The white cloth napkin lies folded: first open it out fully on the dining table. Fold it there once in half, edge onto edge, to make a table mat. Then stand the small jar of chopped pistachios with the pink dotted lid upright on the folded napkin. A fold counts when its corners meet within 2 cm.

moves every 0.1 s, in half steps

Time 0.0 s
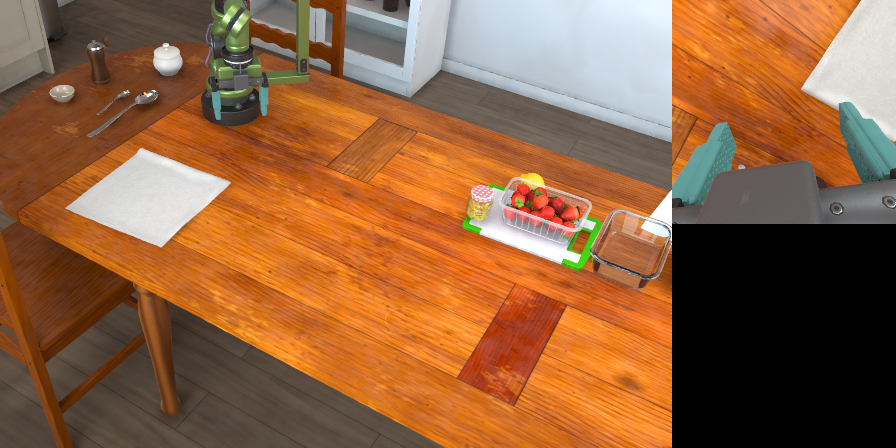C541 R453731608500600500403500476094e438665684

hold
R499504501500504500500
R494508503500508500500
R489516502500516500500
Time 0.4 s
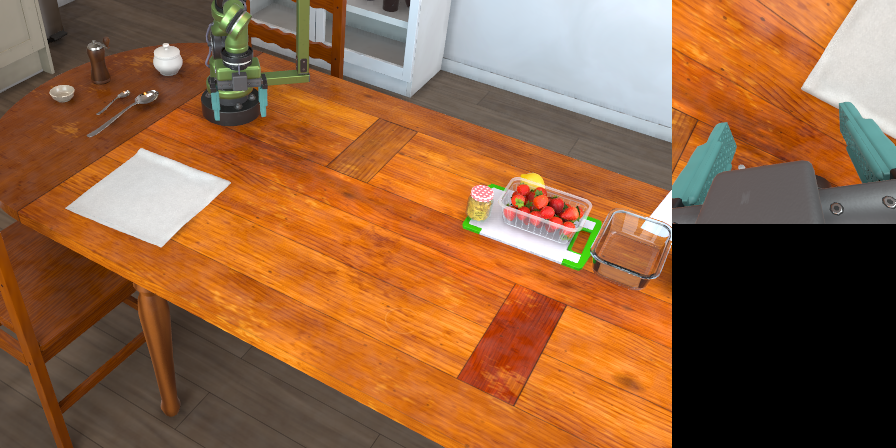C541 R453733609500600500402500480094e438665684

R484524504500524500500
R481532506500530500500
R479536506500534500500
R476536506500536500500
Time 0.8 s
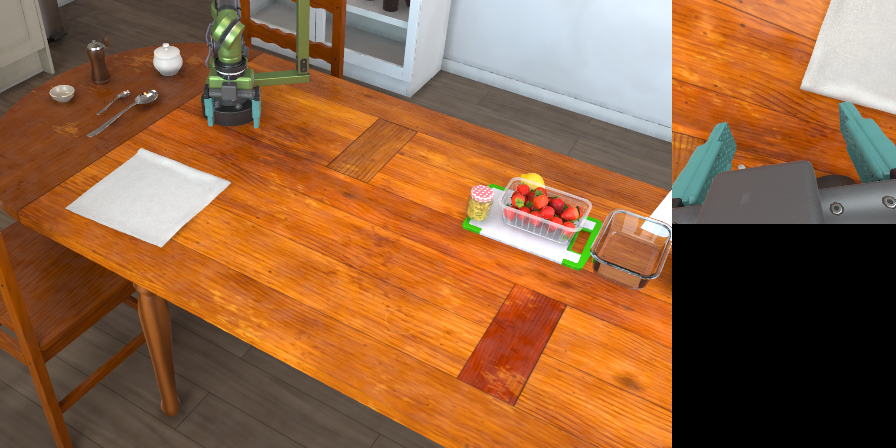C541 R448740610500600500400500504094e438664685

R476536506500536500500
R477536505500536500500
R477536505500536500500
R477538508500536500500
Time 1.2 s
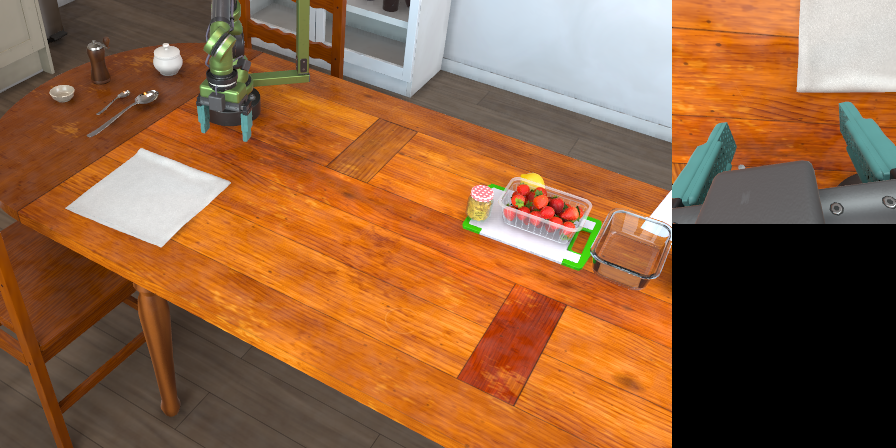C541 R443748611500600500405500531094e437665684

R477538508500536500500
R476536506500536500500
R476536506500536500500
R477536508500536500500
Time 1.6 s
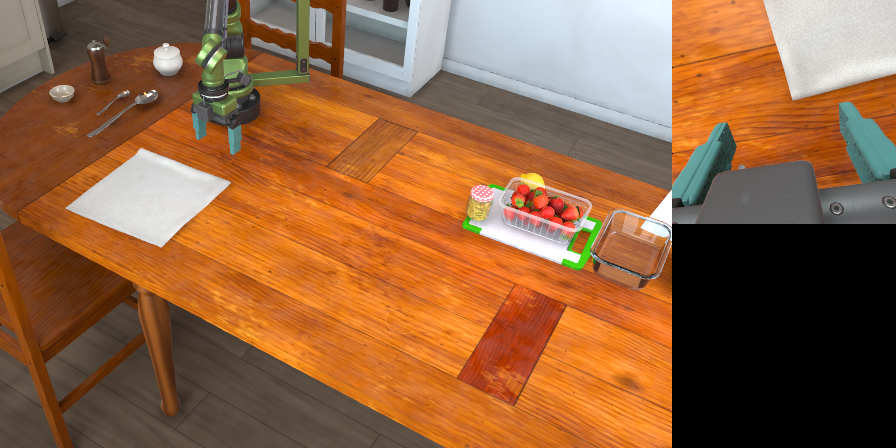C541 R438756613500600500417500556094e437665683

R479536506500536500500
R477536505500536500500
R477538505500536500500
R476538506499536501500
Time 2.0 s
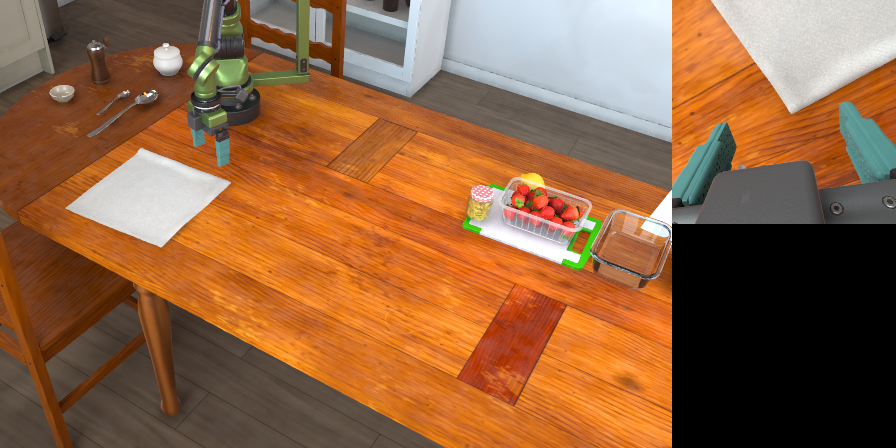C541 R433764614500600500436500577094e437666680

R477538508500536500500
R474540508500534500500
R469546507500534500500
R467552509500532500500
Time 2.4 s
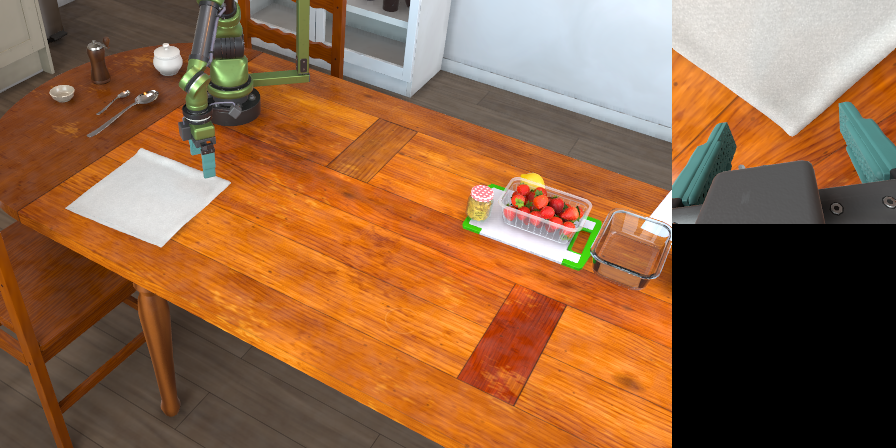C541 R427774615500600500459500591094e437668676

R463556510500528500500
R466550510500518500500
R474538508
R486522505500502500500
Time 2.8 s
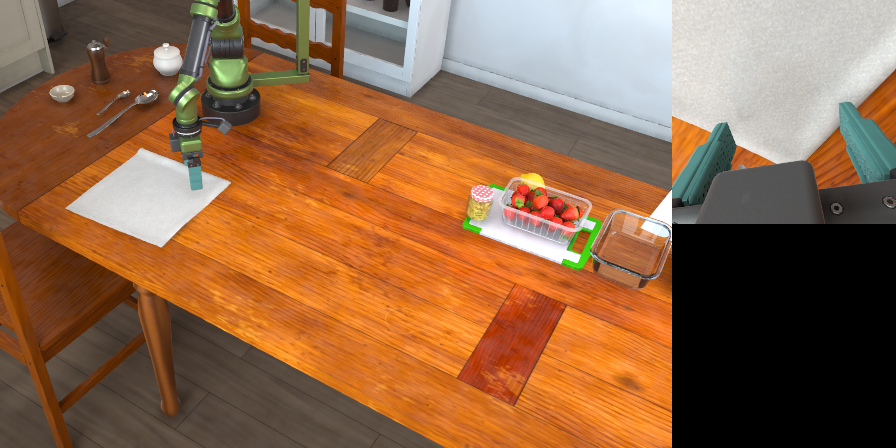C541 R420784617500600500470500595094e436671670

R493508501
R500502500
hold
hold
hold
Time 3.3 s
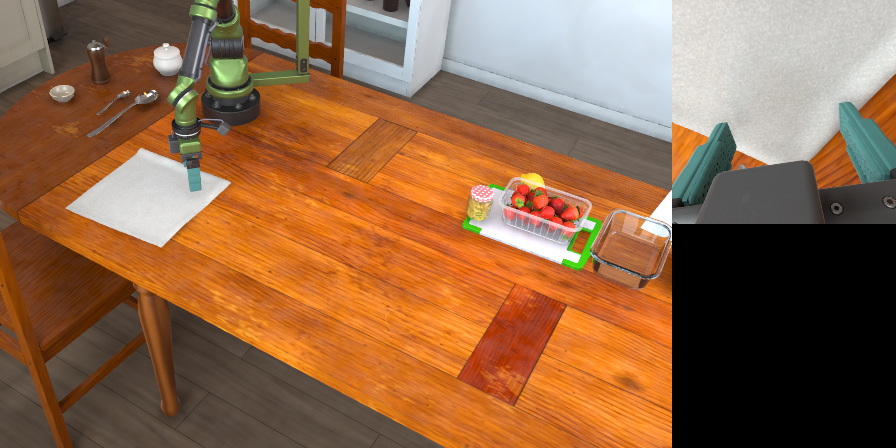C541 R420785617500600500470500595094e435671669

R499500499
R497504497
R497508497
R497510497499500501500
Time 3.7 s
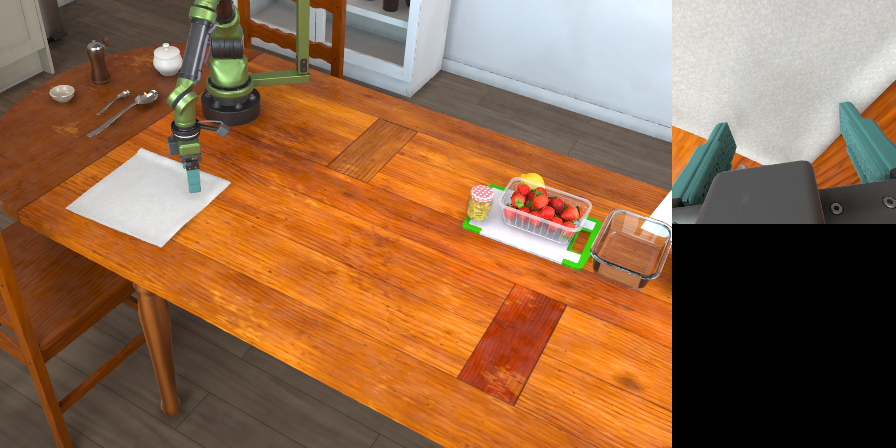C541 R419786617500600500470500595094e435672668

R494510497
R496510498
R496510496
R496510496
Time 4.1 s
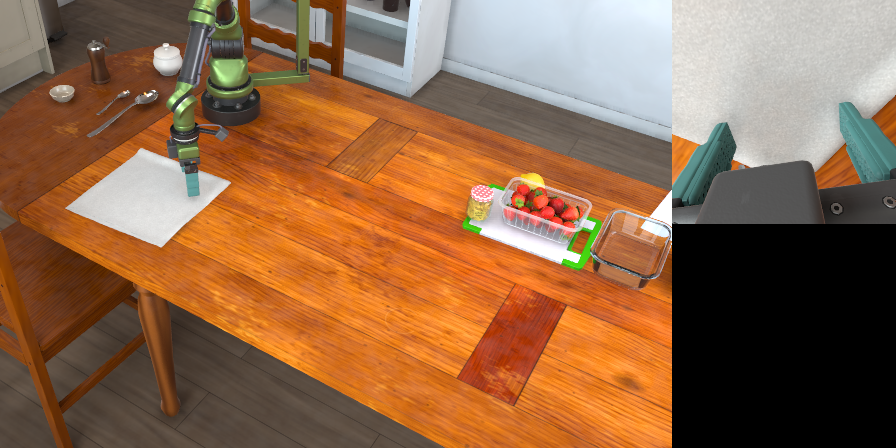C541 R418788616500600500470500595094e435673667

R496510498
R499510499
R500510500
R500510500
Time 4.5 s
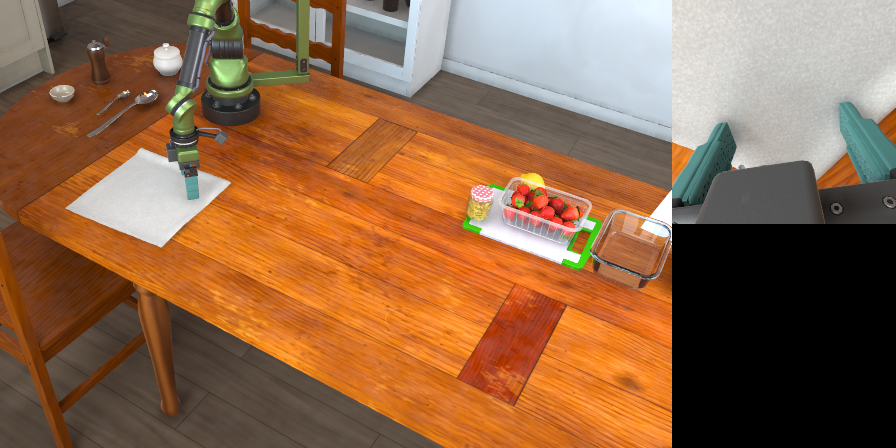C541 R418790616500600500470500595094e435674665

R500510500
R500510500
R500510500
R500500500
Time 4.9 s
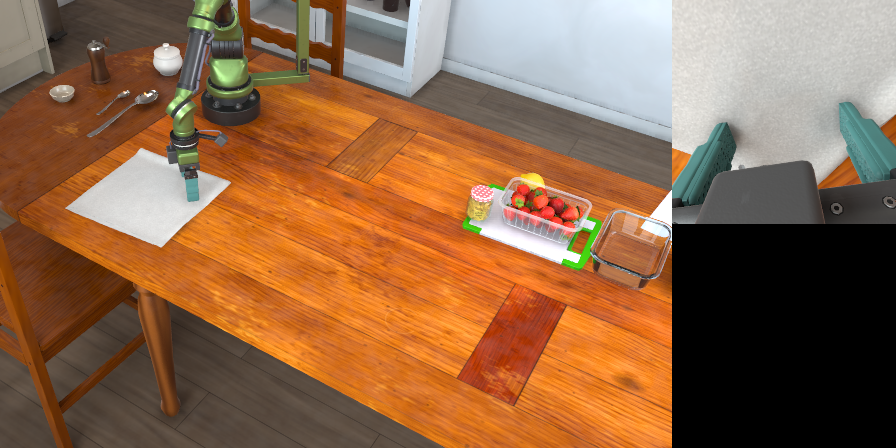C541 R418791616500600500470500595094e435675664

hold
hold
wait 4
R506502503500496500500
R515504508500490500500
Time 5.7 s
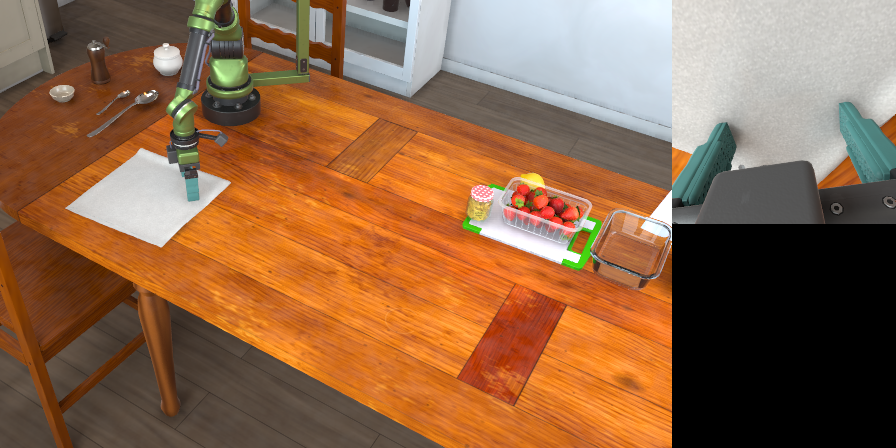C541 R418791616500600500469500595094e435675664

R526504514500482500500
R536504518500476500500
R539504518500472500500
R537506520500472500500
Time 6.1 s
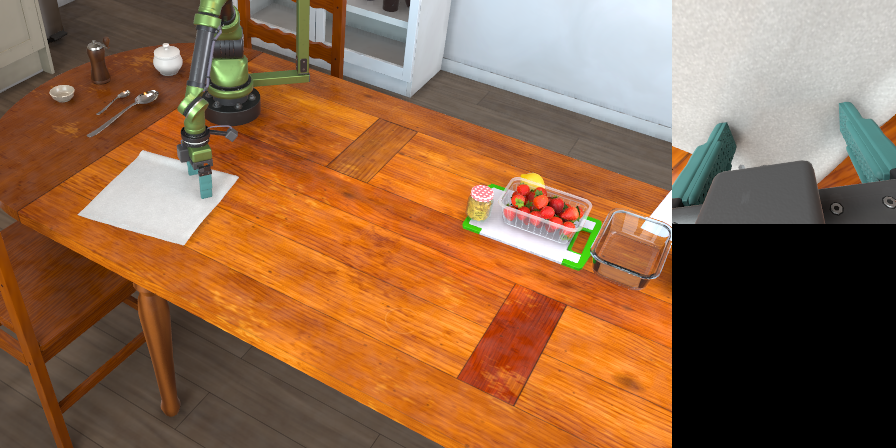C541 R424791619499600500456500590094e436673667

R537506520500474500500
R537506520501474499500
R537506520501472499500
R536506518500472500500
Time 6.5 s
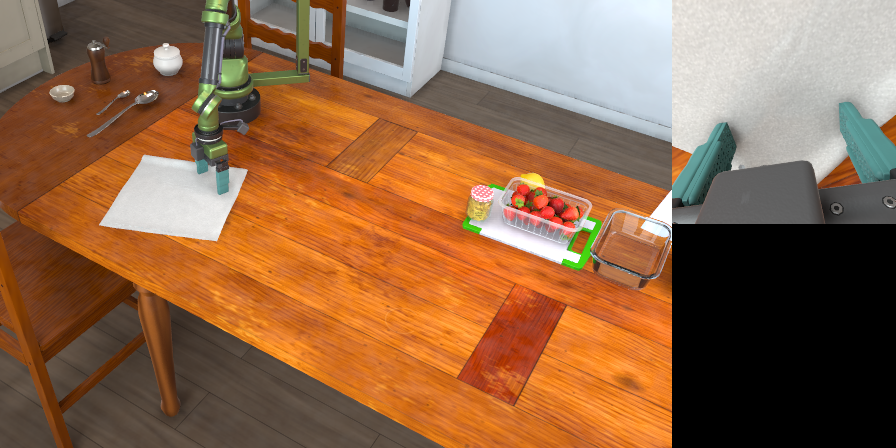C541 R432791623499600499437500578094e438672669

R533506518500472500500
R532506517501472499500
R533506515501474499500
R533506515501474499500
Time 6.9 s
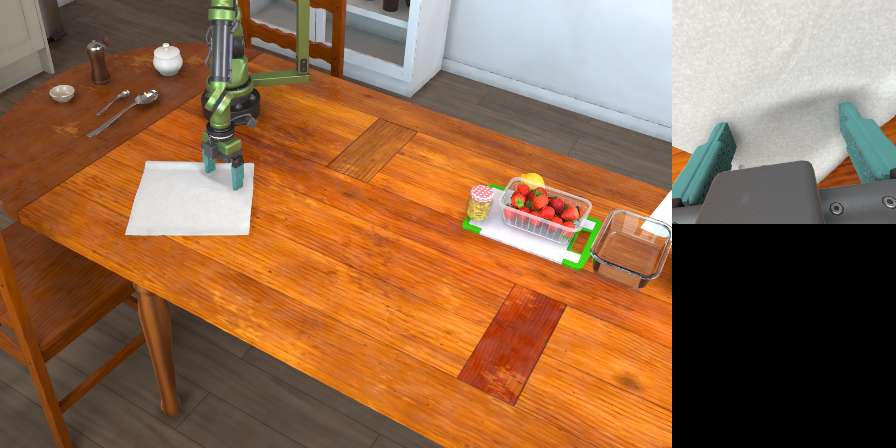C541 R439791626499600499423500564094e440670672

R532506514500472500500
R529506514500472500500
R528506512501472499500
R529506511501472499500
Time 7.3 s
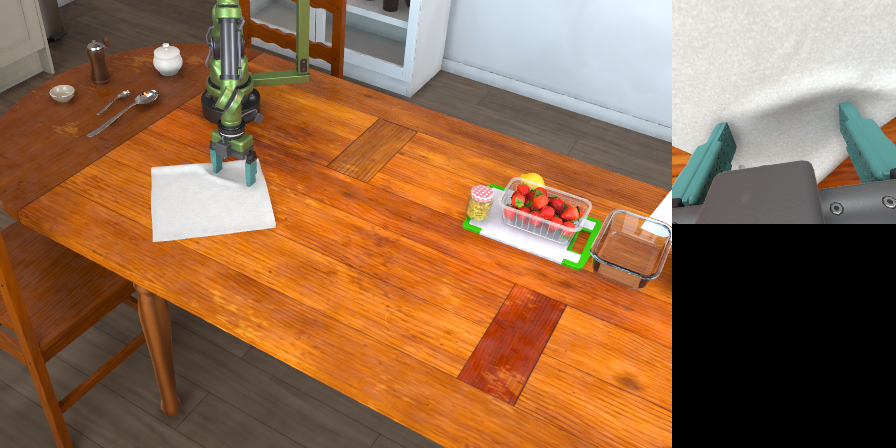C541 R445791629500600499412500547094e441670673

R529506508500472500500
R529504508500472500500
R527504508501472499500
R527506505501472499500
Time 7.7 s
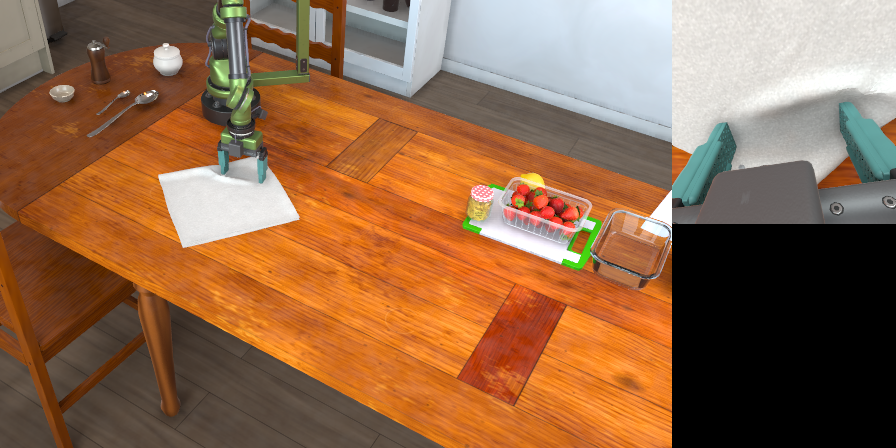C541 R451791630500600499404500528094e442670674

R525506504500474500500
R527504502500472500500
R527504502500472500500
R525504501500472500500
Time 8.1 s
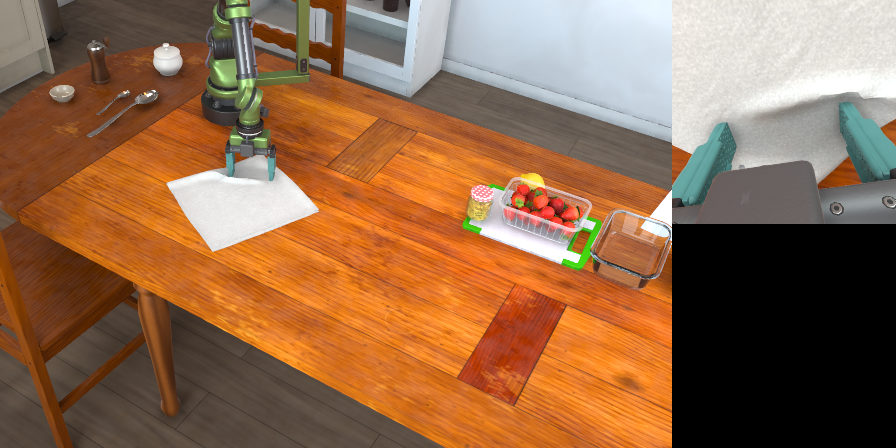C541 R456791631500600499400500509094e443670673

R527506500500472500500
R526506498500472500500
R526504498501472499500
R526504495500472500500
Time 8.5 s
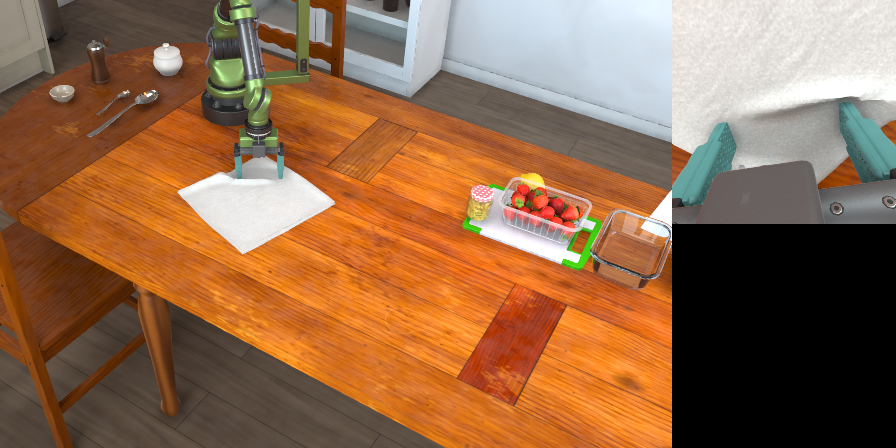C541 R461791630500600499401500488094e444671672

R526506492500472500500
R527506494500472500500
R526504492500474500500
R527504491500472500500
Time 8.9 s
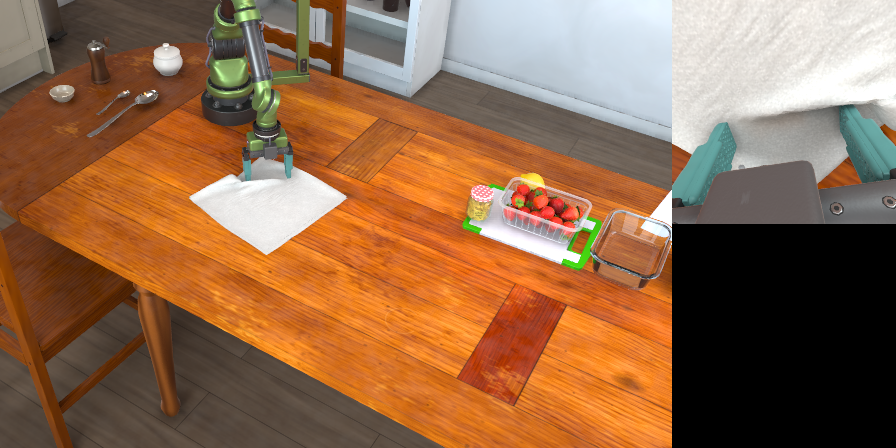C541 R467791629500600499405500469094e445672671

R526506490500472500500
R527506488500472500500
R529504487500472500500
R529504487500472500500
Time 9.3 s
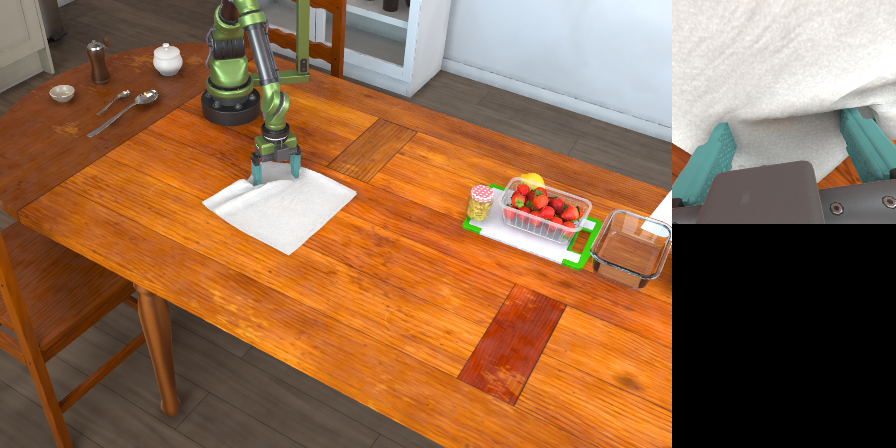C541 R472791626500600499413500450094e447673668

R530506486500472500500
R530506486500472500500
R530504483500474500500
R532504481500474500500
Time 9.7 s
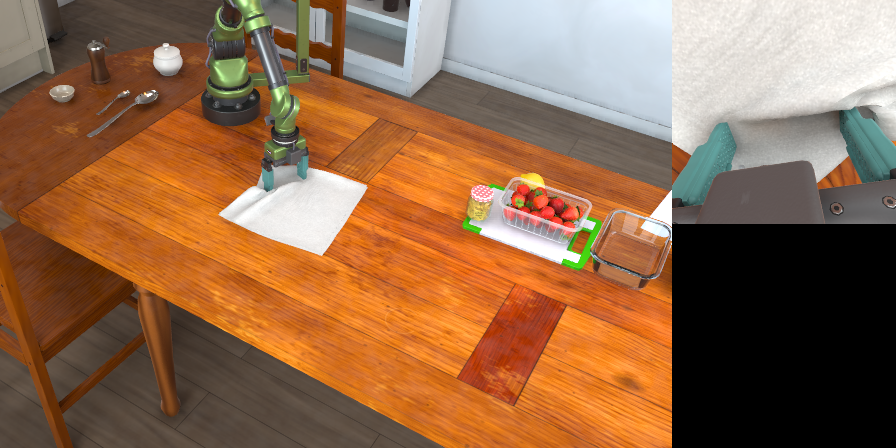C541 R478791623500600500425500434094e448676665

R532506481500472500500
R533506480499472499500
R535504479499472499500
R535504479500472500500
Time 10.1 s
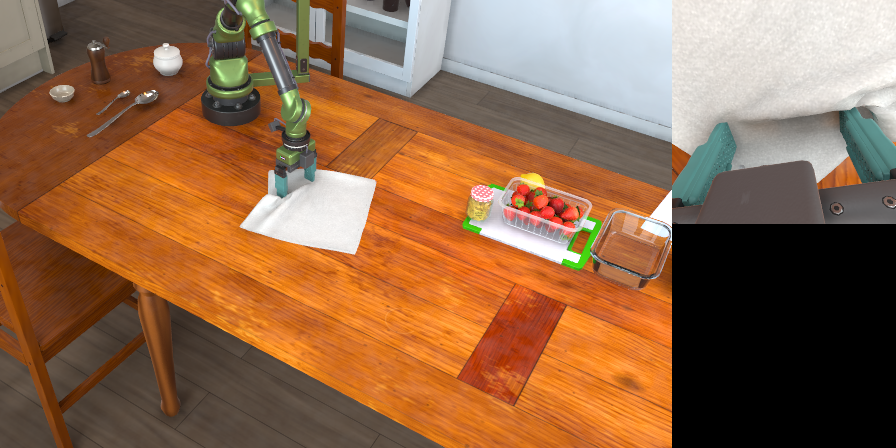C541 R485791618500600499440500420094e450679662

R535506479500474500500
R536506477500472500500
R539506477500472500500
R539506477500474500500
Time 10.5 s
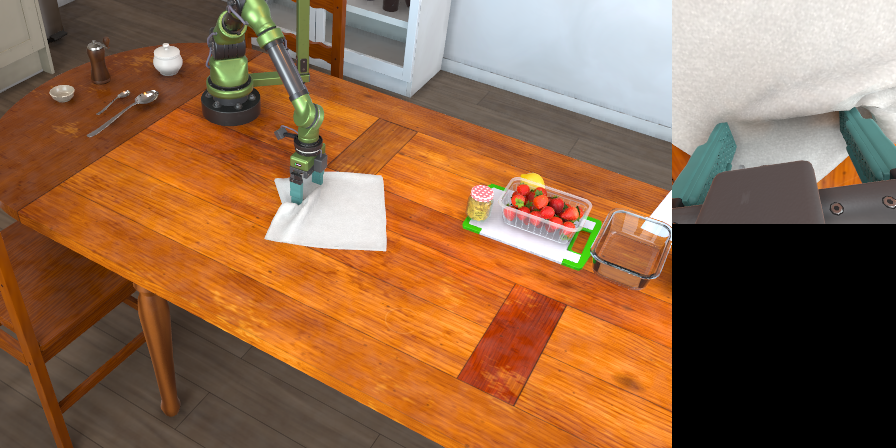C541 R492791614500600500455500411094e453684658

R533506480499478499500
R525506485499482499500
R514506492
R507506496500496500500
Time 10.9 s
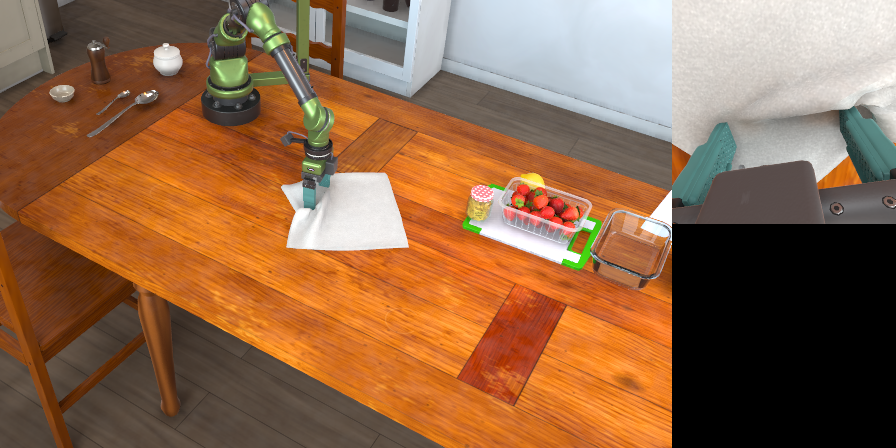C541 R498791611500600500468500405094e455687656

hold
hold
hold
R500488500
R500472500
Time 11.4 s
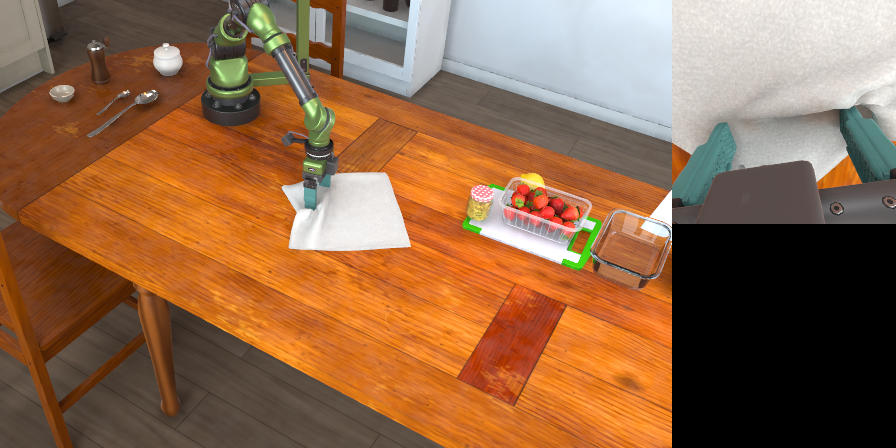C541 R498790610500600500469500405094e455686656

R503448503500504500500
R507430505500510500496
R515438510500520500500
R521456516500530500489
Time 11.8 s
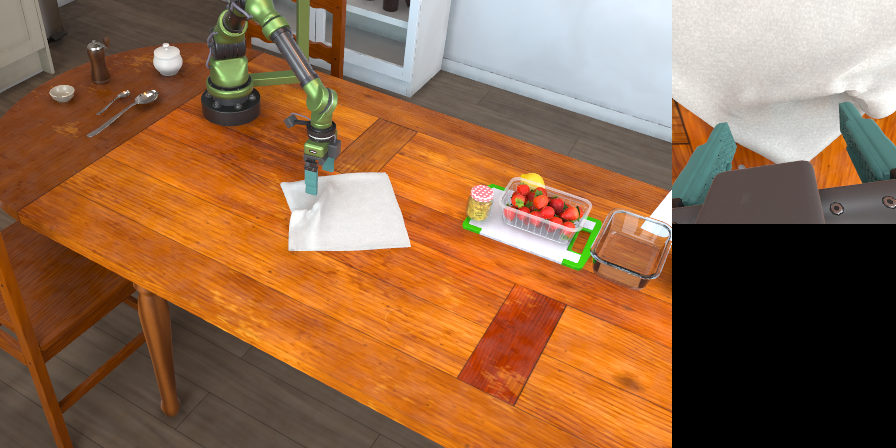C541 R500779611500600500464500407094e454681661

R525474518500534500500
R525486518500534500483
R525494518500534500500
R525496518500536500495
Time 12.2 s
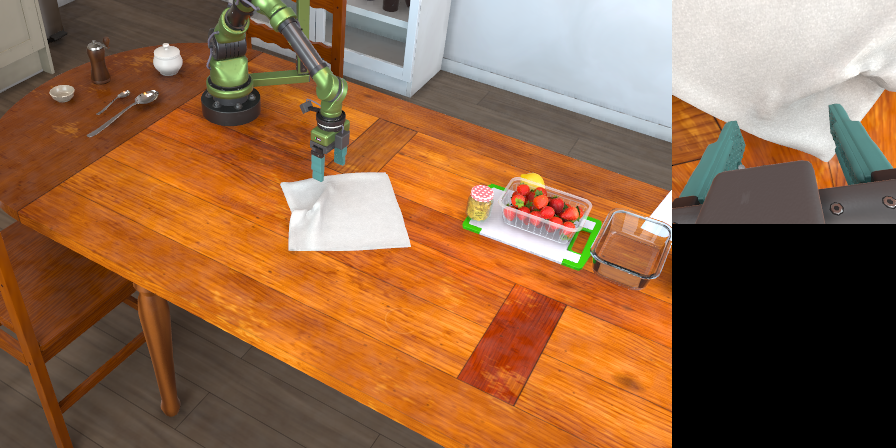C541 R506774616500600499439500421077e457679665

R525498518500536500500
R526500519500534500495
R523502519500534500500
R523502519501536499495
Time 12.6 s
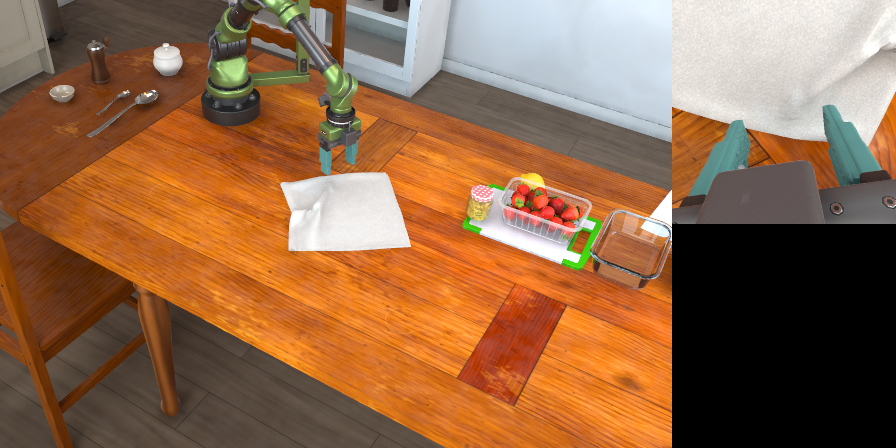C541 R510774619500600499422500438067e461679667

R525502518501536499500
R525502518500534500495
R526502519500534500500
R525500518500536500495
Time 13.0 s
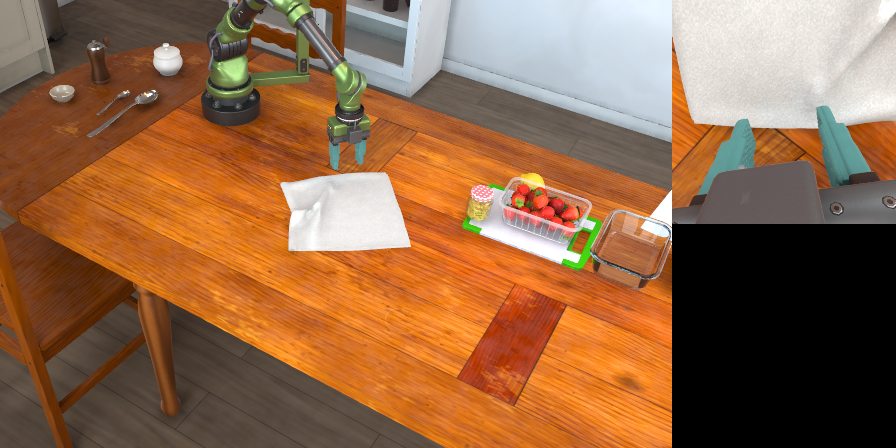C541 R517774624500600500407500464057e465680670

R525500518500536500500
R525502518500534500495
R523502519500534500500
R525502521500534500494
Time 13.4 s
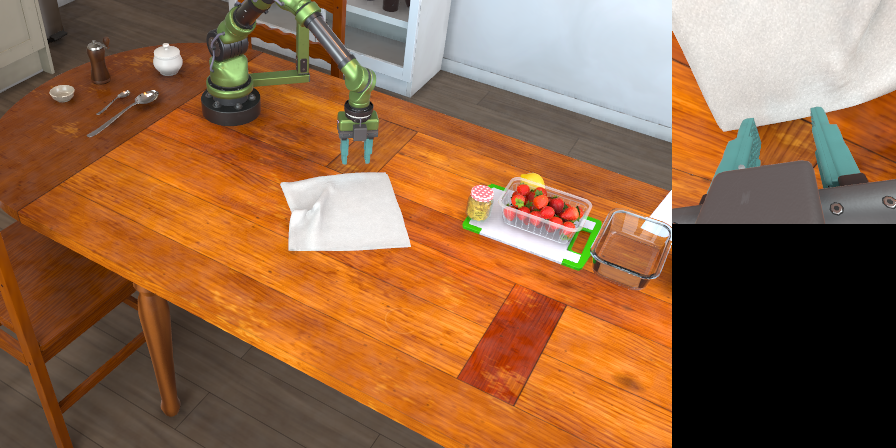C541 R521774628500600500401500487047e469680672

R526504519500534500500
R528506521500536500492
R529508522500536500500
R532514522500534500500
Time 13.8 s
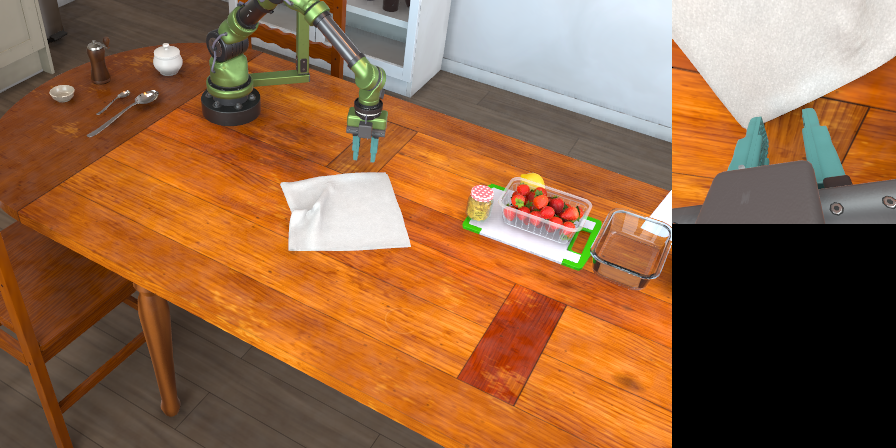C541 R528776633500600500402500518033e474682675

R534524525500532500500
R537530528500526500500
R529530522500516500500
R519528515500508500500
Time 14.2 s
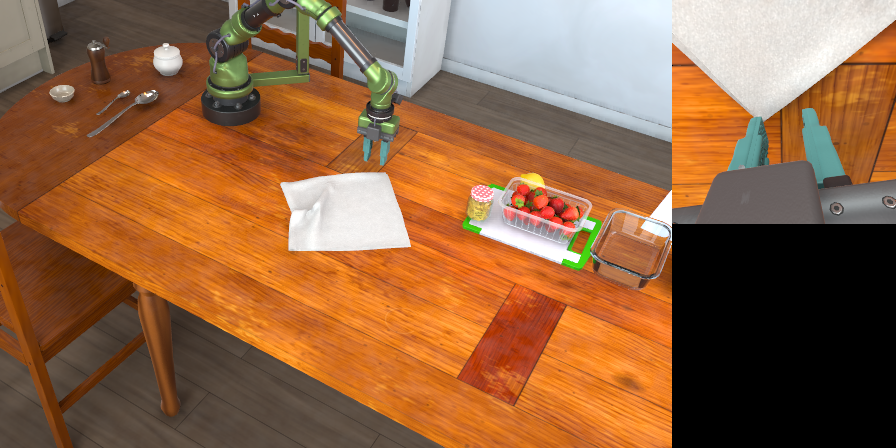C541 R535781638499600500406500535033e480685677

R510516507
R506504503
hold
R500500500
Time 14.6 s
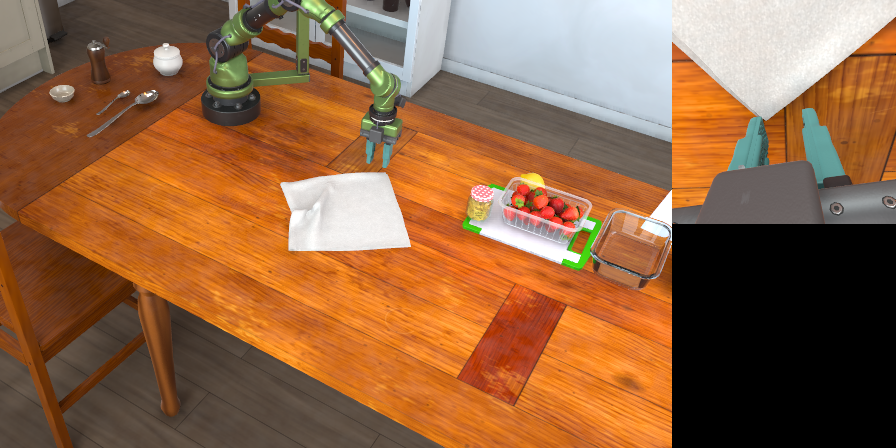C541 R537784639500600500407500537033e481687677

R500498500
R500486500
R500470500
R497448497
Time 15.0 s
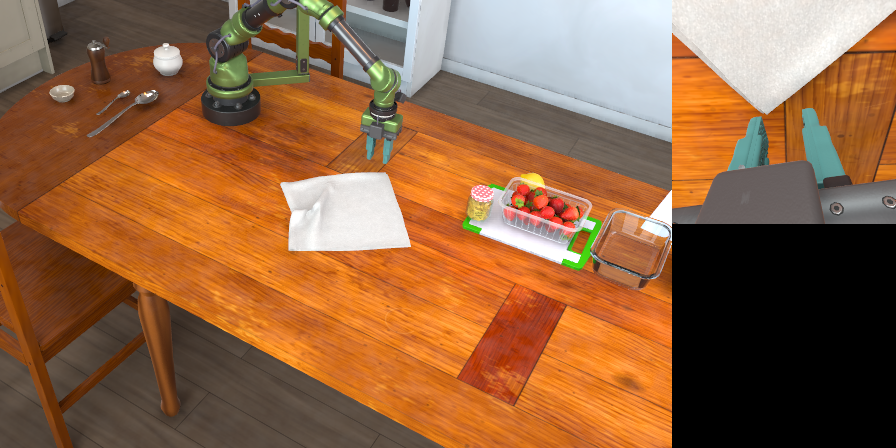C541 R537779639500600500407500537033e480685677

R496434490500496500510
R484440465499488499500
R474456440499482499523
R465484421499476499500
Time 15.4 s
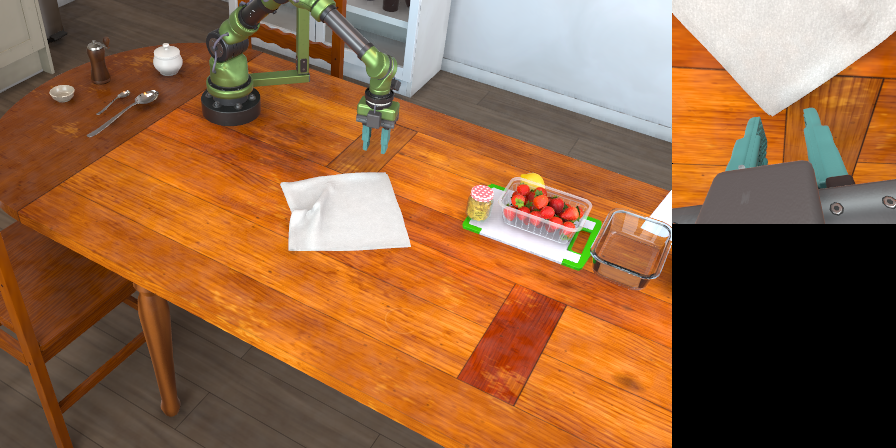C541 R533767630501600499404501528043e475682676

R464510414497474500533
R462522409497472500500
R461524411497472500516
R461522411499472499500
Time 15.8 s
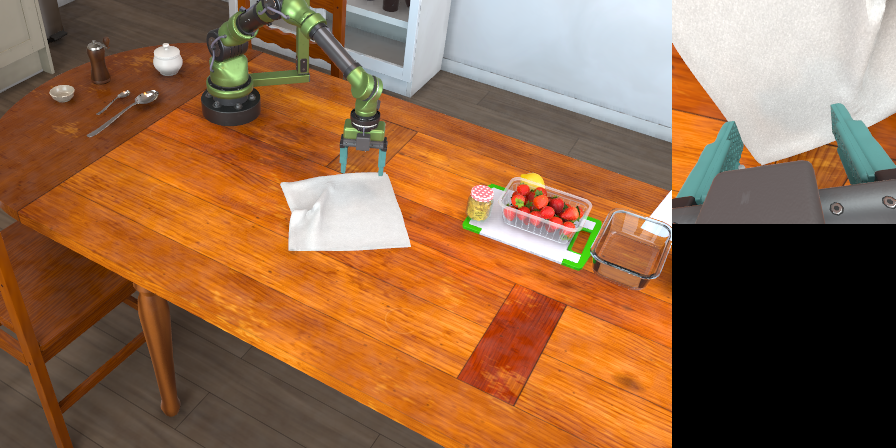C541 R524772610501600498400502507081e473688666

R464522414497474497513
R465526415496476498500
R466530419494478500500
R471536434494484497500
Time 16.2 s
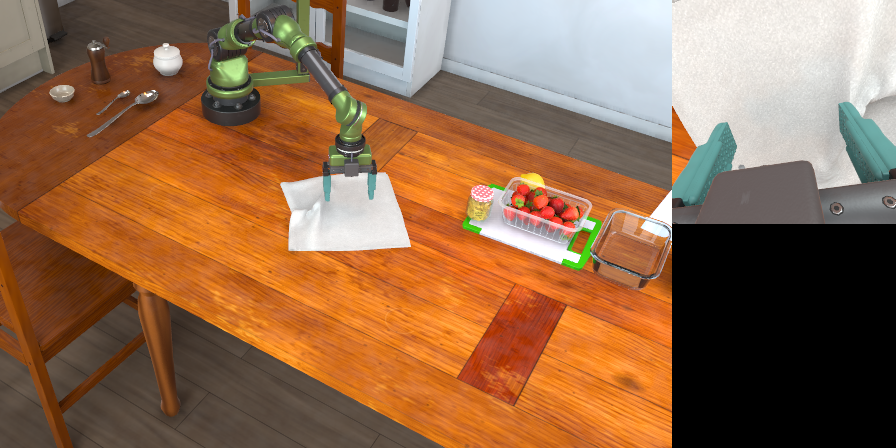C541 R517778592503600495401503489094e470697655

R478540450493490495500
R486536464493496495500
R491526476494498497500
R495514488
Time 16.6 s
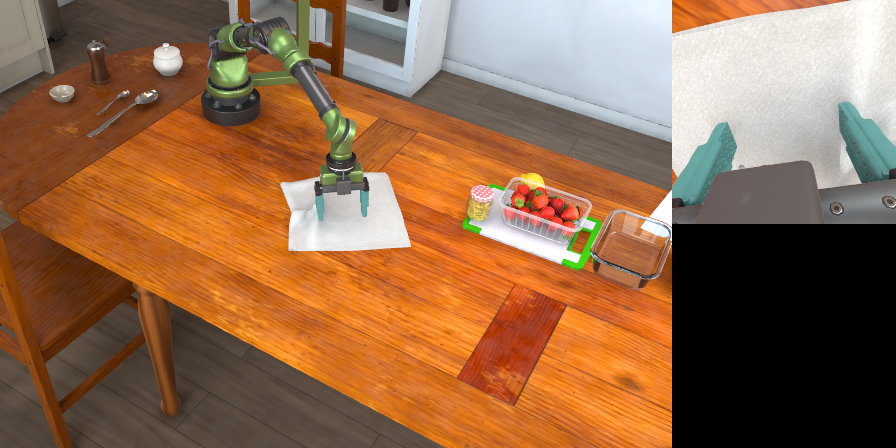C541 R514785585506599492401505485094e468702650

hold
R500500500
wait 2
R500504500
R501510499
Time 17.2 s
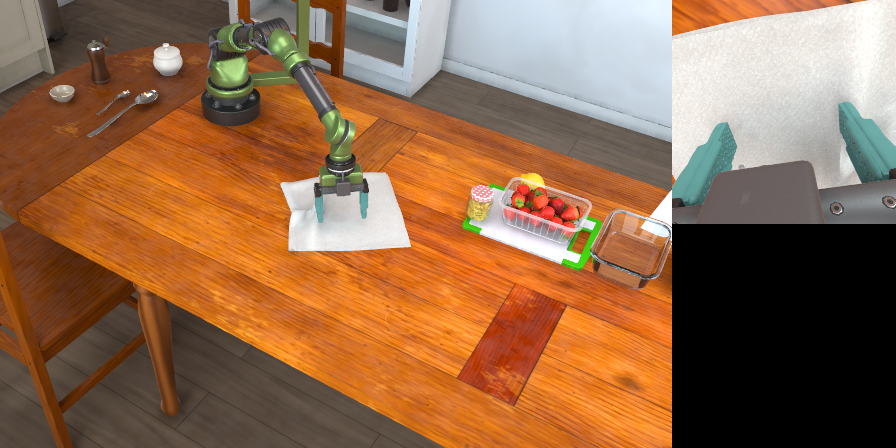C541 R514786585506599492401505485094e468703650

R501512501499502501500
R501512501
R500512500
R501512499
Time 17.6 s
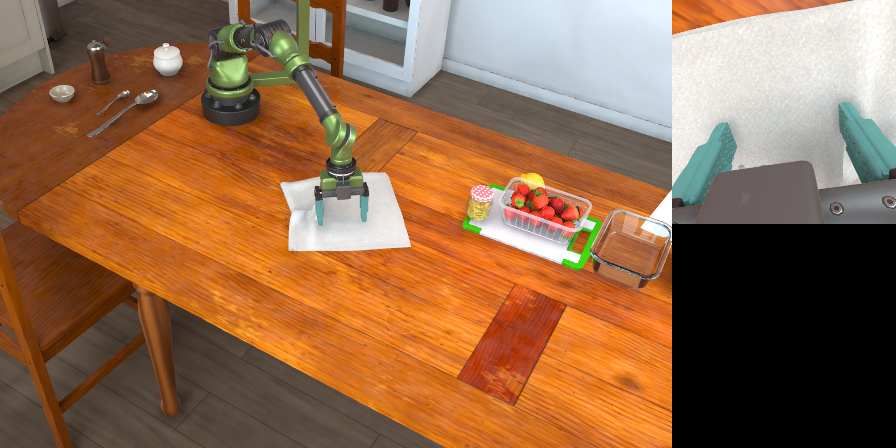C541 R514788585505599491401504486094e469704650

R501510499
R500510500
R500510500
R500510500
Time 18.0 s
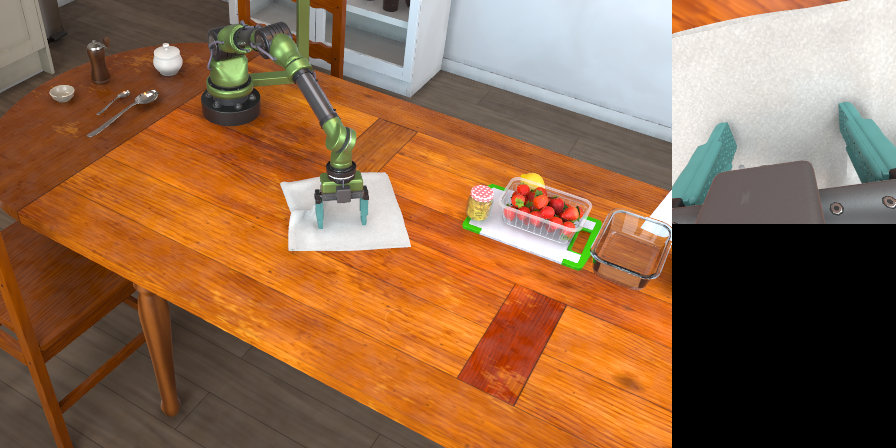C541 R514790585505599491401504486094e469705649

R500510500
R500512500
R500500500
hold
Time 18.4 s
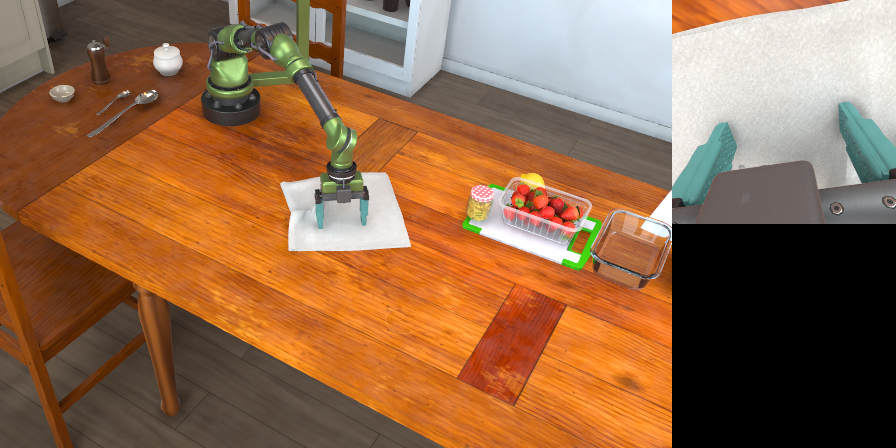C541 R514790585505599491401503487094e470705649

hold
hold
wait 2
R503502500499498499500
R507504502499496499500
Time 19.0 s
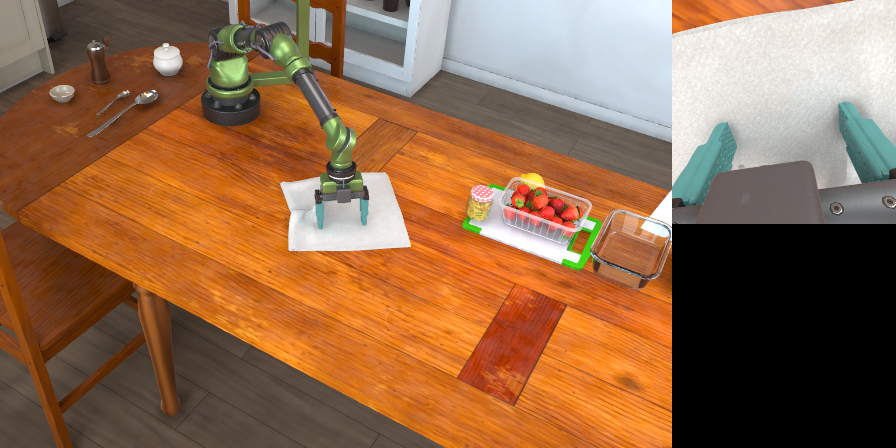C541 R514790585506599490401504486094e469705649

R514504503500492500500
R522504507501486499500
R525506507500484497500
R527506505499484499500
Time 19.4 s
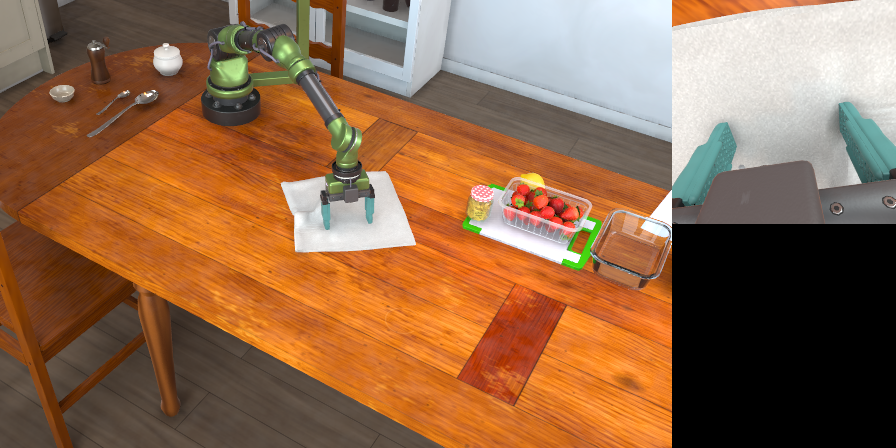C541 R518791585506599491403504476094e471706649

R528506507500484500500
R528506507501484499500
R527506508501486499500
R527506508500484497500
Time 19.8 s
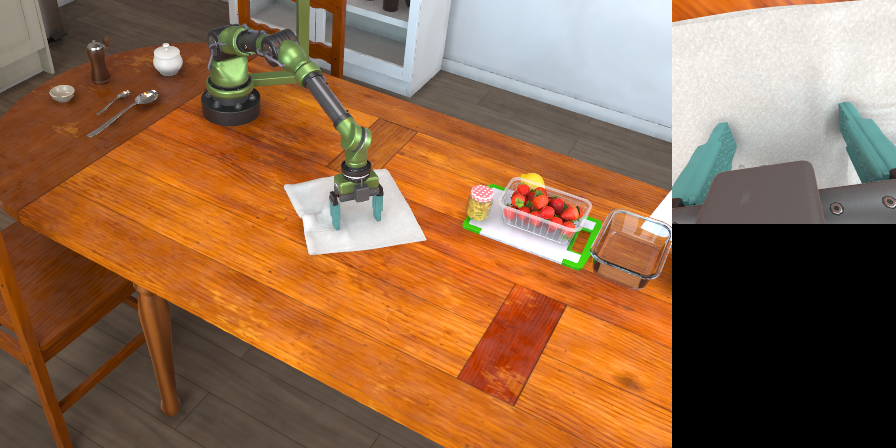C541 R523791587506599492406503465094e473710650

R525506507500486497500
R518506505501490499500
R513506505501492499500
hold
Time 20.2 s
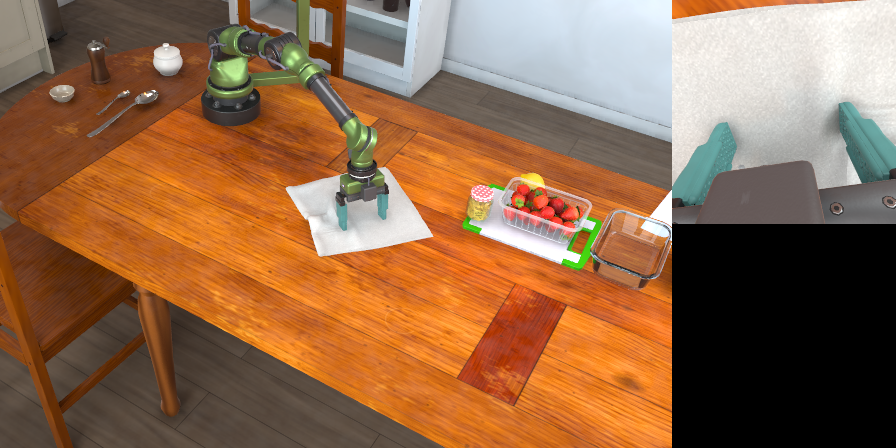C541 R526791587507599492409503459094e475712650

R504506502
hold
hold
R501488501
R501474501
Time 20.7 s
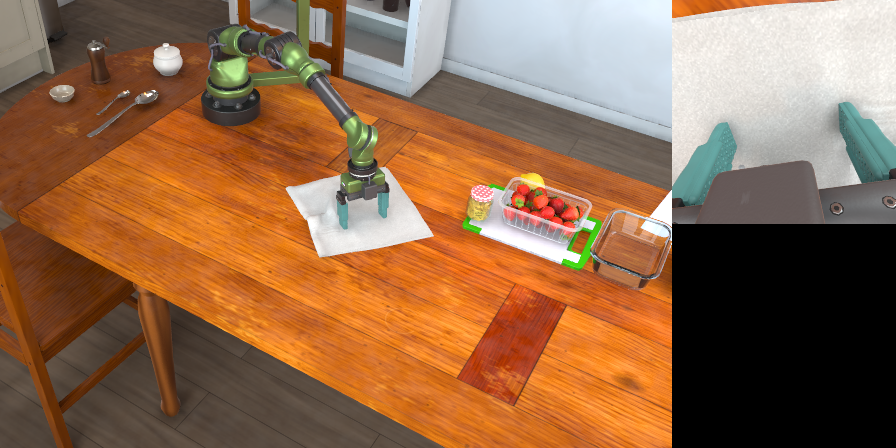C541 R527789588507599492409503459094e475712650

R503452500500502497500
R503434506501504499492
R506432527503514500500
R509446548503524500481
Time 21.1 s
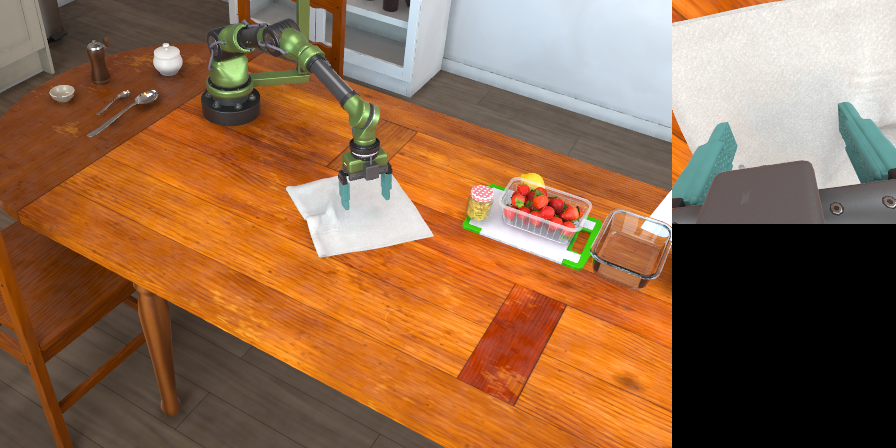C541 R528776592507599493406505466085e474705653

R512470560504530502500
R512490566504534502487
R513500567504534502500
R513502564504532502490
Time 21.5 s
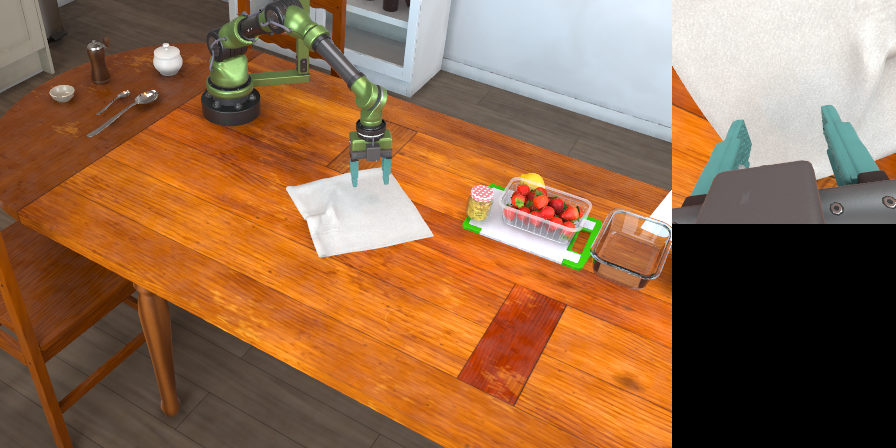C541 R530774606505600494401504490058e475694661

R513504564504532502500
R512504566504534502491
R513502567506534500500
R515504566506534500487
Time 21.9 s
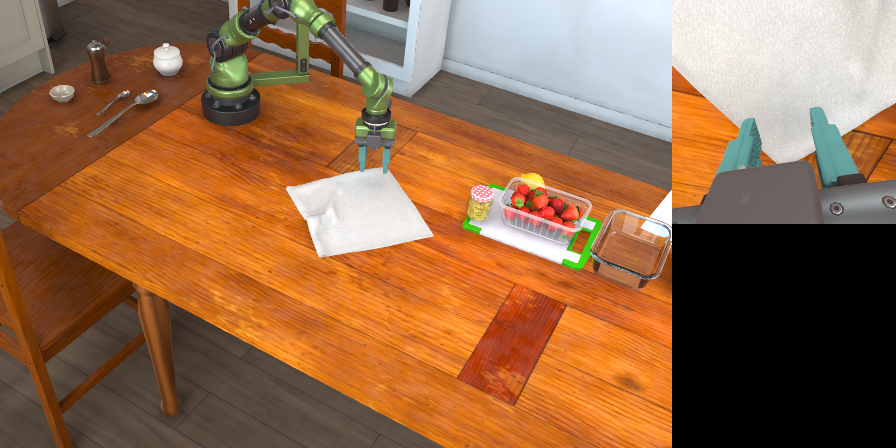C541 R533774620503600497401504516039e477688669

R513510567506532503500
R514518568504530502500
R513528564504524502500
R511534556503516500500
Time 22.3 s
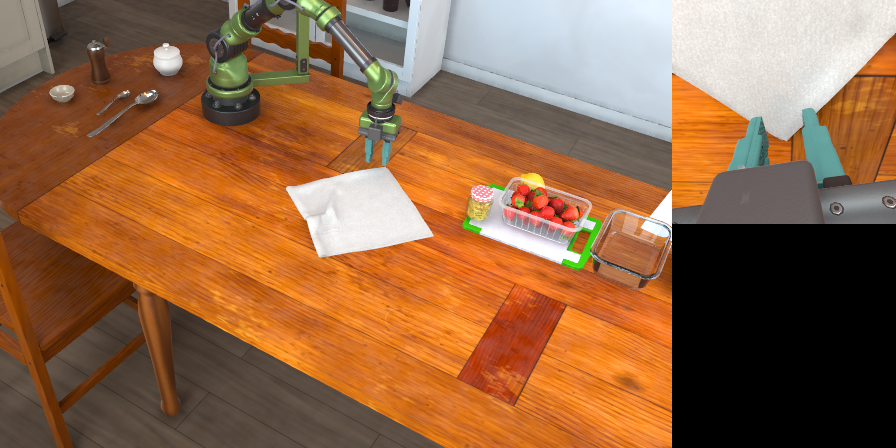C541 R536779635502600499407502536033e479686676

R507532540
R506524524500502500500
R504514510
R500506503
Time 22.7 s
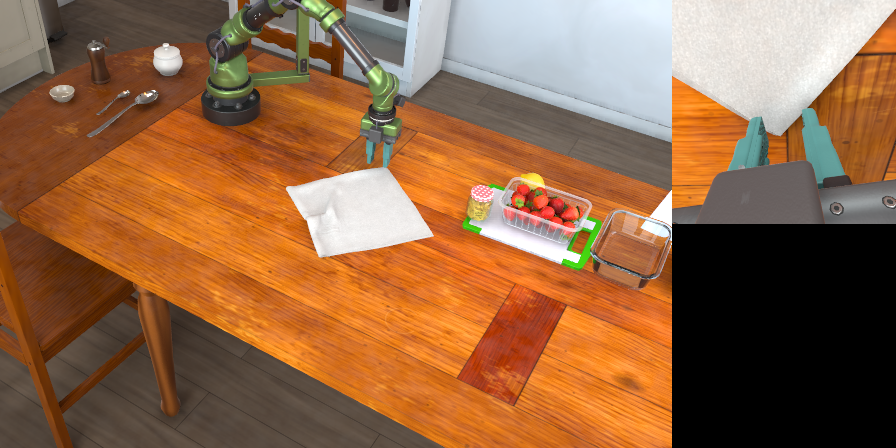C541 R537784639502600499407502538033e481686678

hold
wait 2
R501504499
R502508496501502501500
R502510496
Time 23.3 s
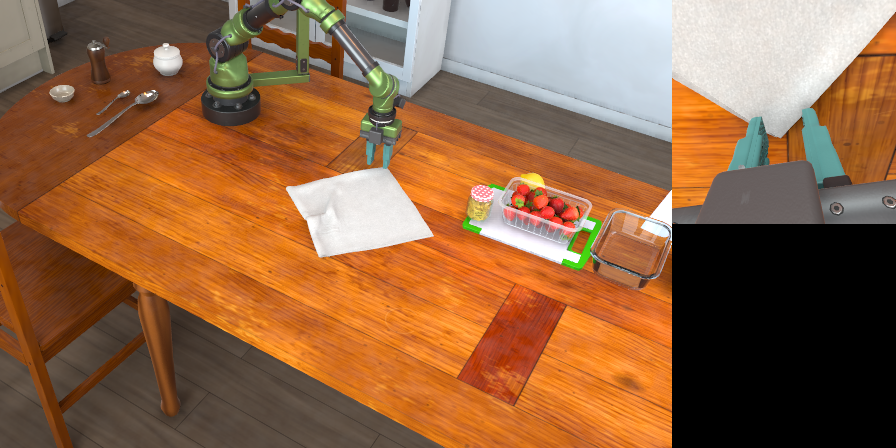C541 R537785639501600500408501538033e482687677

R503510494
R503510494500502500500
R502510496
R502510496
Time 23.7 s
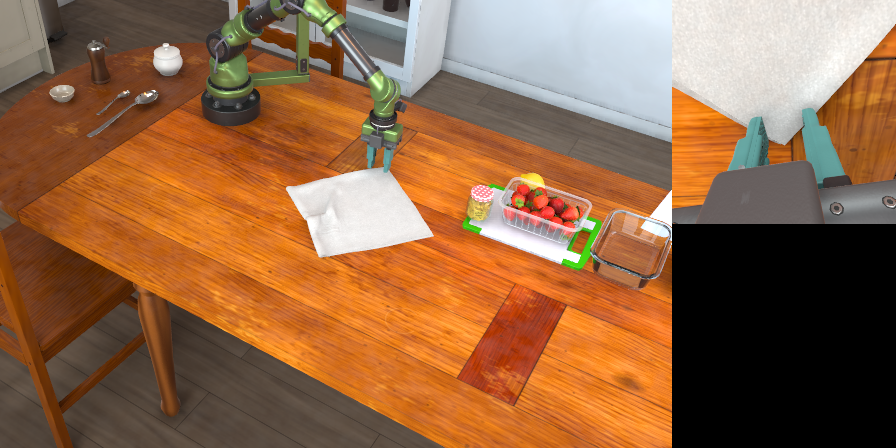C541 R538787638501600500408501539033e483689676

R502510496501502501500
R502510496
R502510496
R501510499
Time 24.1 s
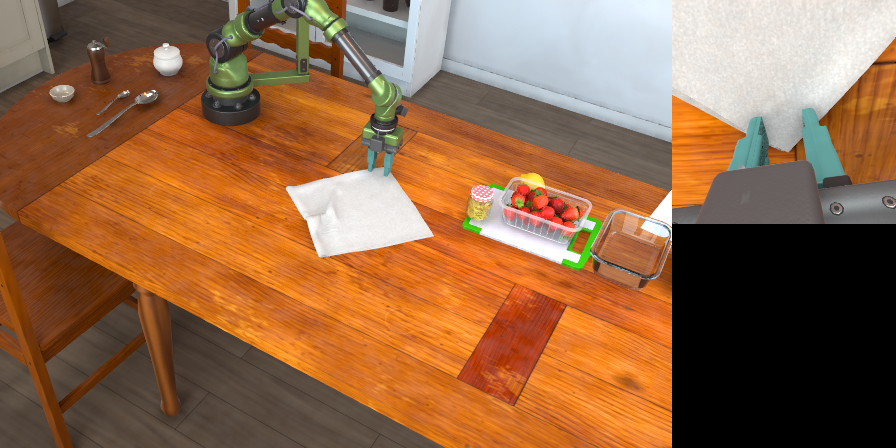C541 R538789637500600500408500540033e484691675

R500510500
R500510500
R500512500
R500510500500500500497
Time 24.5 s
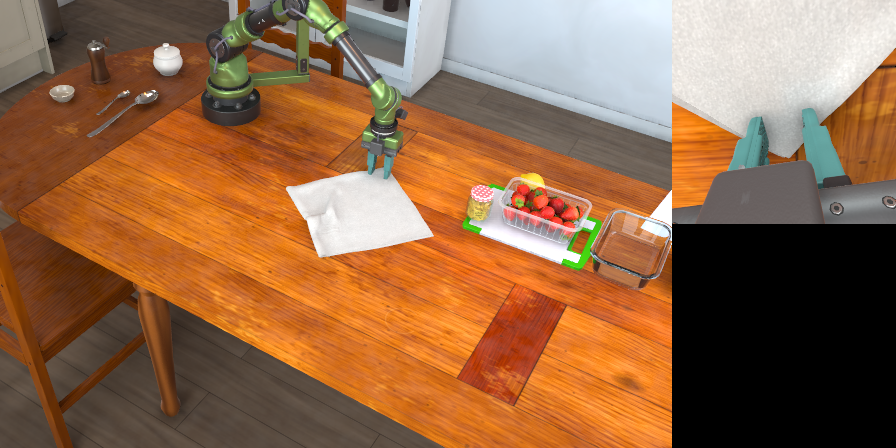C541 R538791637500600500408500540033e485692675

R499510501
R499500501
R499500501501500501490
hold
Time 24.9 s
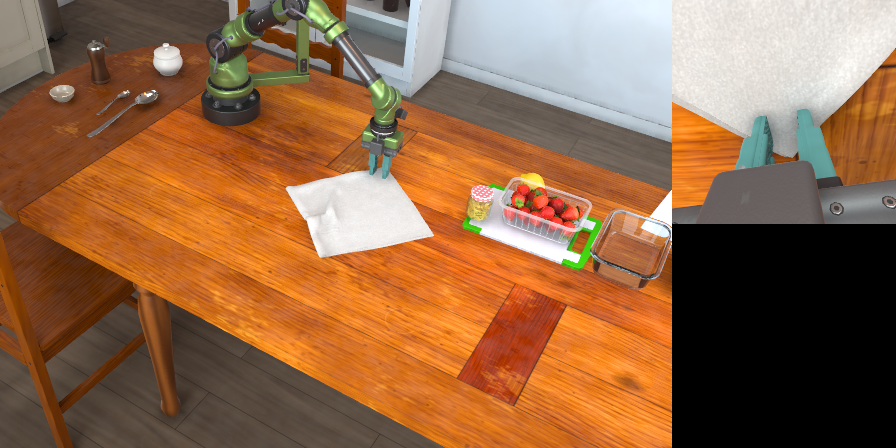C541 R538791637500600501408500540023e485692675

R500500500500500500509
hold
hold
R500502500499500501490
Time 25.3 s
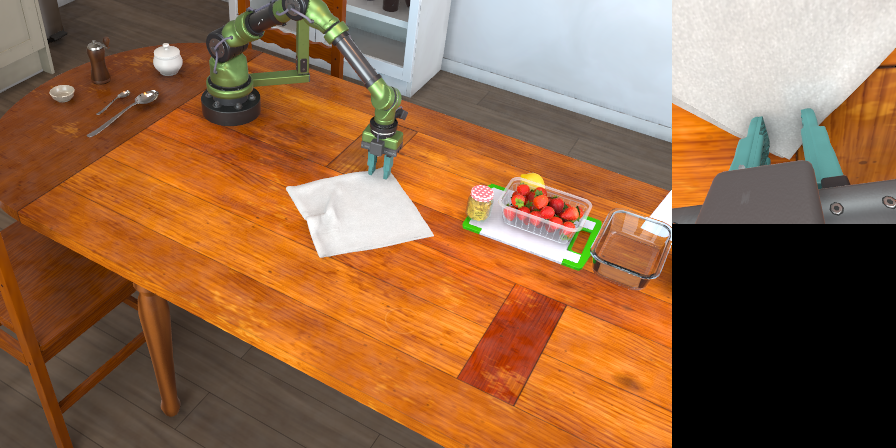C541 R538791637500600501408500540032e485692675

R500500500499500501490
R500500500500500500490
R500502500500500500490
hold
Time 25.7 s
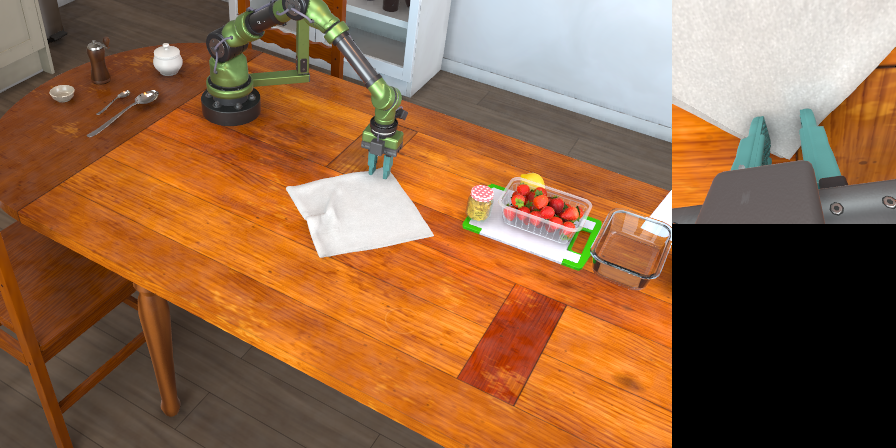C541 R538791637500600500408500540022e485692675

R500500500500500500490
R499500501500500500490
R499502501500500500490
hold
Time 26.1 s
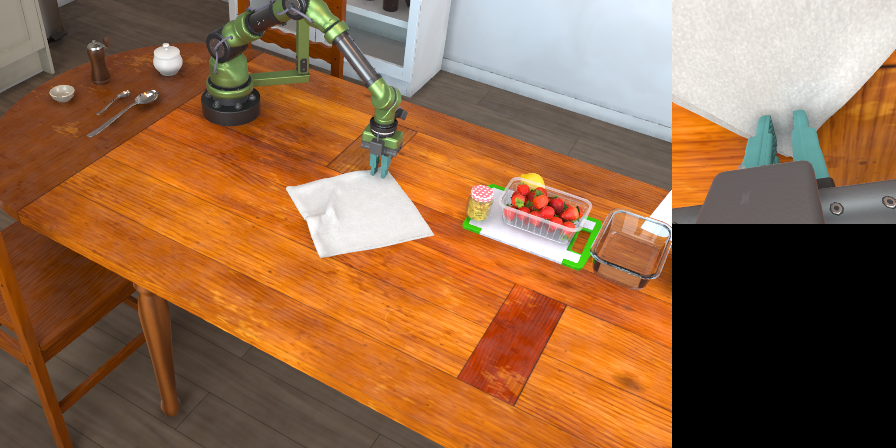C541 R538791637500600500408500540012e485691675

R500500500501500501494
R500500500501500501494
R500502500500500500500
hold
hold
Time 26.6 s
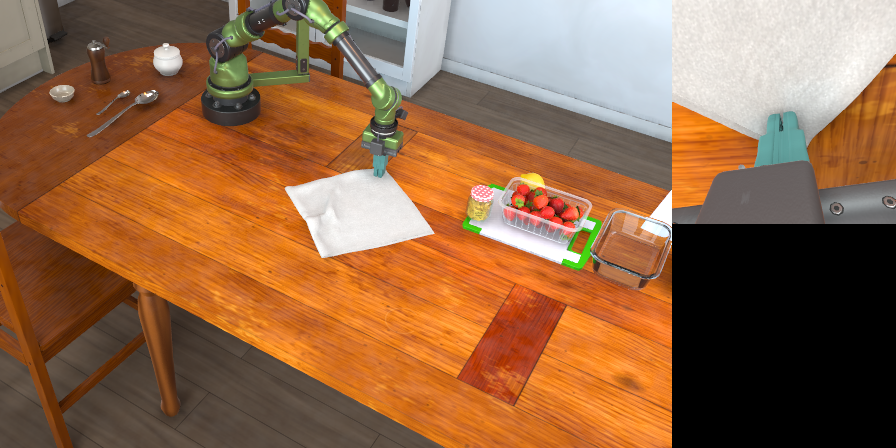C541 R538791637500600500408500540002e485692675

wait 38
R494486497
R487470495
R479456489500496500495
R468448486500490500500
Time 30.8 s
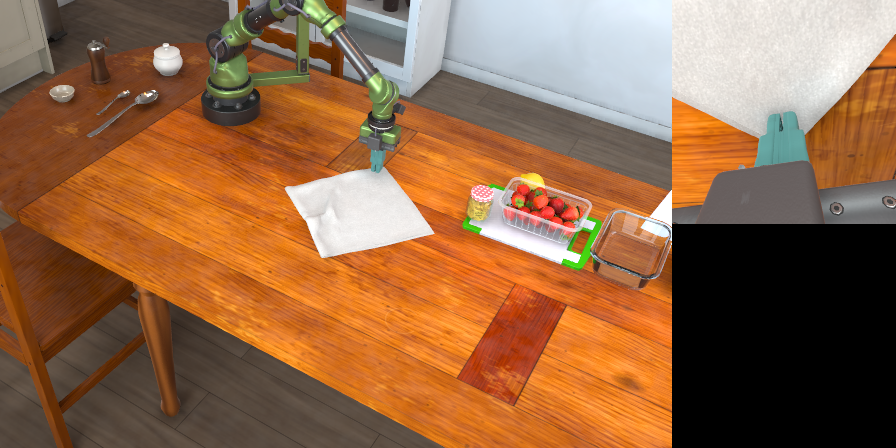C541 R535785636500600500408500539002e482688675

R450442481500482500500
R434438476500476500500
R426436473500470500500
R425434472500468500500
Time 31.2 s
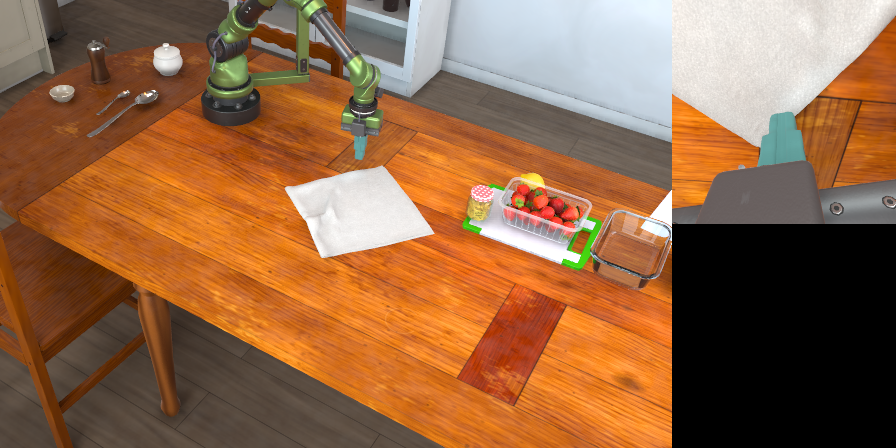C541 R522772631500600500402500522000e470678677

R423432470500468500500
R420434470500468503500
R420436470500468503500
R419438469500468500500
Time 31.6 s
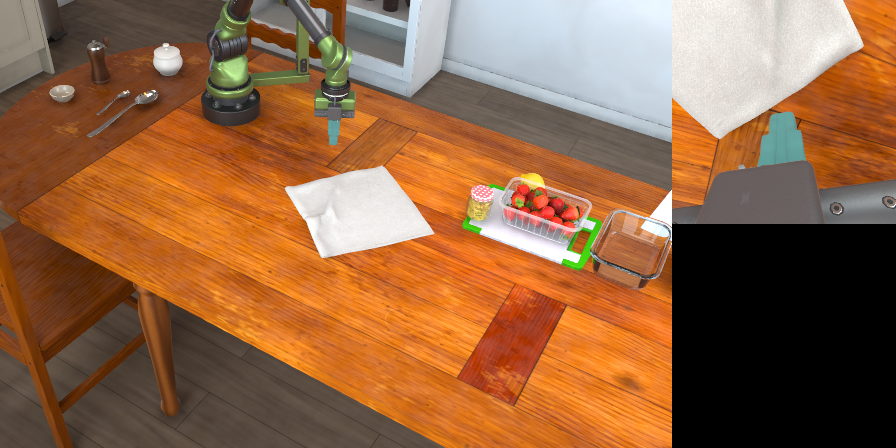C541 R505757624500600500400500498000e458671679

R415444470500466500500
R413450468501464501500
R412462467501462501500
R411476465500462500500
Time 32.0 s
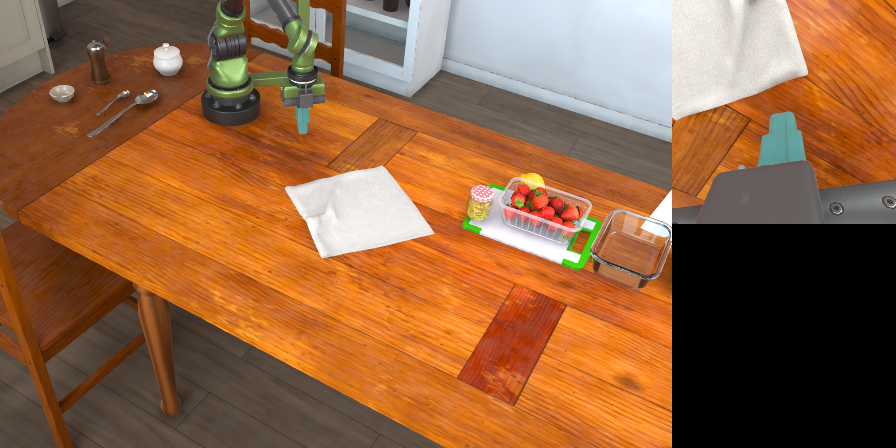C541 R486746617500600500404500471000e448667682

R411498465500462500500
R411518465499462501500
R412536467499464501500
R412548467500466500500
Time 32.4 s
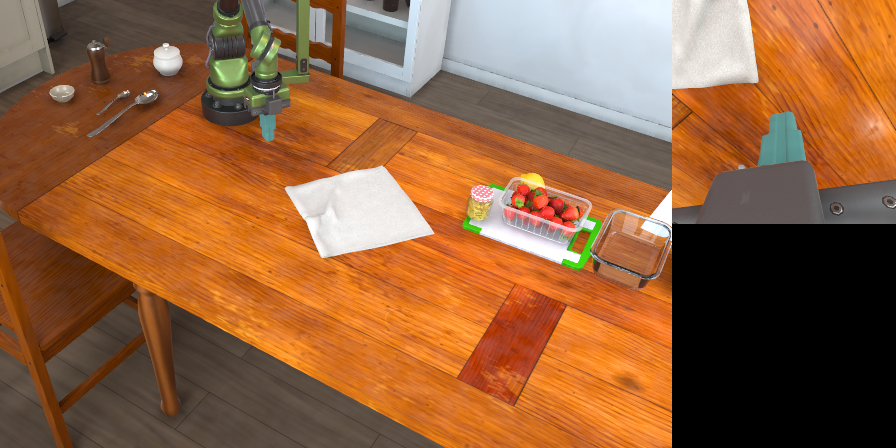C541 R466749610500600500416500446000e442667680

R415556467500468500500
R418562470499470501500
R422566472499470501500
R425568472500470500500
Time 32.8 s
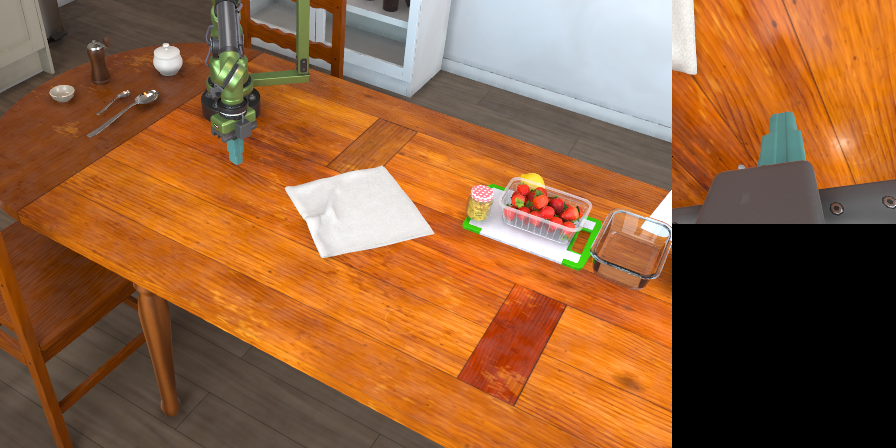C541 R448763603500600500431500428000e438670672

R425568472500472500500
R425568472500472500500
R427566472499474501500
R433562475499476501500
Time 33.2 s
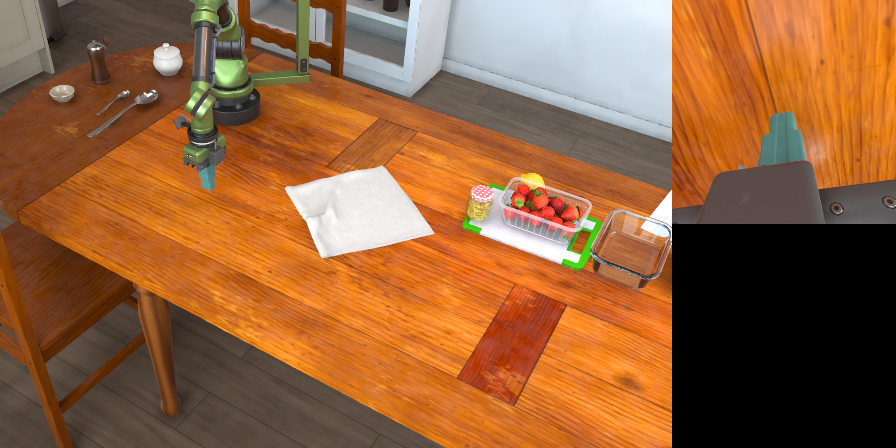C541 R431778596501600500448500415000e431677661

R447554481499480501500
R459546486500486500500
R471538489500490500500
R478530491499492501536
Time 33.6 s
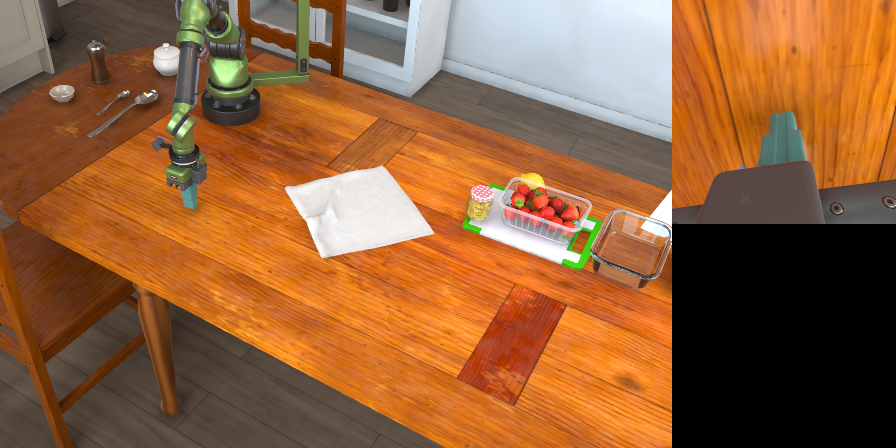C541 R422788593501600500458500409000e425684654

R489516497
R496504498
hold
hold
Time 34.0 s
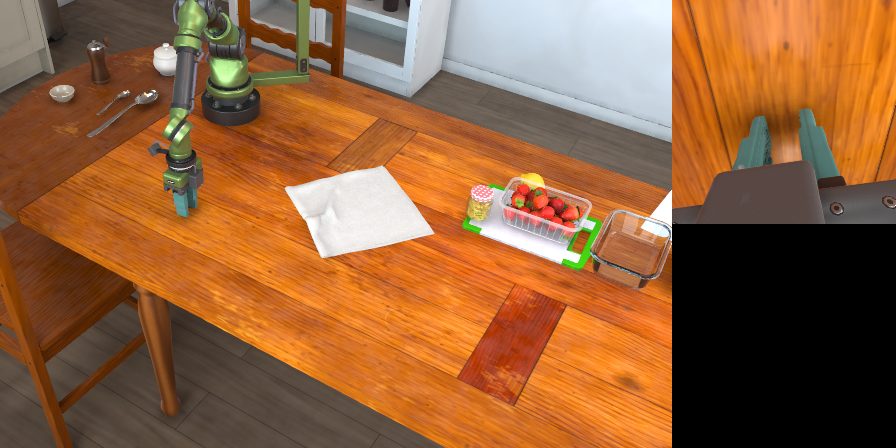C541 R420791592500600500460500408035e425685653

hold
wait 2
R500484500
R503466500
R506442500
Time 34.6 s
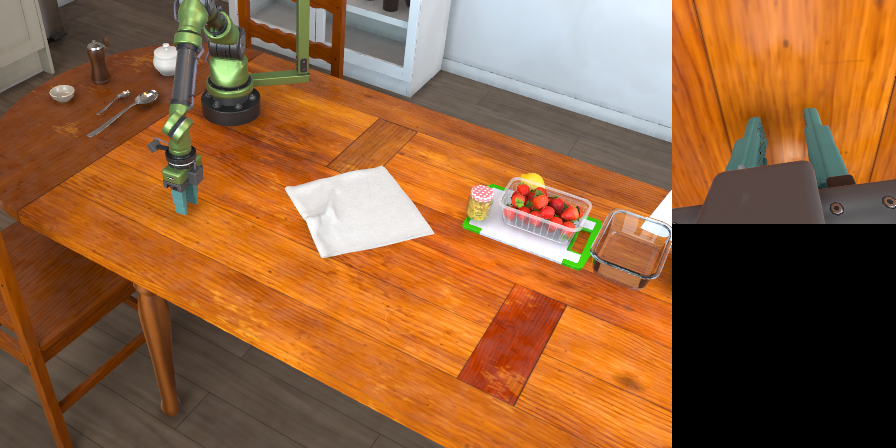C541 R420787592500600500460500408036e425683655

R514426503
R542432507
R573452514
R593478518
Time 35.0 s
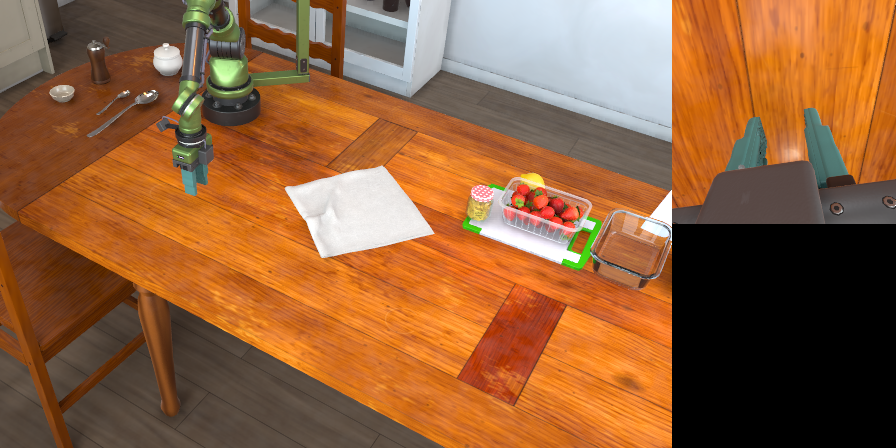C541 R429773594500600499460499408036e429677662

R600498519
R603506519501500499500
R604508521
R601510521
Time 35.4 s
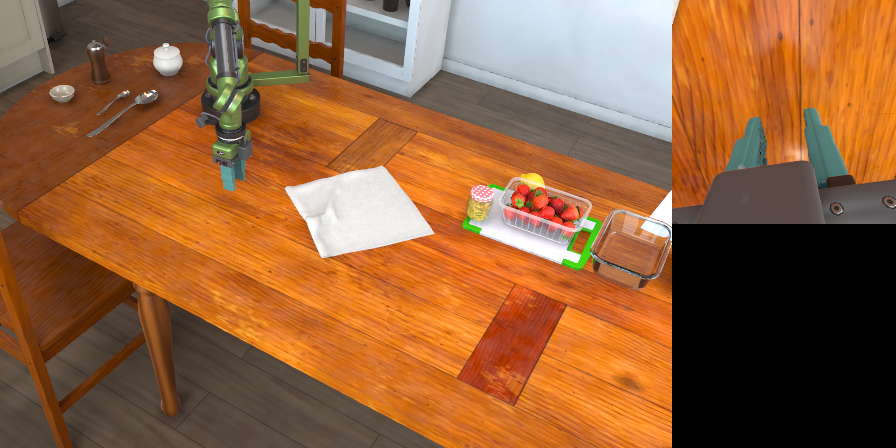C541 R452773599500600500460500408036e438675663

R596516518
R582528514
R565536511
R544534509
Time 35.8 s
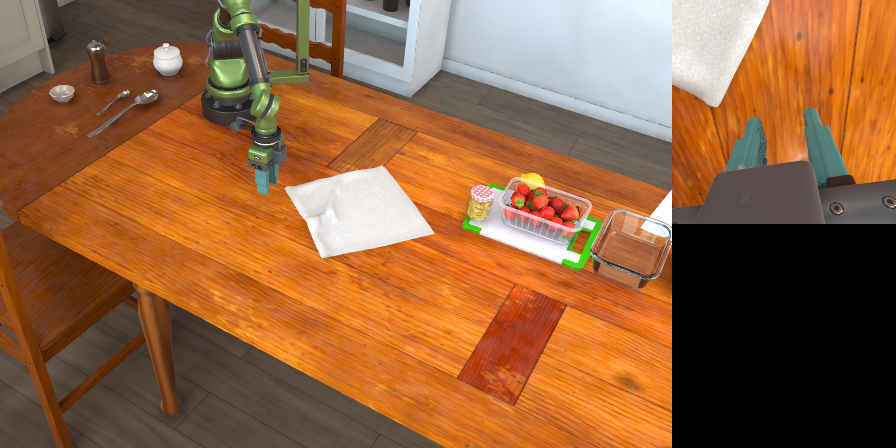C541 R470779602500600500460500408036e446678662

R528528507
R514516503
hold
hold
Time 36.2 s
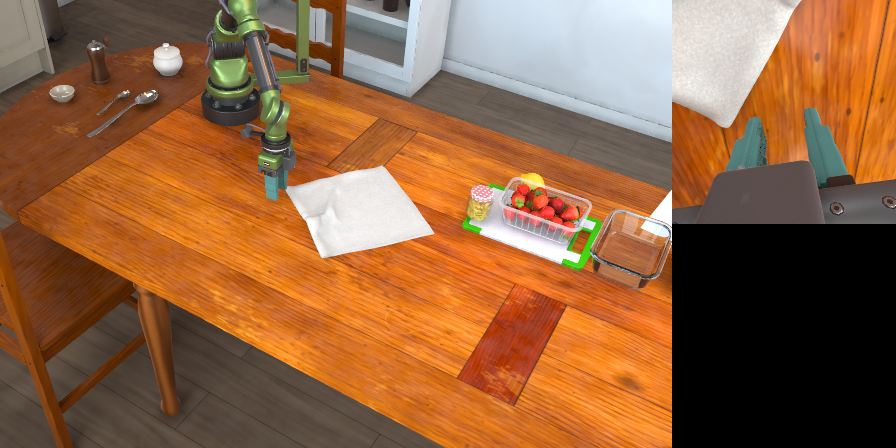C541 R474783603500600500460500408036e448680660

hold
R507498505500506500500
R517496509500512500500
R531494515500520500500
R542492521500526500500
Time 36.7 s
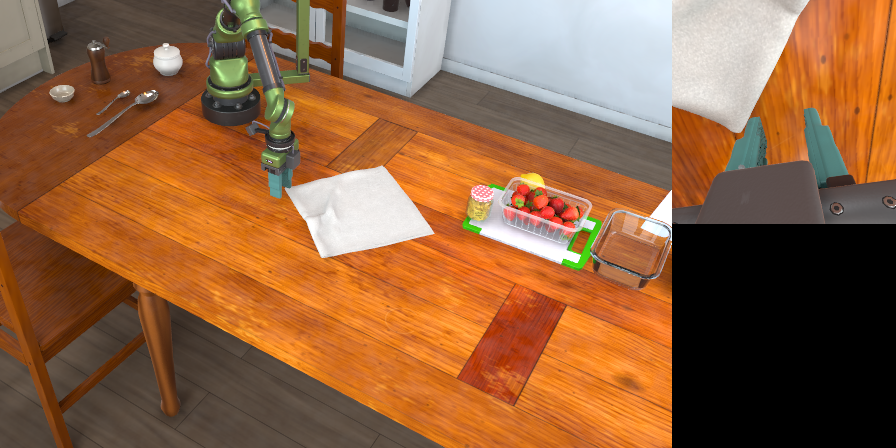C541 R477782605500600500452500412036e450679662

R550490525500532500500
R553490527500536500500
R556490528500536500500
R556490528500536500500
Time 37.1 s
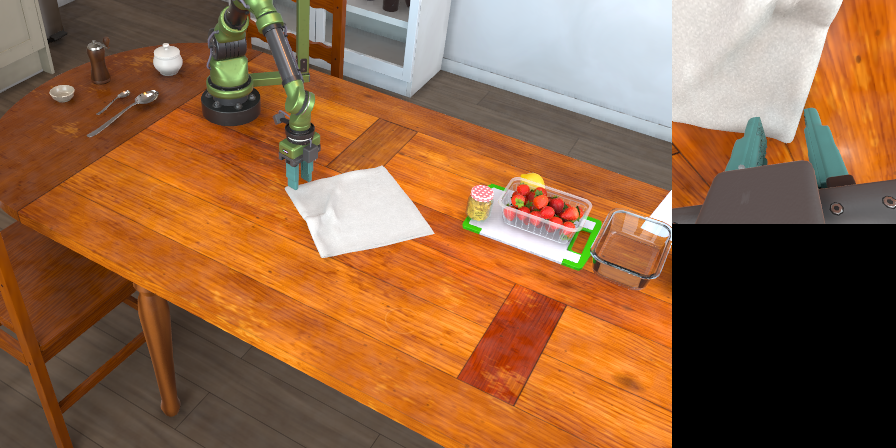C541 R489780611500600500431500428036e456678666

R556492528500536500500
R554494529500536500500
R554496529500536500500
R554496529500536500500
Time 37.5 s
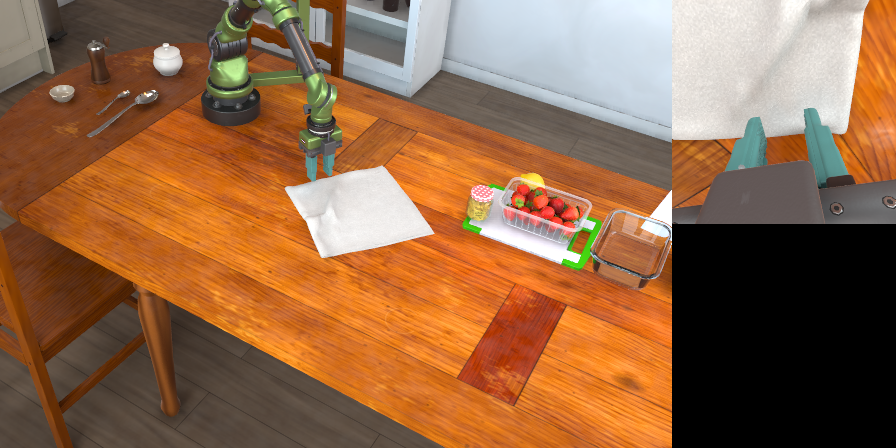C541 R499779616500600500416500446036e462678670

R551500529500536500500
R551502529500536500500
R550502527500536500500
R548504529500536500500
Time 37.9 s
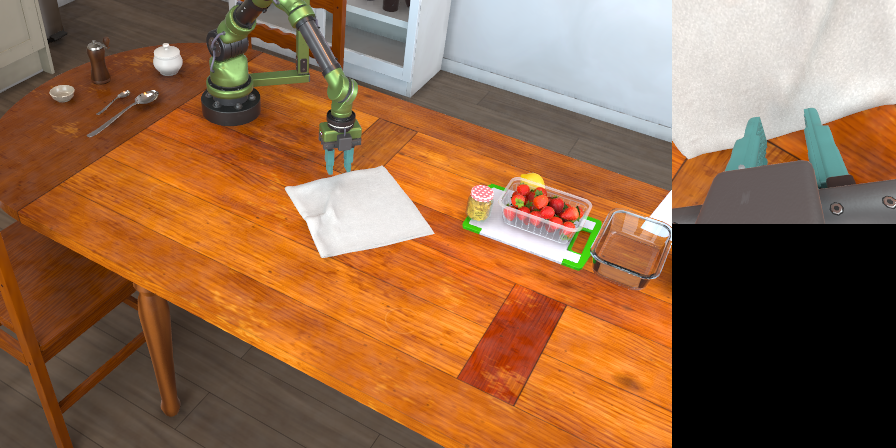C541 R511778623500600500404500471036e469680673

R550506530500536500500
R548508529500536500500
R548510529501536499500
R547510530501536499500
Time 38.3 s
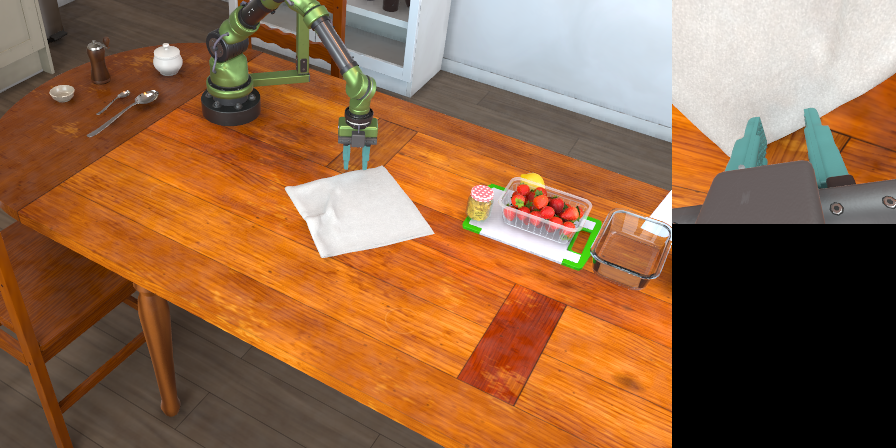C541 R523780630500600500400500502036e476682676

R547510530500536500500
R546510529500534500497
R544510527500532500500
R539508524499530499497
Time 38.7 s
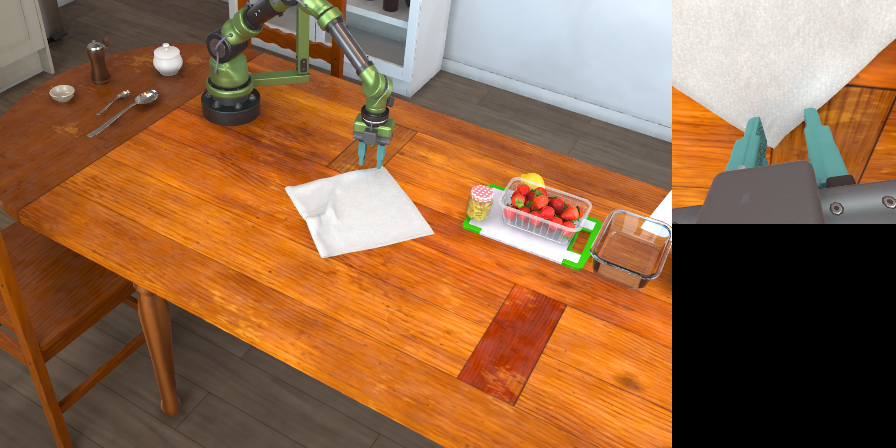C541 R532782636500600501403500525036e482686680

R529506517499524499497
R519504512500514500497
R510502507500506500500
R501502501500502500500
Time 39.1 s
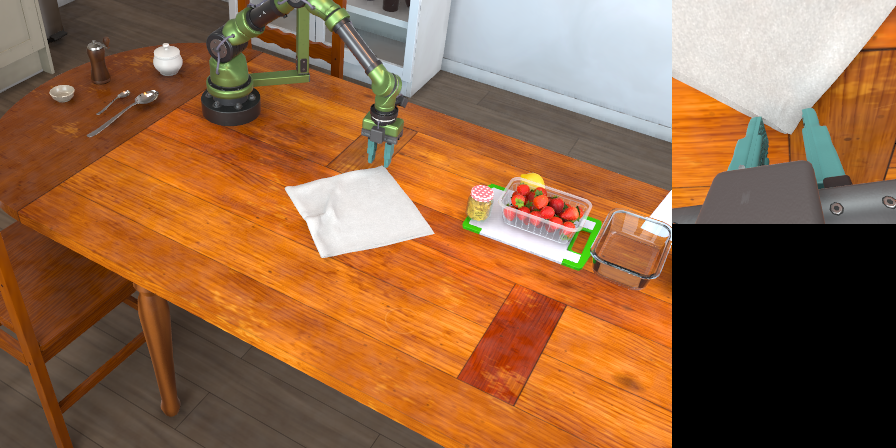C541 R538783639500600500408500539033e485687682

hold
hold
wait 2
R500502500
R499506499
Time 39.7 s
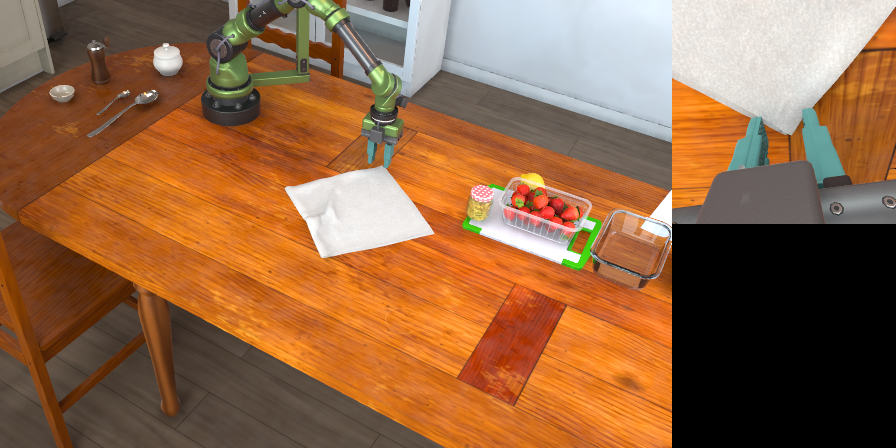C541 R538784639500600500408500540033e485688682

R497510497
R497510497
R497510497
R496512498
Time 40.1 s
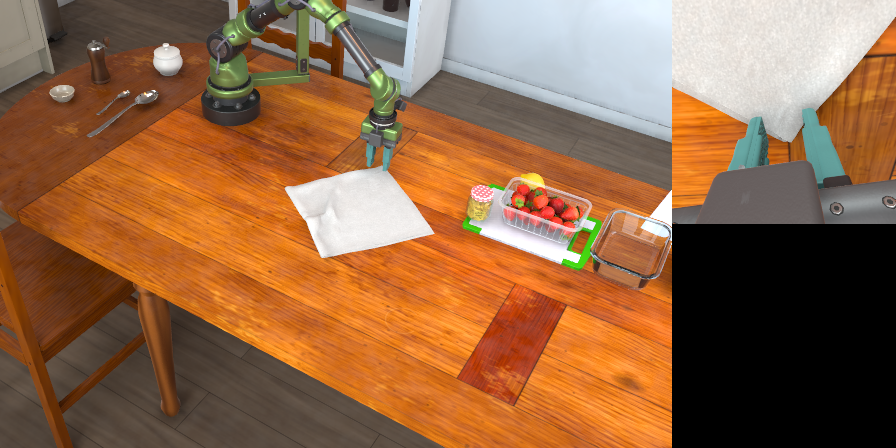C541 R537786639500600500408500540033e486688681

R496512498
R497510497
R497510497
R499510499
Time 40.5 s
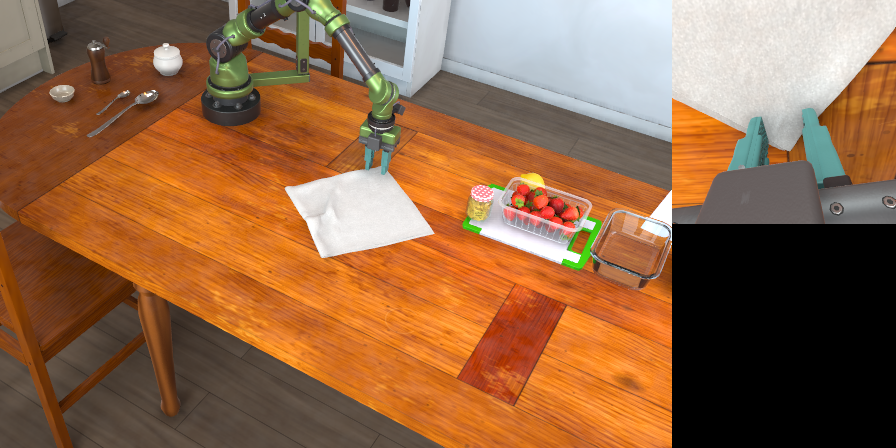C541 R536789638500600500408500540033e486689680

R499510499
R500510500
R500510500
R500510500
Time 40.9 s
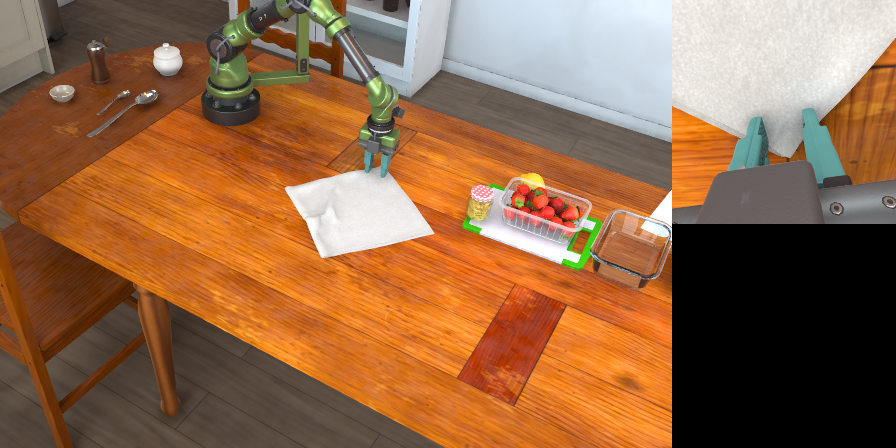C541 R536791638500600500408500540033e486690680

R500510500
R500510500
R500500500
hold
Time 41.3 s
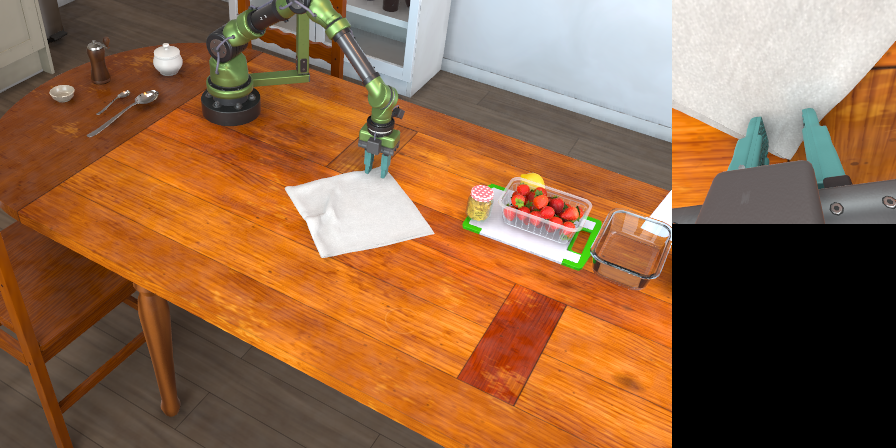C541 R536791638500600500408500540033e487690680

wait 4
R499502501
R499502501500500500490
R500502500500500500490
R500502500500500500490
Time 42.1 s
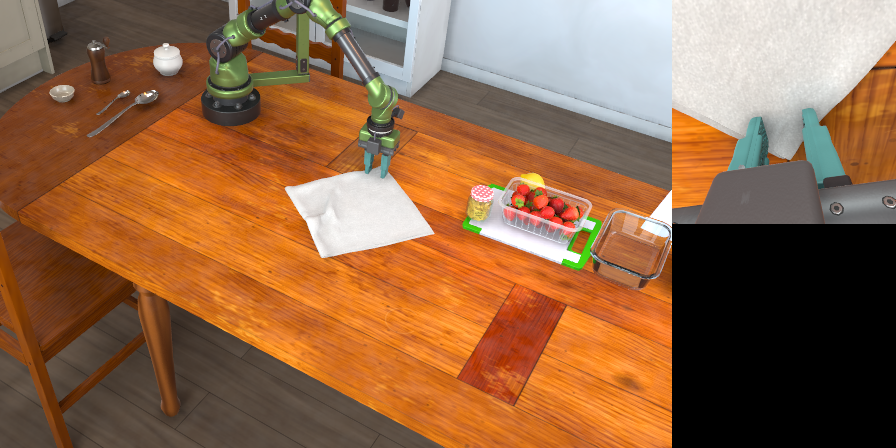C541 R536791638500600500408500540033e487690680

hold
R499502501501500501490
R499502501501500501490
R500502500500500500490
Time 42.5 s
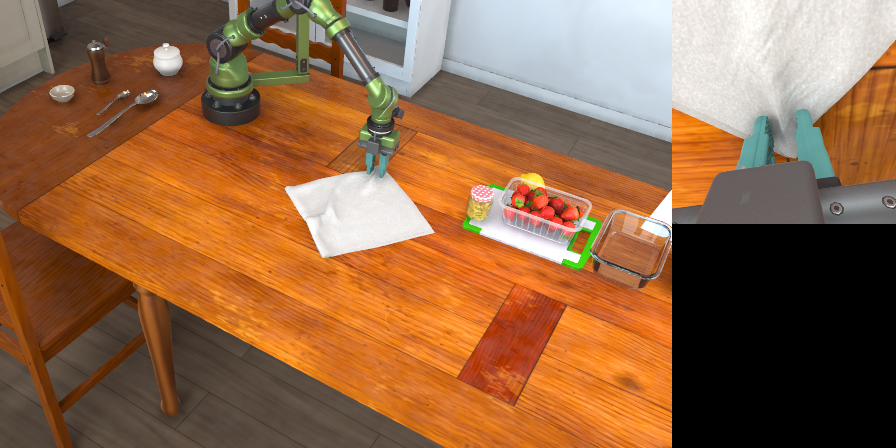C541 R536791638500600500408500540018e487690680

R500502500500500500491
R499502501500500500493
R499502501500500500493
hold
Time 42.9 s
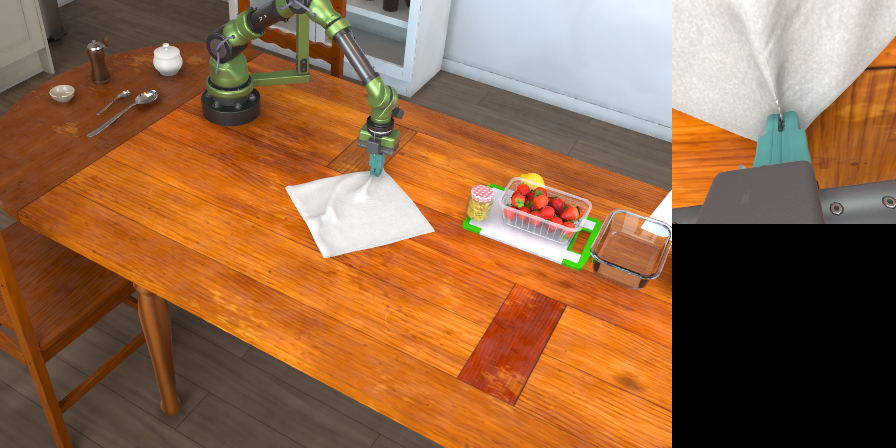C541 R536791638500600500408500540004e486690680

R500502500500500500495
hold
hold
hold
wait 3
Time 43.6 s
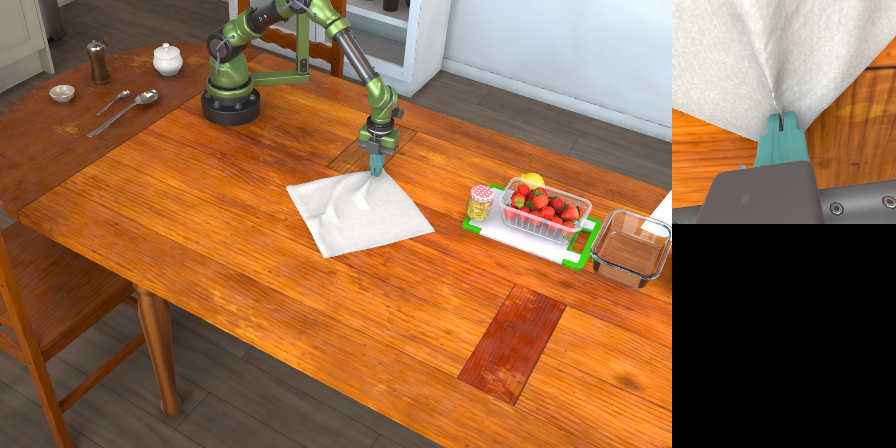C541 R536791638501600500408501540002e486690680

R494486500
R487470495
R481458491499496501500
R469450488500492503500
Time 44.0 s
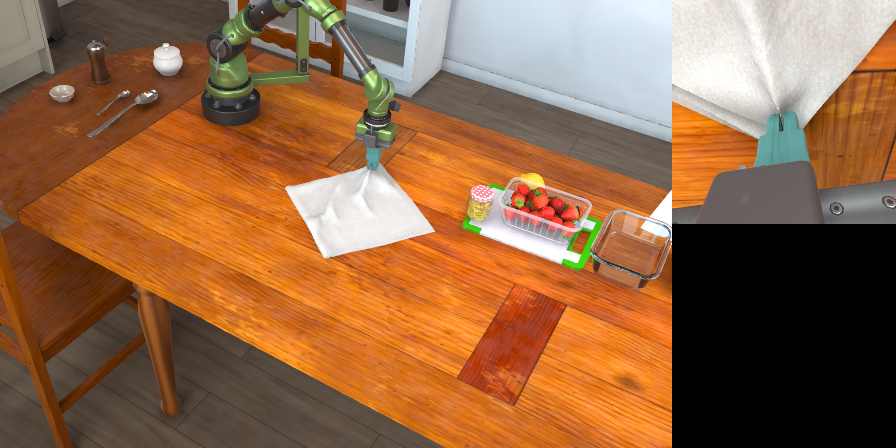C541 R533784637500600500407500538002e484687681

R450442481500482500500
R433438475500474500500
R426434473501470501500
R422432472501470501500
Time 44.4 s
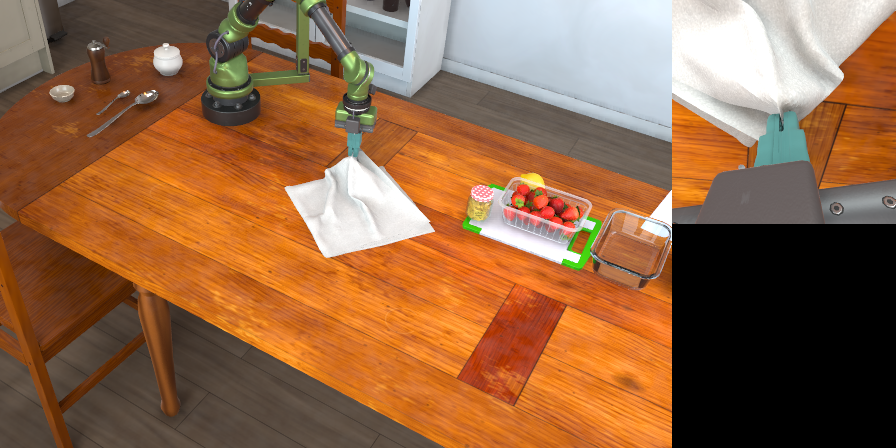C541 R518770631500600500402500519002e472677681

R422434472500468500500
R422434472499468501500
R420436470500468503500
R418438470501466501500
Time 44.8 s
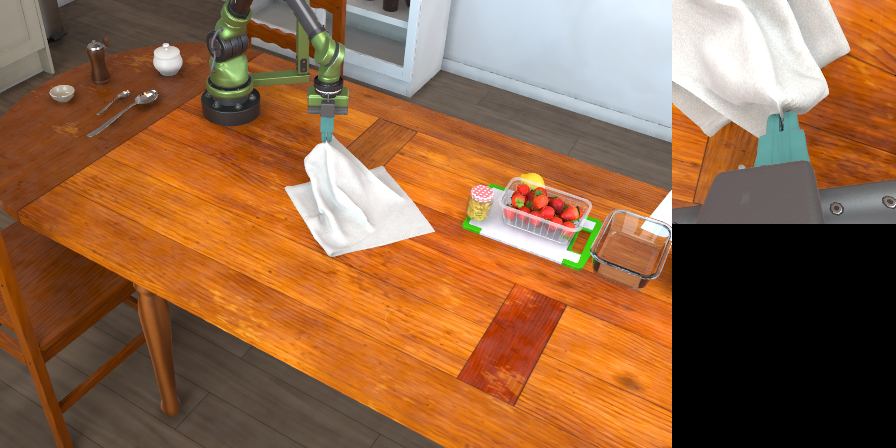C541 R500756625500600500400500495002e459670683

R415444467501466501500
R414450466499464501500
R412462467500462500500
R412476467500462500500
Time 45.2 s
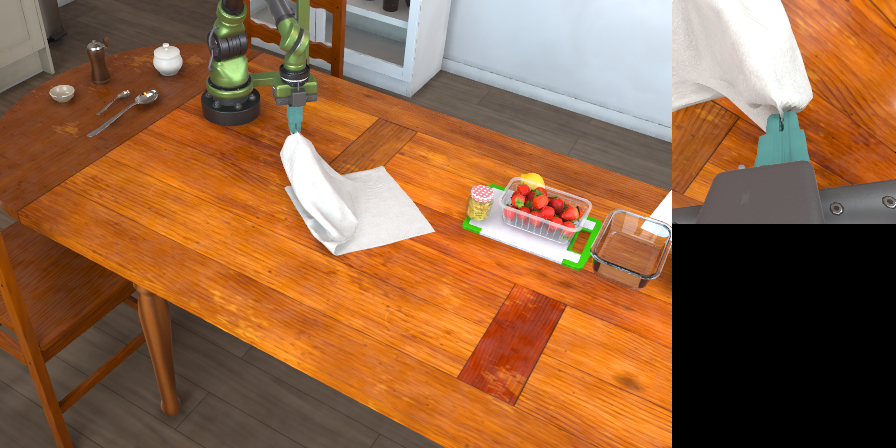C541 R481746617500600500405500468002e450666685

R412496467500462500500
R409516467500464503500
R411536465500464503500
R412550467500464500500
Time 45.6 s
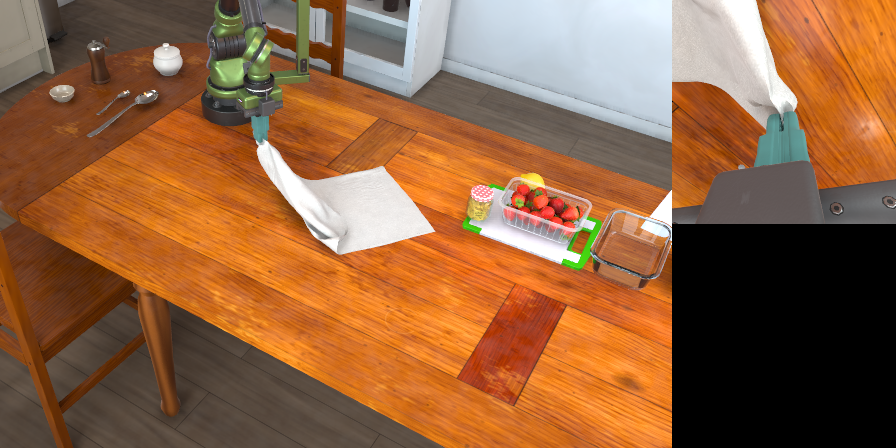C541 R461751610500600500418500443002e445666682

R416556469500466500500
R419562469500470500500
R420566470499470501500
R422568472499470501500
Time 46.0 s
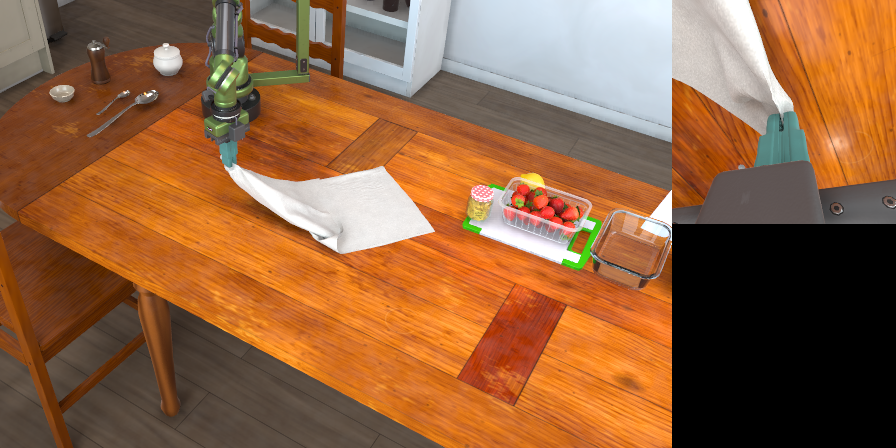C541 R443765603500600500433500426002e441670673

R425568472500472500500
R425568472499472499500
R429564473497474500500
R436560475499476501500
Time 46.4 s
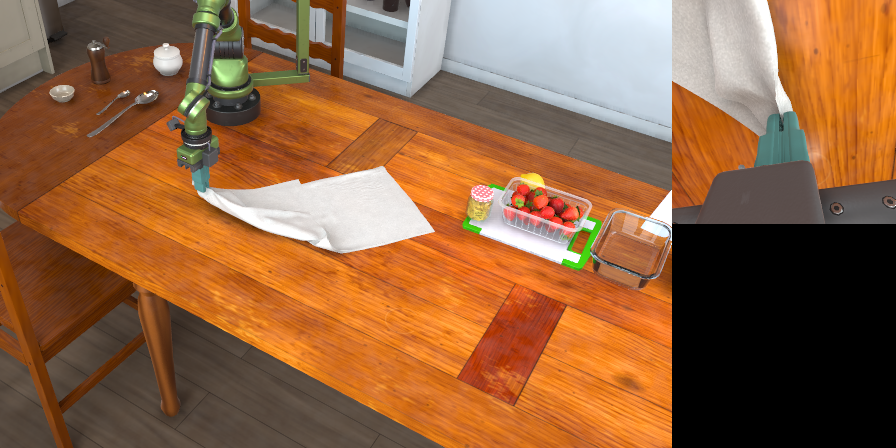C541 R427780597500600499449500414002e435676662

R448554480500480500500
R459546486500486500500
R469538490499490501500
R478530491499492501534
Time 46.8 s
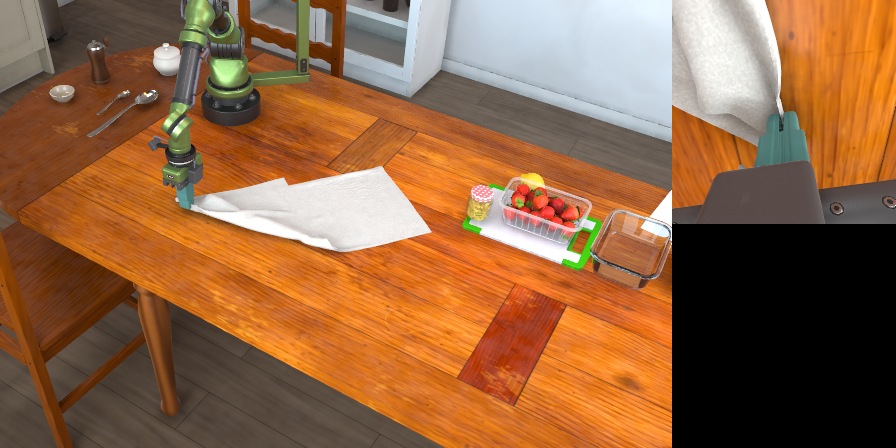C541 R420789594500600499458500409002e429683655

R489516494
hold
R500500500500500500500
hold
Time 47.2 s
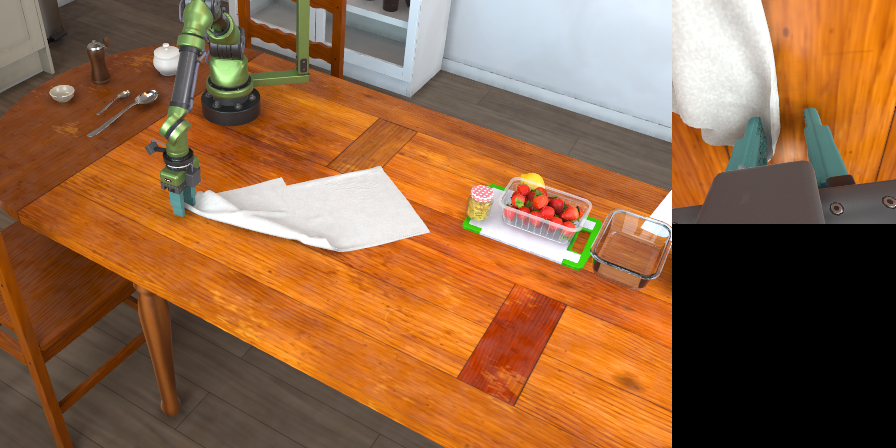C541 R418791594500600499460499408036e428684654

hold
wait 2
R500484500
R500466500
R504442502
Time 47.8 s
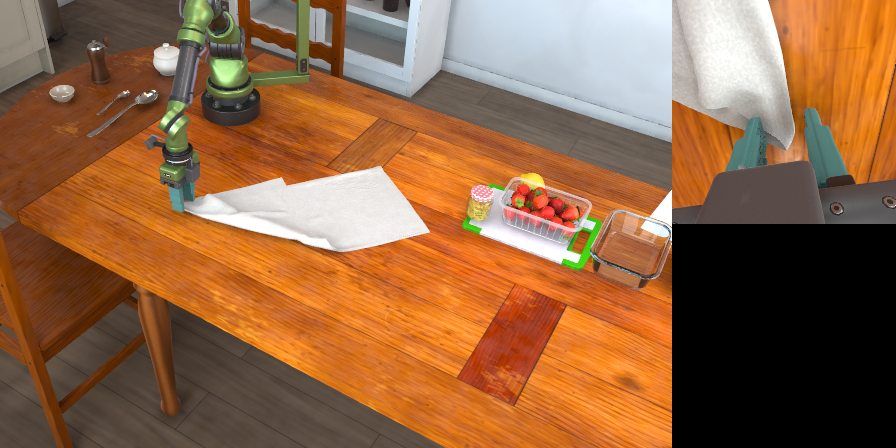C541 R418786594500600499460499408036e429683655

R514426503
R542434507
R573452514
R593476518
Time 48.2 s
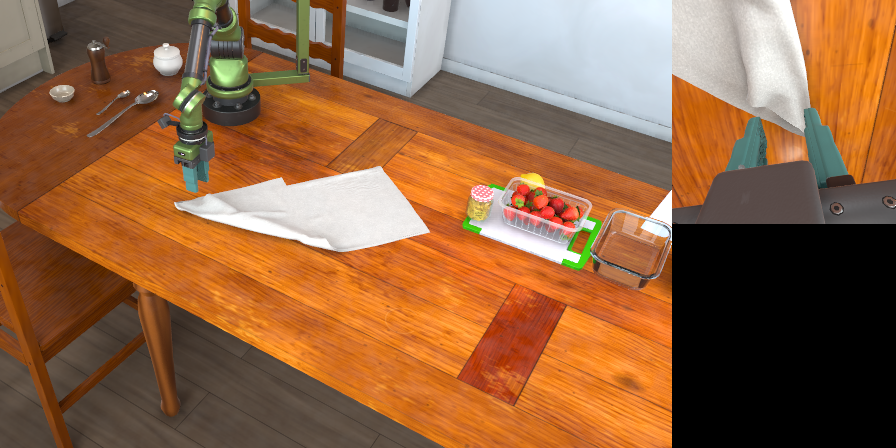C541 R430773596500600499460499408036e433676662

R600496519e546490514
R603506519
R603506519
R601510518
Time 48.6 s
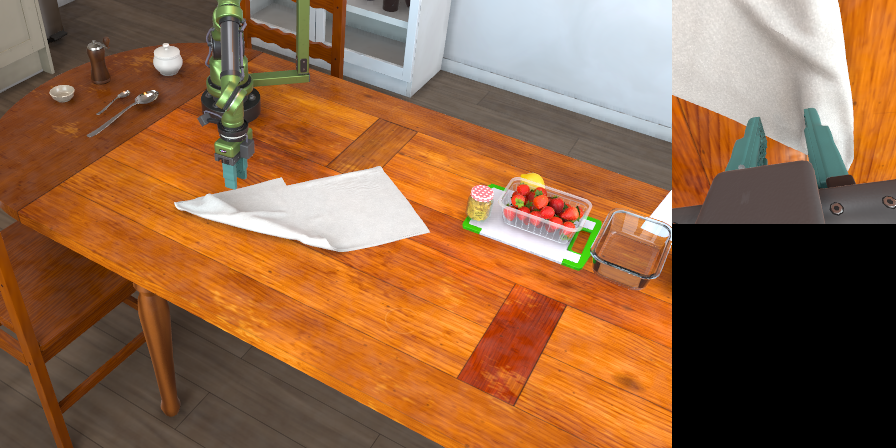C541 R452774600500600499460499408036e442674666

R597516519
R581528517
R563536512
R544536509501500499500
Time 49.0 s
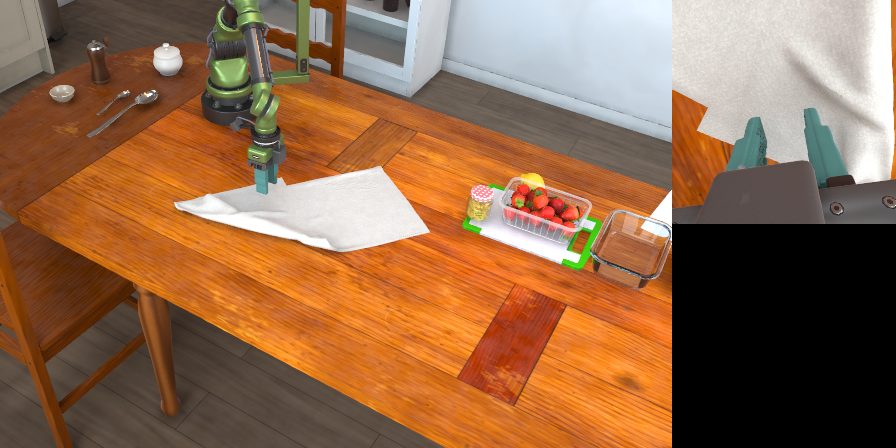C541 R469780604500600500460499408036e450677665

R528528504
R513516502
hold
hold
hold
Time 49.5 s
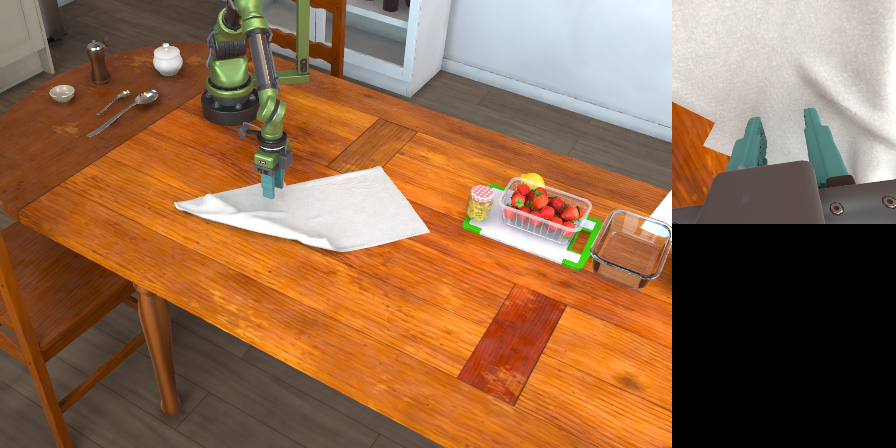C541 R471783604500600500460500408036e452679663

R496502504500494500500
R488504511500490500497
R481508518500484500500
R475512523500478500500
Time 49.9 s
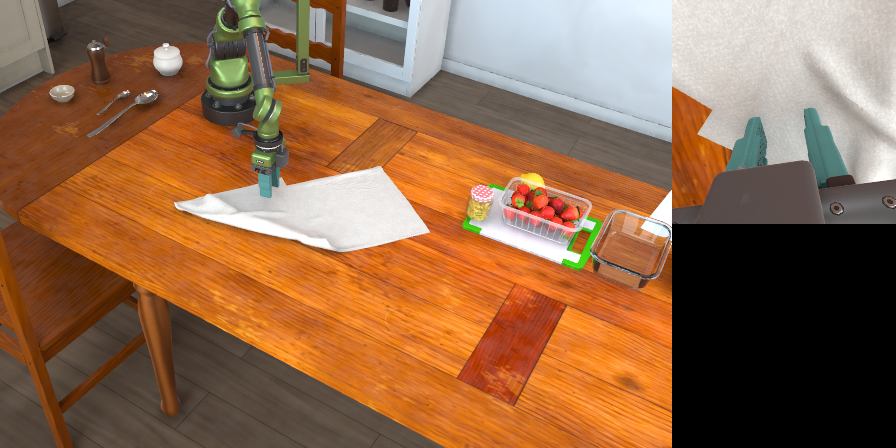C541 R468784607500600500469500405036e450677664

R472512526501474501500
R474512524501476501500
R479510519500482500500
R485506514500488500500
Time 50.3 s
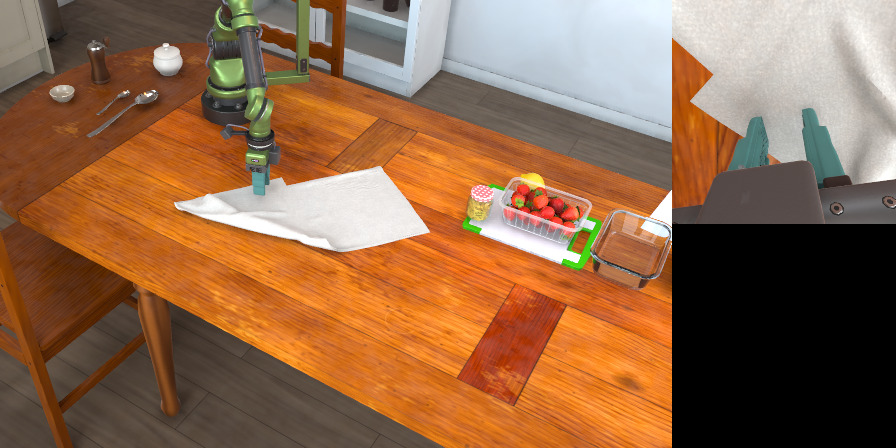C541 R463787612500600500484500401033e447676665

R494502508500492500500
hold
R500500500500500500497
R500500500500502500497
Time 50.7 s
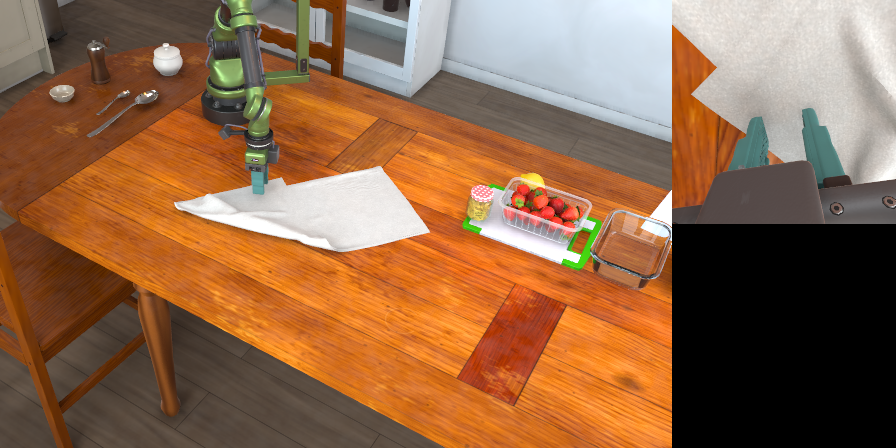C541 R463787612500600500487500401033e446675666

hold
hold
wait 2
R500504500
R499508499
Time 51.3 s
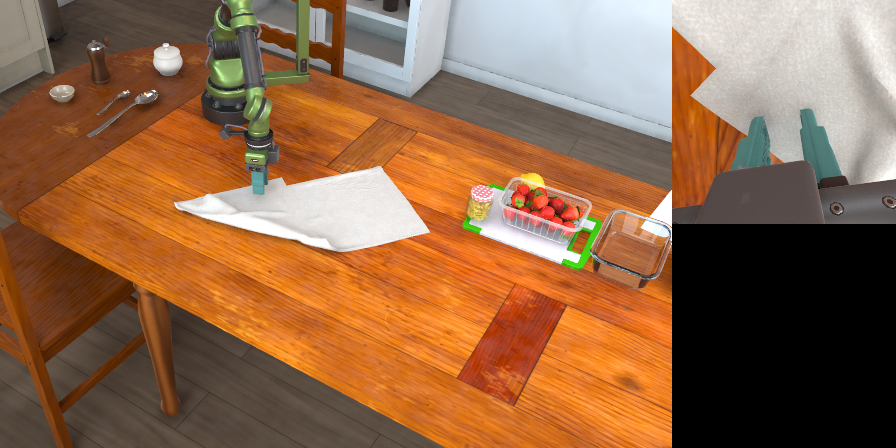C541 R463787612500600500486500401030e446675665

R499510499
R500512500
R500512500
R500510500
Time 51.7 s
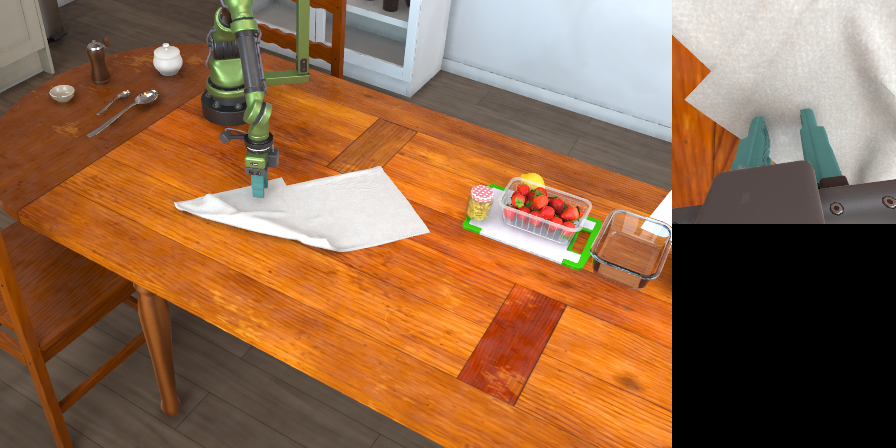C541 R462790612500600500486500401030e446676664

R500508500
R500510500
R500512500
R500510500
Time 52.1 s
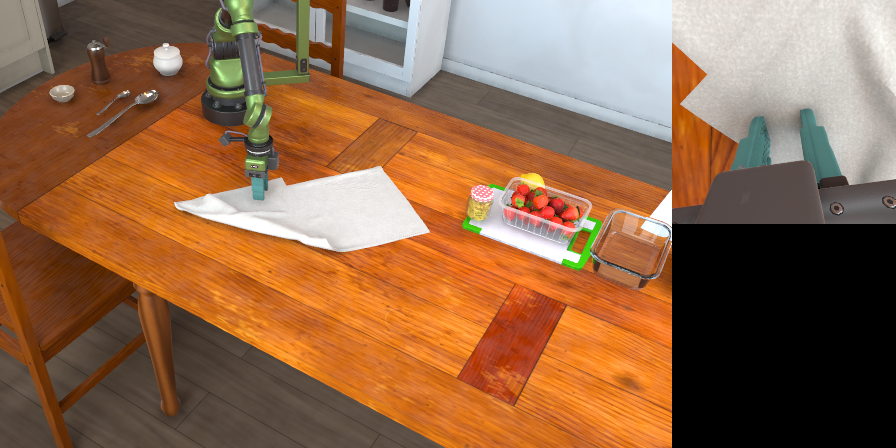C541 R463791612500600500486500401030e447677663

R500500500
hold
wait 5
R500502500500500500490
R500502500500500500490
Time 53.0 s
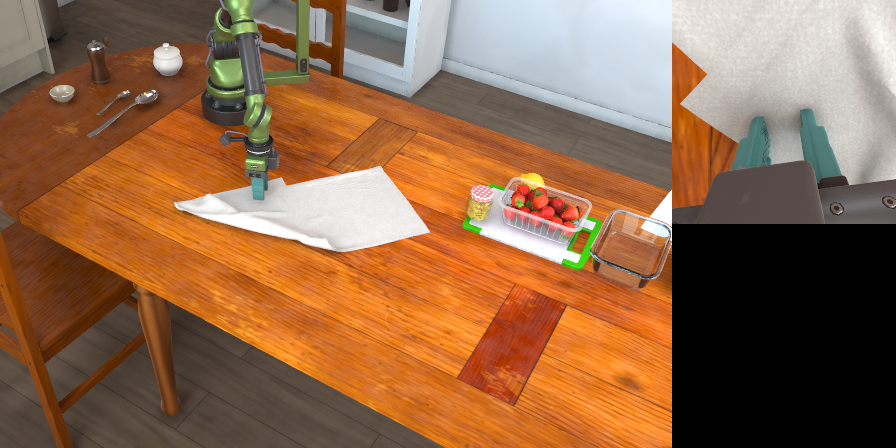C541 R463791612500600500486500401030e447677663

R500502500500500500490
hold
R500502503500500500490
R500502503500500500490
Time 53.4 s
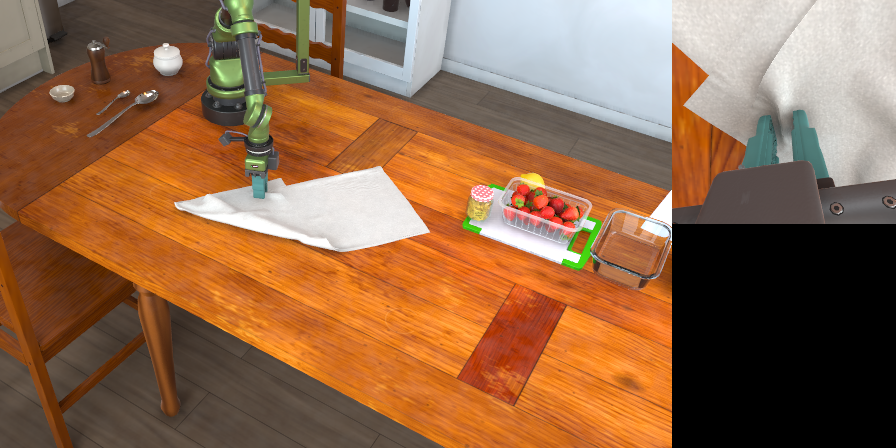C541 R462791612500600500486500401011e447677663

R500502500500500500491
R500502500500500500495
R500502500501500501495
R500502500501500501495
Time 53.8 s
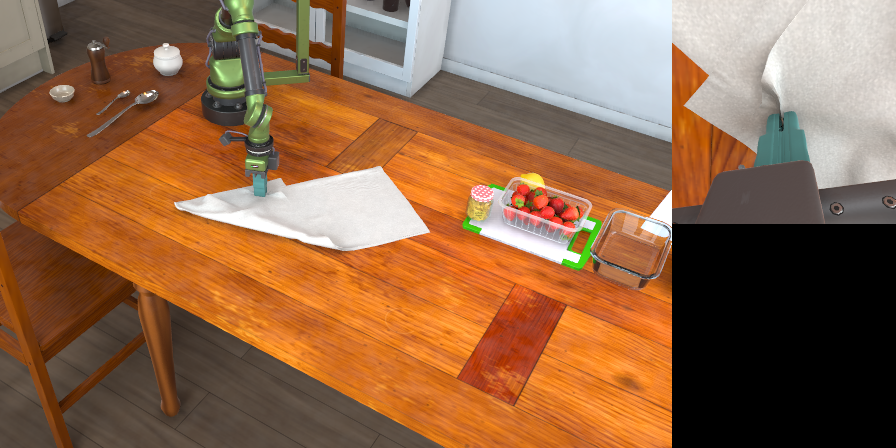C541 R463791612500600500486500401002e447677663

hold
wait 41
R499488496
R496472490
R494460479
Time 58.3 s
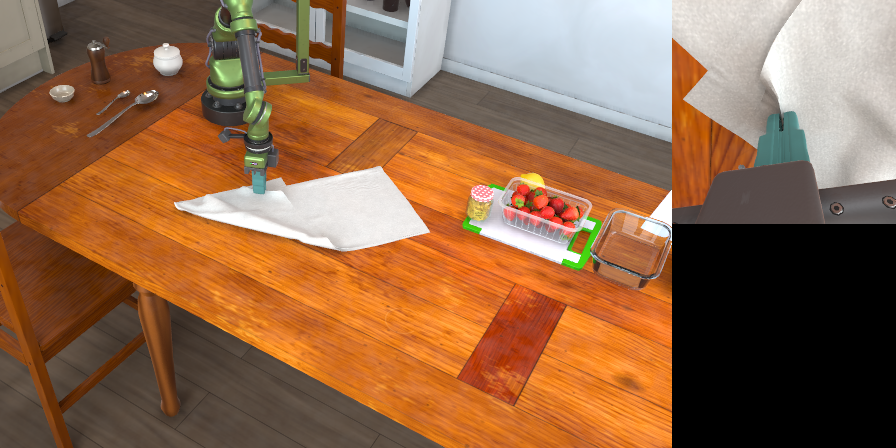C541 R462787611499600500486500401002e446676664

R491452467499502499500
R486446450499506499500
R483444434500508500500
R480444423500508500500
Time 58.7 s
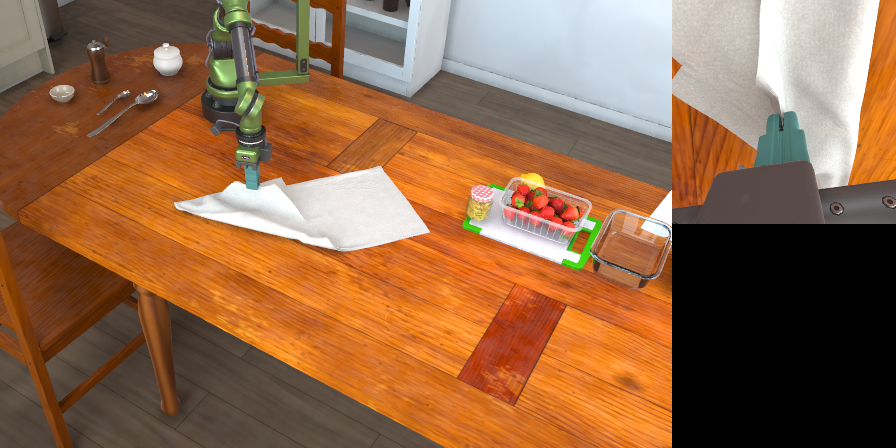C541 R459775598500600500481500402002e444676663

R478446417500510500500
R475452414500510500500
R475464408499510499500
R474490404493512498500
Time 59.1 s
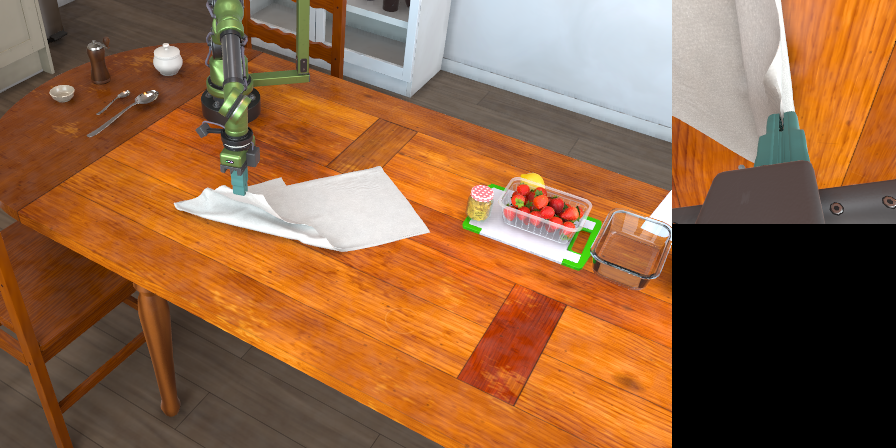C541 R454767581500600500475500403002e443684654

R473516403487512498500
R477538404479510498500
R477552407472510496500
R478556414468510495500
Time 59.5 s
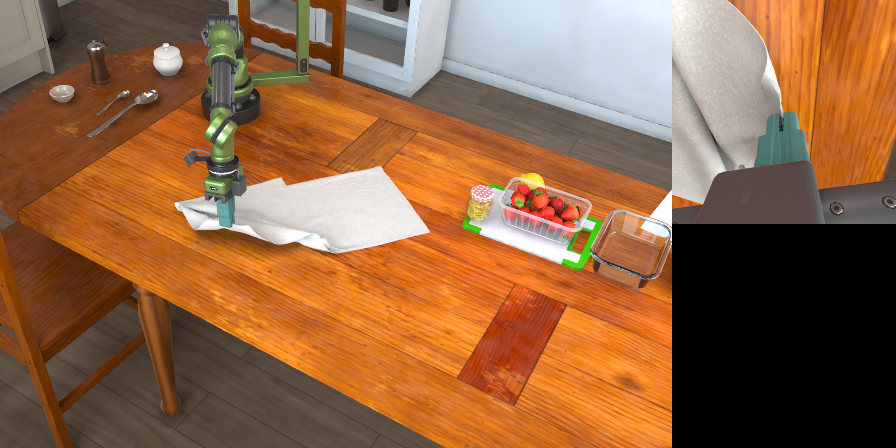C541 R449774561502599487467488406002e441698644

R480556423468510497500
R485550437472506499500
R488544451477504496500
R491536464483504497500
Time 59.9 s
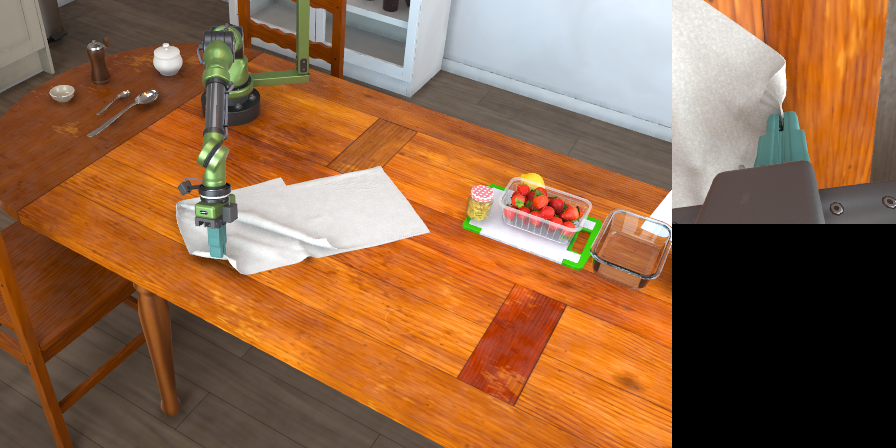C541 R445786546503594466461470413002e438705639

R495528474487502498518
R499514487
R499504496
R500500500499500501500
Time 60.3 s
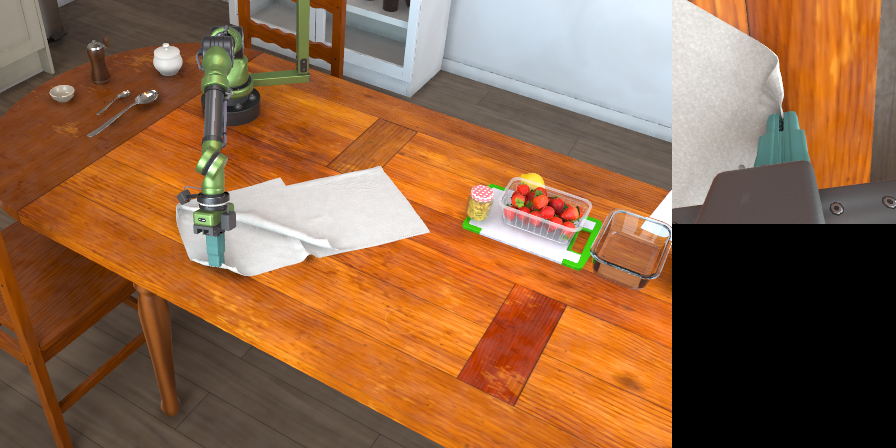C541 R444789544503593462461467414002e438708638

hold
hold
hold
hold
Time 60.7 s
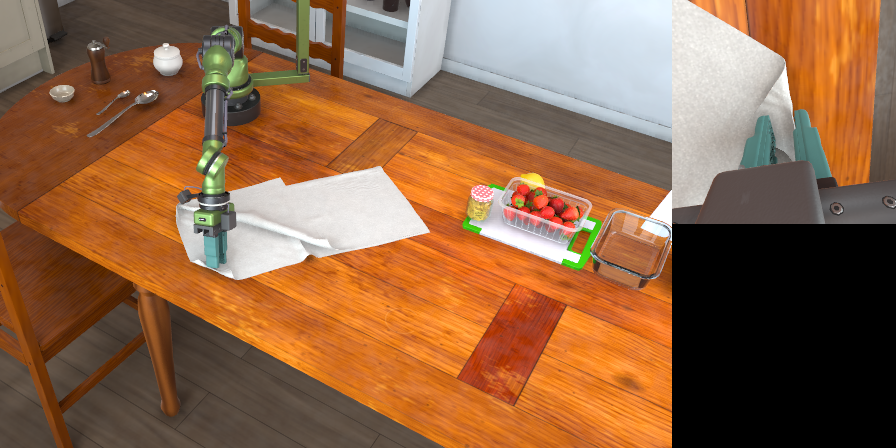C541 R444789544503592462461466414020e438708638

R500498500
R503486503
R504472510500500500490
R512468530
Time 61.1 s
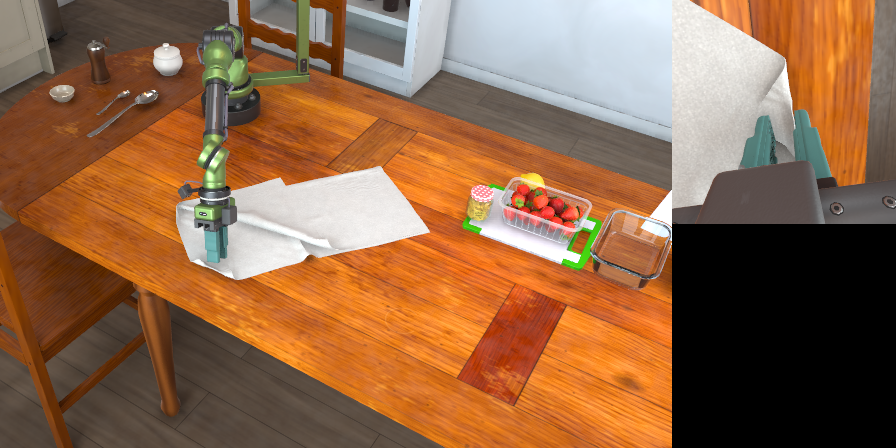C541 R445785545503592462461466414020e438705639

R521470549500500500480
R525492553
R521518546
R510538523500500500500
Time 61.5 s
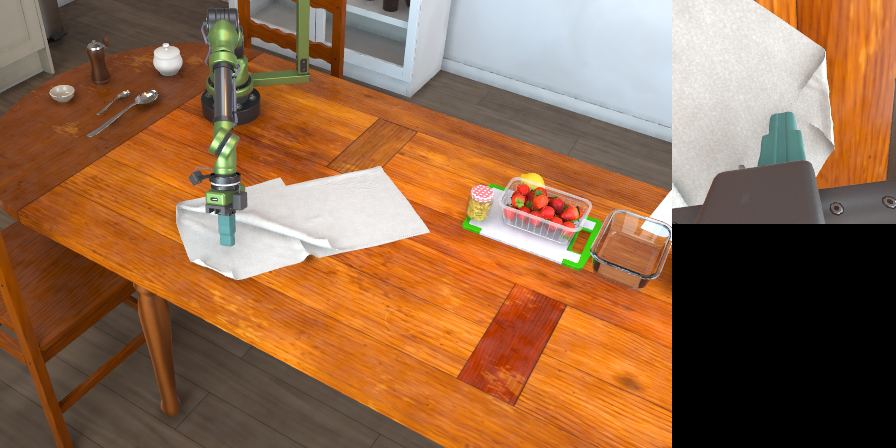C541 R450785556503592462461466415000e441694646

R497542497497500500500
R485530473492500500500
R480510455487500501500
R481500450486500499500
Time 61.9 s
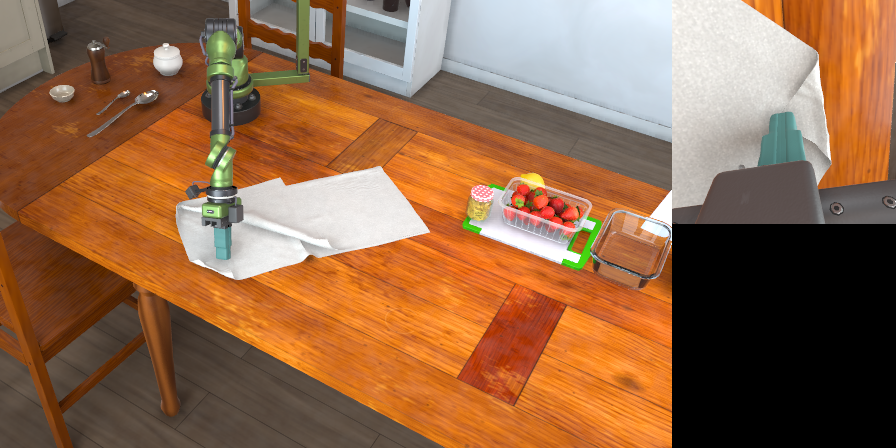C541 R447790549503589455461460417000e440699642

R478498450484500501500
R478498450484500501500
R478500450484500501500
R478500450484502501500
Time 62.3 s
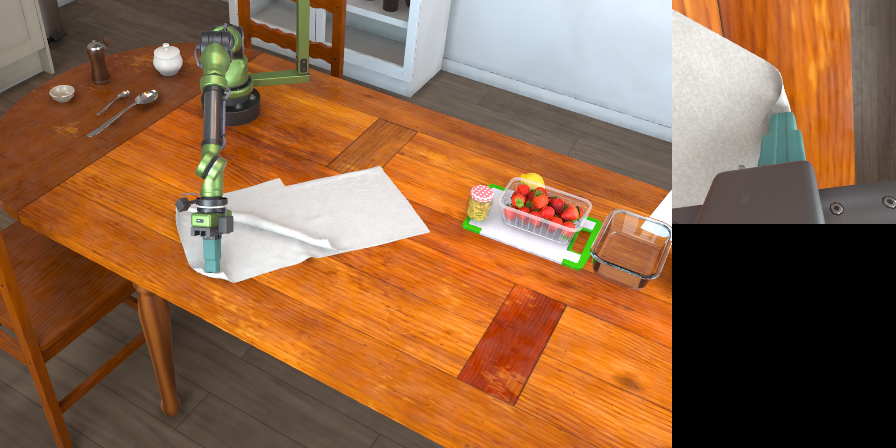C541 R442790538502584445461450422000e437706639

R478498450484502501500
R479498451484500501500
R481494453484500501500
R486472467489500500500
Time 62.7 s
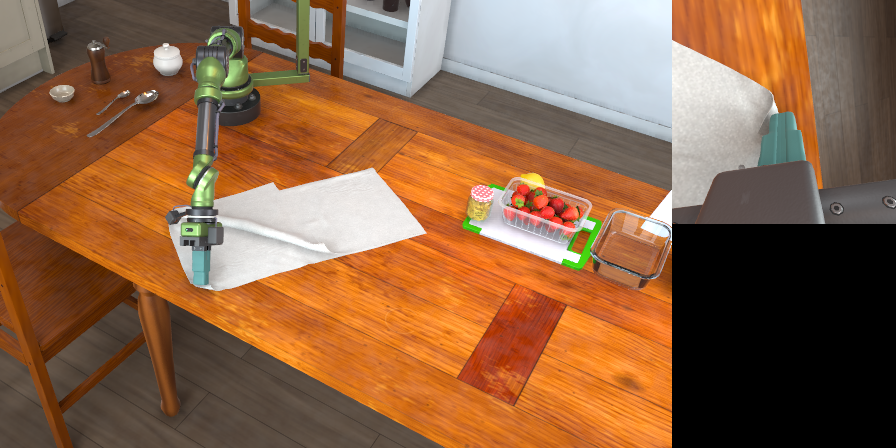C541 R437789528502577437461442428000e435713636

R492452483494500500500
R497448491497500500500
R500462497
R500480500
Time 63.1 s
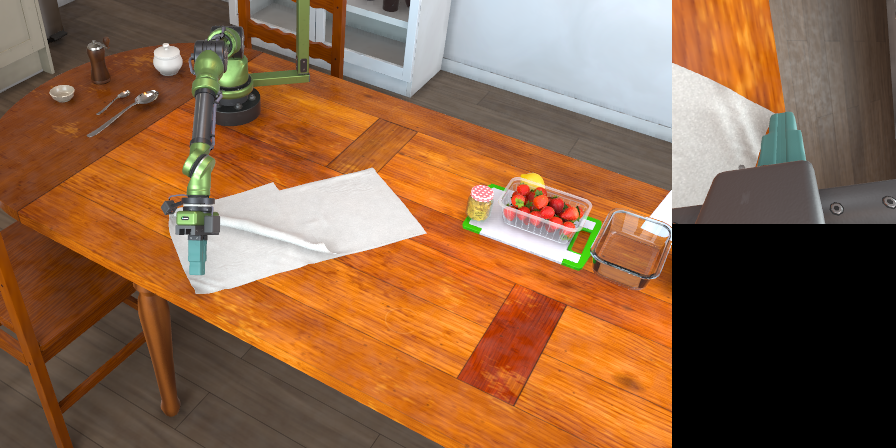C541 R437779526502576435461441430000e434711637

hold
R500500500
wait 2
R506500516506506497500
R514498536514516495500
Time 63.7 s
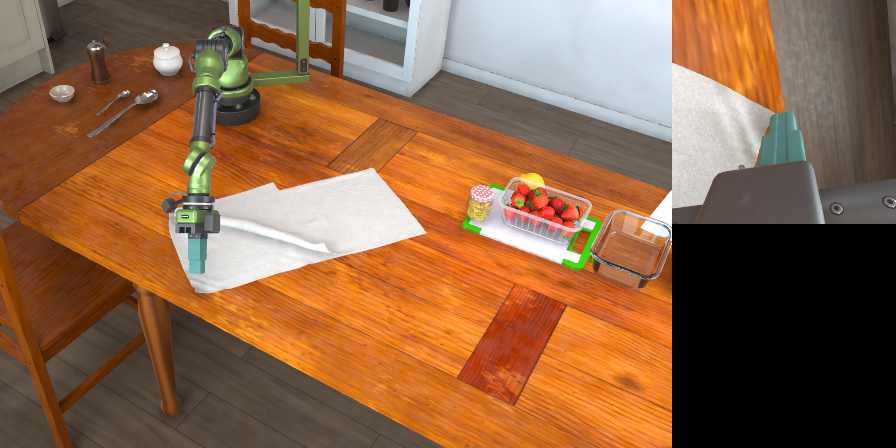C541 R437779527501577436459442429000e434709637

R525494559527528491500
R532490582539538489500
R540488596546544485500
R544488606550548483500
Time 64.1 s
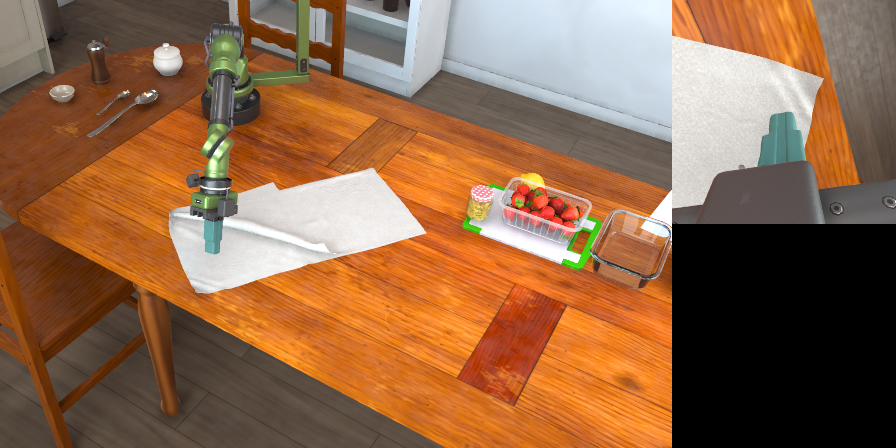C541 R444777544495591459436466431000e443702642

R547486609547554483500
R545486611543560482510
R540490608535572484507
R534492605526582487512e534458539
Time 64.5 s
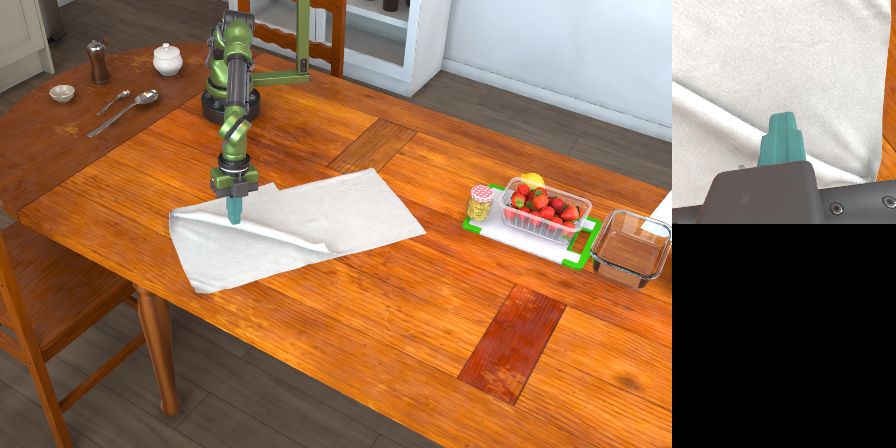C541 R452774565496599488411491455000e450695647

R527494597516588491500
R522496589509590495511
R518500581503592497500
R517502577501592499511
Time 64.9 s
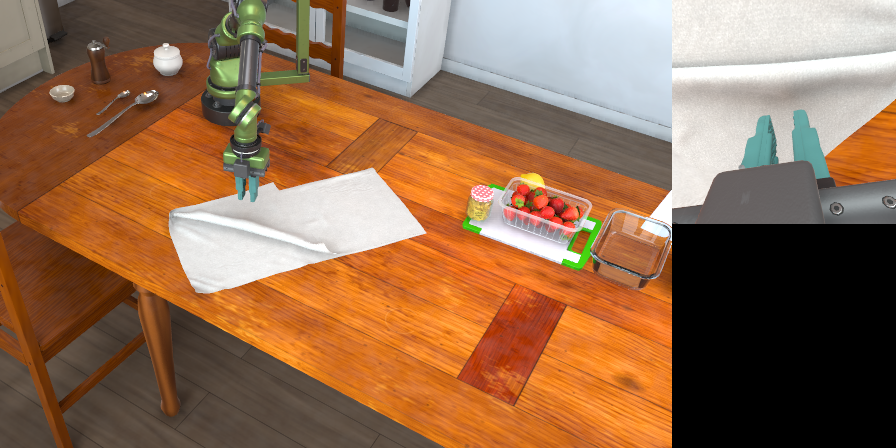C541 R458773587499600499404499528019e457684659

R516504576501590499500
R517508574501590499500
R519512570500592500500
R522516567501592501500
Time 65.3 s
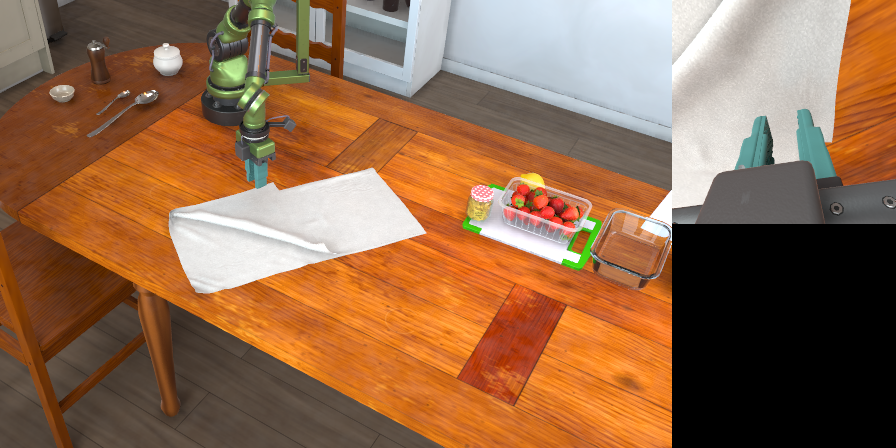C541 R462775603500600500444500583025e462678670

R524522565503592500500
R525526562500590500500e538498541
R523526557500584500500e540502540
R522524553500576500500
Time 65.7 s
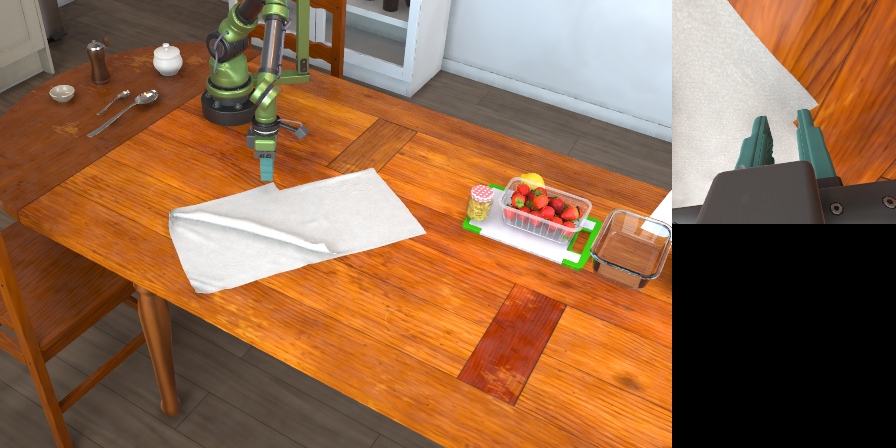C541 R467780617500600500507500600025e470677680

R517518539500558500500
R510512526500538500500
R507506513503520500500
hold
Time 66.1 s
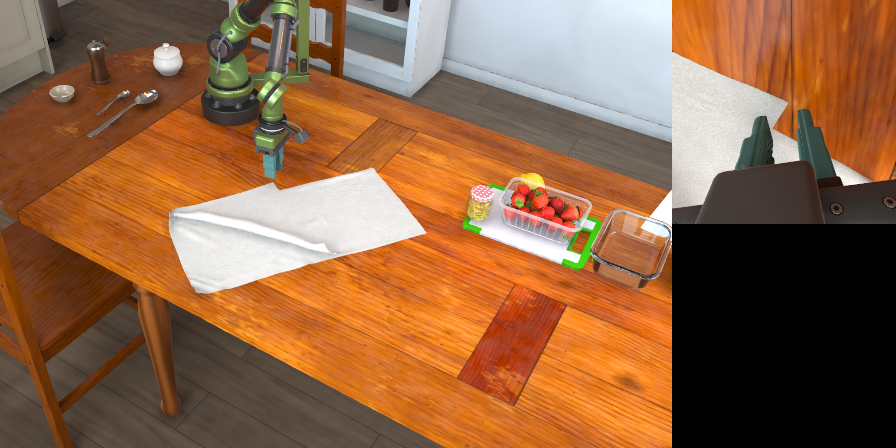C541 R470783623500600500539500592025e474677684

R500500500500500500500
hold
hold
R499500499500504500500
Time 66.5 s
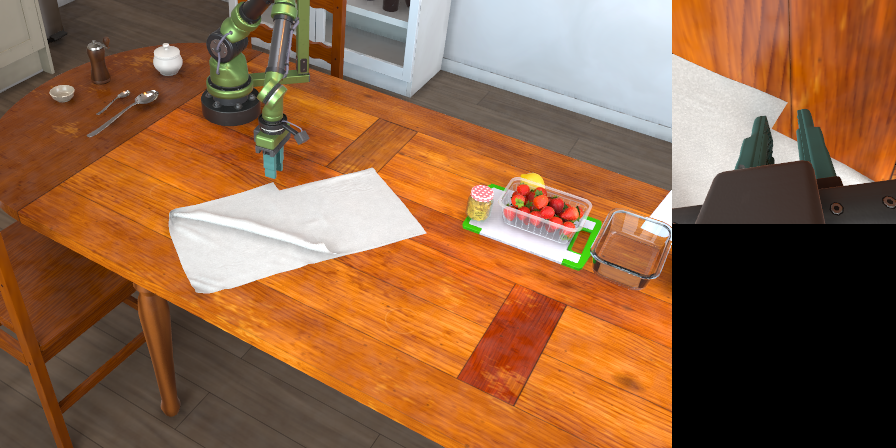C541 R470783623500600500539500592025e474677684

R497502497500510500503
R495504494500520500500
R493504493500526500500
R492506491500530500500
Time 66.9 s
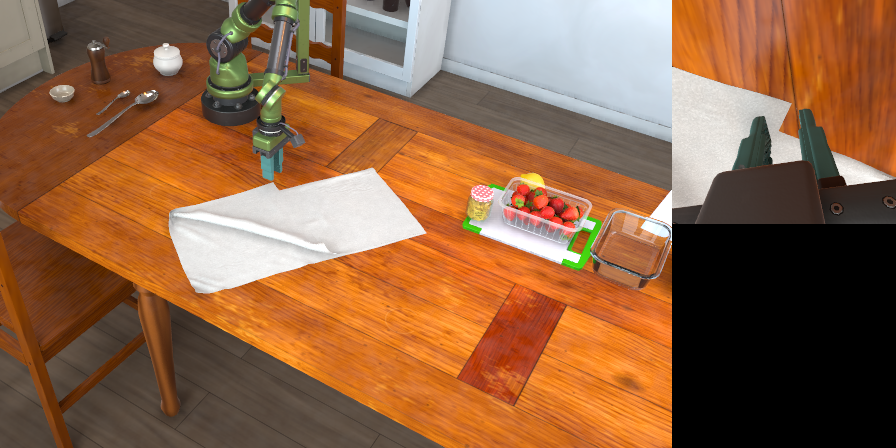C541 R469784622500600500551499586028e476679683

R489506491500534500500
R489506491500536500500
R492508491500534500500
R492508491499534501500
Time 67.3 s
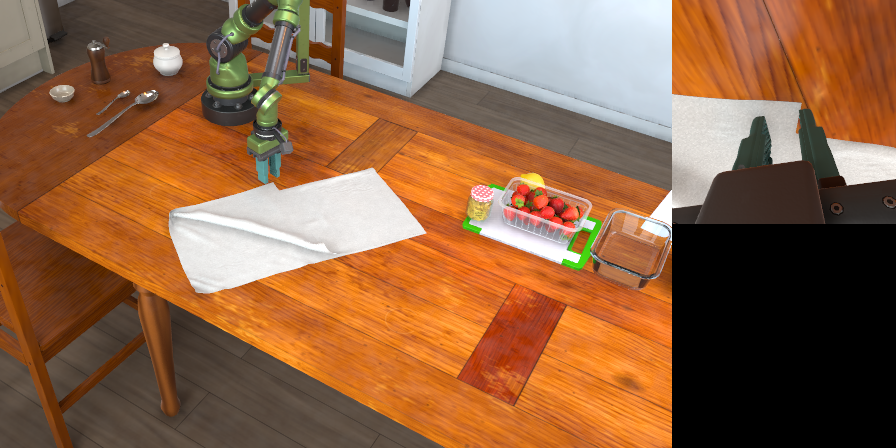C541 R467785620500600500571499570028e478681682

R490506490499534501503
R492506491500532500500
R490504493500528500500
R495504494500522500500
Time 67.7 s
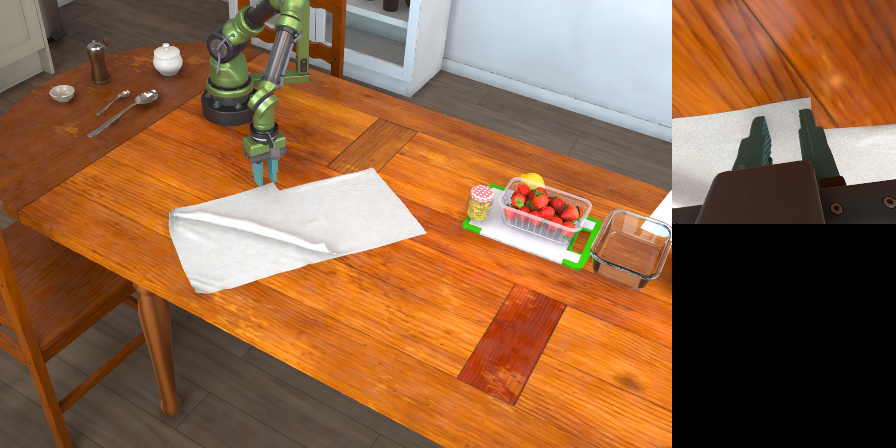C541 R465786618500600500586500551031e481684680

R497502497500514500500
R499502499500506500500
hold
R500500500
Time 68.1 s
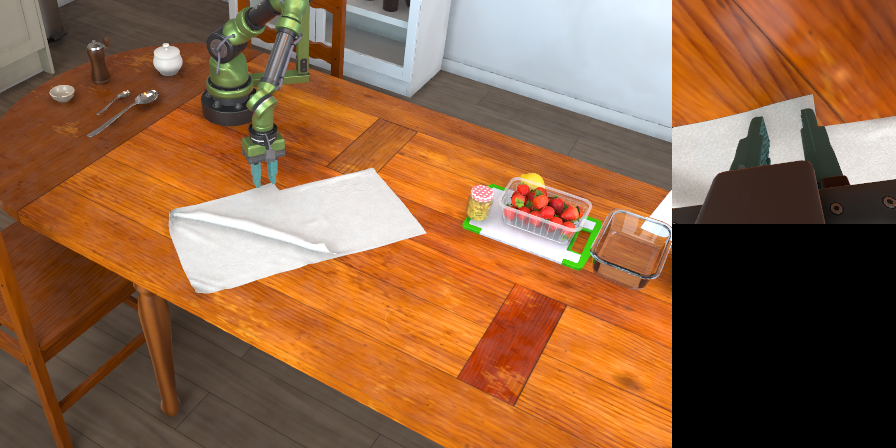C541 R465787618500600500589500545031e482685680

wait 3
R500502500
R500508500
R500512500
R500510500500502500500
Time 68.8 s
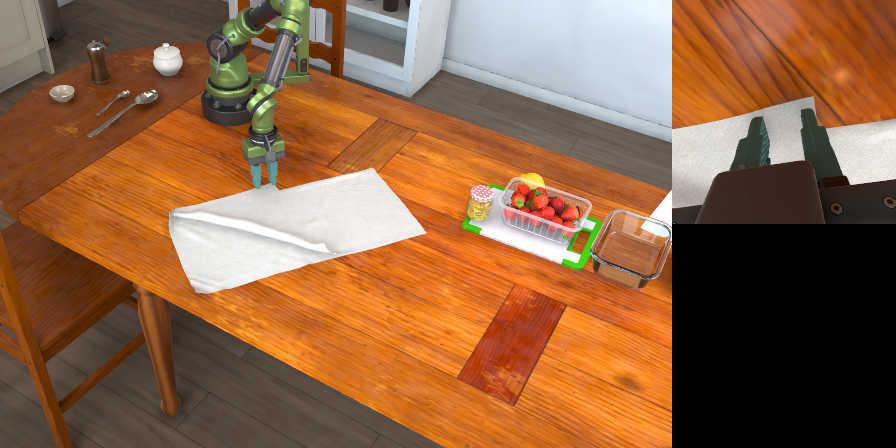C541 R465788618500600500589500545031e482686679

R500510500
R500510500
R500510500
R500510500
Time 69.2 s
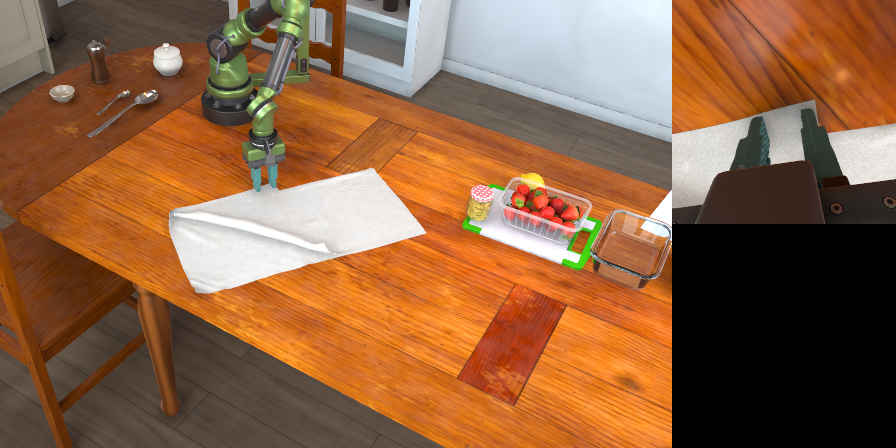C541 R465790618500600500590500544031e482687678

R500510500
R500510500
R500510500500500500497
R500500500500500500508
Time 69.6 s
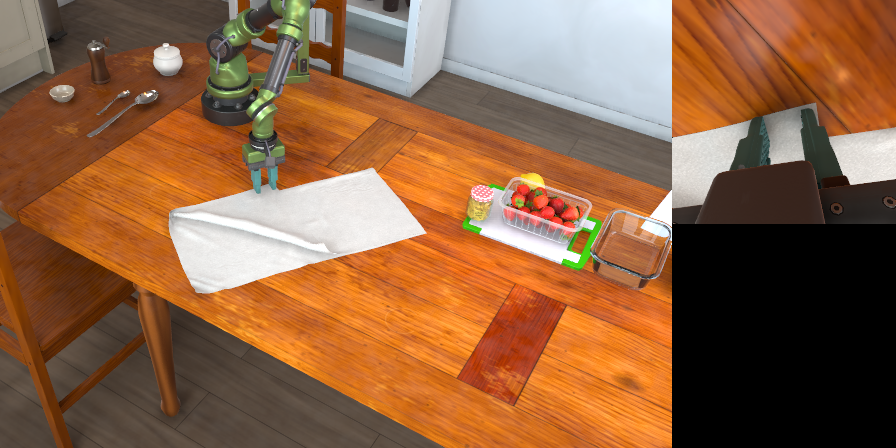C541 R465792618500600500590500544031e483688677

hold
hold
hold
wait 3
R500502500500500500490
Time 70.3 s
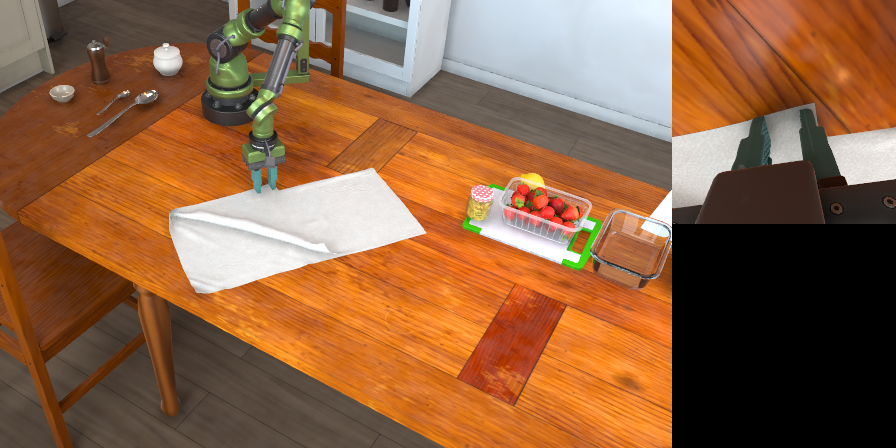C541 R465792618500600500590500544029e483688678

R500502500500500500490
R500502500500500500490
R500502500500500500490
R500502500500500500491
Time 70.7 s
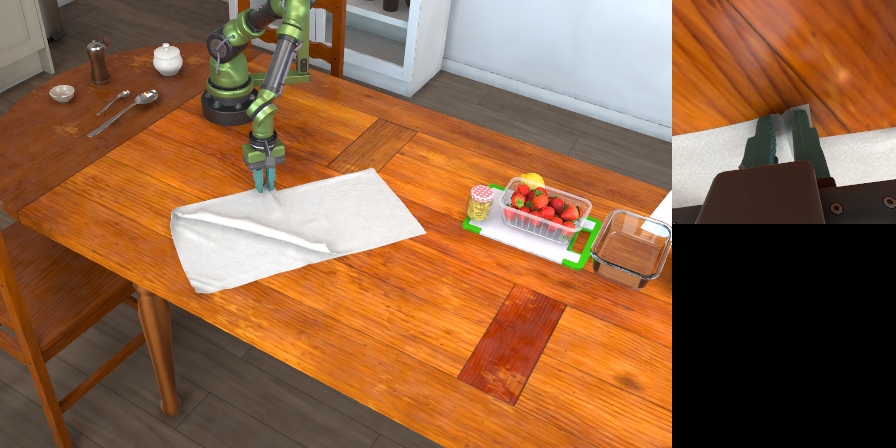C541 R465792618500600500590500544019e483688677

R500502500500500500491
R500502500500500500492
R500502500500500500495
R500502500500500500495
R500502500500500500495
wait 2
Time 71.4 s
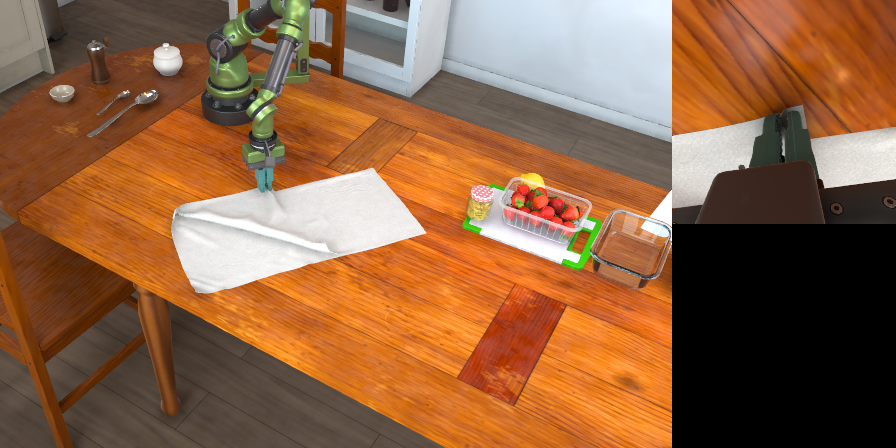C541 R465792618500600500590500544002e482688677

hold
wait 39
R499486496
R498470489
R494458479
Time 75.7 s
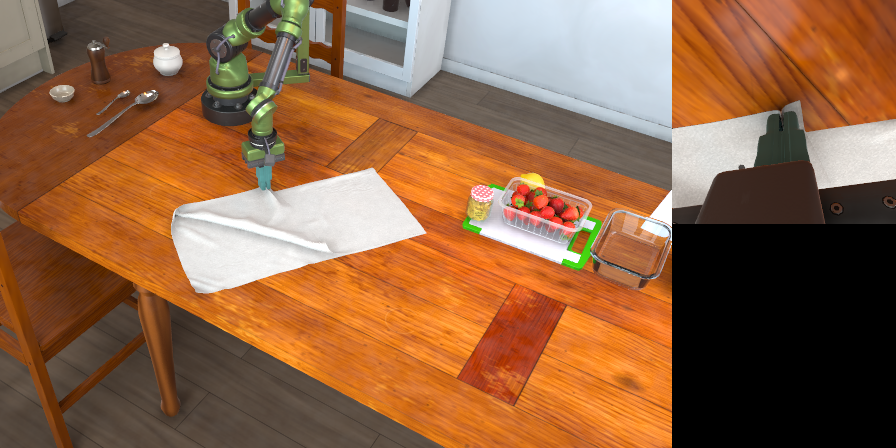C541 R464788617500600500590500544002e482686678

R490452468
R485446448
R483442431499498501500
R477440423
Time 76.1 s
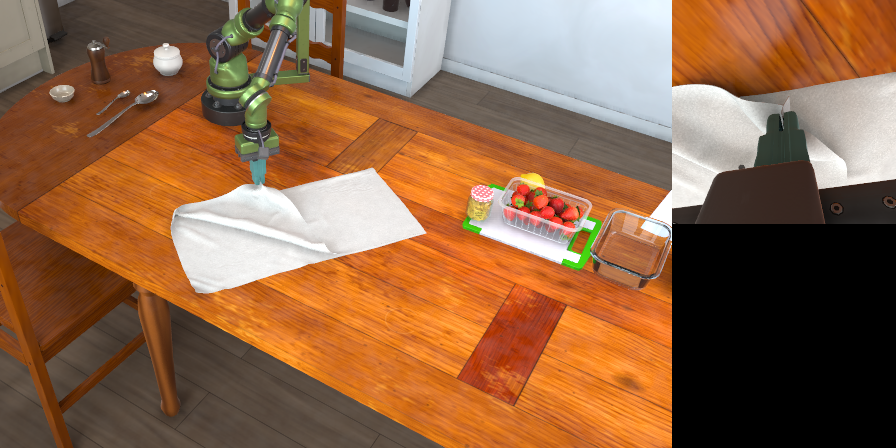C541 R462778608500600500590500544002e478685674

R476438418
R476442416
R476448413
R474462407497500500500
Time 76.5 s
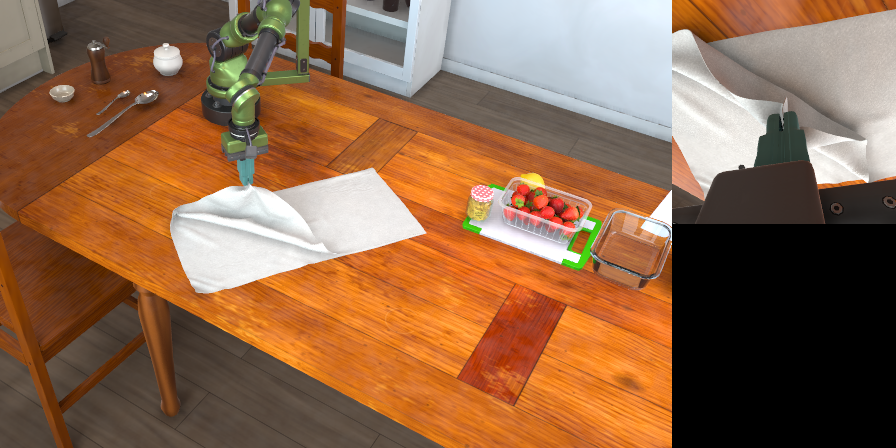C541 R457765590500600500589500545002e471690662

R474478401494500500500
R474504399487498498500
R474528399479498498500
R474546401472498499500
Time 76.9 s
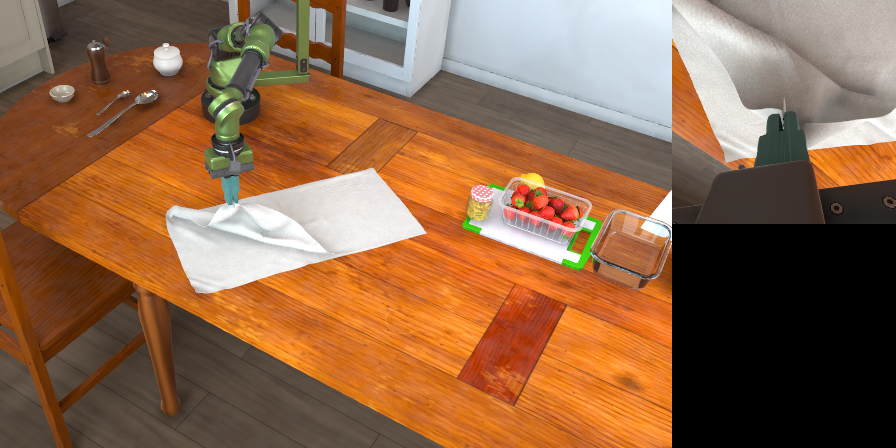C541 R450764566500600492589504545002e462702647

R475556406466498499500
R477560410460498499500
R478558414460496499500
R473552424463494499500
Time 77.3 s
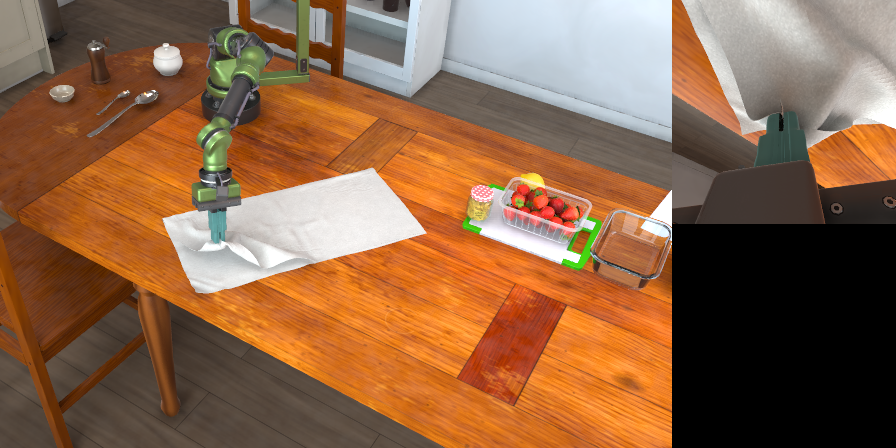C541 R445777546502594467588514545002e457711641

R467536441470492500500
R459494489493486504500
R455450536514480506500
R451430559524478508500
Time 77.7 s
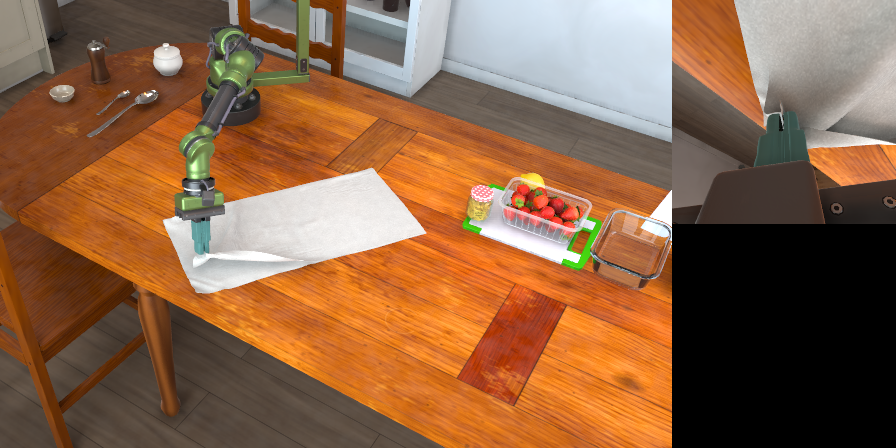C541 R436776543504592462583519553002e452710640

R451432565527478508500
R452432566528476507500
R451434567528476507500
R451438570527474508500
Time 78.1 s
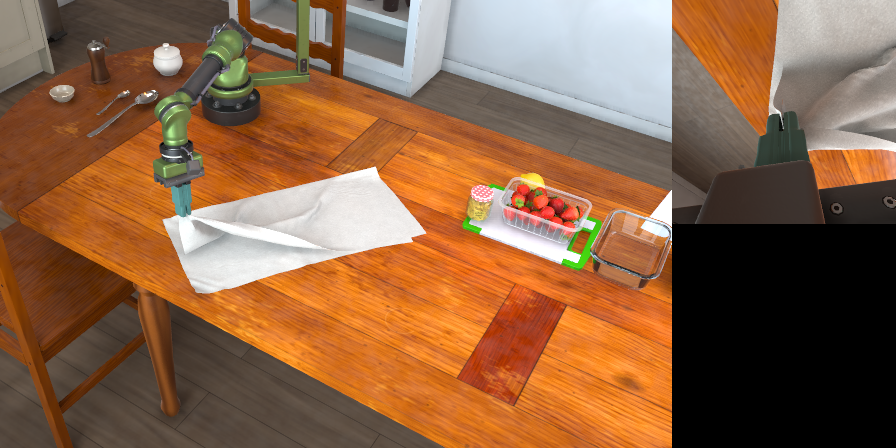C541 R427763555504598479573512568002e445701642

R451444573524472508500
R449454577520470506500
R453466579518468505500
R457480580513466505500e504452537
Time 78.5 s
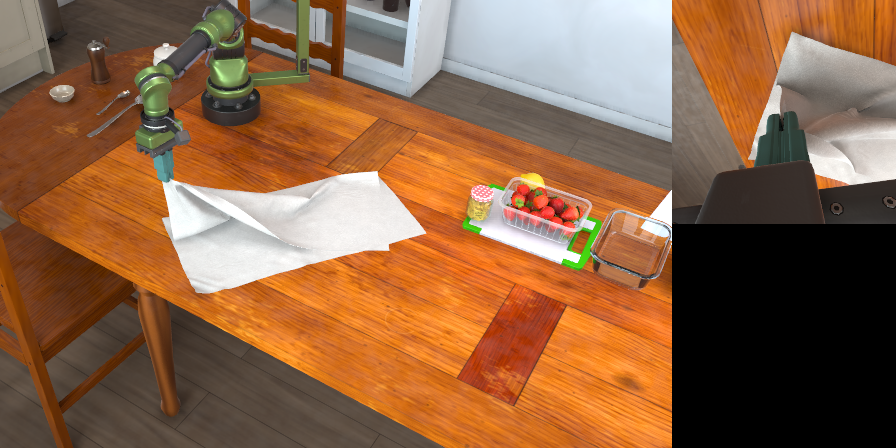C541 R414750574501600496553502585002e442691648

R460494581506464503500e508448544
R462506582504462502500
R463518584503462500500
R463530584500464500500
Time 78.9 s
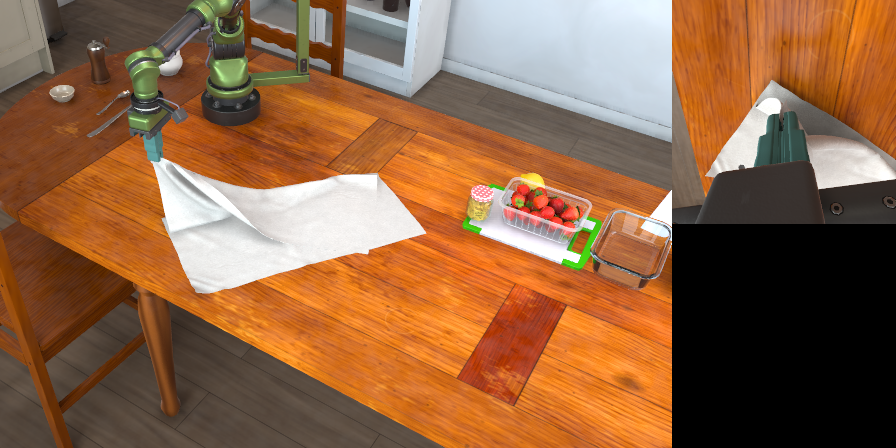C541 R405751591500600499528501596002e442680659

R461540585500466500500
R460550583501466501500
R460556581501468501500
R463560578503470500500
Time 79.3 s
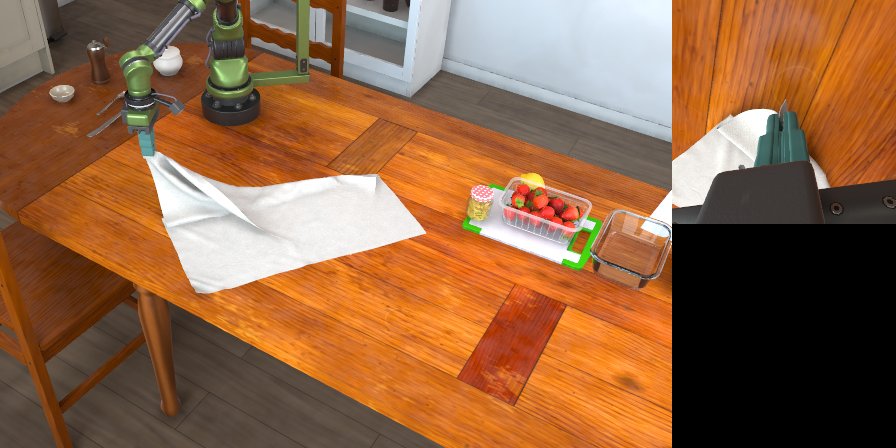C541 R397760607500600499505501600002e439673667

R463562578503472500500
R463562578500472500500
R463560575500472500500
R466556569500474500500
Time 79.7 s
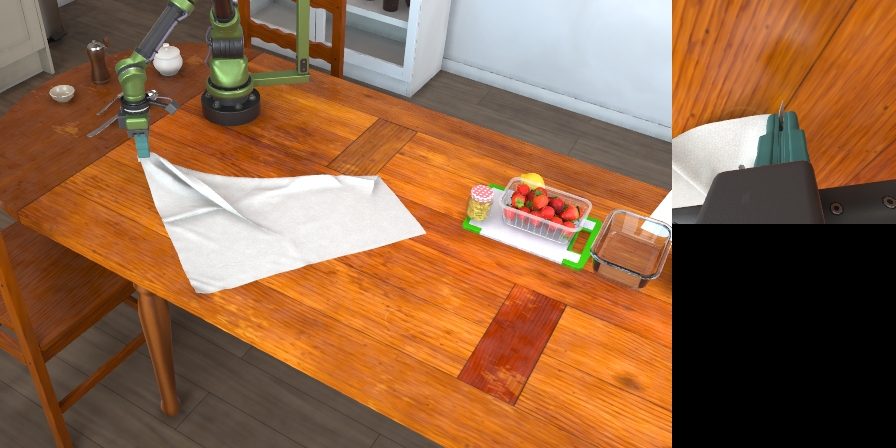C541 R388776627500600499480501598002e432671670

R469554561500476500500
R477548549500480500500
R483542538500486500500
R486536529501490501500
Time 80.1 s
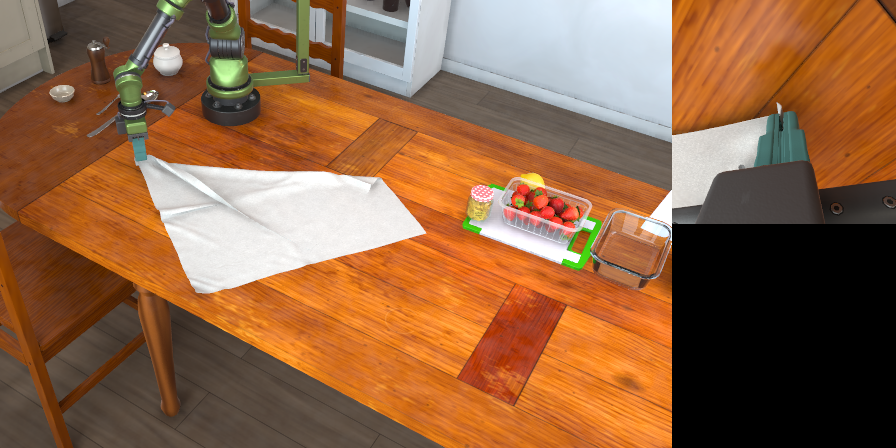C541 R383787638501600499466501594002e426672669

R489530521501492501528
R494516511
hold
hold
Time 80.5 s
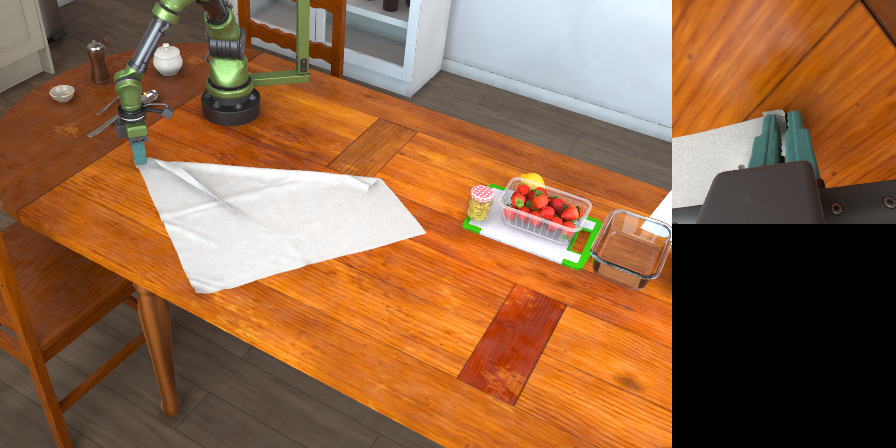C541 R381791641500600500462500593016e424673667

R500500500
hold
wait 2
R500484500
R500466500500498500500
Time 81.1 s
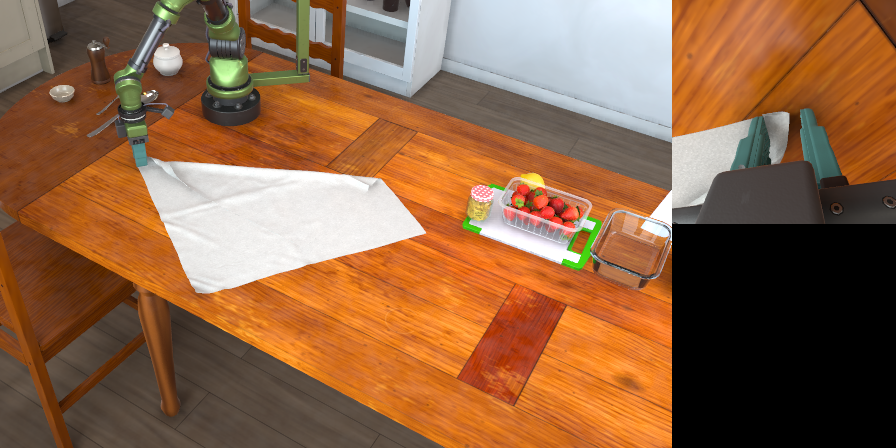C541 R381789641500600500463500593030e424673668

R504444496500496500500
R516428491500490500500
R541434476500472500500
R565450461500454500500
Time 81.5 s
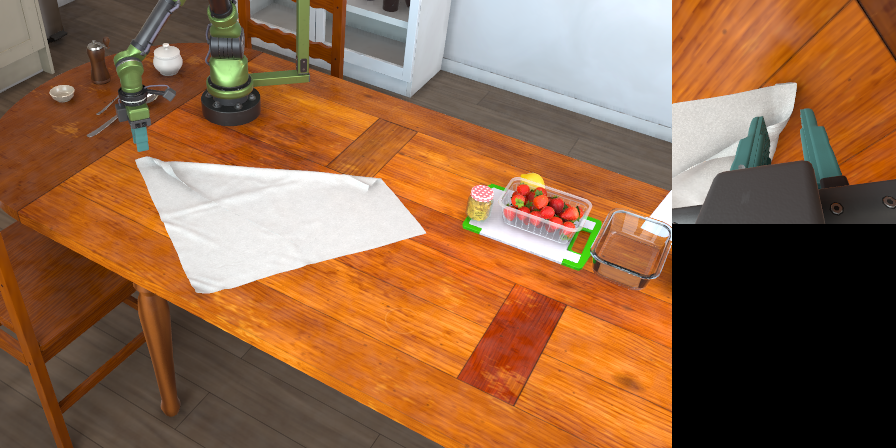C541 R386776638500600499453500588030e429667678

R580470451501444499500
R585486448501440499500
R588494448500438500500
R590494447500436500500
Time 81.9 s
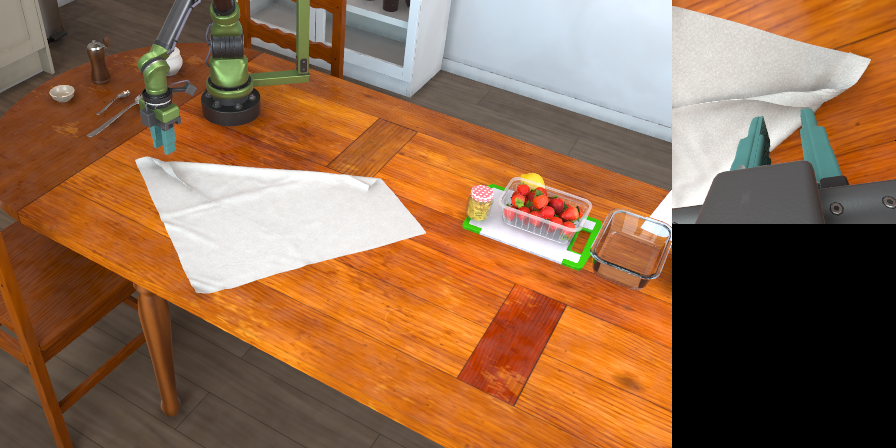C541 R404771627500600500419500559030e434666681

R590494447500436500500
R590494447499438499500
R590494447499438499500
R590494447500436500500
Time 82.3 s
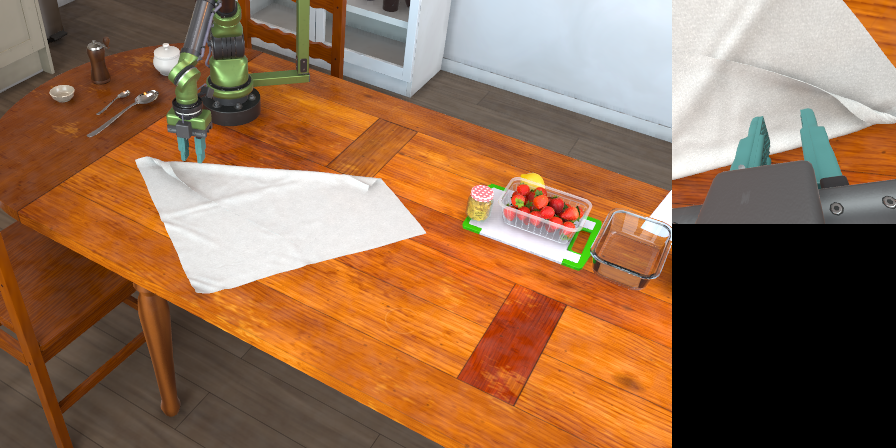C541 R424770616500600500401500514030e438667677

R588496445500436500500
R587500447500434500500
R588502445499432499500
R588506445497432500500
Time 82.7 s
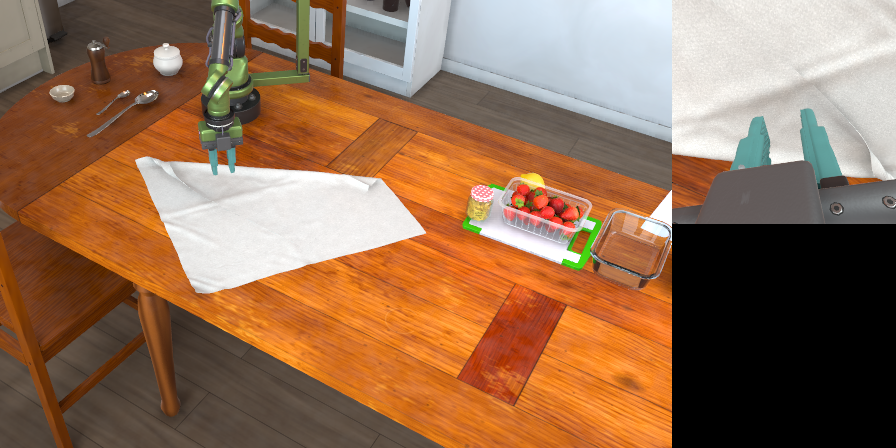C541 R444769604500600500407500464030e443672670

R587510444496430501500
R587512444496426501503
R587516444496424501500
R586520442494424500500
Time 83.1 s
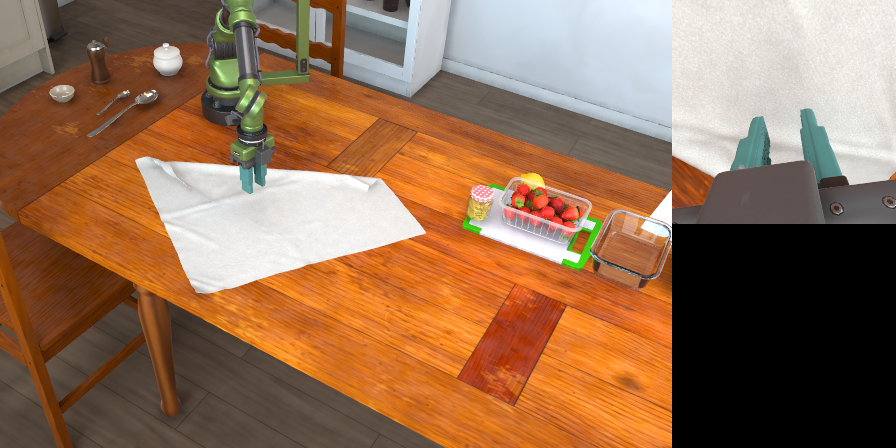C541 R463772591499600497441497420032e448680661

R584520444494424500500e530550456
R583520445494426500500
R580520448496430501500
R568518453496436501500
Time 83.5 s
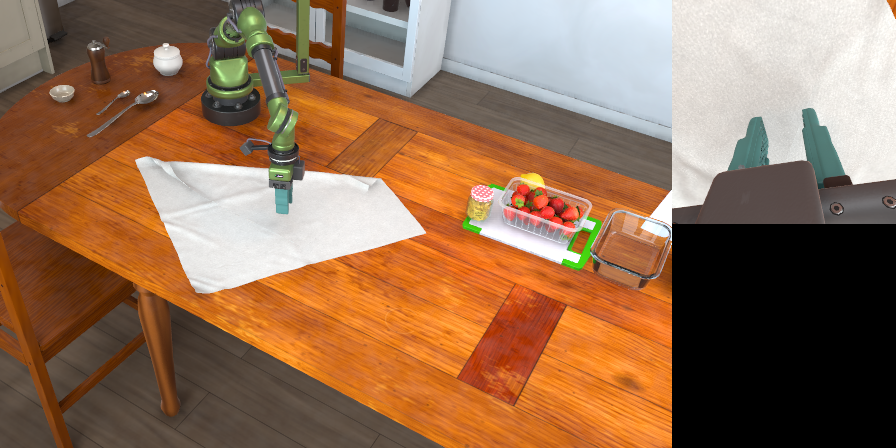C541 R482777580501600495493495400033e455692651

R552512465494452500500
R535508476496468498500
R517504487499484499500
R504502496
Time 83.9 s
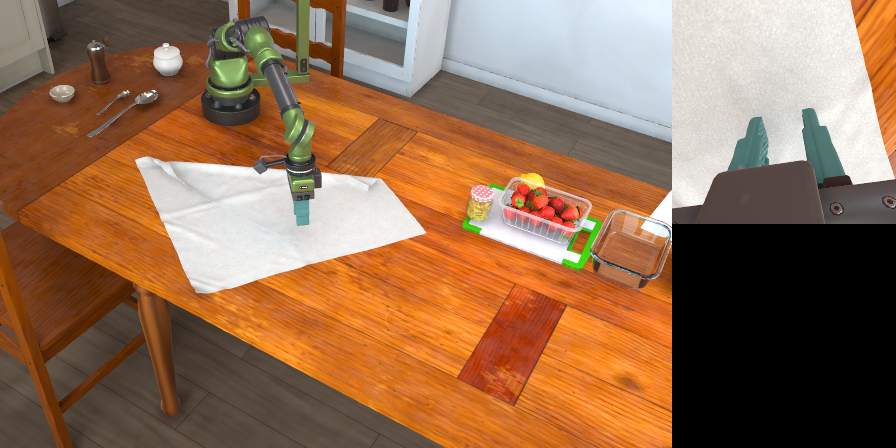C541 R490779574503600493519493402033e458700646

hold
hold
R500514497503502503500
R500530494507502505500
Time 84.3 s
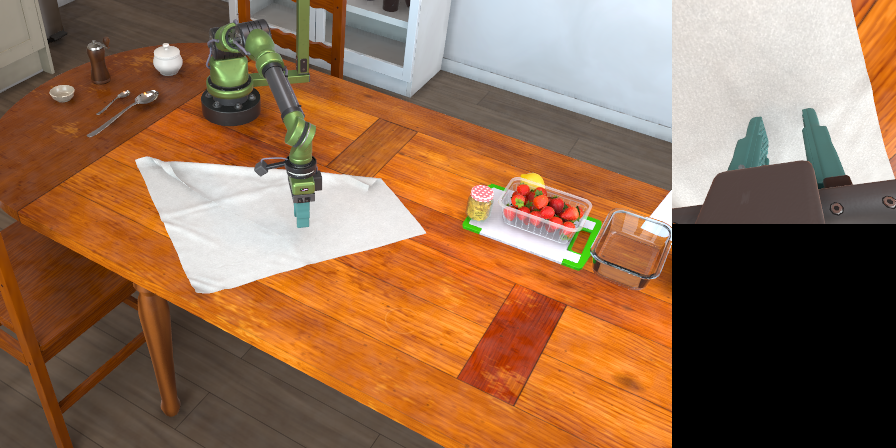C541 R490781574502600495519494402033e458702646

R499538496510504505500
R497536494508504503500
R500522497
hold
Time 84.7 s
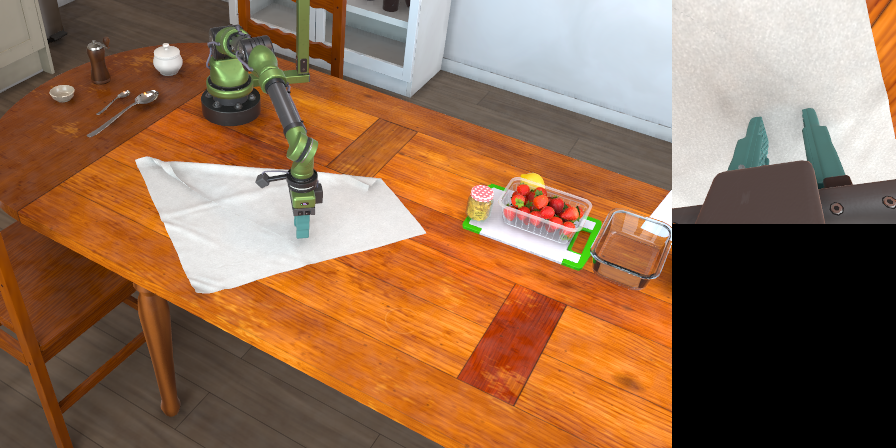C541 R490787573500600499517499401033e460710642

R500500500500500500500
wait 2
R499506499
R499510499501500501500
R500512500
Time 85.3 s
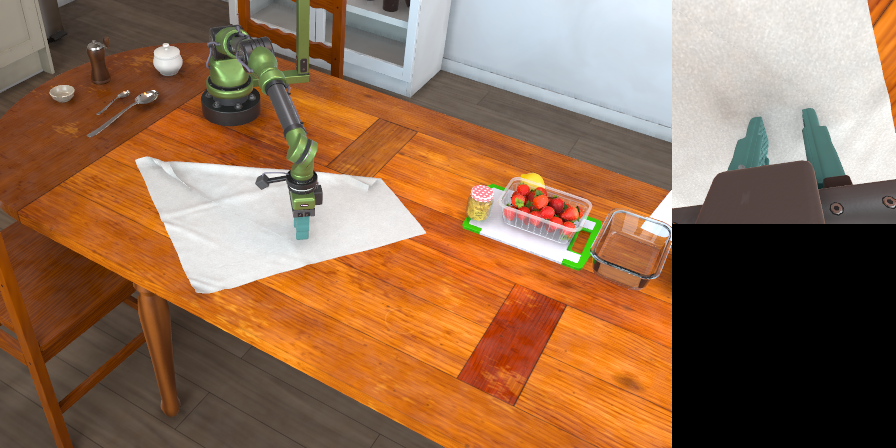C541 R490788573500600500517500401033e460711642

R500510500
R500510500
R500510500
R500510500
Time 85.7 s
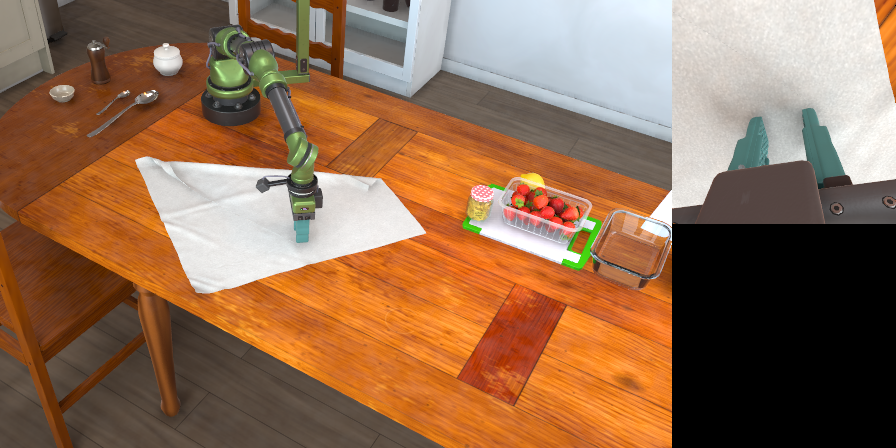C541 R490790573499600500517500401033e460712641

R500510500
R500510500
R500510500
R500514500
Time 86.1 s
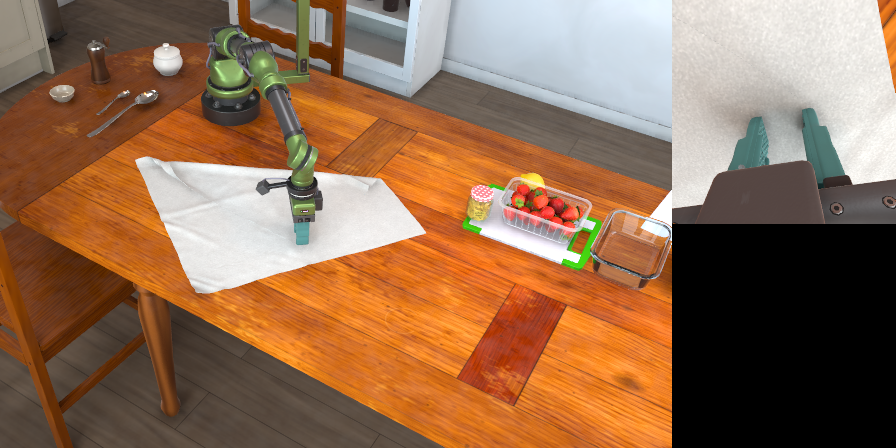C541 R490792572500600500517500401033e460713641

R500500500
hold
hold
hold
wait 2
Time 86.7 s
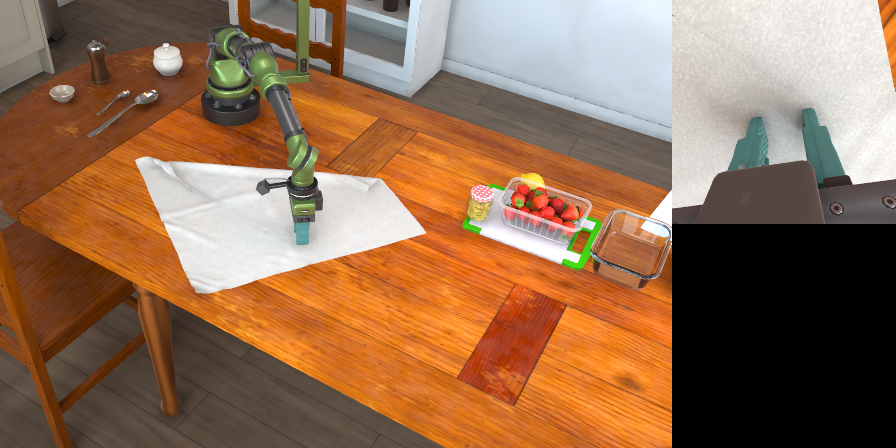C541 R490791572499600500517500401033e460713641

R499500501501500499490
R499500501501500499490
R500500500500500500490
hold
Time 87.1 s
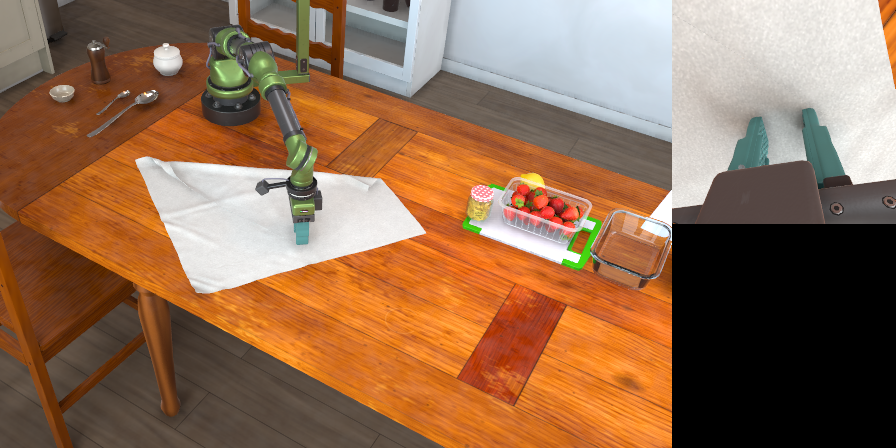C541 R490791573500600500517500401028e460713641

hold
R500500500500500500490
R500500500500500500490
R500500500500500500490
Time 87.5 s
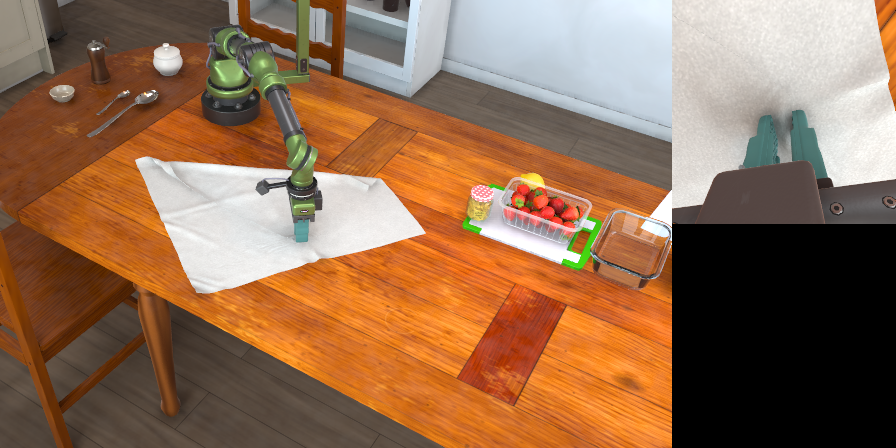C541 R490791572500600500517500401013e460713641

R500500500500500500492
R500500500500500500493
hold
R500500500500500500495
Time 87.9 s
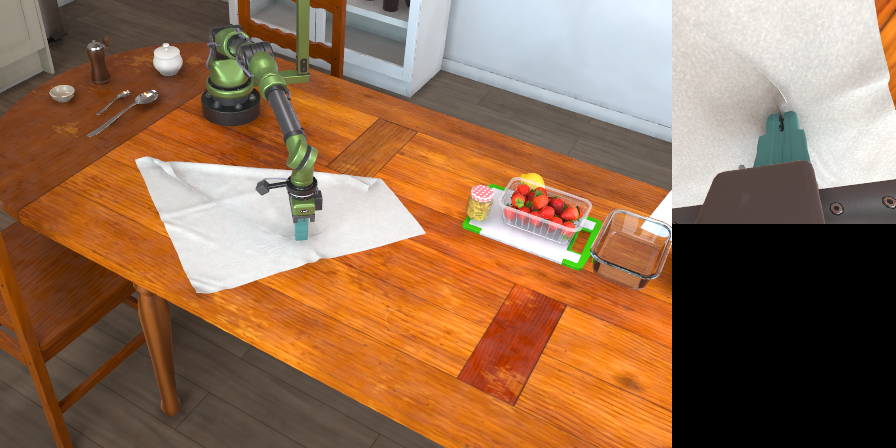C541 R490791572500600500517500401002e460713641

hold
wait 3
R500486506
R501472513
R502460523
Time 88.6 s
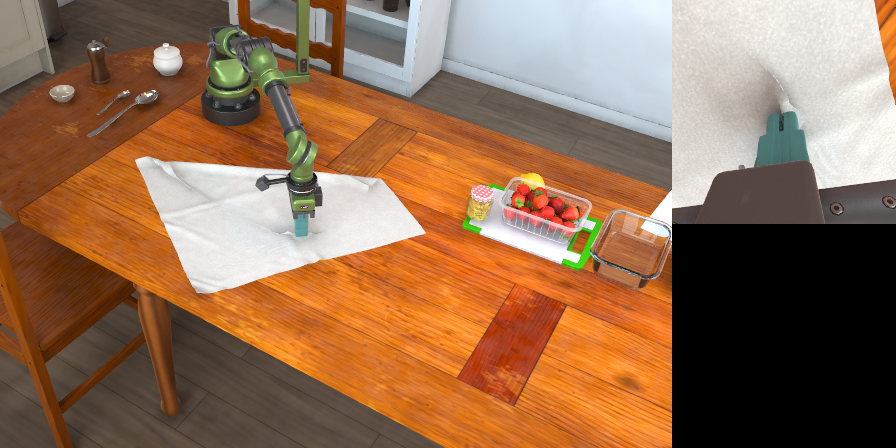C541 R490788574500600500517500401002e460710642

R503454535
R504450554
R504448572501502501500
R507446584501504501500
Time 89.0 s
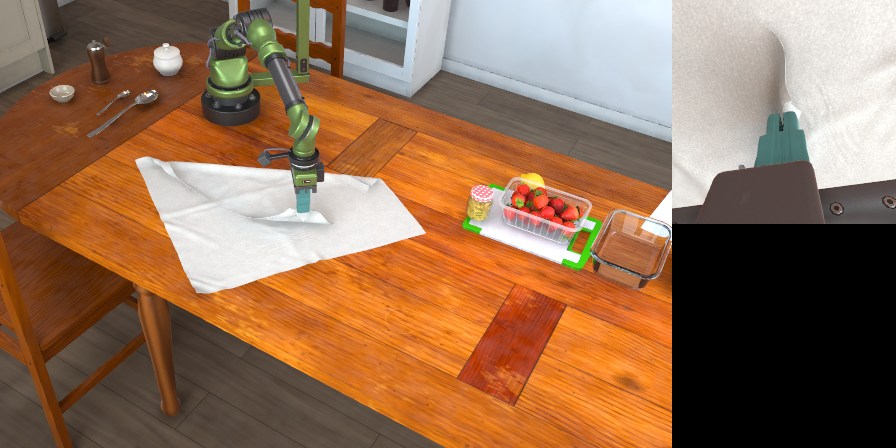C541 R490778585500600500516500401002e458694651

R508444588
R507444589501502499500
R507446589501502499500
R508448591
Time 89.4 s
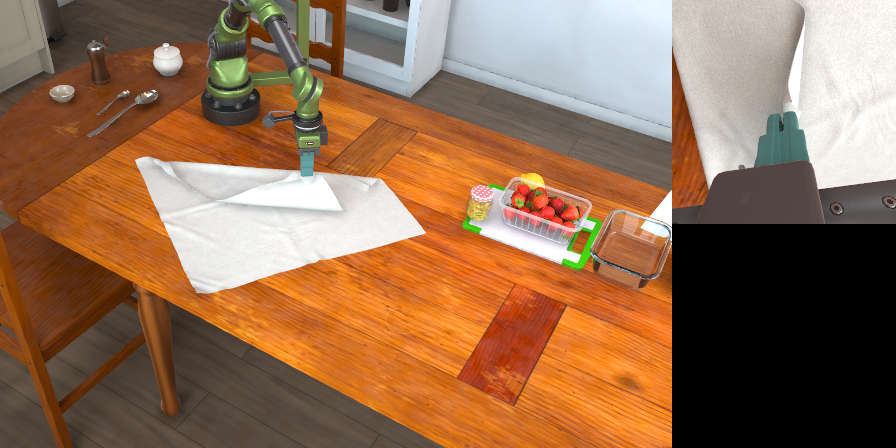C541 R492765605500600500514500401002e455677666

R506452592501502501500
R506458595501504501500
R508464599
R509478601
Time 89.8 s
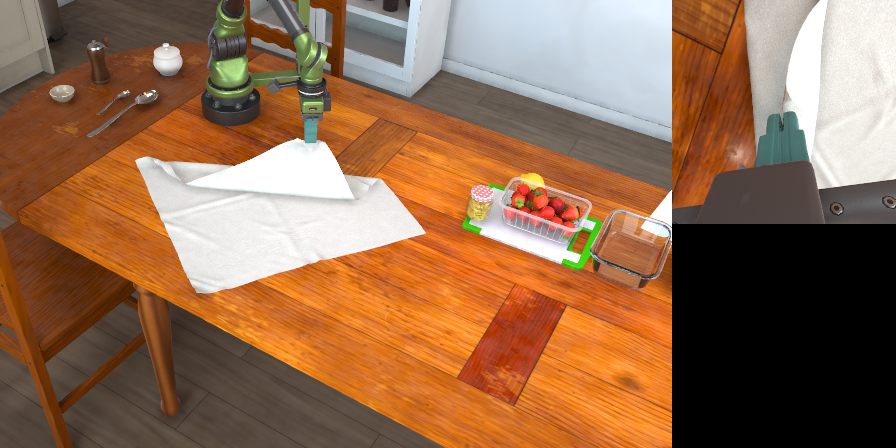C541 R493756625500600499513499401002e450667682

R507496602501502501500
R507514602501504501500
R508528599501504499500
R506540595
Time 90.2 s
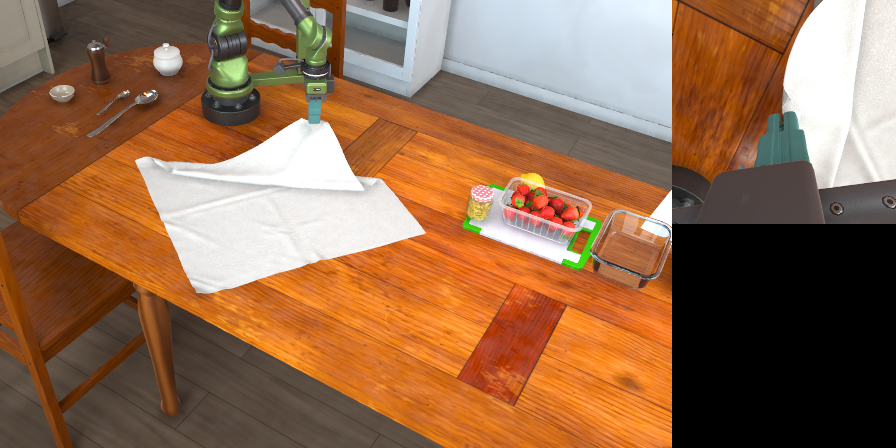C541 R494757645500600500511500401002e445663694

R508548594500502500500
R507552589
R507554587503502500500
R507556587503502500500
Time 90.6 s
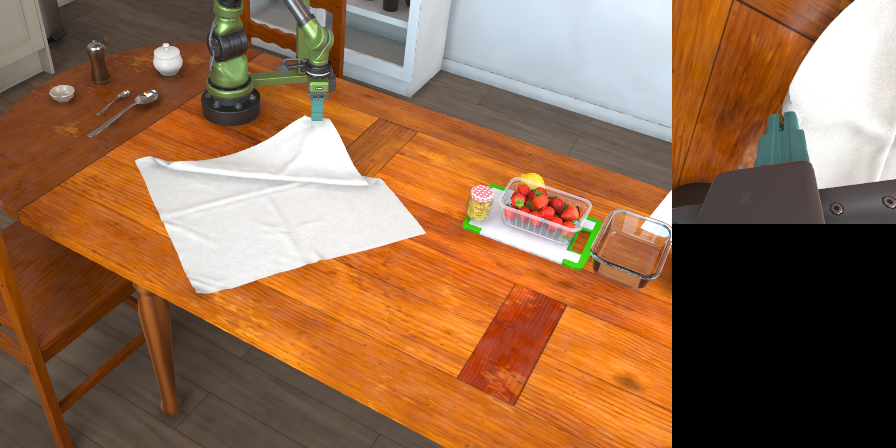C541 R496770668500600500509500400002e445662699

R507556587500502500500
R507554581
R504550572501502499500
R504546557
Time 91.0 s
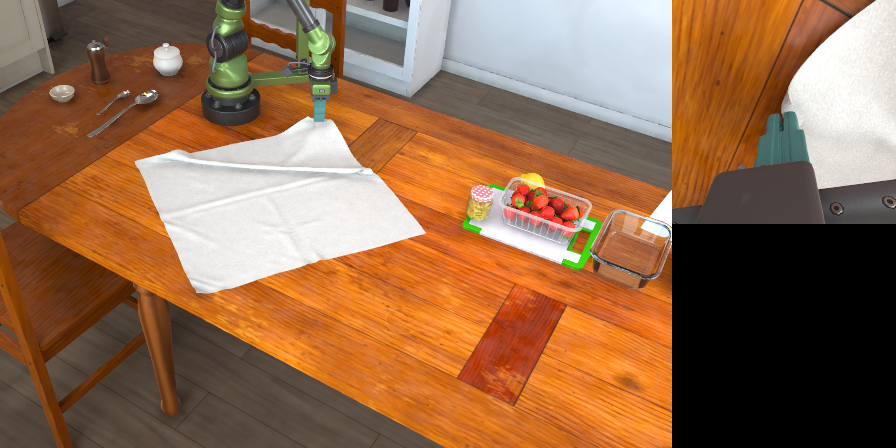C541 R497782685500600500508500400002e451663698

R504542543500502500500
R502536531
R502528523500502500518
R501516513
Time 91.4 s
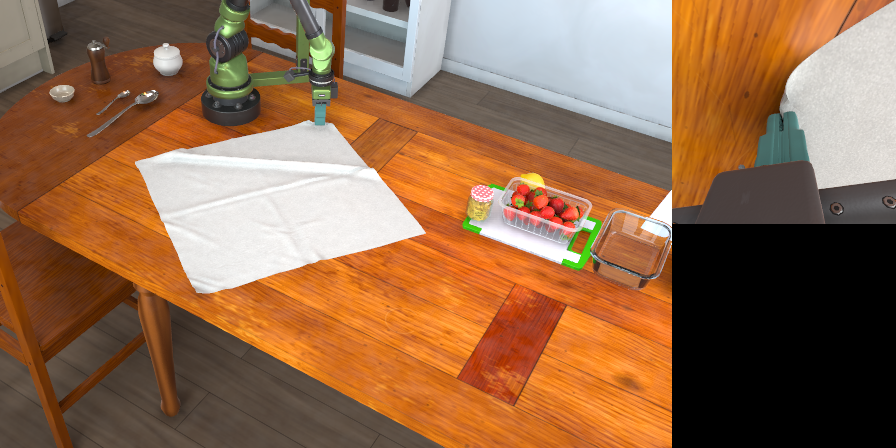C541 R497789693500600500507500400002e458666697

hold
hold
hold
hold
R500498500
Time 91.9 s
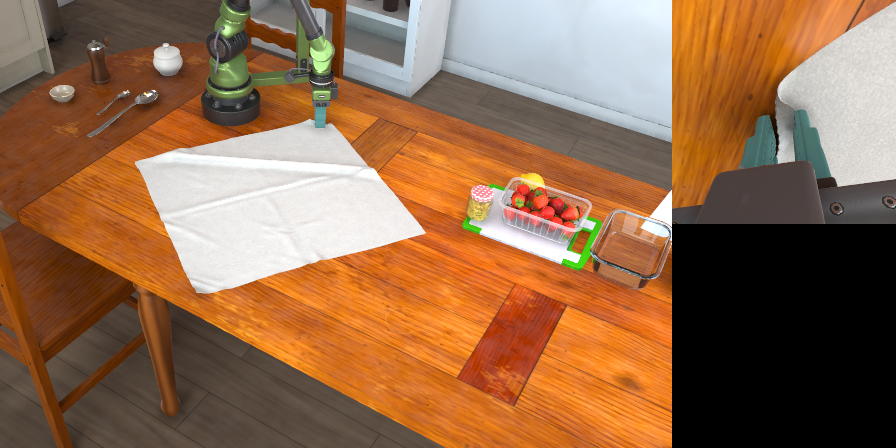C541 R498790694500600500507500400020e459666697

R499484501
R494470497
R488464478
R482472460
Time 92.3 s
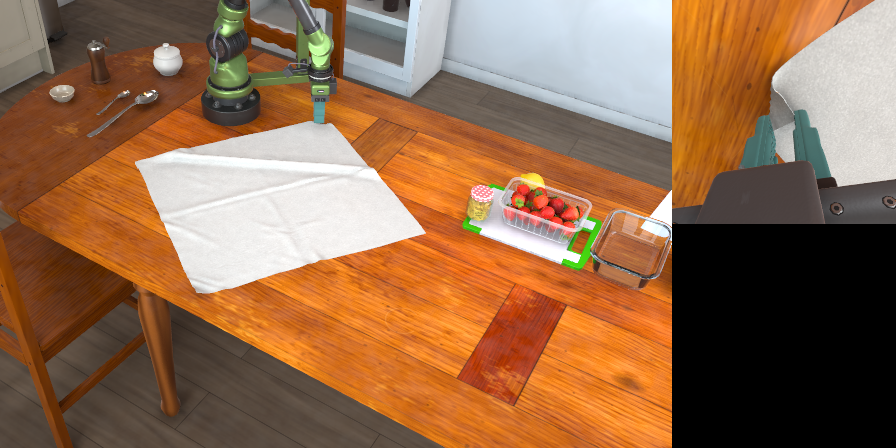C541 R496785692500600500507500400020e453664699

R485502460
R490532474
R500540500
R509532524
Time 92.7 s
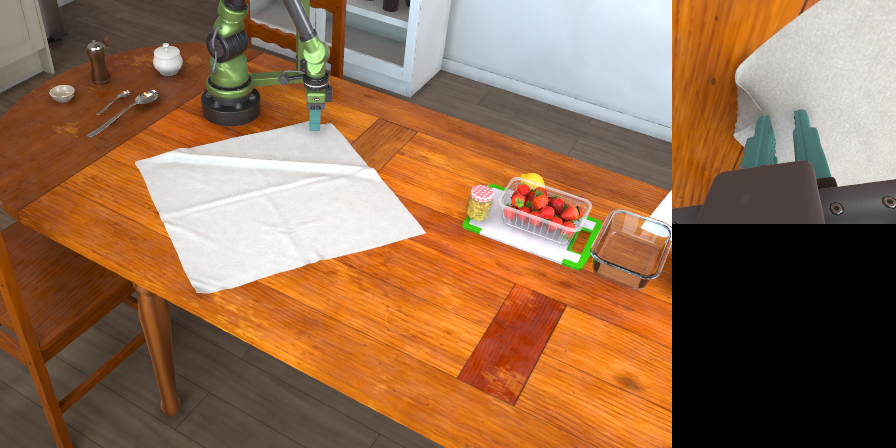C541 R494789687500600500507500400020e455665695

R514518539
R517506547
R518500552
R518500552
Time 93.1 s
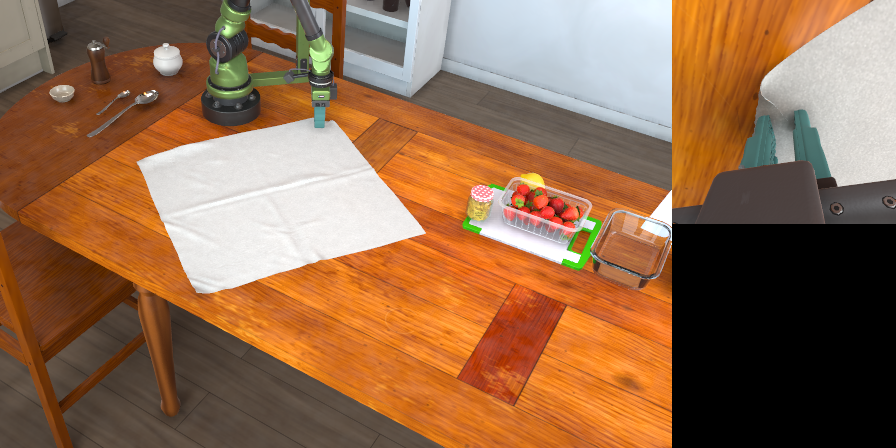C541 R497791695500600500507500400020e460666698

R518500552
R518500552
R518496549e508502506
R515488543
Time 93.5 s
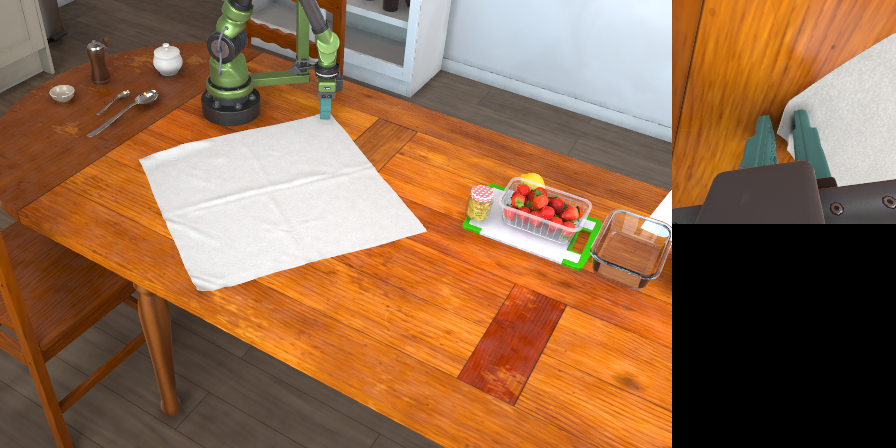C541 R501791708500600500507500400020e463667701

R512462522
R510438496501502499500
R516440455501506499500
R524456423500510500500
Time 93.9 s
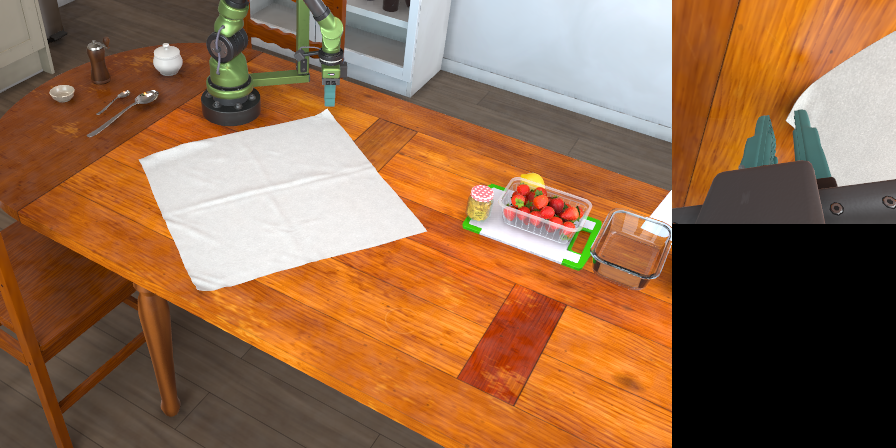C541 R504780706500600500504500400020e454663702

R529468405501512501500
R529474399500512500500
R531478398500512500500
R531478398499514499500
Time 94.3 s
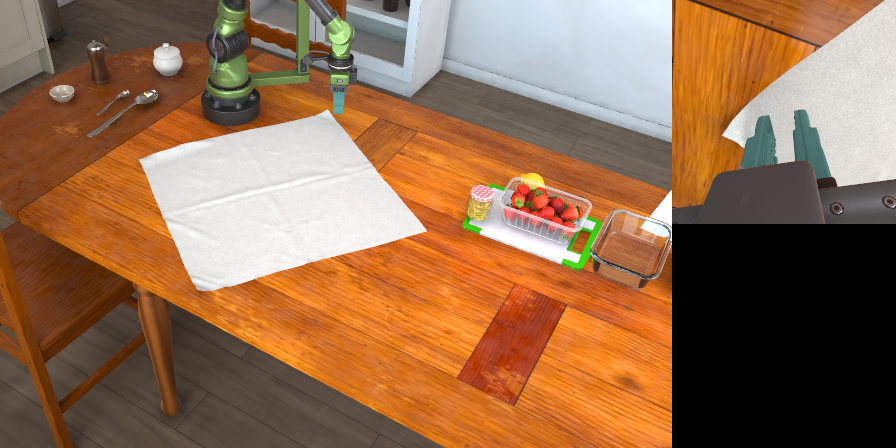C541 R511774685500600501495501400020e455664696

R528480398497514497500
R528484398497512494503
R527488396497510491500
R524492393498512489504
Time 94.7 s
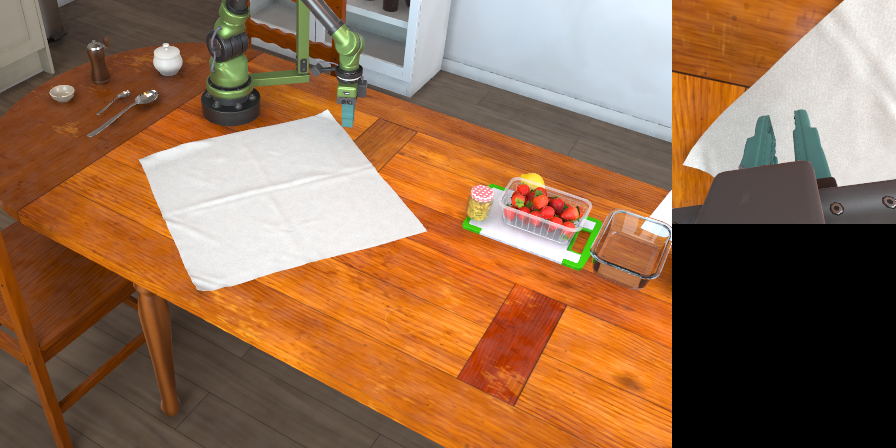C541 R517770662504600500486500401020e458667688

R524498393496512487500
R521502393494510484505
R521502393495508483500
R521502393495510483500
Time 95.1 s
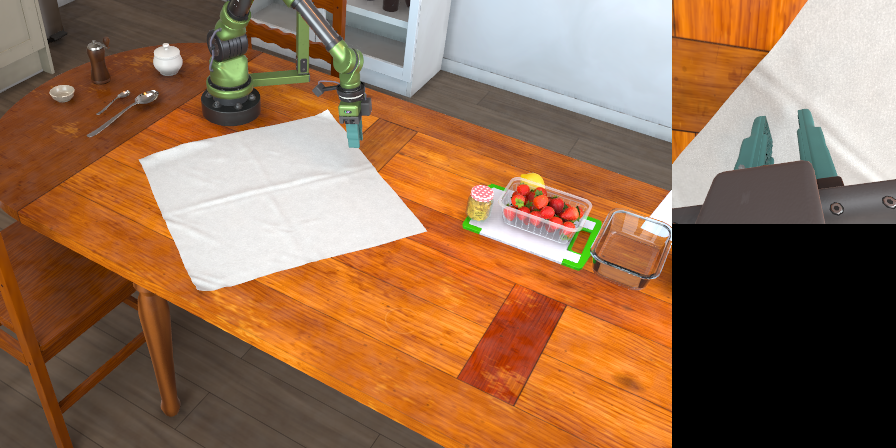C541 R522770638515599496478499402026e460672678

R521502393495510483500
R521502393495510483504
R519502400495510483500
R516502411496508484500
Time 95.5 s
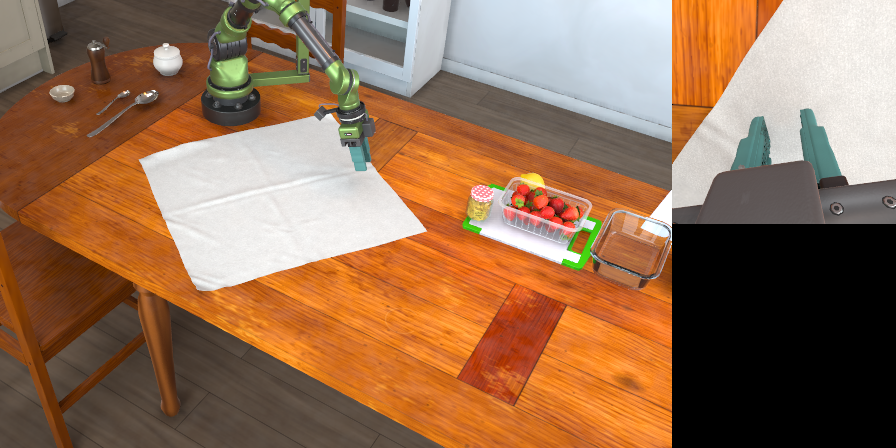C541 R527771615527596491470500404030e460679667

R515500434498506489500
R510500455496504493500
R505500479
hold
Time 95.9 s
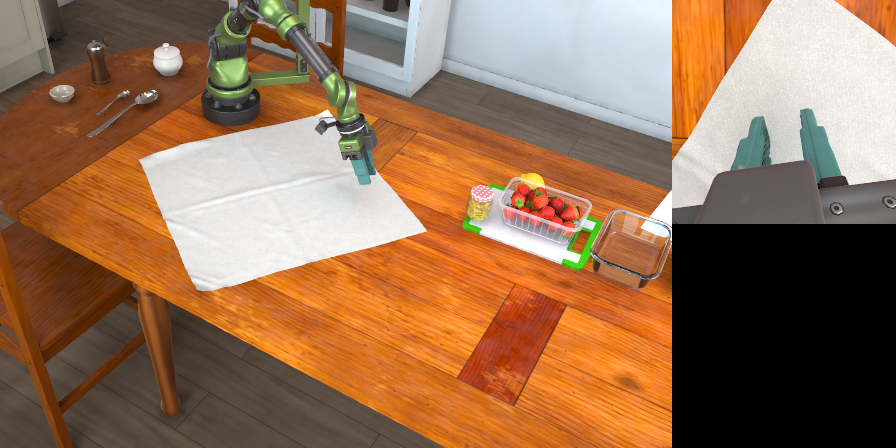C541 R529771605532594489468500405030e461684661

hold
hold
hold
R484500504501500501500
R463500507503500503500
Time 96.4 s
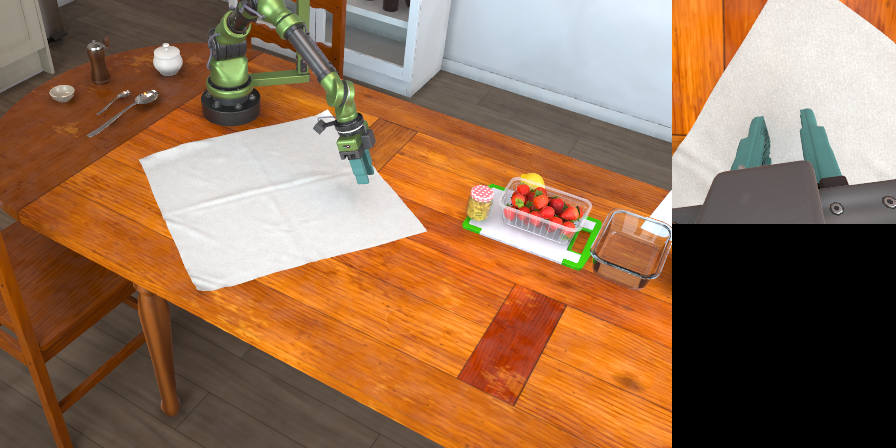C541 R528771605532594489468500405030e460683661

R439500513503500506500
R419500518503500509500
R404500520504500510500
R394500521505500512500
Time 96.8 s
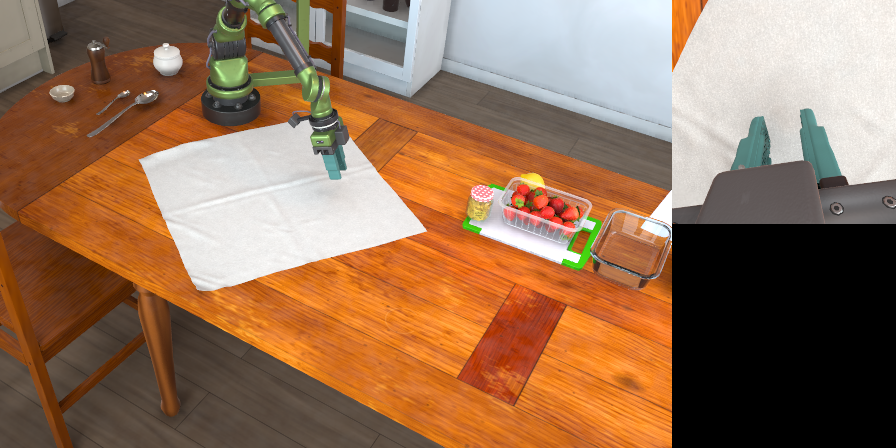C541 R508771609526596491467500405030e452677665

R390500523505500512500
R392500524505500512500
R393500523504500513500
R393500523504500513500
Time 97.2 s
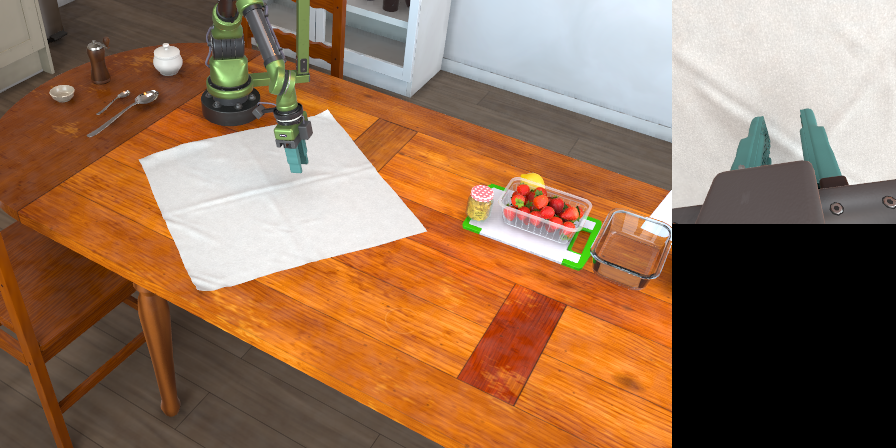C541 R484771614517598494467500405030e443671672

R392500524505500512500
R392500524505500512500
R392500524505500512500
R392502524505500512500
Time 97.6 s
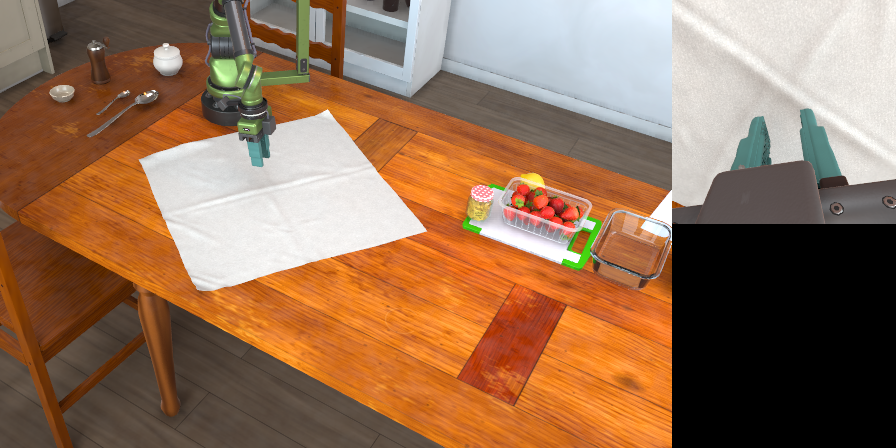C541 R460771619509600497467500406030e436667679

R393504526504500510500
R394504527504500510500
R394506527503500509500
R396508529503500506503
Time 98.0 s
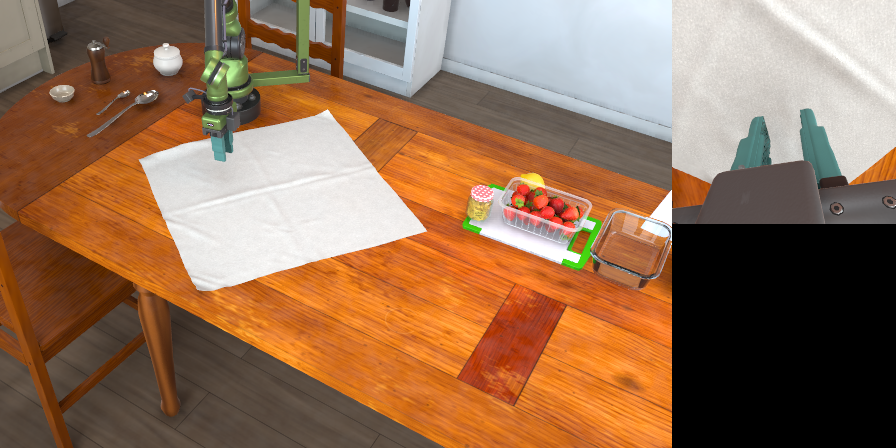C541 R436772625503600499467500405030e432664684

R397510530503500506500
R398512532
R398514532
R400514533
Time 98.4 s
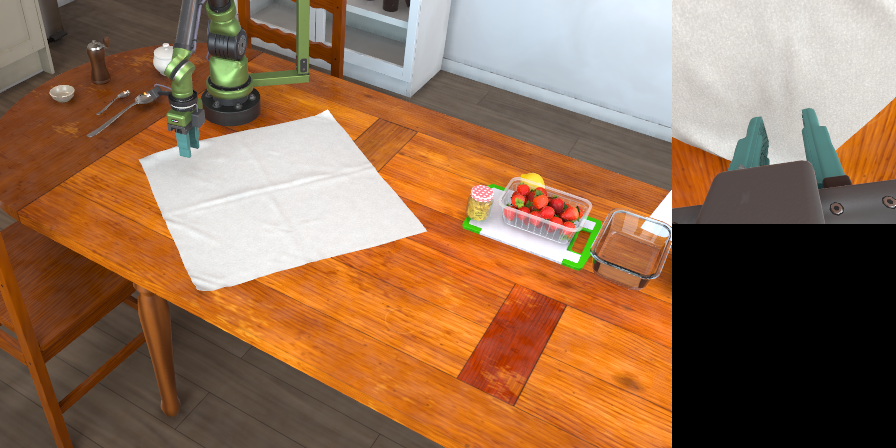C541 R414775632501600500467501405033e427664687

R400516533
R404518535
R412522532
R425528525
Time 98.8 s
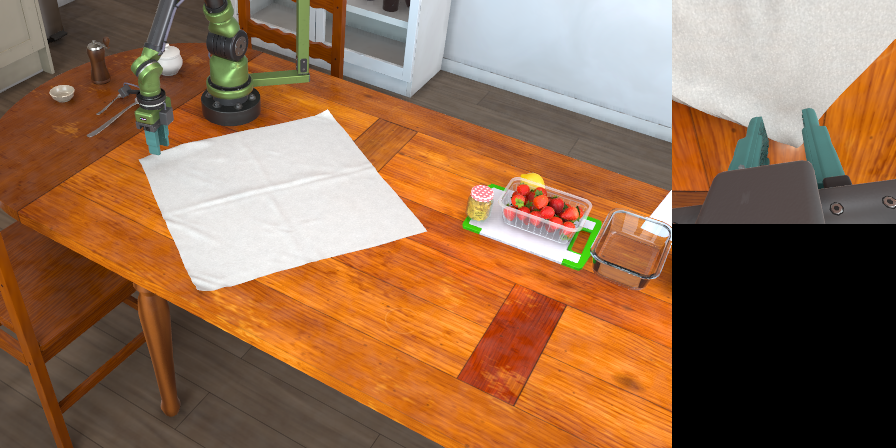C541 R394779639501600500467501405033e420665686

R446528518
R467524511
R483514505
hold
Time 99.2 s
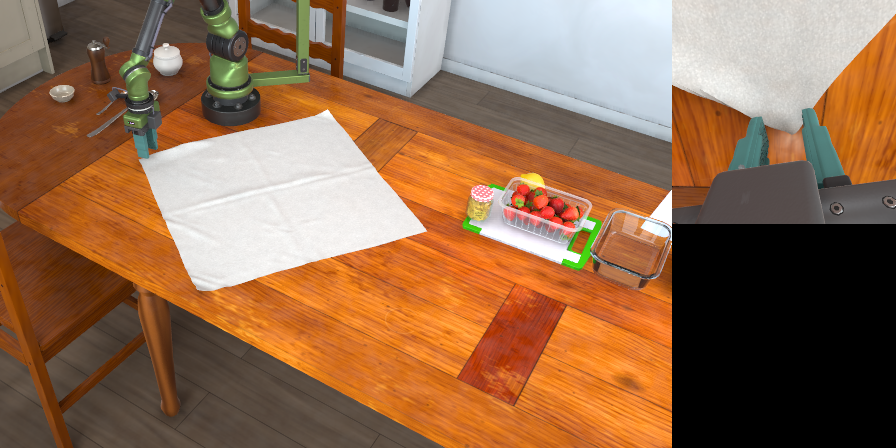C541 R387783641501600500467501405033e416667683

hold
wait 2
R501500499500506500500
R503502497500510500500
R504502496501516501500
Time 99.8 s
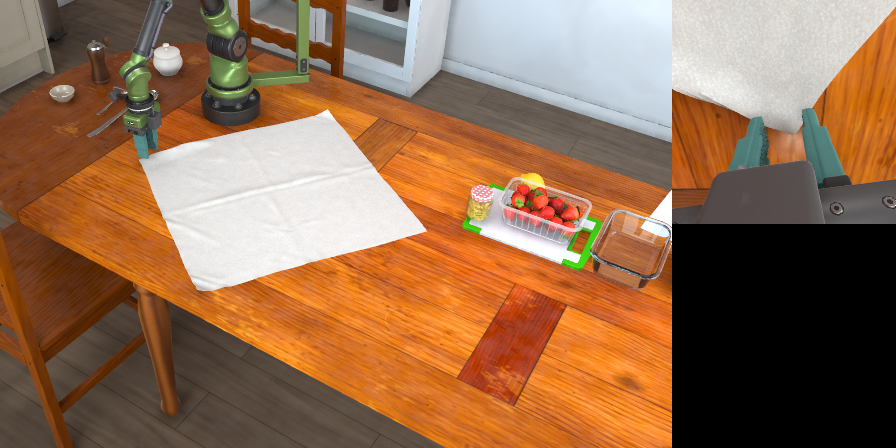C541 R387784641501600500464500407033e416667682

R506504495501524501500
R505504493499530501500
R506504492499532501500
R507504493500532500500
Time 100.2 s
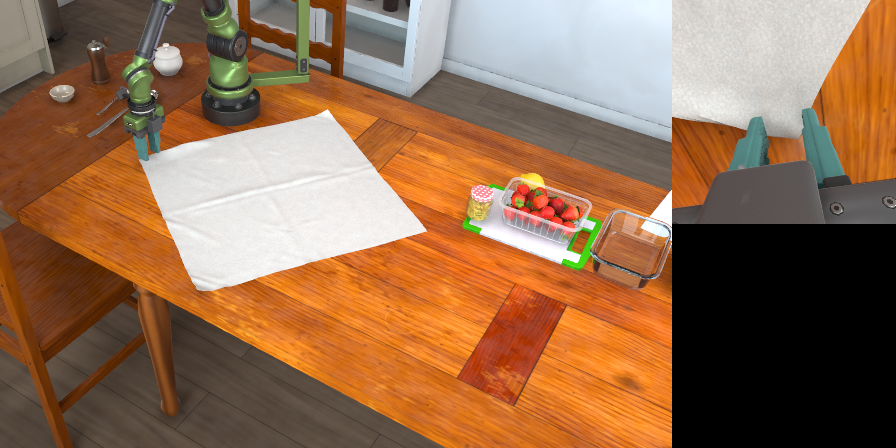C541 R389784639500600500445500417033e417667681

R506506492500532500500
R506506492500532500500
R509506492500532500497
R507506493500534500497
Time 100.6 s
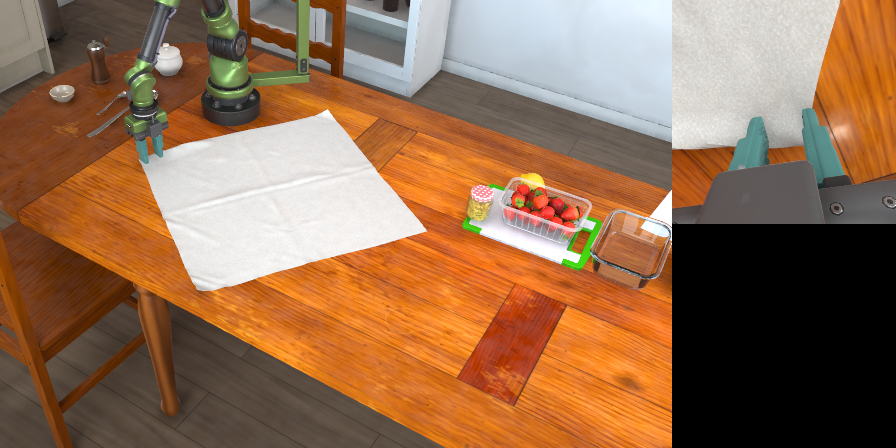C541 R390785638500600500428500430033e418668678

R506504492500532500500
R506504492500530500500
R506504495500526500500
R504502496500518500500
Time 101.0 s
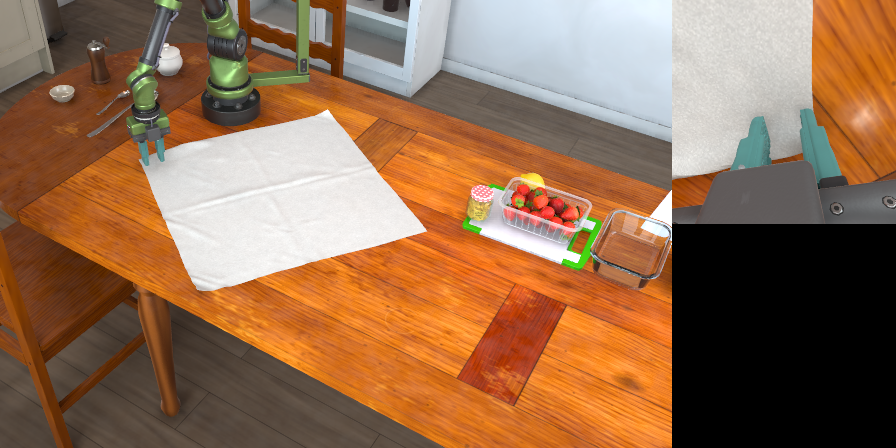C541 R391787636500600500413500451030e419669676

R503502497500512500500
hold
R500500500500502500500
R500500500
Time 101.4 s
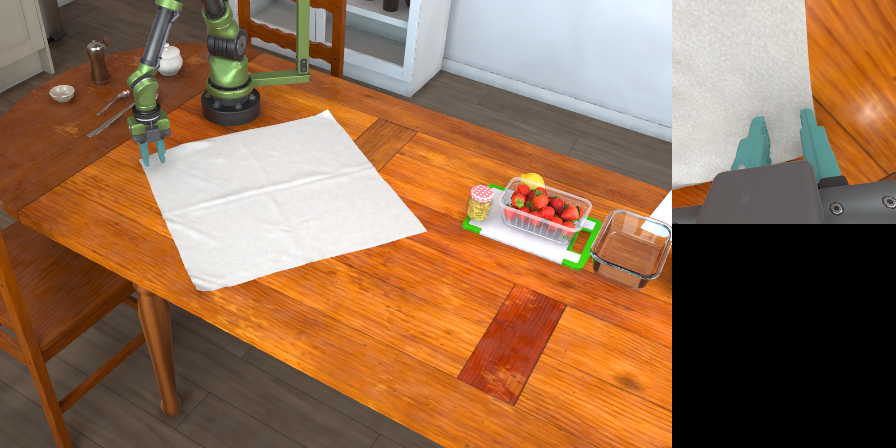C541 R392787636500600500410500457030e420669676

hold
hold
R500504500
R499510499
R499512499500498500500
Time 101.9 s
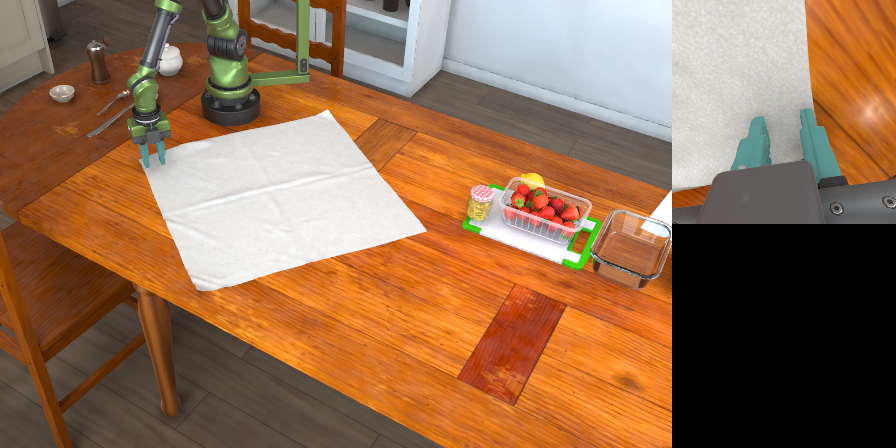C541 R392788636500600500410500457030e419669675

R499510499
R500510500
R500510500
R500510500
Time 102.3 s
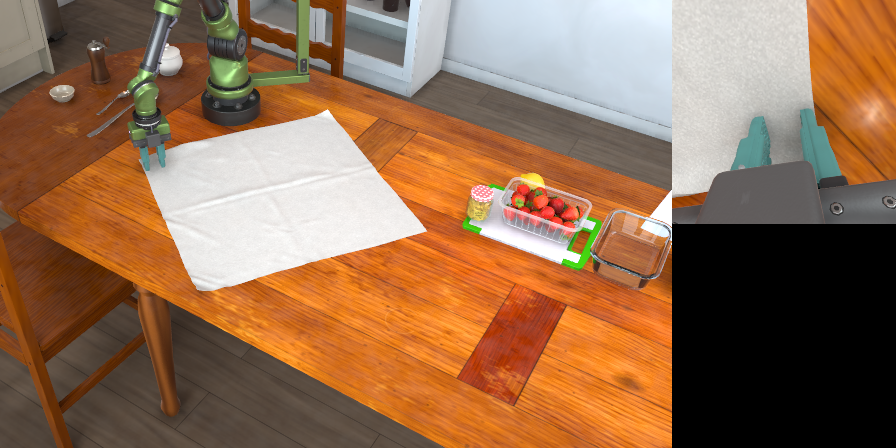C541 R392791635500600500410500456030e418670674

R501510499
R501510499
R500510500
R500500500
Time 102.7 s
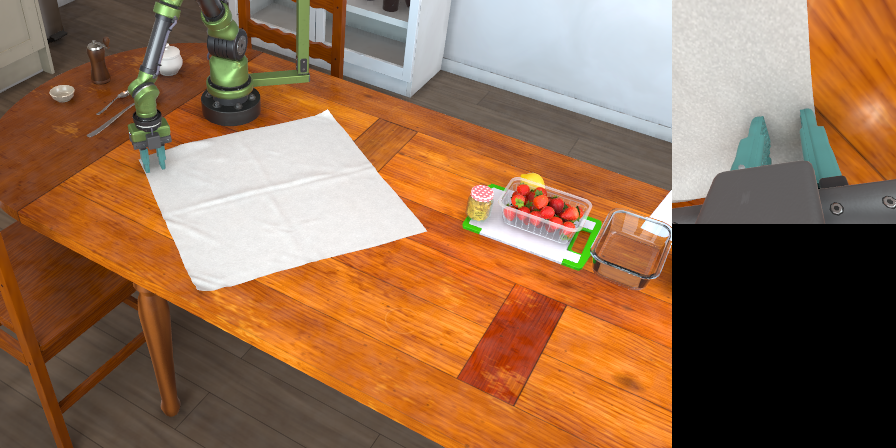C541 R392792635500600500410500456030e418671673

hold
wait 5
R501502501500500500490
R501502501500500500490
R501502501500500500490
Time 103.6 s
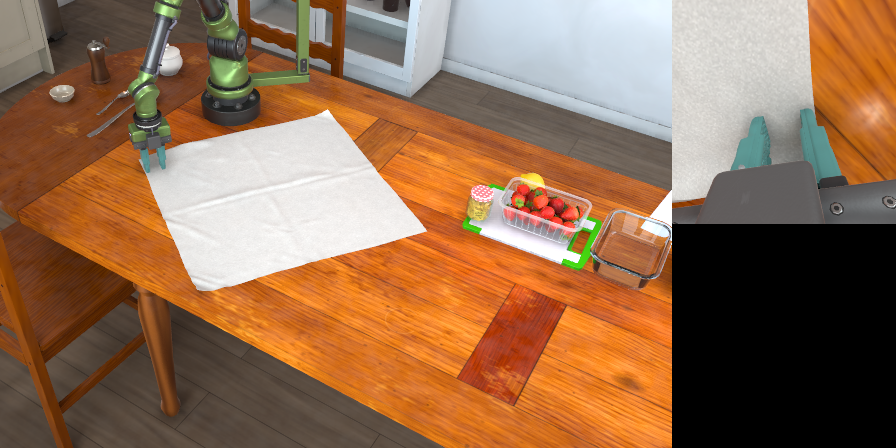C541 R392792635500600500410500456029e418671673

hold
R500502500500500500490
R500502500500500500490
R500502500500500500490
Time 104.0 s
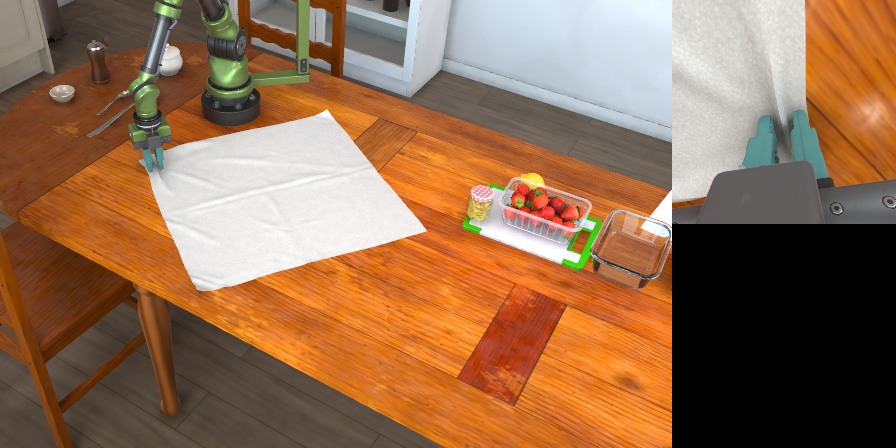C541 R392792635499600500410499456011e418671673

R500502500500500500491
R500502500500500500495
hold
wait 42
R500494500506500500500
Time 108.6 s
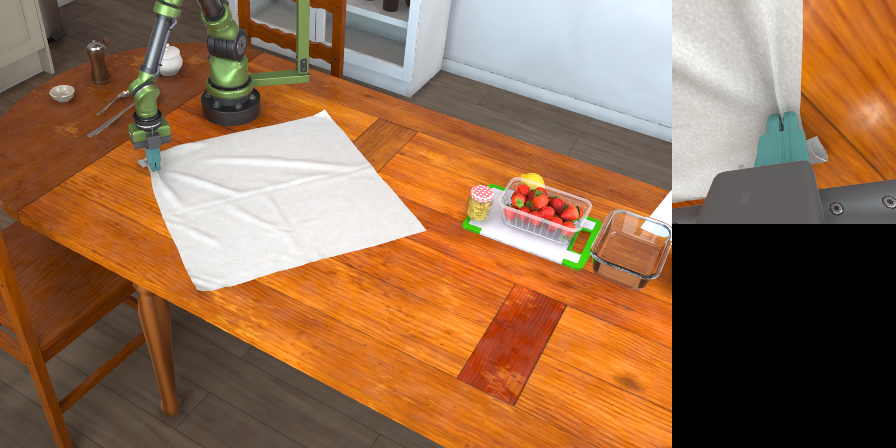C541 R392792635499600500410499456002e418671673

R500488500511500503500
R500480500518502508500
R500476500525502512500
R500476497531500515500
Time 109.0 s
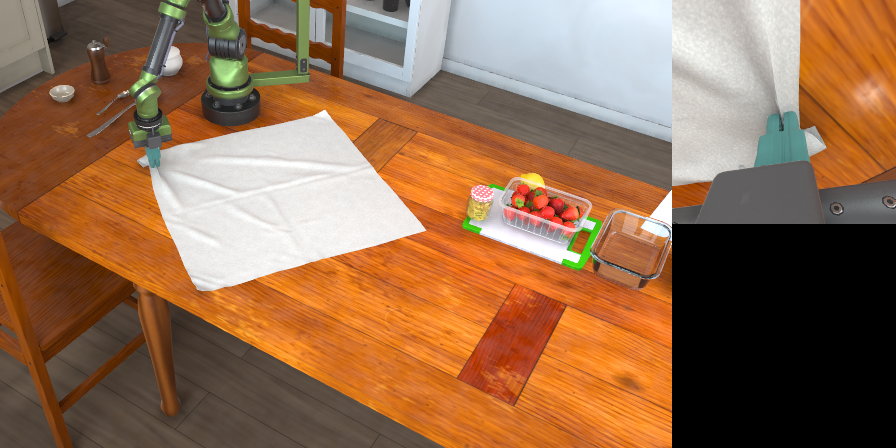C541 R392788635494599513410500457002e423672670

R500478497532500517500
R500480500533500515500
R500482500533500515500
R500484497531500515500
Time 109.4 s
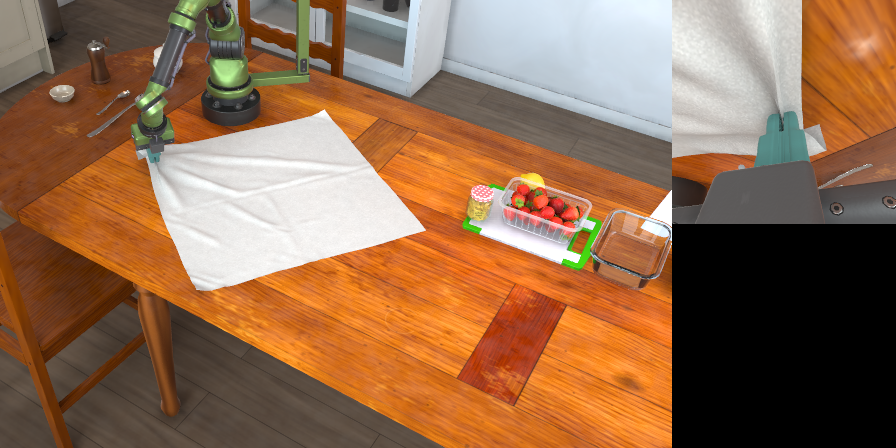C541 R392783635482591537410500457002e429676662

R501486499526500514500
R500490500521500511500
R500494500514500506500
R501498499507500502500
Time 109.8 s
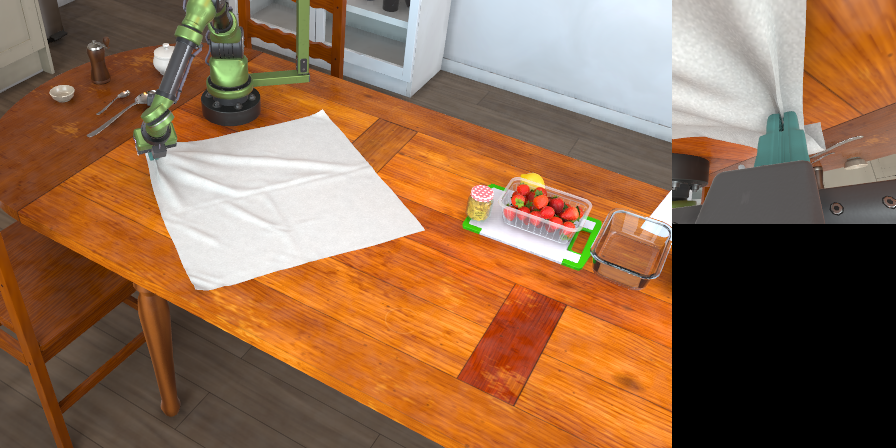C541 R392781635475582551410500457002e432681657

hold
R500500500
hold
hold
hold
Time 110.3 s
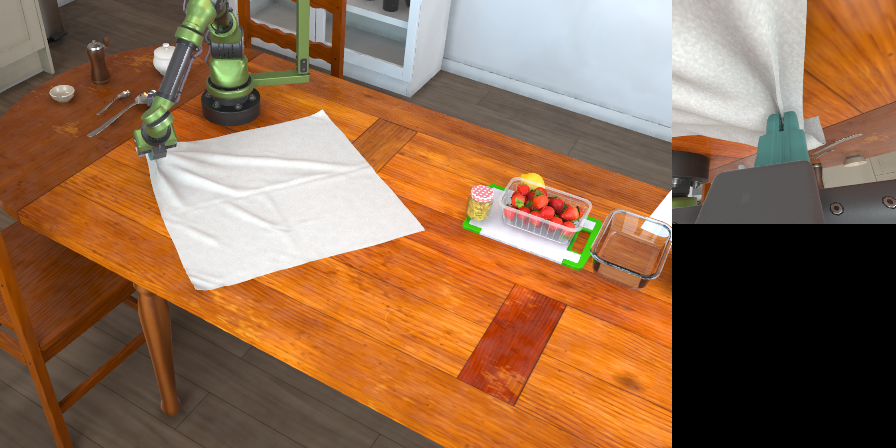C541 R392781635475582552410500457002e432681656

R503510497
R506522492
R509526483
R511524476500498500500
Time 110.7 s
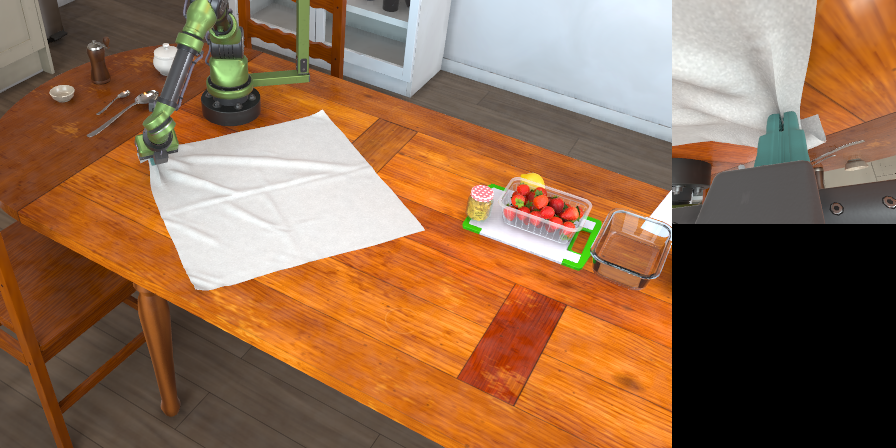C541 R393784633475582552410500457002e432684654

R514520474
R515516472
R515514475
R512512481
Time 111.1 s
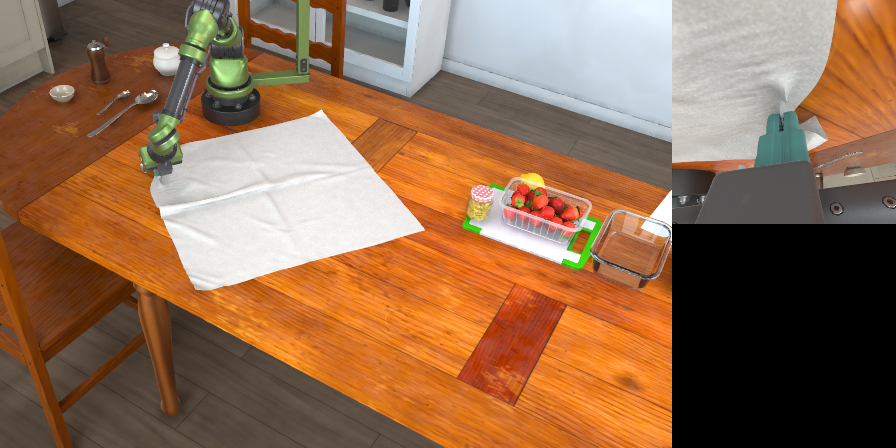C541 R396788628475582552410500456002e433688650

R508506488
hold
hold
hold
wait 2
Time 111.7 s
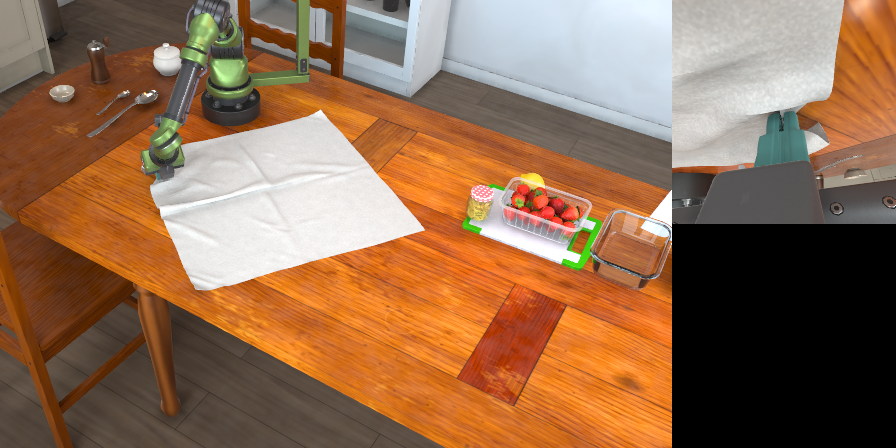C541 R397789625475582552410500456002e434689649

R500500500496500498500
R500502497490500495500
R503504494483500494500
R505504493478500491500
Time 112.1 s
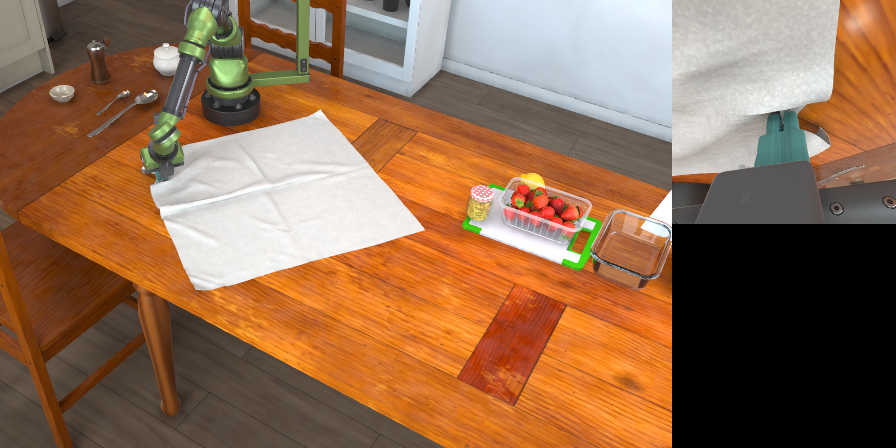C541 R398789625478587544410500456002e433687651

R506504492475500488500
R507504490471500486500
R506504489469502485500
R506504489469500485500
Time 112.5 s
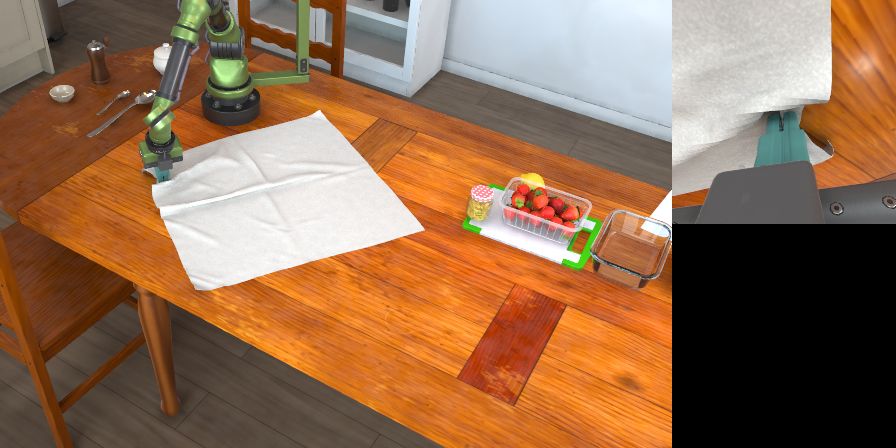C541 R399790623488596524410500457002e428680658

R506502492472500488500
R506500492476500489500
R505500493483500491500
R503502497489500494500
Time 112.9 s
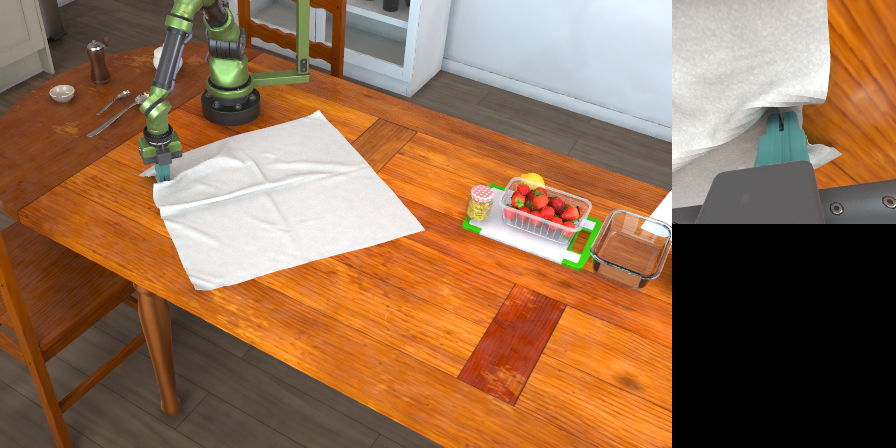C541 R400791621496600508410500456002e424676664

hold
R501500499499500499500
hold
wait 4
R499500501500500500520
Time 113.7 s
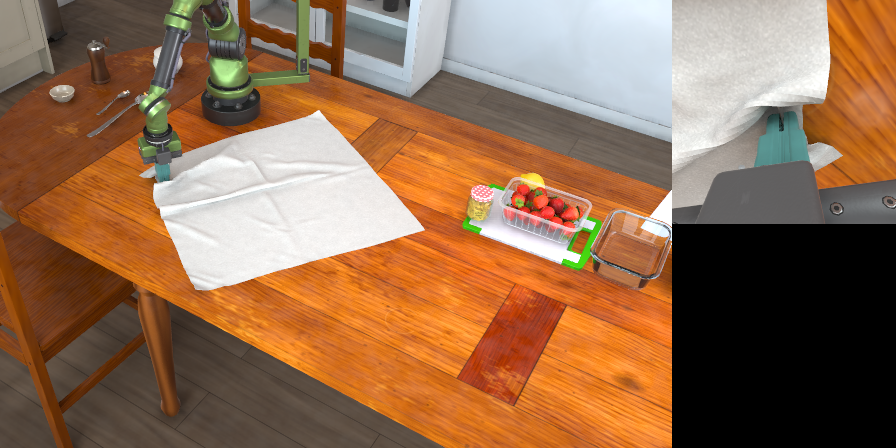C541 R400791621497600506410500457002e423675664

hold
R500500500
hold
hold
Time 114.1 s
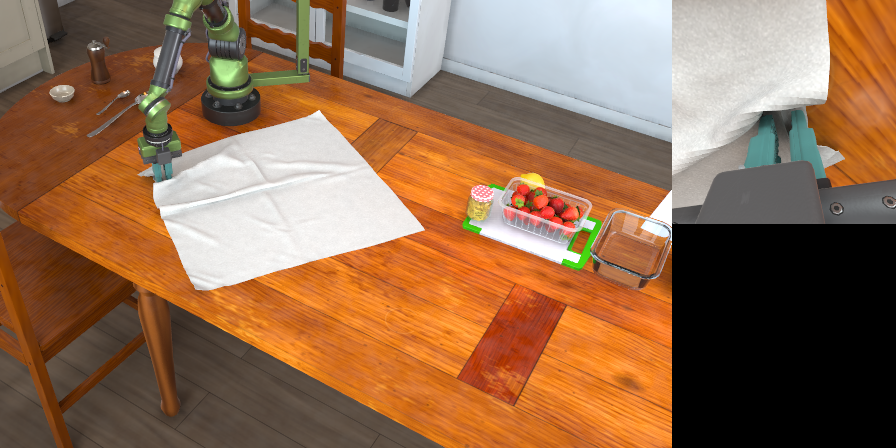C541 R400791621497600506410500457022e423675664

hold
hold
R500492500
R499480501500500500495
R493468504499500499500
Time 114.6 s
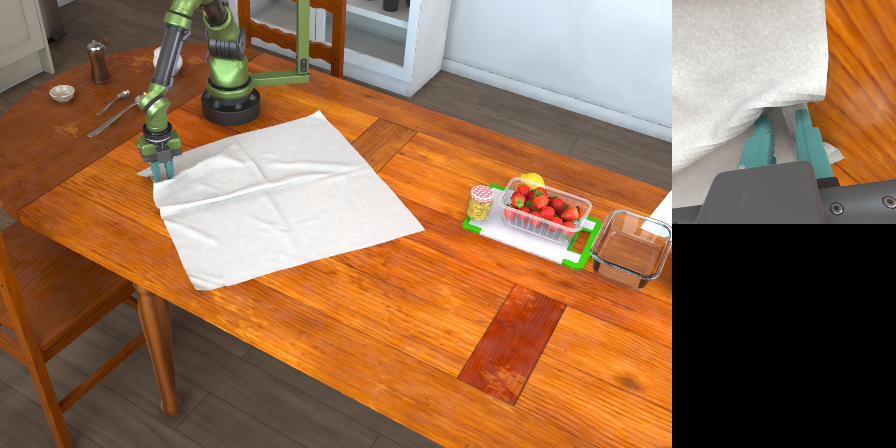C541 R400789621497600506410500456022e424674666

R483460508496500498486
R467470514496500498500
R451492518494500497493
R451506515493500495500
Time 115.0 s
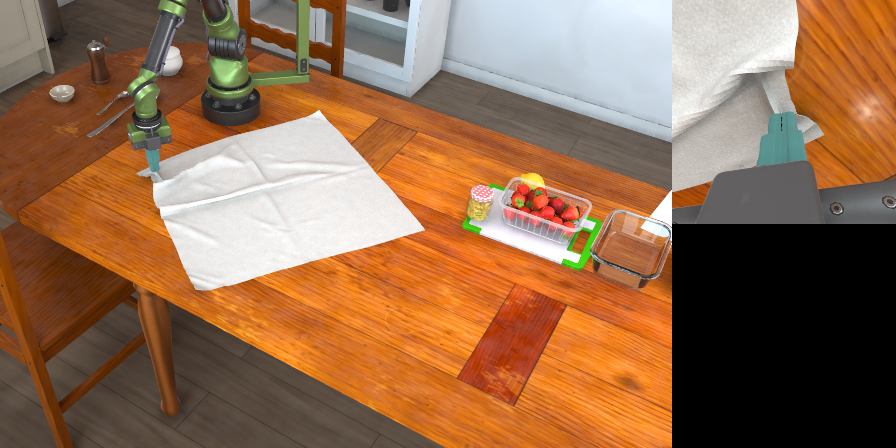C541 R393783624499600503410500456000e421671671

R461508511494500497500
R477504508
hold
hold
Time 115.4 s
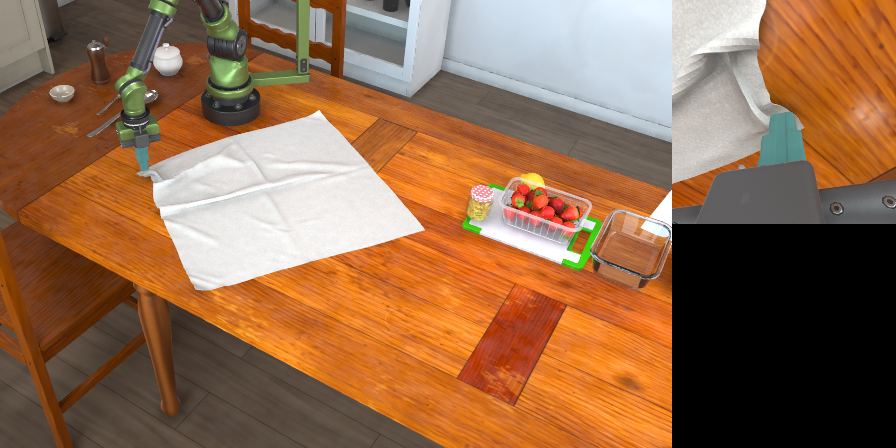C541 R388784625500600500410500456000e417672672

R500500500
R497502503500496500500
R494504508499490499500
R492506515499482499500
R489508518500476500500
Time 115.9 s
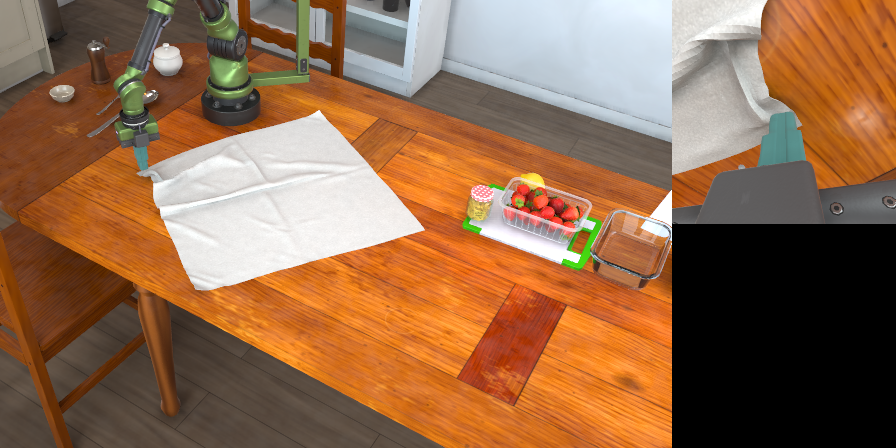C541 R387785627501600500414500450000e416672673

R489510518500474500500
R489510521500476500500
R491508517499480501500
R494504511499486501500
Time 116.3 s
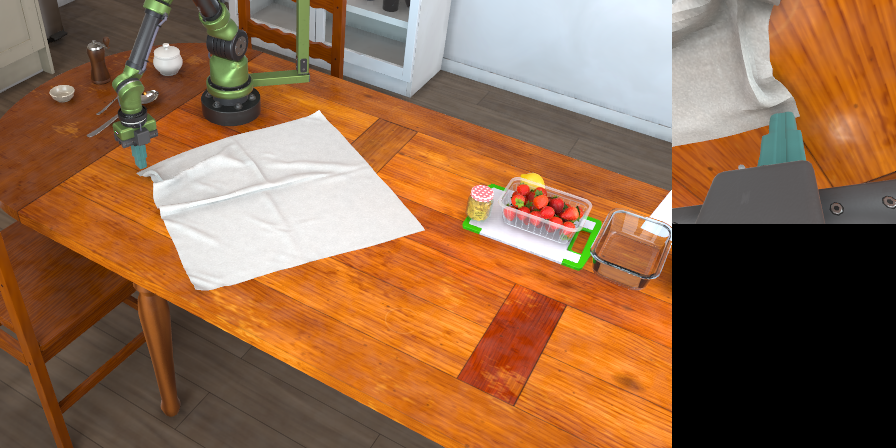C541 R384787631500600499424500435000e414671674

hold
hold
hold
R500504500
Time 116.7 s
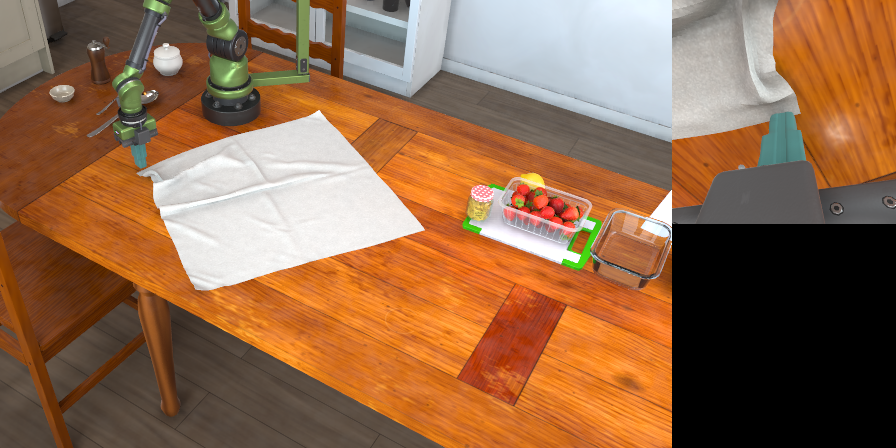C541 R384787632500600499426499433000e414671674

R500508500503500500500
R500512500
R500512500
R500510500
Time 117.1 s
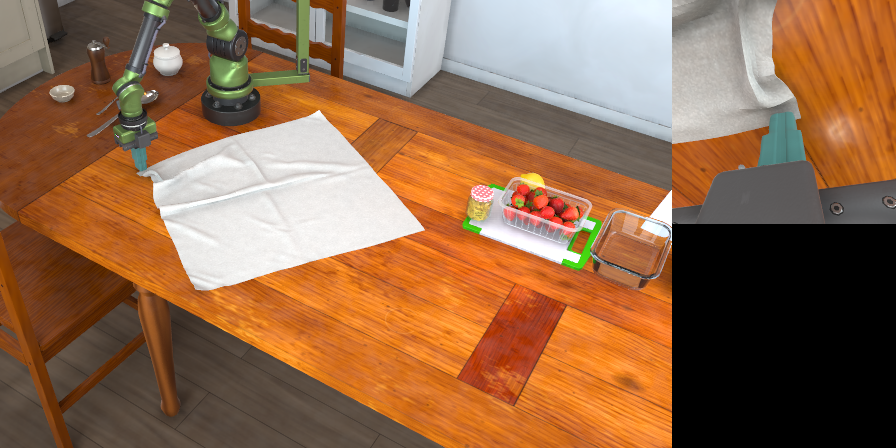C541 R384790632500600500426500433000e413672673

R501510501
R500510500
R500510500
R500510500
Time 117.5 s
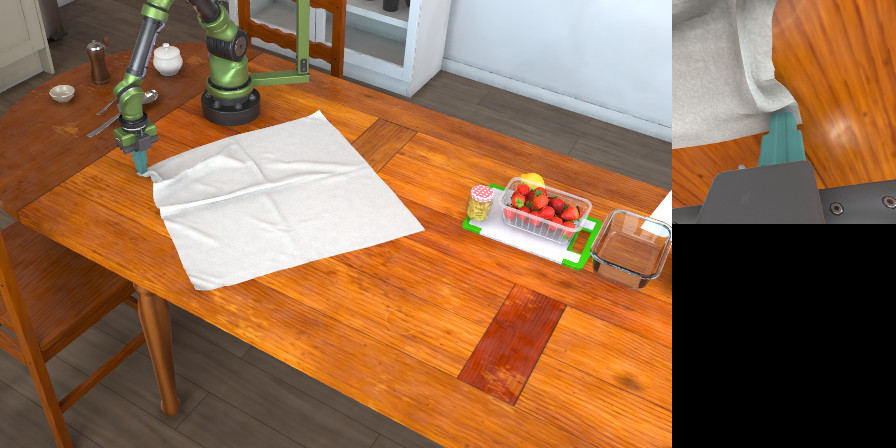C541 R384792632500600500426500433000e412673671

R500510500
R500500500
hold
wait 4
R500500503500502500500
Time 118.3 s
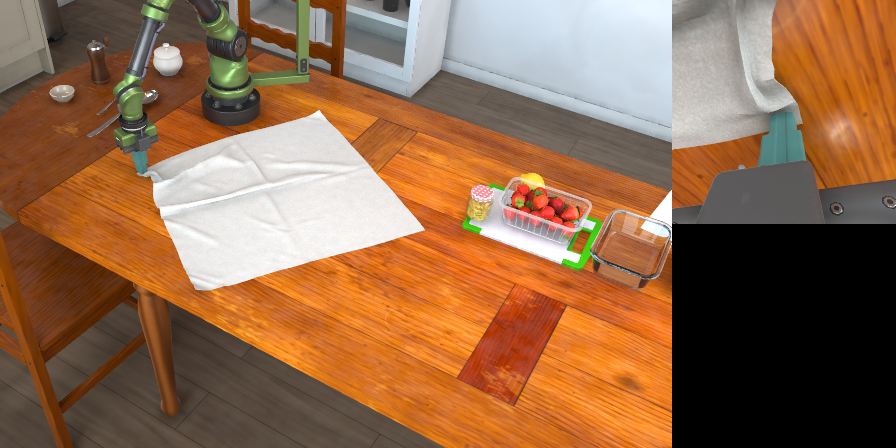C541 R384792632500600500426500433000e412673671

R498502507500504500500
R494504514500508500500
R489504526500514500500
R487504533500516500500
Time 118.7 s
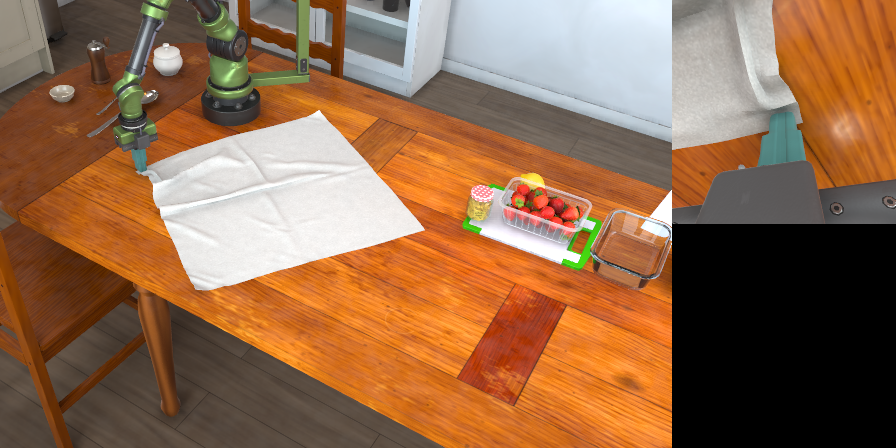C541 R383792635500600500422500438000e412673673

R486504535500518500500
R484504536501518499500
R484504536503518500500
R486504535501518501500
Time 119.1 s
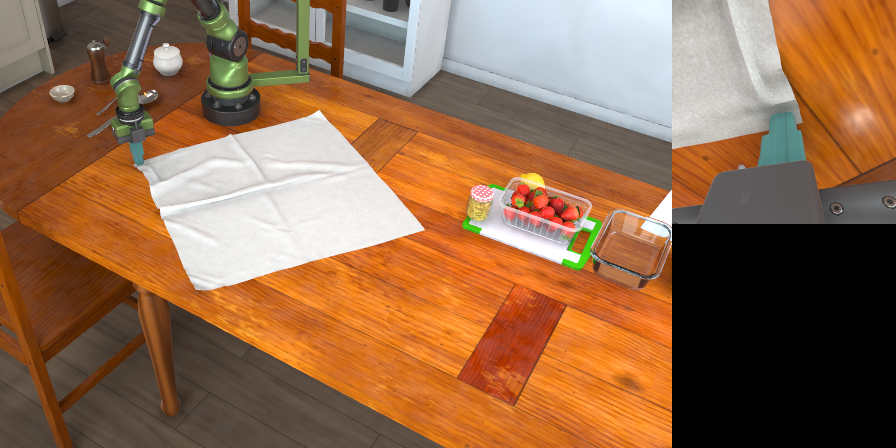C541 R380792642500600500414500449000e411671676

R487504536500518500500
R487504536501516499500
R489506529503514500500
R492504521501510501500
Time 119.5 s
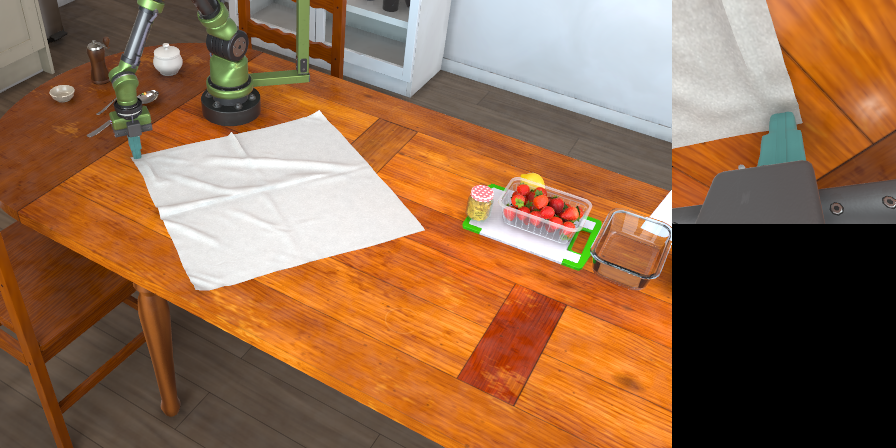C541 R377792648500600500409500459000e410670678

hold
hold
hold
R499486501
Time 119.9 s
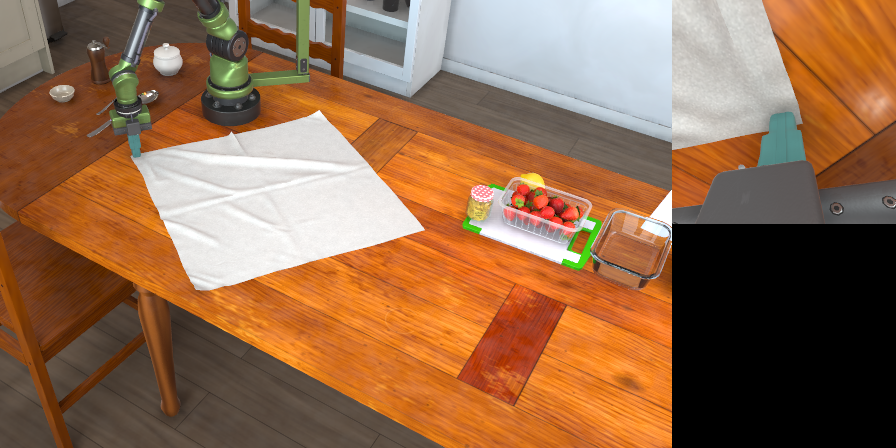C541 R377791650500600500408500461000e410670679

R504470502
R520452495500496500500
R543444487500492500500
R572458480500486500500
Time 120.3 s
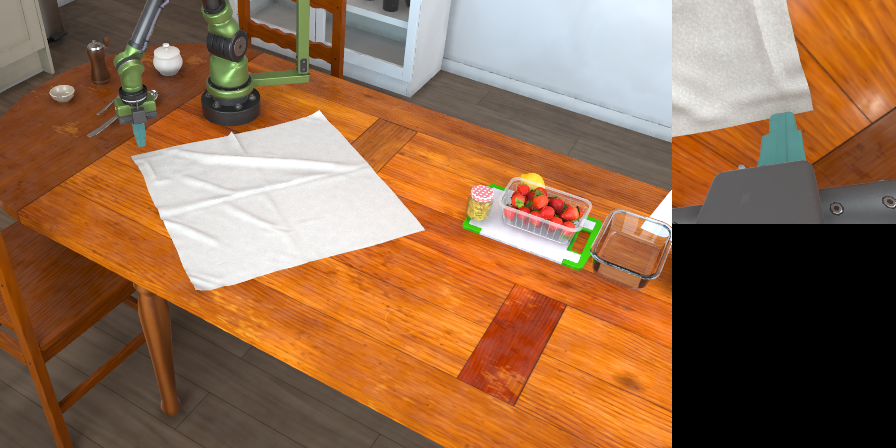C541 R383781648500600500410500457000e417666685

R593478474501480499500
R602488471501476499500
R604490471500476500500
R606490473499478499500
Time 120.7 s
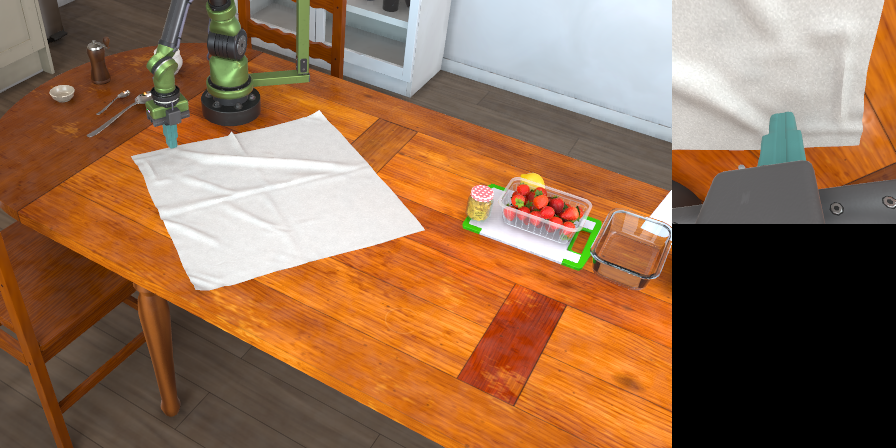C541 R406778642499600500419500442000e425663690

R606490479500476497500
R607492486501474499500
R608492493500472500500
R607494504500472500500
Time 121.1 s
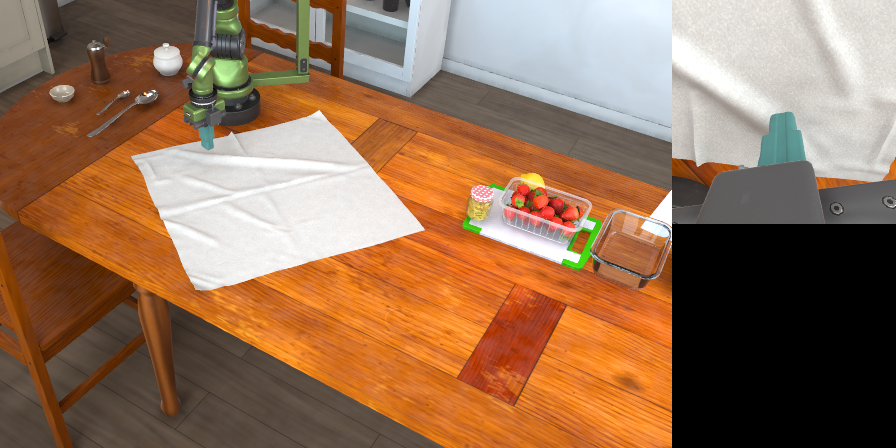C541 R429776640499600501432500426000e431662692

R607494513500472497500
R605494522500470497500
R602496531500468500500
R599498539500466500500
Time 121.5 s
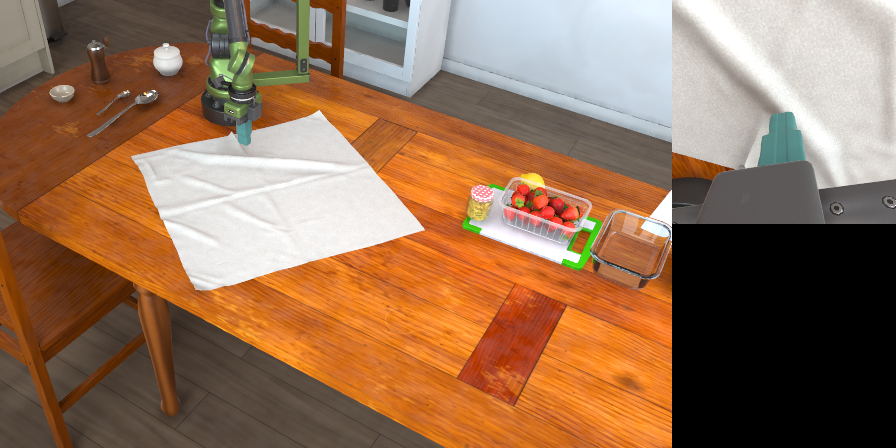C541 R450775644499600501448500414000e435661696

R597498546500466497500
R596500553500468497500
R591502557500468500500
R587502561500468500500
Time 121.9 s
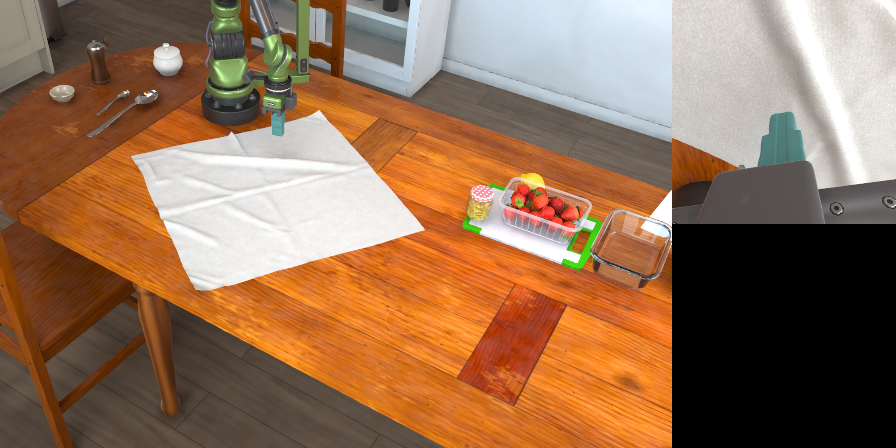C541 R473775658499600500475500403000e438661698

R584502567501468499500
R575506572501468499500
R562510576501470501500
R547514577501474501500
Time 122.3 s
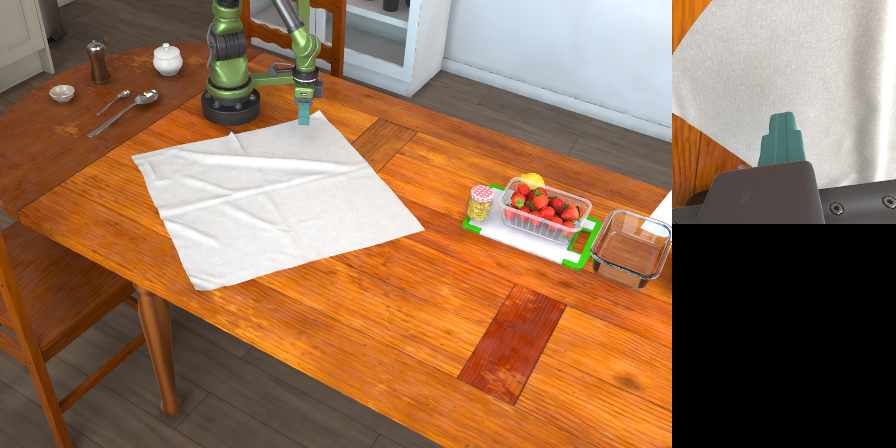C541 R488777674498600500498500400000e442662698

R537514578501476501500
R527516579501478501500
R520518580501480501500
R511520580503482503500
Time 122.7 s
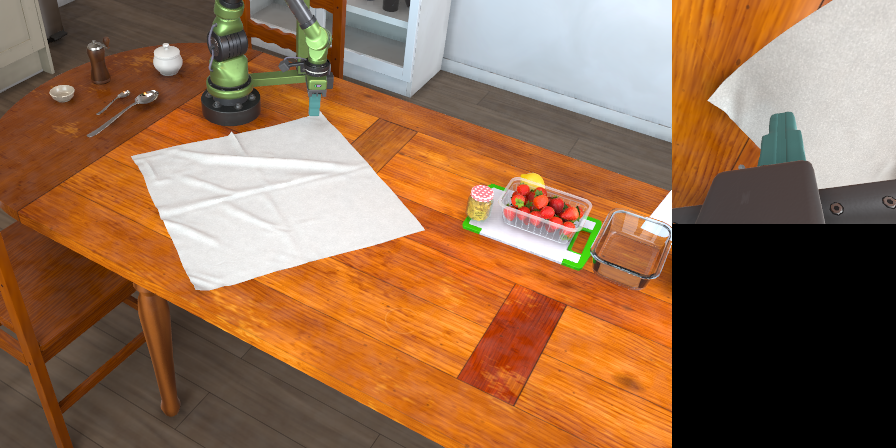C541 R493780692496600500514501401000e447662698

R506518577503482503500
R505514561501486501500
R504510543501492501500
R503506521
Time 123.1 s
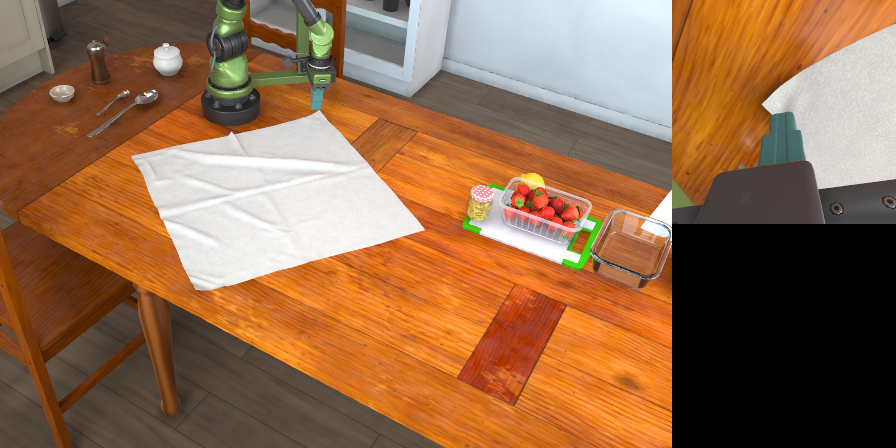C541 R494783703494600501523502403000e451663698

R501502507
hold
R500500500500498500500
hold
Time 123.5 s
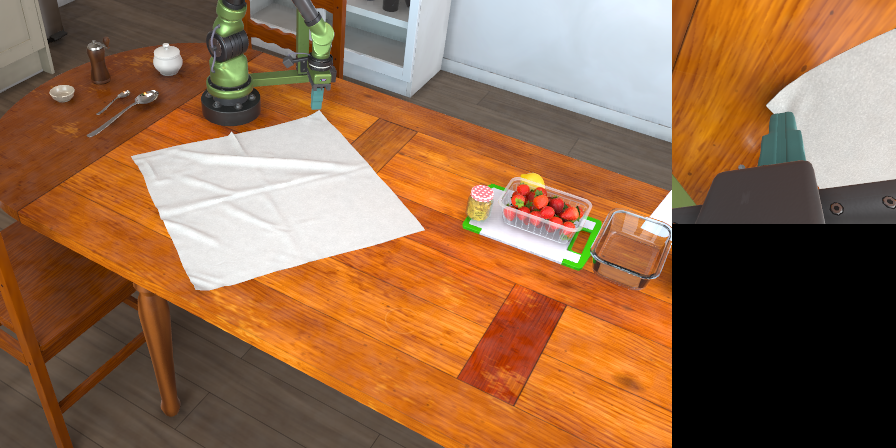C541 R494783704494600501524502403000e452663698

hold
hold
R501504499500500497500
R501508501
R500510503500500497500
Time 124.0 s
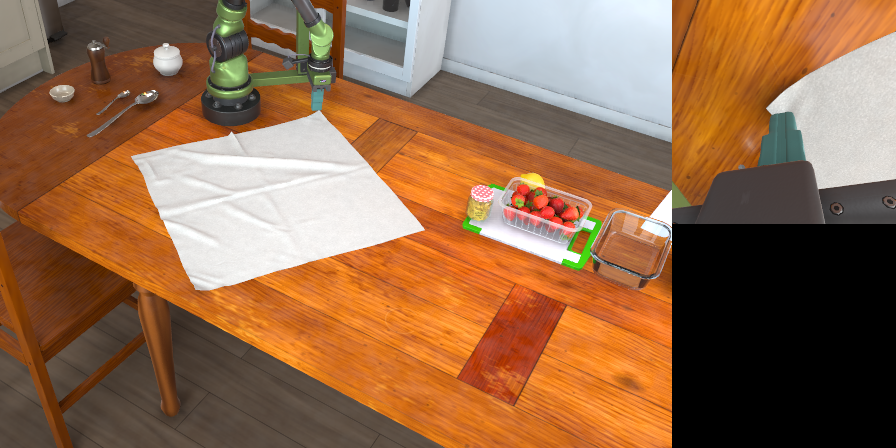C541 R495785704496600501524502403000e452664698

R501512501500500497500
R501512501500500497500
R501510501499500496500
R501510501
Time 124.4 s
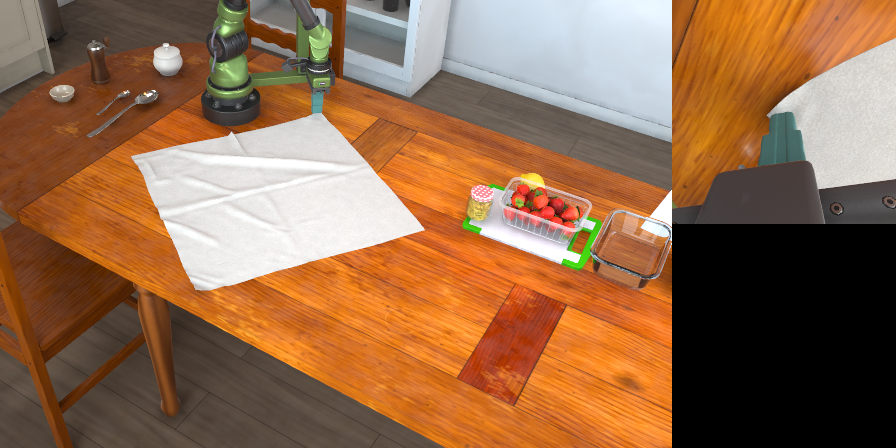C541 R495787704499600500524501403000e454664697

R501512501500500497500
R501512501500500497500
R501510501
R500510500
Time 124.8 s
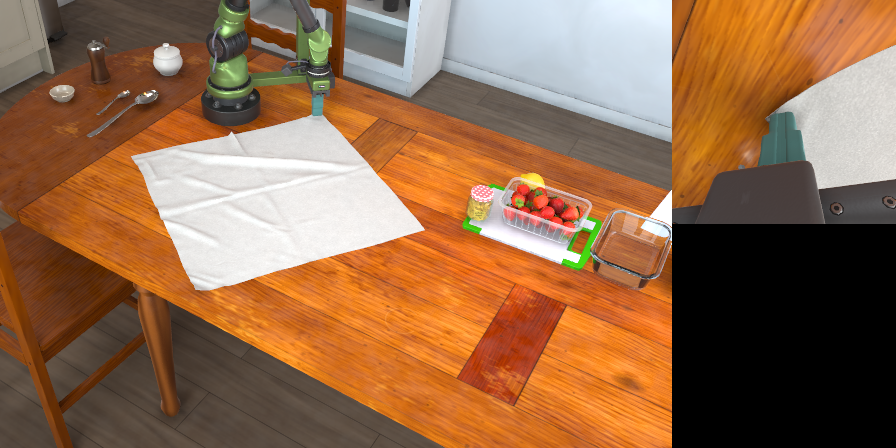C541 R495790705500600500524501403000e456665696

R500510500
R500510500
R500510500
R500510500
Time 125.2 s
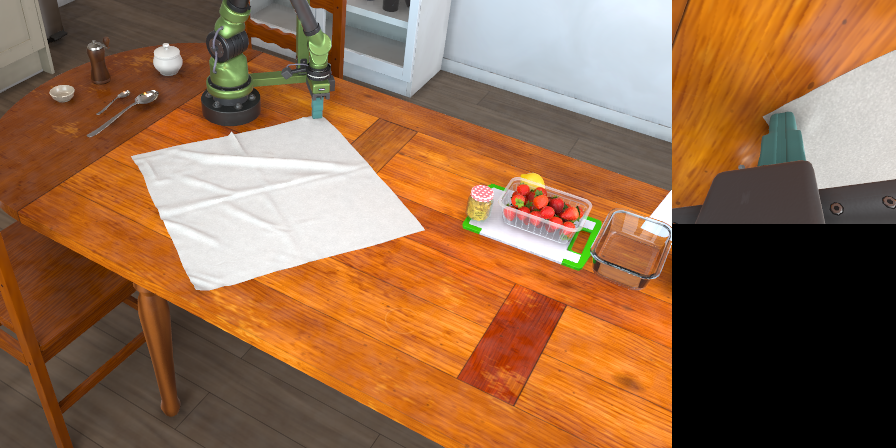C541 R495792705500600500524500403000e459666695

R500510500
R500500500
hold
hold
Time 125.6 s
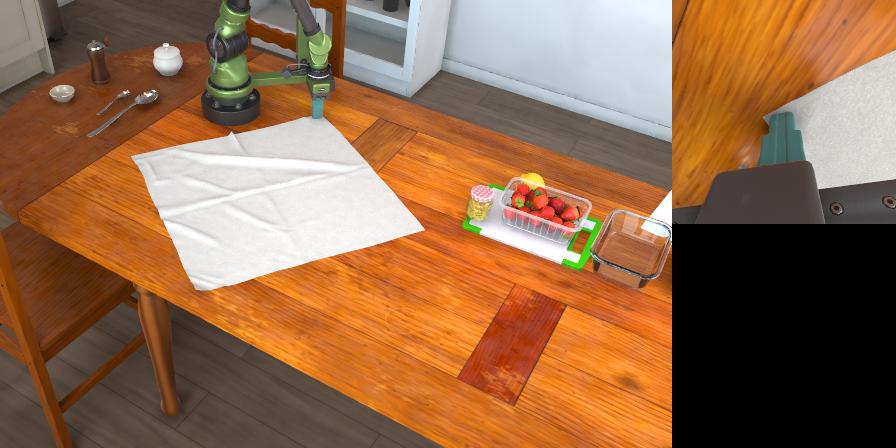C541 R495792705500600500524500403000e459666695

hold
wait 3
R506502503
R512502508
R517502509
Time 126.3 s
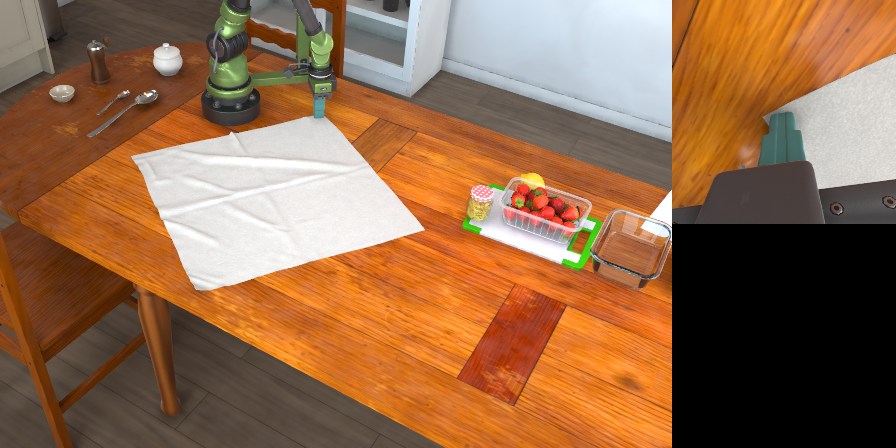C541 R497792706500600500524500403000e460666695

R519502512
R518504511
R515504508
hold
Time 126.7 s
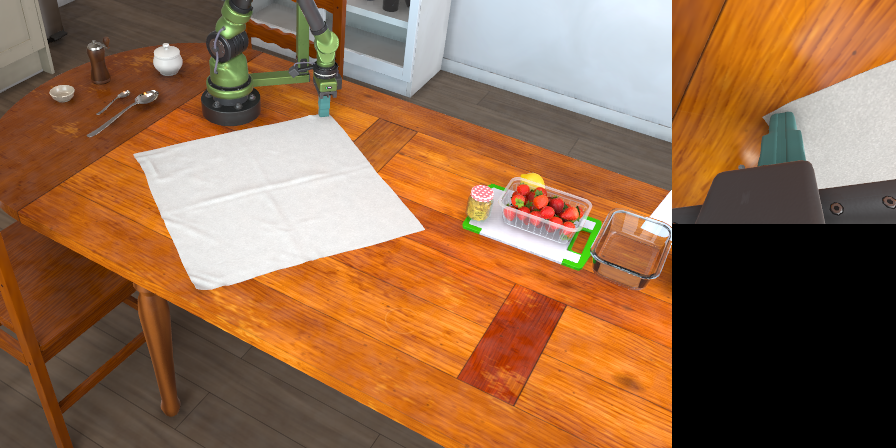C541 R500792707500600500524500403000e462667696

hold
R500486500
R502468496
R508448482499502499500
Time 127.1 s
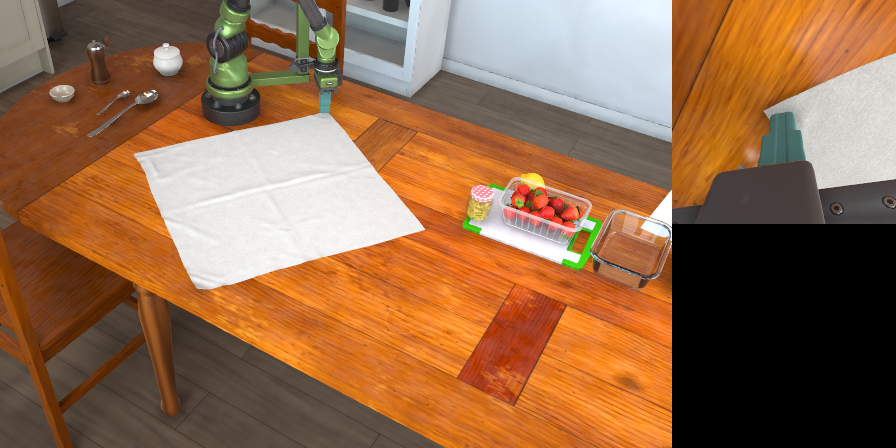C541 R500788707500600500524500403000e459666696

R516434464499506499500
R528444439500510500500
R537462416500514500500
R540472405500516500500
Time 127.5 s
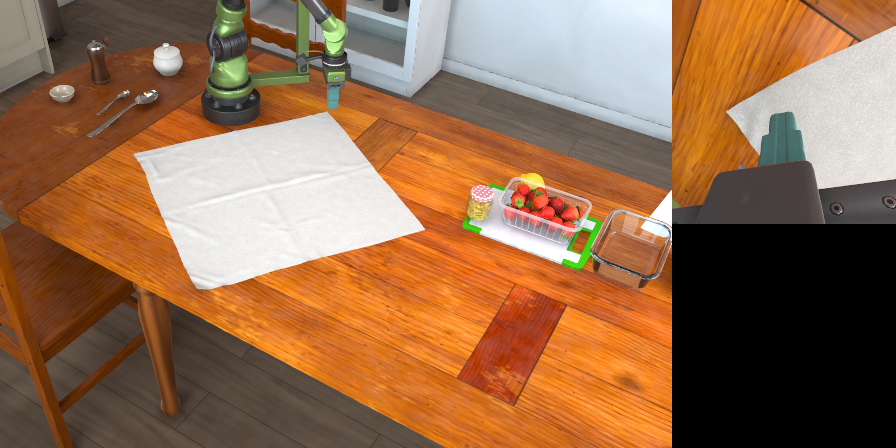C541 R507776692501600500515500401000e451664696

R540478402500518497500
R542484401499518496500
R541488400499518493510
R539490398496518490508
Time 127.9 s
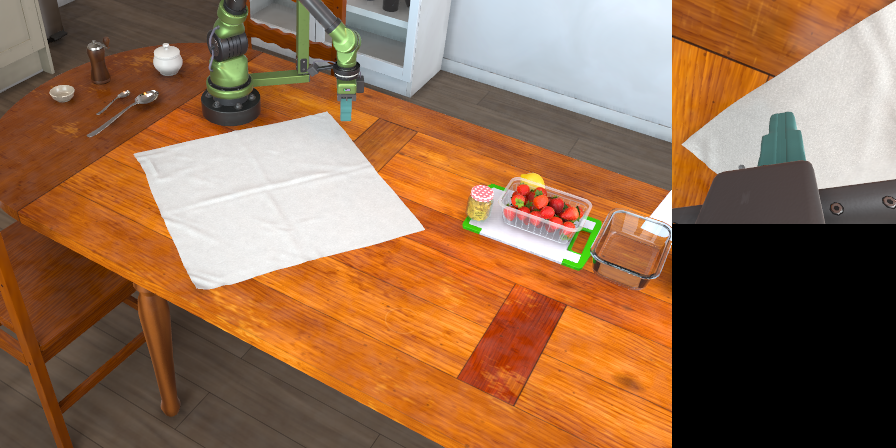C541 R516772670504600500501500400000e454666688

R541494397496518487510
R542498398496518484500
R539502398495518483514
R539502398494518481500
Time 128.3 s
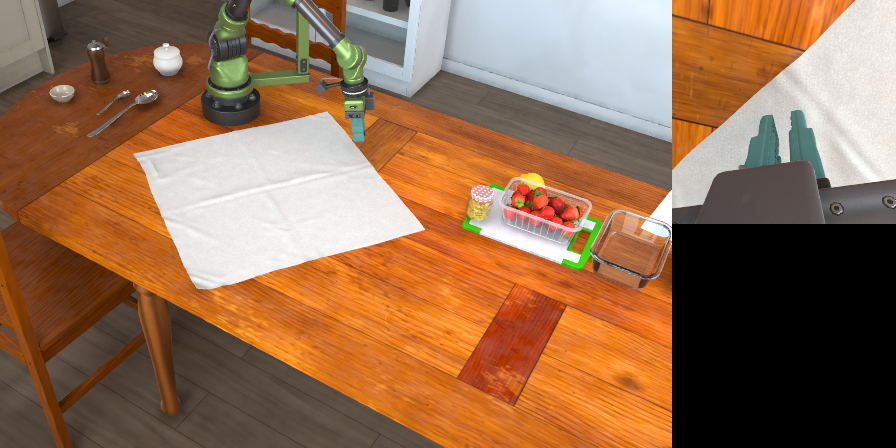C541 R525772647515599495487497401014e457671678

R541502397495518480504
R539502395495518480500
R538502397495518480504
R538502397494518481500
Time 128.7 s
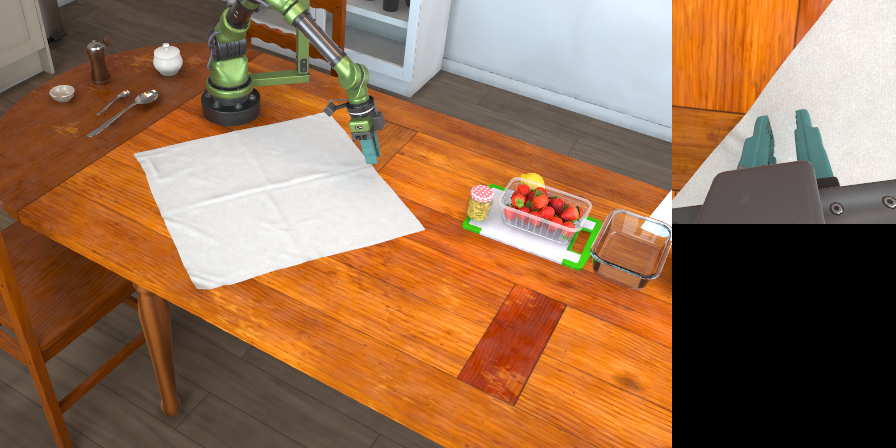C541 R534773624528595489473497404022e460678668

R539502395494516481504
R541502397495516480500
R541504400496518481504
R545510407496516484500
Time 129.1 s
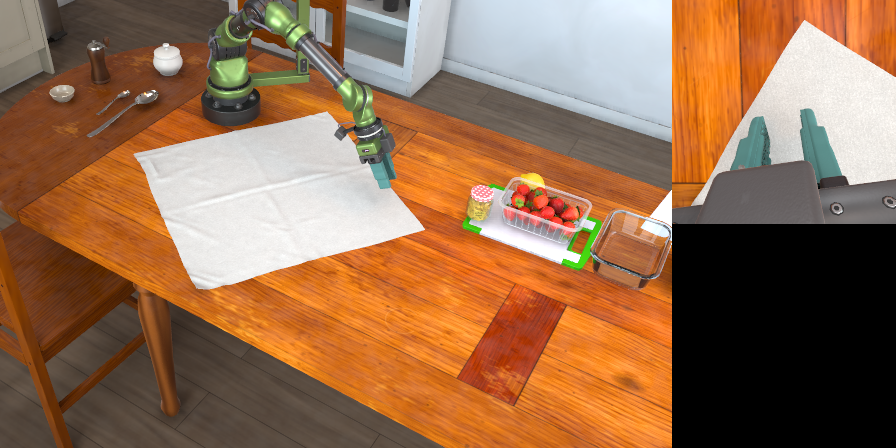C541 R542773602539590482461499408030e463689657

R550518418495512486500
R553528437496508490500
R554534453499506493500
R546532471
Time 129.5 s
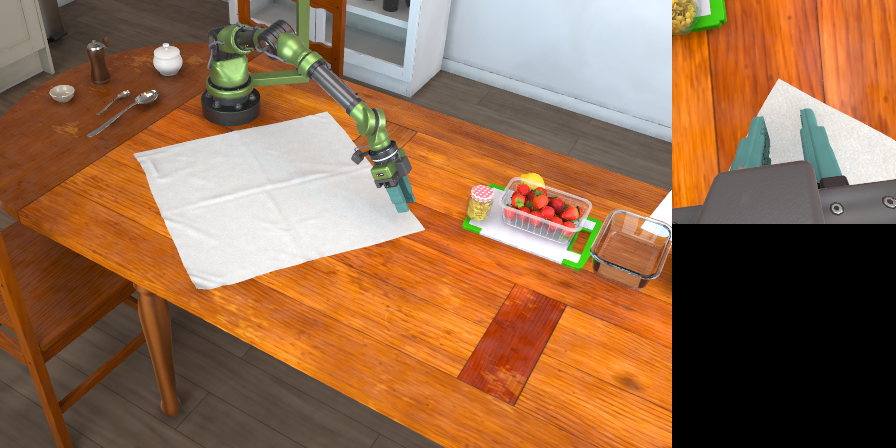C541 R553780588543588479455500411030e472705651

R532524484
R517512495
R507504499
hold
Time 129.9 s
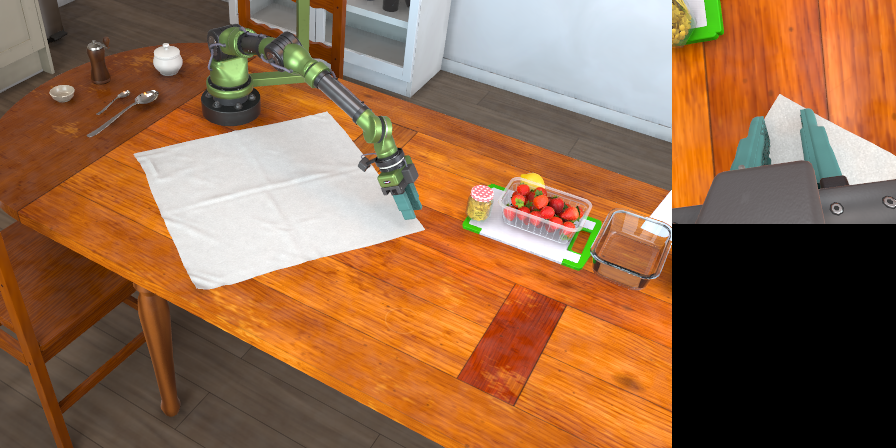C541 R556782587544587478455500411030e475712650

hold
R509506497499496499500
R516512494497492497497
R520516492499490496500
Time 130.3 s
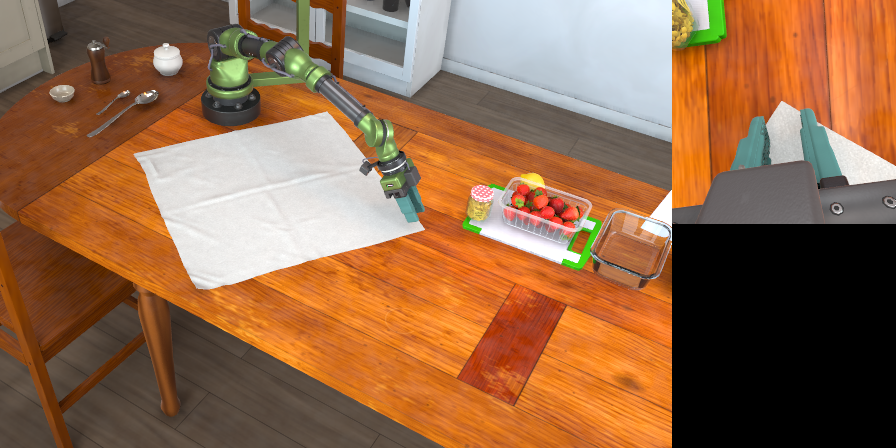C541 R559784586546586479459500409029e476715649

R519516494499492496500
R510510496
R503502497499498499500
hold
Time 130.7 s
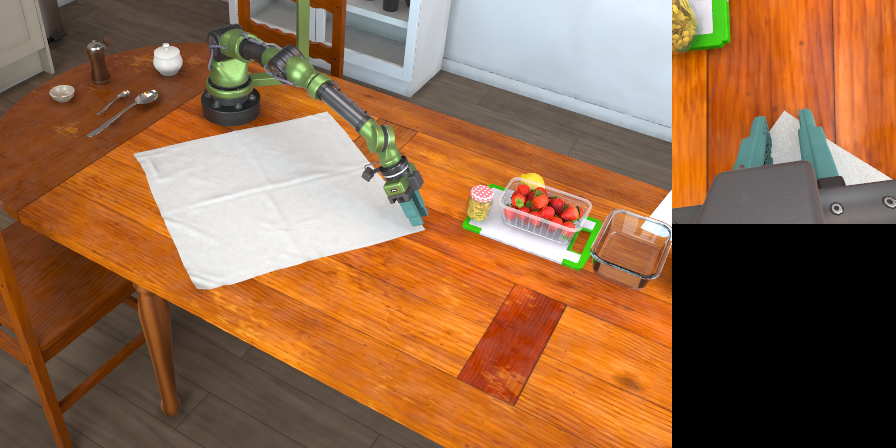C541 R561786585548586480462500408027e478720649

hold
hold
R500500500
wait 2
R500502500
R500508500501500501500
R500512500
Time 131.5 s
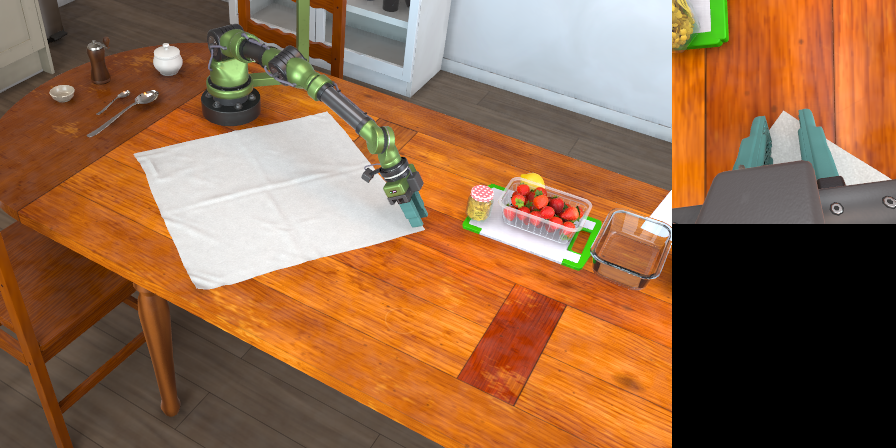C541 R561787585547586480462500408027e478721649

R500512500
R500510500
R500510500
R500510500
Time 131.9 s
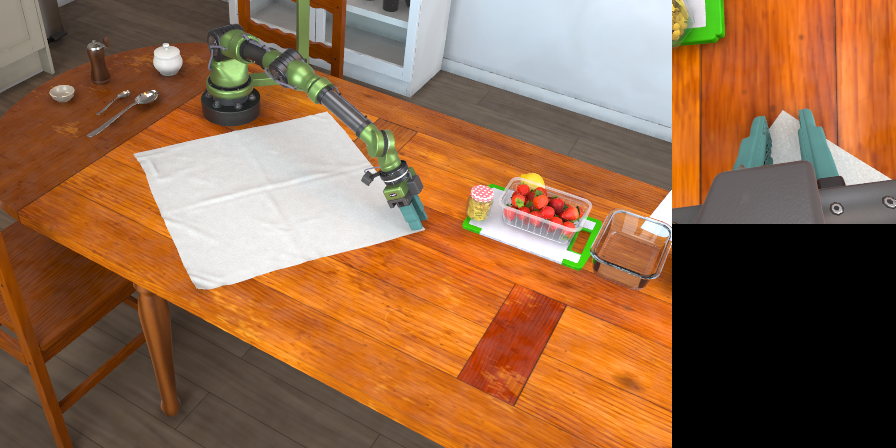C541 R561789585547586480462500408027e478722648

R500510500
R500510500
R500512500
R499514501
R499500501
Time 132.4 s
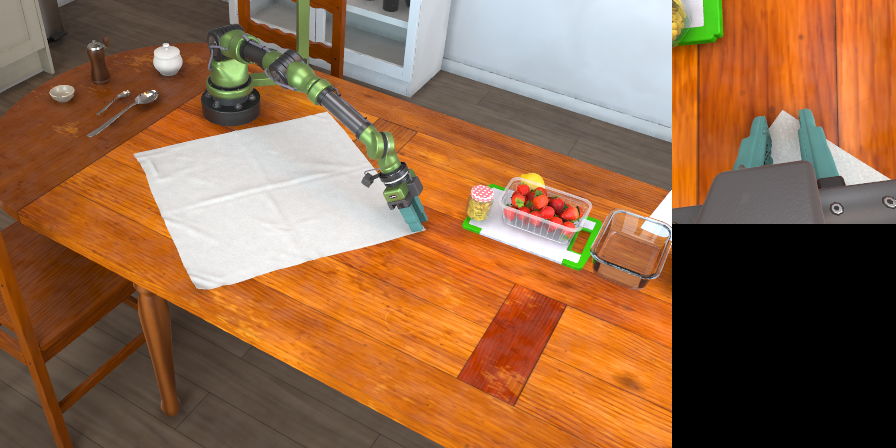C541 R561790585548586480462500408027e478723648

hold
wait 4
R500500500500500500490
R500500500500500500490
R500500500500500500490
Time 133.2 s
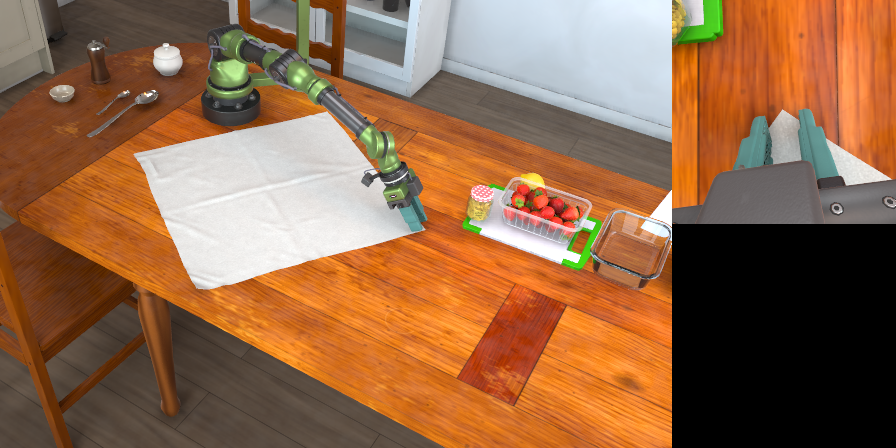C541 R561790585547586480462500408027e478723648

hold
R500500500500500500490
R500500500500500500491
R500500500500500500495
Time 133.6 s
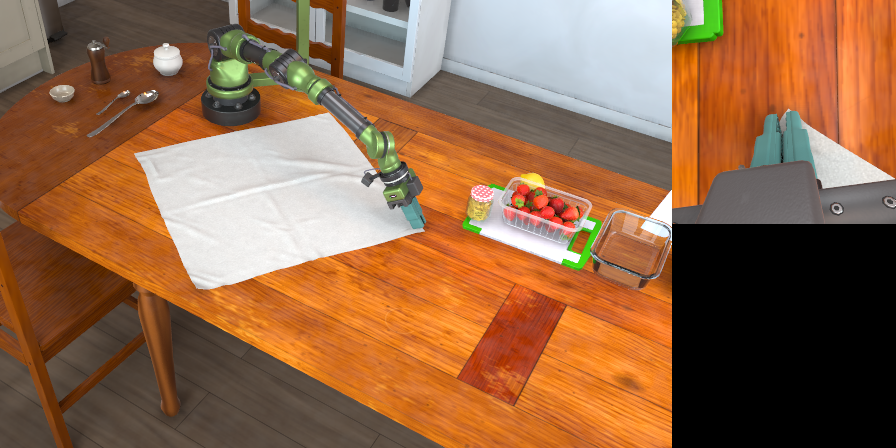C541 R561790585547586481462500408006e478723648

hold
hold
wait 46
R500496500
R500494500500500500529
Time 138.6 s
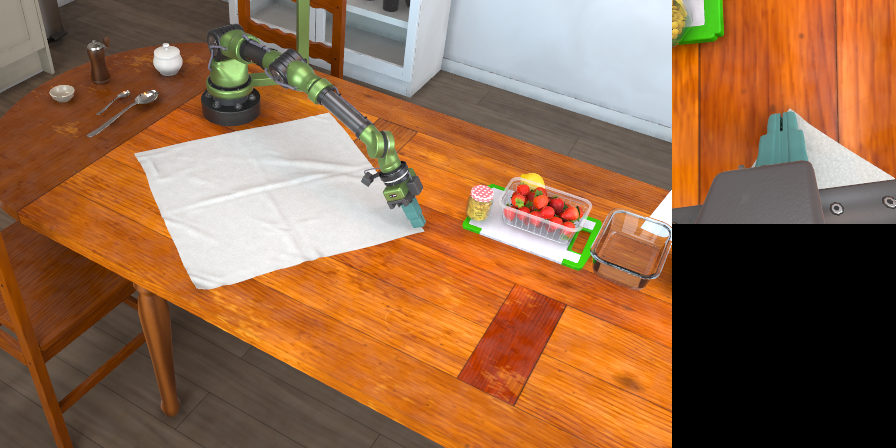C541 R561789585547586480462500408000e478723648

hold
R500498500
hold
hold
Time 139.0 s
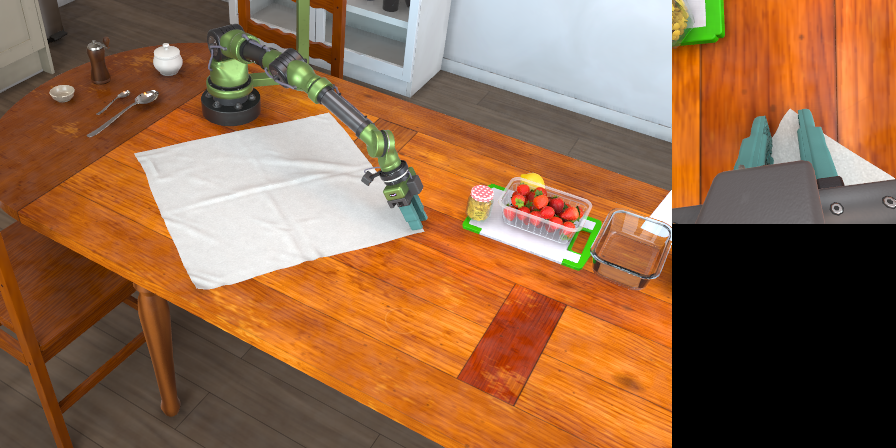C541 R561789585547586481462500408030e478722648

hold
R499500499
R492500494
R485500490
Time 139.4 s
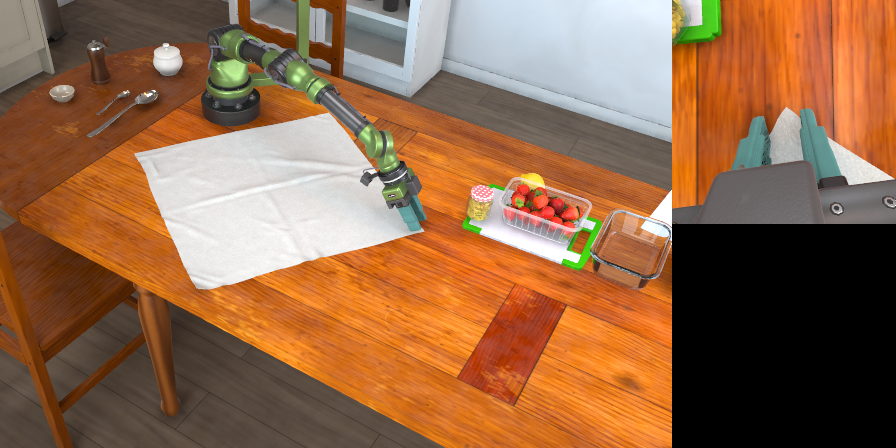C541 R560789585547586481462500408030e478722648

R489502494
R497506497
R500508500
hold
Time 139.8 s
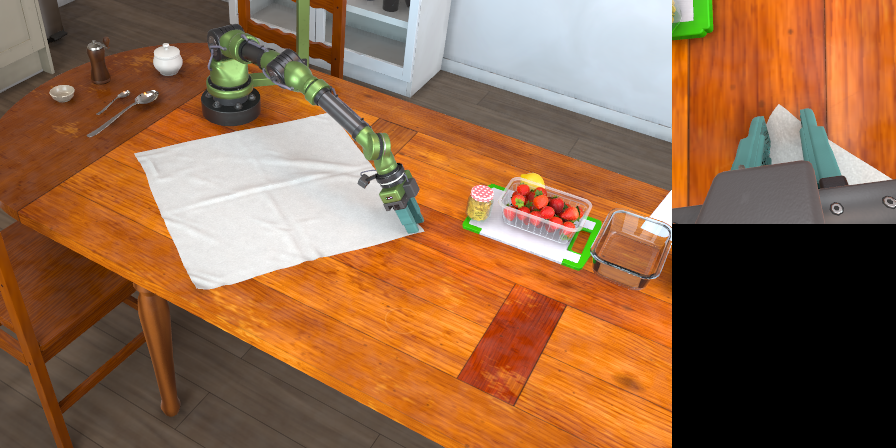C541 R558790584547586480462500408030e477722647

hold
R500504500
R500504500500500500490
R501504501500500500490
R500504500500500500490
hold
R499504501501500501490
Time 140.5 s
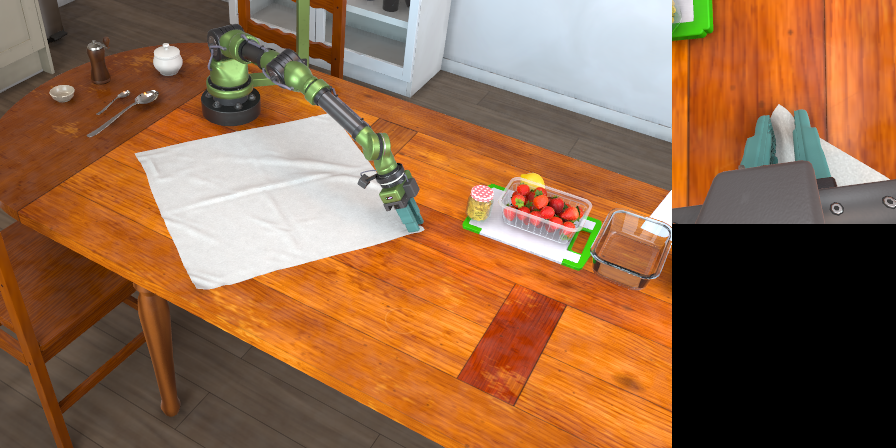C541 R559790583548586480462500408020e477722647

R499504501501500501490
R500504500500500500490
R500504500500500500493
hold
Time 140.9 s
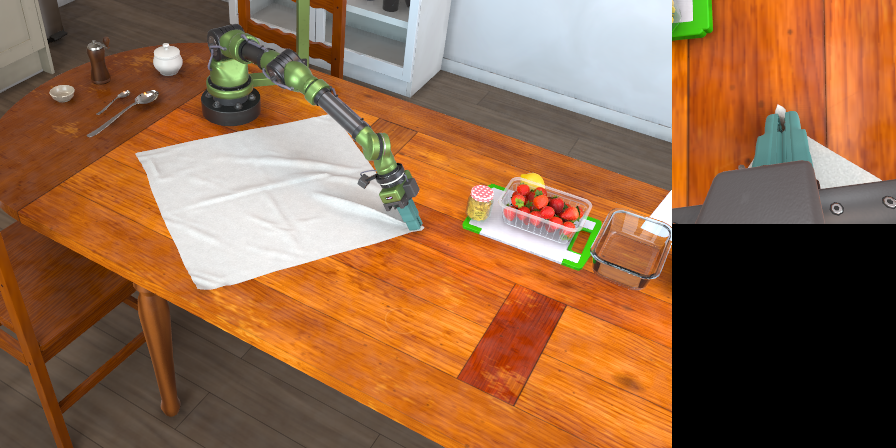C541 R558790583547586480462500408004e477722647

R501504501500500500495
hold
hold
hold
hold
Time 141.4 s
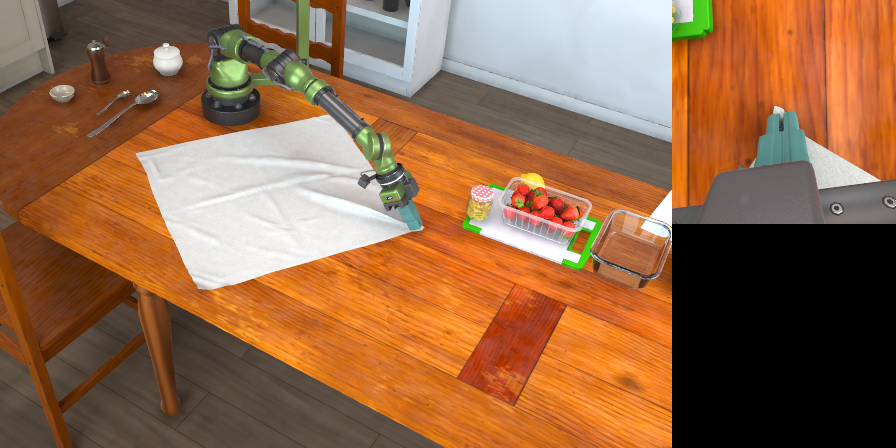C541 R559790583547586480462500408002e477722647

R498490507
R495474513
R492460518500498500500
R486452526500494500500
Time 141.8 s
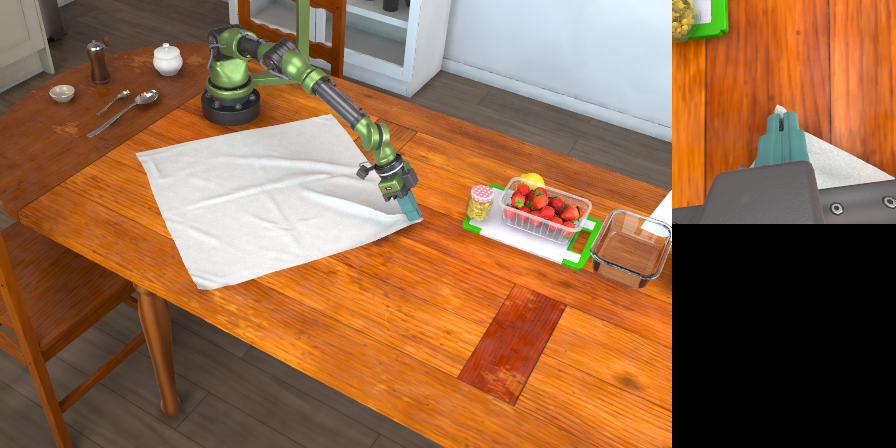C541 R557784587548586481463500407002e475716648

R479446544503486500500
R472442561503480500500
R468440571500476500500
R465438576500474500500
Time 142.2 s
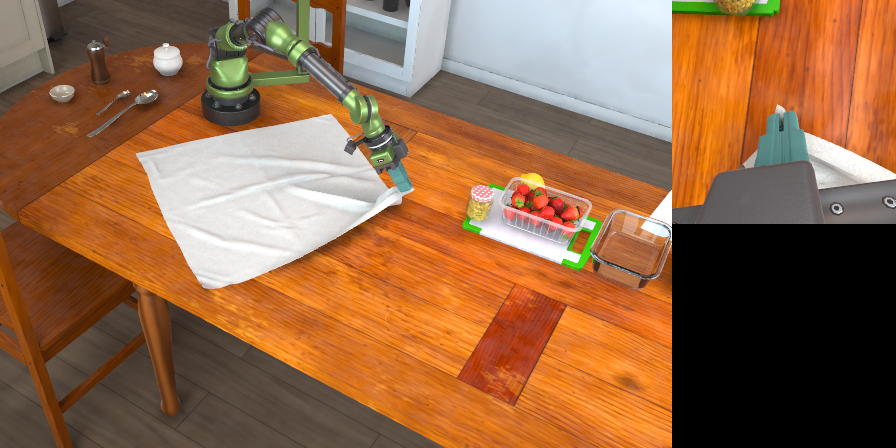C541 R551771600550586488477500403002e465698651

R465438576501474501500
R465438576501474501500
R464440579501474501500
R463442581501472501500
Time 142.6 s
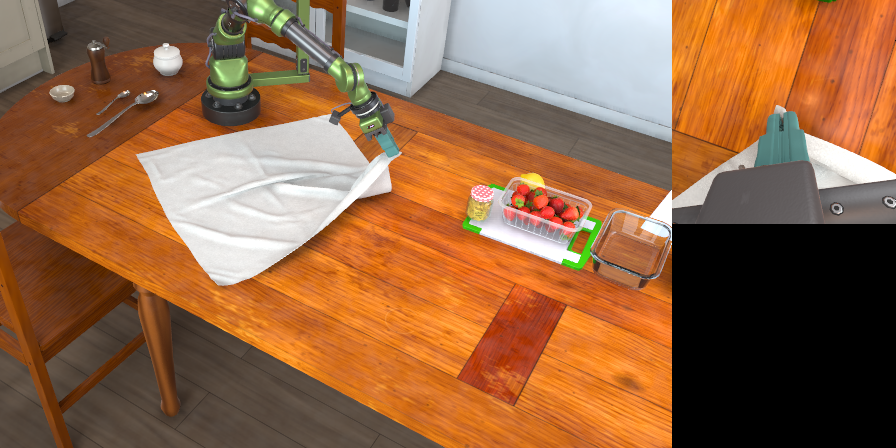C541 R543757617551586498496500400002e453684658

R461448585503470500500
R460456586501468499500
R460468586500464500500
R461478588501464501500
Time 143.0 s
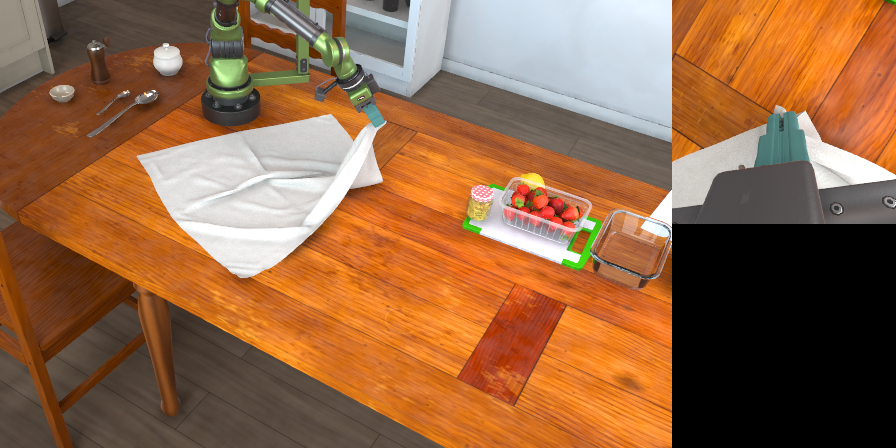C541 R534749636550586510521500402002e443674666

R460492586503464500500
R460506583503464500500
R463520584500464500500
R464528582500466500500
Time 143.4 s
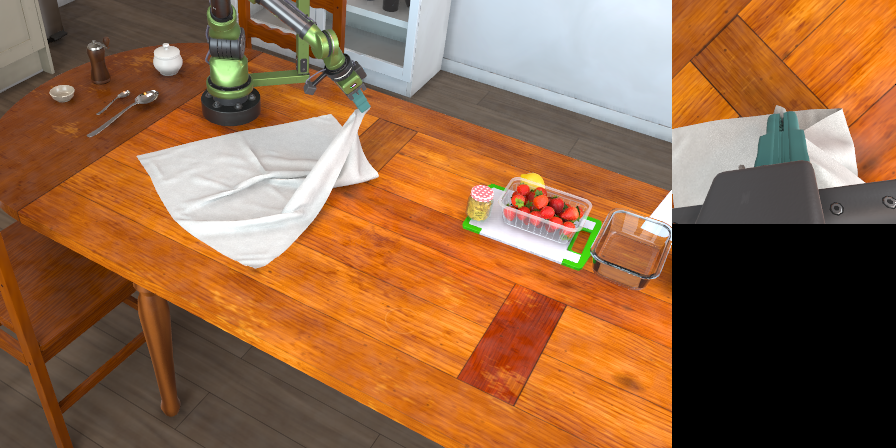C541 R525751655546586523546500411002e436670671

R466534578500468500500
R467538574501472501500
R469542570501474501500
R469546567500476500500
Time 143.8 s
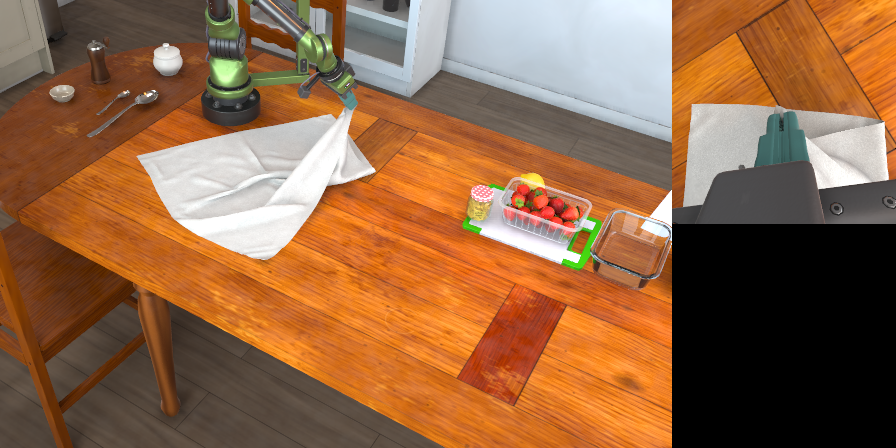C541 R518760671539586533563500423002e433670672

R472548567500478500500
R472548567500478500500
R472548567500476500500
R471550565500478500500
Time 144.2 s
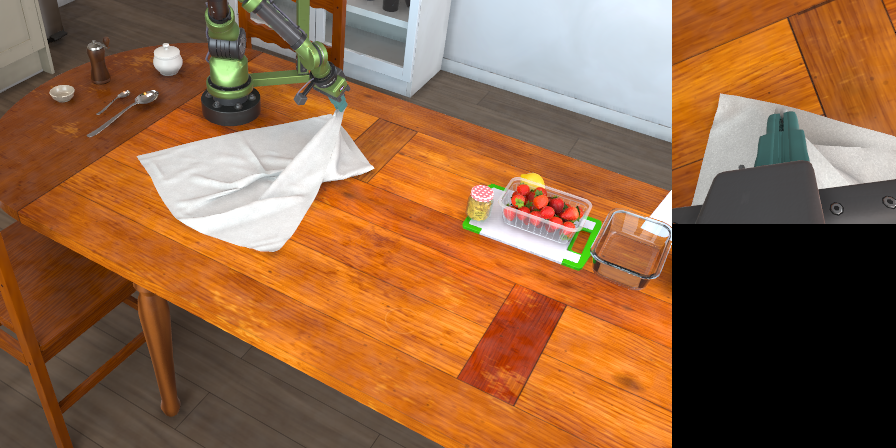C541 R512770683534586538574500433002e433671669

R471548563501478501500
R474544557501480501500
R480532546500484500500
R488522531500490500500
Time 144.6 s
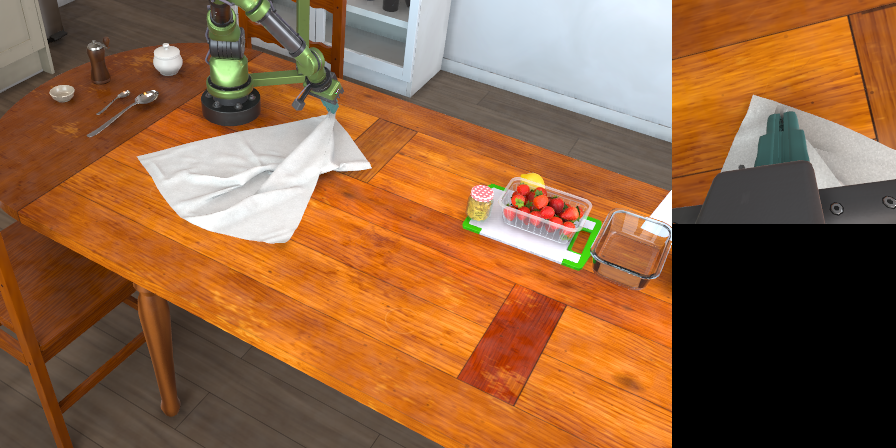C541 R506779697528586543584500445002e436674665

R494512514
R497504506500498500500
hold
hold
hold
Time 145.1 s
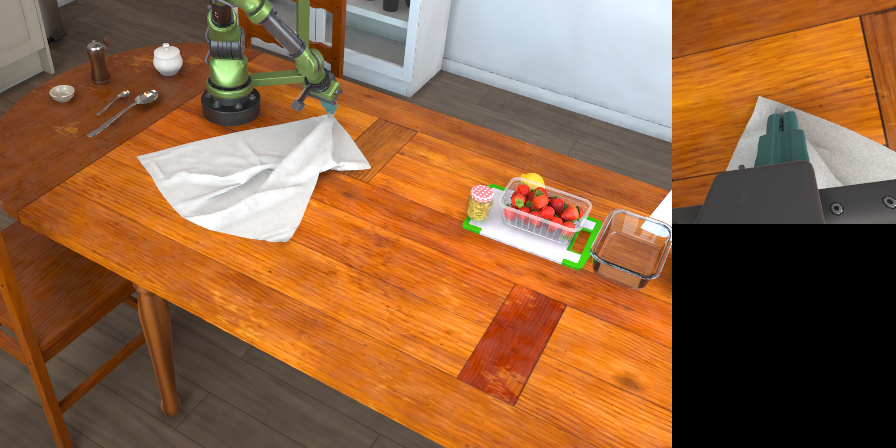C541 R506781698527586544585501447002e437675665

R497508508
R494518520
R492526529
R489530535
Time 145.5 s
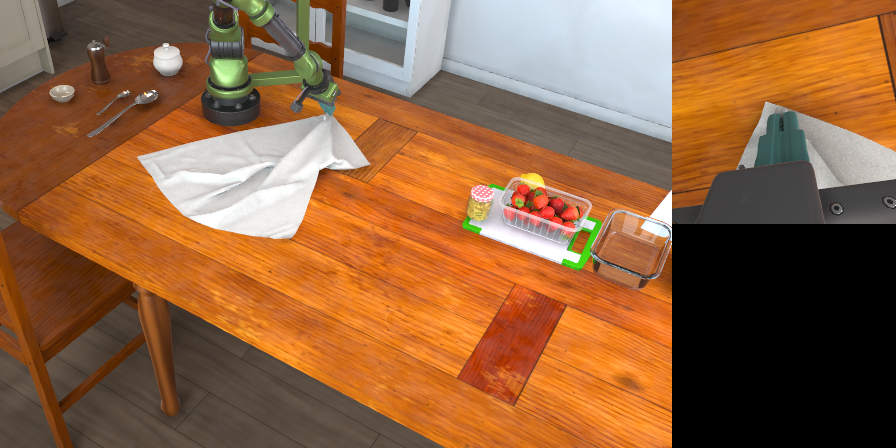C541 R504785703527586544585501447002e440676663

R492528529
R495522521500500500522
R497514511
R500504503
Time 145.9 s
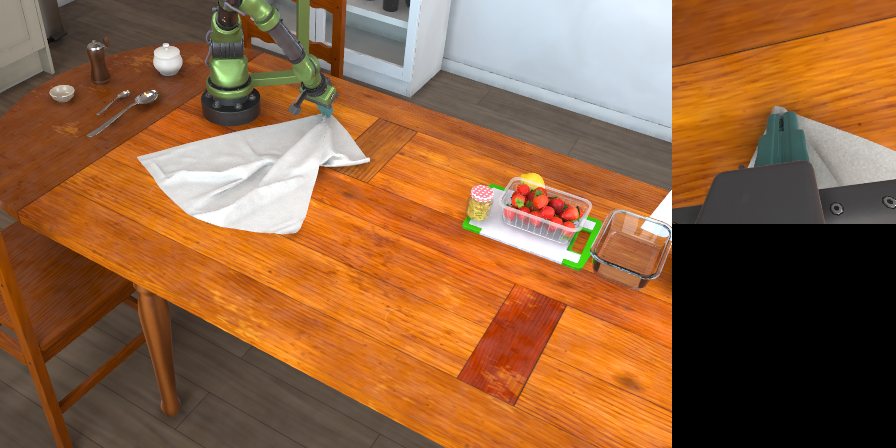C541 R503789707527586544584501446002e445678662

hold
hold
hold
hold
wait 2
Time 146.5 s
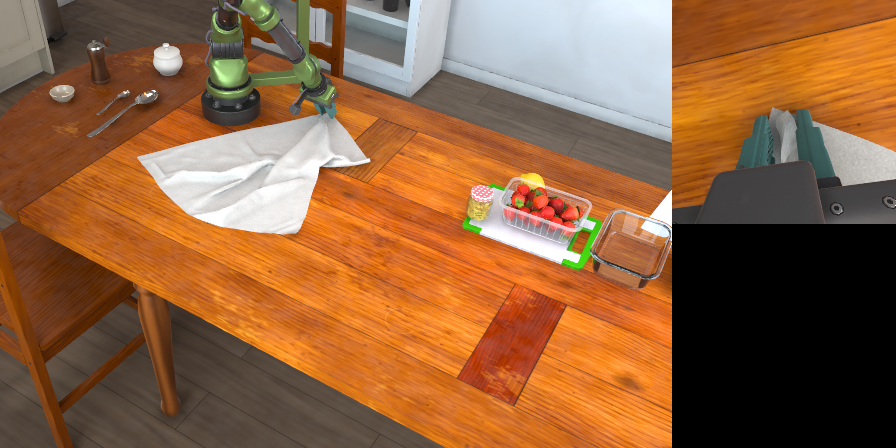C541 R503789707527586544585501447024e445678662

R499486499
R497466494
R495442488500502500500
R492426480500508503500
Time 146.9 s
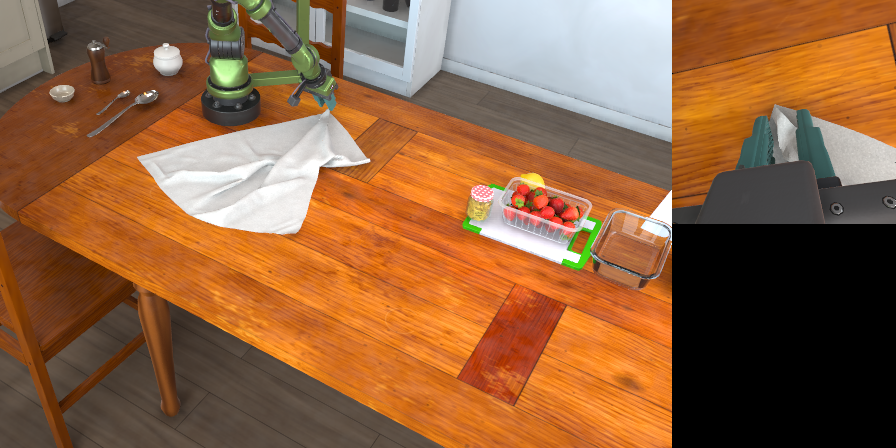C541 R503779705527586543584501445024e438674666

R492430453497526511500
R491444426495548518500
R491466405495568527500
R490486392493578531500
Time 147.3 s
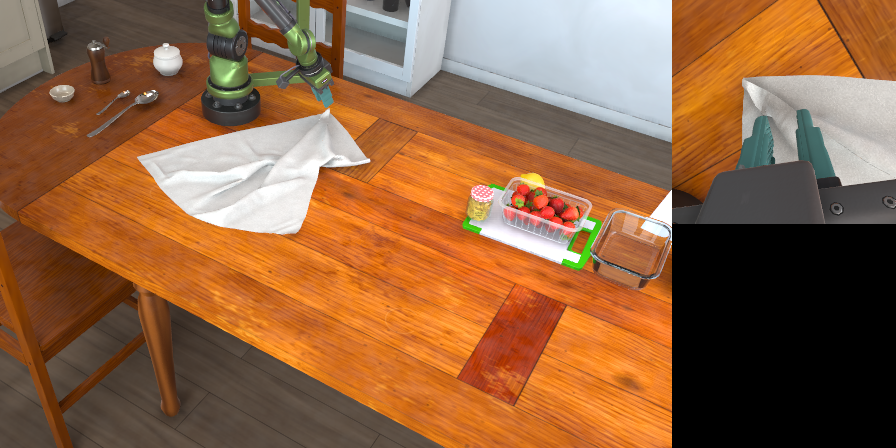C541 R501769690528591531561508421024e429664685

R489494388493582531500
R487494389493582531500
R486496390493582531500
R484496389492584529500
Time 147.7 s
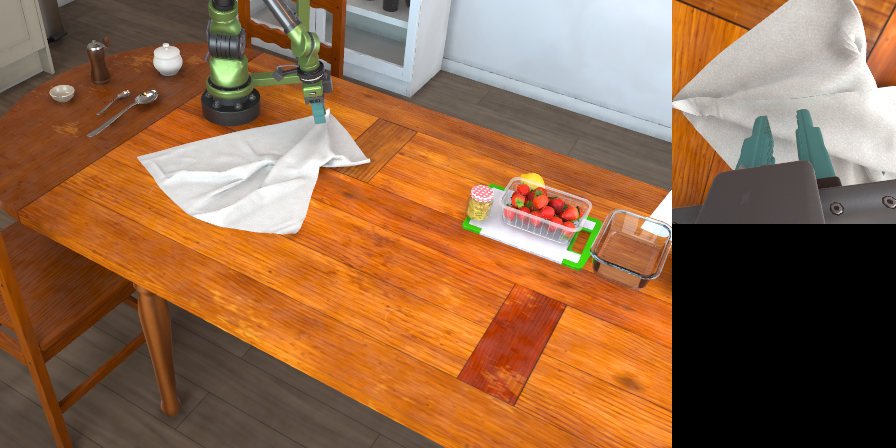C541 R498768663516598509493510401024e436663690

R480498390495586527500
R479500392496586523500
R476502394498586518500
R476504397499588514500
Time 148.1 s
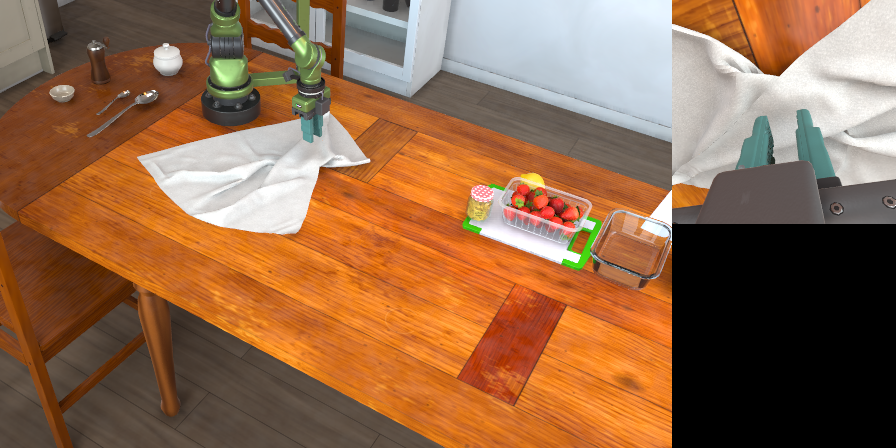C541 R493768639503600501433503426024e440666680

R473508400500588508500
R471510401498588504500
R471510401500588503500
R471512401499588501500e506534448
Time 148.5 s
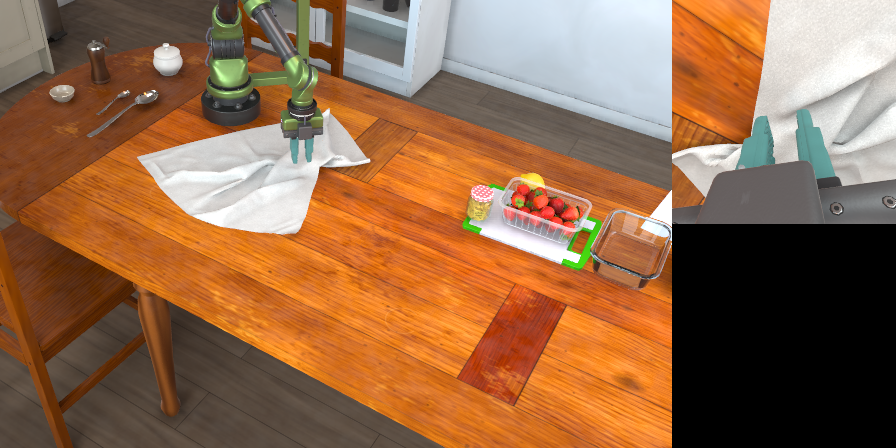C541 R487770617500600501401500485024e443672669

R473518403497588500500
R474522401499586499504
R477524401500584500500
R477528401500582500506
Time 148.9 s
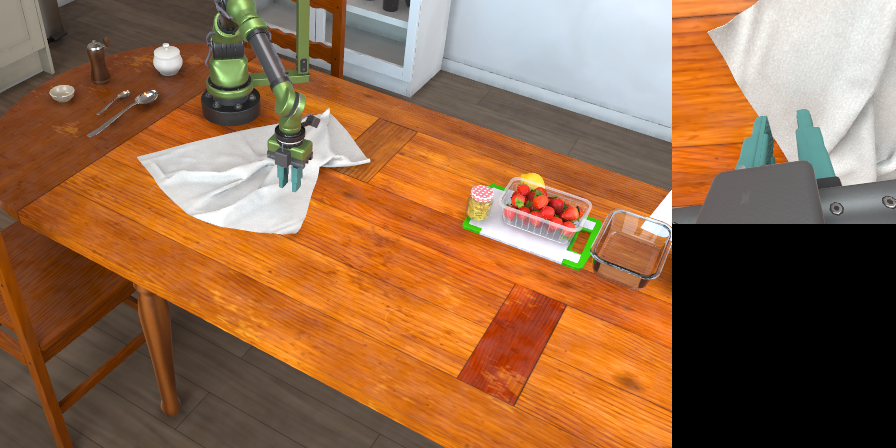C541 R481775595499600501412499548024e446682657

R481528409499576499500
R485526419497568500500
R490520439497550500500
R493514460499532499500
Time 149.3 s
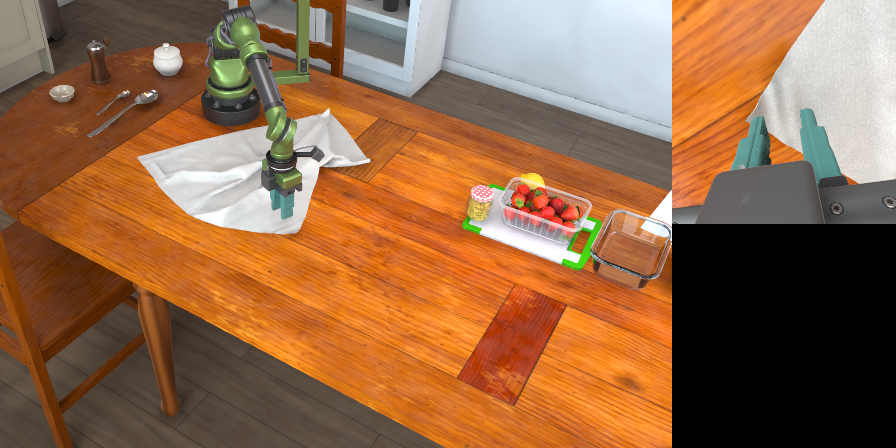C541 R478780580500600500442500582030e450694647

R495506480500516500500
R499502493
hold
hold
R506506500499500499500
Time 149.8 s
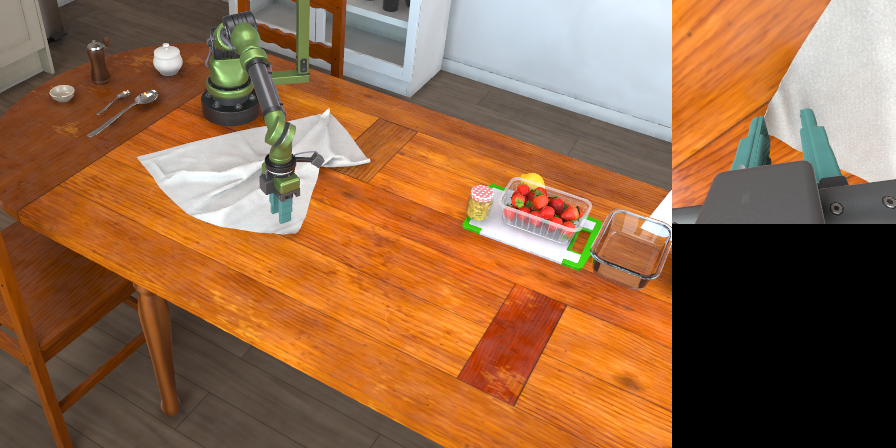C541 R478781578500600500446499584030e451697646

R513512496
R520520495
R524524494
R521522494
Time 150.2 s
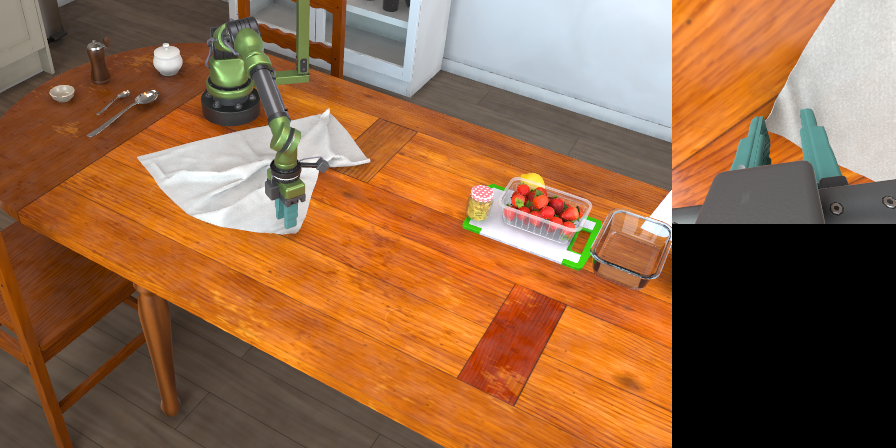C541 R482785577500600500446500584030e453701644

R516516496
R509508497
hold
R500500500
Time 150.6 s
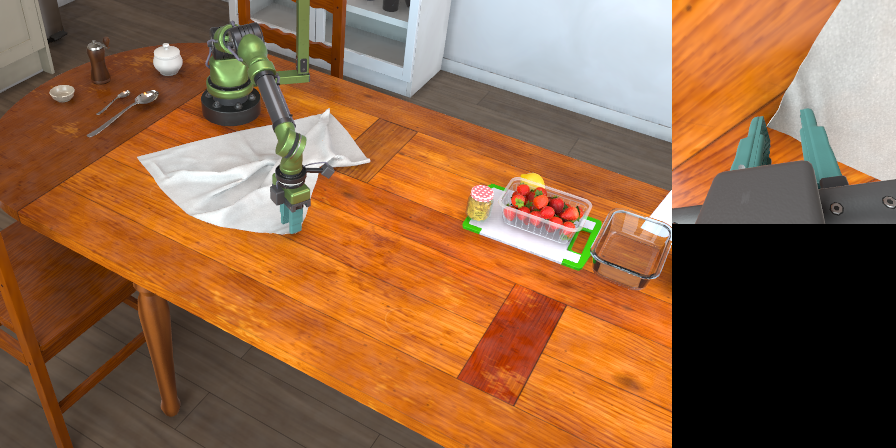C541 R484787576500600500446500584030e454703643

hold
hold
R500504500500498500500
R500510500
R500512500
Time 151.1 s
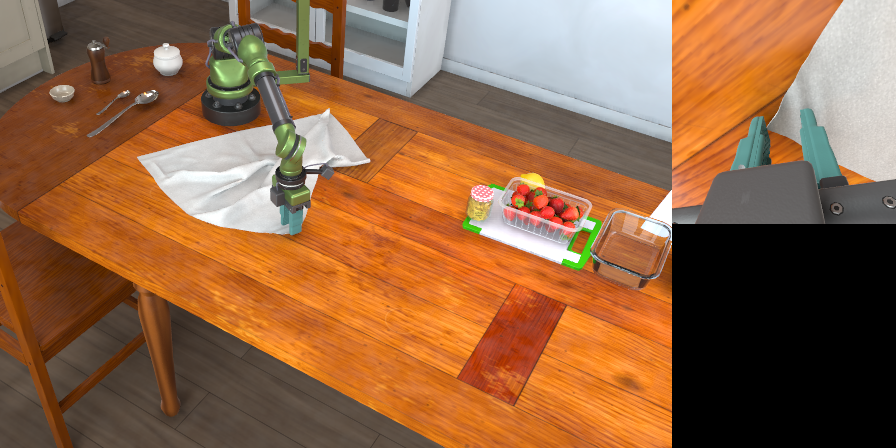C541 R484788576500600500445500584030e454703643

R500512500
R500510500
R500510500
R500510500
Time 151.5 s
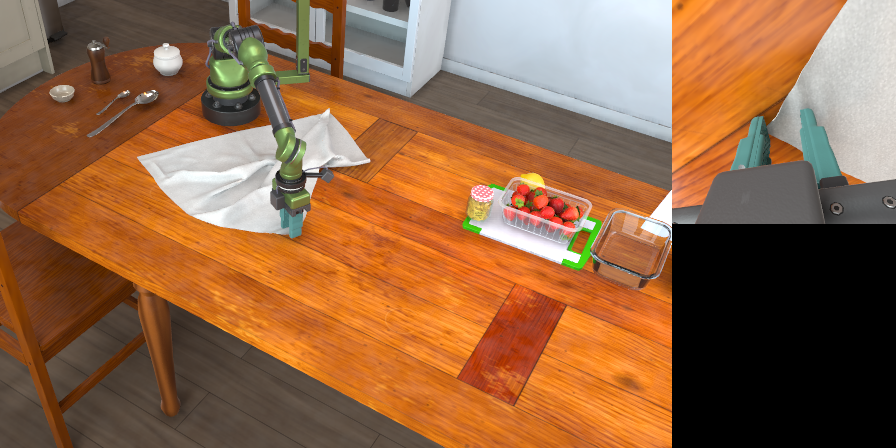C541 R484790576500600500445500584030e454704643

R500510500
R500510500
R500510500
R500512500
R500500500
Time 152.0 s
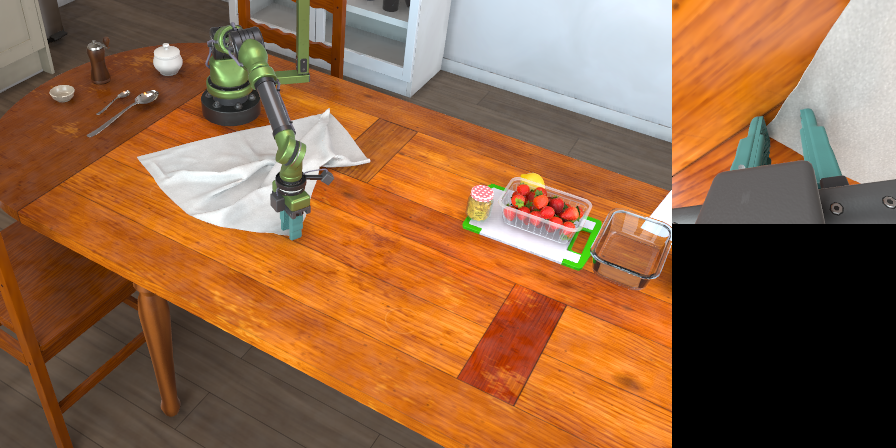C541 R484792576500600500445500584030e454705642

hold
hold
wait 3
R500500500500500500490
R500500500500500500490
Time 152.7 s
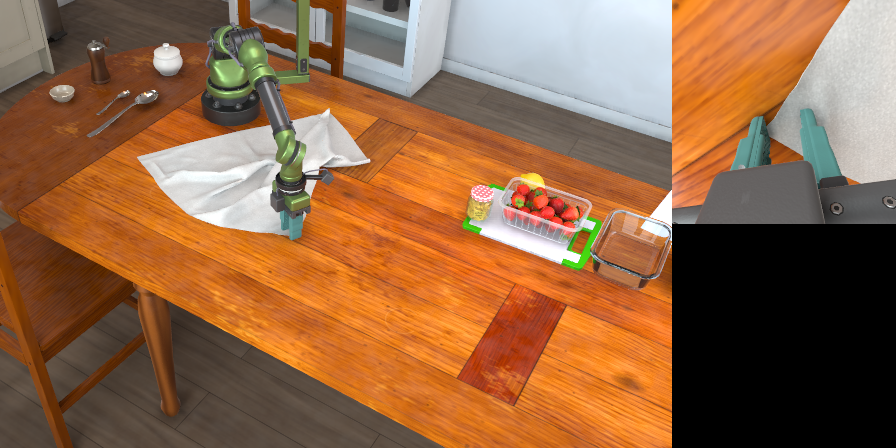C541 R484792576500600500445500584030e454705642

R500500500500500500490
hold
R500500500500500500490
R500500500500500500490
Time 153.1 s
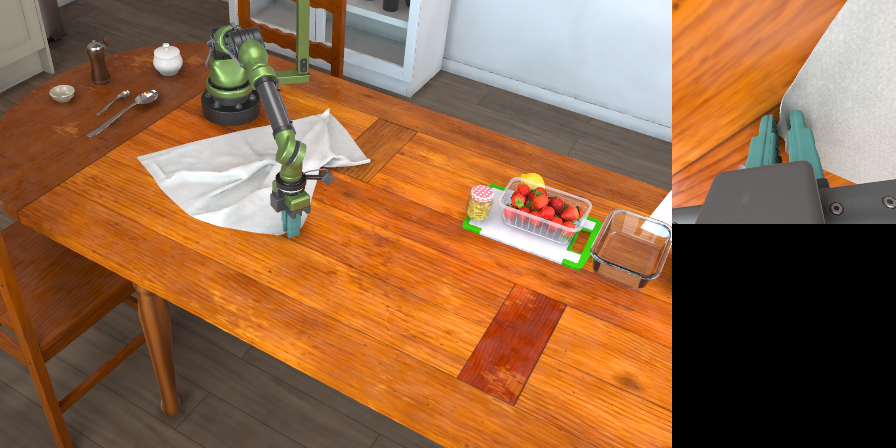C541 R484792576500600500445500584010e454705642

R500500500500500500494
R500500500500500500495
hold
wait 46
R494486503
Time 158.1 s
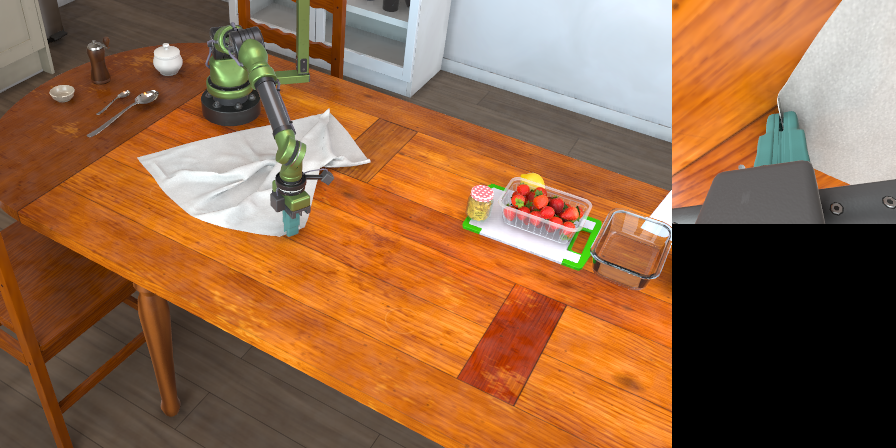C541 R484791576500600500445500584002e454705642

R490470507
R481458512500498500500
R471454516500496500500
R455448525500492500500
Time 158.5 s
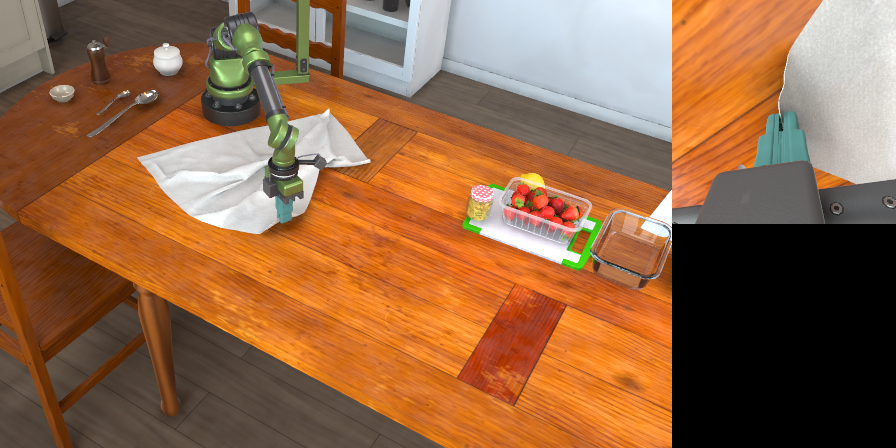C541 R480783579500600500444500583002e451698646

R439442534500490500500
R429438538500488500500
R428438540501486501500
R426438541501486501500
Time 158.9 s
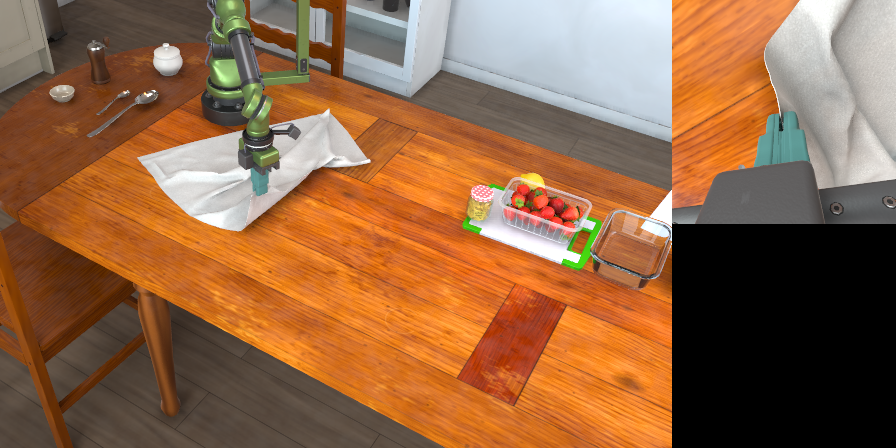C541 R463768588500600499436501577002e442683655

R426438541501486501500
R425442542500486500500
R423446544501486499500
R419450545503486500500
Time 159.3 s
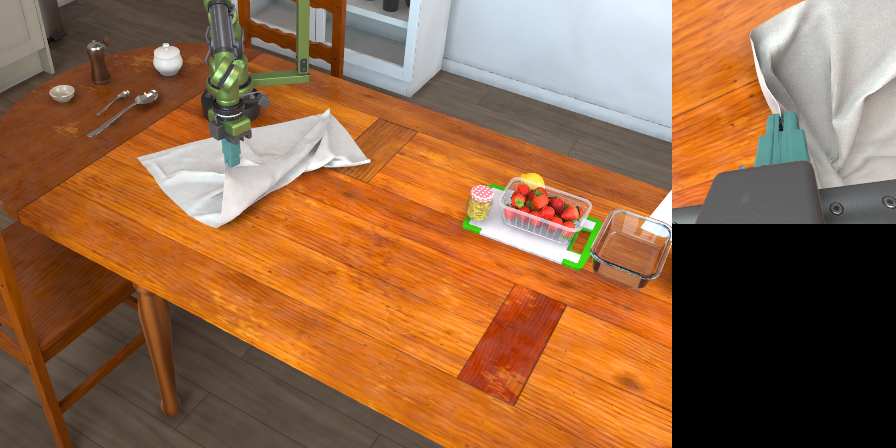C541 R449757596501600499429501570002e434672668

R417458549501484501500
R416472553501482501500
R414486555501480501500
R416502556501480501500
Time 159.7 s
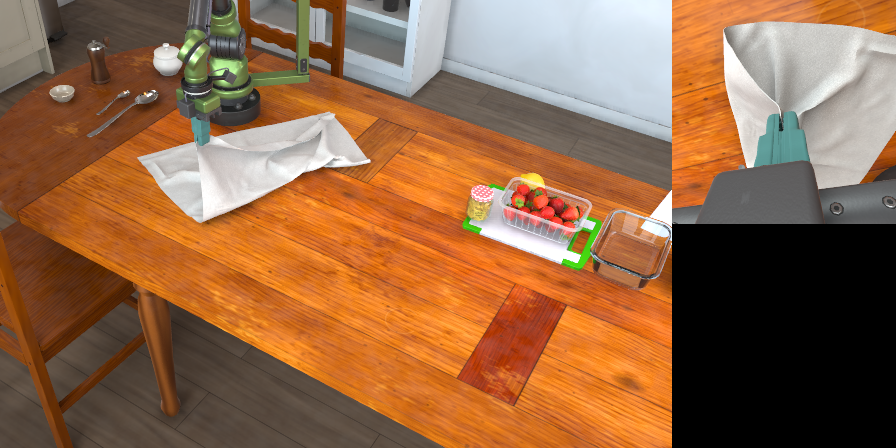C541 R428751609500600499419500558002e429666681

R419518559500482500500
R427530557500484500500
R436536554501486501500
R441542552501488501500
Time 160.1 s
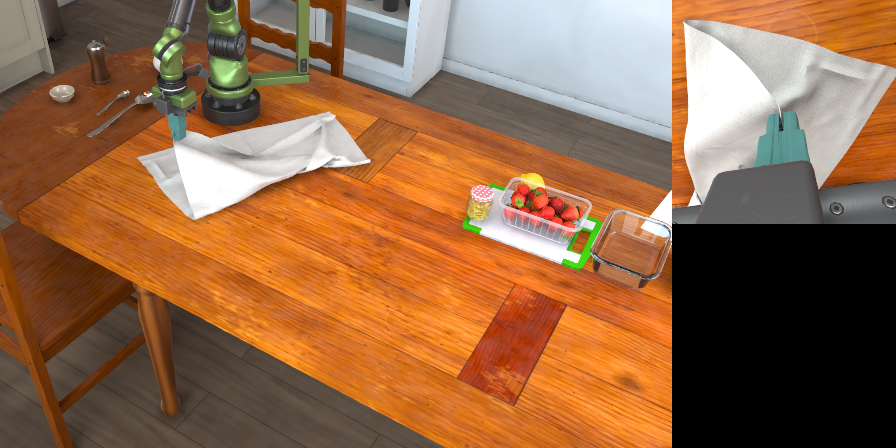C541 R412758621500600499413500549002e427663688

R446548550500488500500
R449550548500488500500
R450552546500490500500
R453554546501490501500
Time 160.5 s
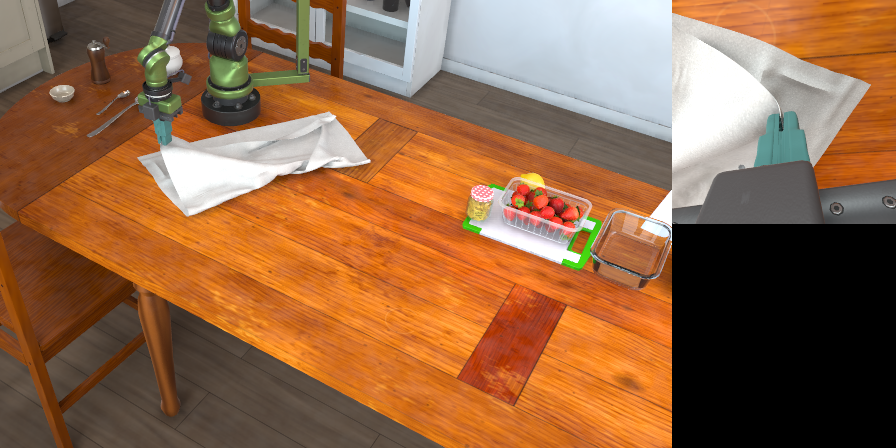C541 R401769632500600499409501541002e424663689

R451554548501490501500
R453552546500492500500
R457548542500492500500
R466538534500494500500
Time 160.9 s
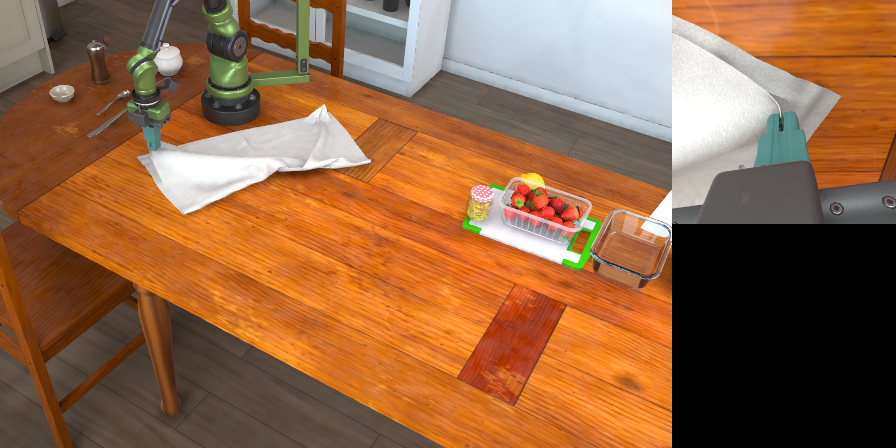C541 R391780642500600500406501535002e419665687

R476526525500494500500
R488512511
hold
hold
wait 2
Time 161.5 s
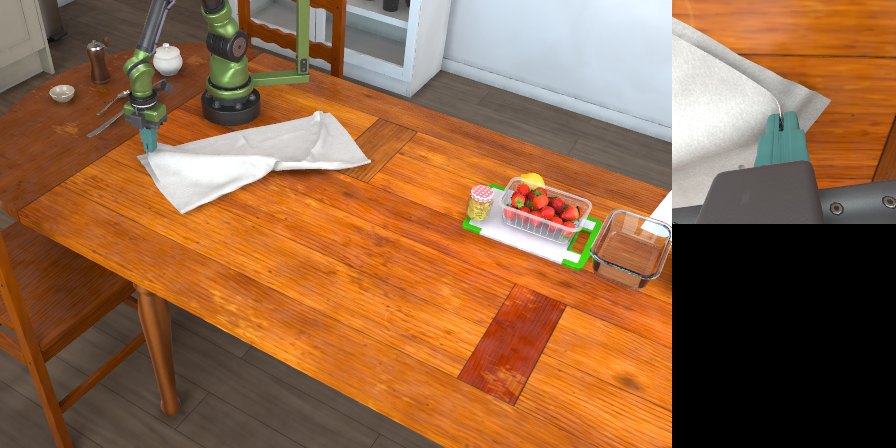C541 R389783644500600499406501533002e416666686

R496508501
R490518504
R487526507501502501500
R486530508e475512485
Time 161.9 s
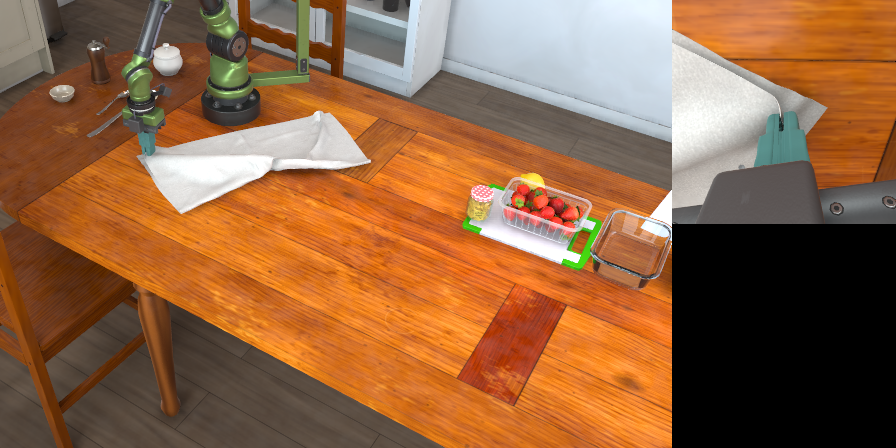C541 R386787645500600500406500534002e414667683

R487528507
R490520504500500500518
R494510503
hold
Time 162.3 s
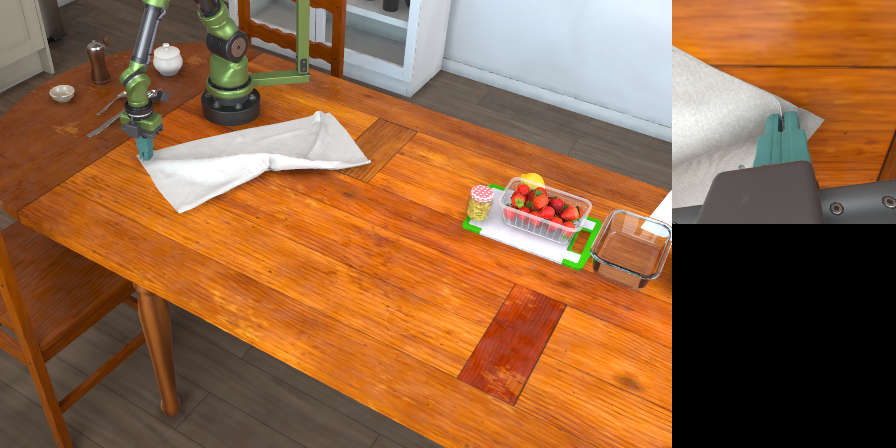C541 R385791645500600500406500534011e410669681

R500502500
hold
hold
R499500501
R490500504
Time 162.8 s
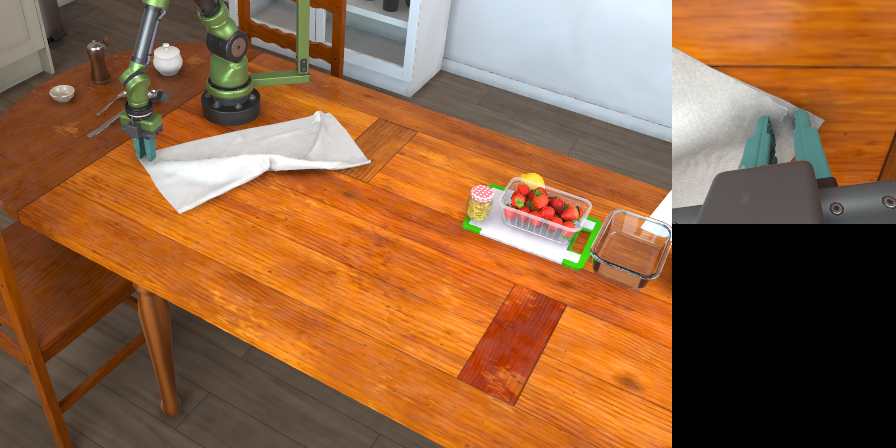C541 R384791645500600500406500534020e410669681

R480502508
R473502509
R468500510e496504496
R467500511e500504492
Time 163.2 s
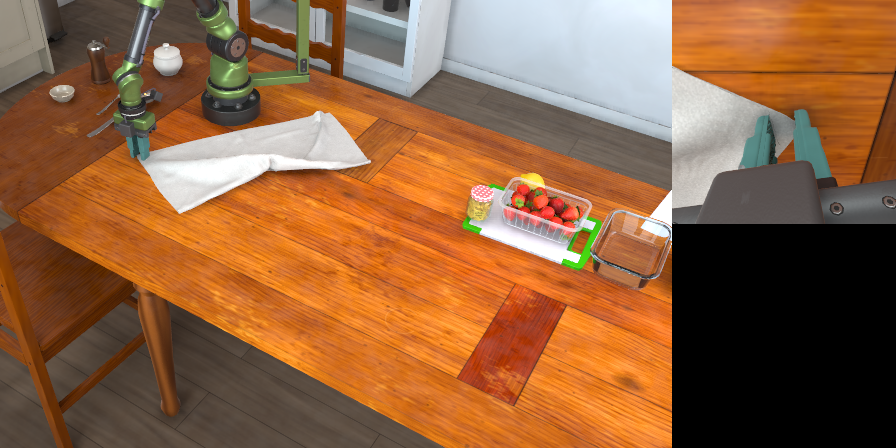C541 R379791647500600500406500534020e408670681

R468500510e497504494
R471494510e496502498
R476486509e501498504
R490470504
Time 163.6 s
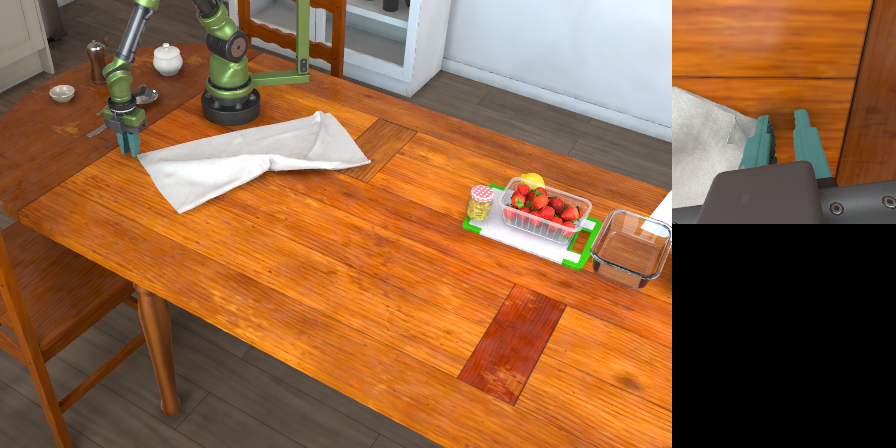C541 R373790650500600500406500534020e408670681

R506458497
R516468494
R521484494
R514494495
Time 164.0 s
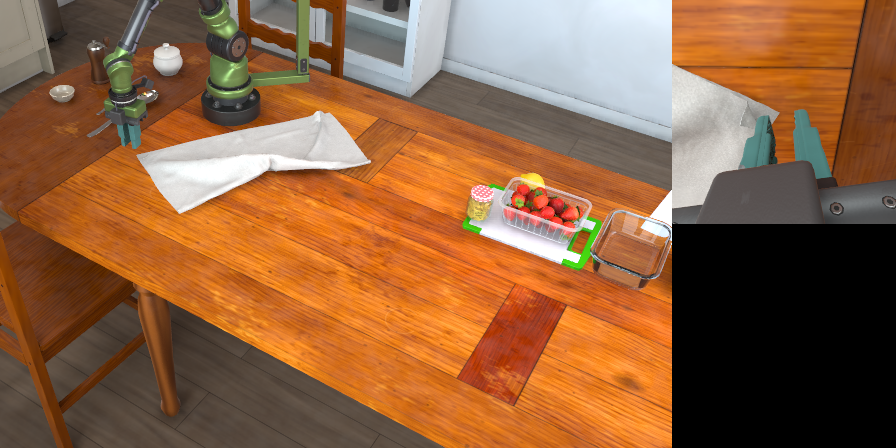C541 R375783649500600500406500534020e413667684

R506498497
hold
hold
R509504497500496500503
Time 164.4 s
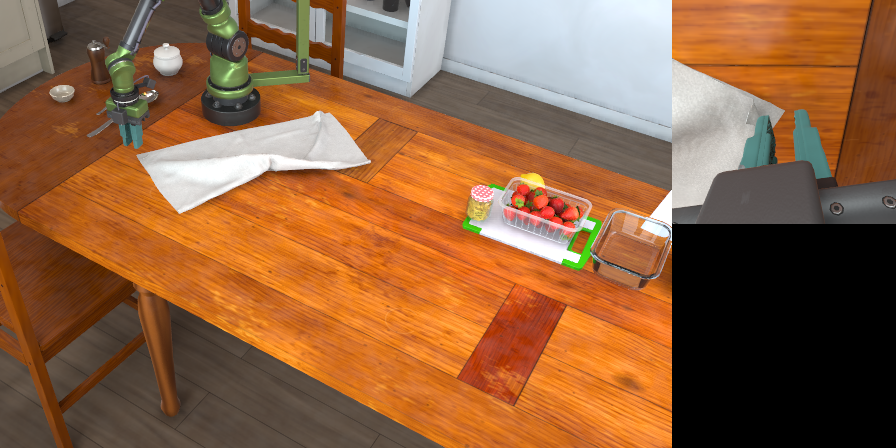C541 R376783648500600500406500533020e413667684

R520510495500494500507
R530514491500492500500
R533518491500490500508
R524522494
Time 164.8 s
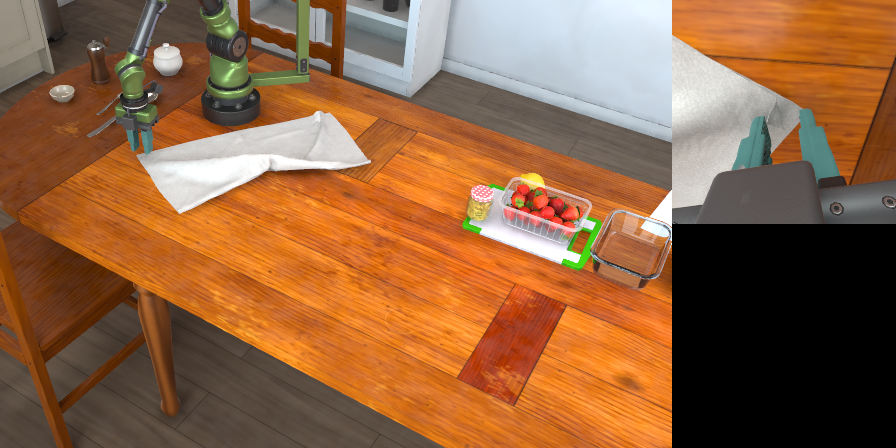C541 R383786647500600500404500527028e414667683

R510522496500496500500
R504522499
R501520499
R500512500
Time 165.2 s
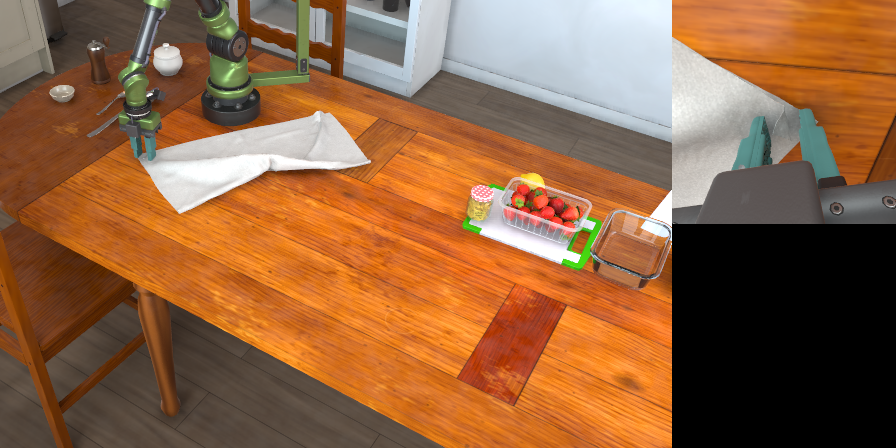C541 R383791646500600500403500526028e412669680

hold
hold
R500500500500500500472
hold
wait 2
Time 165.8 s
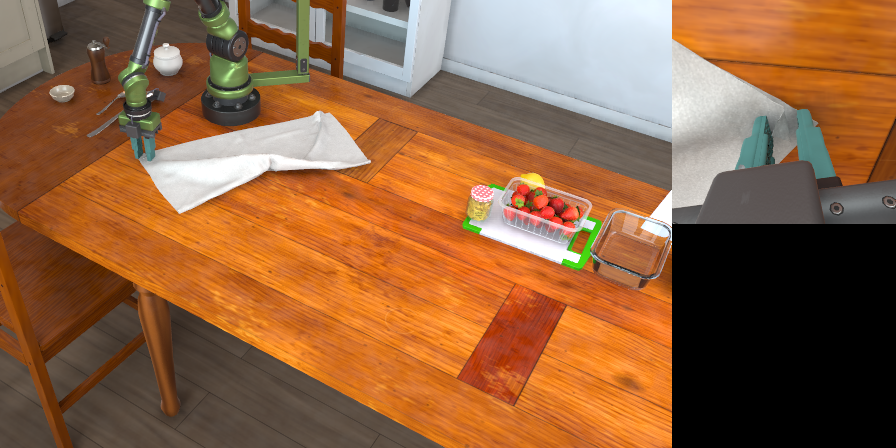C541 R383791646500600500404500526017e412669679

hold
hold
hold
hold
R494494503499506499500
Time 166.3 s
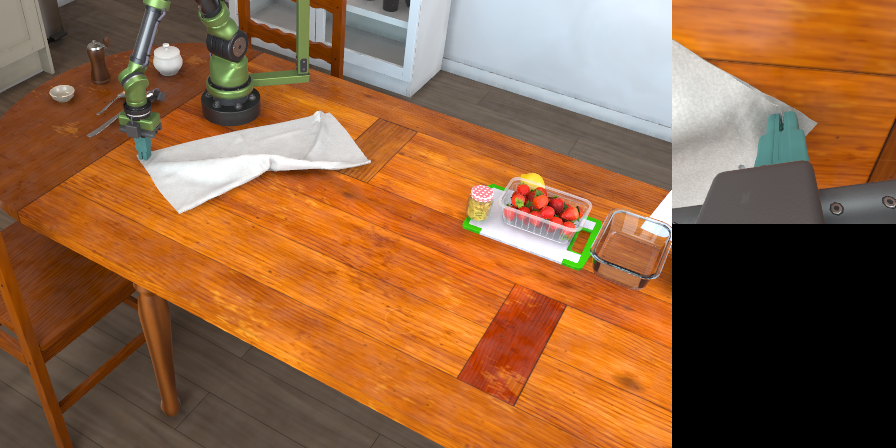C541 R383791646500600500404500527002e412669679

R488490505499510499500
R483496508500510500500
R480506511500506500518
R487506507500504500500
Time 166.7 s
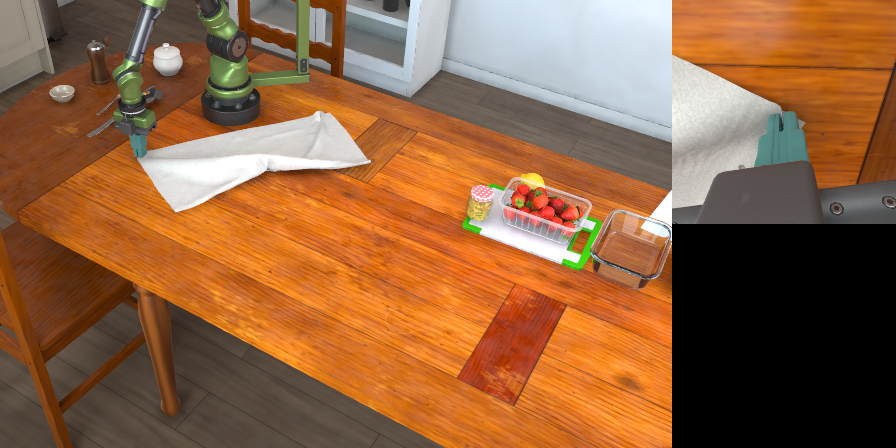C541 R380791648501600500405501533005e411669680

R496502501
hold
R499500501
R493500504
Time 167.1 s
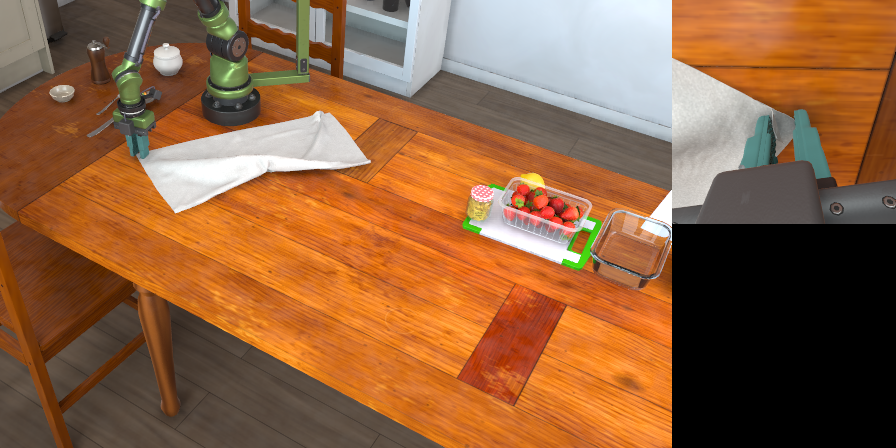C541 R379791648500600500406500533020e410669680

R486500508
R481500509
R480500511
R486504508
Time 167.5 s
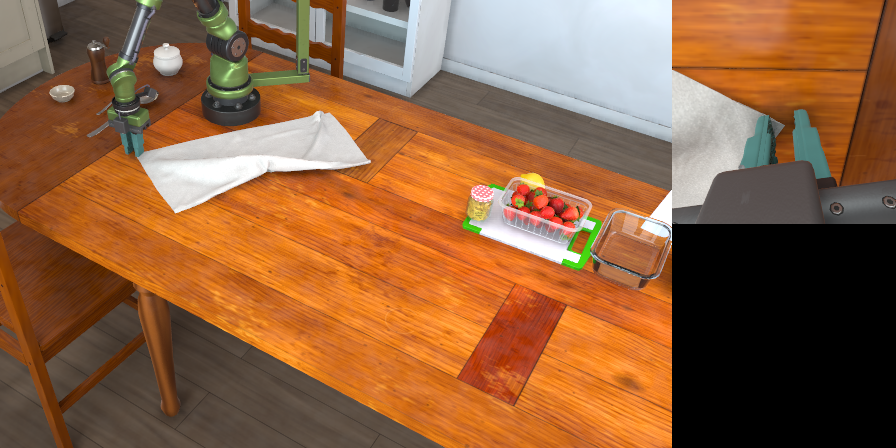C541 R375791651500600500406500533020e409670681

R494508503
hold
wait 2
R500500500
R500492500
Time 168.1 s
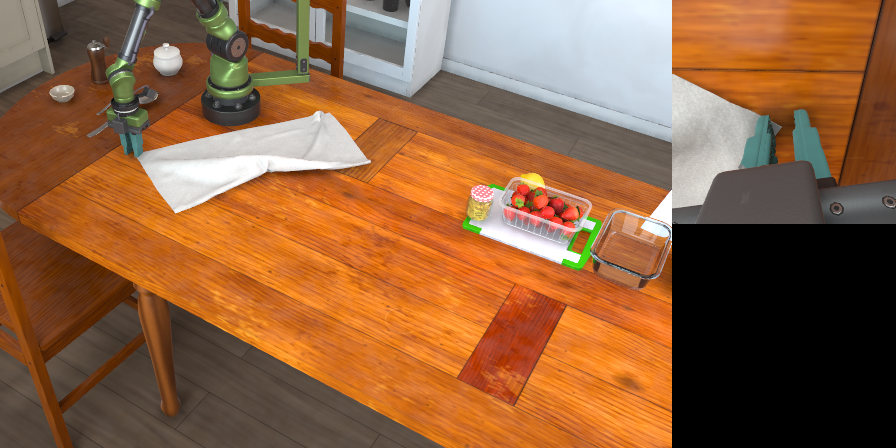C541 R375791651500600500406501533020e408670680

R500482500
R500470500
R500460500
R500464500
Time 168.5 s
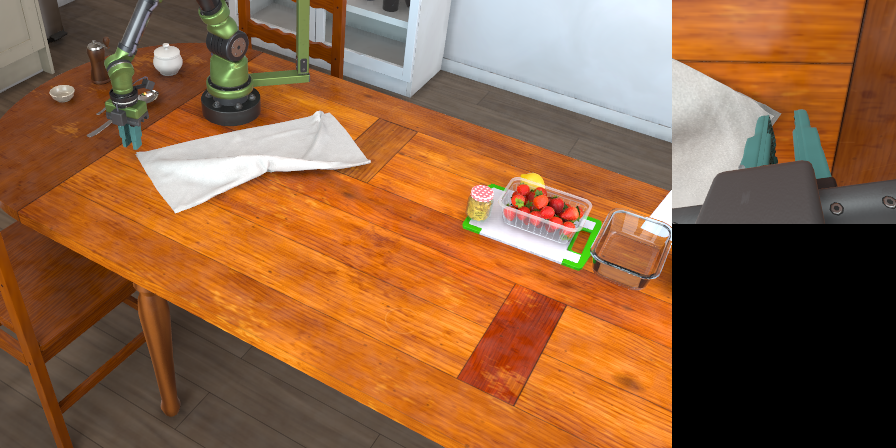C541 R375785651500600500406500533020e411668684

R500474500
hold
R500496500
hold
hold
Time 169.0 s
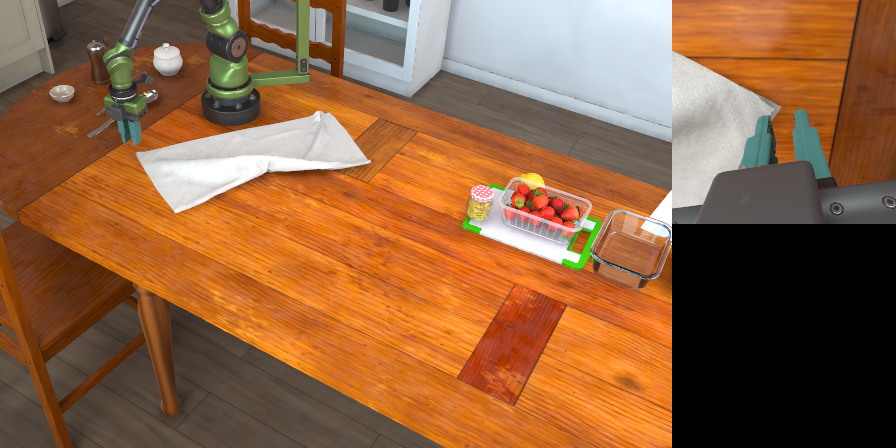C541 R375782651500600500406500533020e413666686

R512496492500494500500
R528492483500488500500
R548486472500480500500
R565482464500472500500
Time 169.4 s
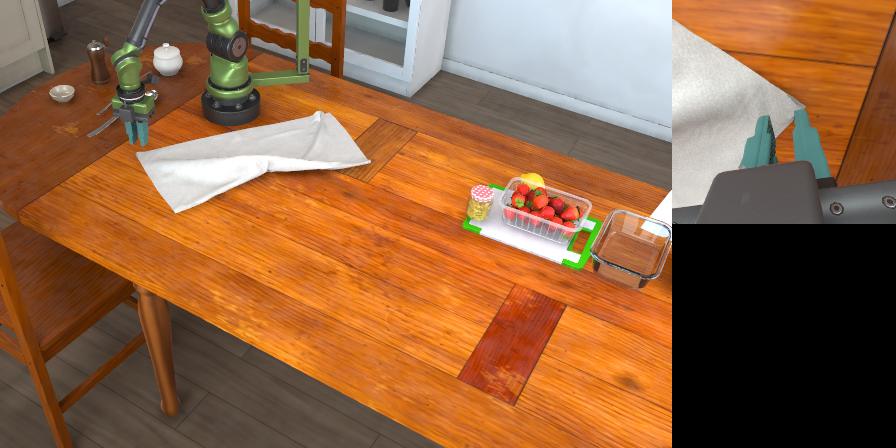C541 R383779646500600500402500522020e416665687

R578478458500468500500
R588480454500466500500
R592484455500466500500
R595488458500468500494
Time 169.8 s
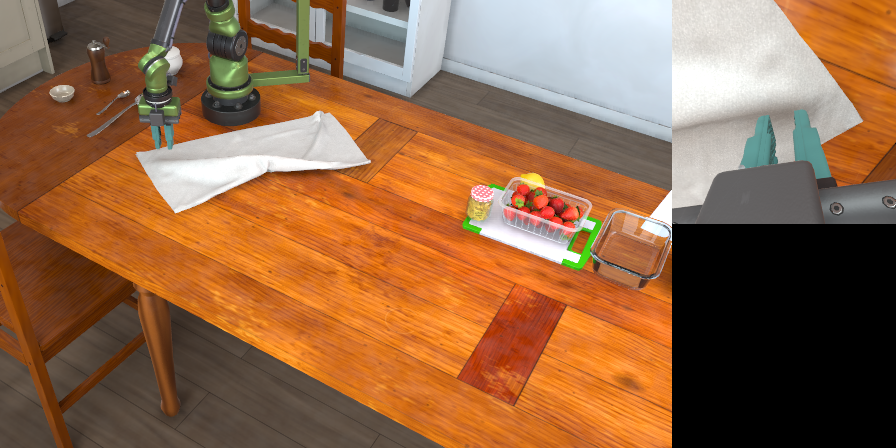C541 R402775637500600500400500496020e423664688

R596494460500472500500
R599500463500474500490
R600506467500476500500
R600510470499476499496
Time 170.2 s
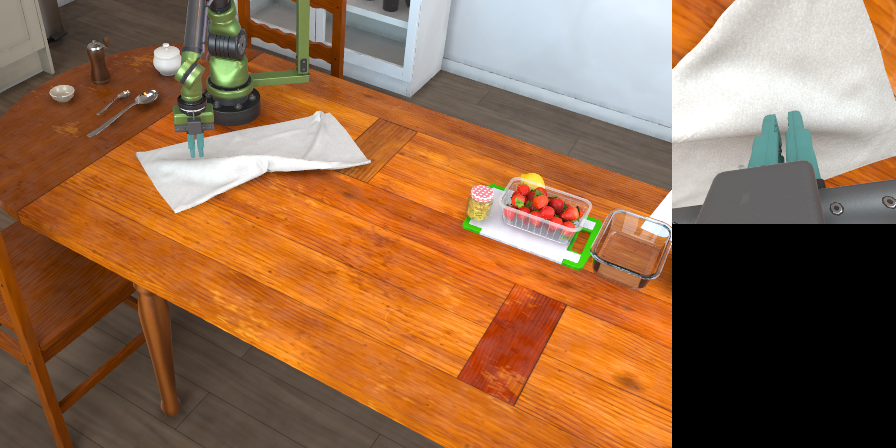C541 R424776629499600500403499477005e428664685

R600512470500478497500
R599512468501478499495
R592510472500480500500
R582510476499482499500
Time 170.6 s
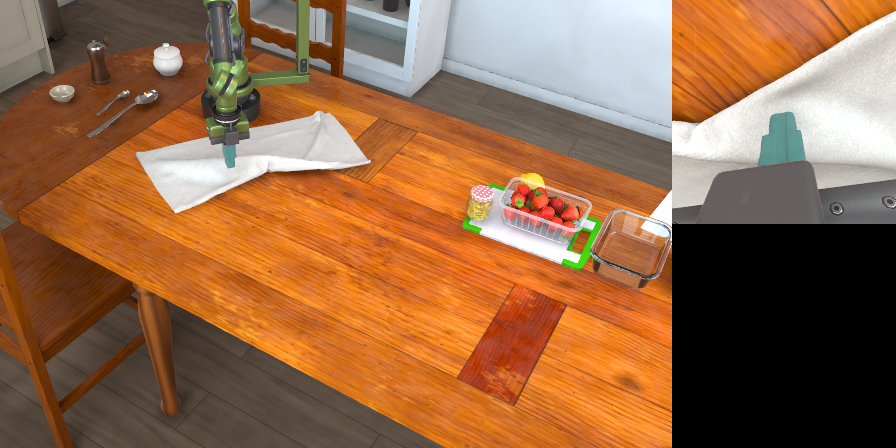C541 R445778623499600500408500462000e432667678

R563508483499486499500
R541504489500492500500
R521502494500496500500
hold
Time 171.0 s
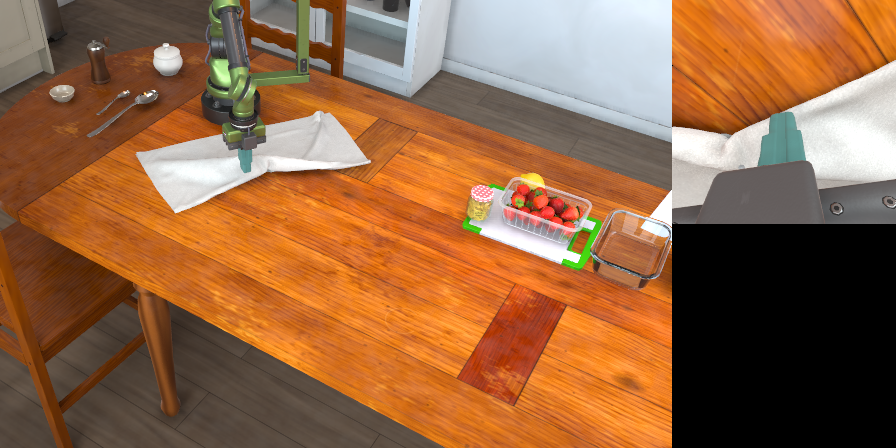C541 R453779620499600500410500456000e435669674

hold
hold
hold
R495514507499496499500
R494528514499492499500
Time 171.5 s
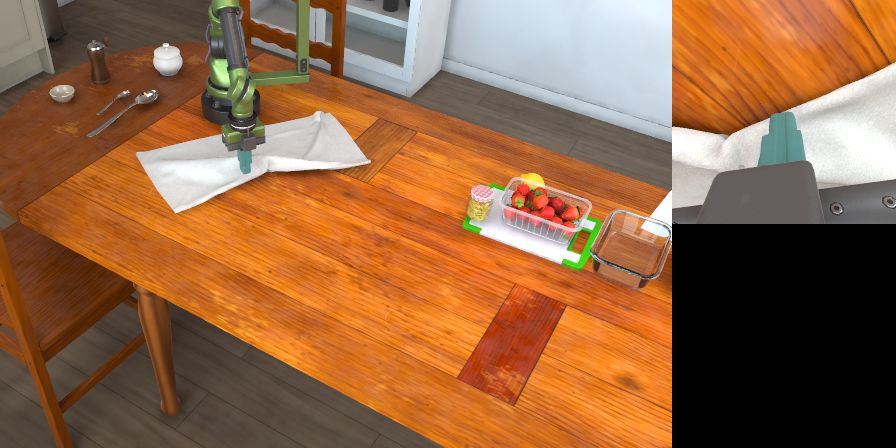C541 R452781621500600499411500454000e435669674

R494534520500492500500
R494530517500492500500
R495518510
hold
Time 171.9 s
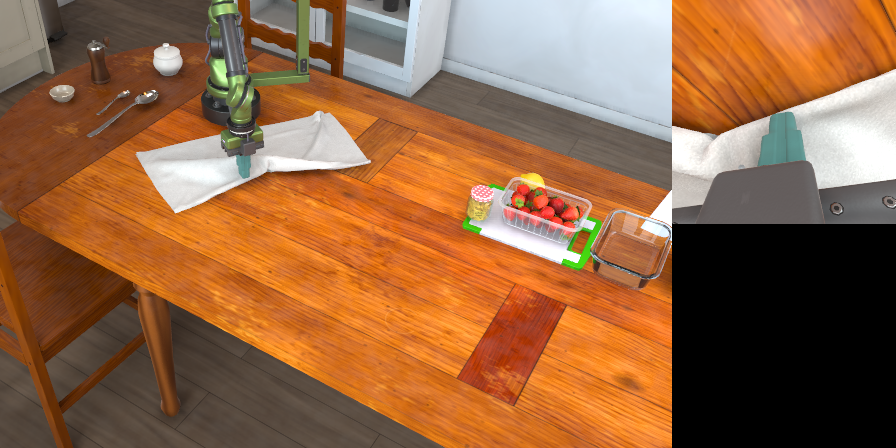C541 R451786624500600499413500450000e435670672

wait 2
R500502500
R500508500
R500512500
R501512499
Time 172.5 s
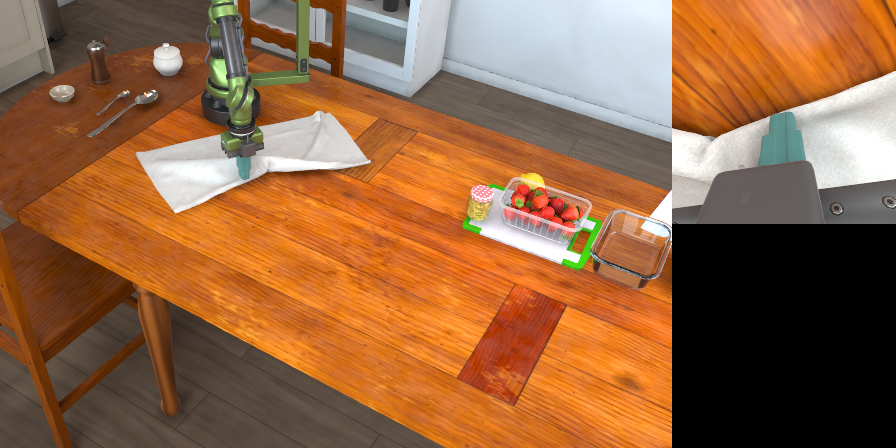C541 R451788624500600499413500450000e435670671

R500512500503498500500
R500510500
R500510500500500500500
R500510500
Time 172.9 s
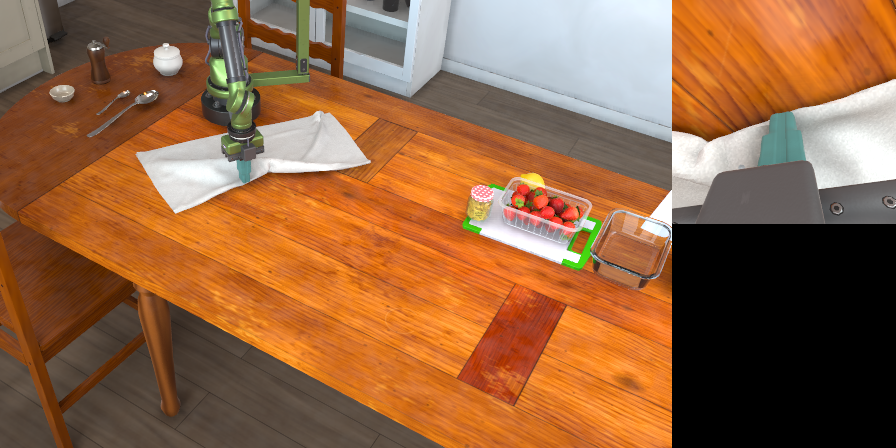C541 R451790624500600500414500450000e435671669

R500500500
R500500503
hold
hold
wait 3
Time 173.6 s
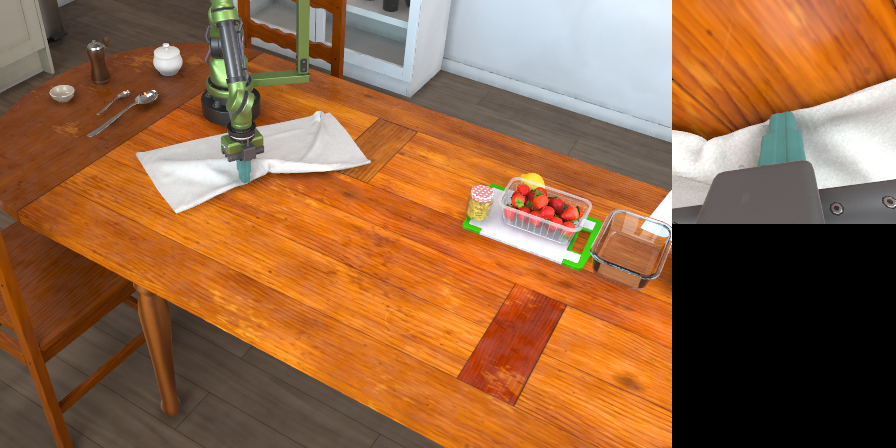C541 R451790624500600500413500450000e435671669

R503500494500502500500
R508502488500504500500
R511506479500506500500
R512506472500508500500
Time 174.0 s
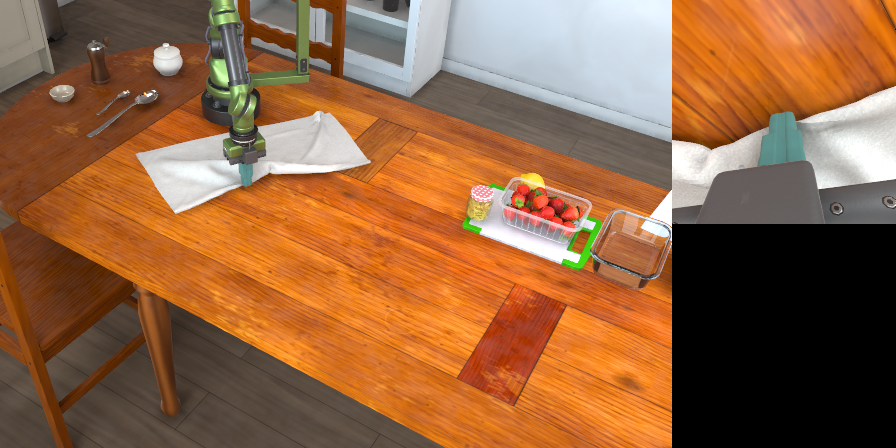C541 R453790621500600500412500452000e436673667

R515504469500508500500
R515502469500508500500
R512504475500508500500
R511504479500506500500
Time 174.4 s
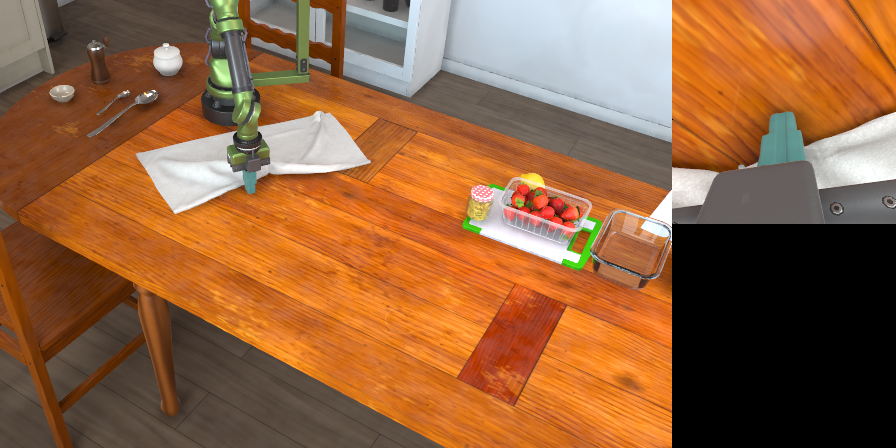C541 R456791615500600501409500458000e438676663

R505504487
hold
hold
hold
R500486503
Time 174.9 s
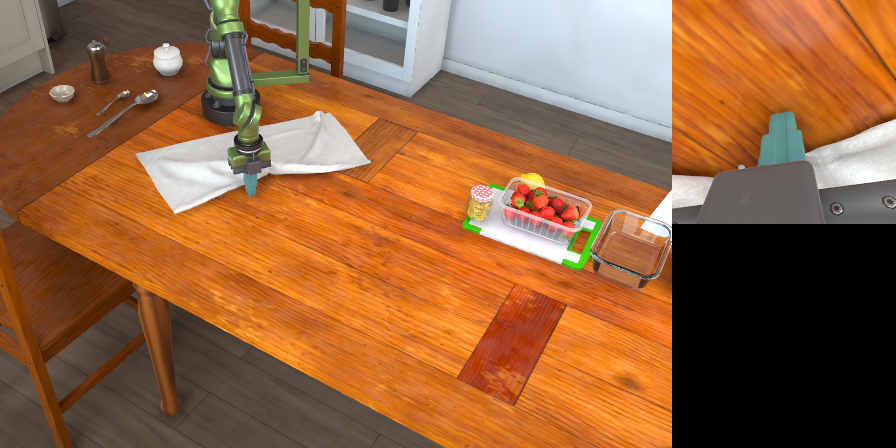C541 R456792614500600501409500459000e438677662

R498472507
R493468522497498500500
R487474536497494500500
R484492542500492500500
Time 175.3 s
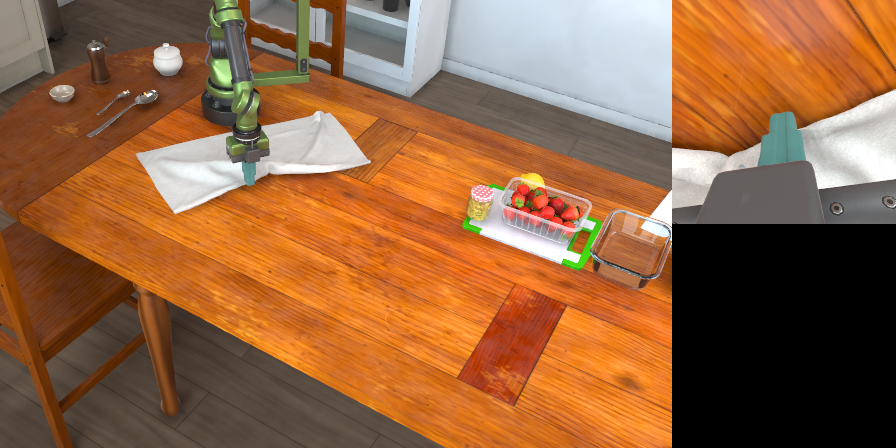C541 R455786618500600499410500457000e437672669

R486510541500492500500
R490520528
R495522513500498500500
R498522504
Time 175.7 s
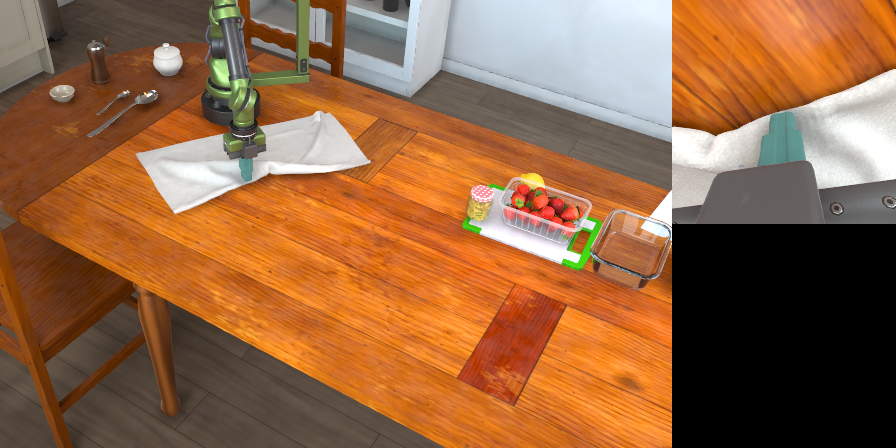C541 R453789624500600499411500454000e436671670

R500518500
R500510500
R500504500
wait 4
R500504500
R500506497
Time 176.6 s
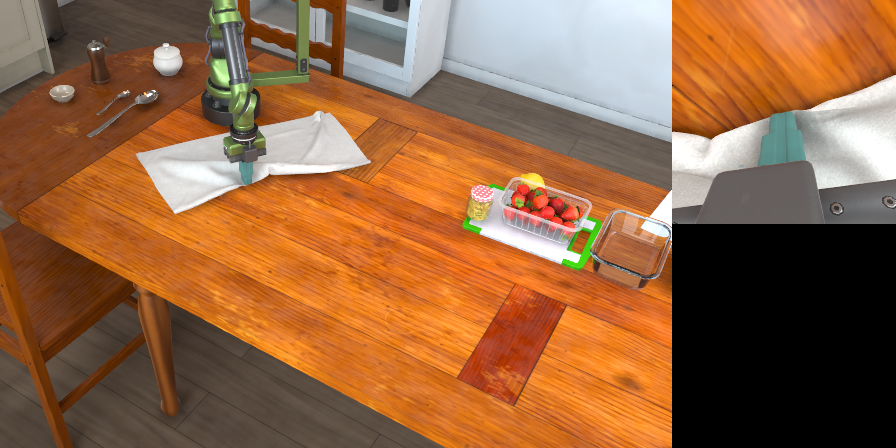C541 R453791624500600499411500454000e436672669

R503506492500502500500
R506506486
R508504482500504500500
R511504479
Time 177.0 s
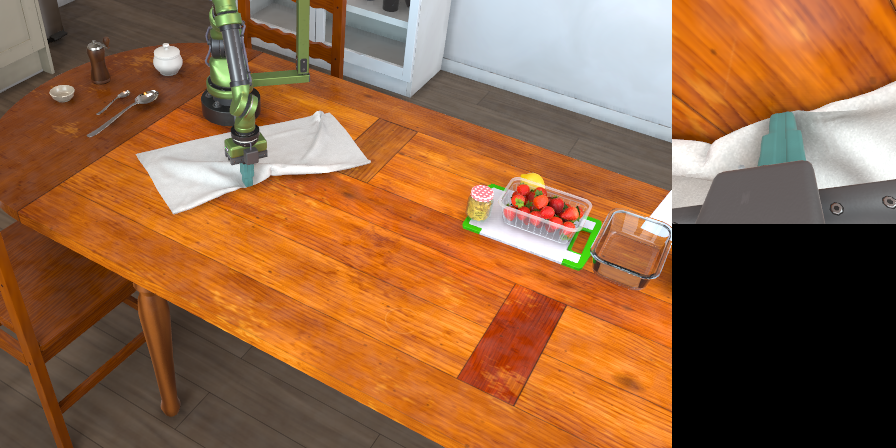C541 R454791622500600500411500455000e437673667

R512504478500504500500
R511504479500506500500
R511506479500506500500
R509504481
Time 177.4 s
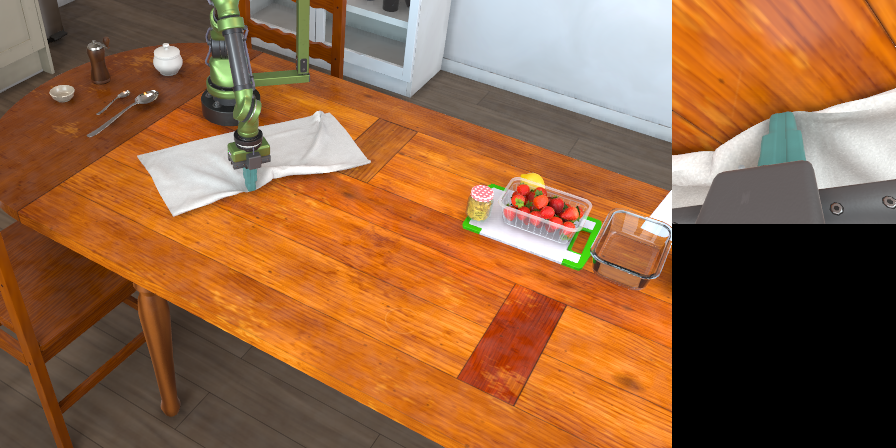C541 R456791618500600500409500458000e438675665

R506504483500504500500
R505506487
hold
hold
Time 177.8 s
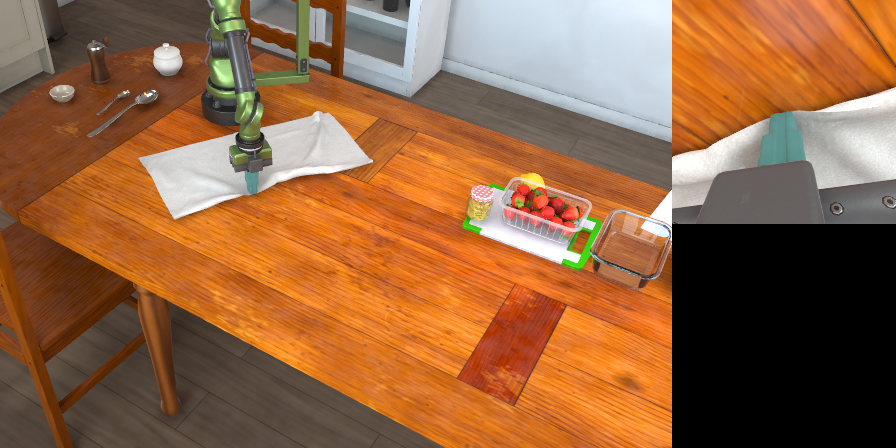C541 R457791615500600500408500460000e439676663

hold
R500488500
R497474503
R487456509499504499500
R470446514499508499510
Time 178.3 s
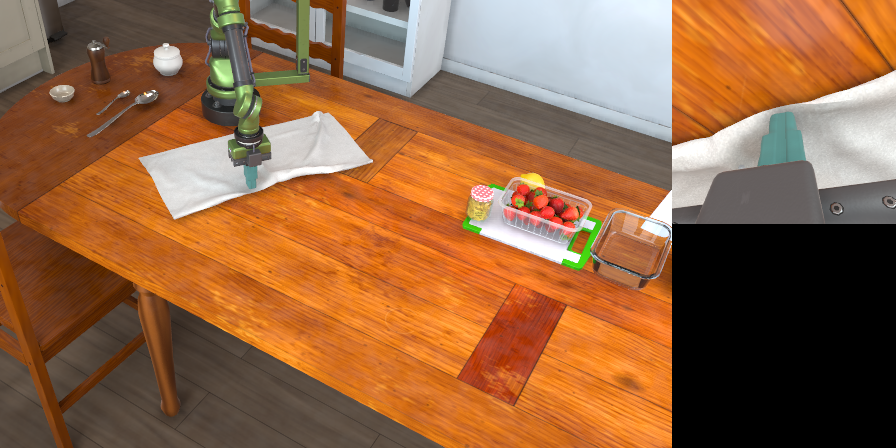C541 R456786616500600500408500461000e438673667

R443458523500516500508
R418480532500522500512
R408492536500526500500
R407494535501526501517
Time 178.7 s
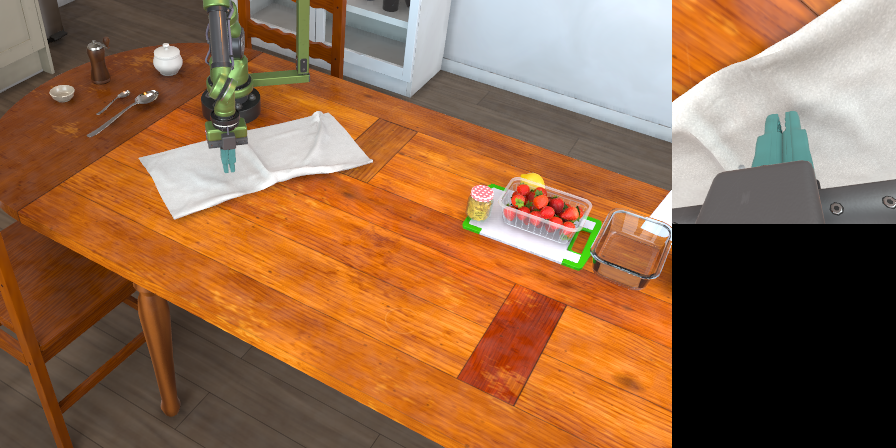C541 R442780621500600499404500473005e432667677

R407494535501526501500
R407496535500526500506
R407496535500526500500
R407496535500526500505
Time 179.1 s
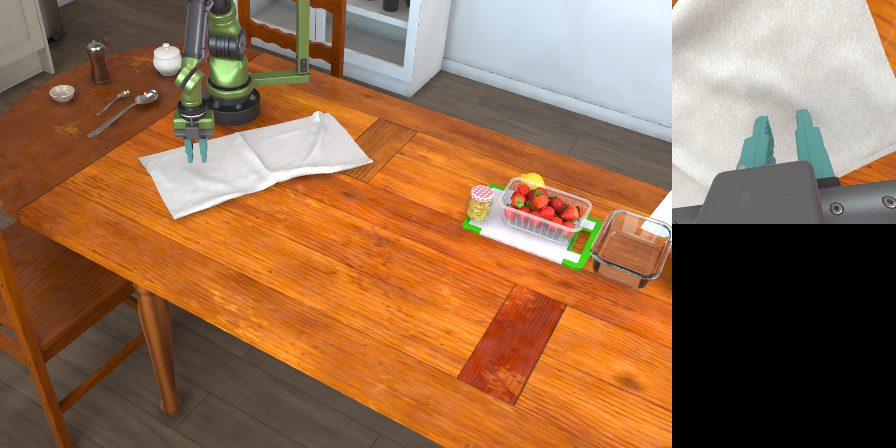C541 R419779630500600499400500495023e427665683

R408496536500526500500
R410496535501524501504
R412504532501524501500
R420512531500524500500
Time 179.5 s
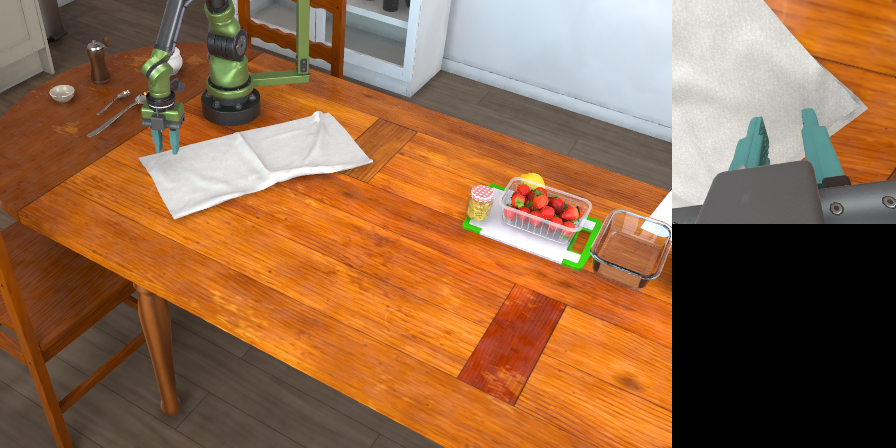C541 R399779637500600499401500514032e422665686

R430520527500524500500
R441524522501522501500
R455522517501516501500
R470518512499512501500
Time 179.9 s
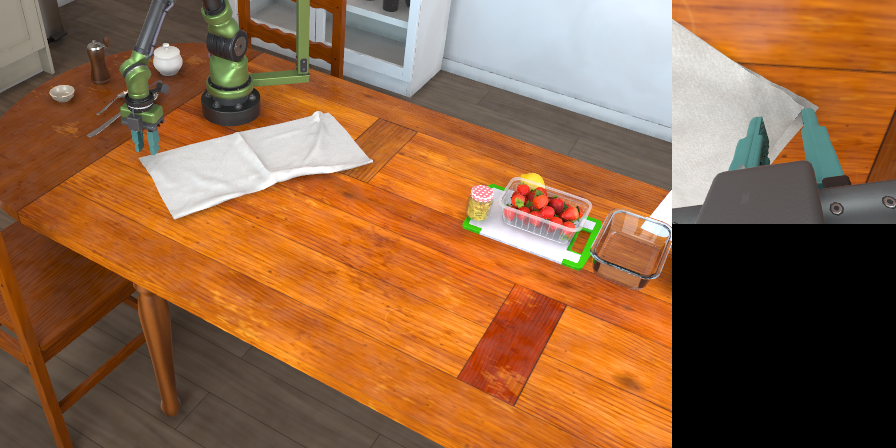C541 R386783642500600500405500530032e417667682

R484510506
hold
hold
hold
R501508499501500499496
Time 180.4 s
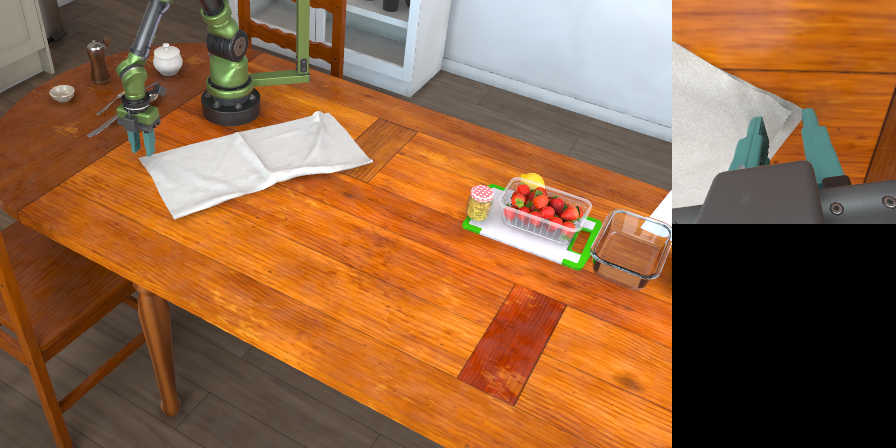C541 R384785643500600499405500532032e416667682

R502516496503500500494
R502520496
R501522499
R501520499
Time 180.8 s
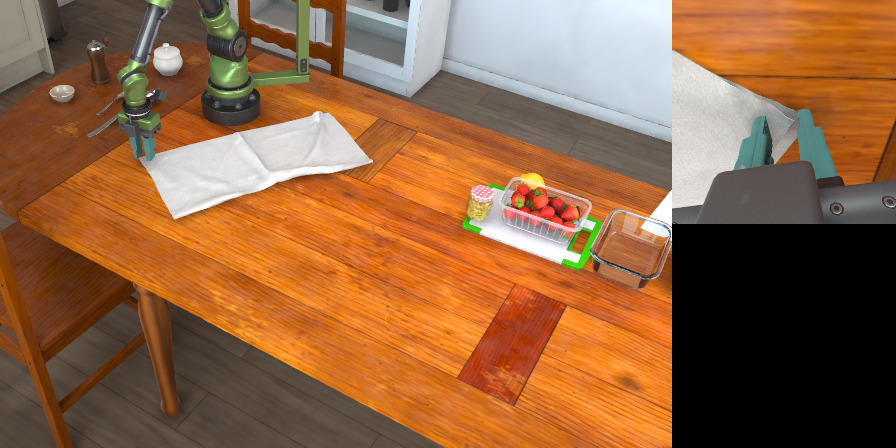C541 R384789642500600500405500532026e414669678

R500518500501500499500
hold
hold
hold
R501500499500500500474
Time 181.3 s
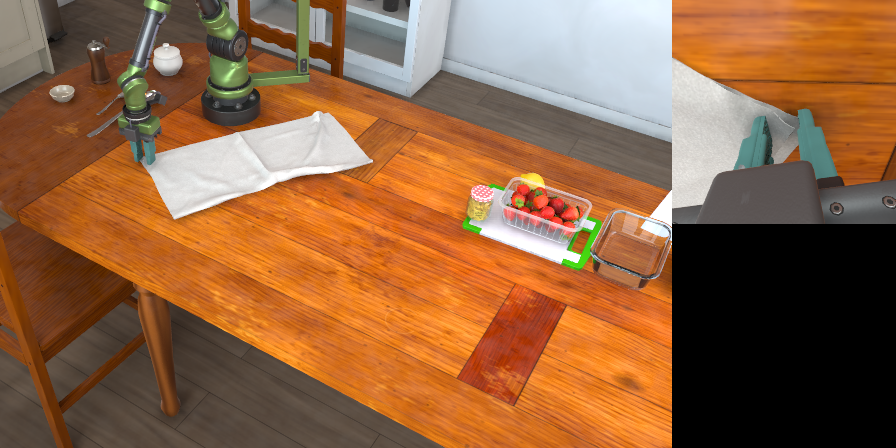C541 R384791642500600501405500532026e413670677

hold
hold
hold
hold
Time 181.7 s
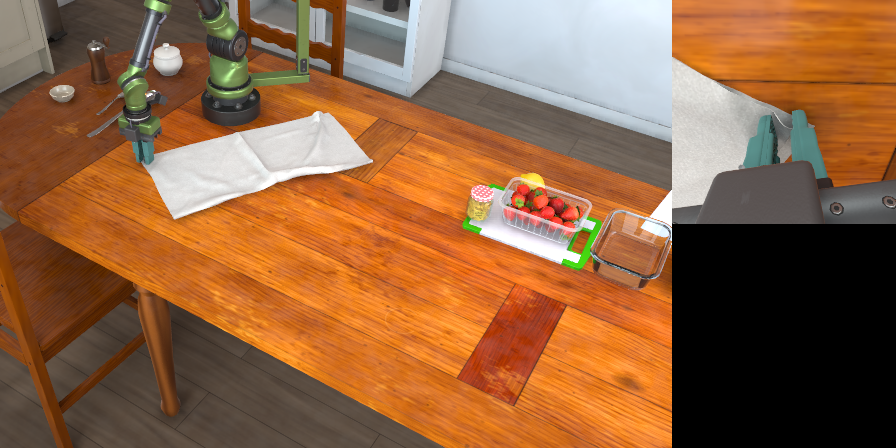C541 R384791642500600501405500532009e413670677

hold
hold
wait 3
R494496503499504501500
R490494507499508501500
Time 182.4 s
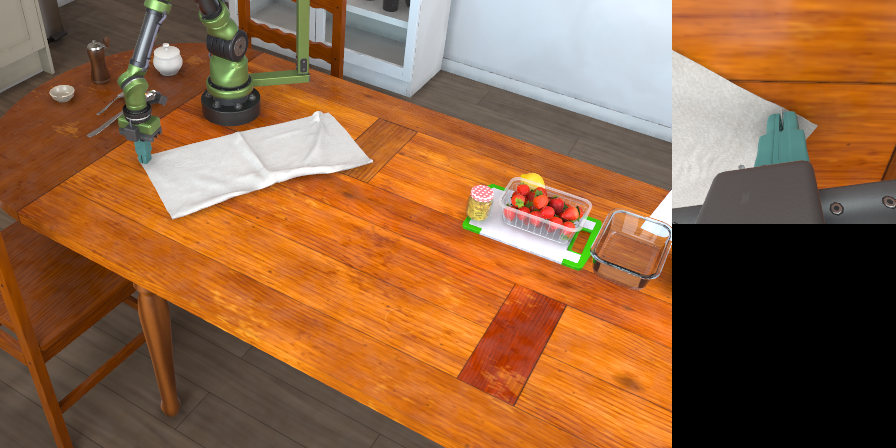C541 R384791642500600500406500533002e413670677

R485492511499512499500
R483492513499514499500
R481500512
R485510511501502501518
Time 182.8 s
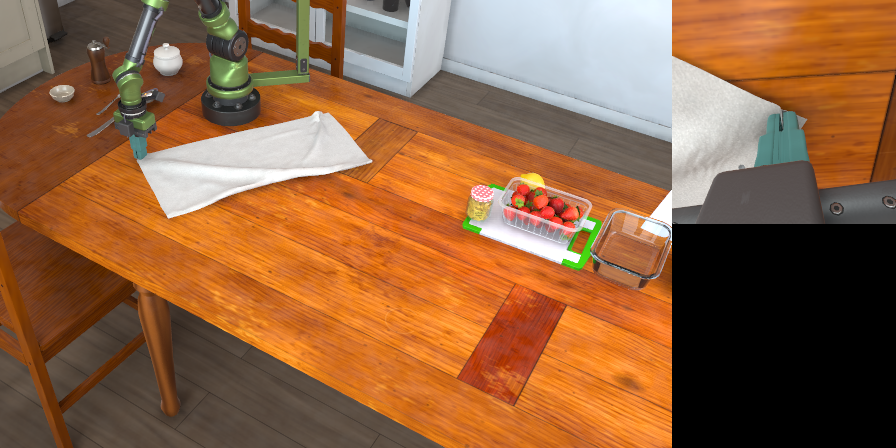C541 R380790645500600499409501541002e412670679

R491510505
hold
hold
R500500500
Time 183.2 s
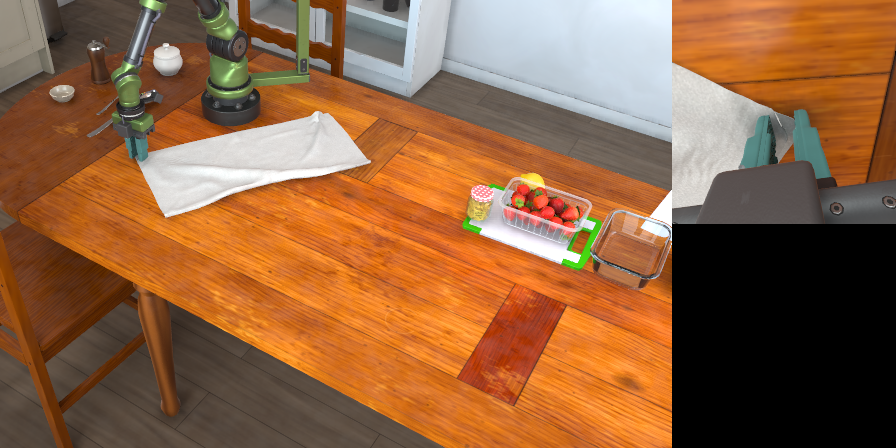C541 R379791646500600500409500541020e411670678

hold
R499500501
R494500505
R487500509
R481500512
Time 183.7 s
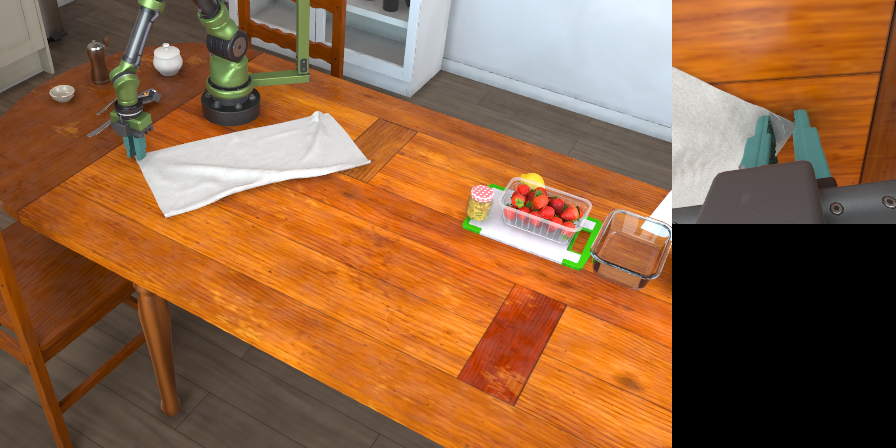C541 R377791647500600500409500541020e411670678

R483502513
R487504509
R496506504
R499504501
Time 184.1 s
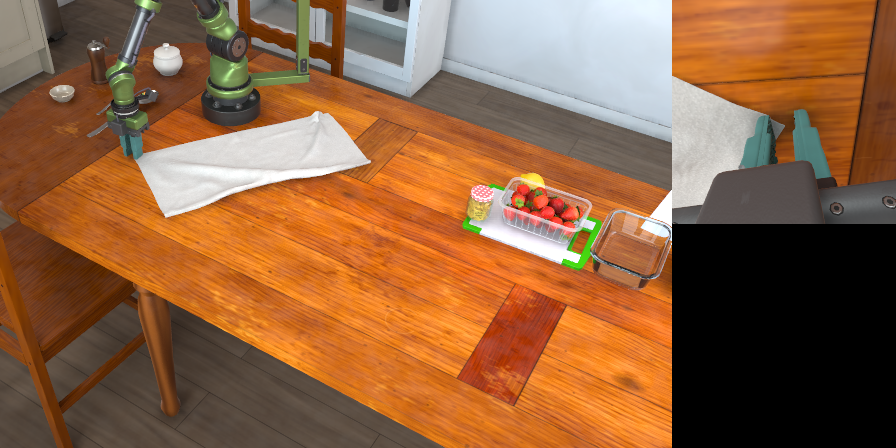C541 R375791649500600500409500541020e409671679

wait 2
R500502500
R500494500
R500482500
R500470500
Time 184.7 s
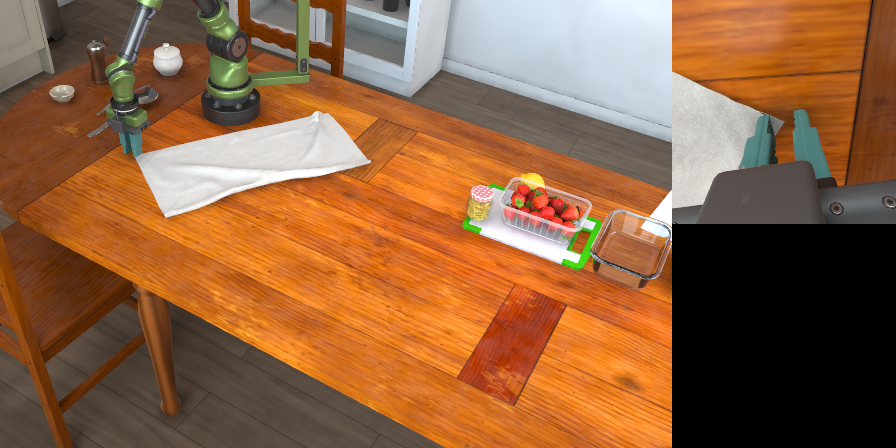C541 R375789649500600500409500541020e410670680

R500462500
R500464500
R500474500
R500488500
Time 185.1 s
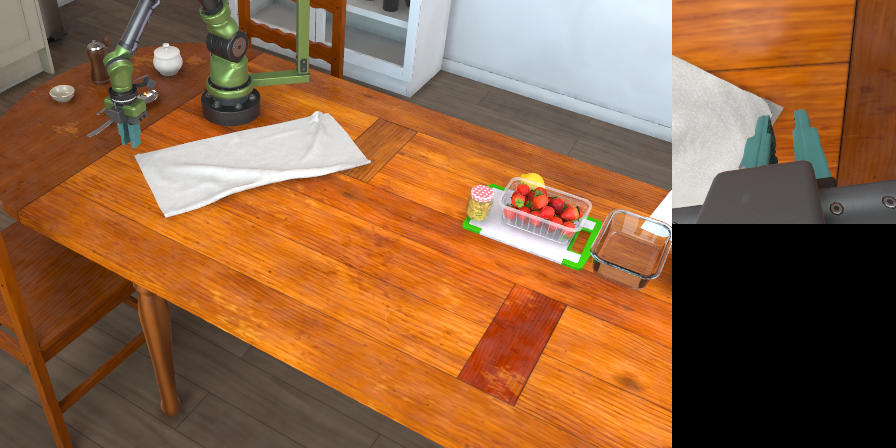C541 R375782649500600500409500541020e413667684

R500496500
hold
hold
R511498498500496500500
R526496495500488500497
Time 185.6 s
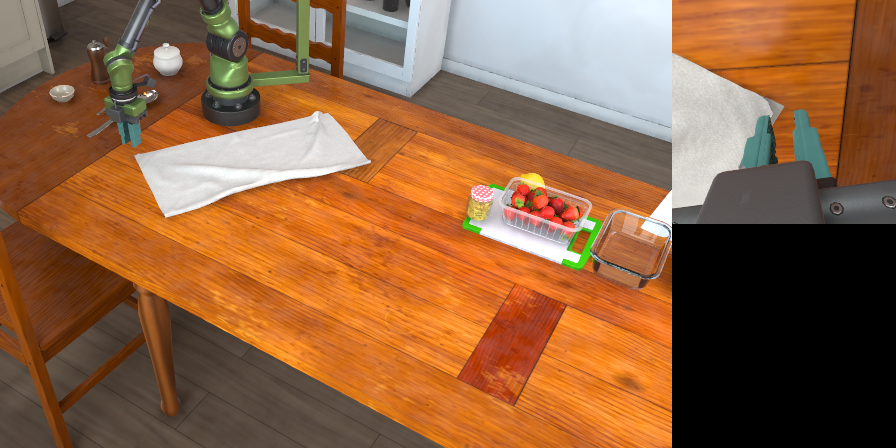C541 R376782649500600500408500540020e414667684

R543494490500478500500
R559492487499472499500
R570490484499468499496
R574488483500464500495
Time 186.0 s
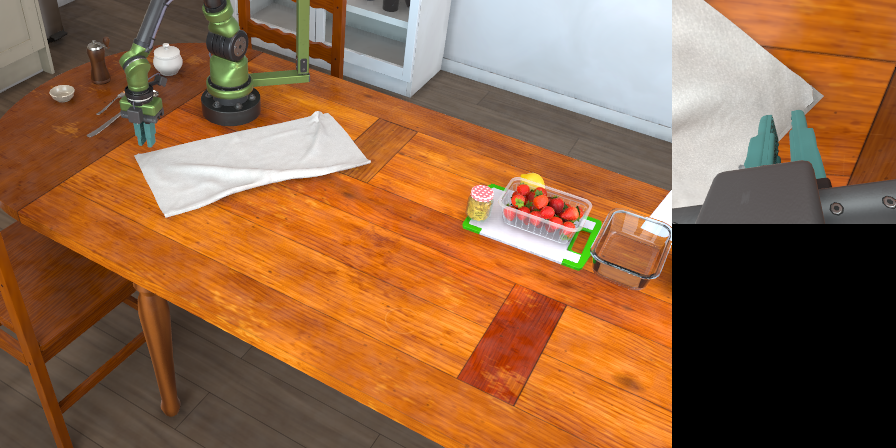C541 R388780646500600499402500521015e419665688

R577488483500462500500
R578490485500464500500
R577490483500464500500
R577488483501464499497
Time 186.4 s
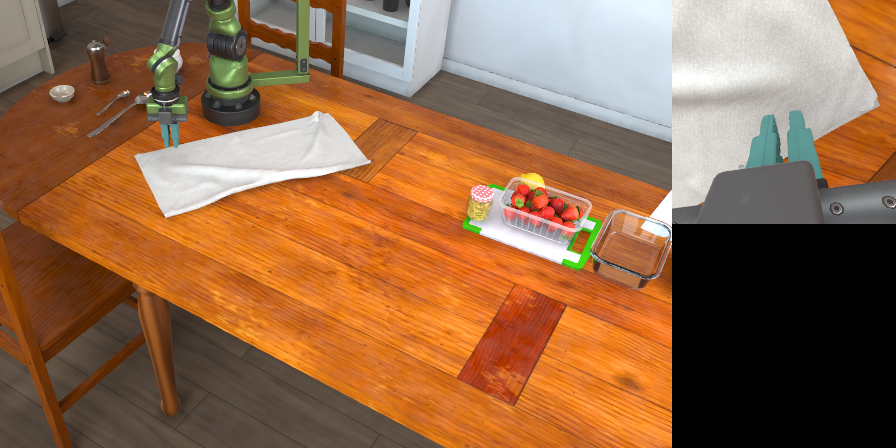C541 R405778642499600499400499492012e425663691

R575488487501462499500
R575490490499462499500
R577492494499464499500
R575492499501464499493
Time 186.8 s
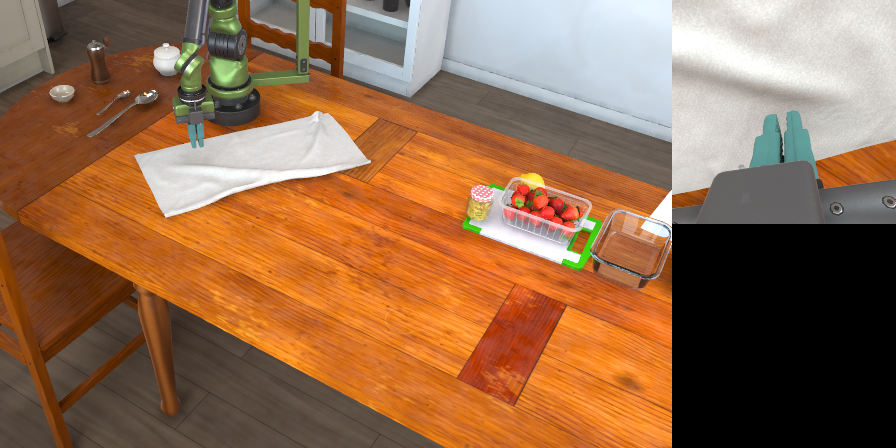C541 R422775640500600499407500465008e429662694

R572492501501464499500
R572494504499462499500
R573496508500462500500
R570496511500464500500
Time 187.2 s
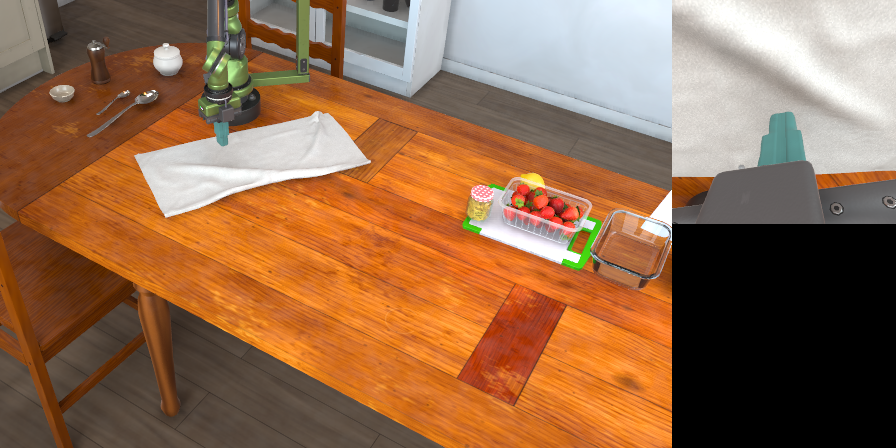C541 R436774641500600500418500442000e432661696

R569496515500464500500
R569496521501464499500
R568498527501464499500
R568500529499464499500
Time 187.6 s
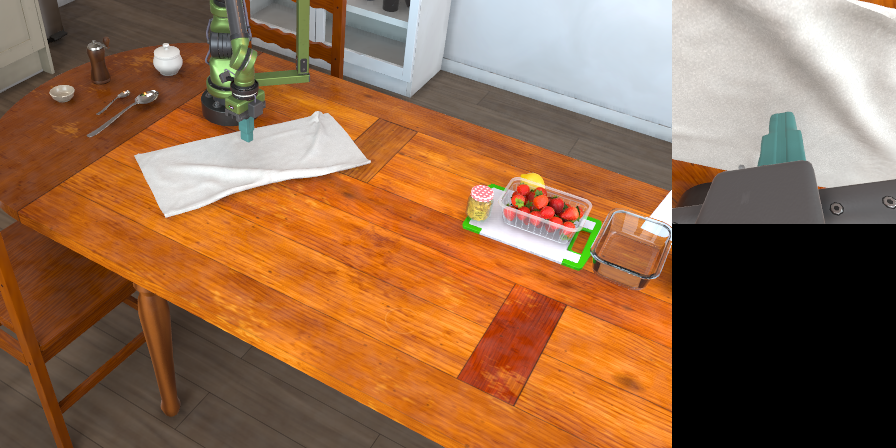C541 R453773646500600500440500420000e435661698

R567500534499464499500
R566500539501462499500
R565502543501462499500
R563504545500464500500
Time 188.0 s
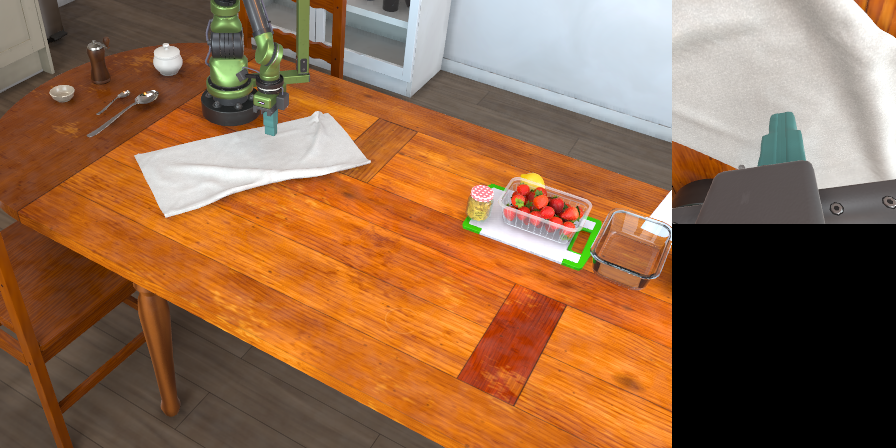C541 R468773654500600500465500406000e437661700

R563504548500464500500
R563504551501464499500
R562506555504464499500
R560508559506464500500
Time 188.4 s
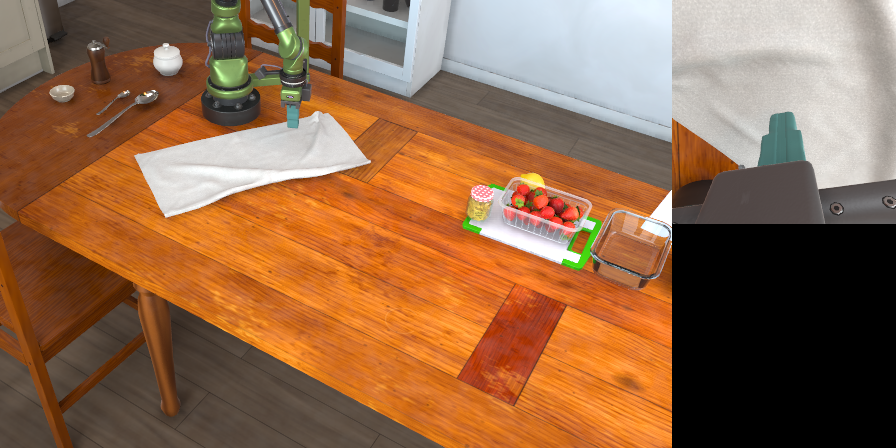C541 R480774664500600501489501401000e439661699

R554510567506464500500
R548510573508466500500
R541514577511470500500
R535516579513472502500
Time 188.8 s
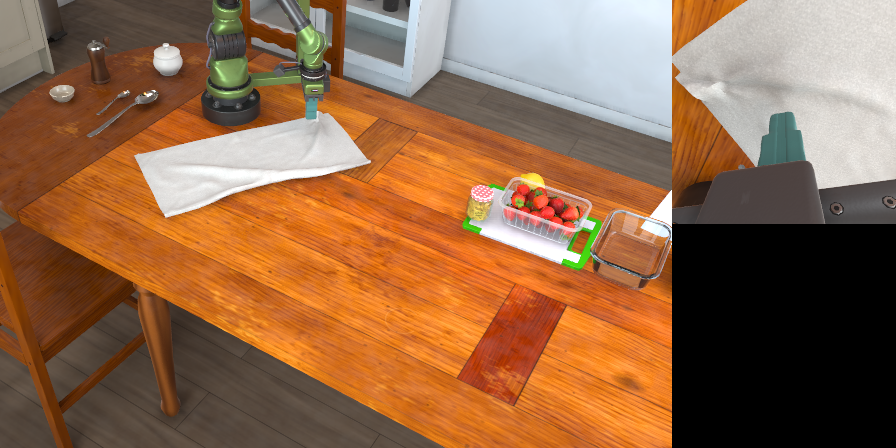C541 R492777682498600507518507402000e444662695

R527516582514474503500e525512466
R520518583517478503500e528514466
R514518583517480503500e532516470
R511518580515482505500e536518472
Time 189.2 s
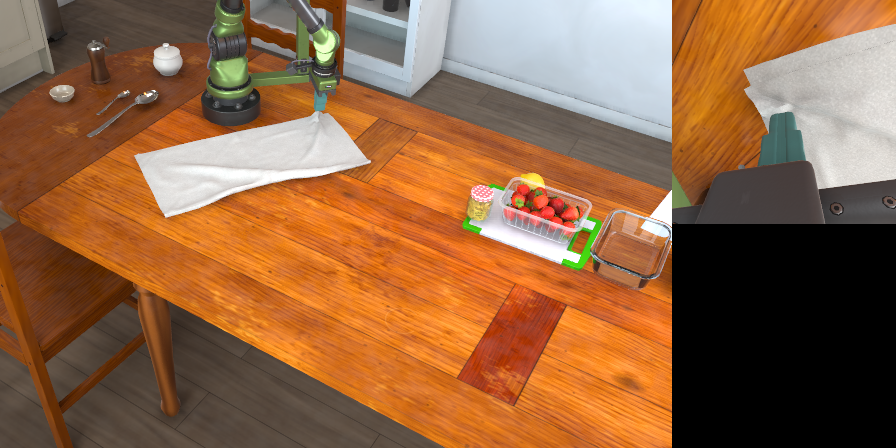C541 R497781700493598517535519408000e451665689

R509514563514486503500e532516479
R507510543510490502500e525512485
R503504521
R501500507503498500500
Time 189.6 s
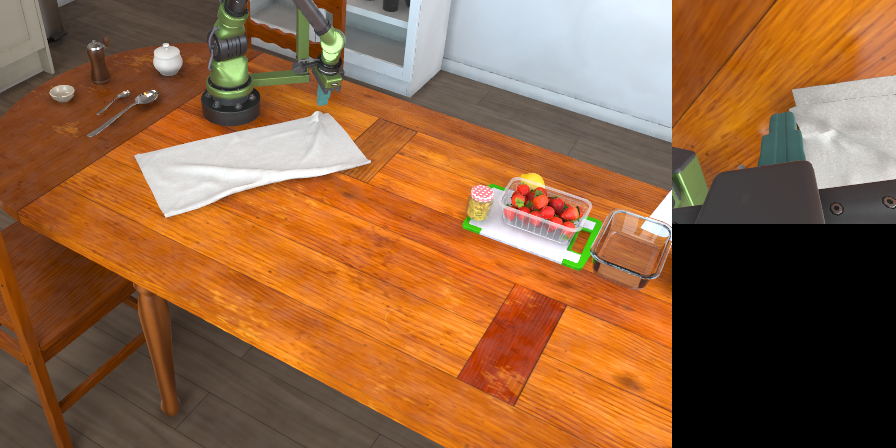C541 R498783710489597523542526413000e456668685

R500500500
hold
R499502499
R494514503
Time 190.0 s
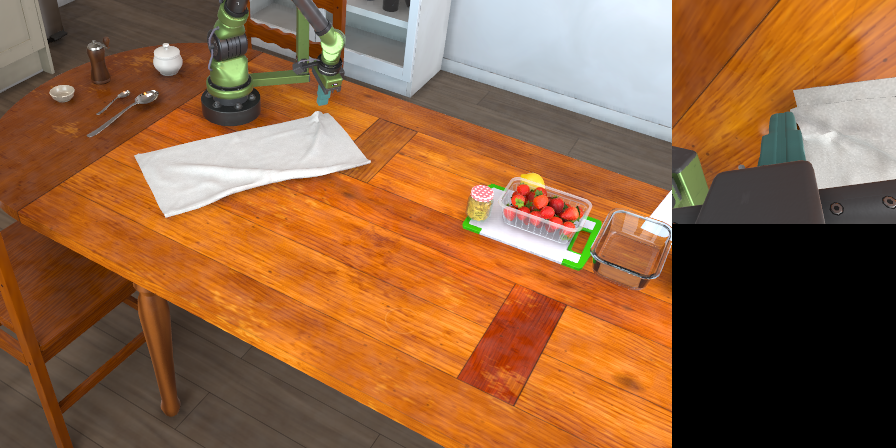C541 R498783710489596524542526413000e456668685

R491526505
R490530507497500500500
R491528505
R496524504
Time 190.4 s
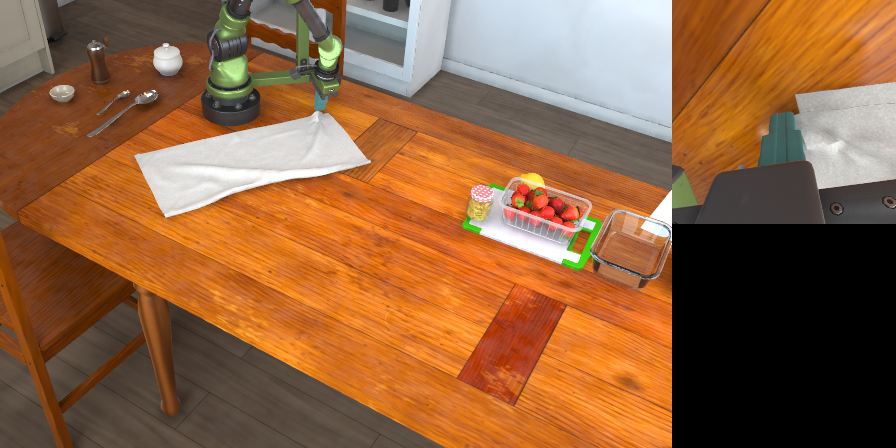C541 R496789711489597523542526413000e460670683

R500518500
R500510500
hold
hold
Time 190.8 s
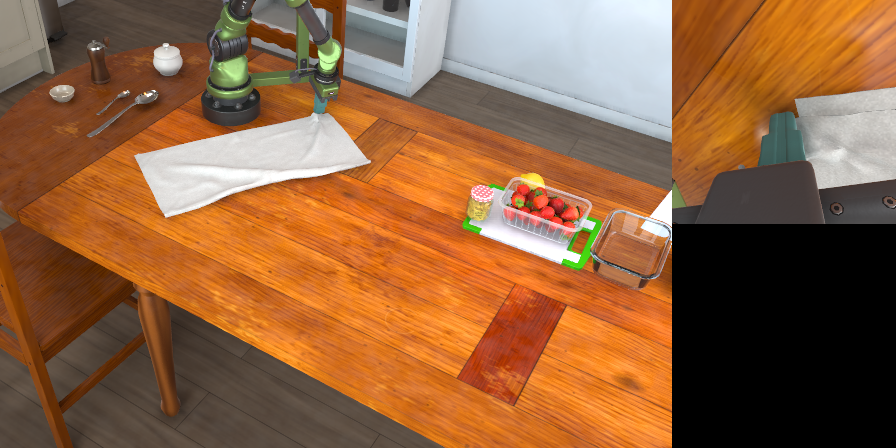C541 R496791712489597523542526413000e462671683

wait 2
R500502500
R503502500
R507504502
R513502505
R514502506
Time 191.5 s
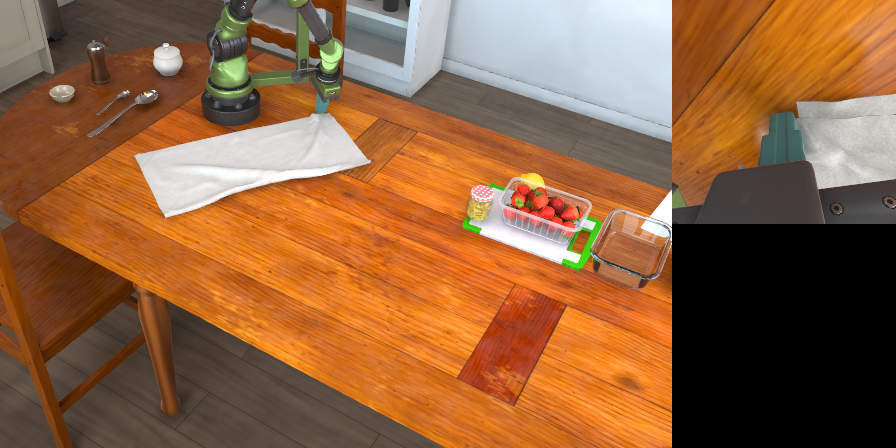C541 R498791712489597523542525413000e463671683

R515504508
R517504506
R513502505
R510502505
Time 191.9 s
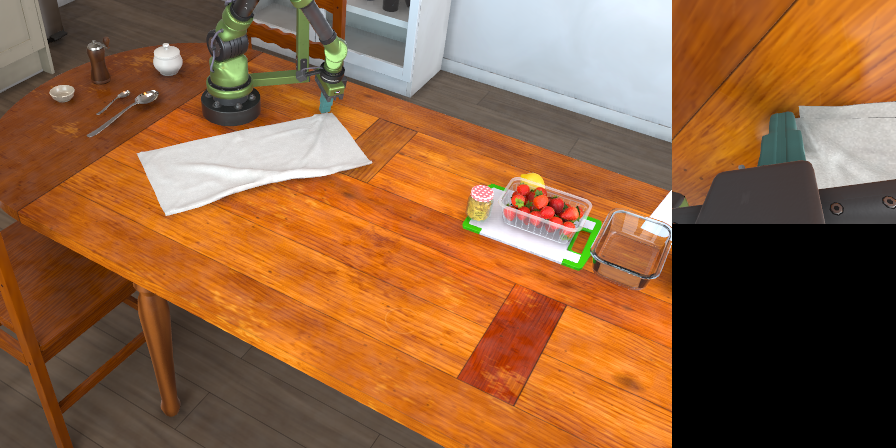C541 R500791713489597523542525413000e465672683

hold
hold
hold
R500486500
R503472497
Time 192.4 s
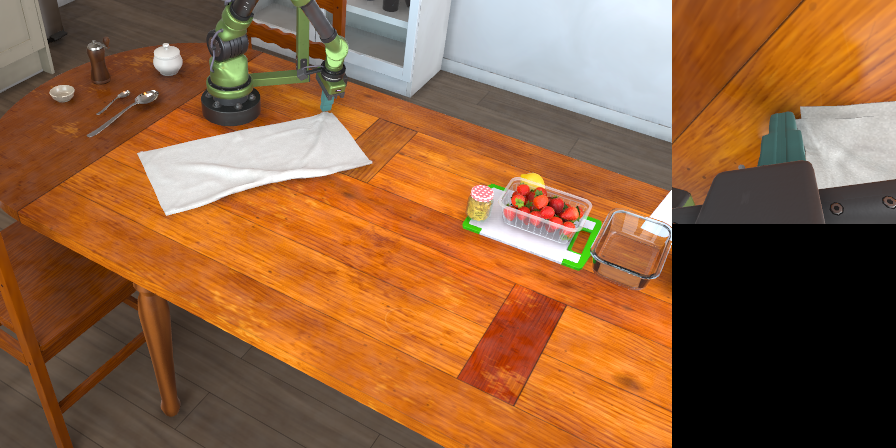C541 R501789713489597523542525413000e464672683

R513462491496502498500
R525456480492506497500
R540458463487510495500
R550462454483512494500
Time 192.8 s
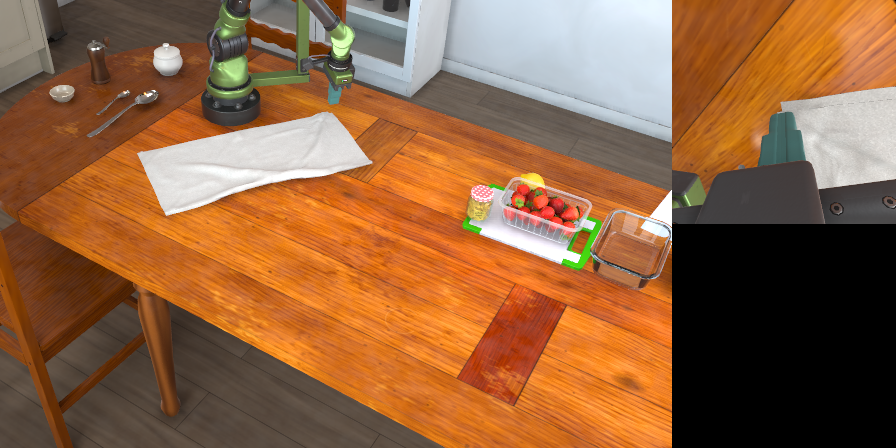C541 R508780707493598516538518409000e459668687

R543472461485510495500
R529482473489506497500
R515490486
R504496496499502499500
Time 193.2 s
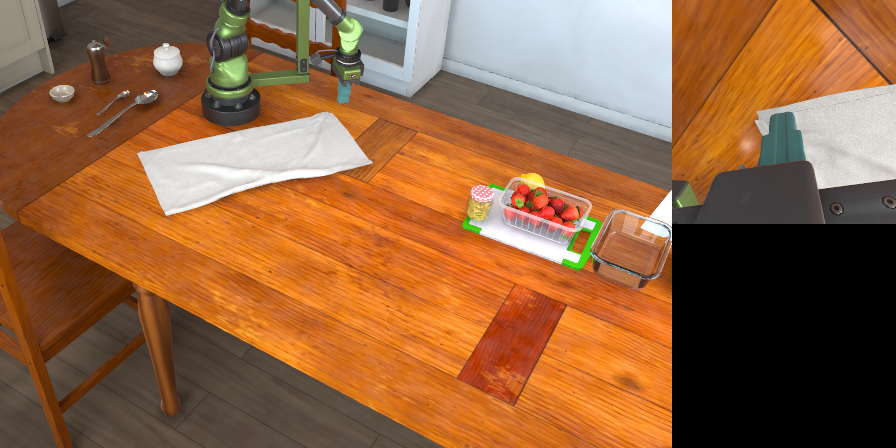C541 R513776703495599510534511407000e458667689

hold
hold
R509498486499504499510
R519494471499508496512
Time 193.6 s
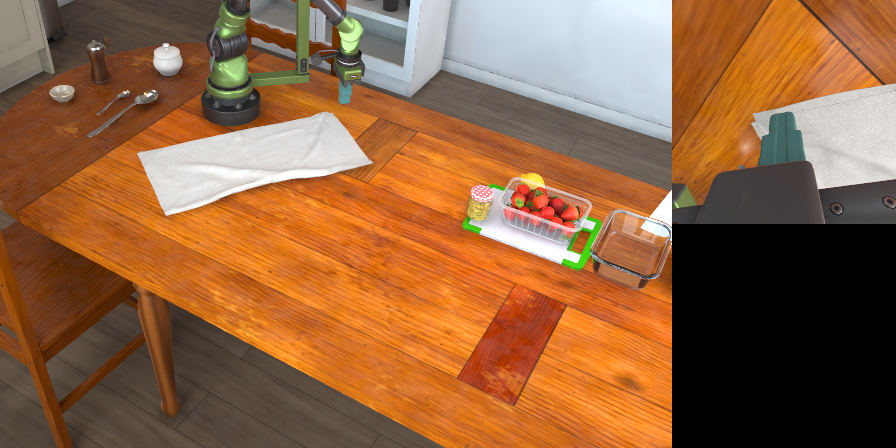C541 R515776700497600509532510406000e458667689

R533490450497514491500
R545484434496520487522
R555482421495524486500
R560480415495526486520
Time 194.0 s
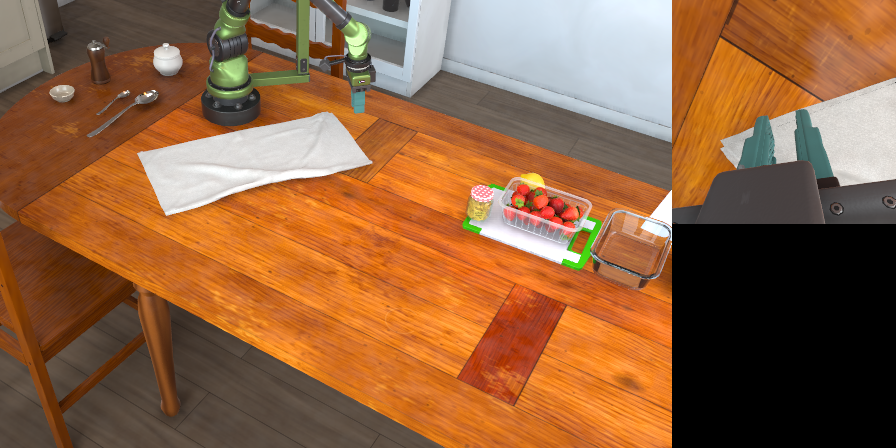C541 R525773685507600506517505402029e459668686

R560478412495526483500
R560478412495526483510
R561480410494528484500
R561478410494528484510
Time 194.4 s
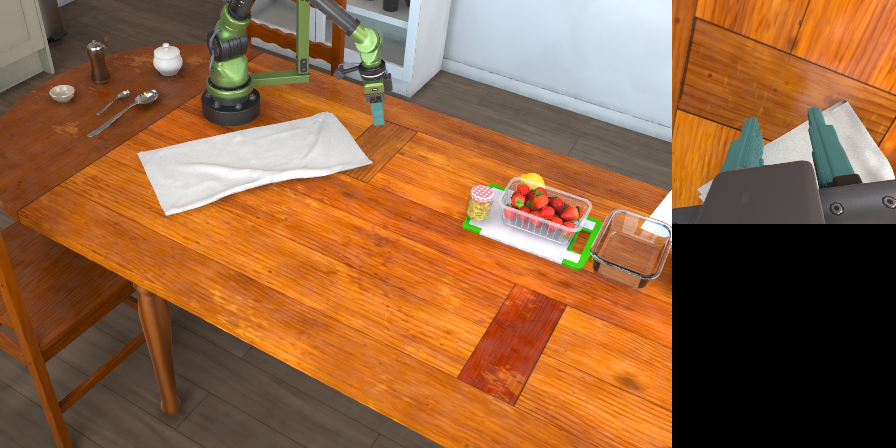C541 R537768668518598500500500400042e461671681

R559478410494526484500
R559478410495526483510
R560478412495526483500
R560478412494528484510
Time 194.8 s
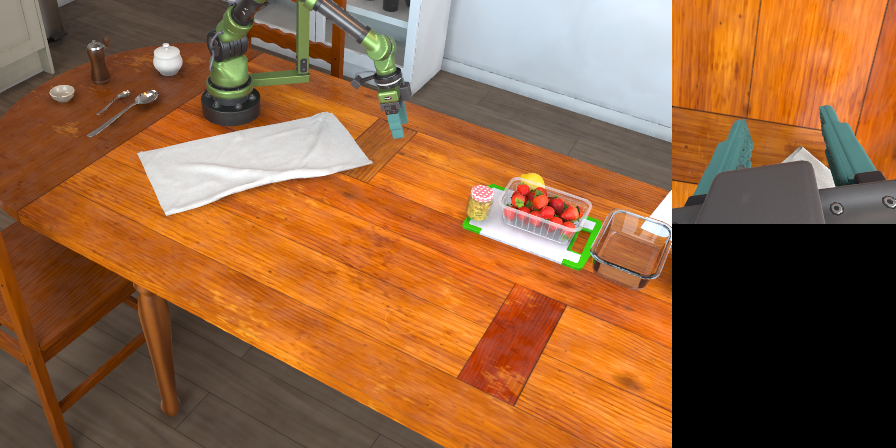C541 R550763648529595492479498402062e466677676

R560478409494528484500
R560478409495526483510
R559478410494526481500
R558478413492526483509
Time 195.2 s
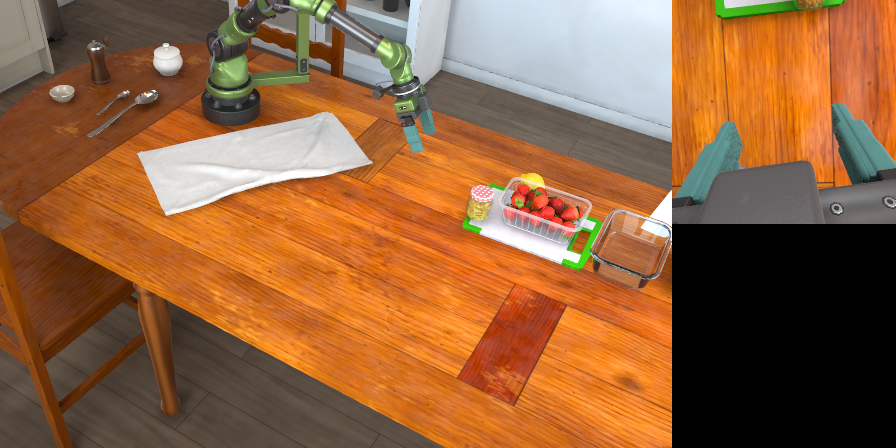C541 R565758626539590479457498410089e474685671

R554478417494524484500
R549480427495522486503
R538486443496518490500
R527490464497510494500
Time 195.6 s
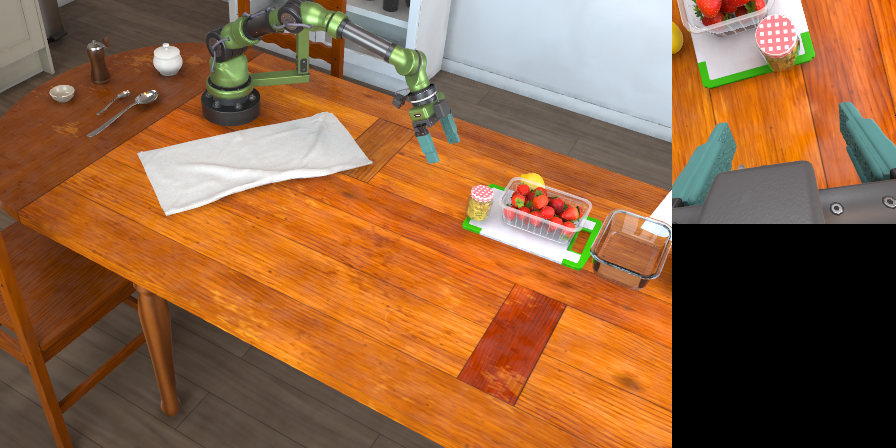C541 R574754611543586471444500417094e482696667

R513494482499506496500
R504498496
R500500500499500499500
R500500500
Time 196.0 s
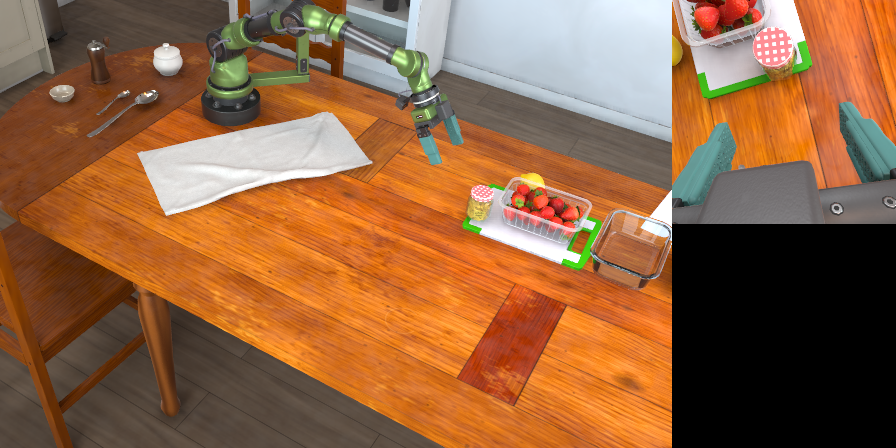C541 R575754610543585470443500418094e484698667

hold
hold
R504506499497500497500
R509512495495500491500
R513518491491500487500
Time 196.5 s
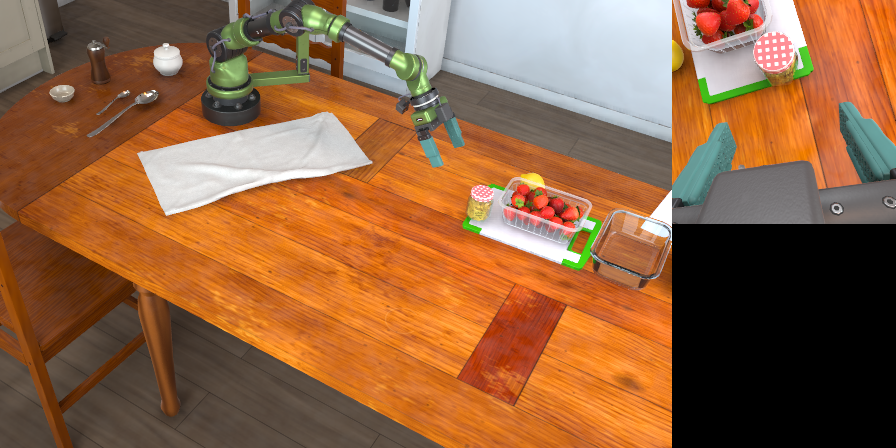C541 R577756609547582467443500418094e483697667

R519524488487500483500
R523532487485500478500
R526536484483498475500
R526536484481498474500
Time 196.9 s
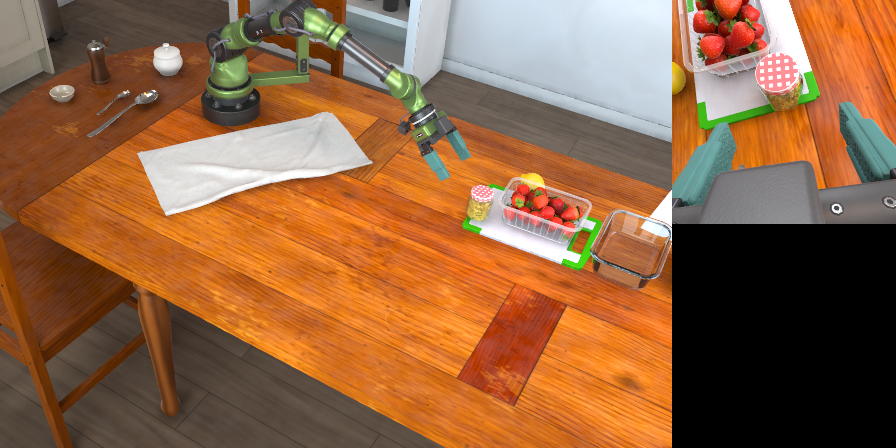C541 R582763606560568458443500418094e483698666

R527534485481500474500
R523530487484500477500
R520526489487498480500
R515518489488500484500
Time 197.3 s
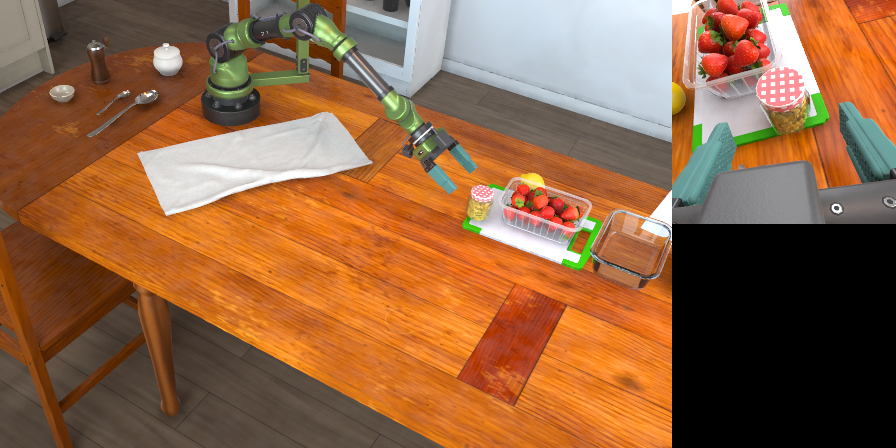C541 R587769603570552452443500418094e489702670

R509512495492500488500
R506504497
hold
hold
hold
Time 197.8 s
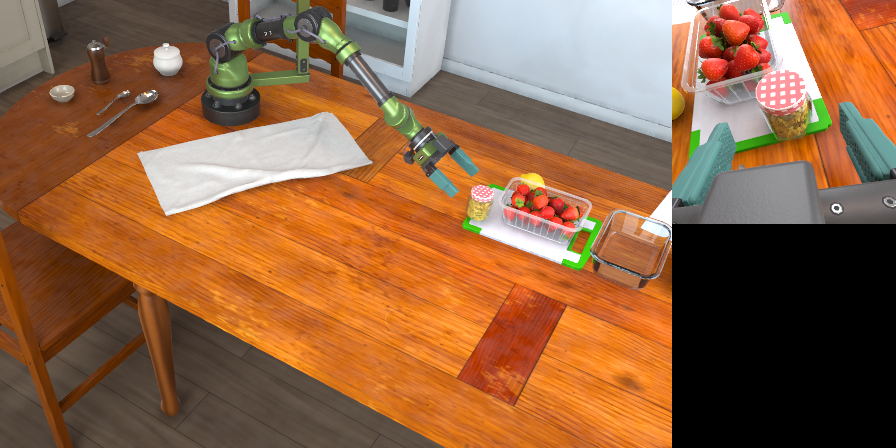C541 R588770603572548451443500418094e492704672

R509506492
R520514484
R530522480
R536526477499500501500
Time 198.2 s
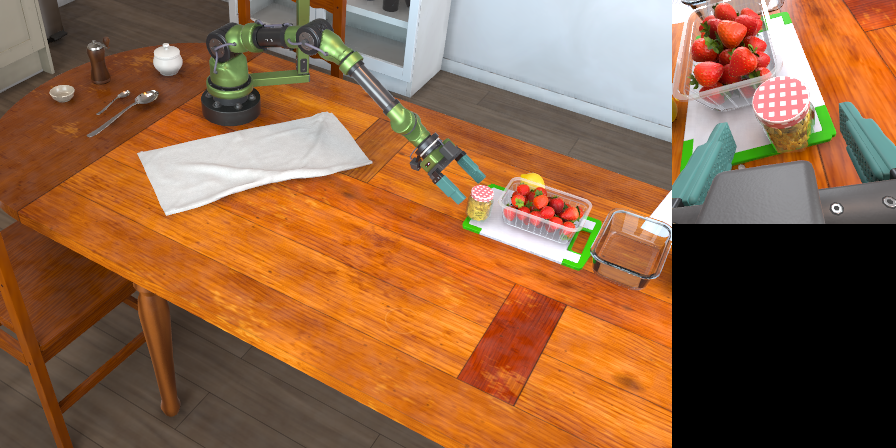C541 R593774599572549451443500418094e493711669

R539528475
R538524473
R532520479
R523516481
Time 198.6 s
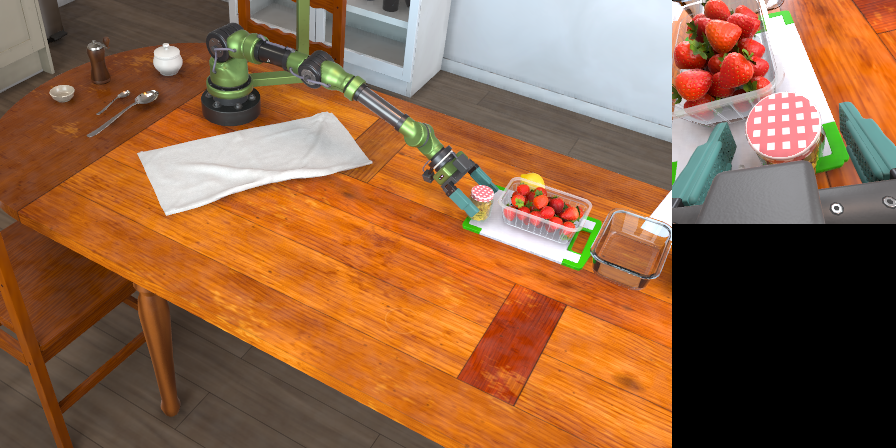C541 R601779595572549450443499418094e495731664

R512510486
hold
R501496499
R500498500499500499460
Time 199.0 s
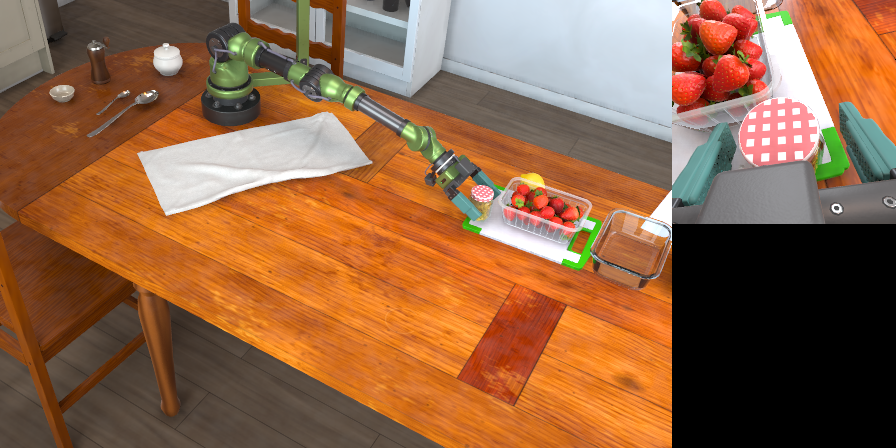C541 R601780593572549450443499418094e496741664

R500500500500502500460
R500498500500500500460
hold
R500498500500500500462
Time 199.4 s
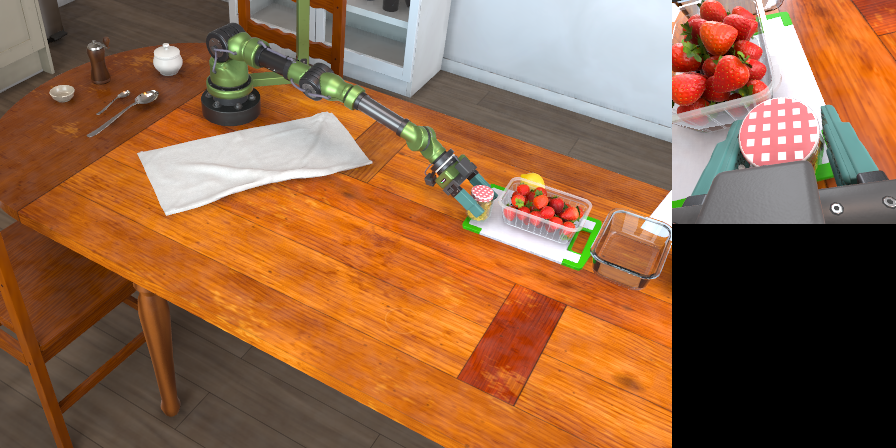C541 R601780593572549450443499418059e496740664

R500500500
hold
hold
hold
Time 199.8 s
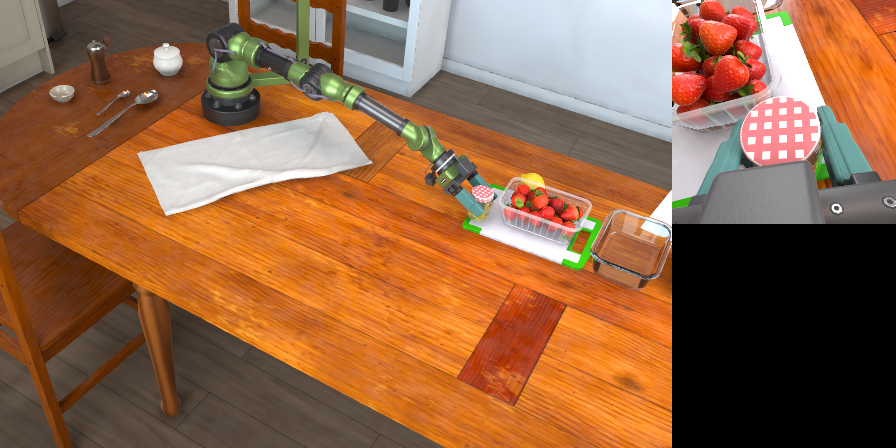C541 R601780593572549450443499418058e496740664

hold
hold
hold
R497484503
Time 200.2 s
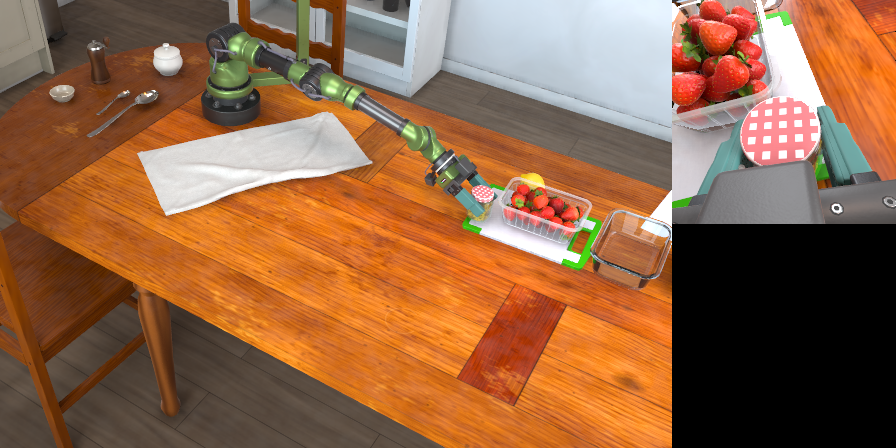C541 R601780593572549450443499418058e496740664

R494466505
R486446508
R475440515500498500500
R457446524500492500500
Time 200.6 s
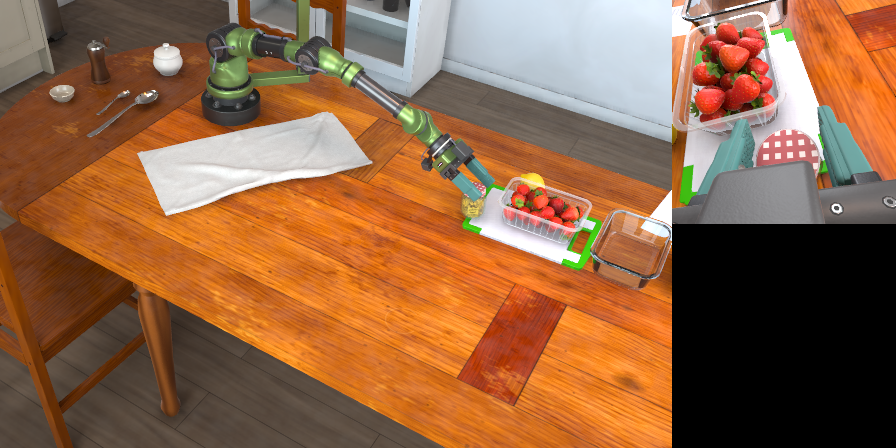C541 R597768596573548451444499417059e493721664

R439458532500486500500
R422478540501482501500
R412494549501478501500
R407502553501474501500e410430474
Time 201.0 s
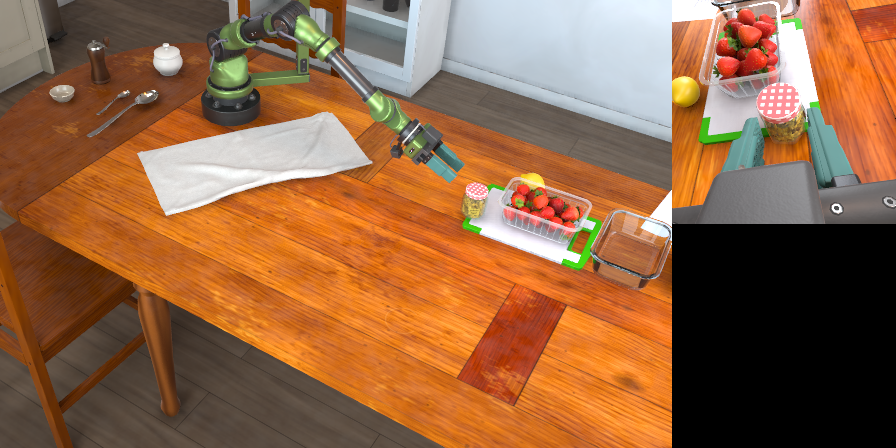C541 R582763603578548459454499411041e479698661

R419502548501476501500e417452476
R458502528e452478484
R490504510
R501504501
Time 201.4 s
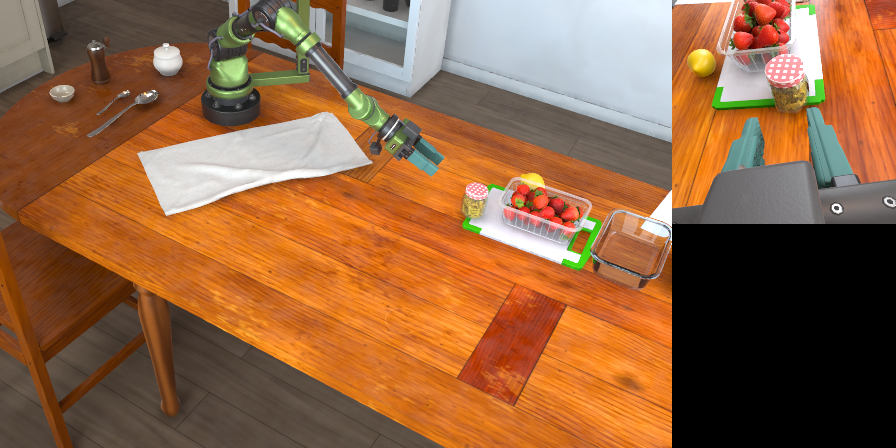C541 R571764609581549468464499407041e468691659

hold
hold
R510506496501504501540
R523512492501510501540
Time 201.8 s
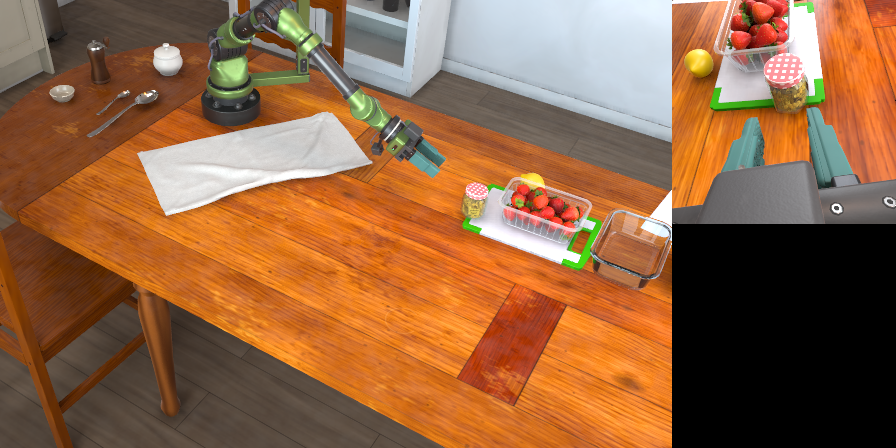C541 R572764609580550467462500408041e469692659

R539522486501516504540
R549528479503520506540
R553530478504522504540
R553530478504520504531
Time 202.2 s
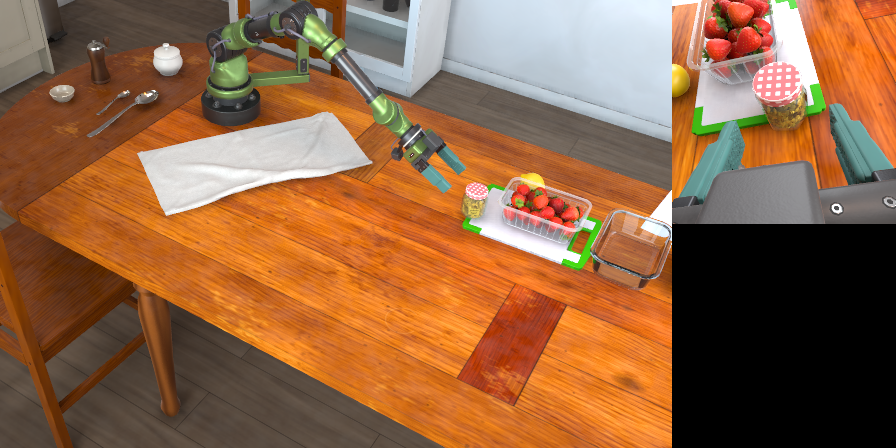C541 R583771604573553457449500414083e483699665

R549530479501514504500
R542528480500510503500
R536526480501506501500
R535526479
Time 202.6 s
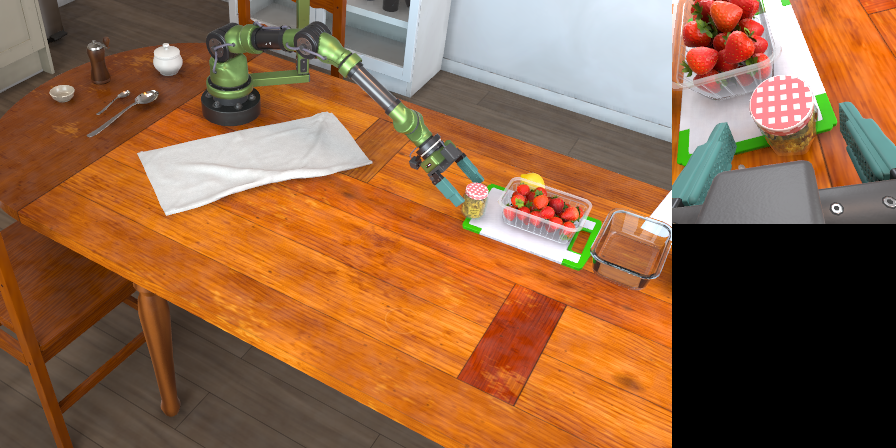C541 R592777600569555453443500418094e492712666

R532526476
R531526477
R526522478
R520516484
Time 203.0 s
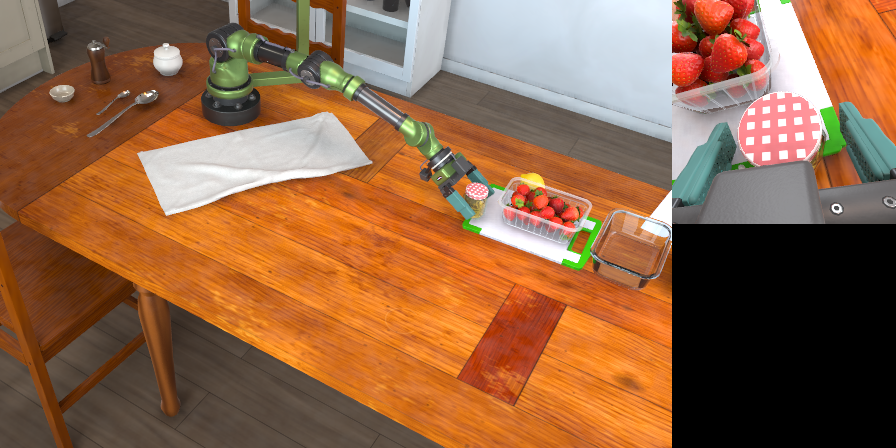C541 R598782595568556453443500418094e495731663

R510508490
hold
R501498499
R501498499500500500460
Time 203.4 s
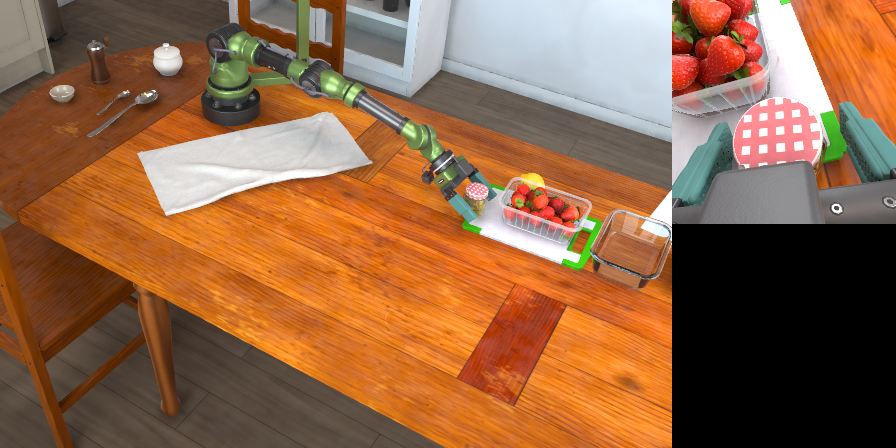C541 R599783595569555453443500418094e496738664

R500500500500500500460
R500500500500500500460
hold
R501500501500500500460
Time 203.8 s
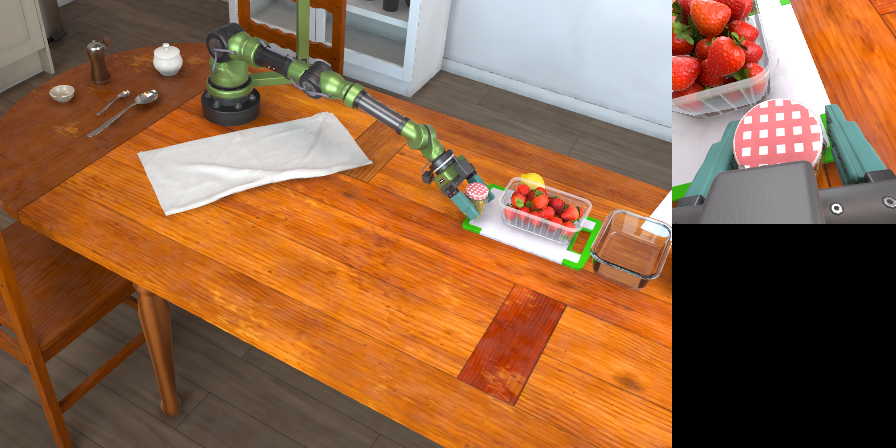C541 R599782595569555453443500418064e496738664

R500502500500500500469
hold
hold
hold
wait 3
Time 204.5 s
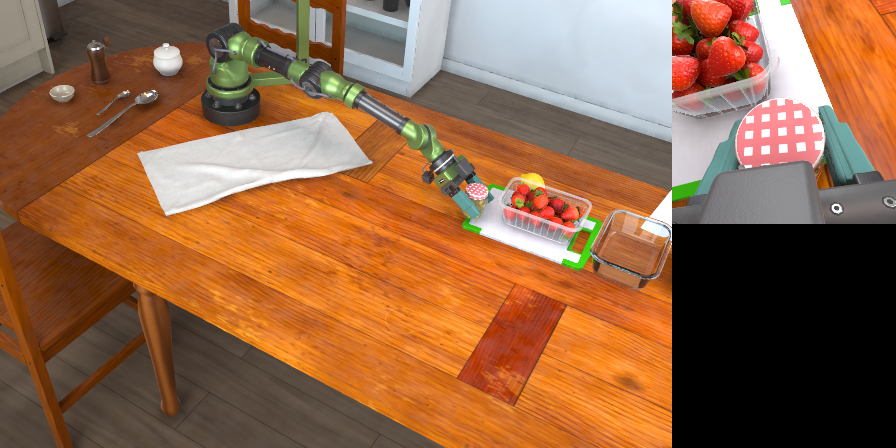C541 R599782595569555453443500418061e496738664

R500488500
R500474500
R500462500
R500466500
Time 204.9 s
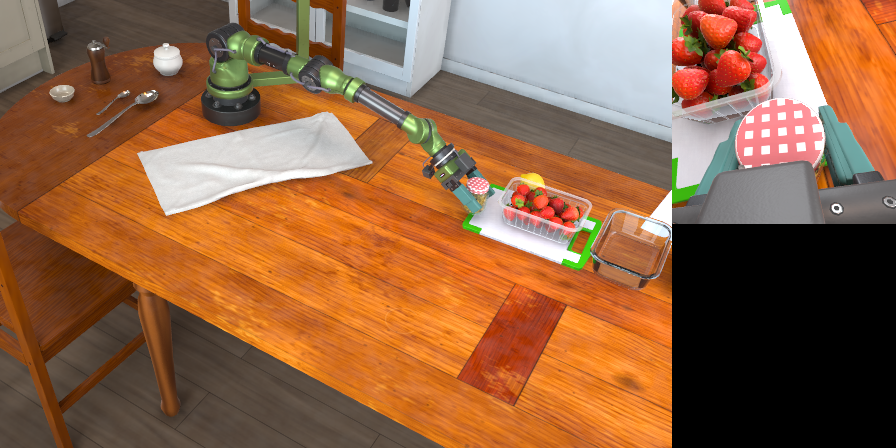C541 R599777595569555453443500418061e495734663

R500478500
hold
hold
hold
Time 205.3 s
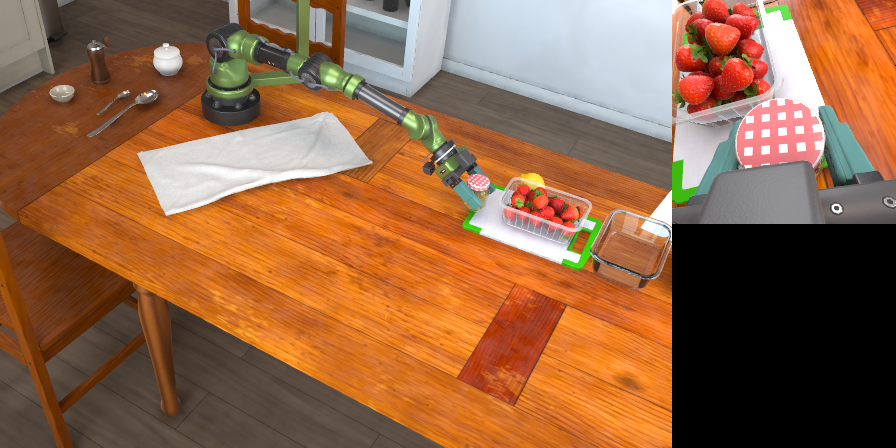C541 R599776595569555453443500418061e495732663

R491494508
R478488518
R459482527500498500500
R445484535500496500500
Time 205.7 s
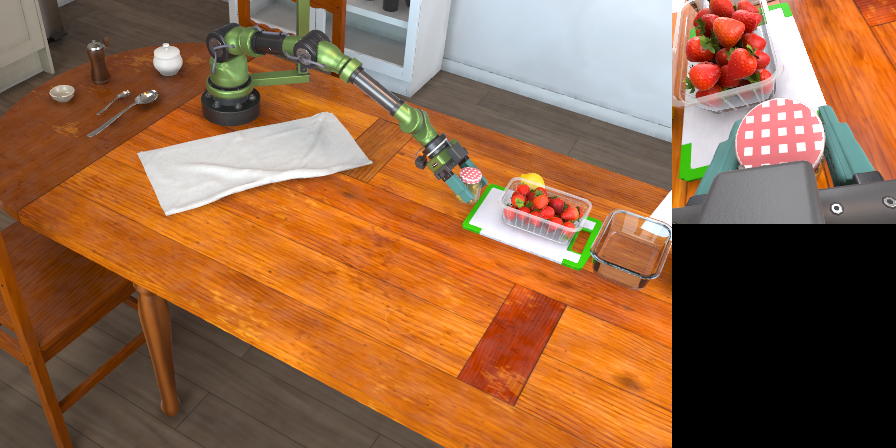C541 R593773599569555453444500417061e492717664

R432488538500490500500
R425494542501484501500
R421496544501480501500
R419498545500478500500
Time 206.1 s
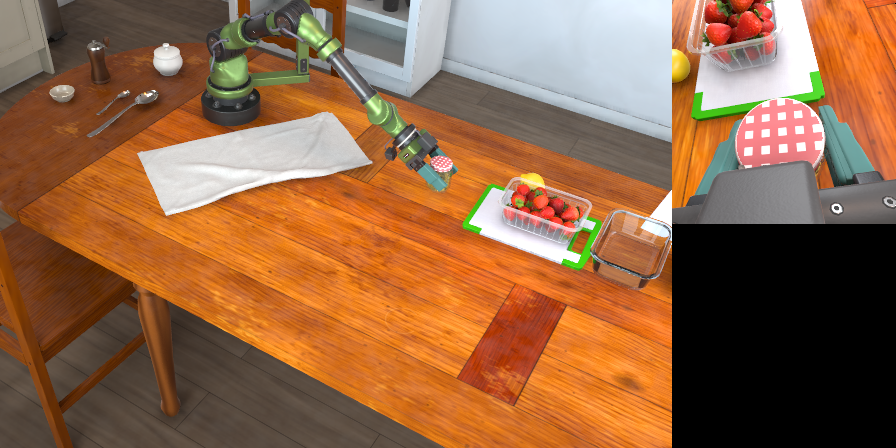C541 R576771608574555462454500411061e480697664

R416500545500476500500
R418500546500476500500e418462473
R418500546500476500500e417468476
R418500546501474501500e416476477
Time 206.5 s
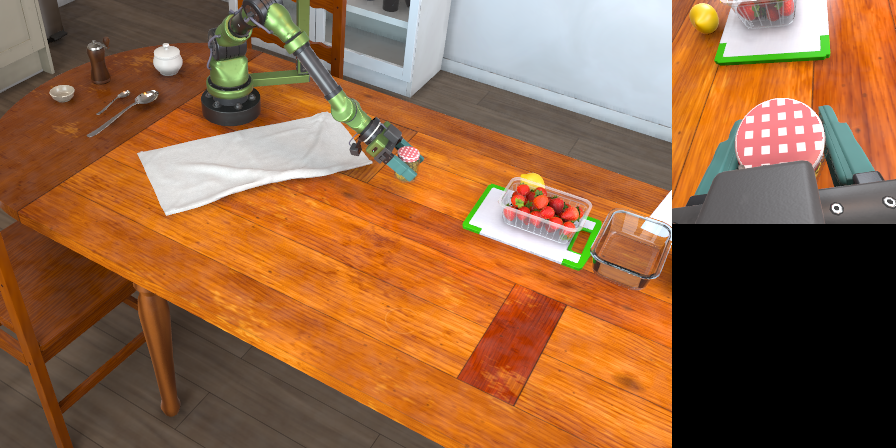C541 R559771616579555473468500405061e463688658

R418500544500474500500e414482478
R418500544500476500500e417484484
R418500544500476500500
R416500545500476500500
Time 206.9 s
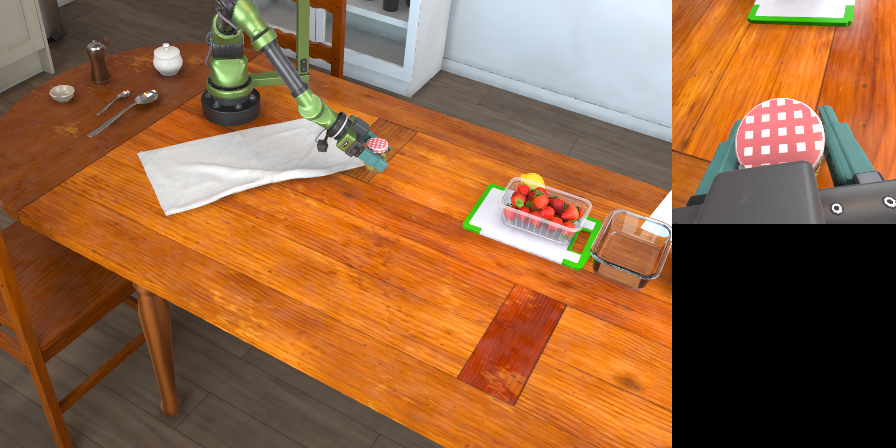C541 R538771627583555490488500401061e445683656

R415498543500476500500
R416500542500476500500
R418500544500474500500
R415500543500474500500
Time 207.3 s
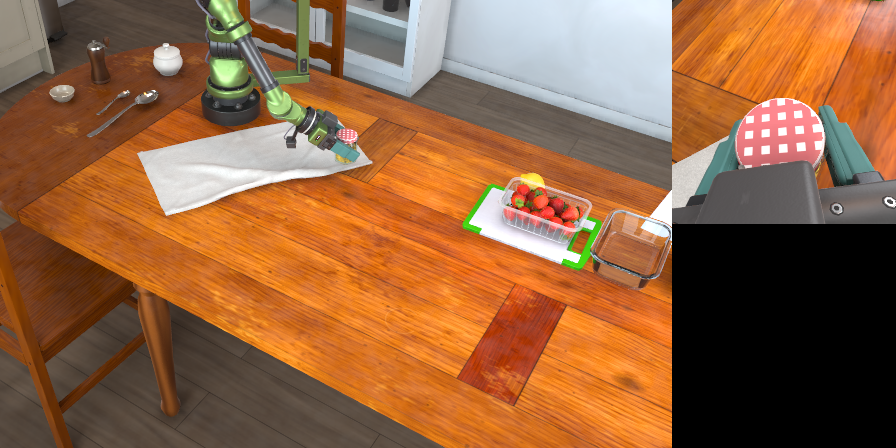C541 R519771637583555505506500400061e433678660

R413500542500476500500
R415500541499476499500
R415500541499476499500
R413500542500476500500
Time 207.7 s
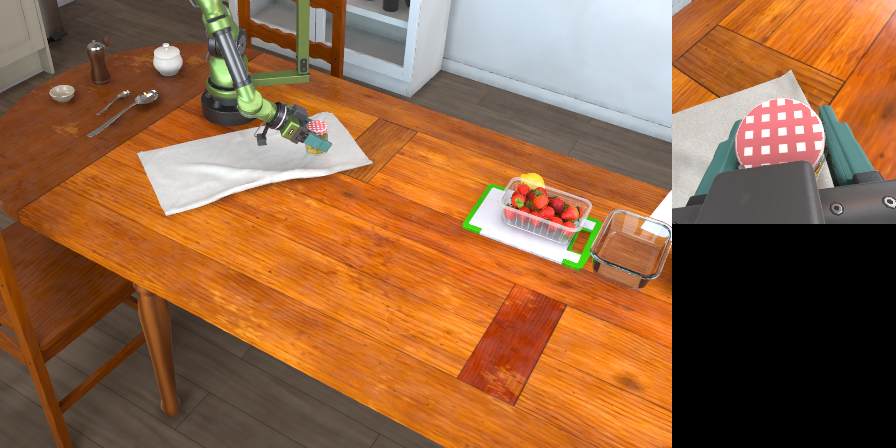C541 R500771647581555519523500403061e426674665

R413502542500476500500
R416504539500478500500
R427514533500482500500
R438524527497486500500
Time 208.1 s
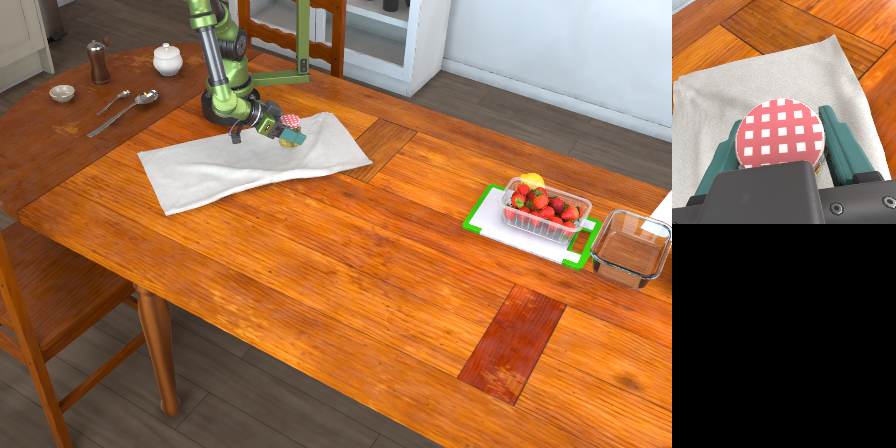C541 R483773655578555531537500407061e421673669

R451530521497490500500
R461534517500494500500
R470534514
R478528509
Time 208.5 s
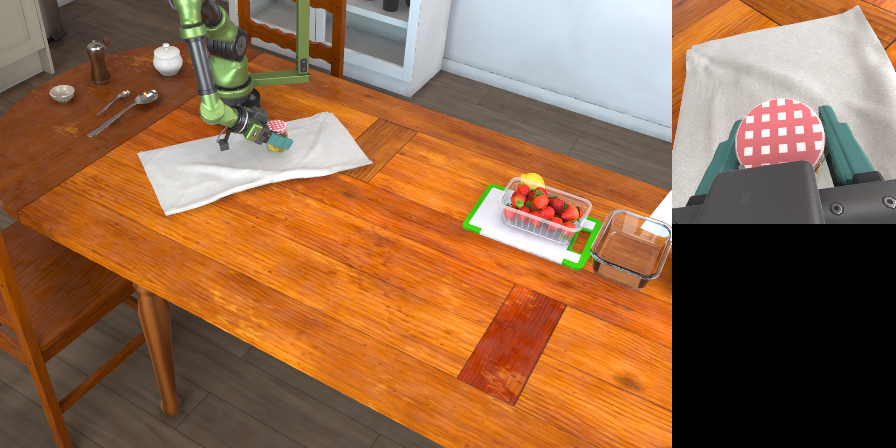C541 R475780659577554534540500409061e417676665

R490516504
hold
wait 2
R499500499
R499504499
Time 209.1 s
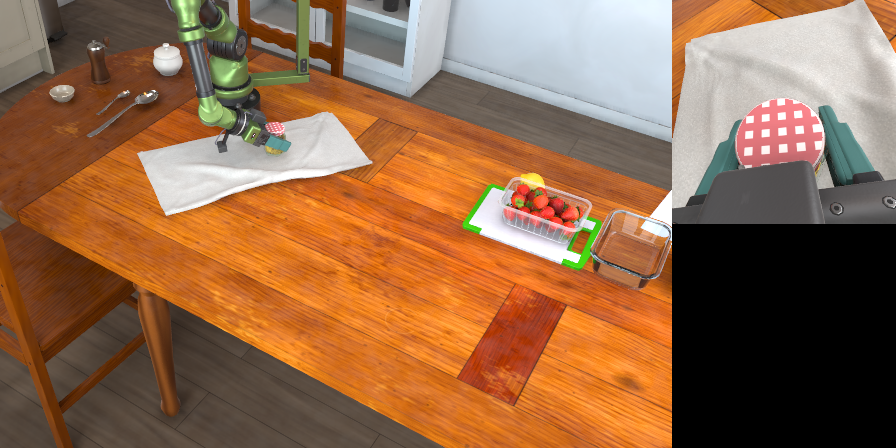C541 R474782659576555534540500409061e416678663

R500508500
R500510500
R500508500
R500508500
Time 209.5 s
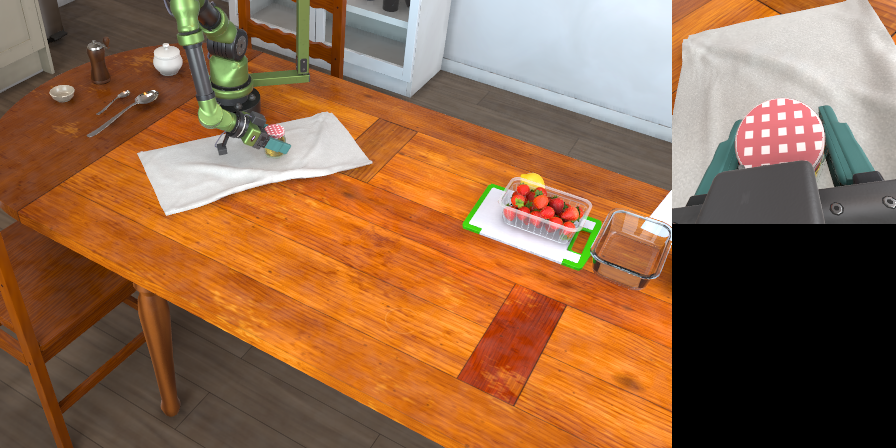C541 R474784659577555534540500409061e416679662

R500508500
R500508500
R500500500
hold
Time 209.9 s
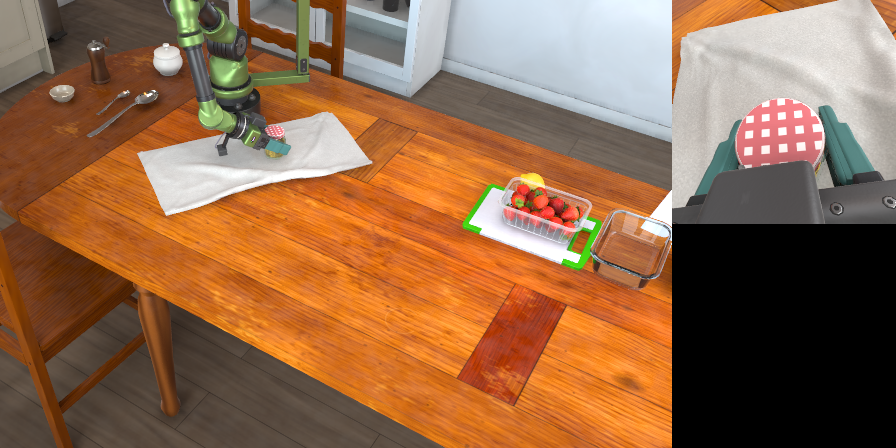C541 R474784659576555534540500409061e416679661

hold
hold
hold
hold
R500500500500500500534
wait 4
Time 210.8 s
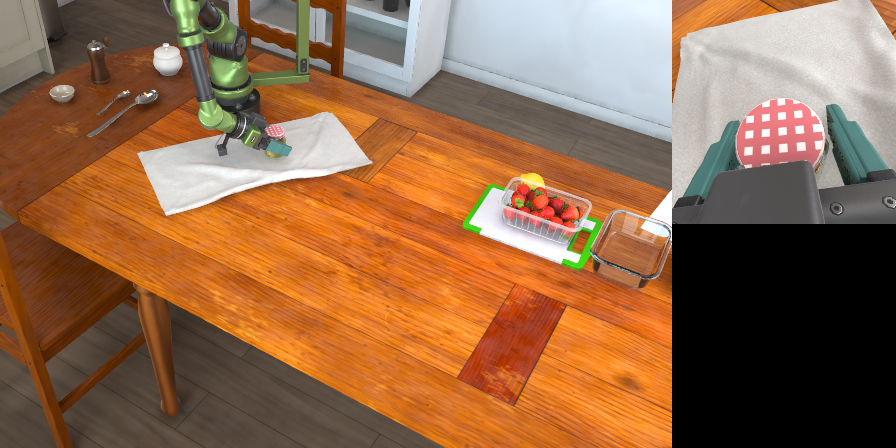C541 R474784659576555534540500409080e416680661

hold
hold
hold
R497498500
R487490495
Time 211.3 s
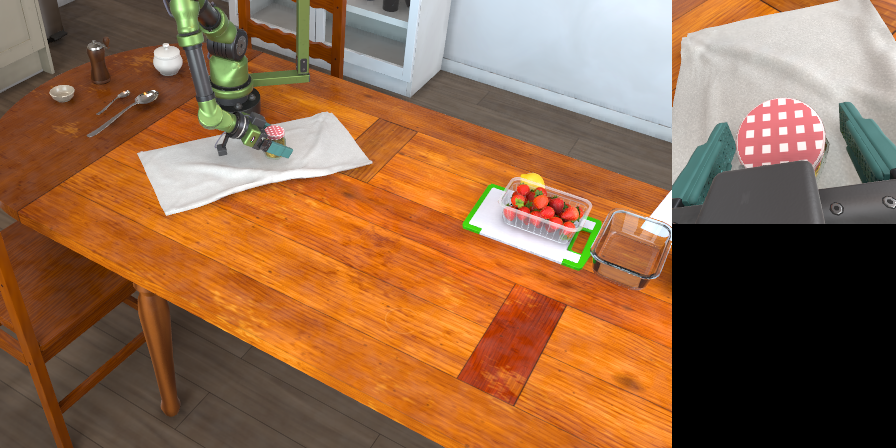C541 R474784659577555534540500409094e415679661

R474482489
R460472480
R450462475
R449454477
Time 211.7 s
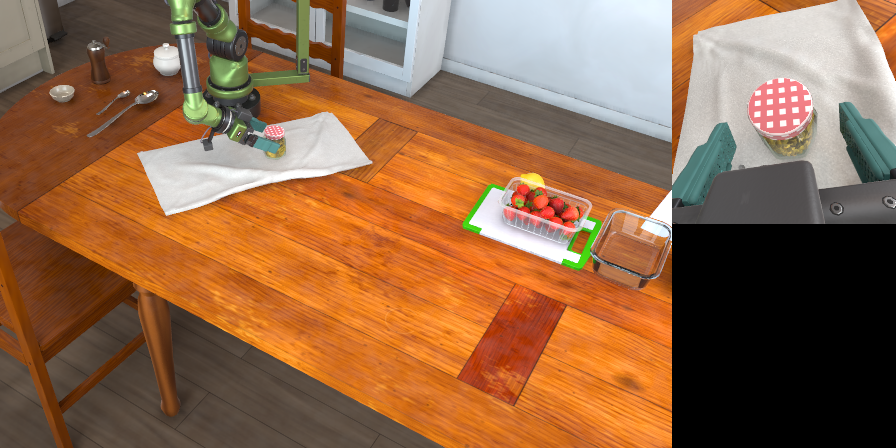C541 R464777655576555533540500408094e414676667

R453448481
R461432484
R471416486
R479412489
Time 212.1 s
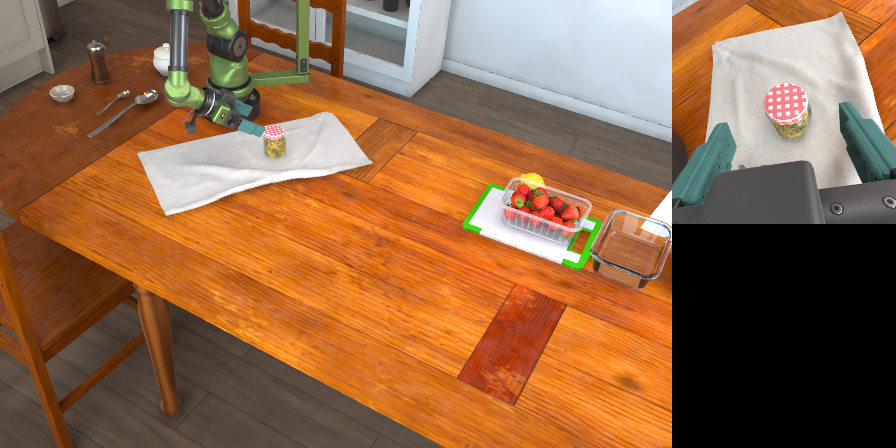C541 R456761651576555533540500408094e417669678

R485418492
R490438495
R494460497
R499480499
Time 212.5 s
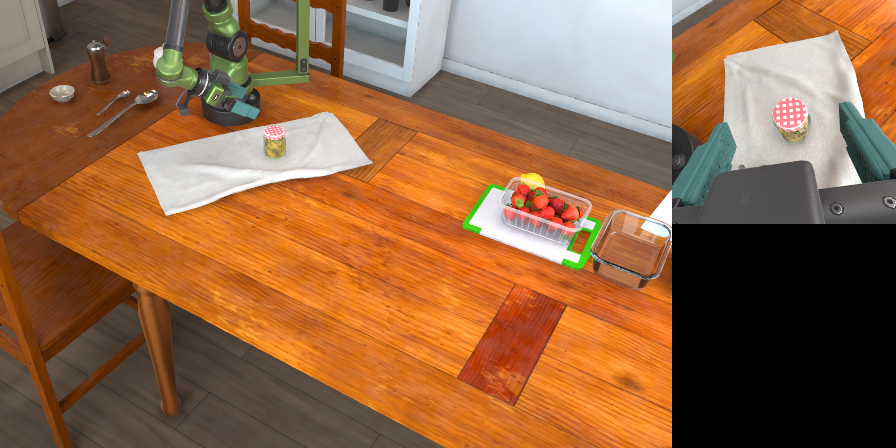C541 R454749650576555534540500408094e421665687

hold
hold
hold
hold
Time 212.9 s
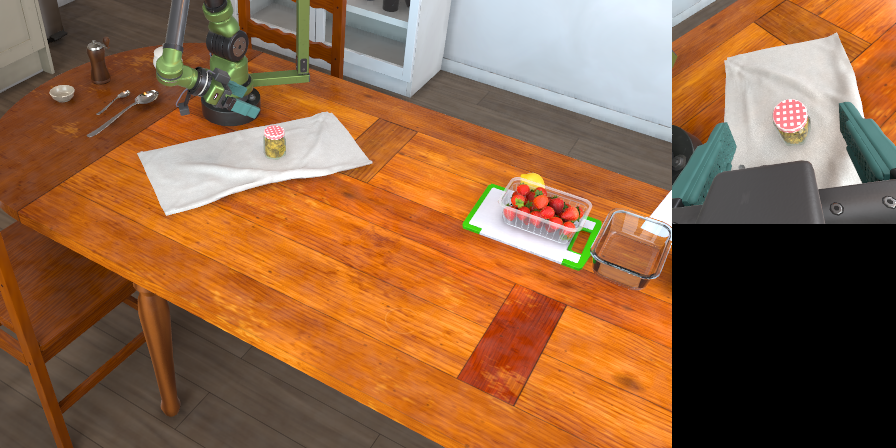C541 R454749650576555534540500409094e421664687

hold
hold
hold
hold
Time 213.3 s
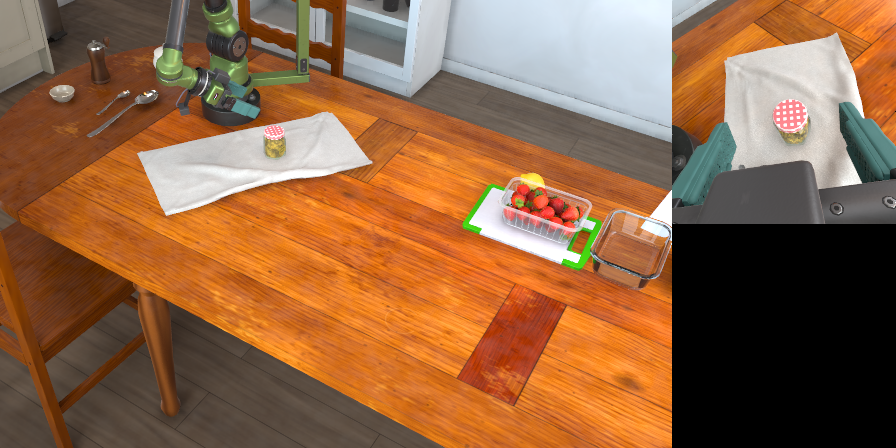C541 R454749650576555534540500409094e421664687

done
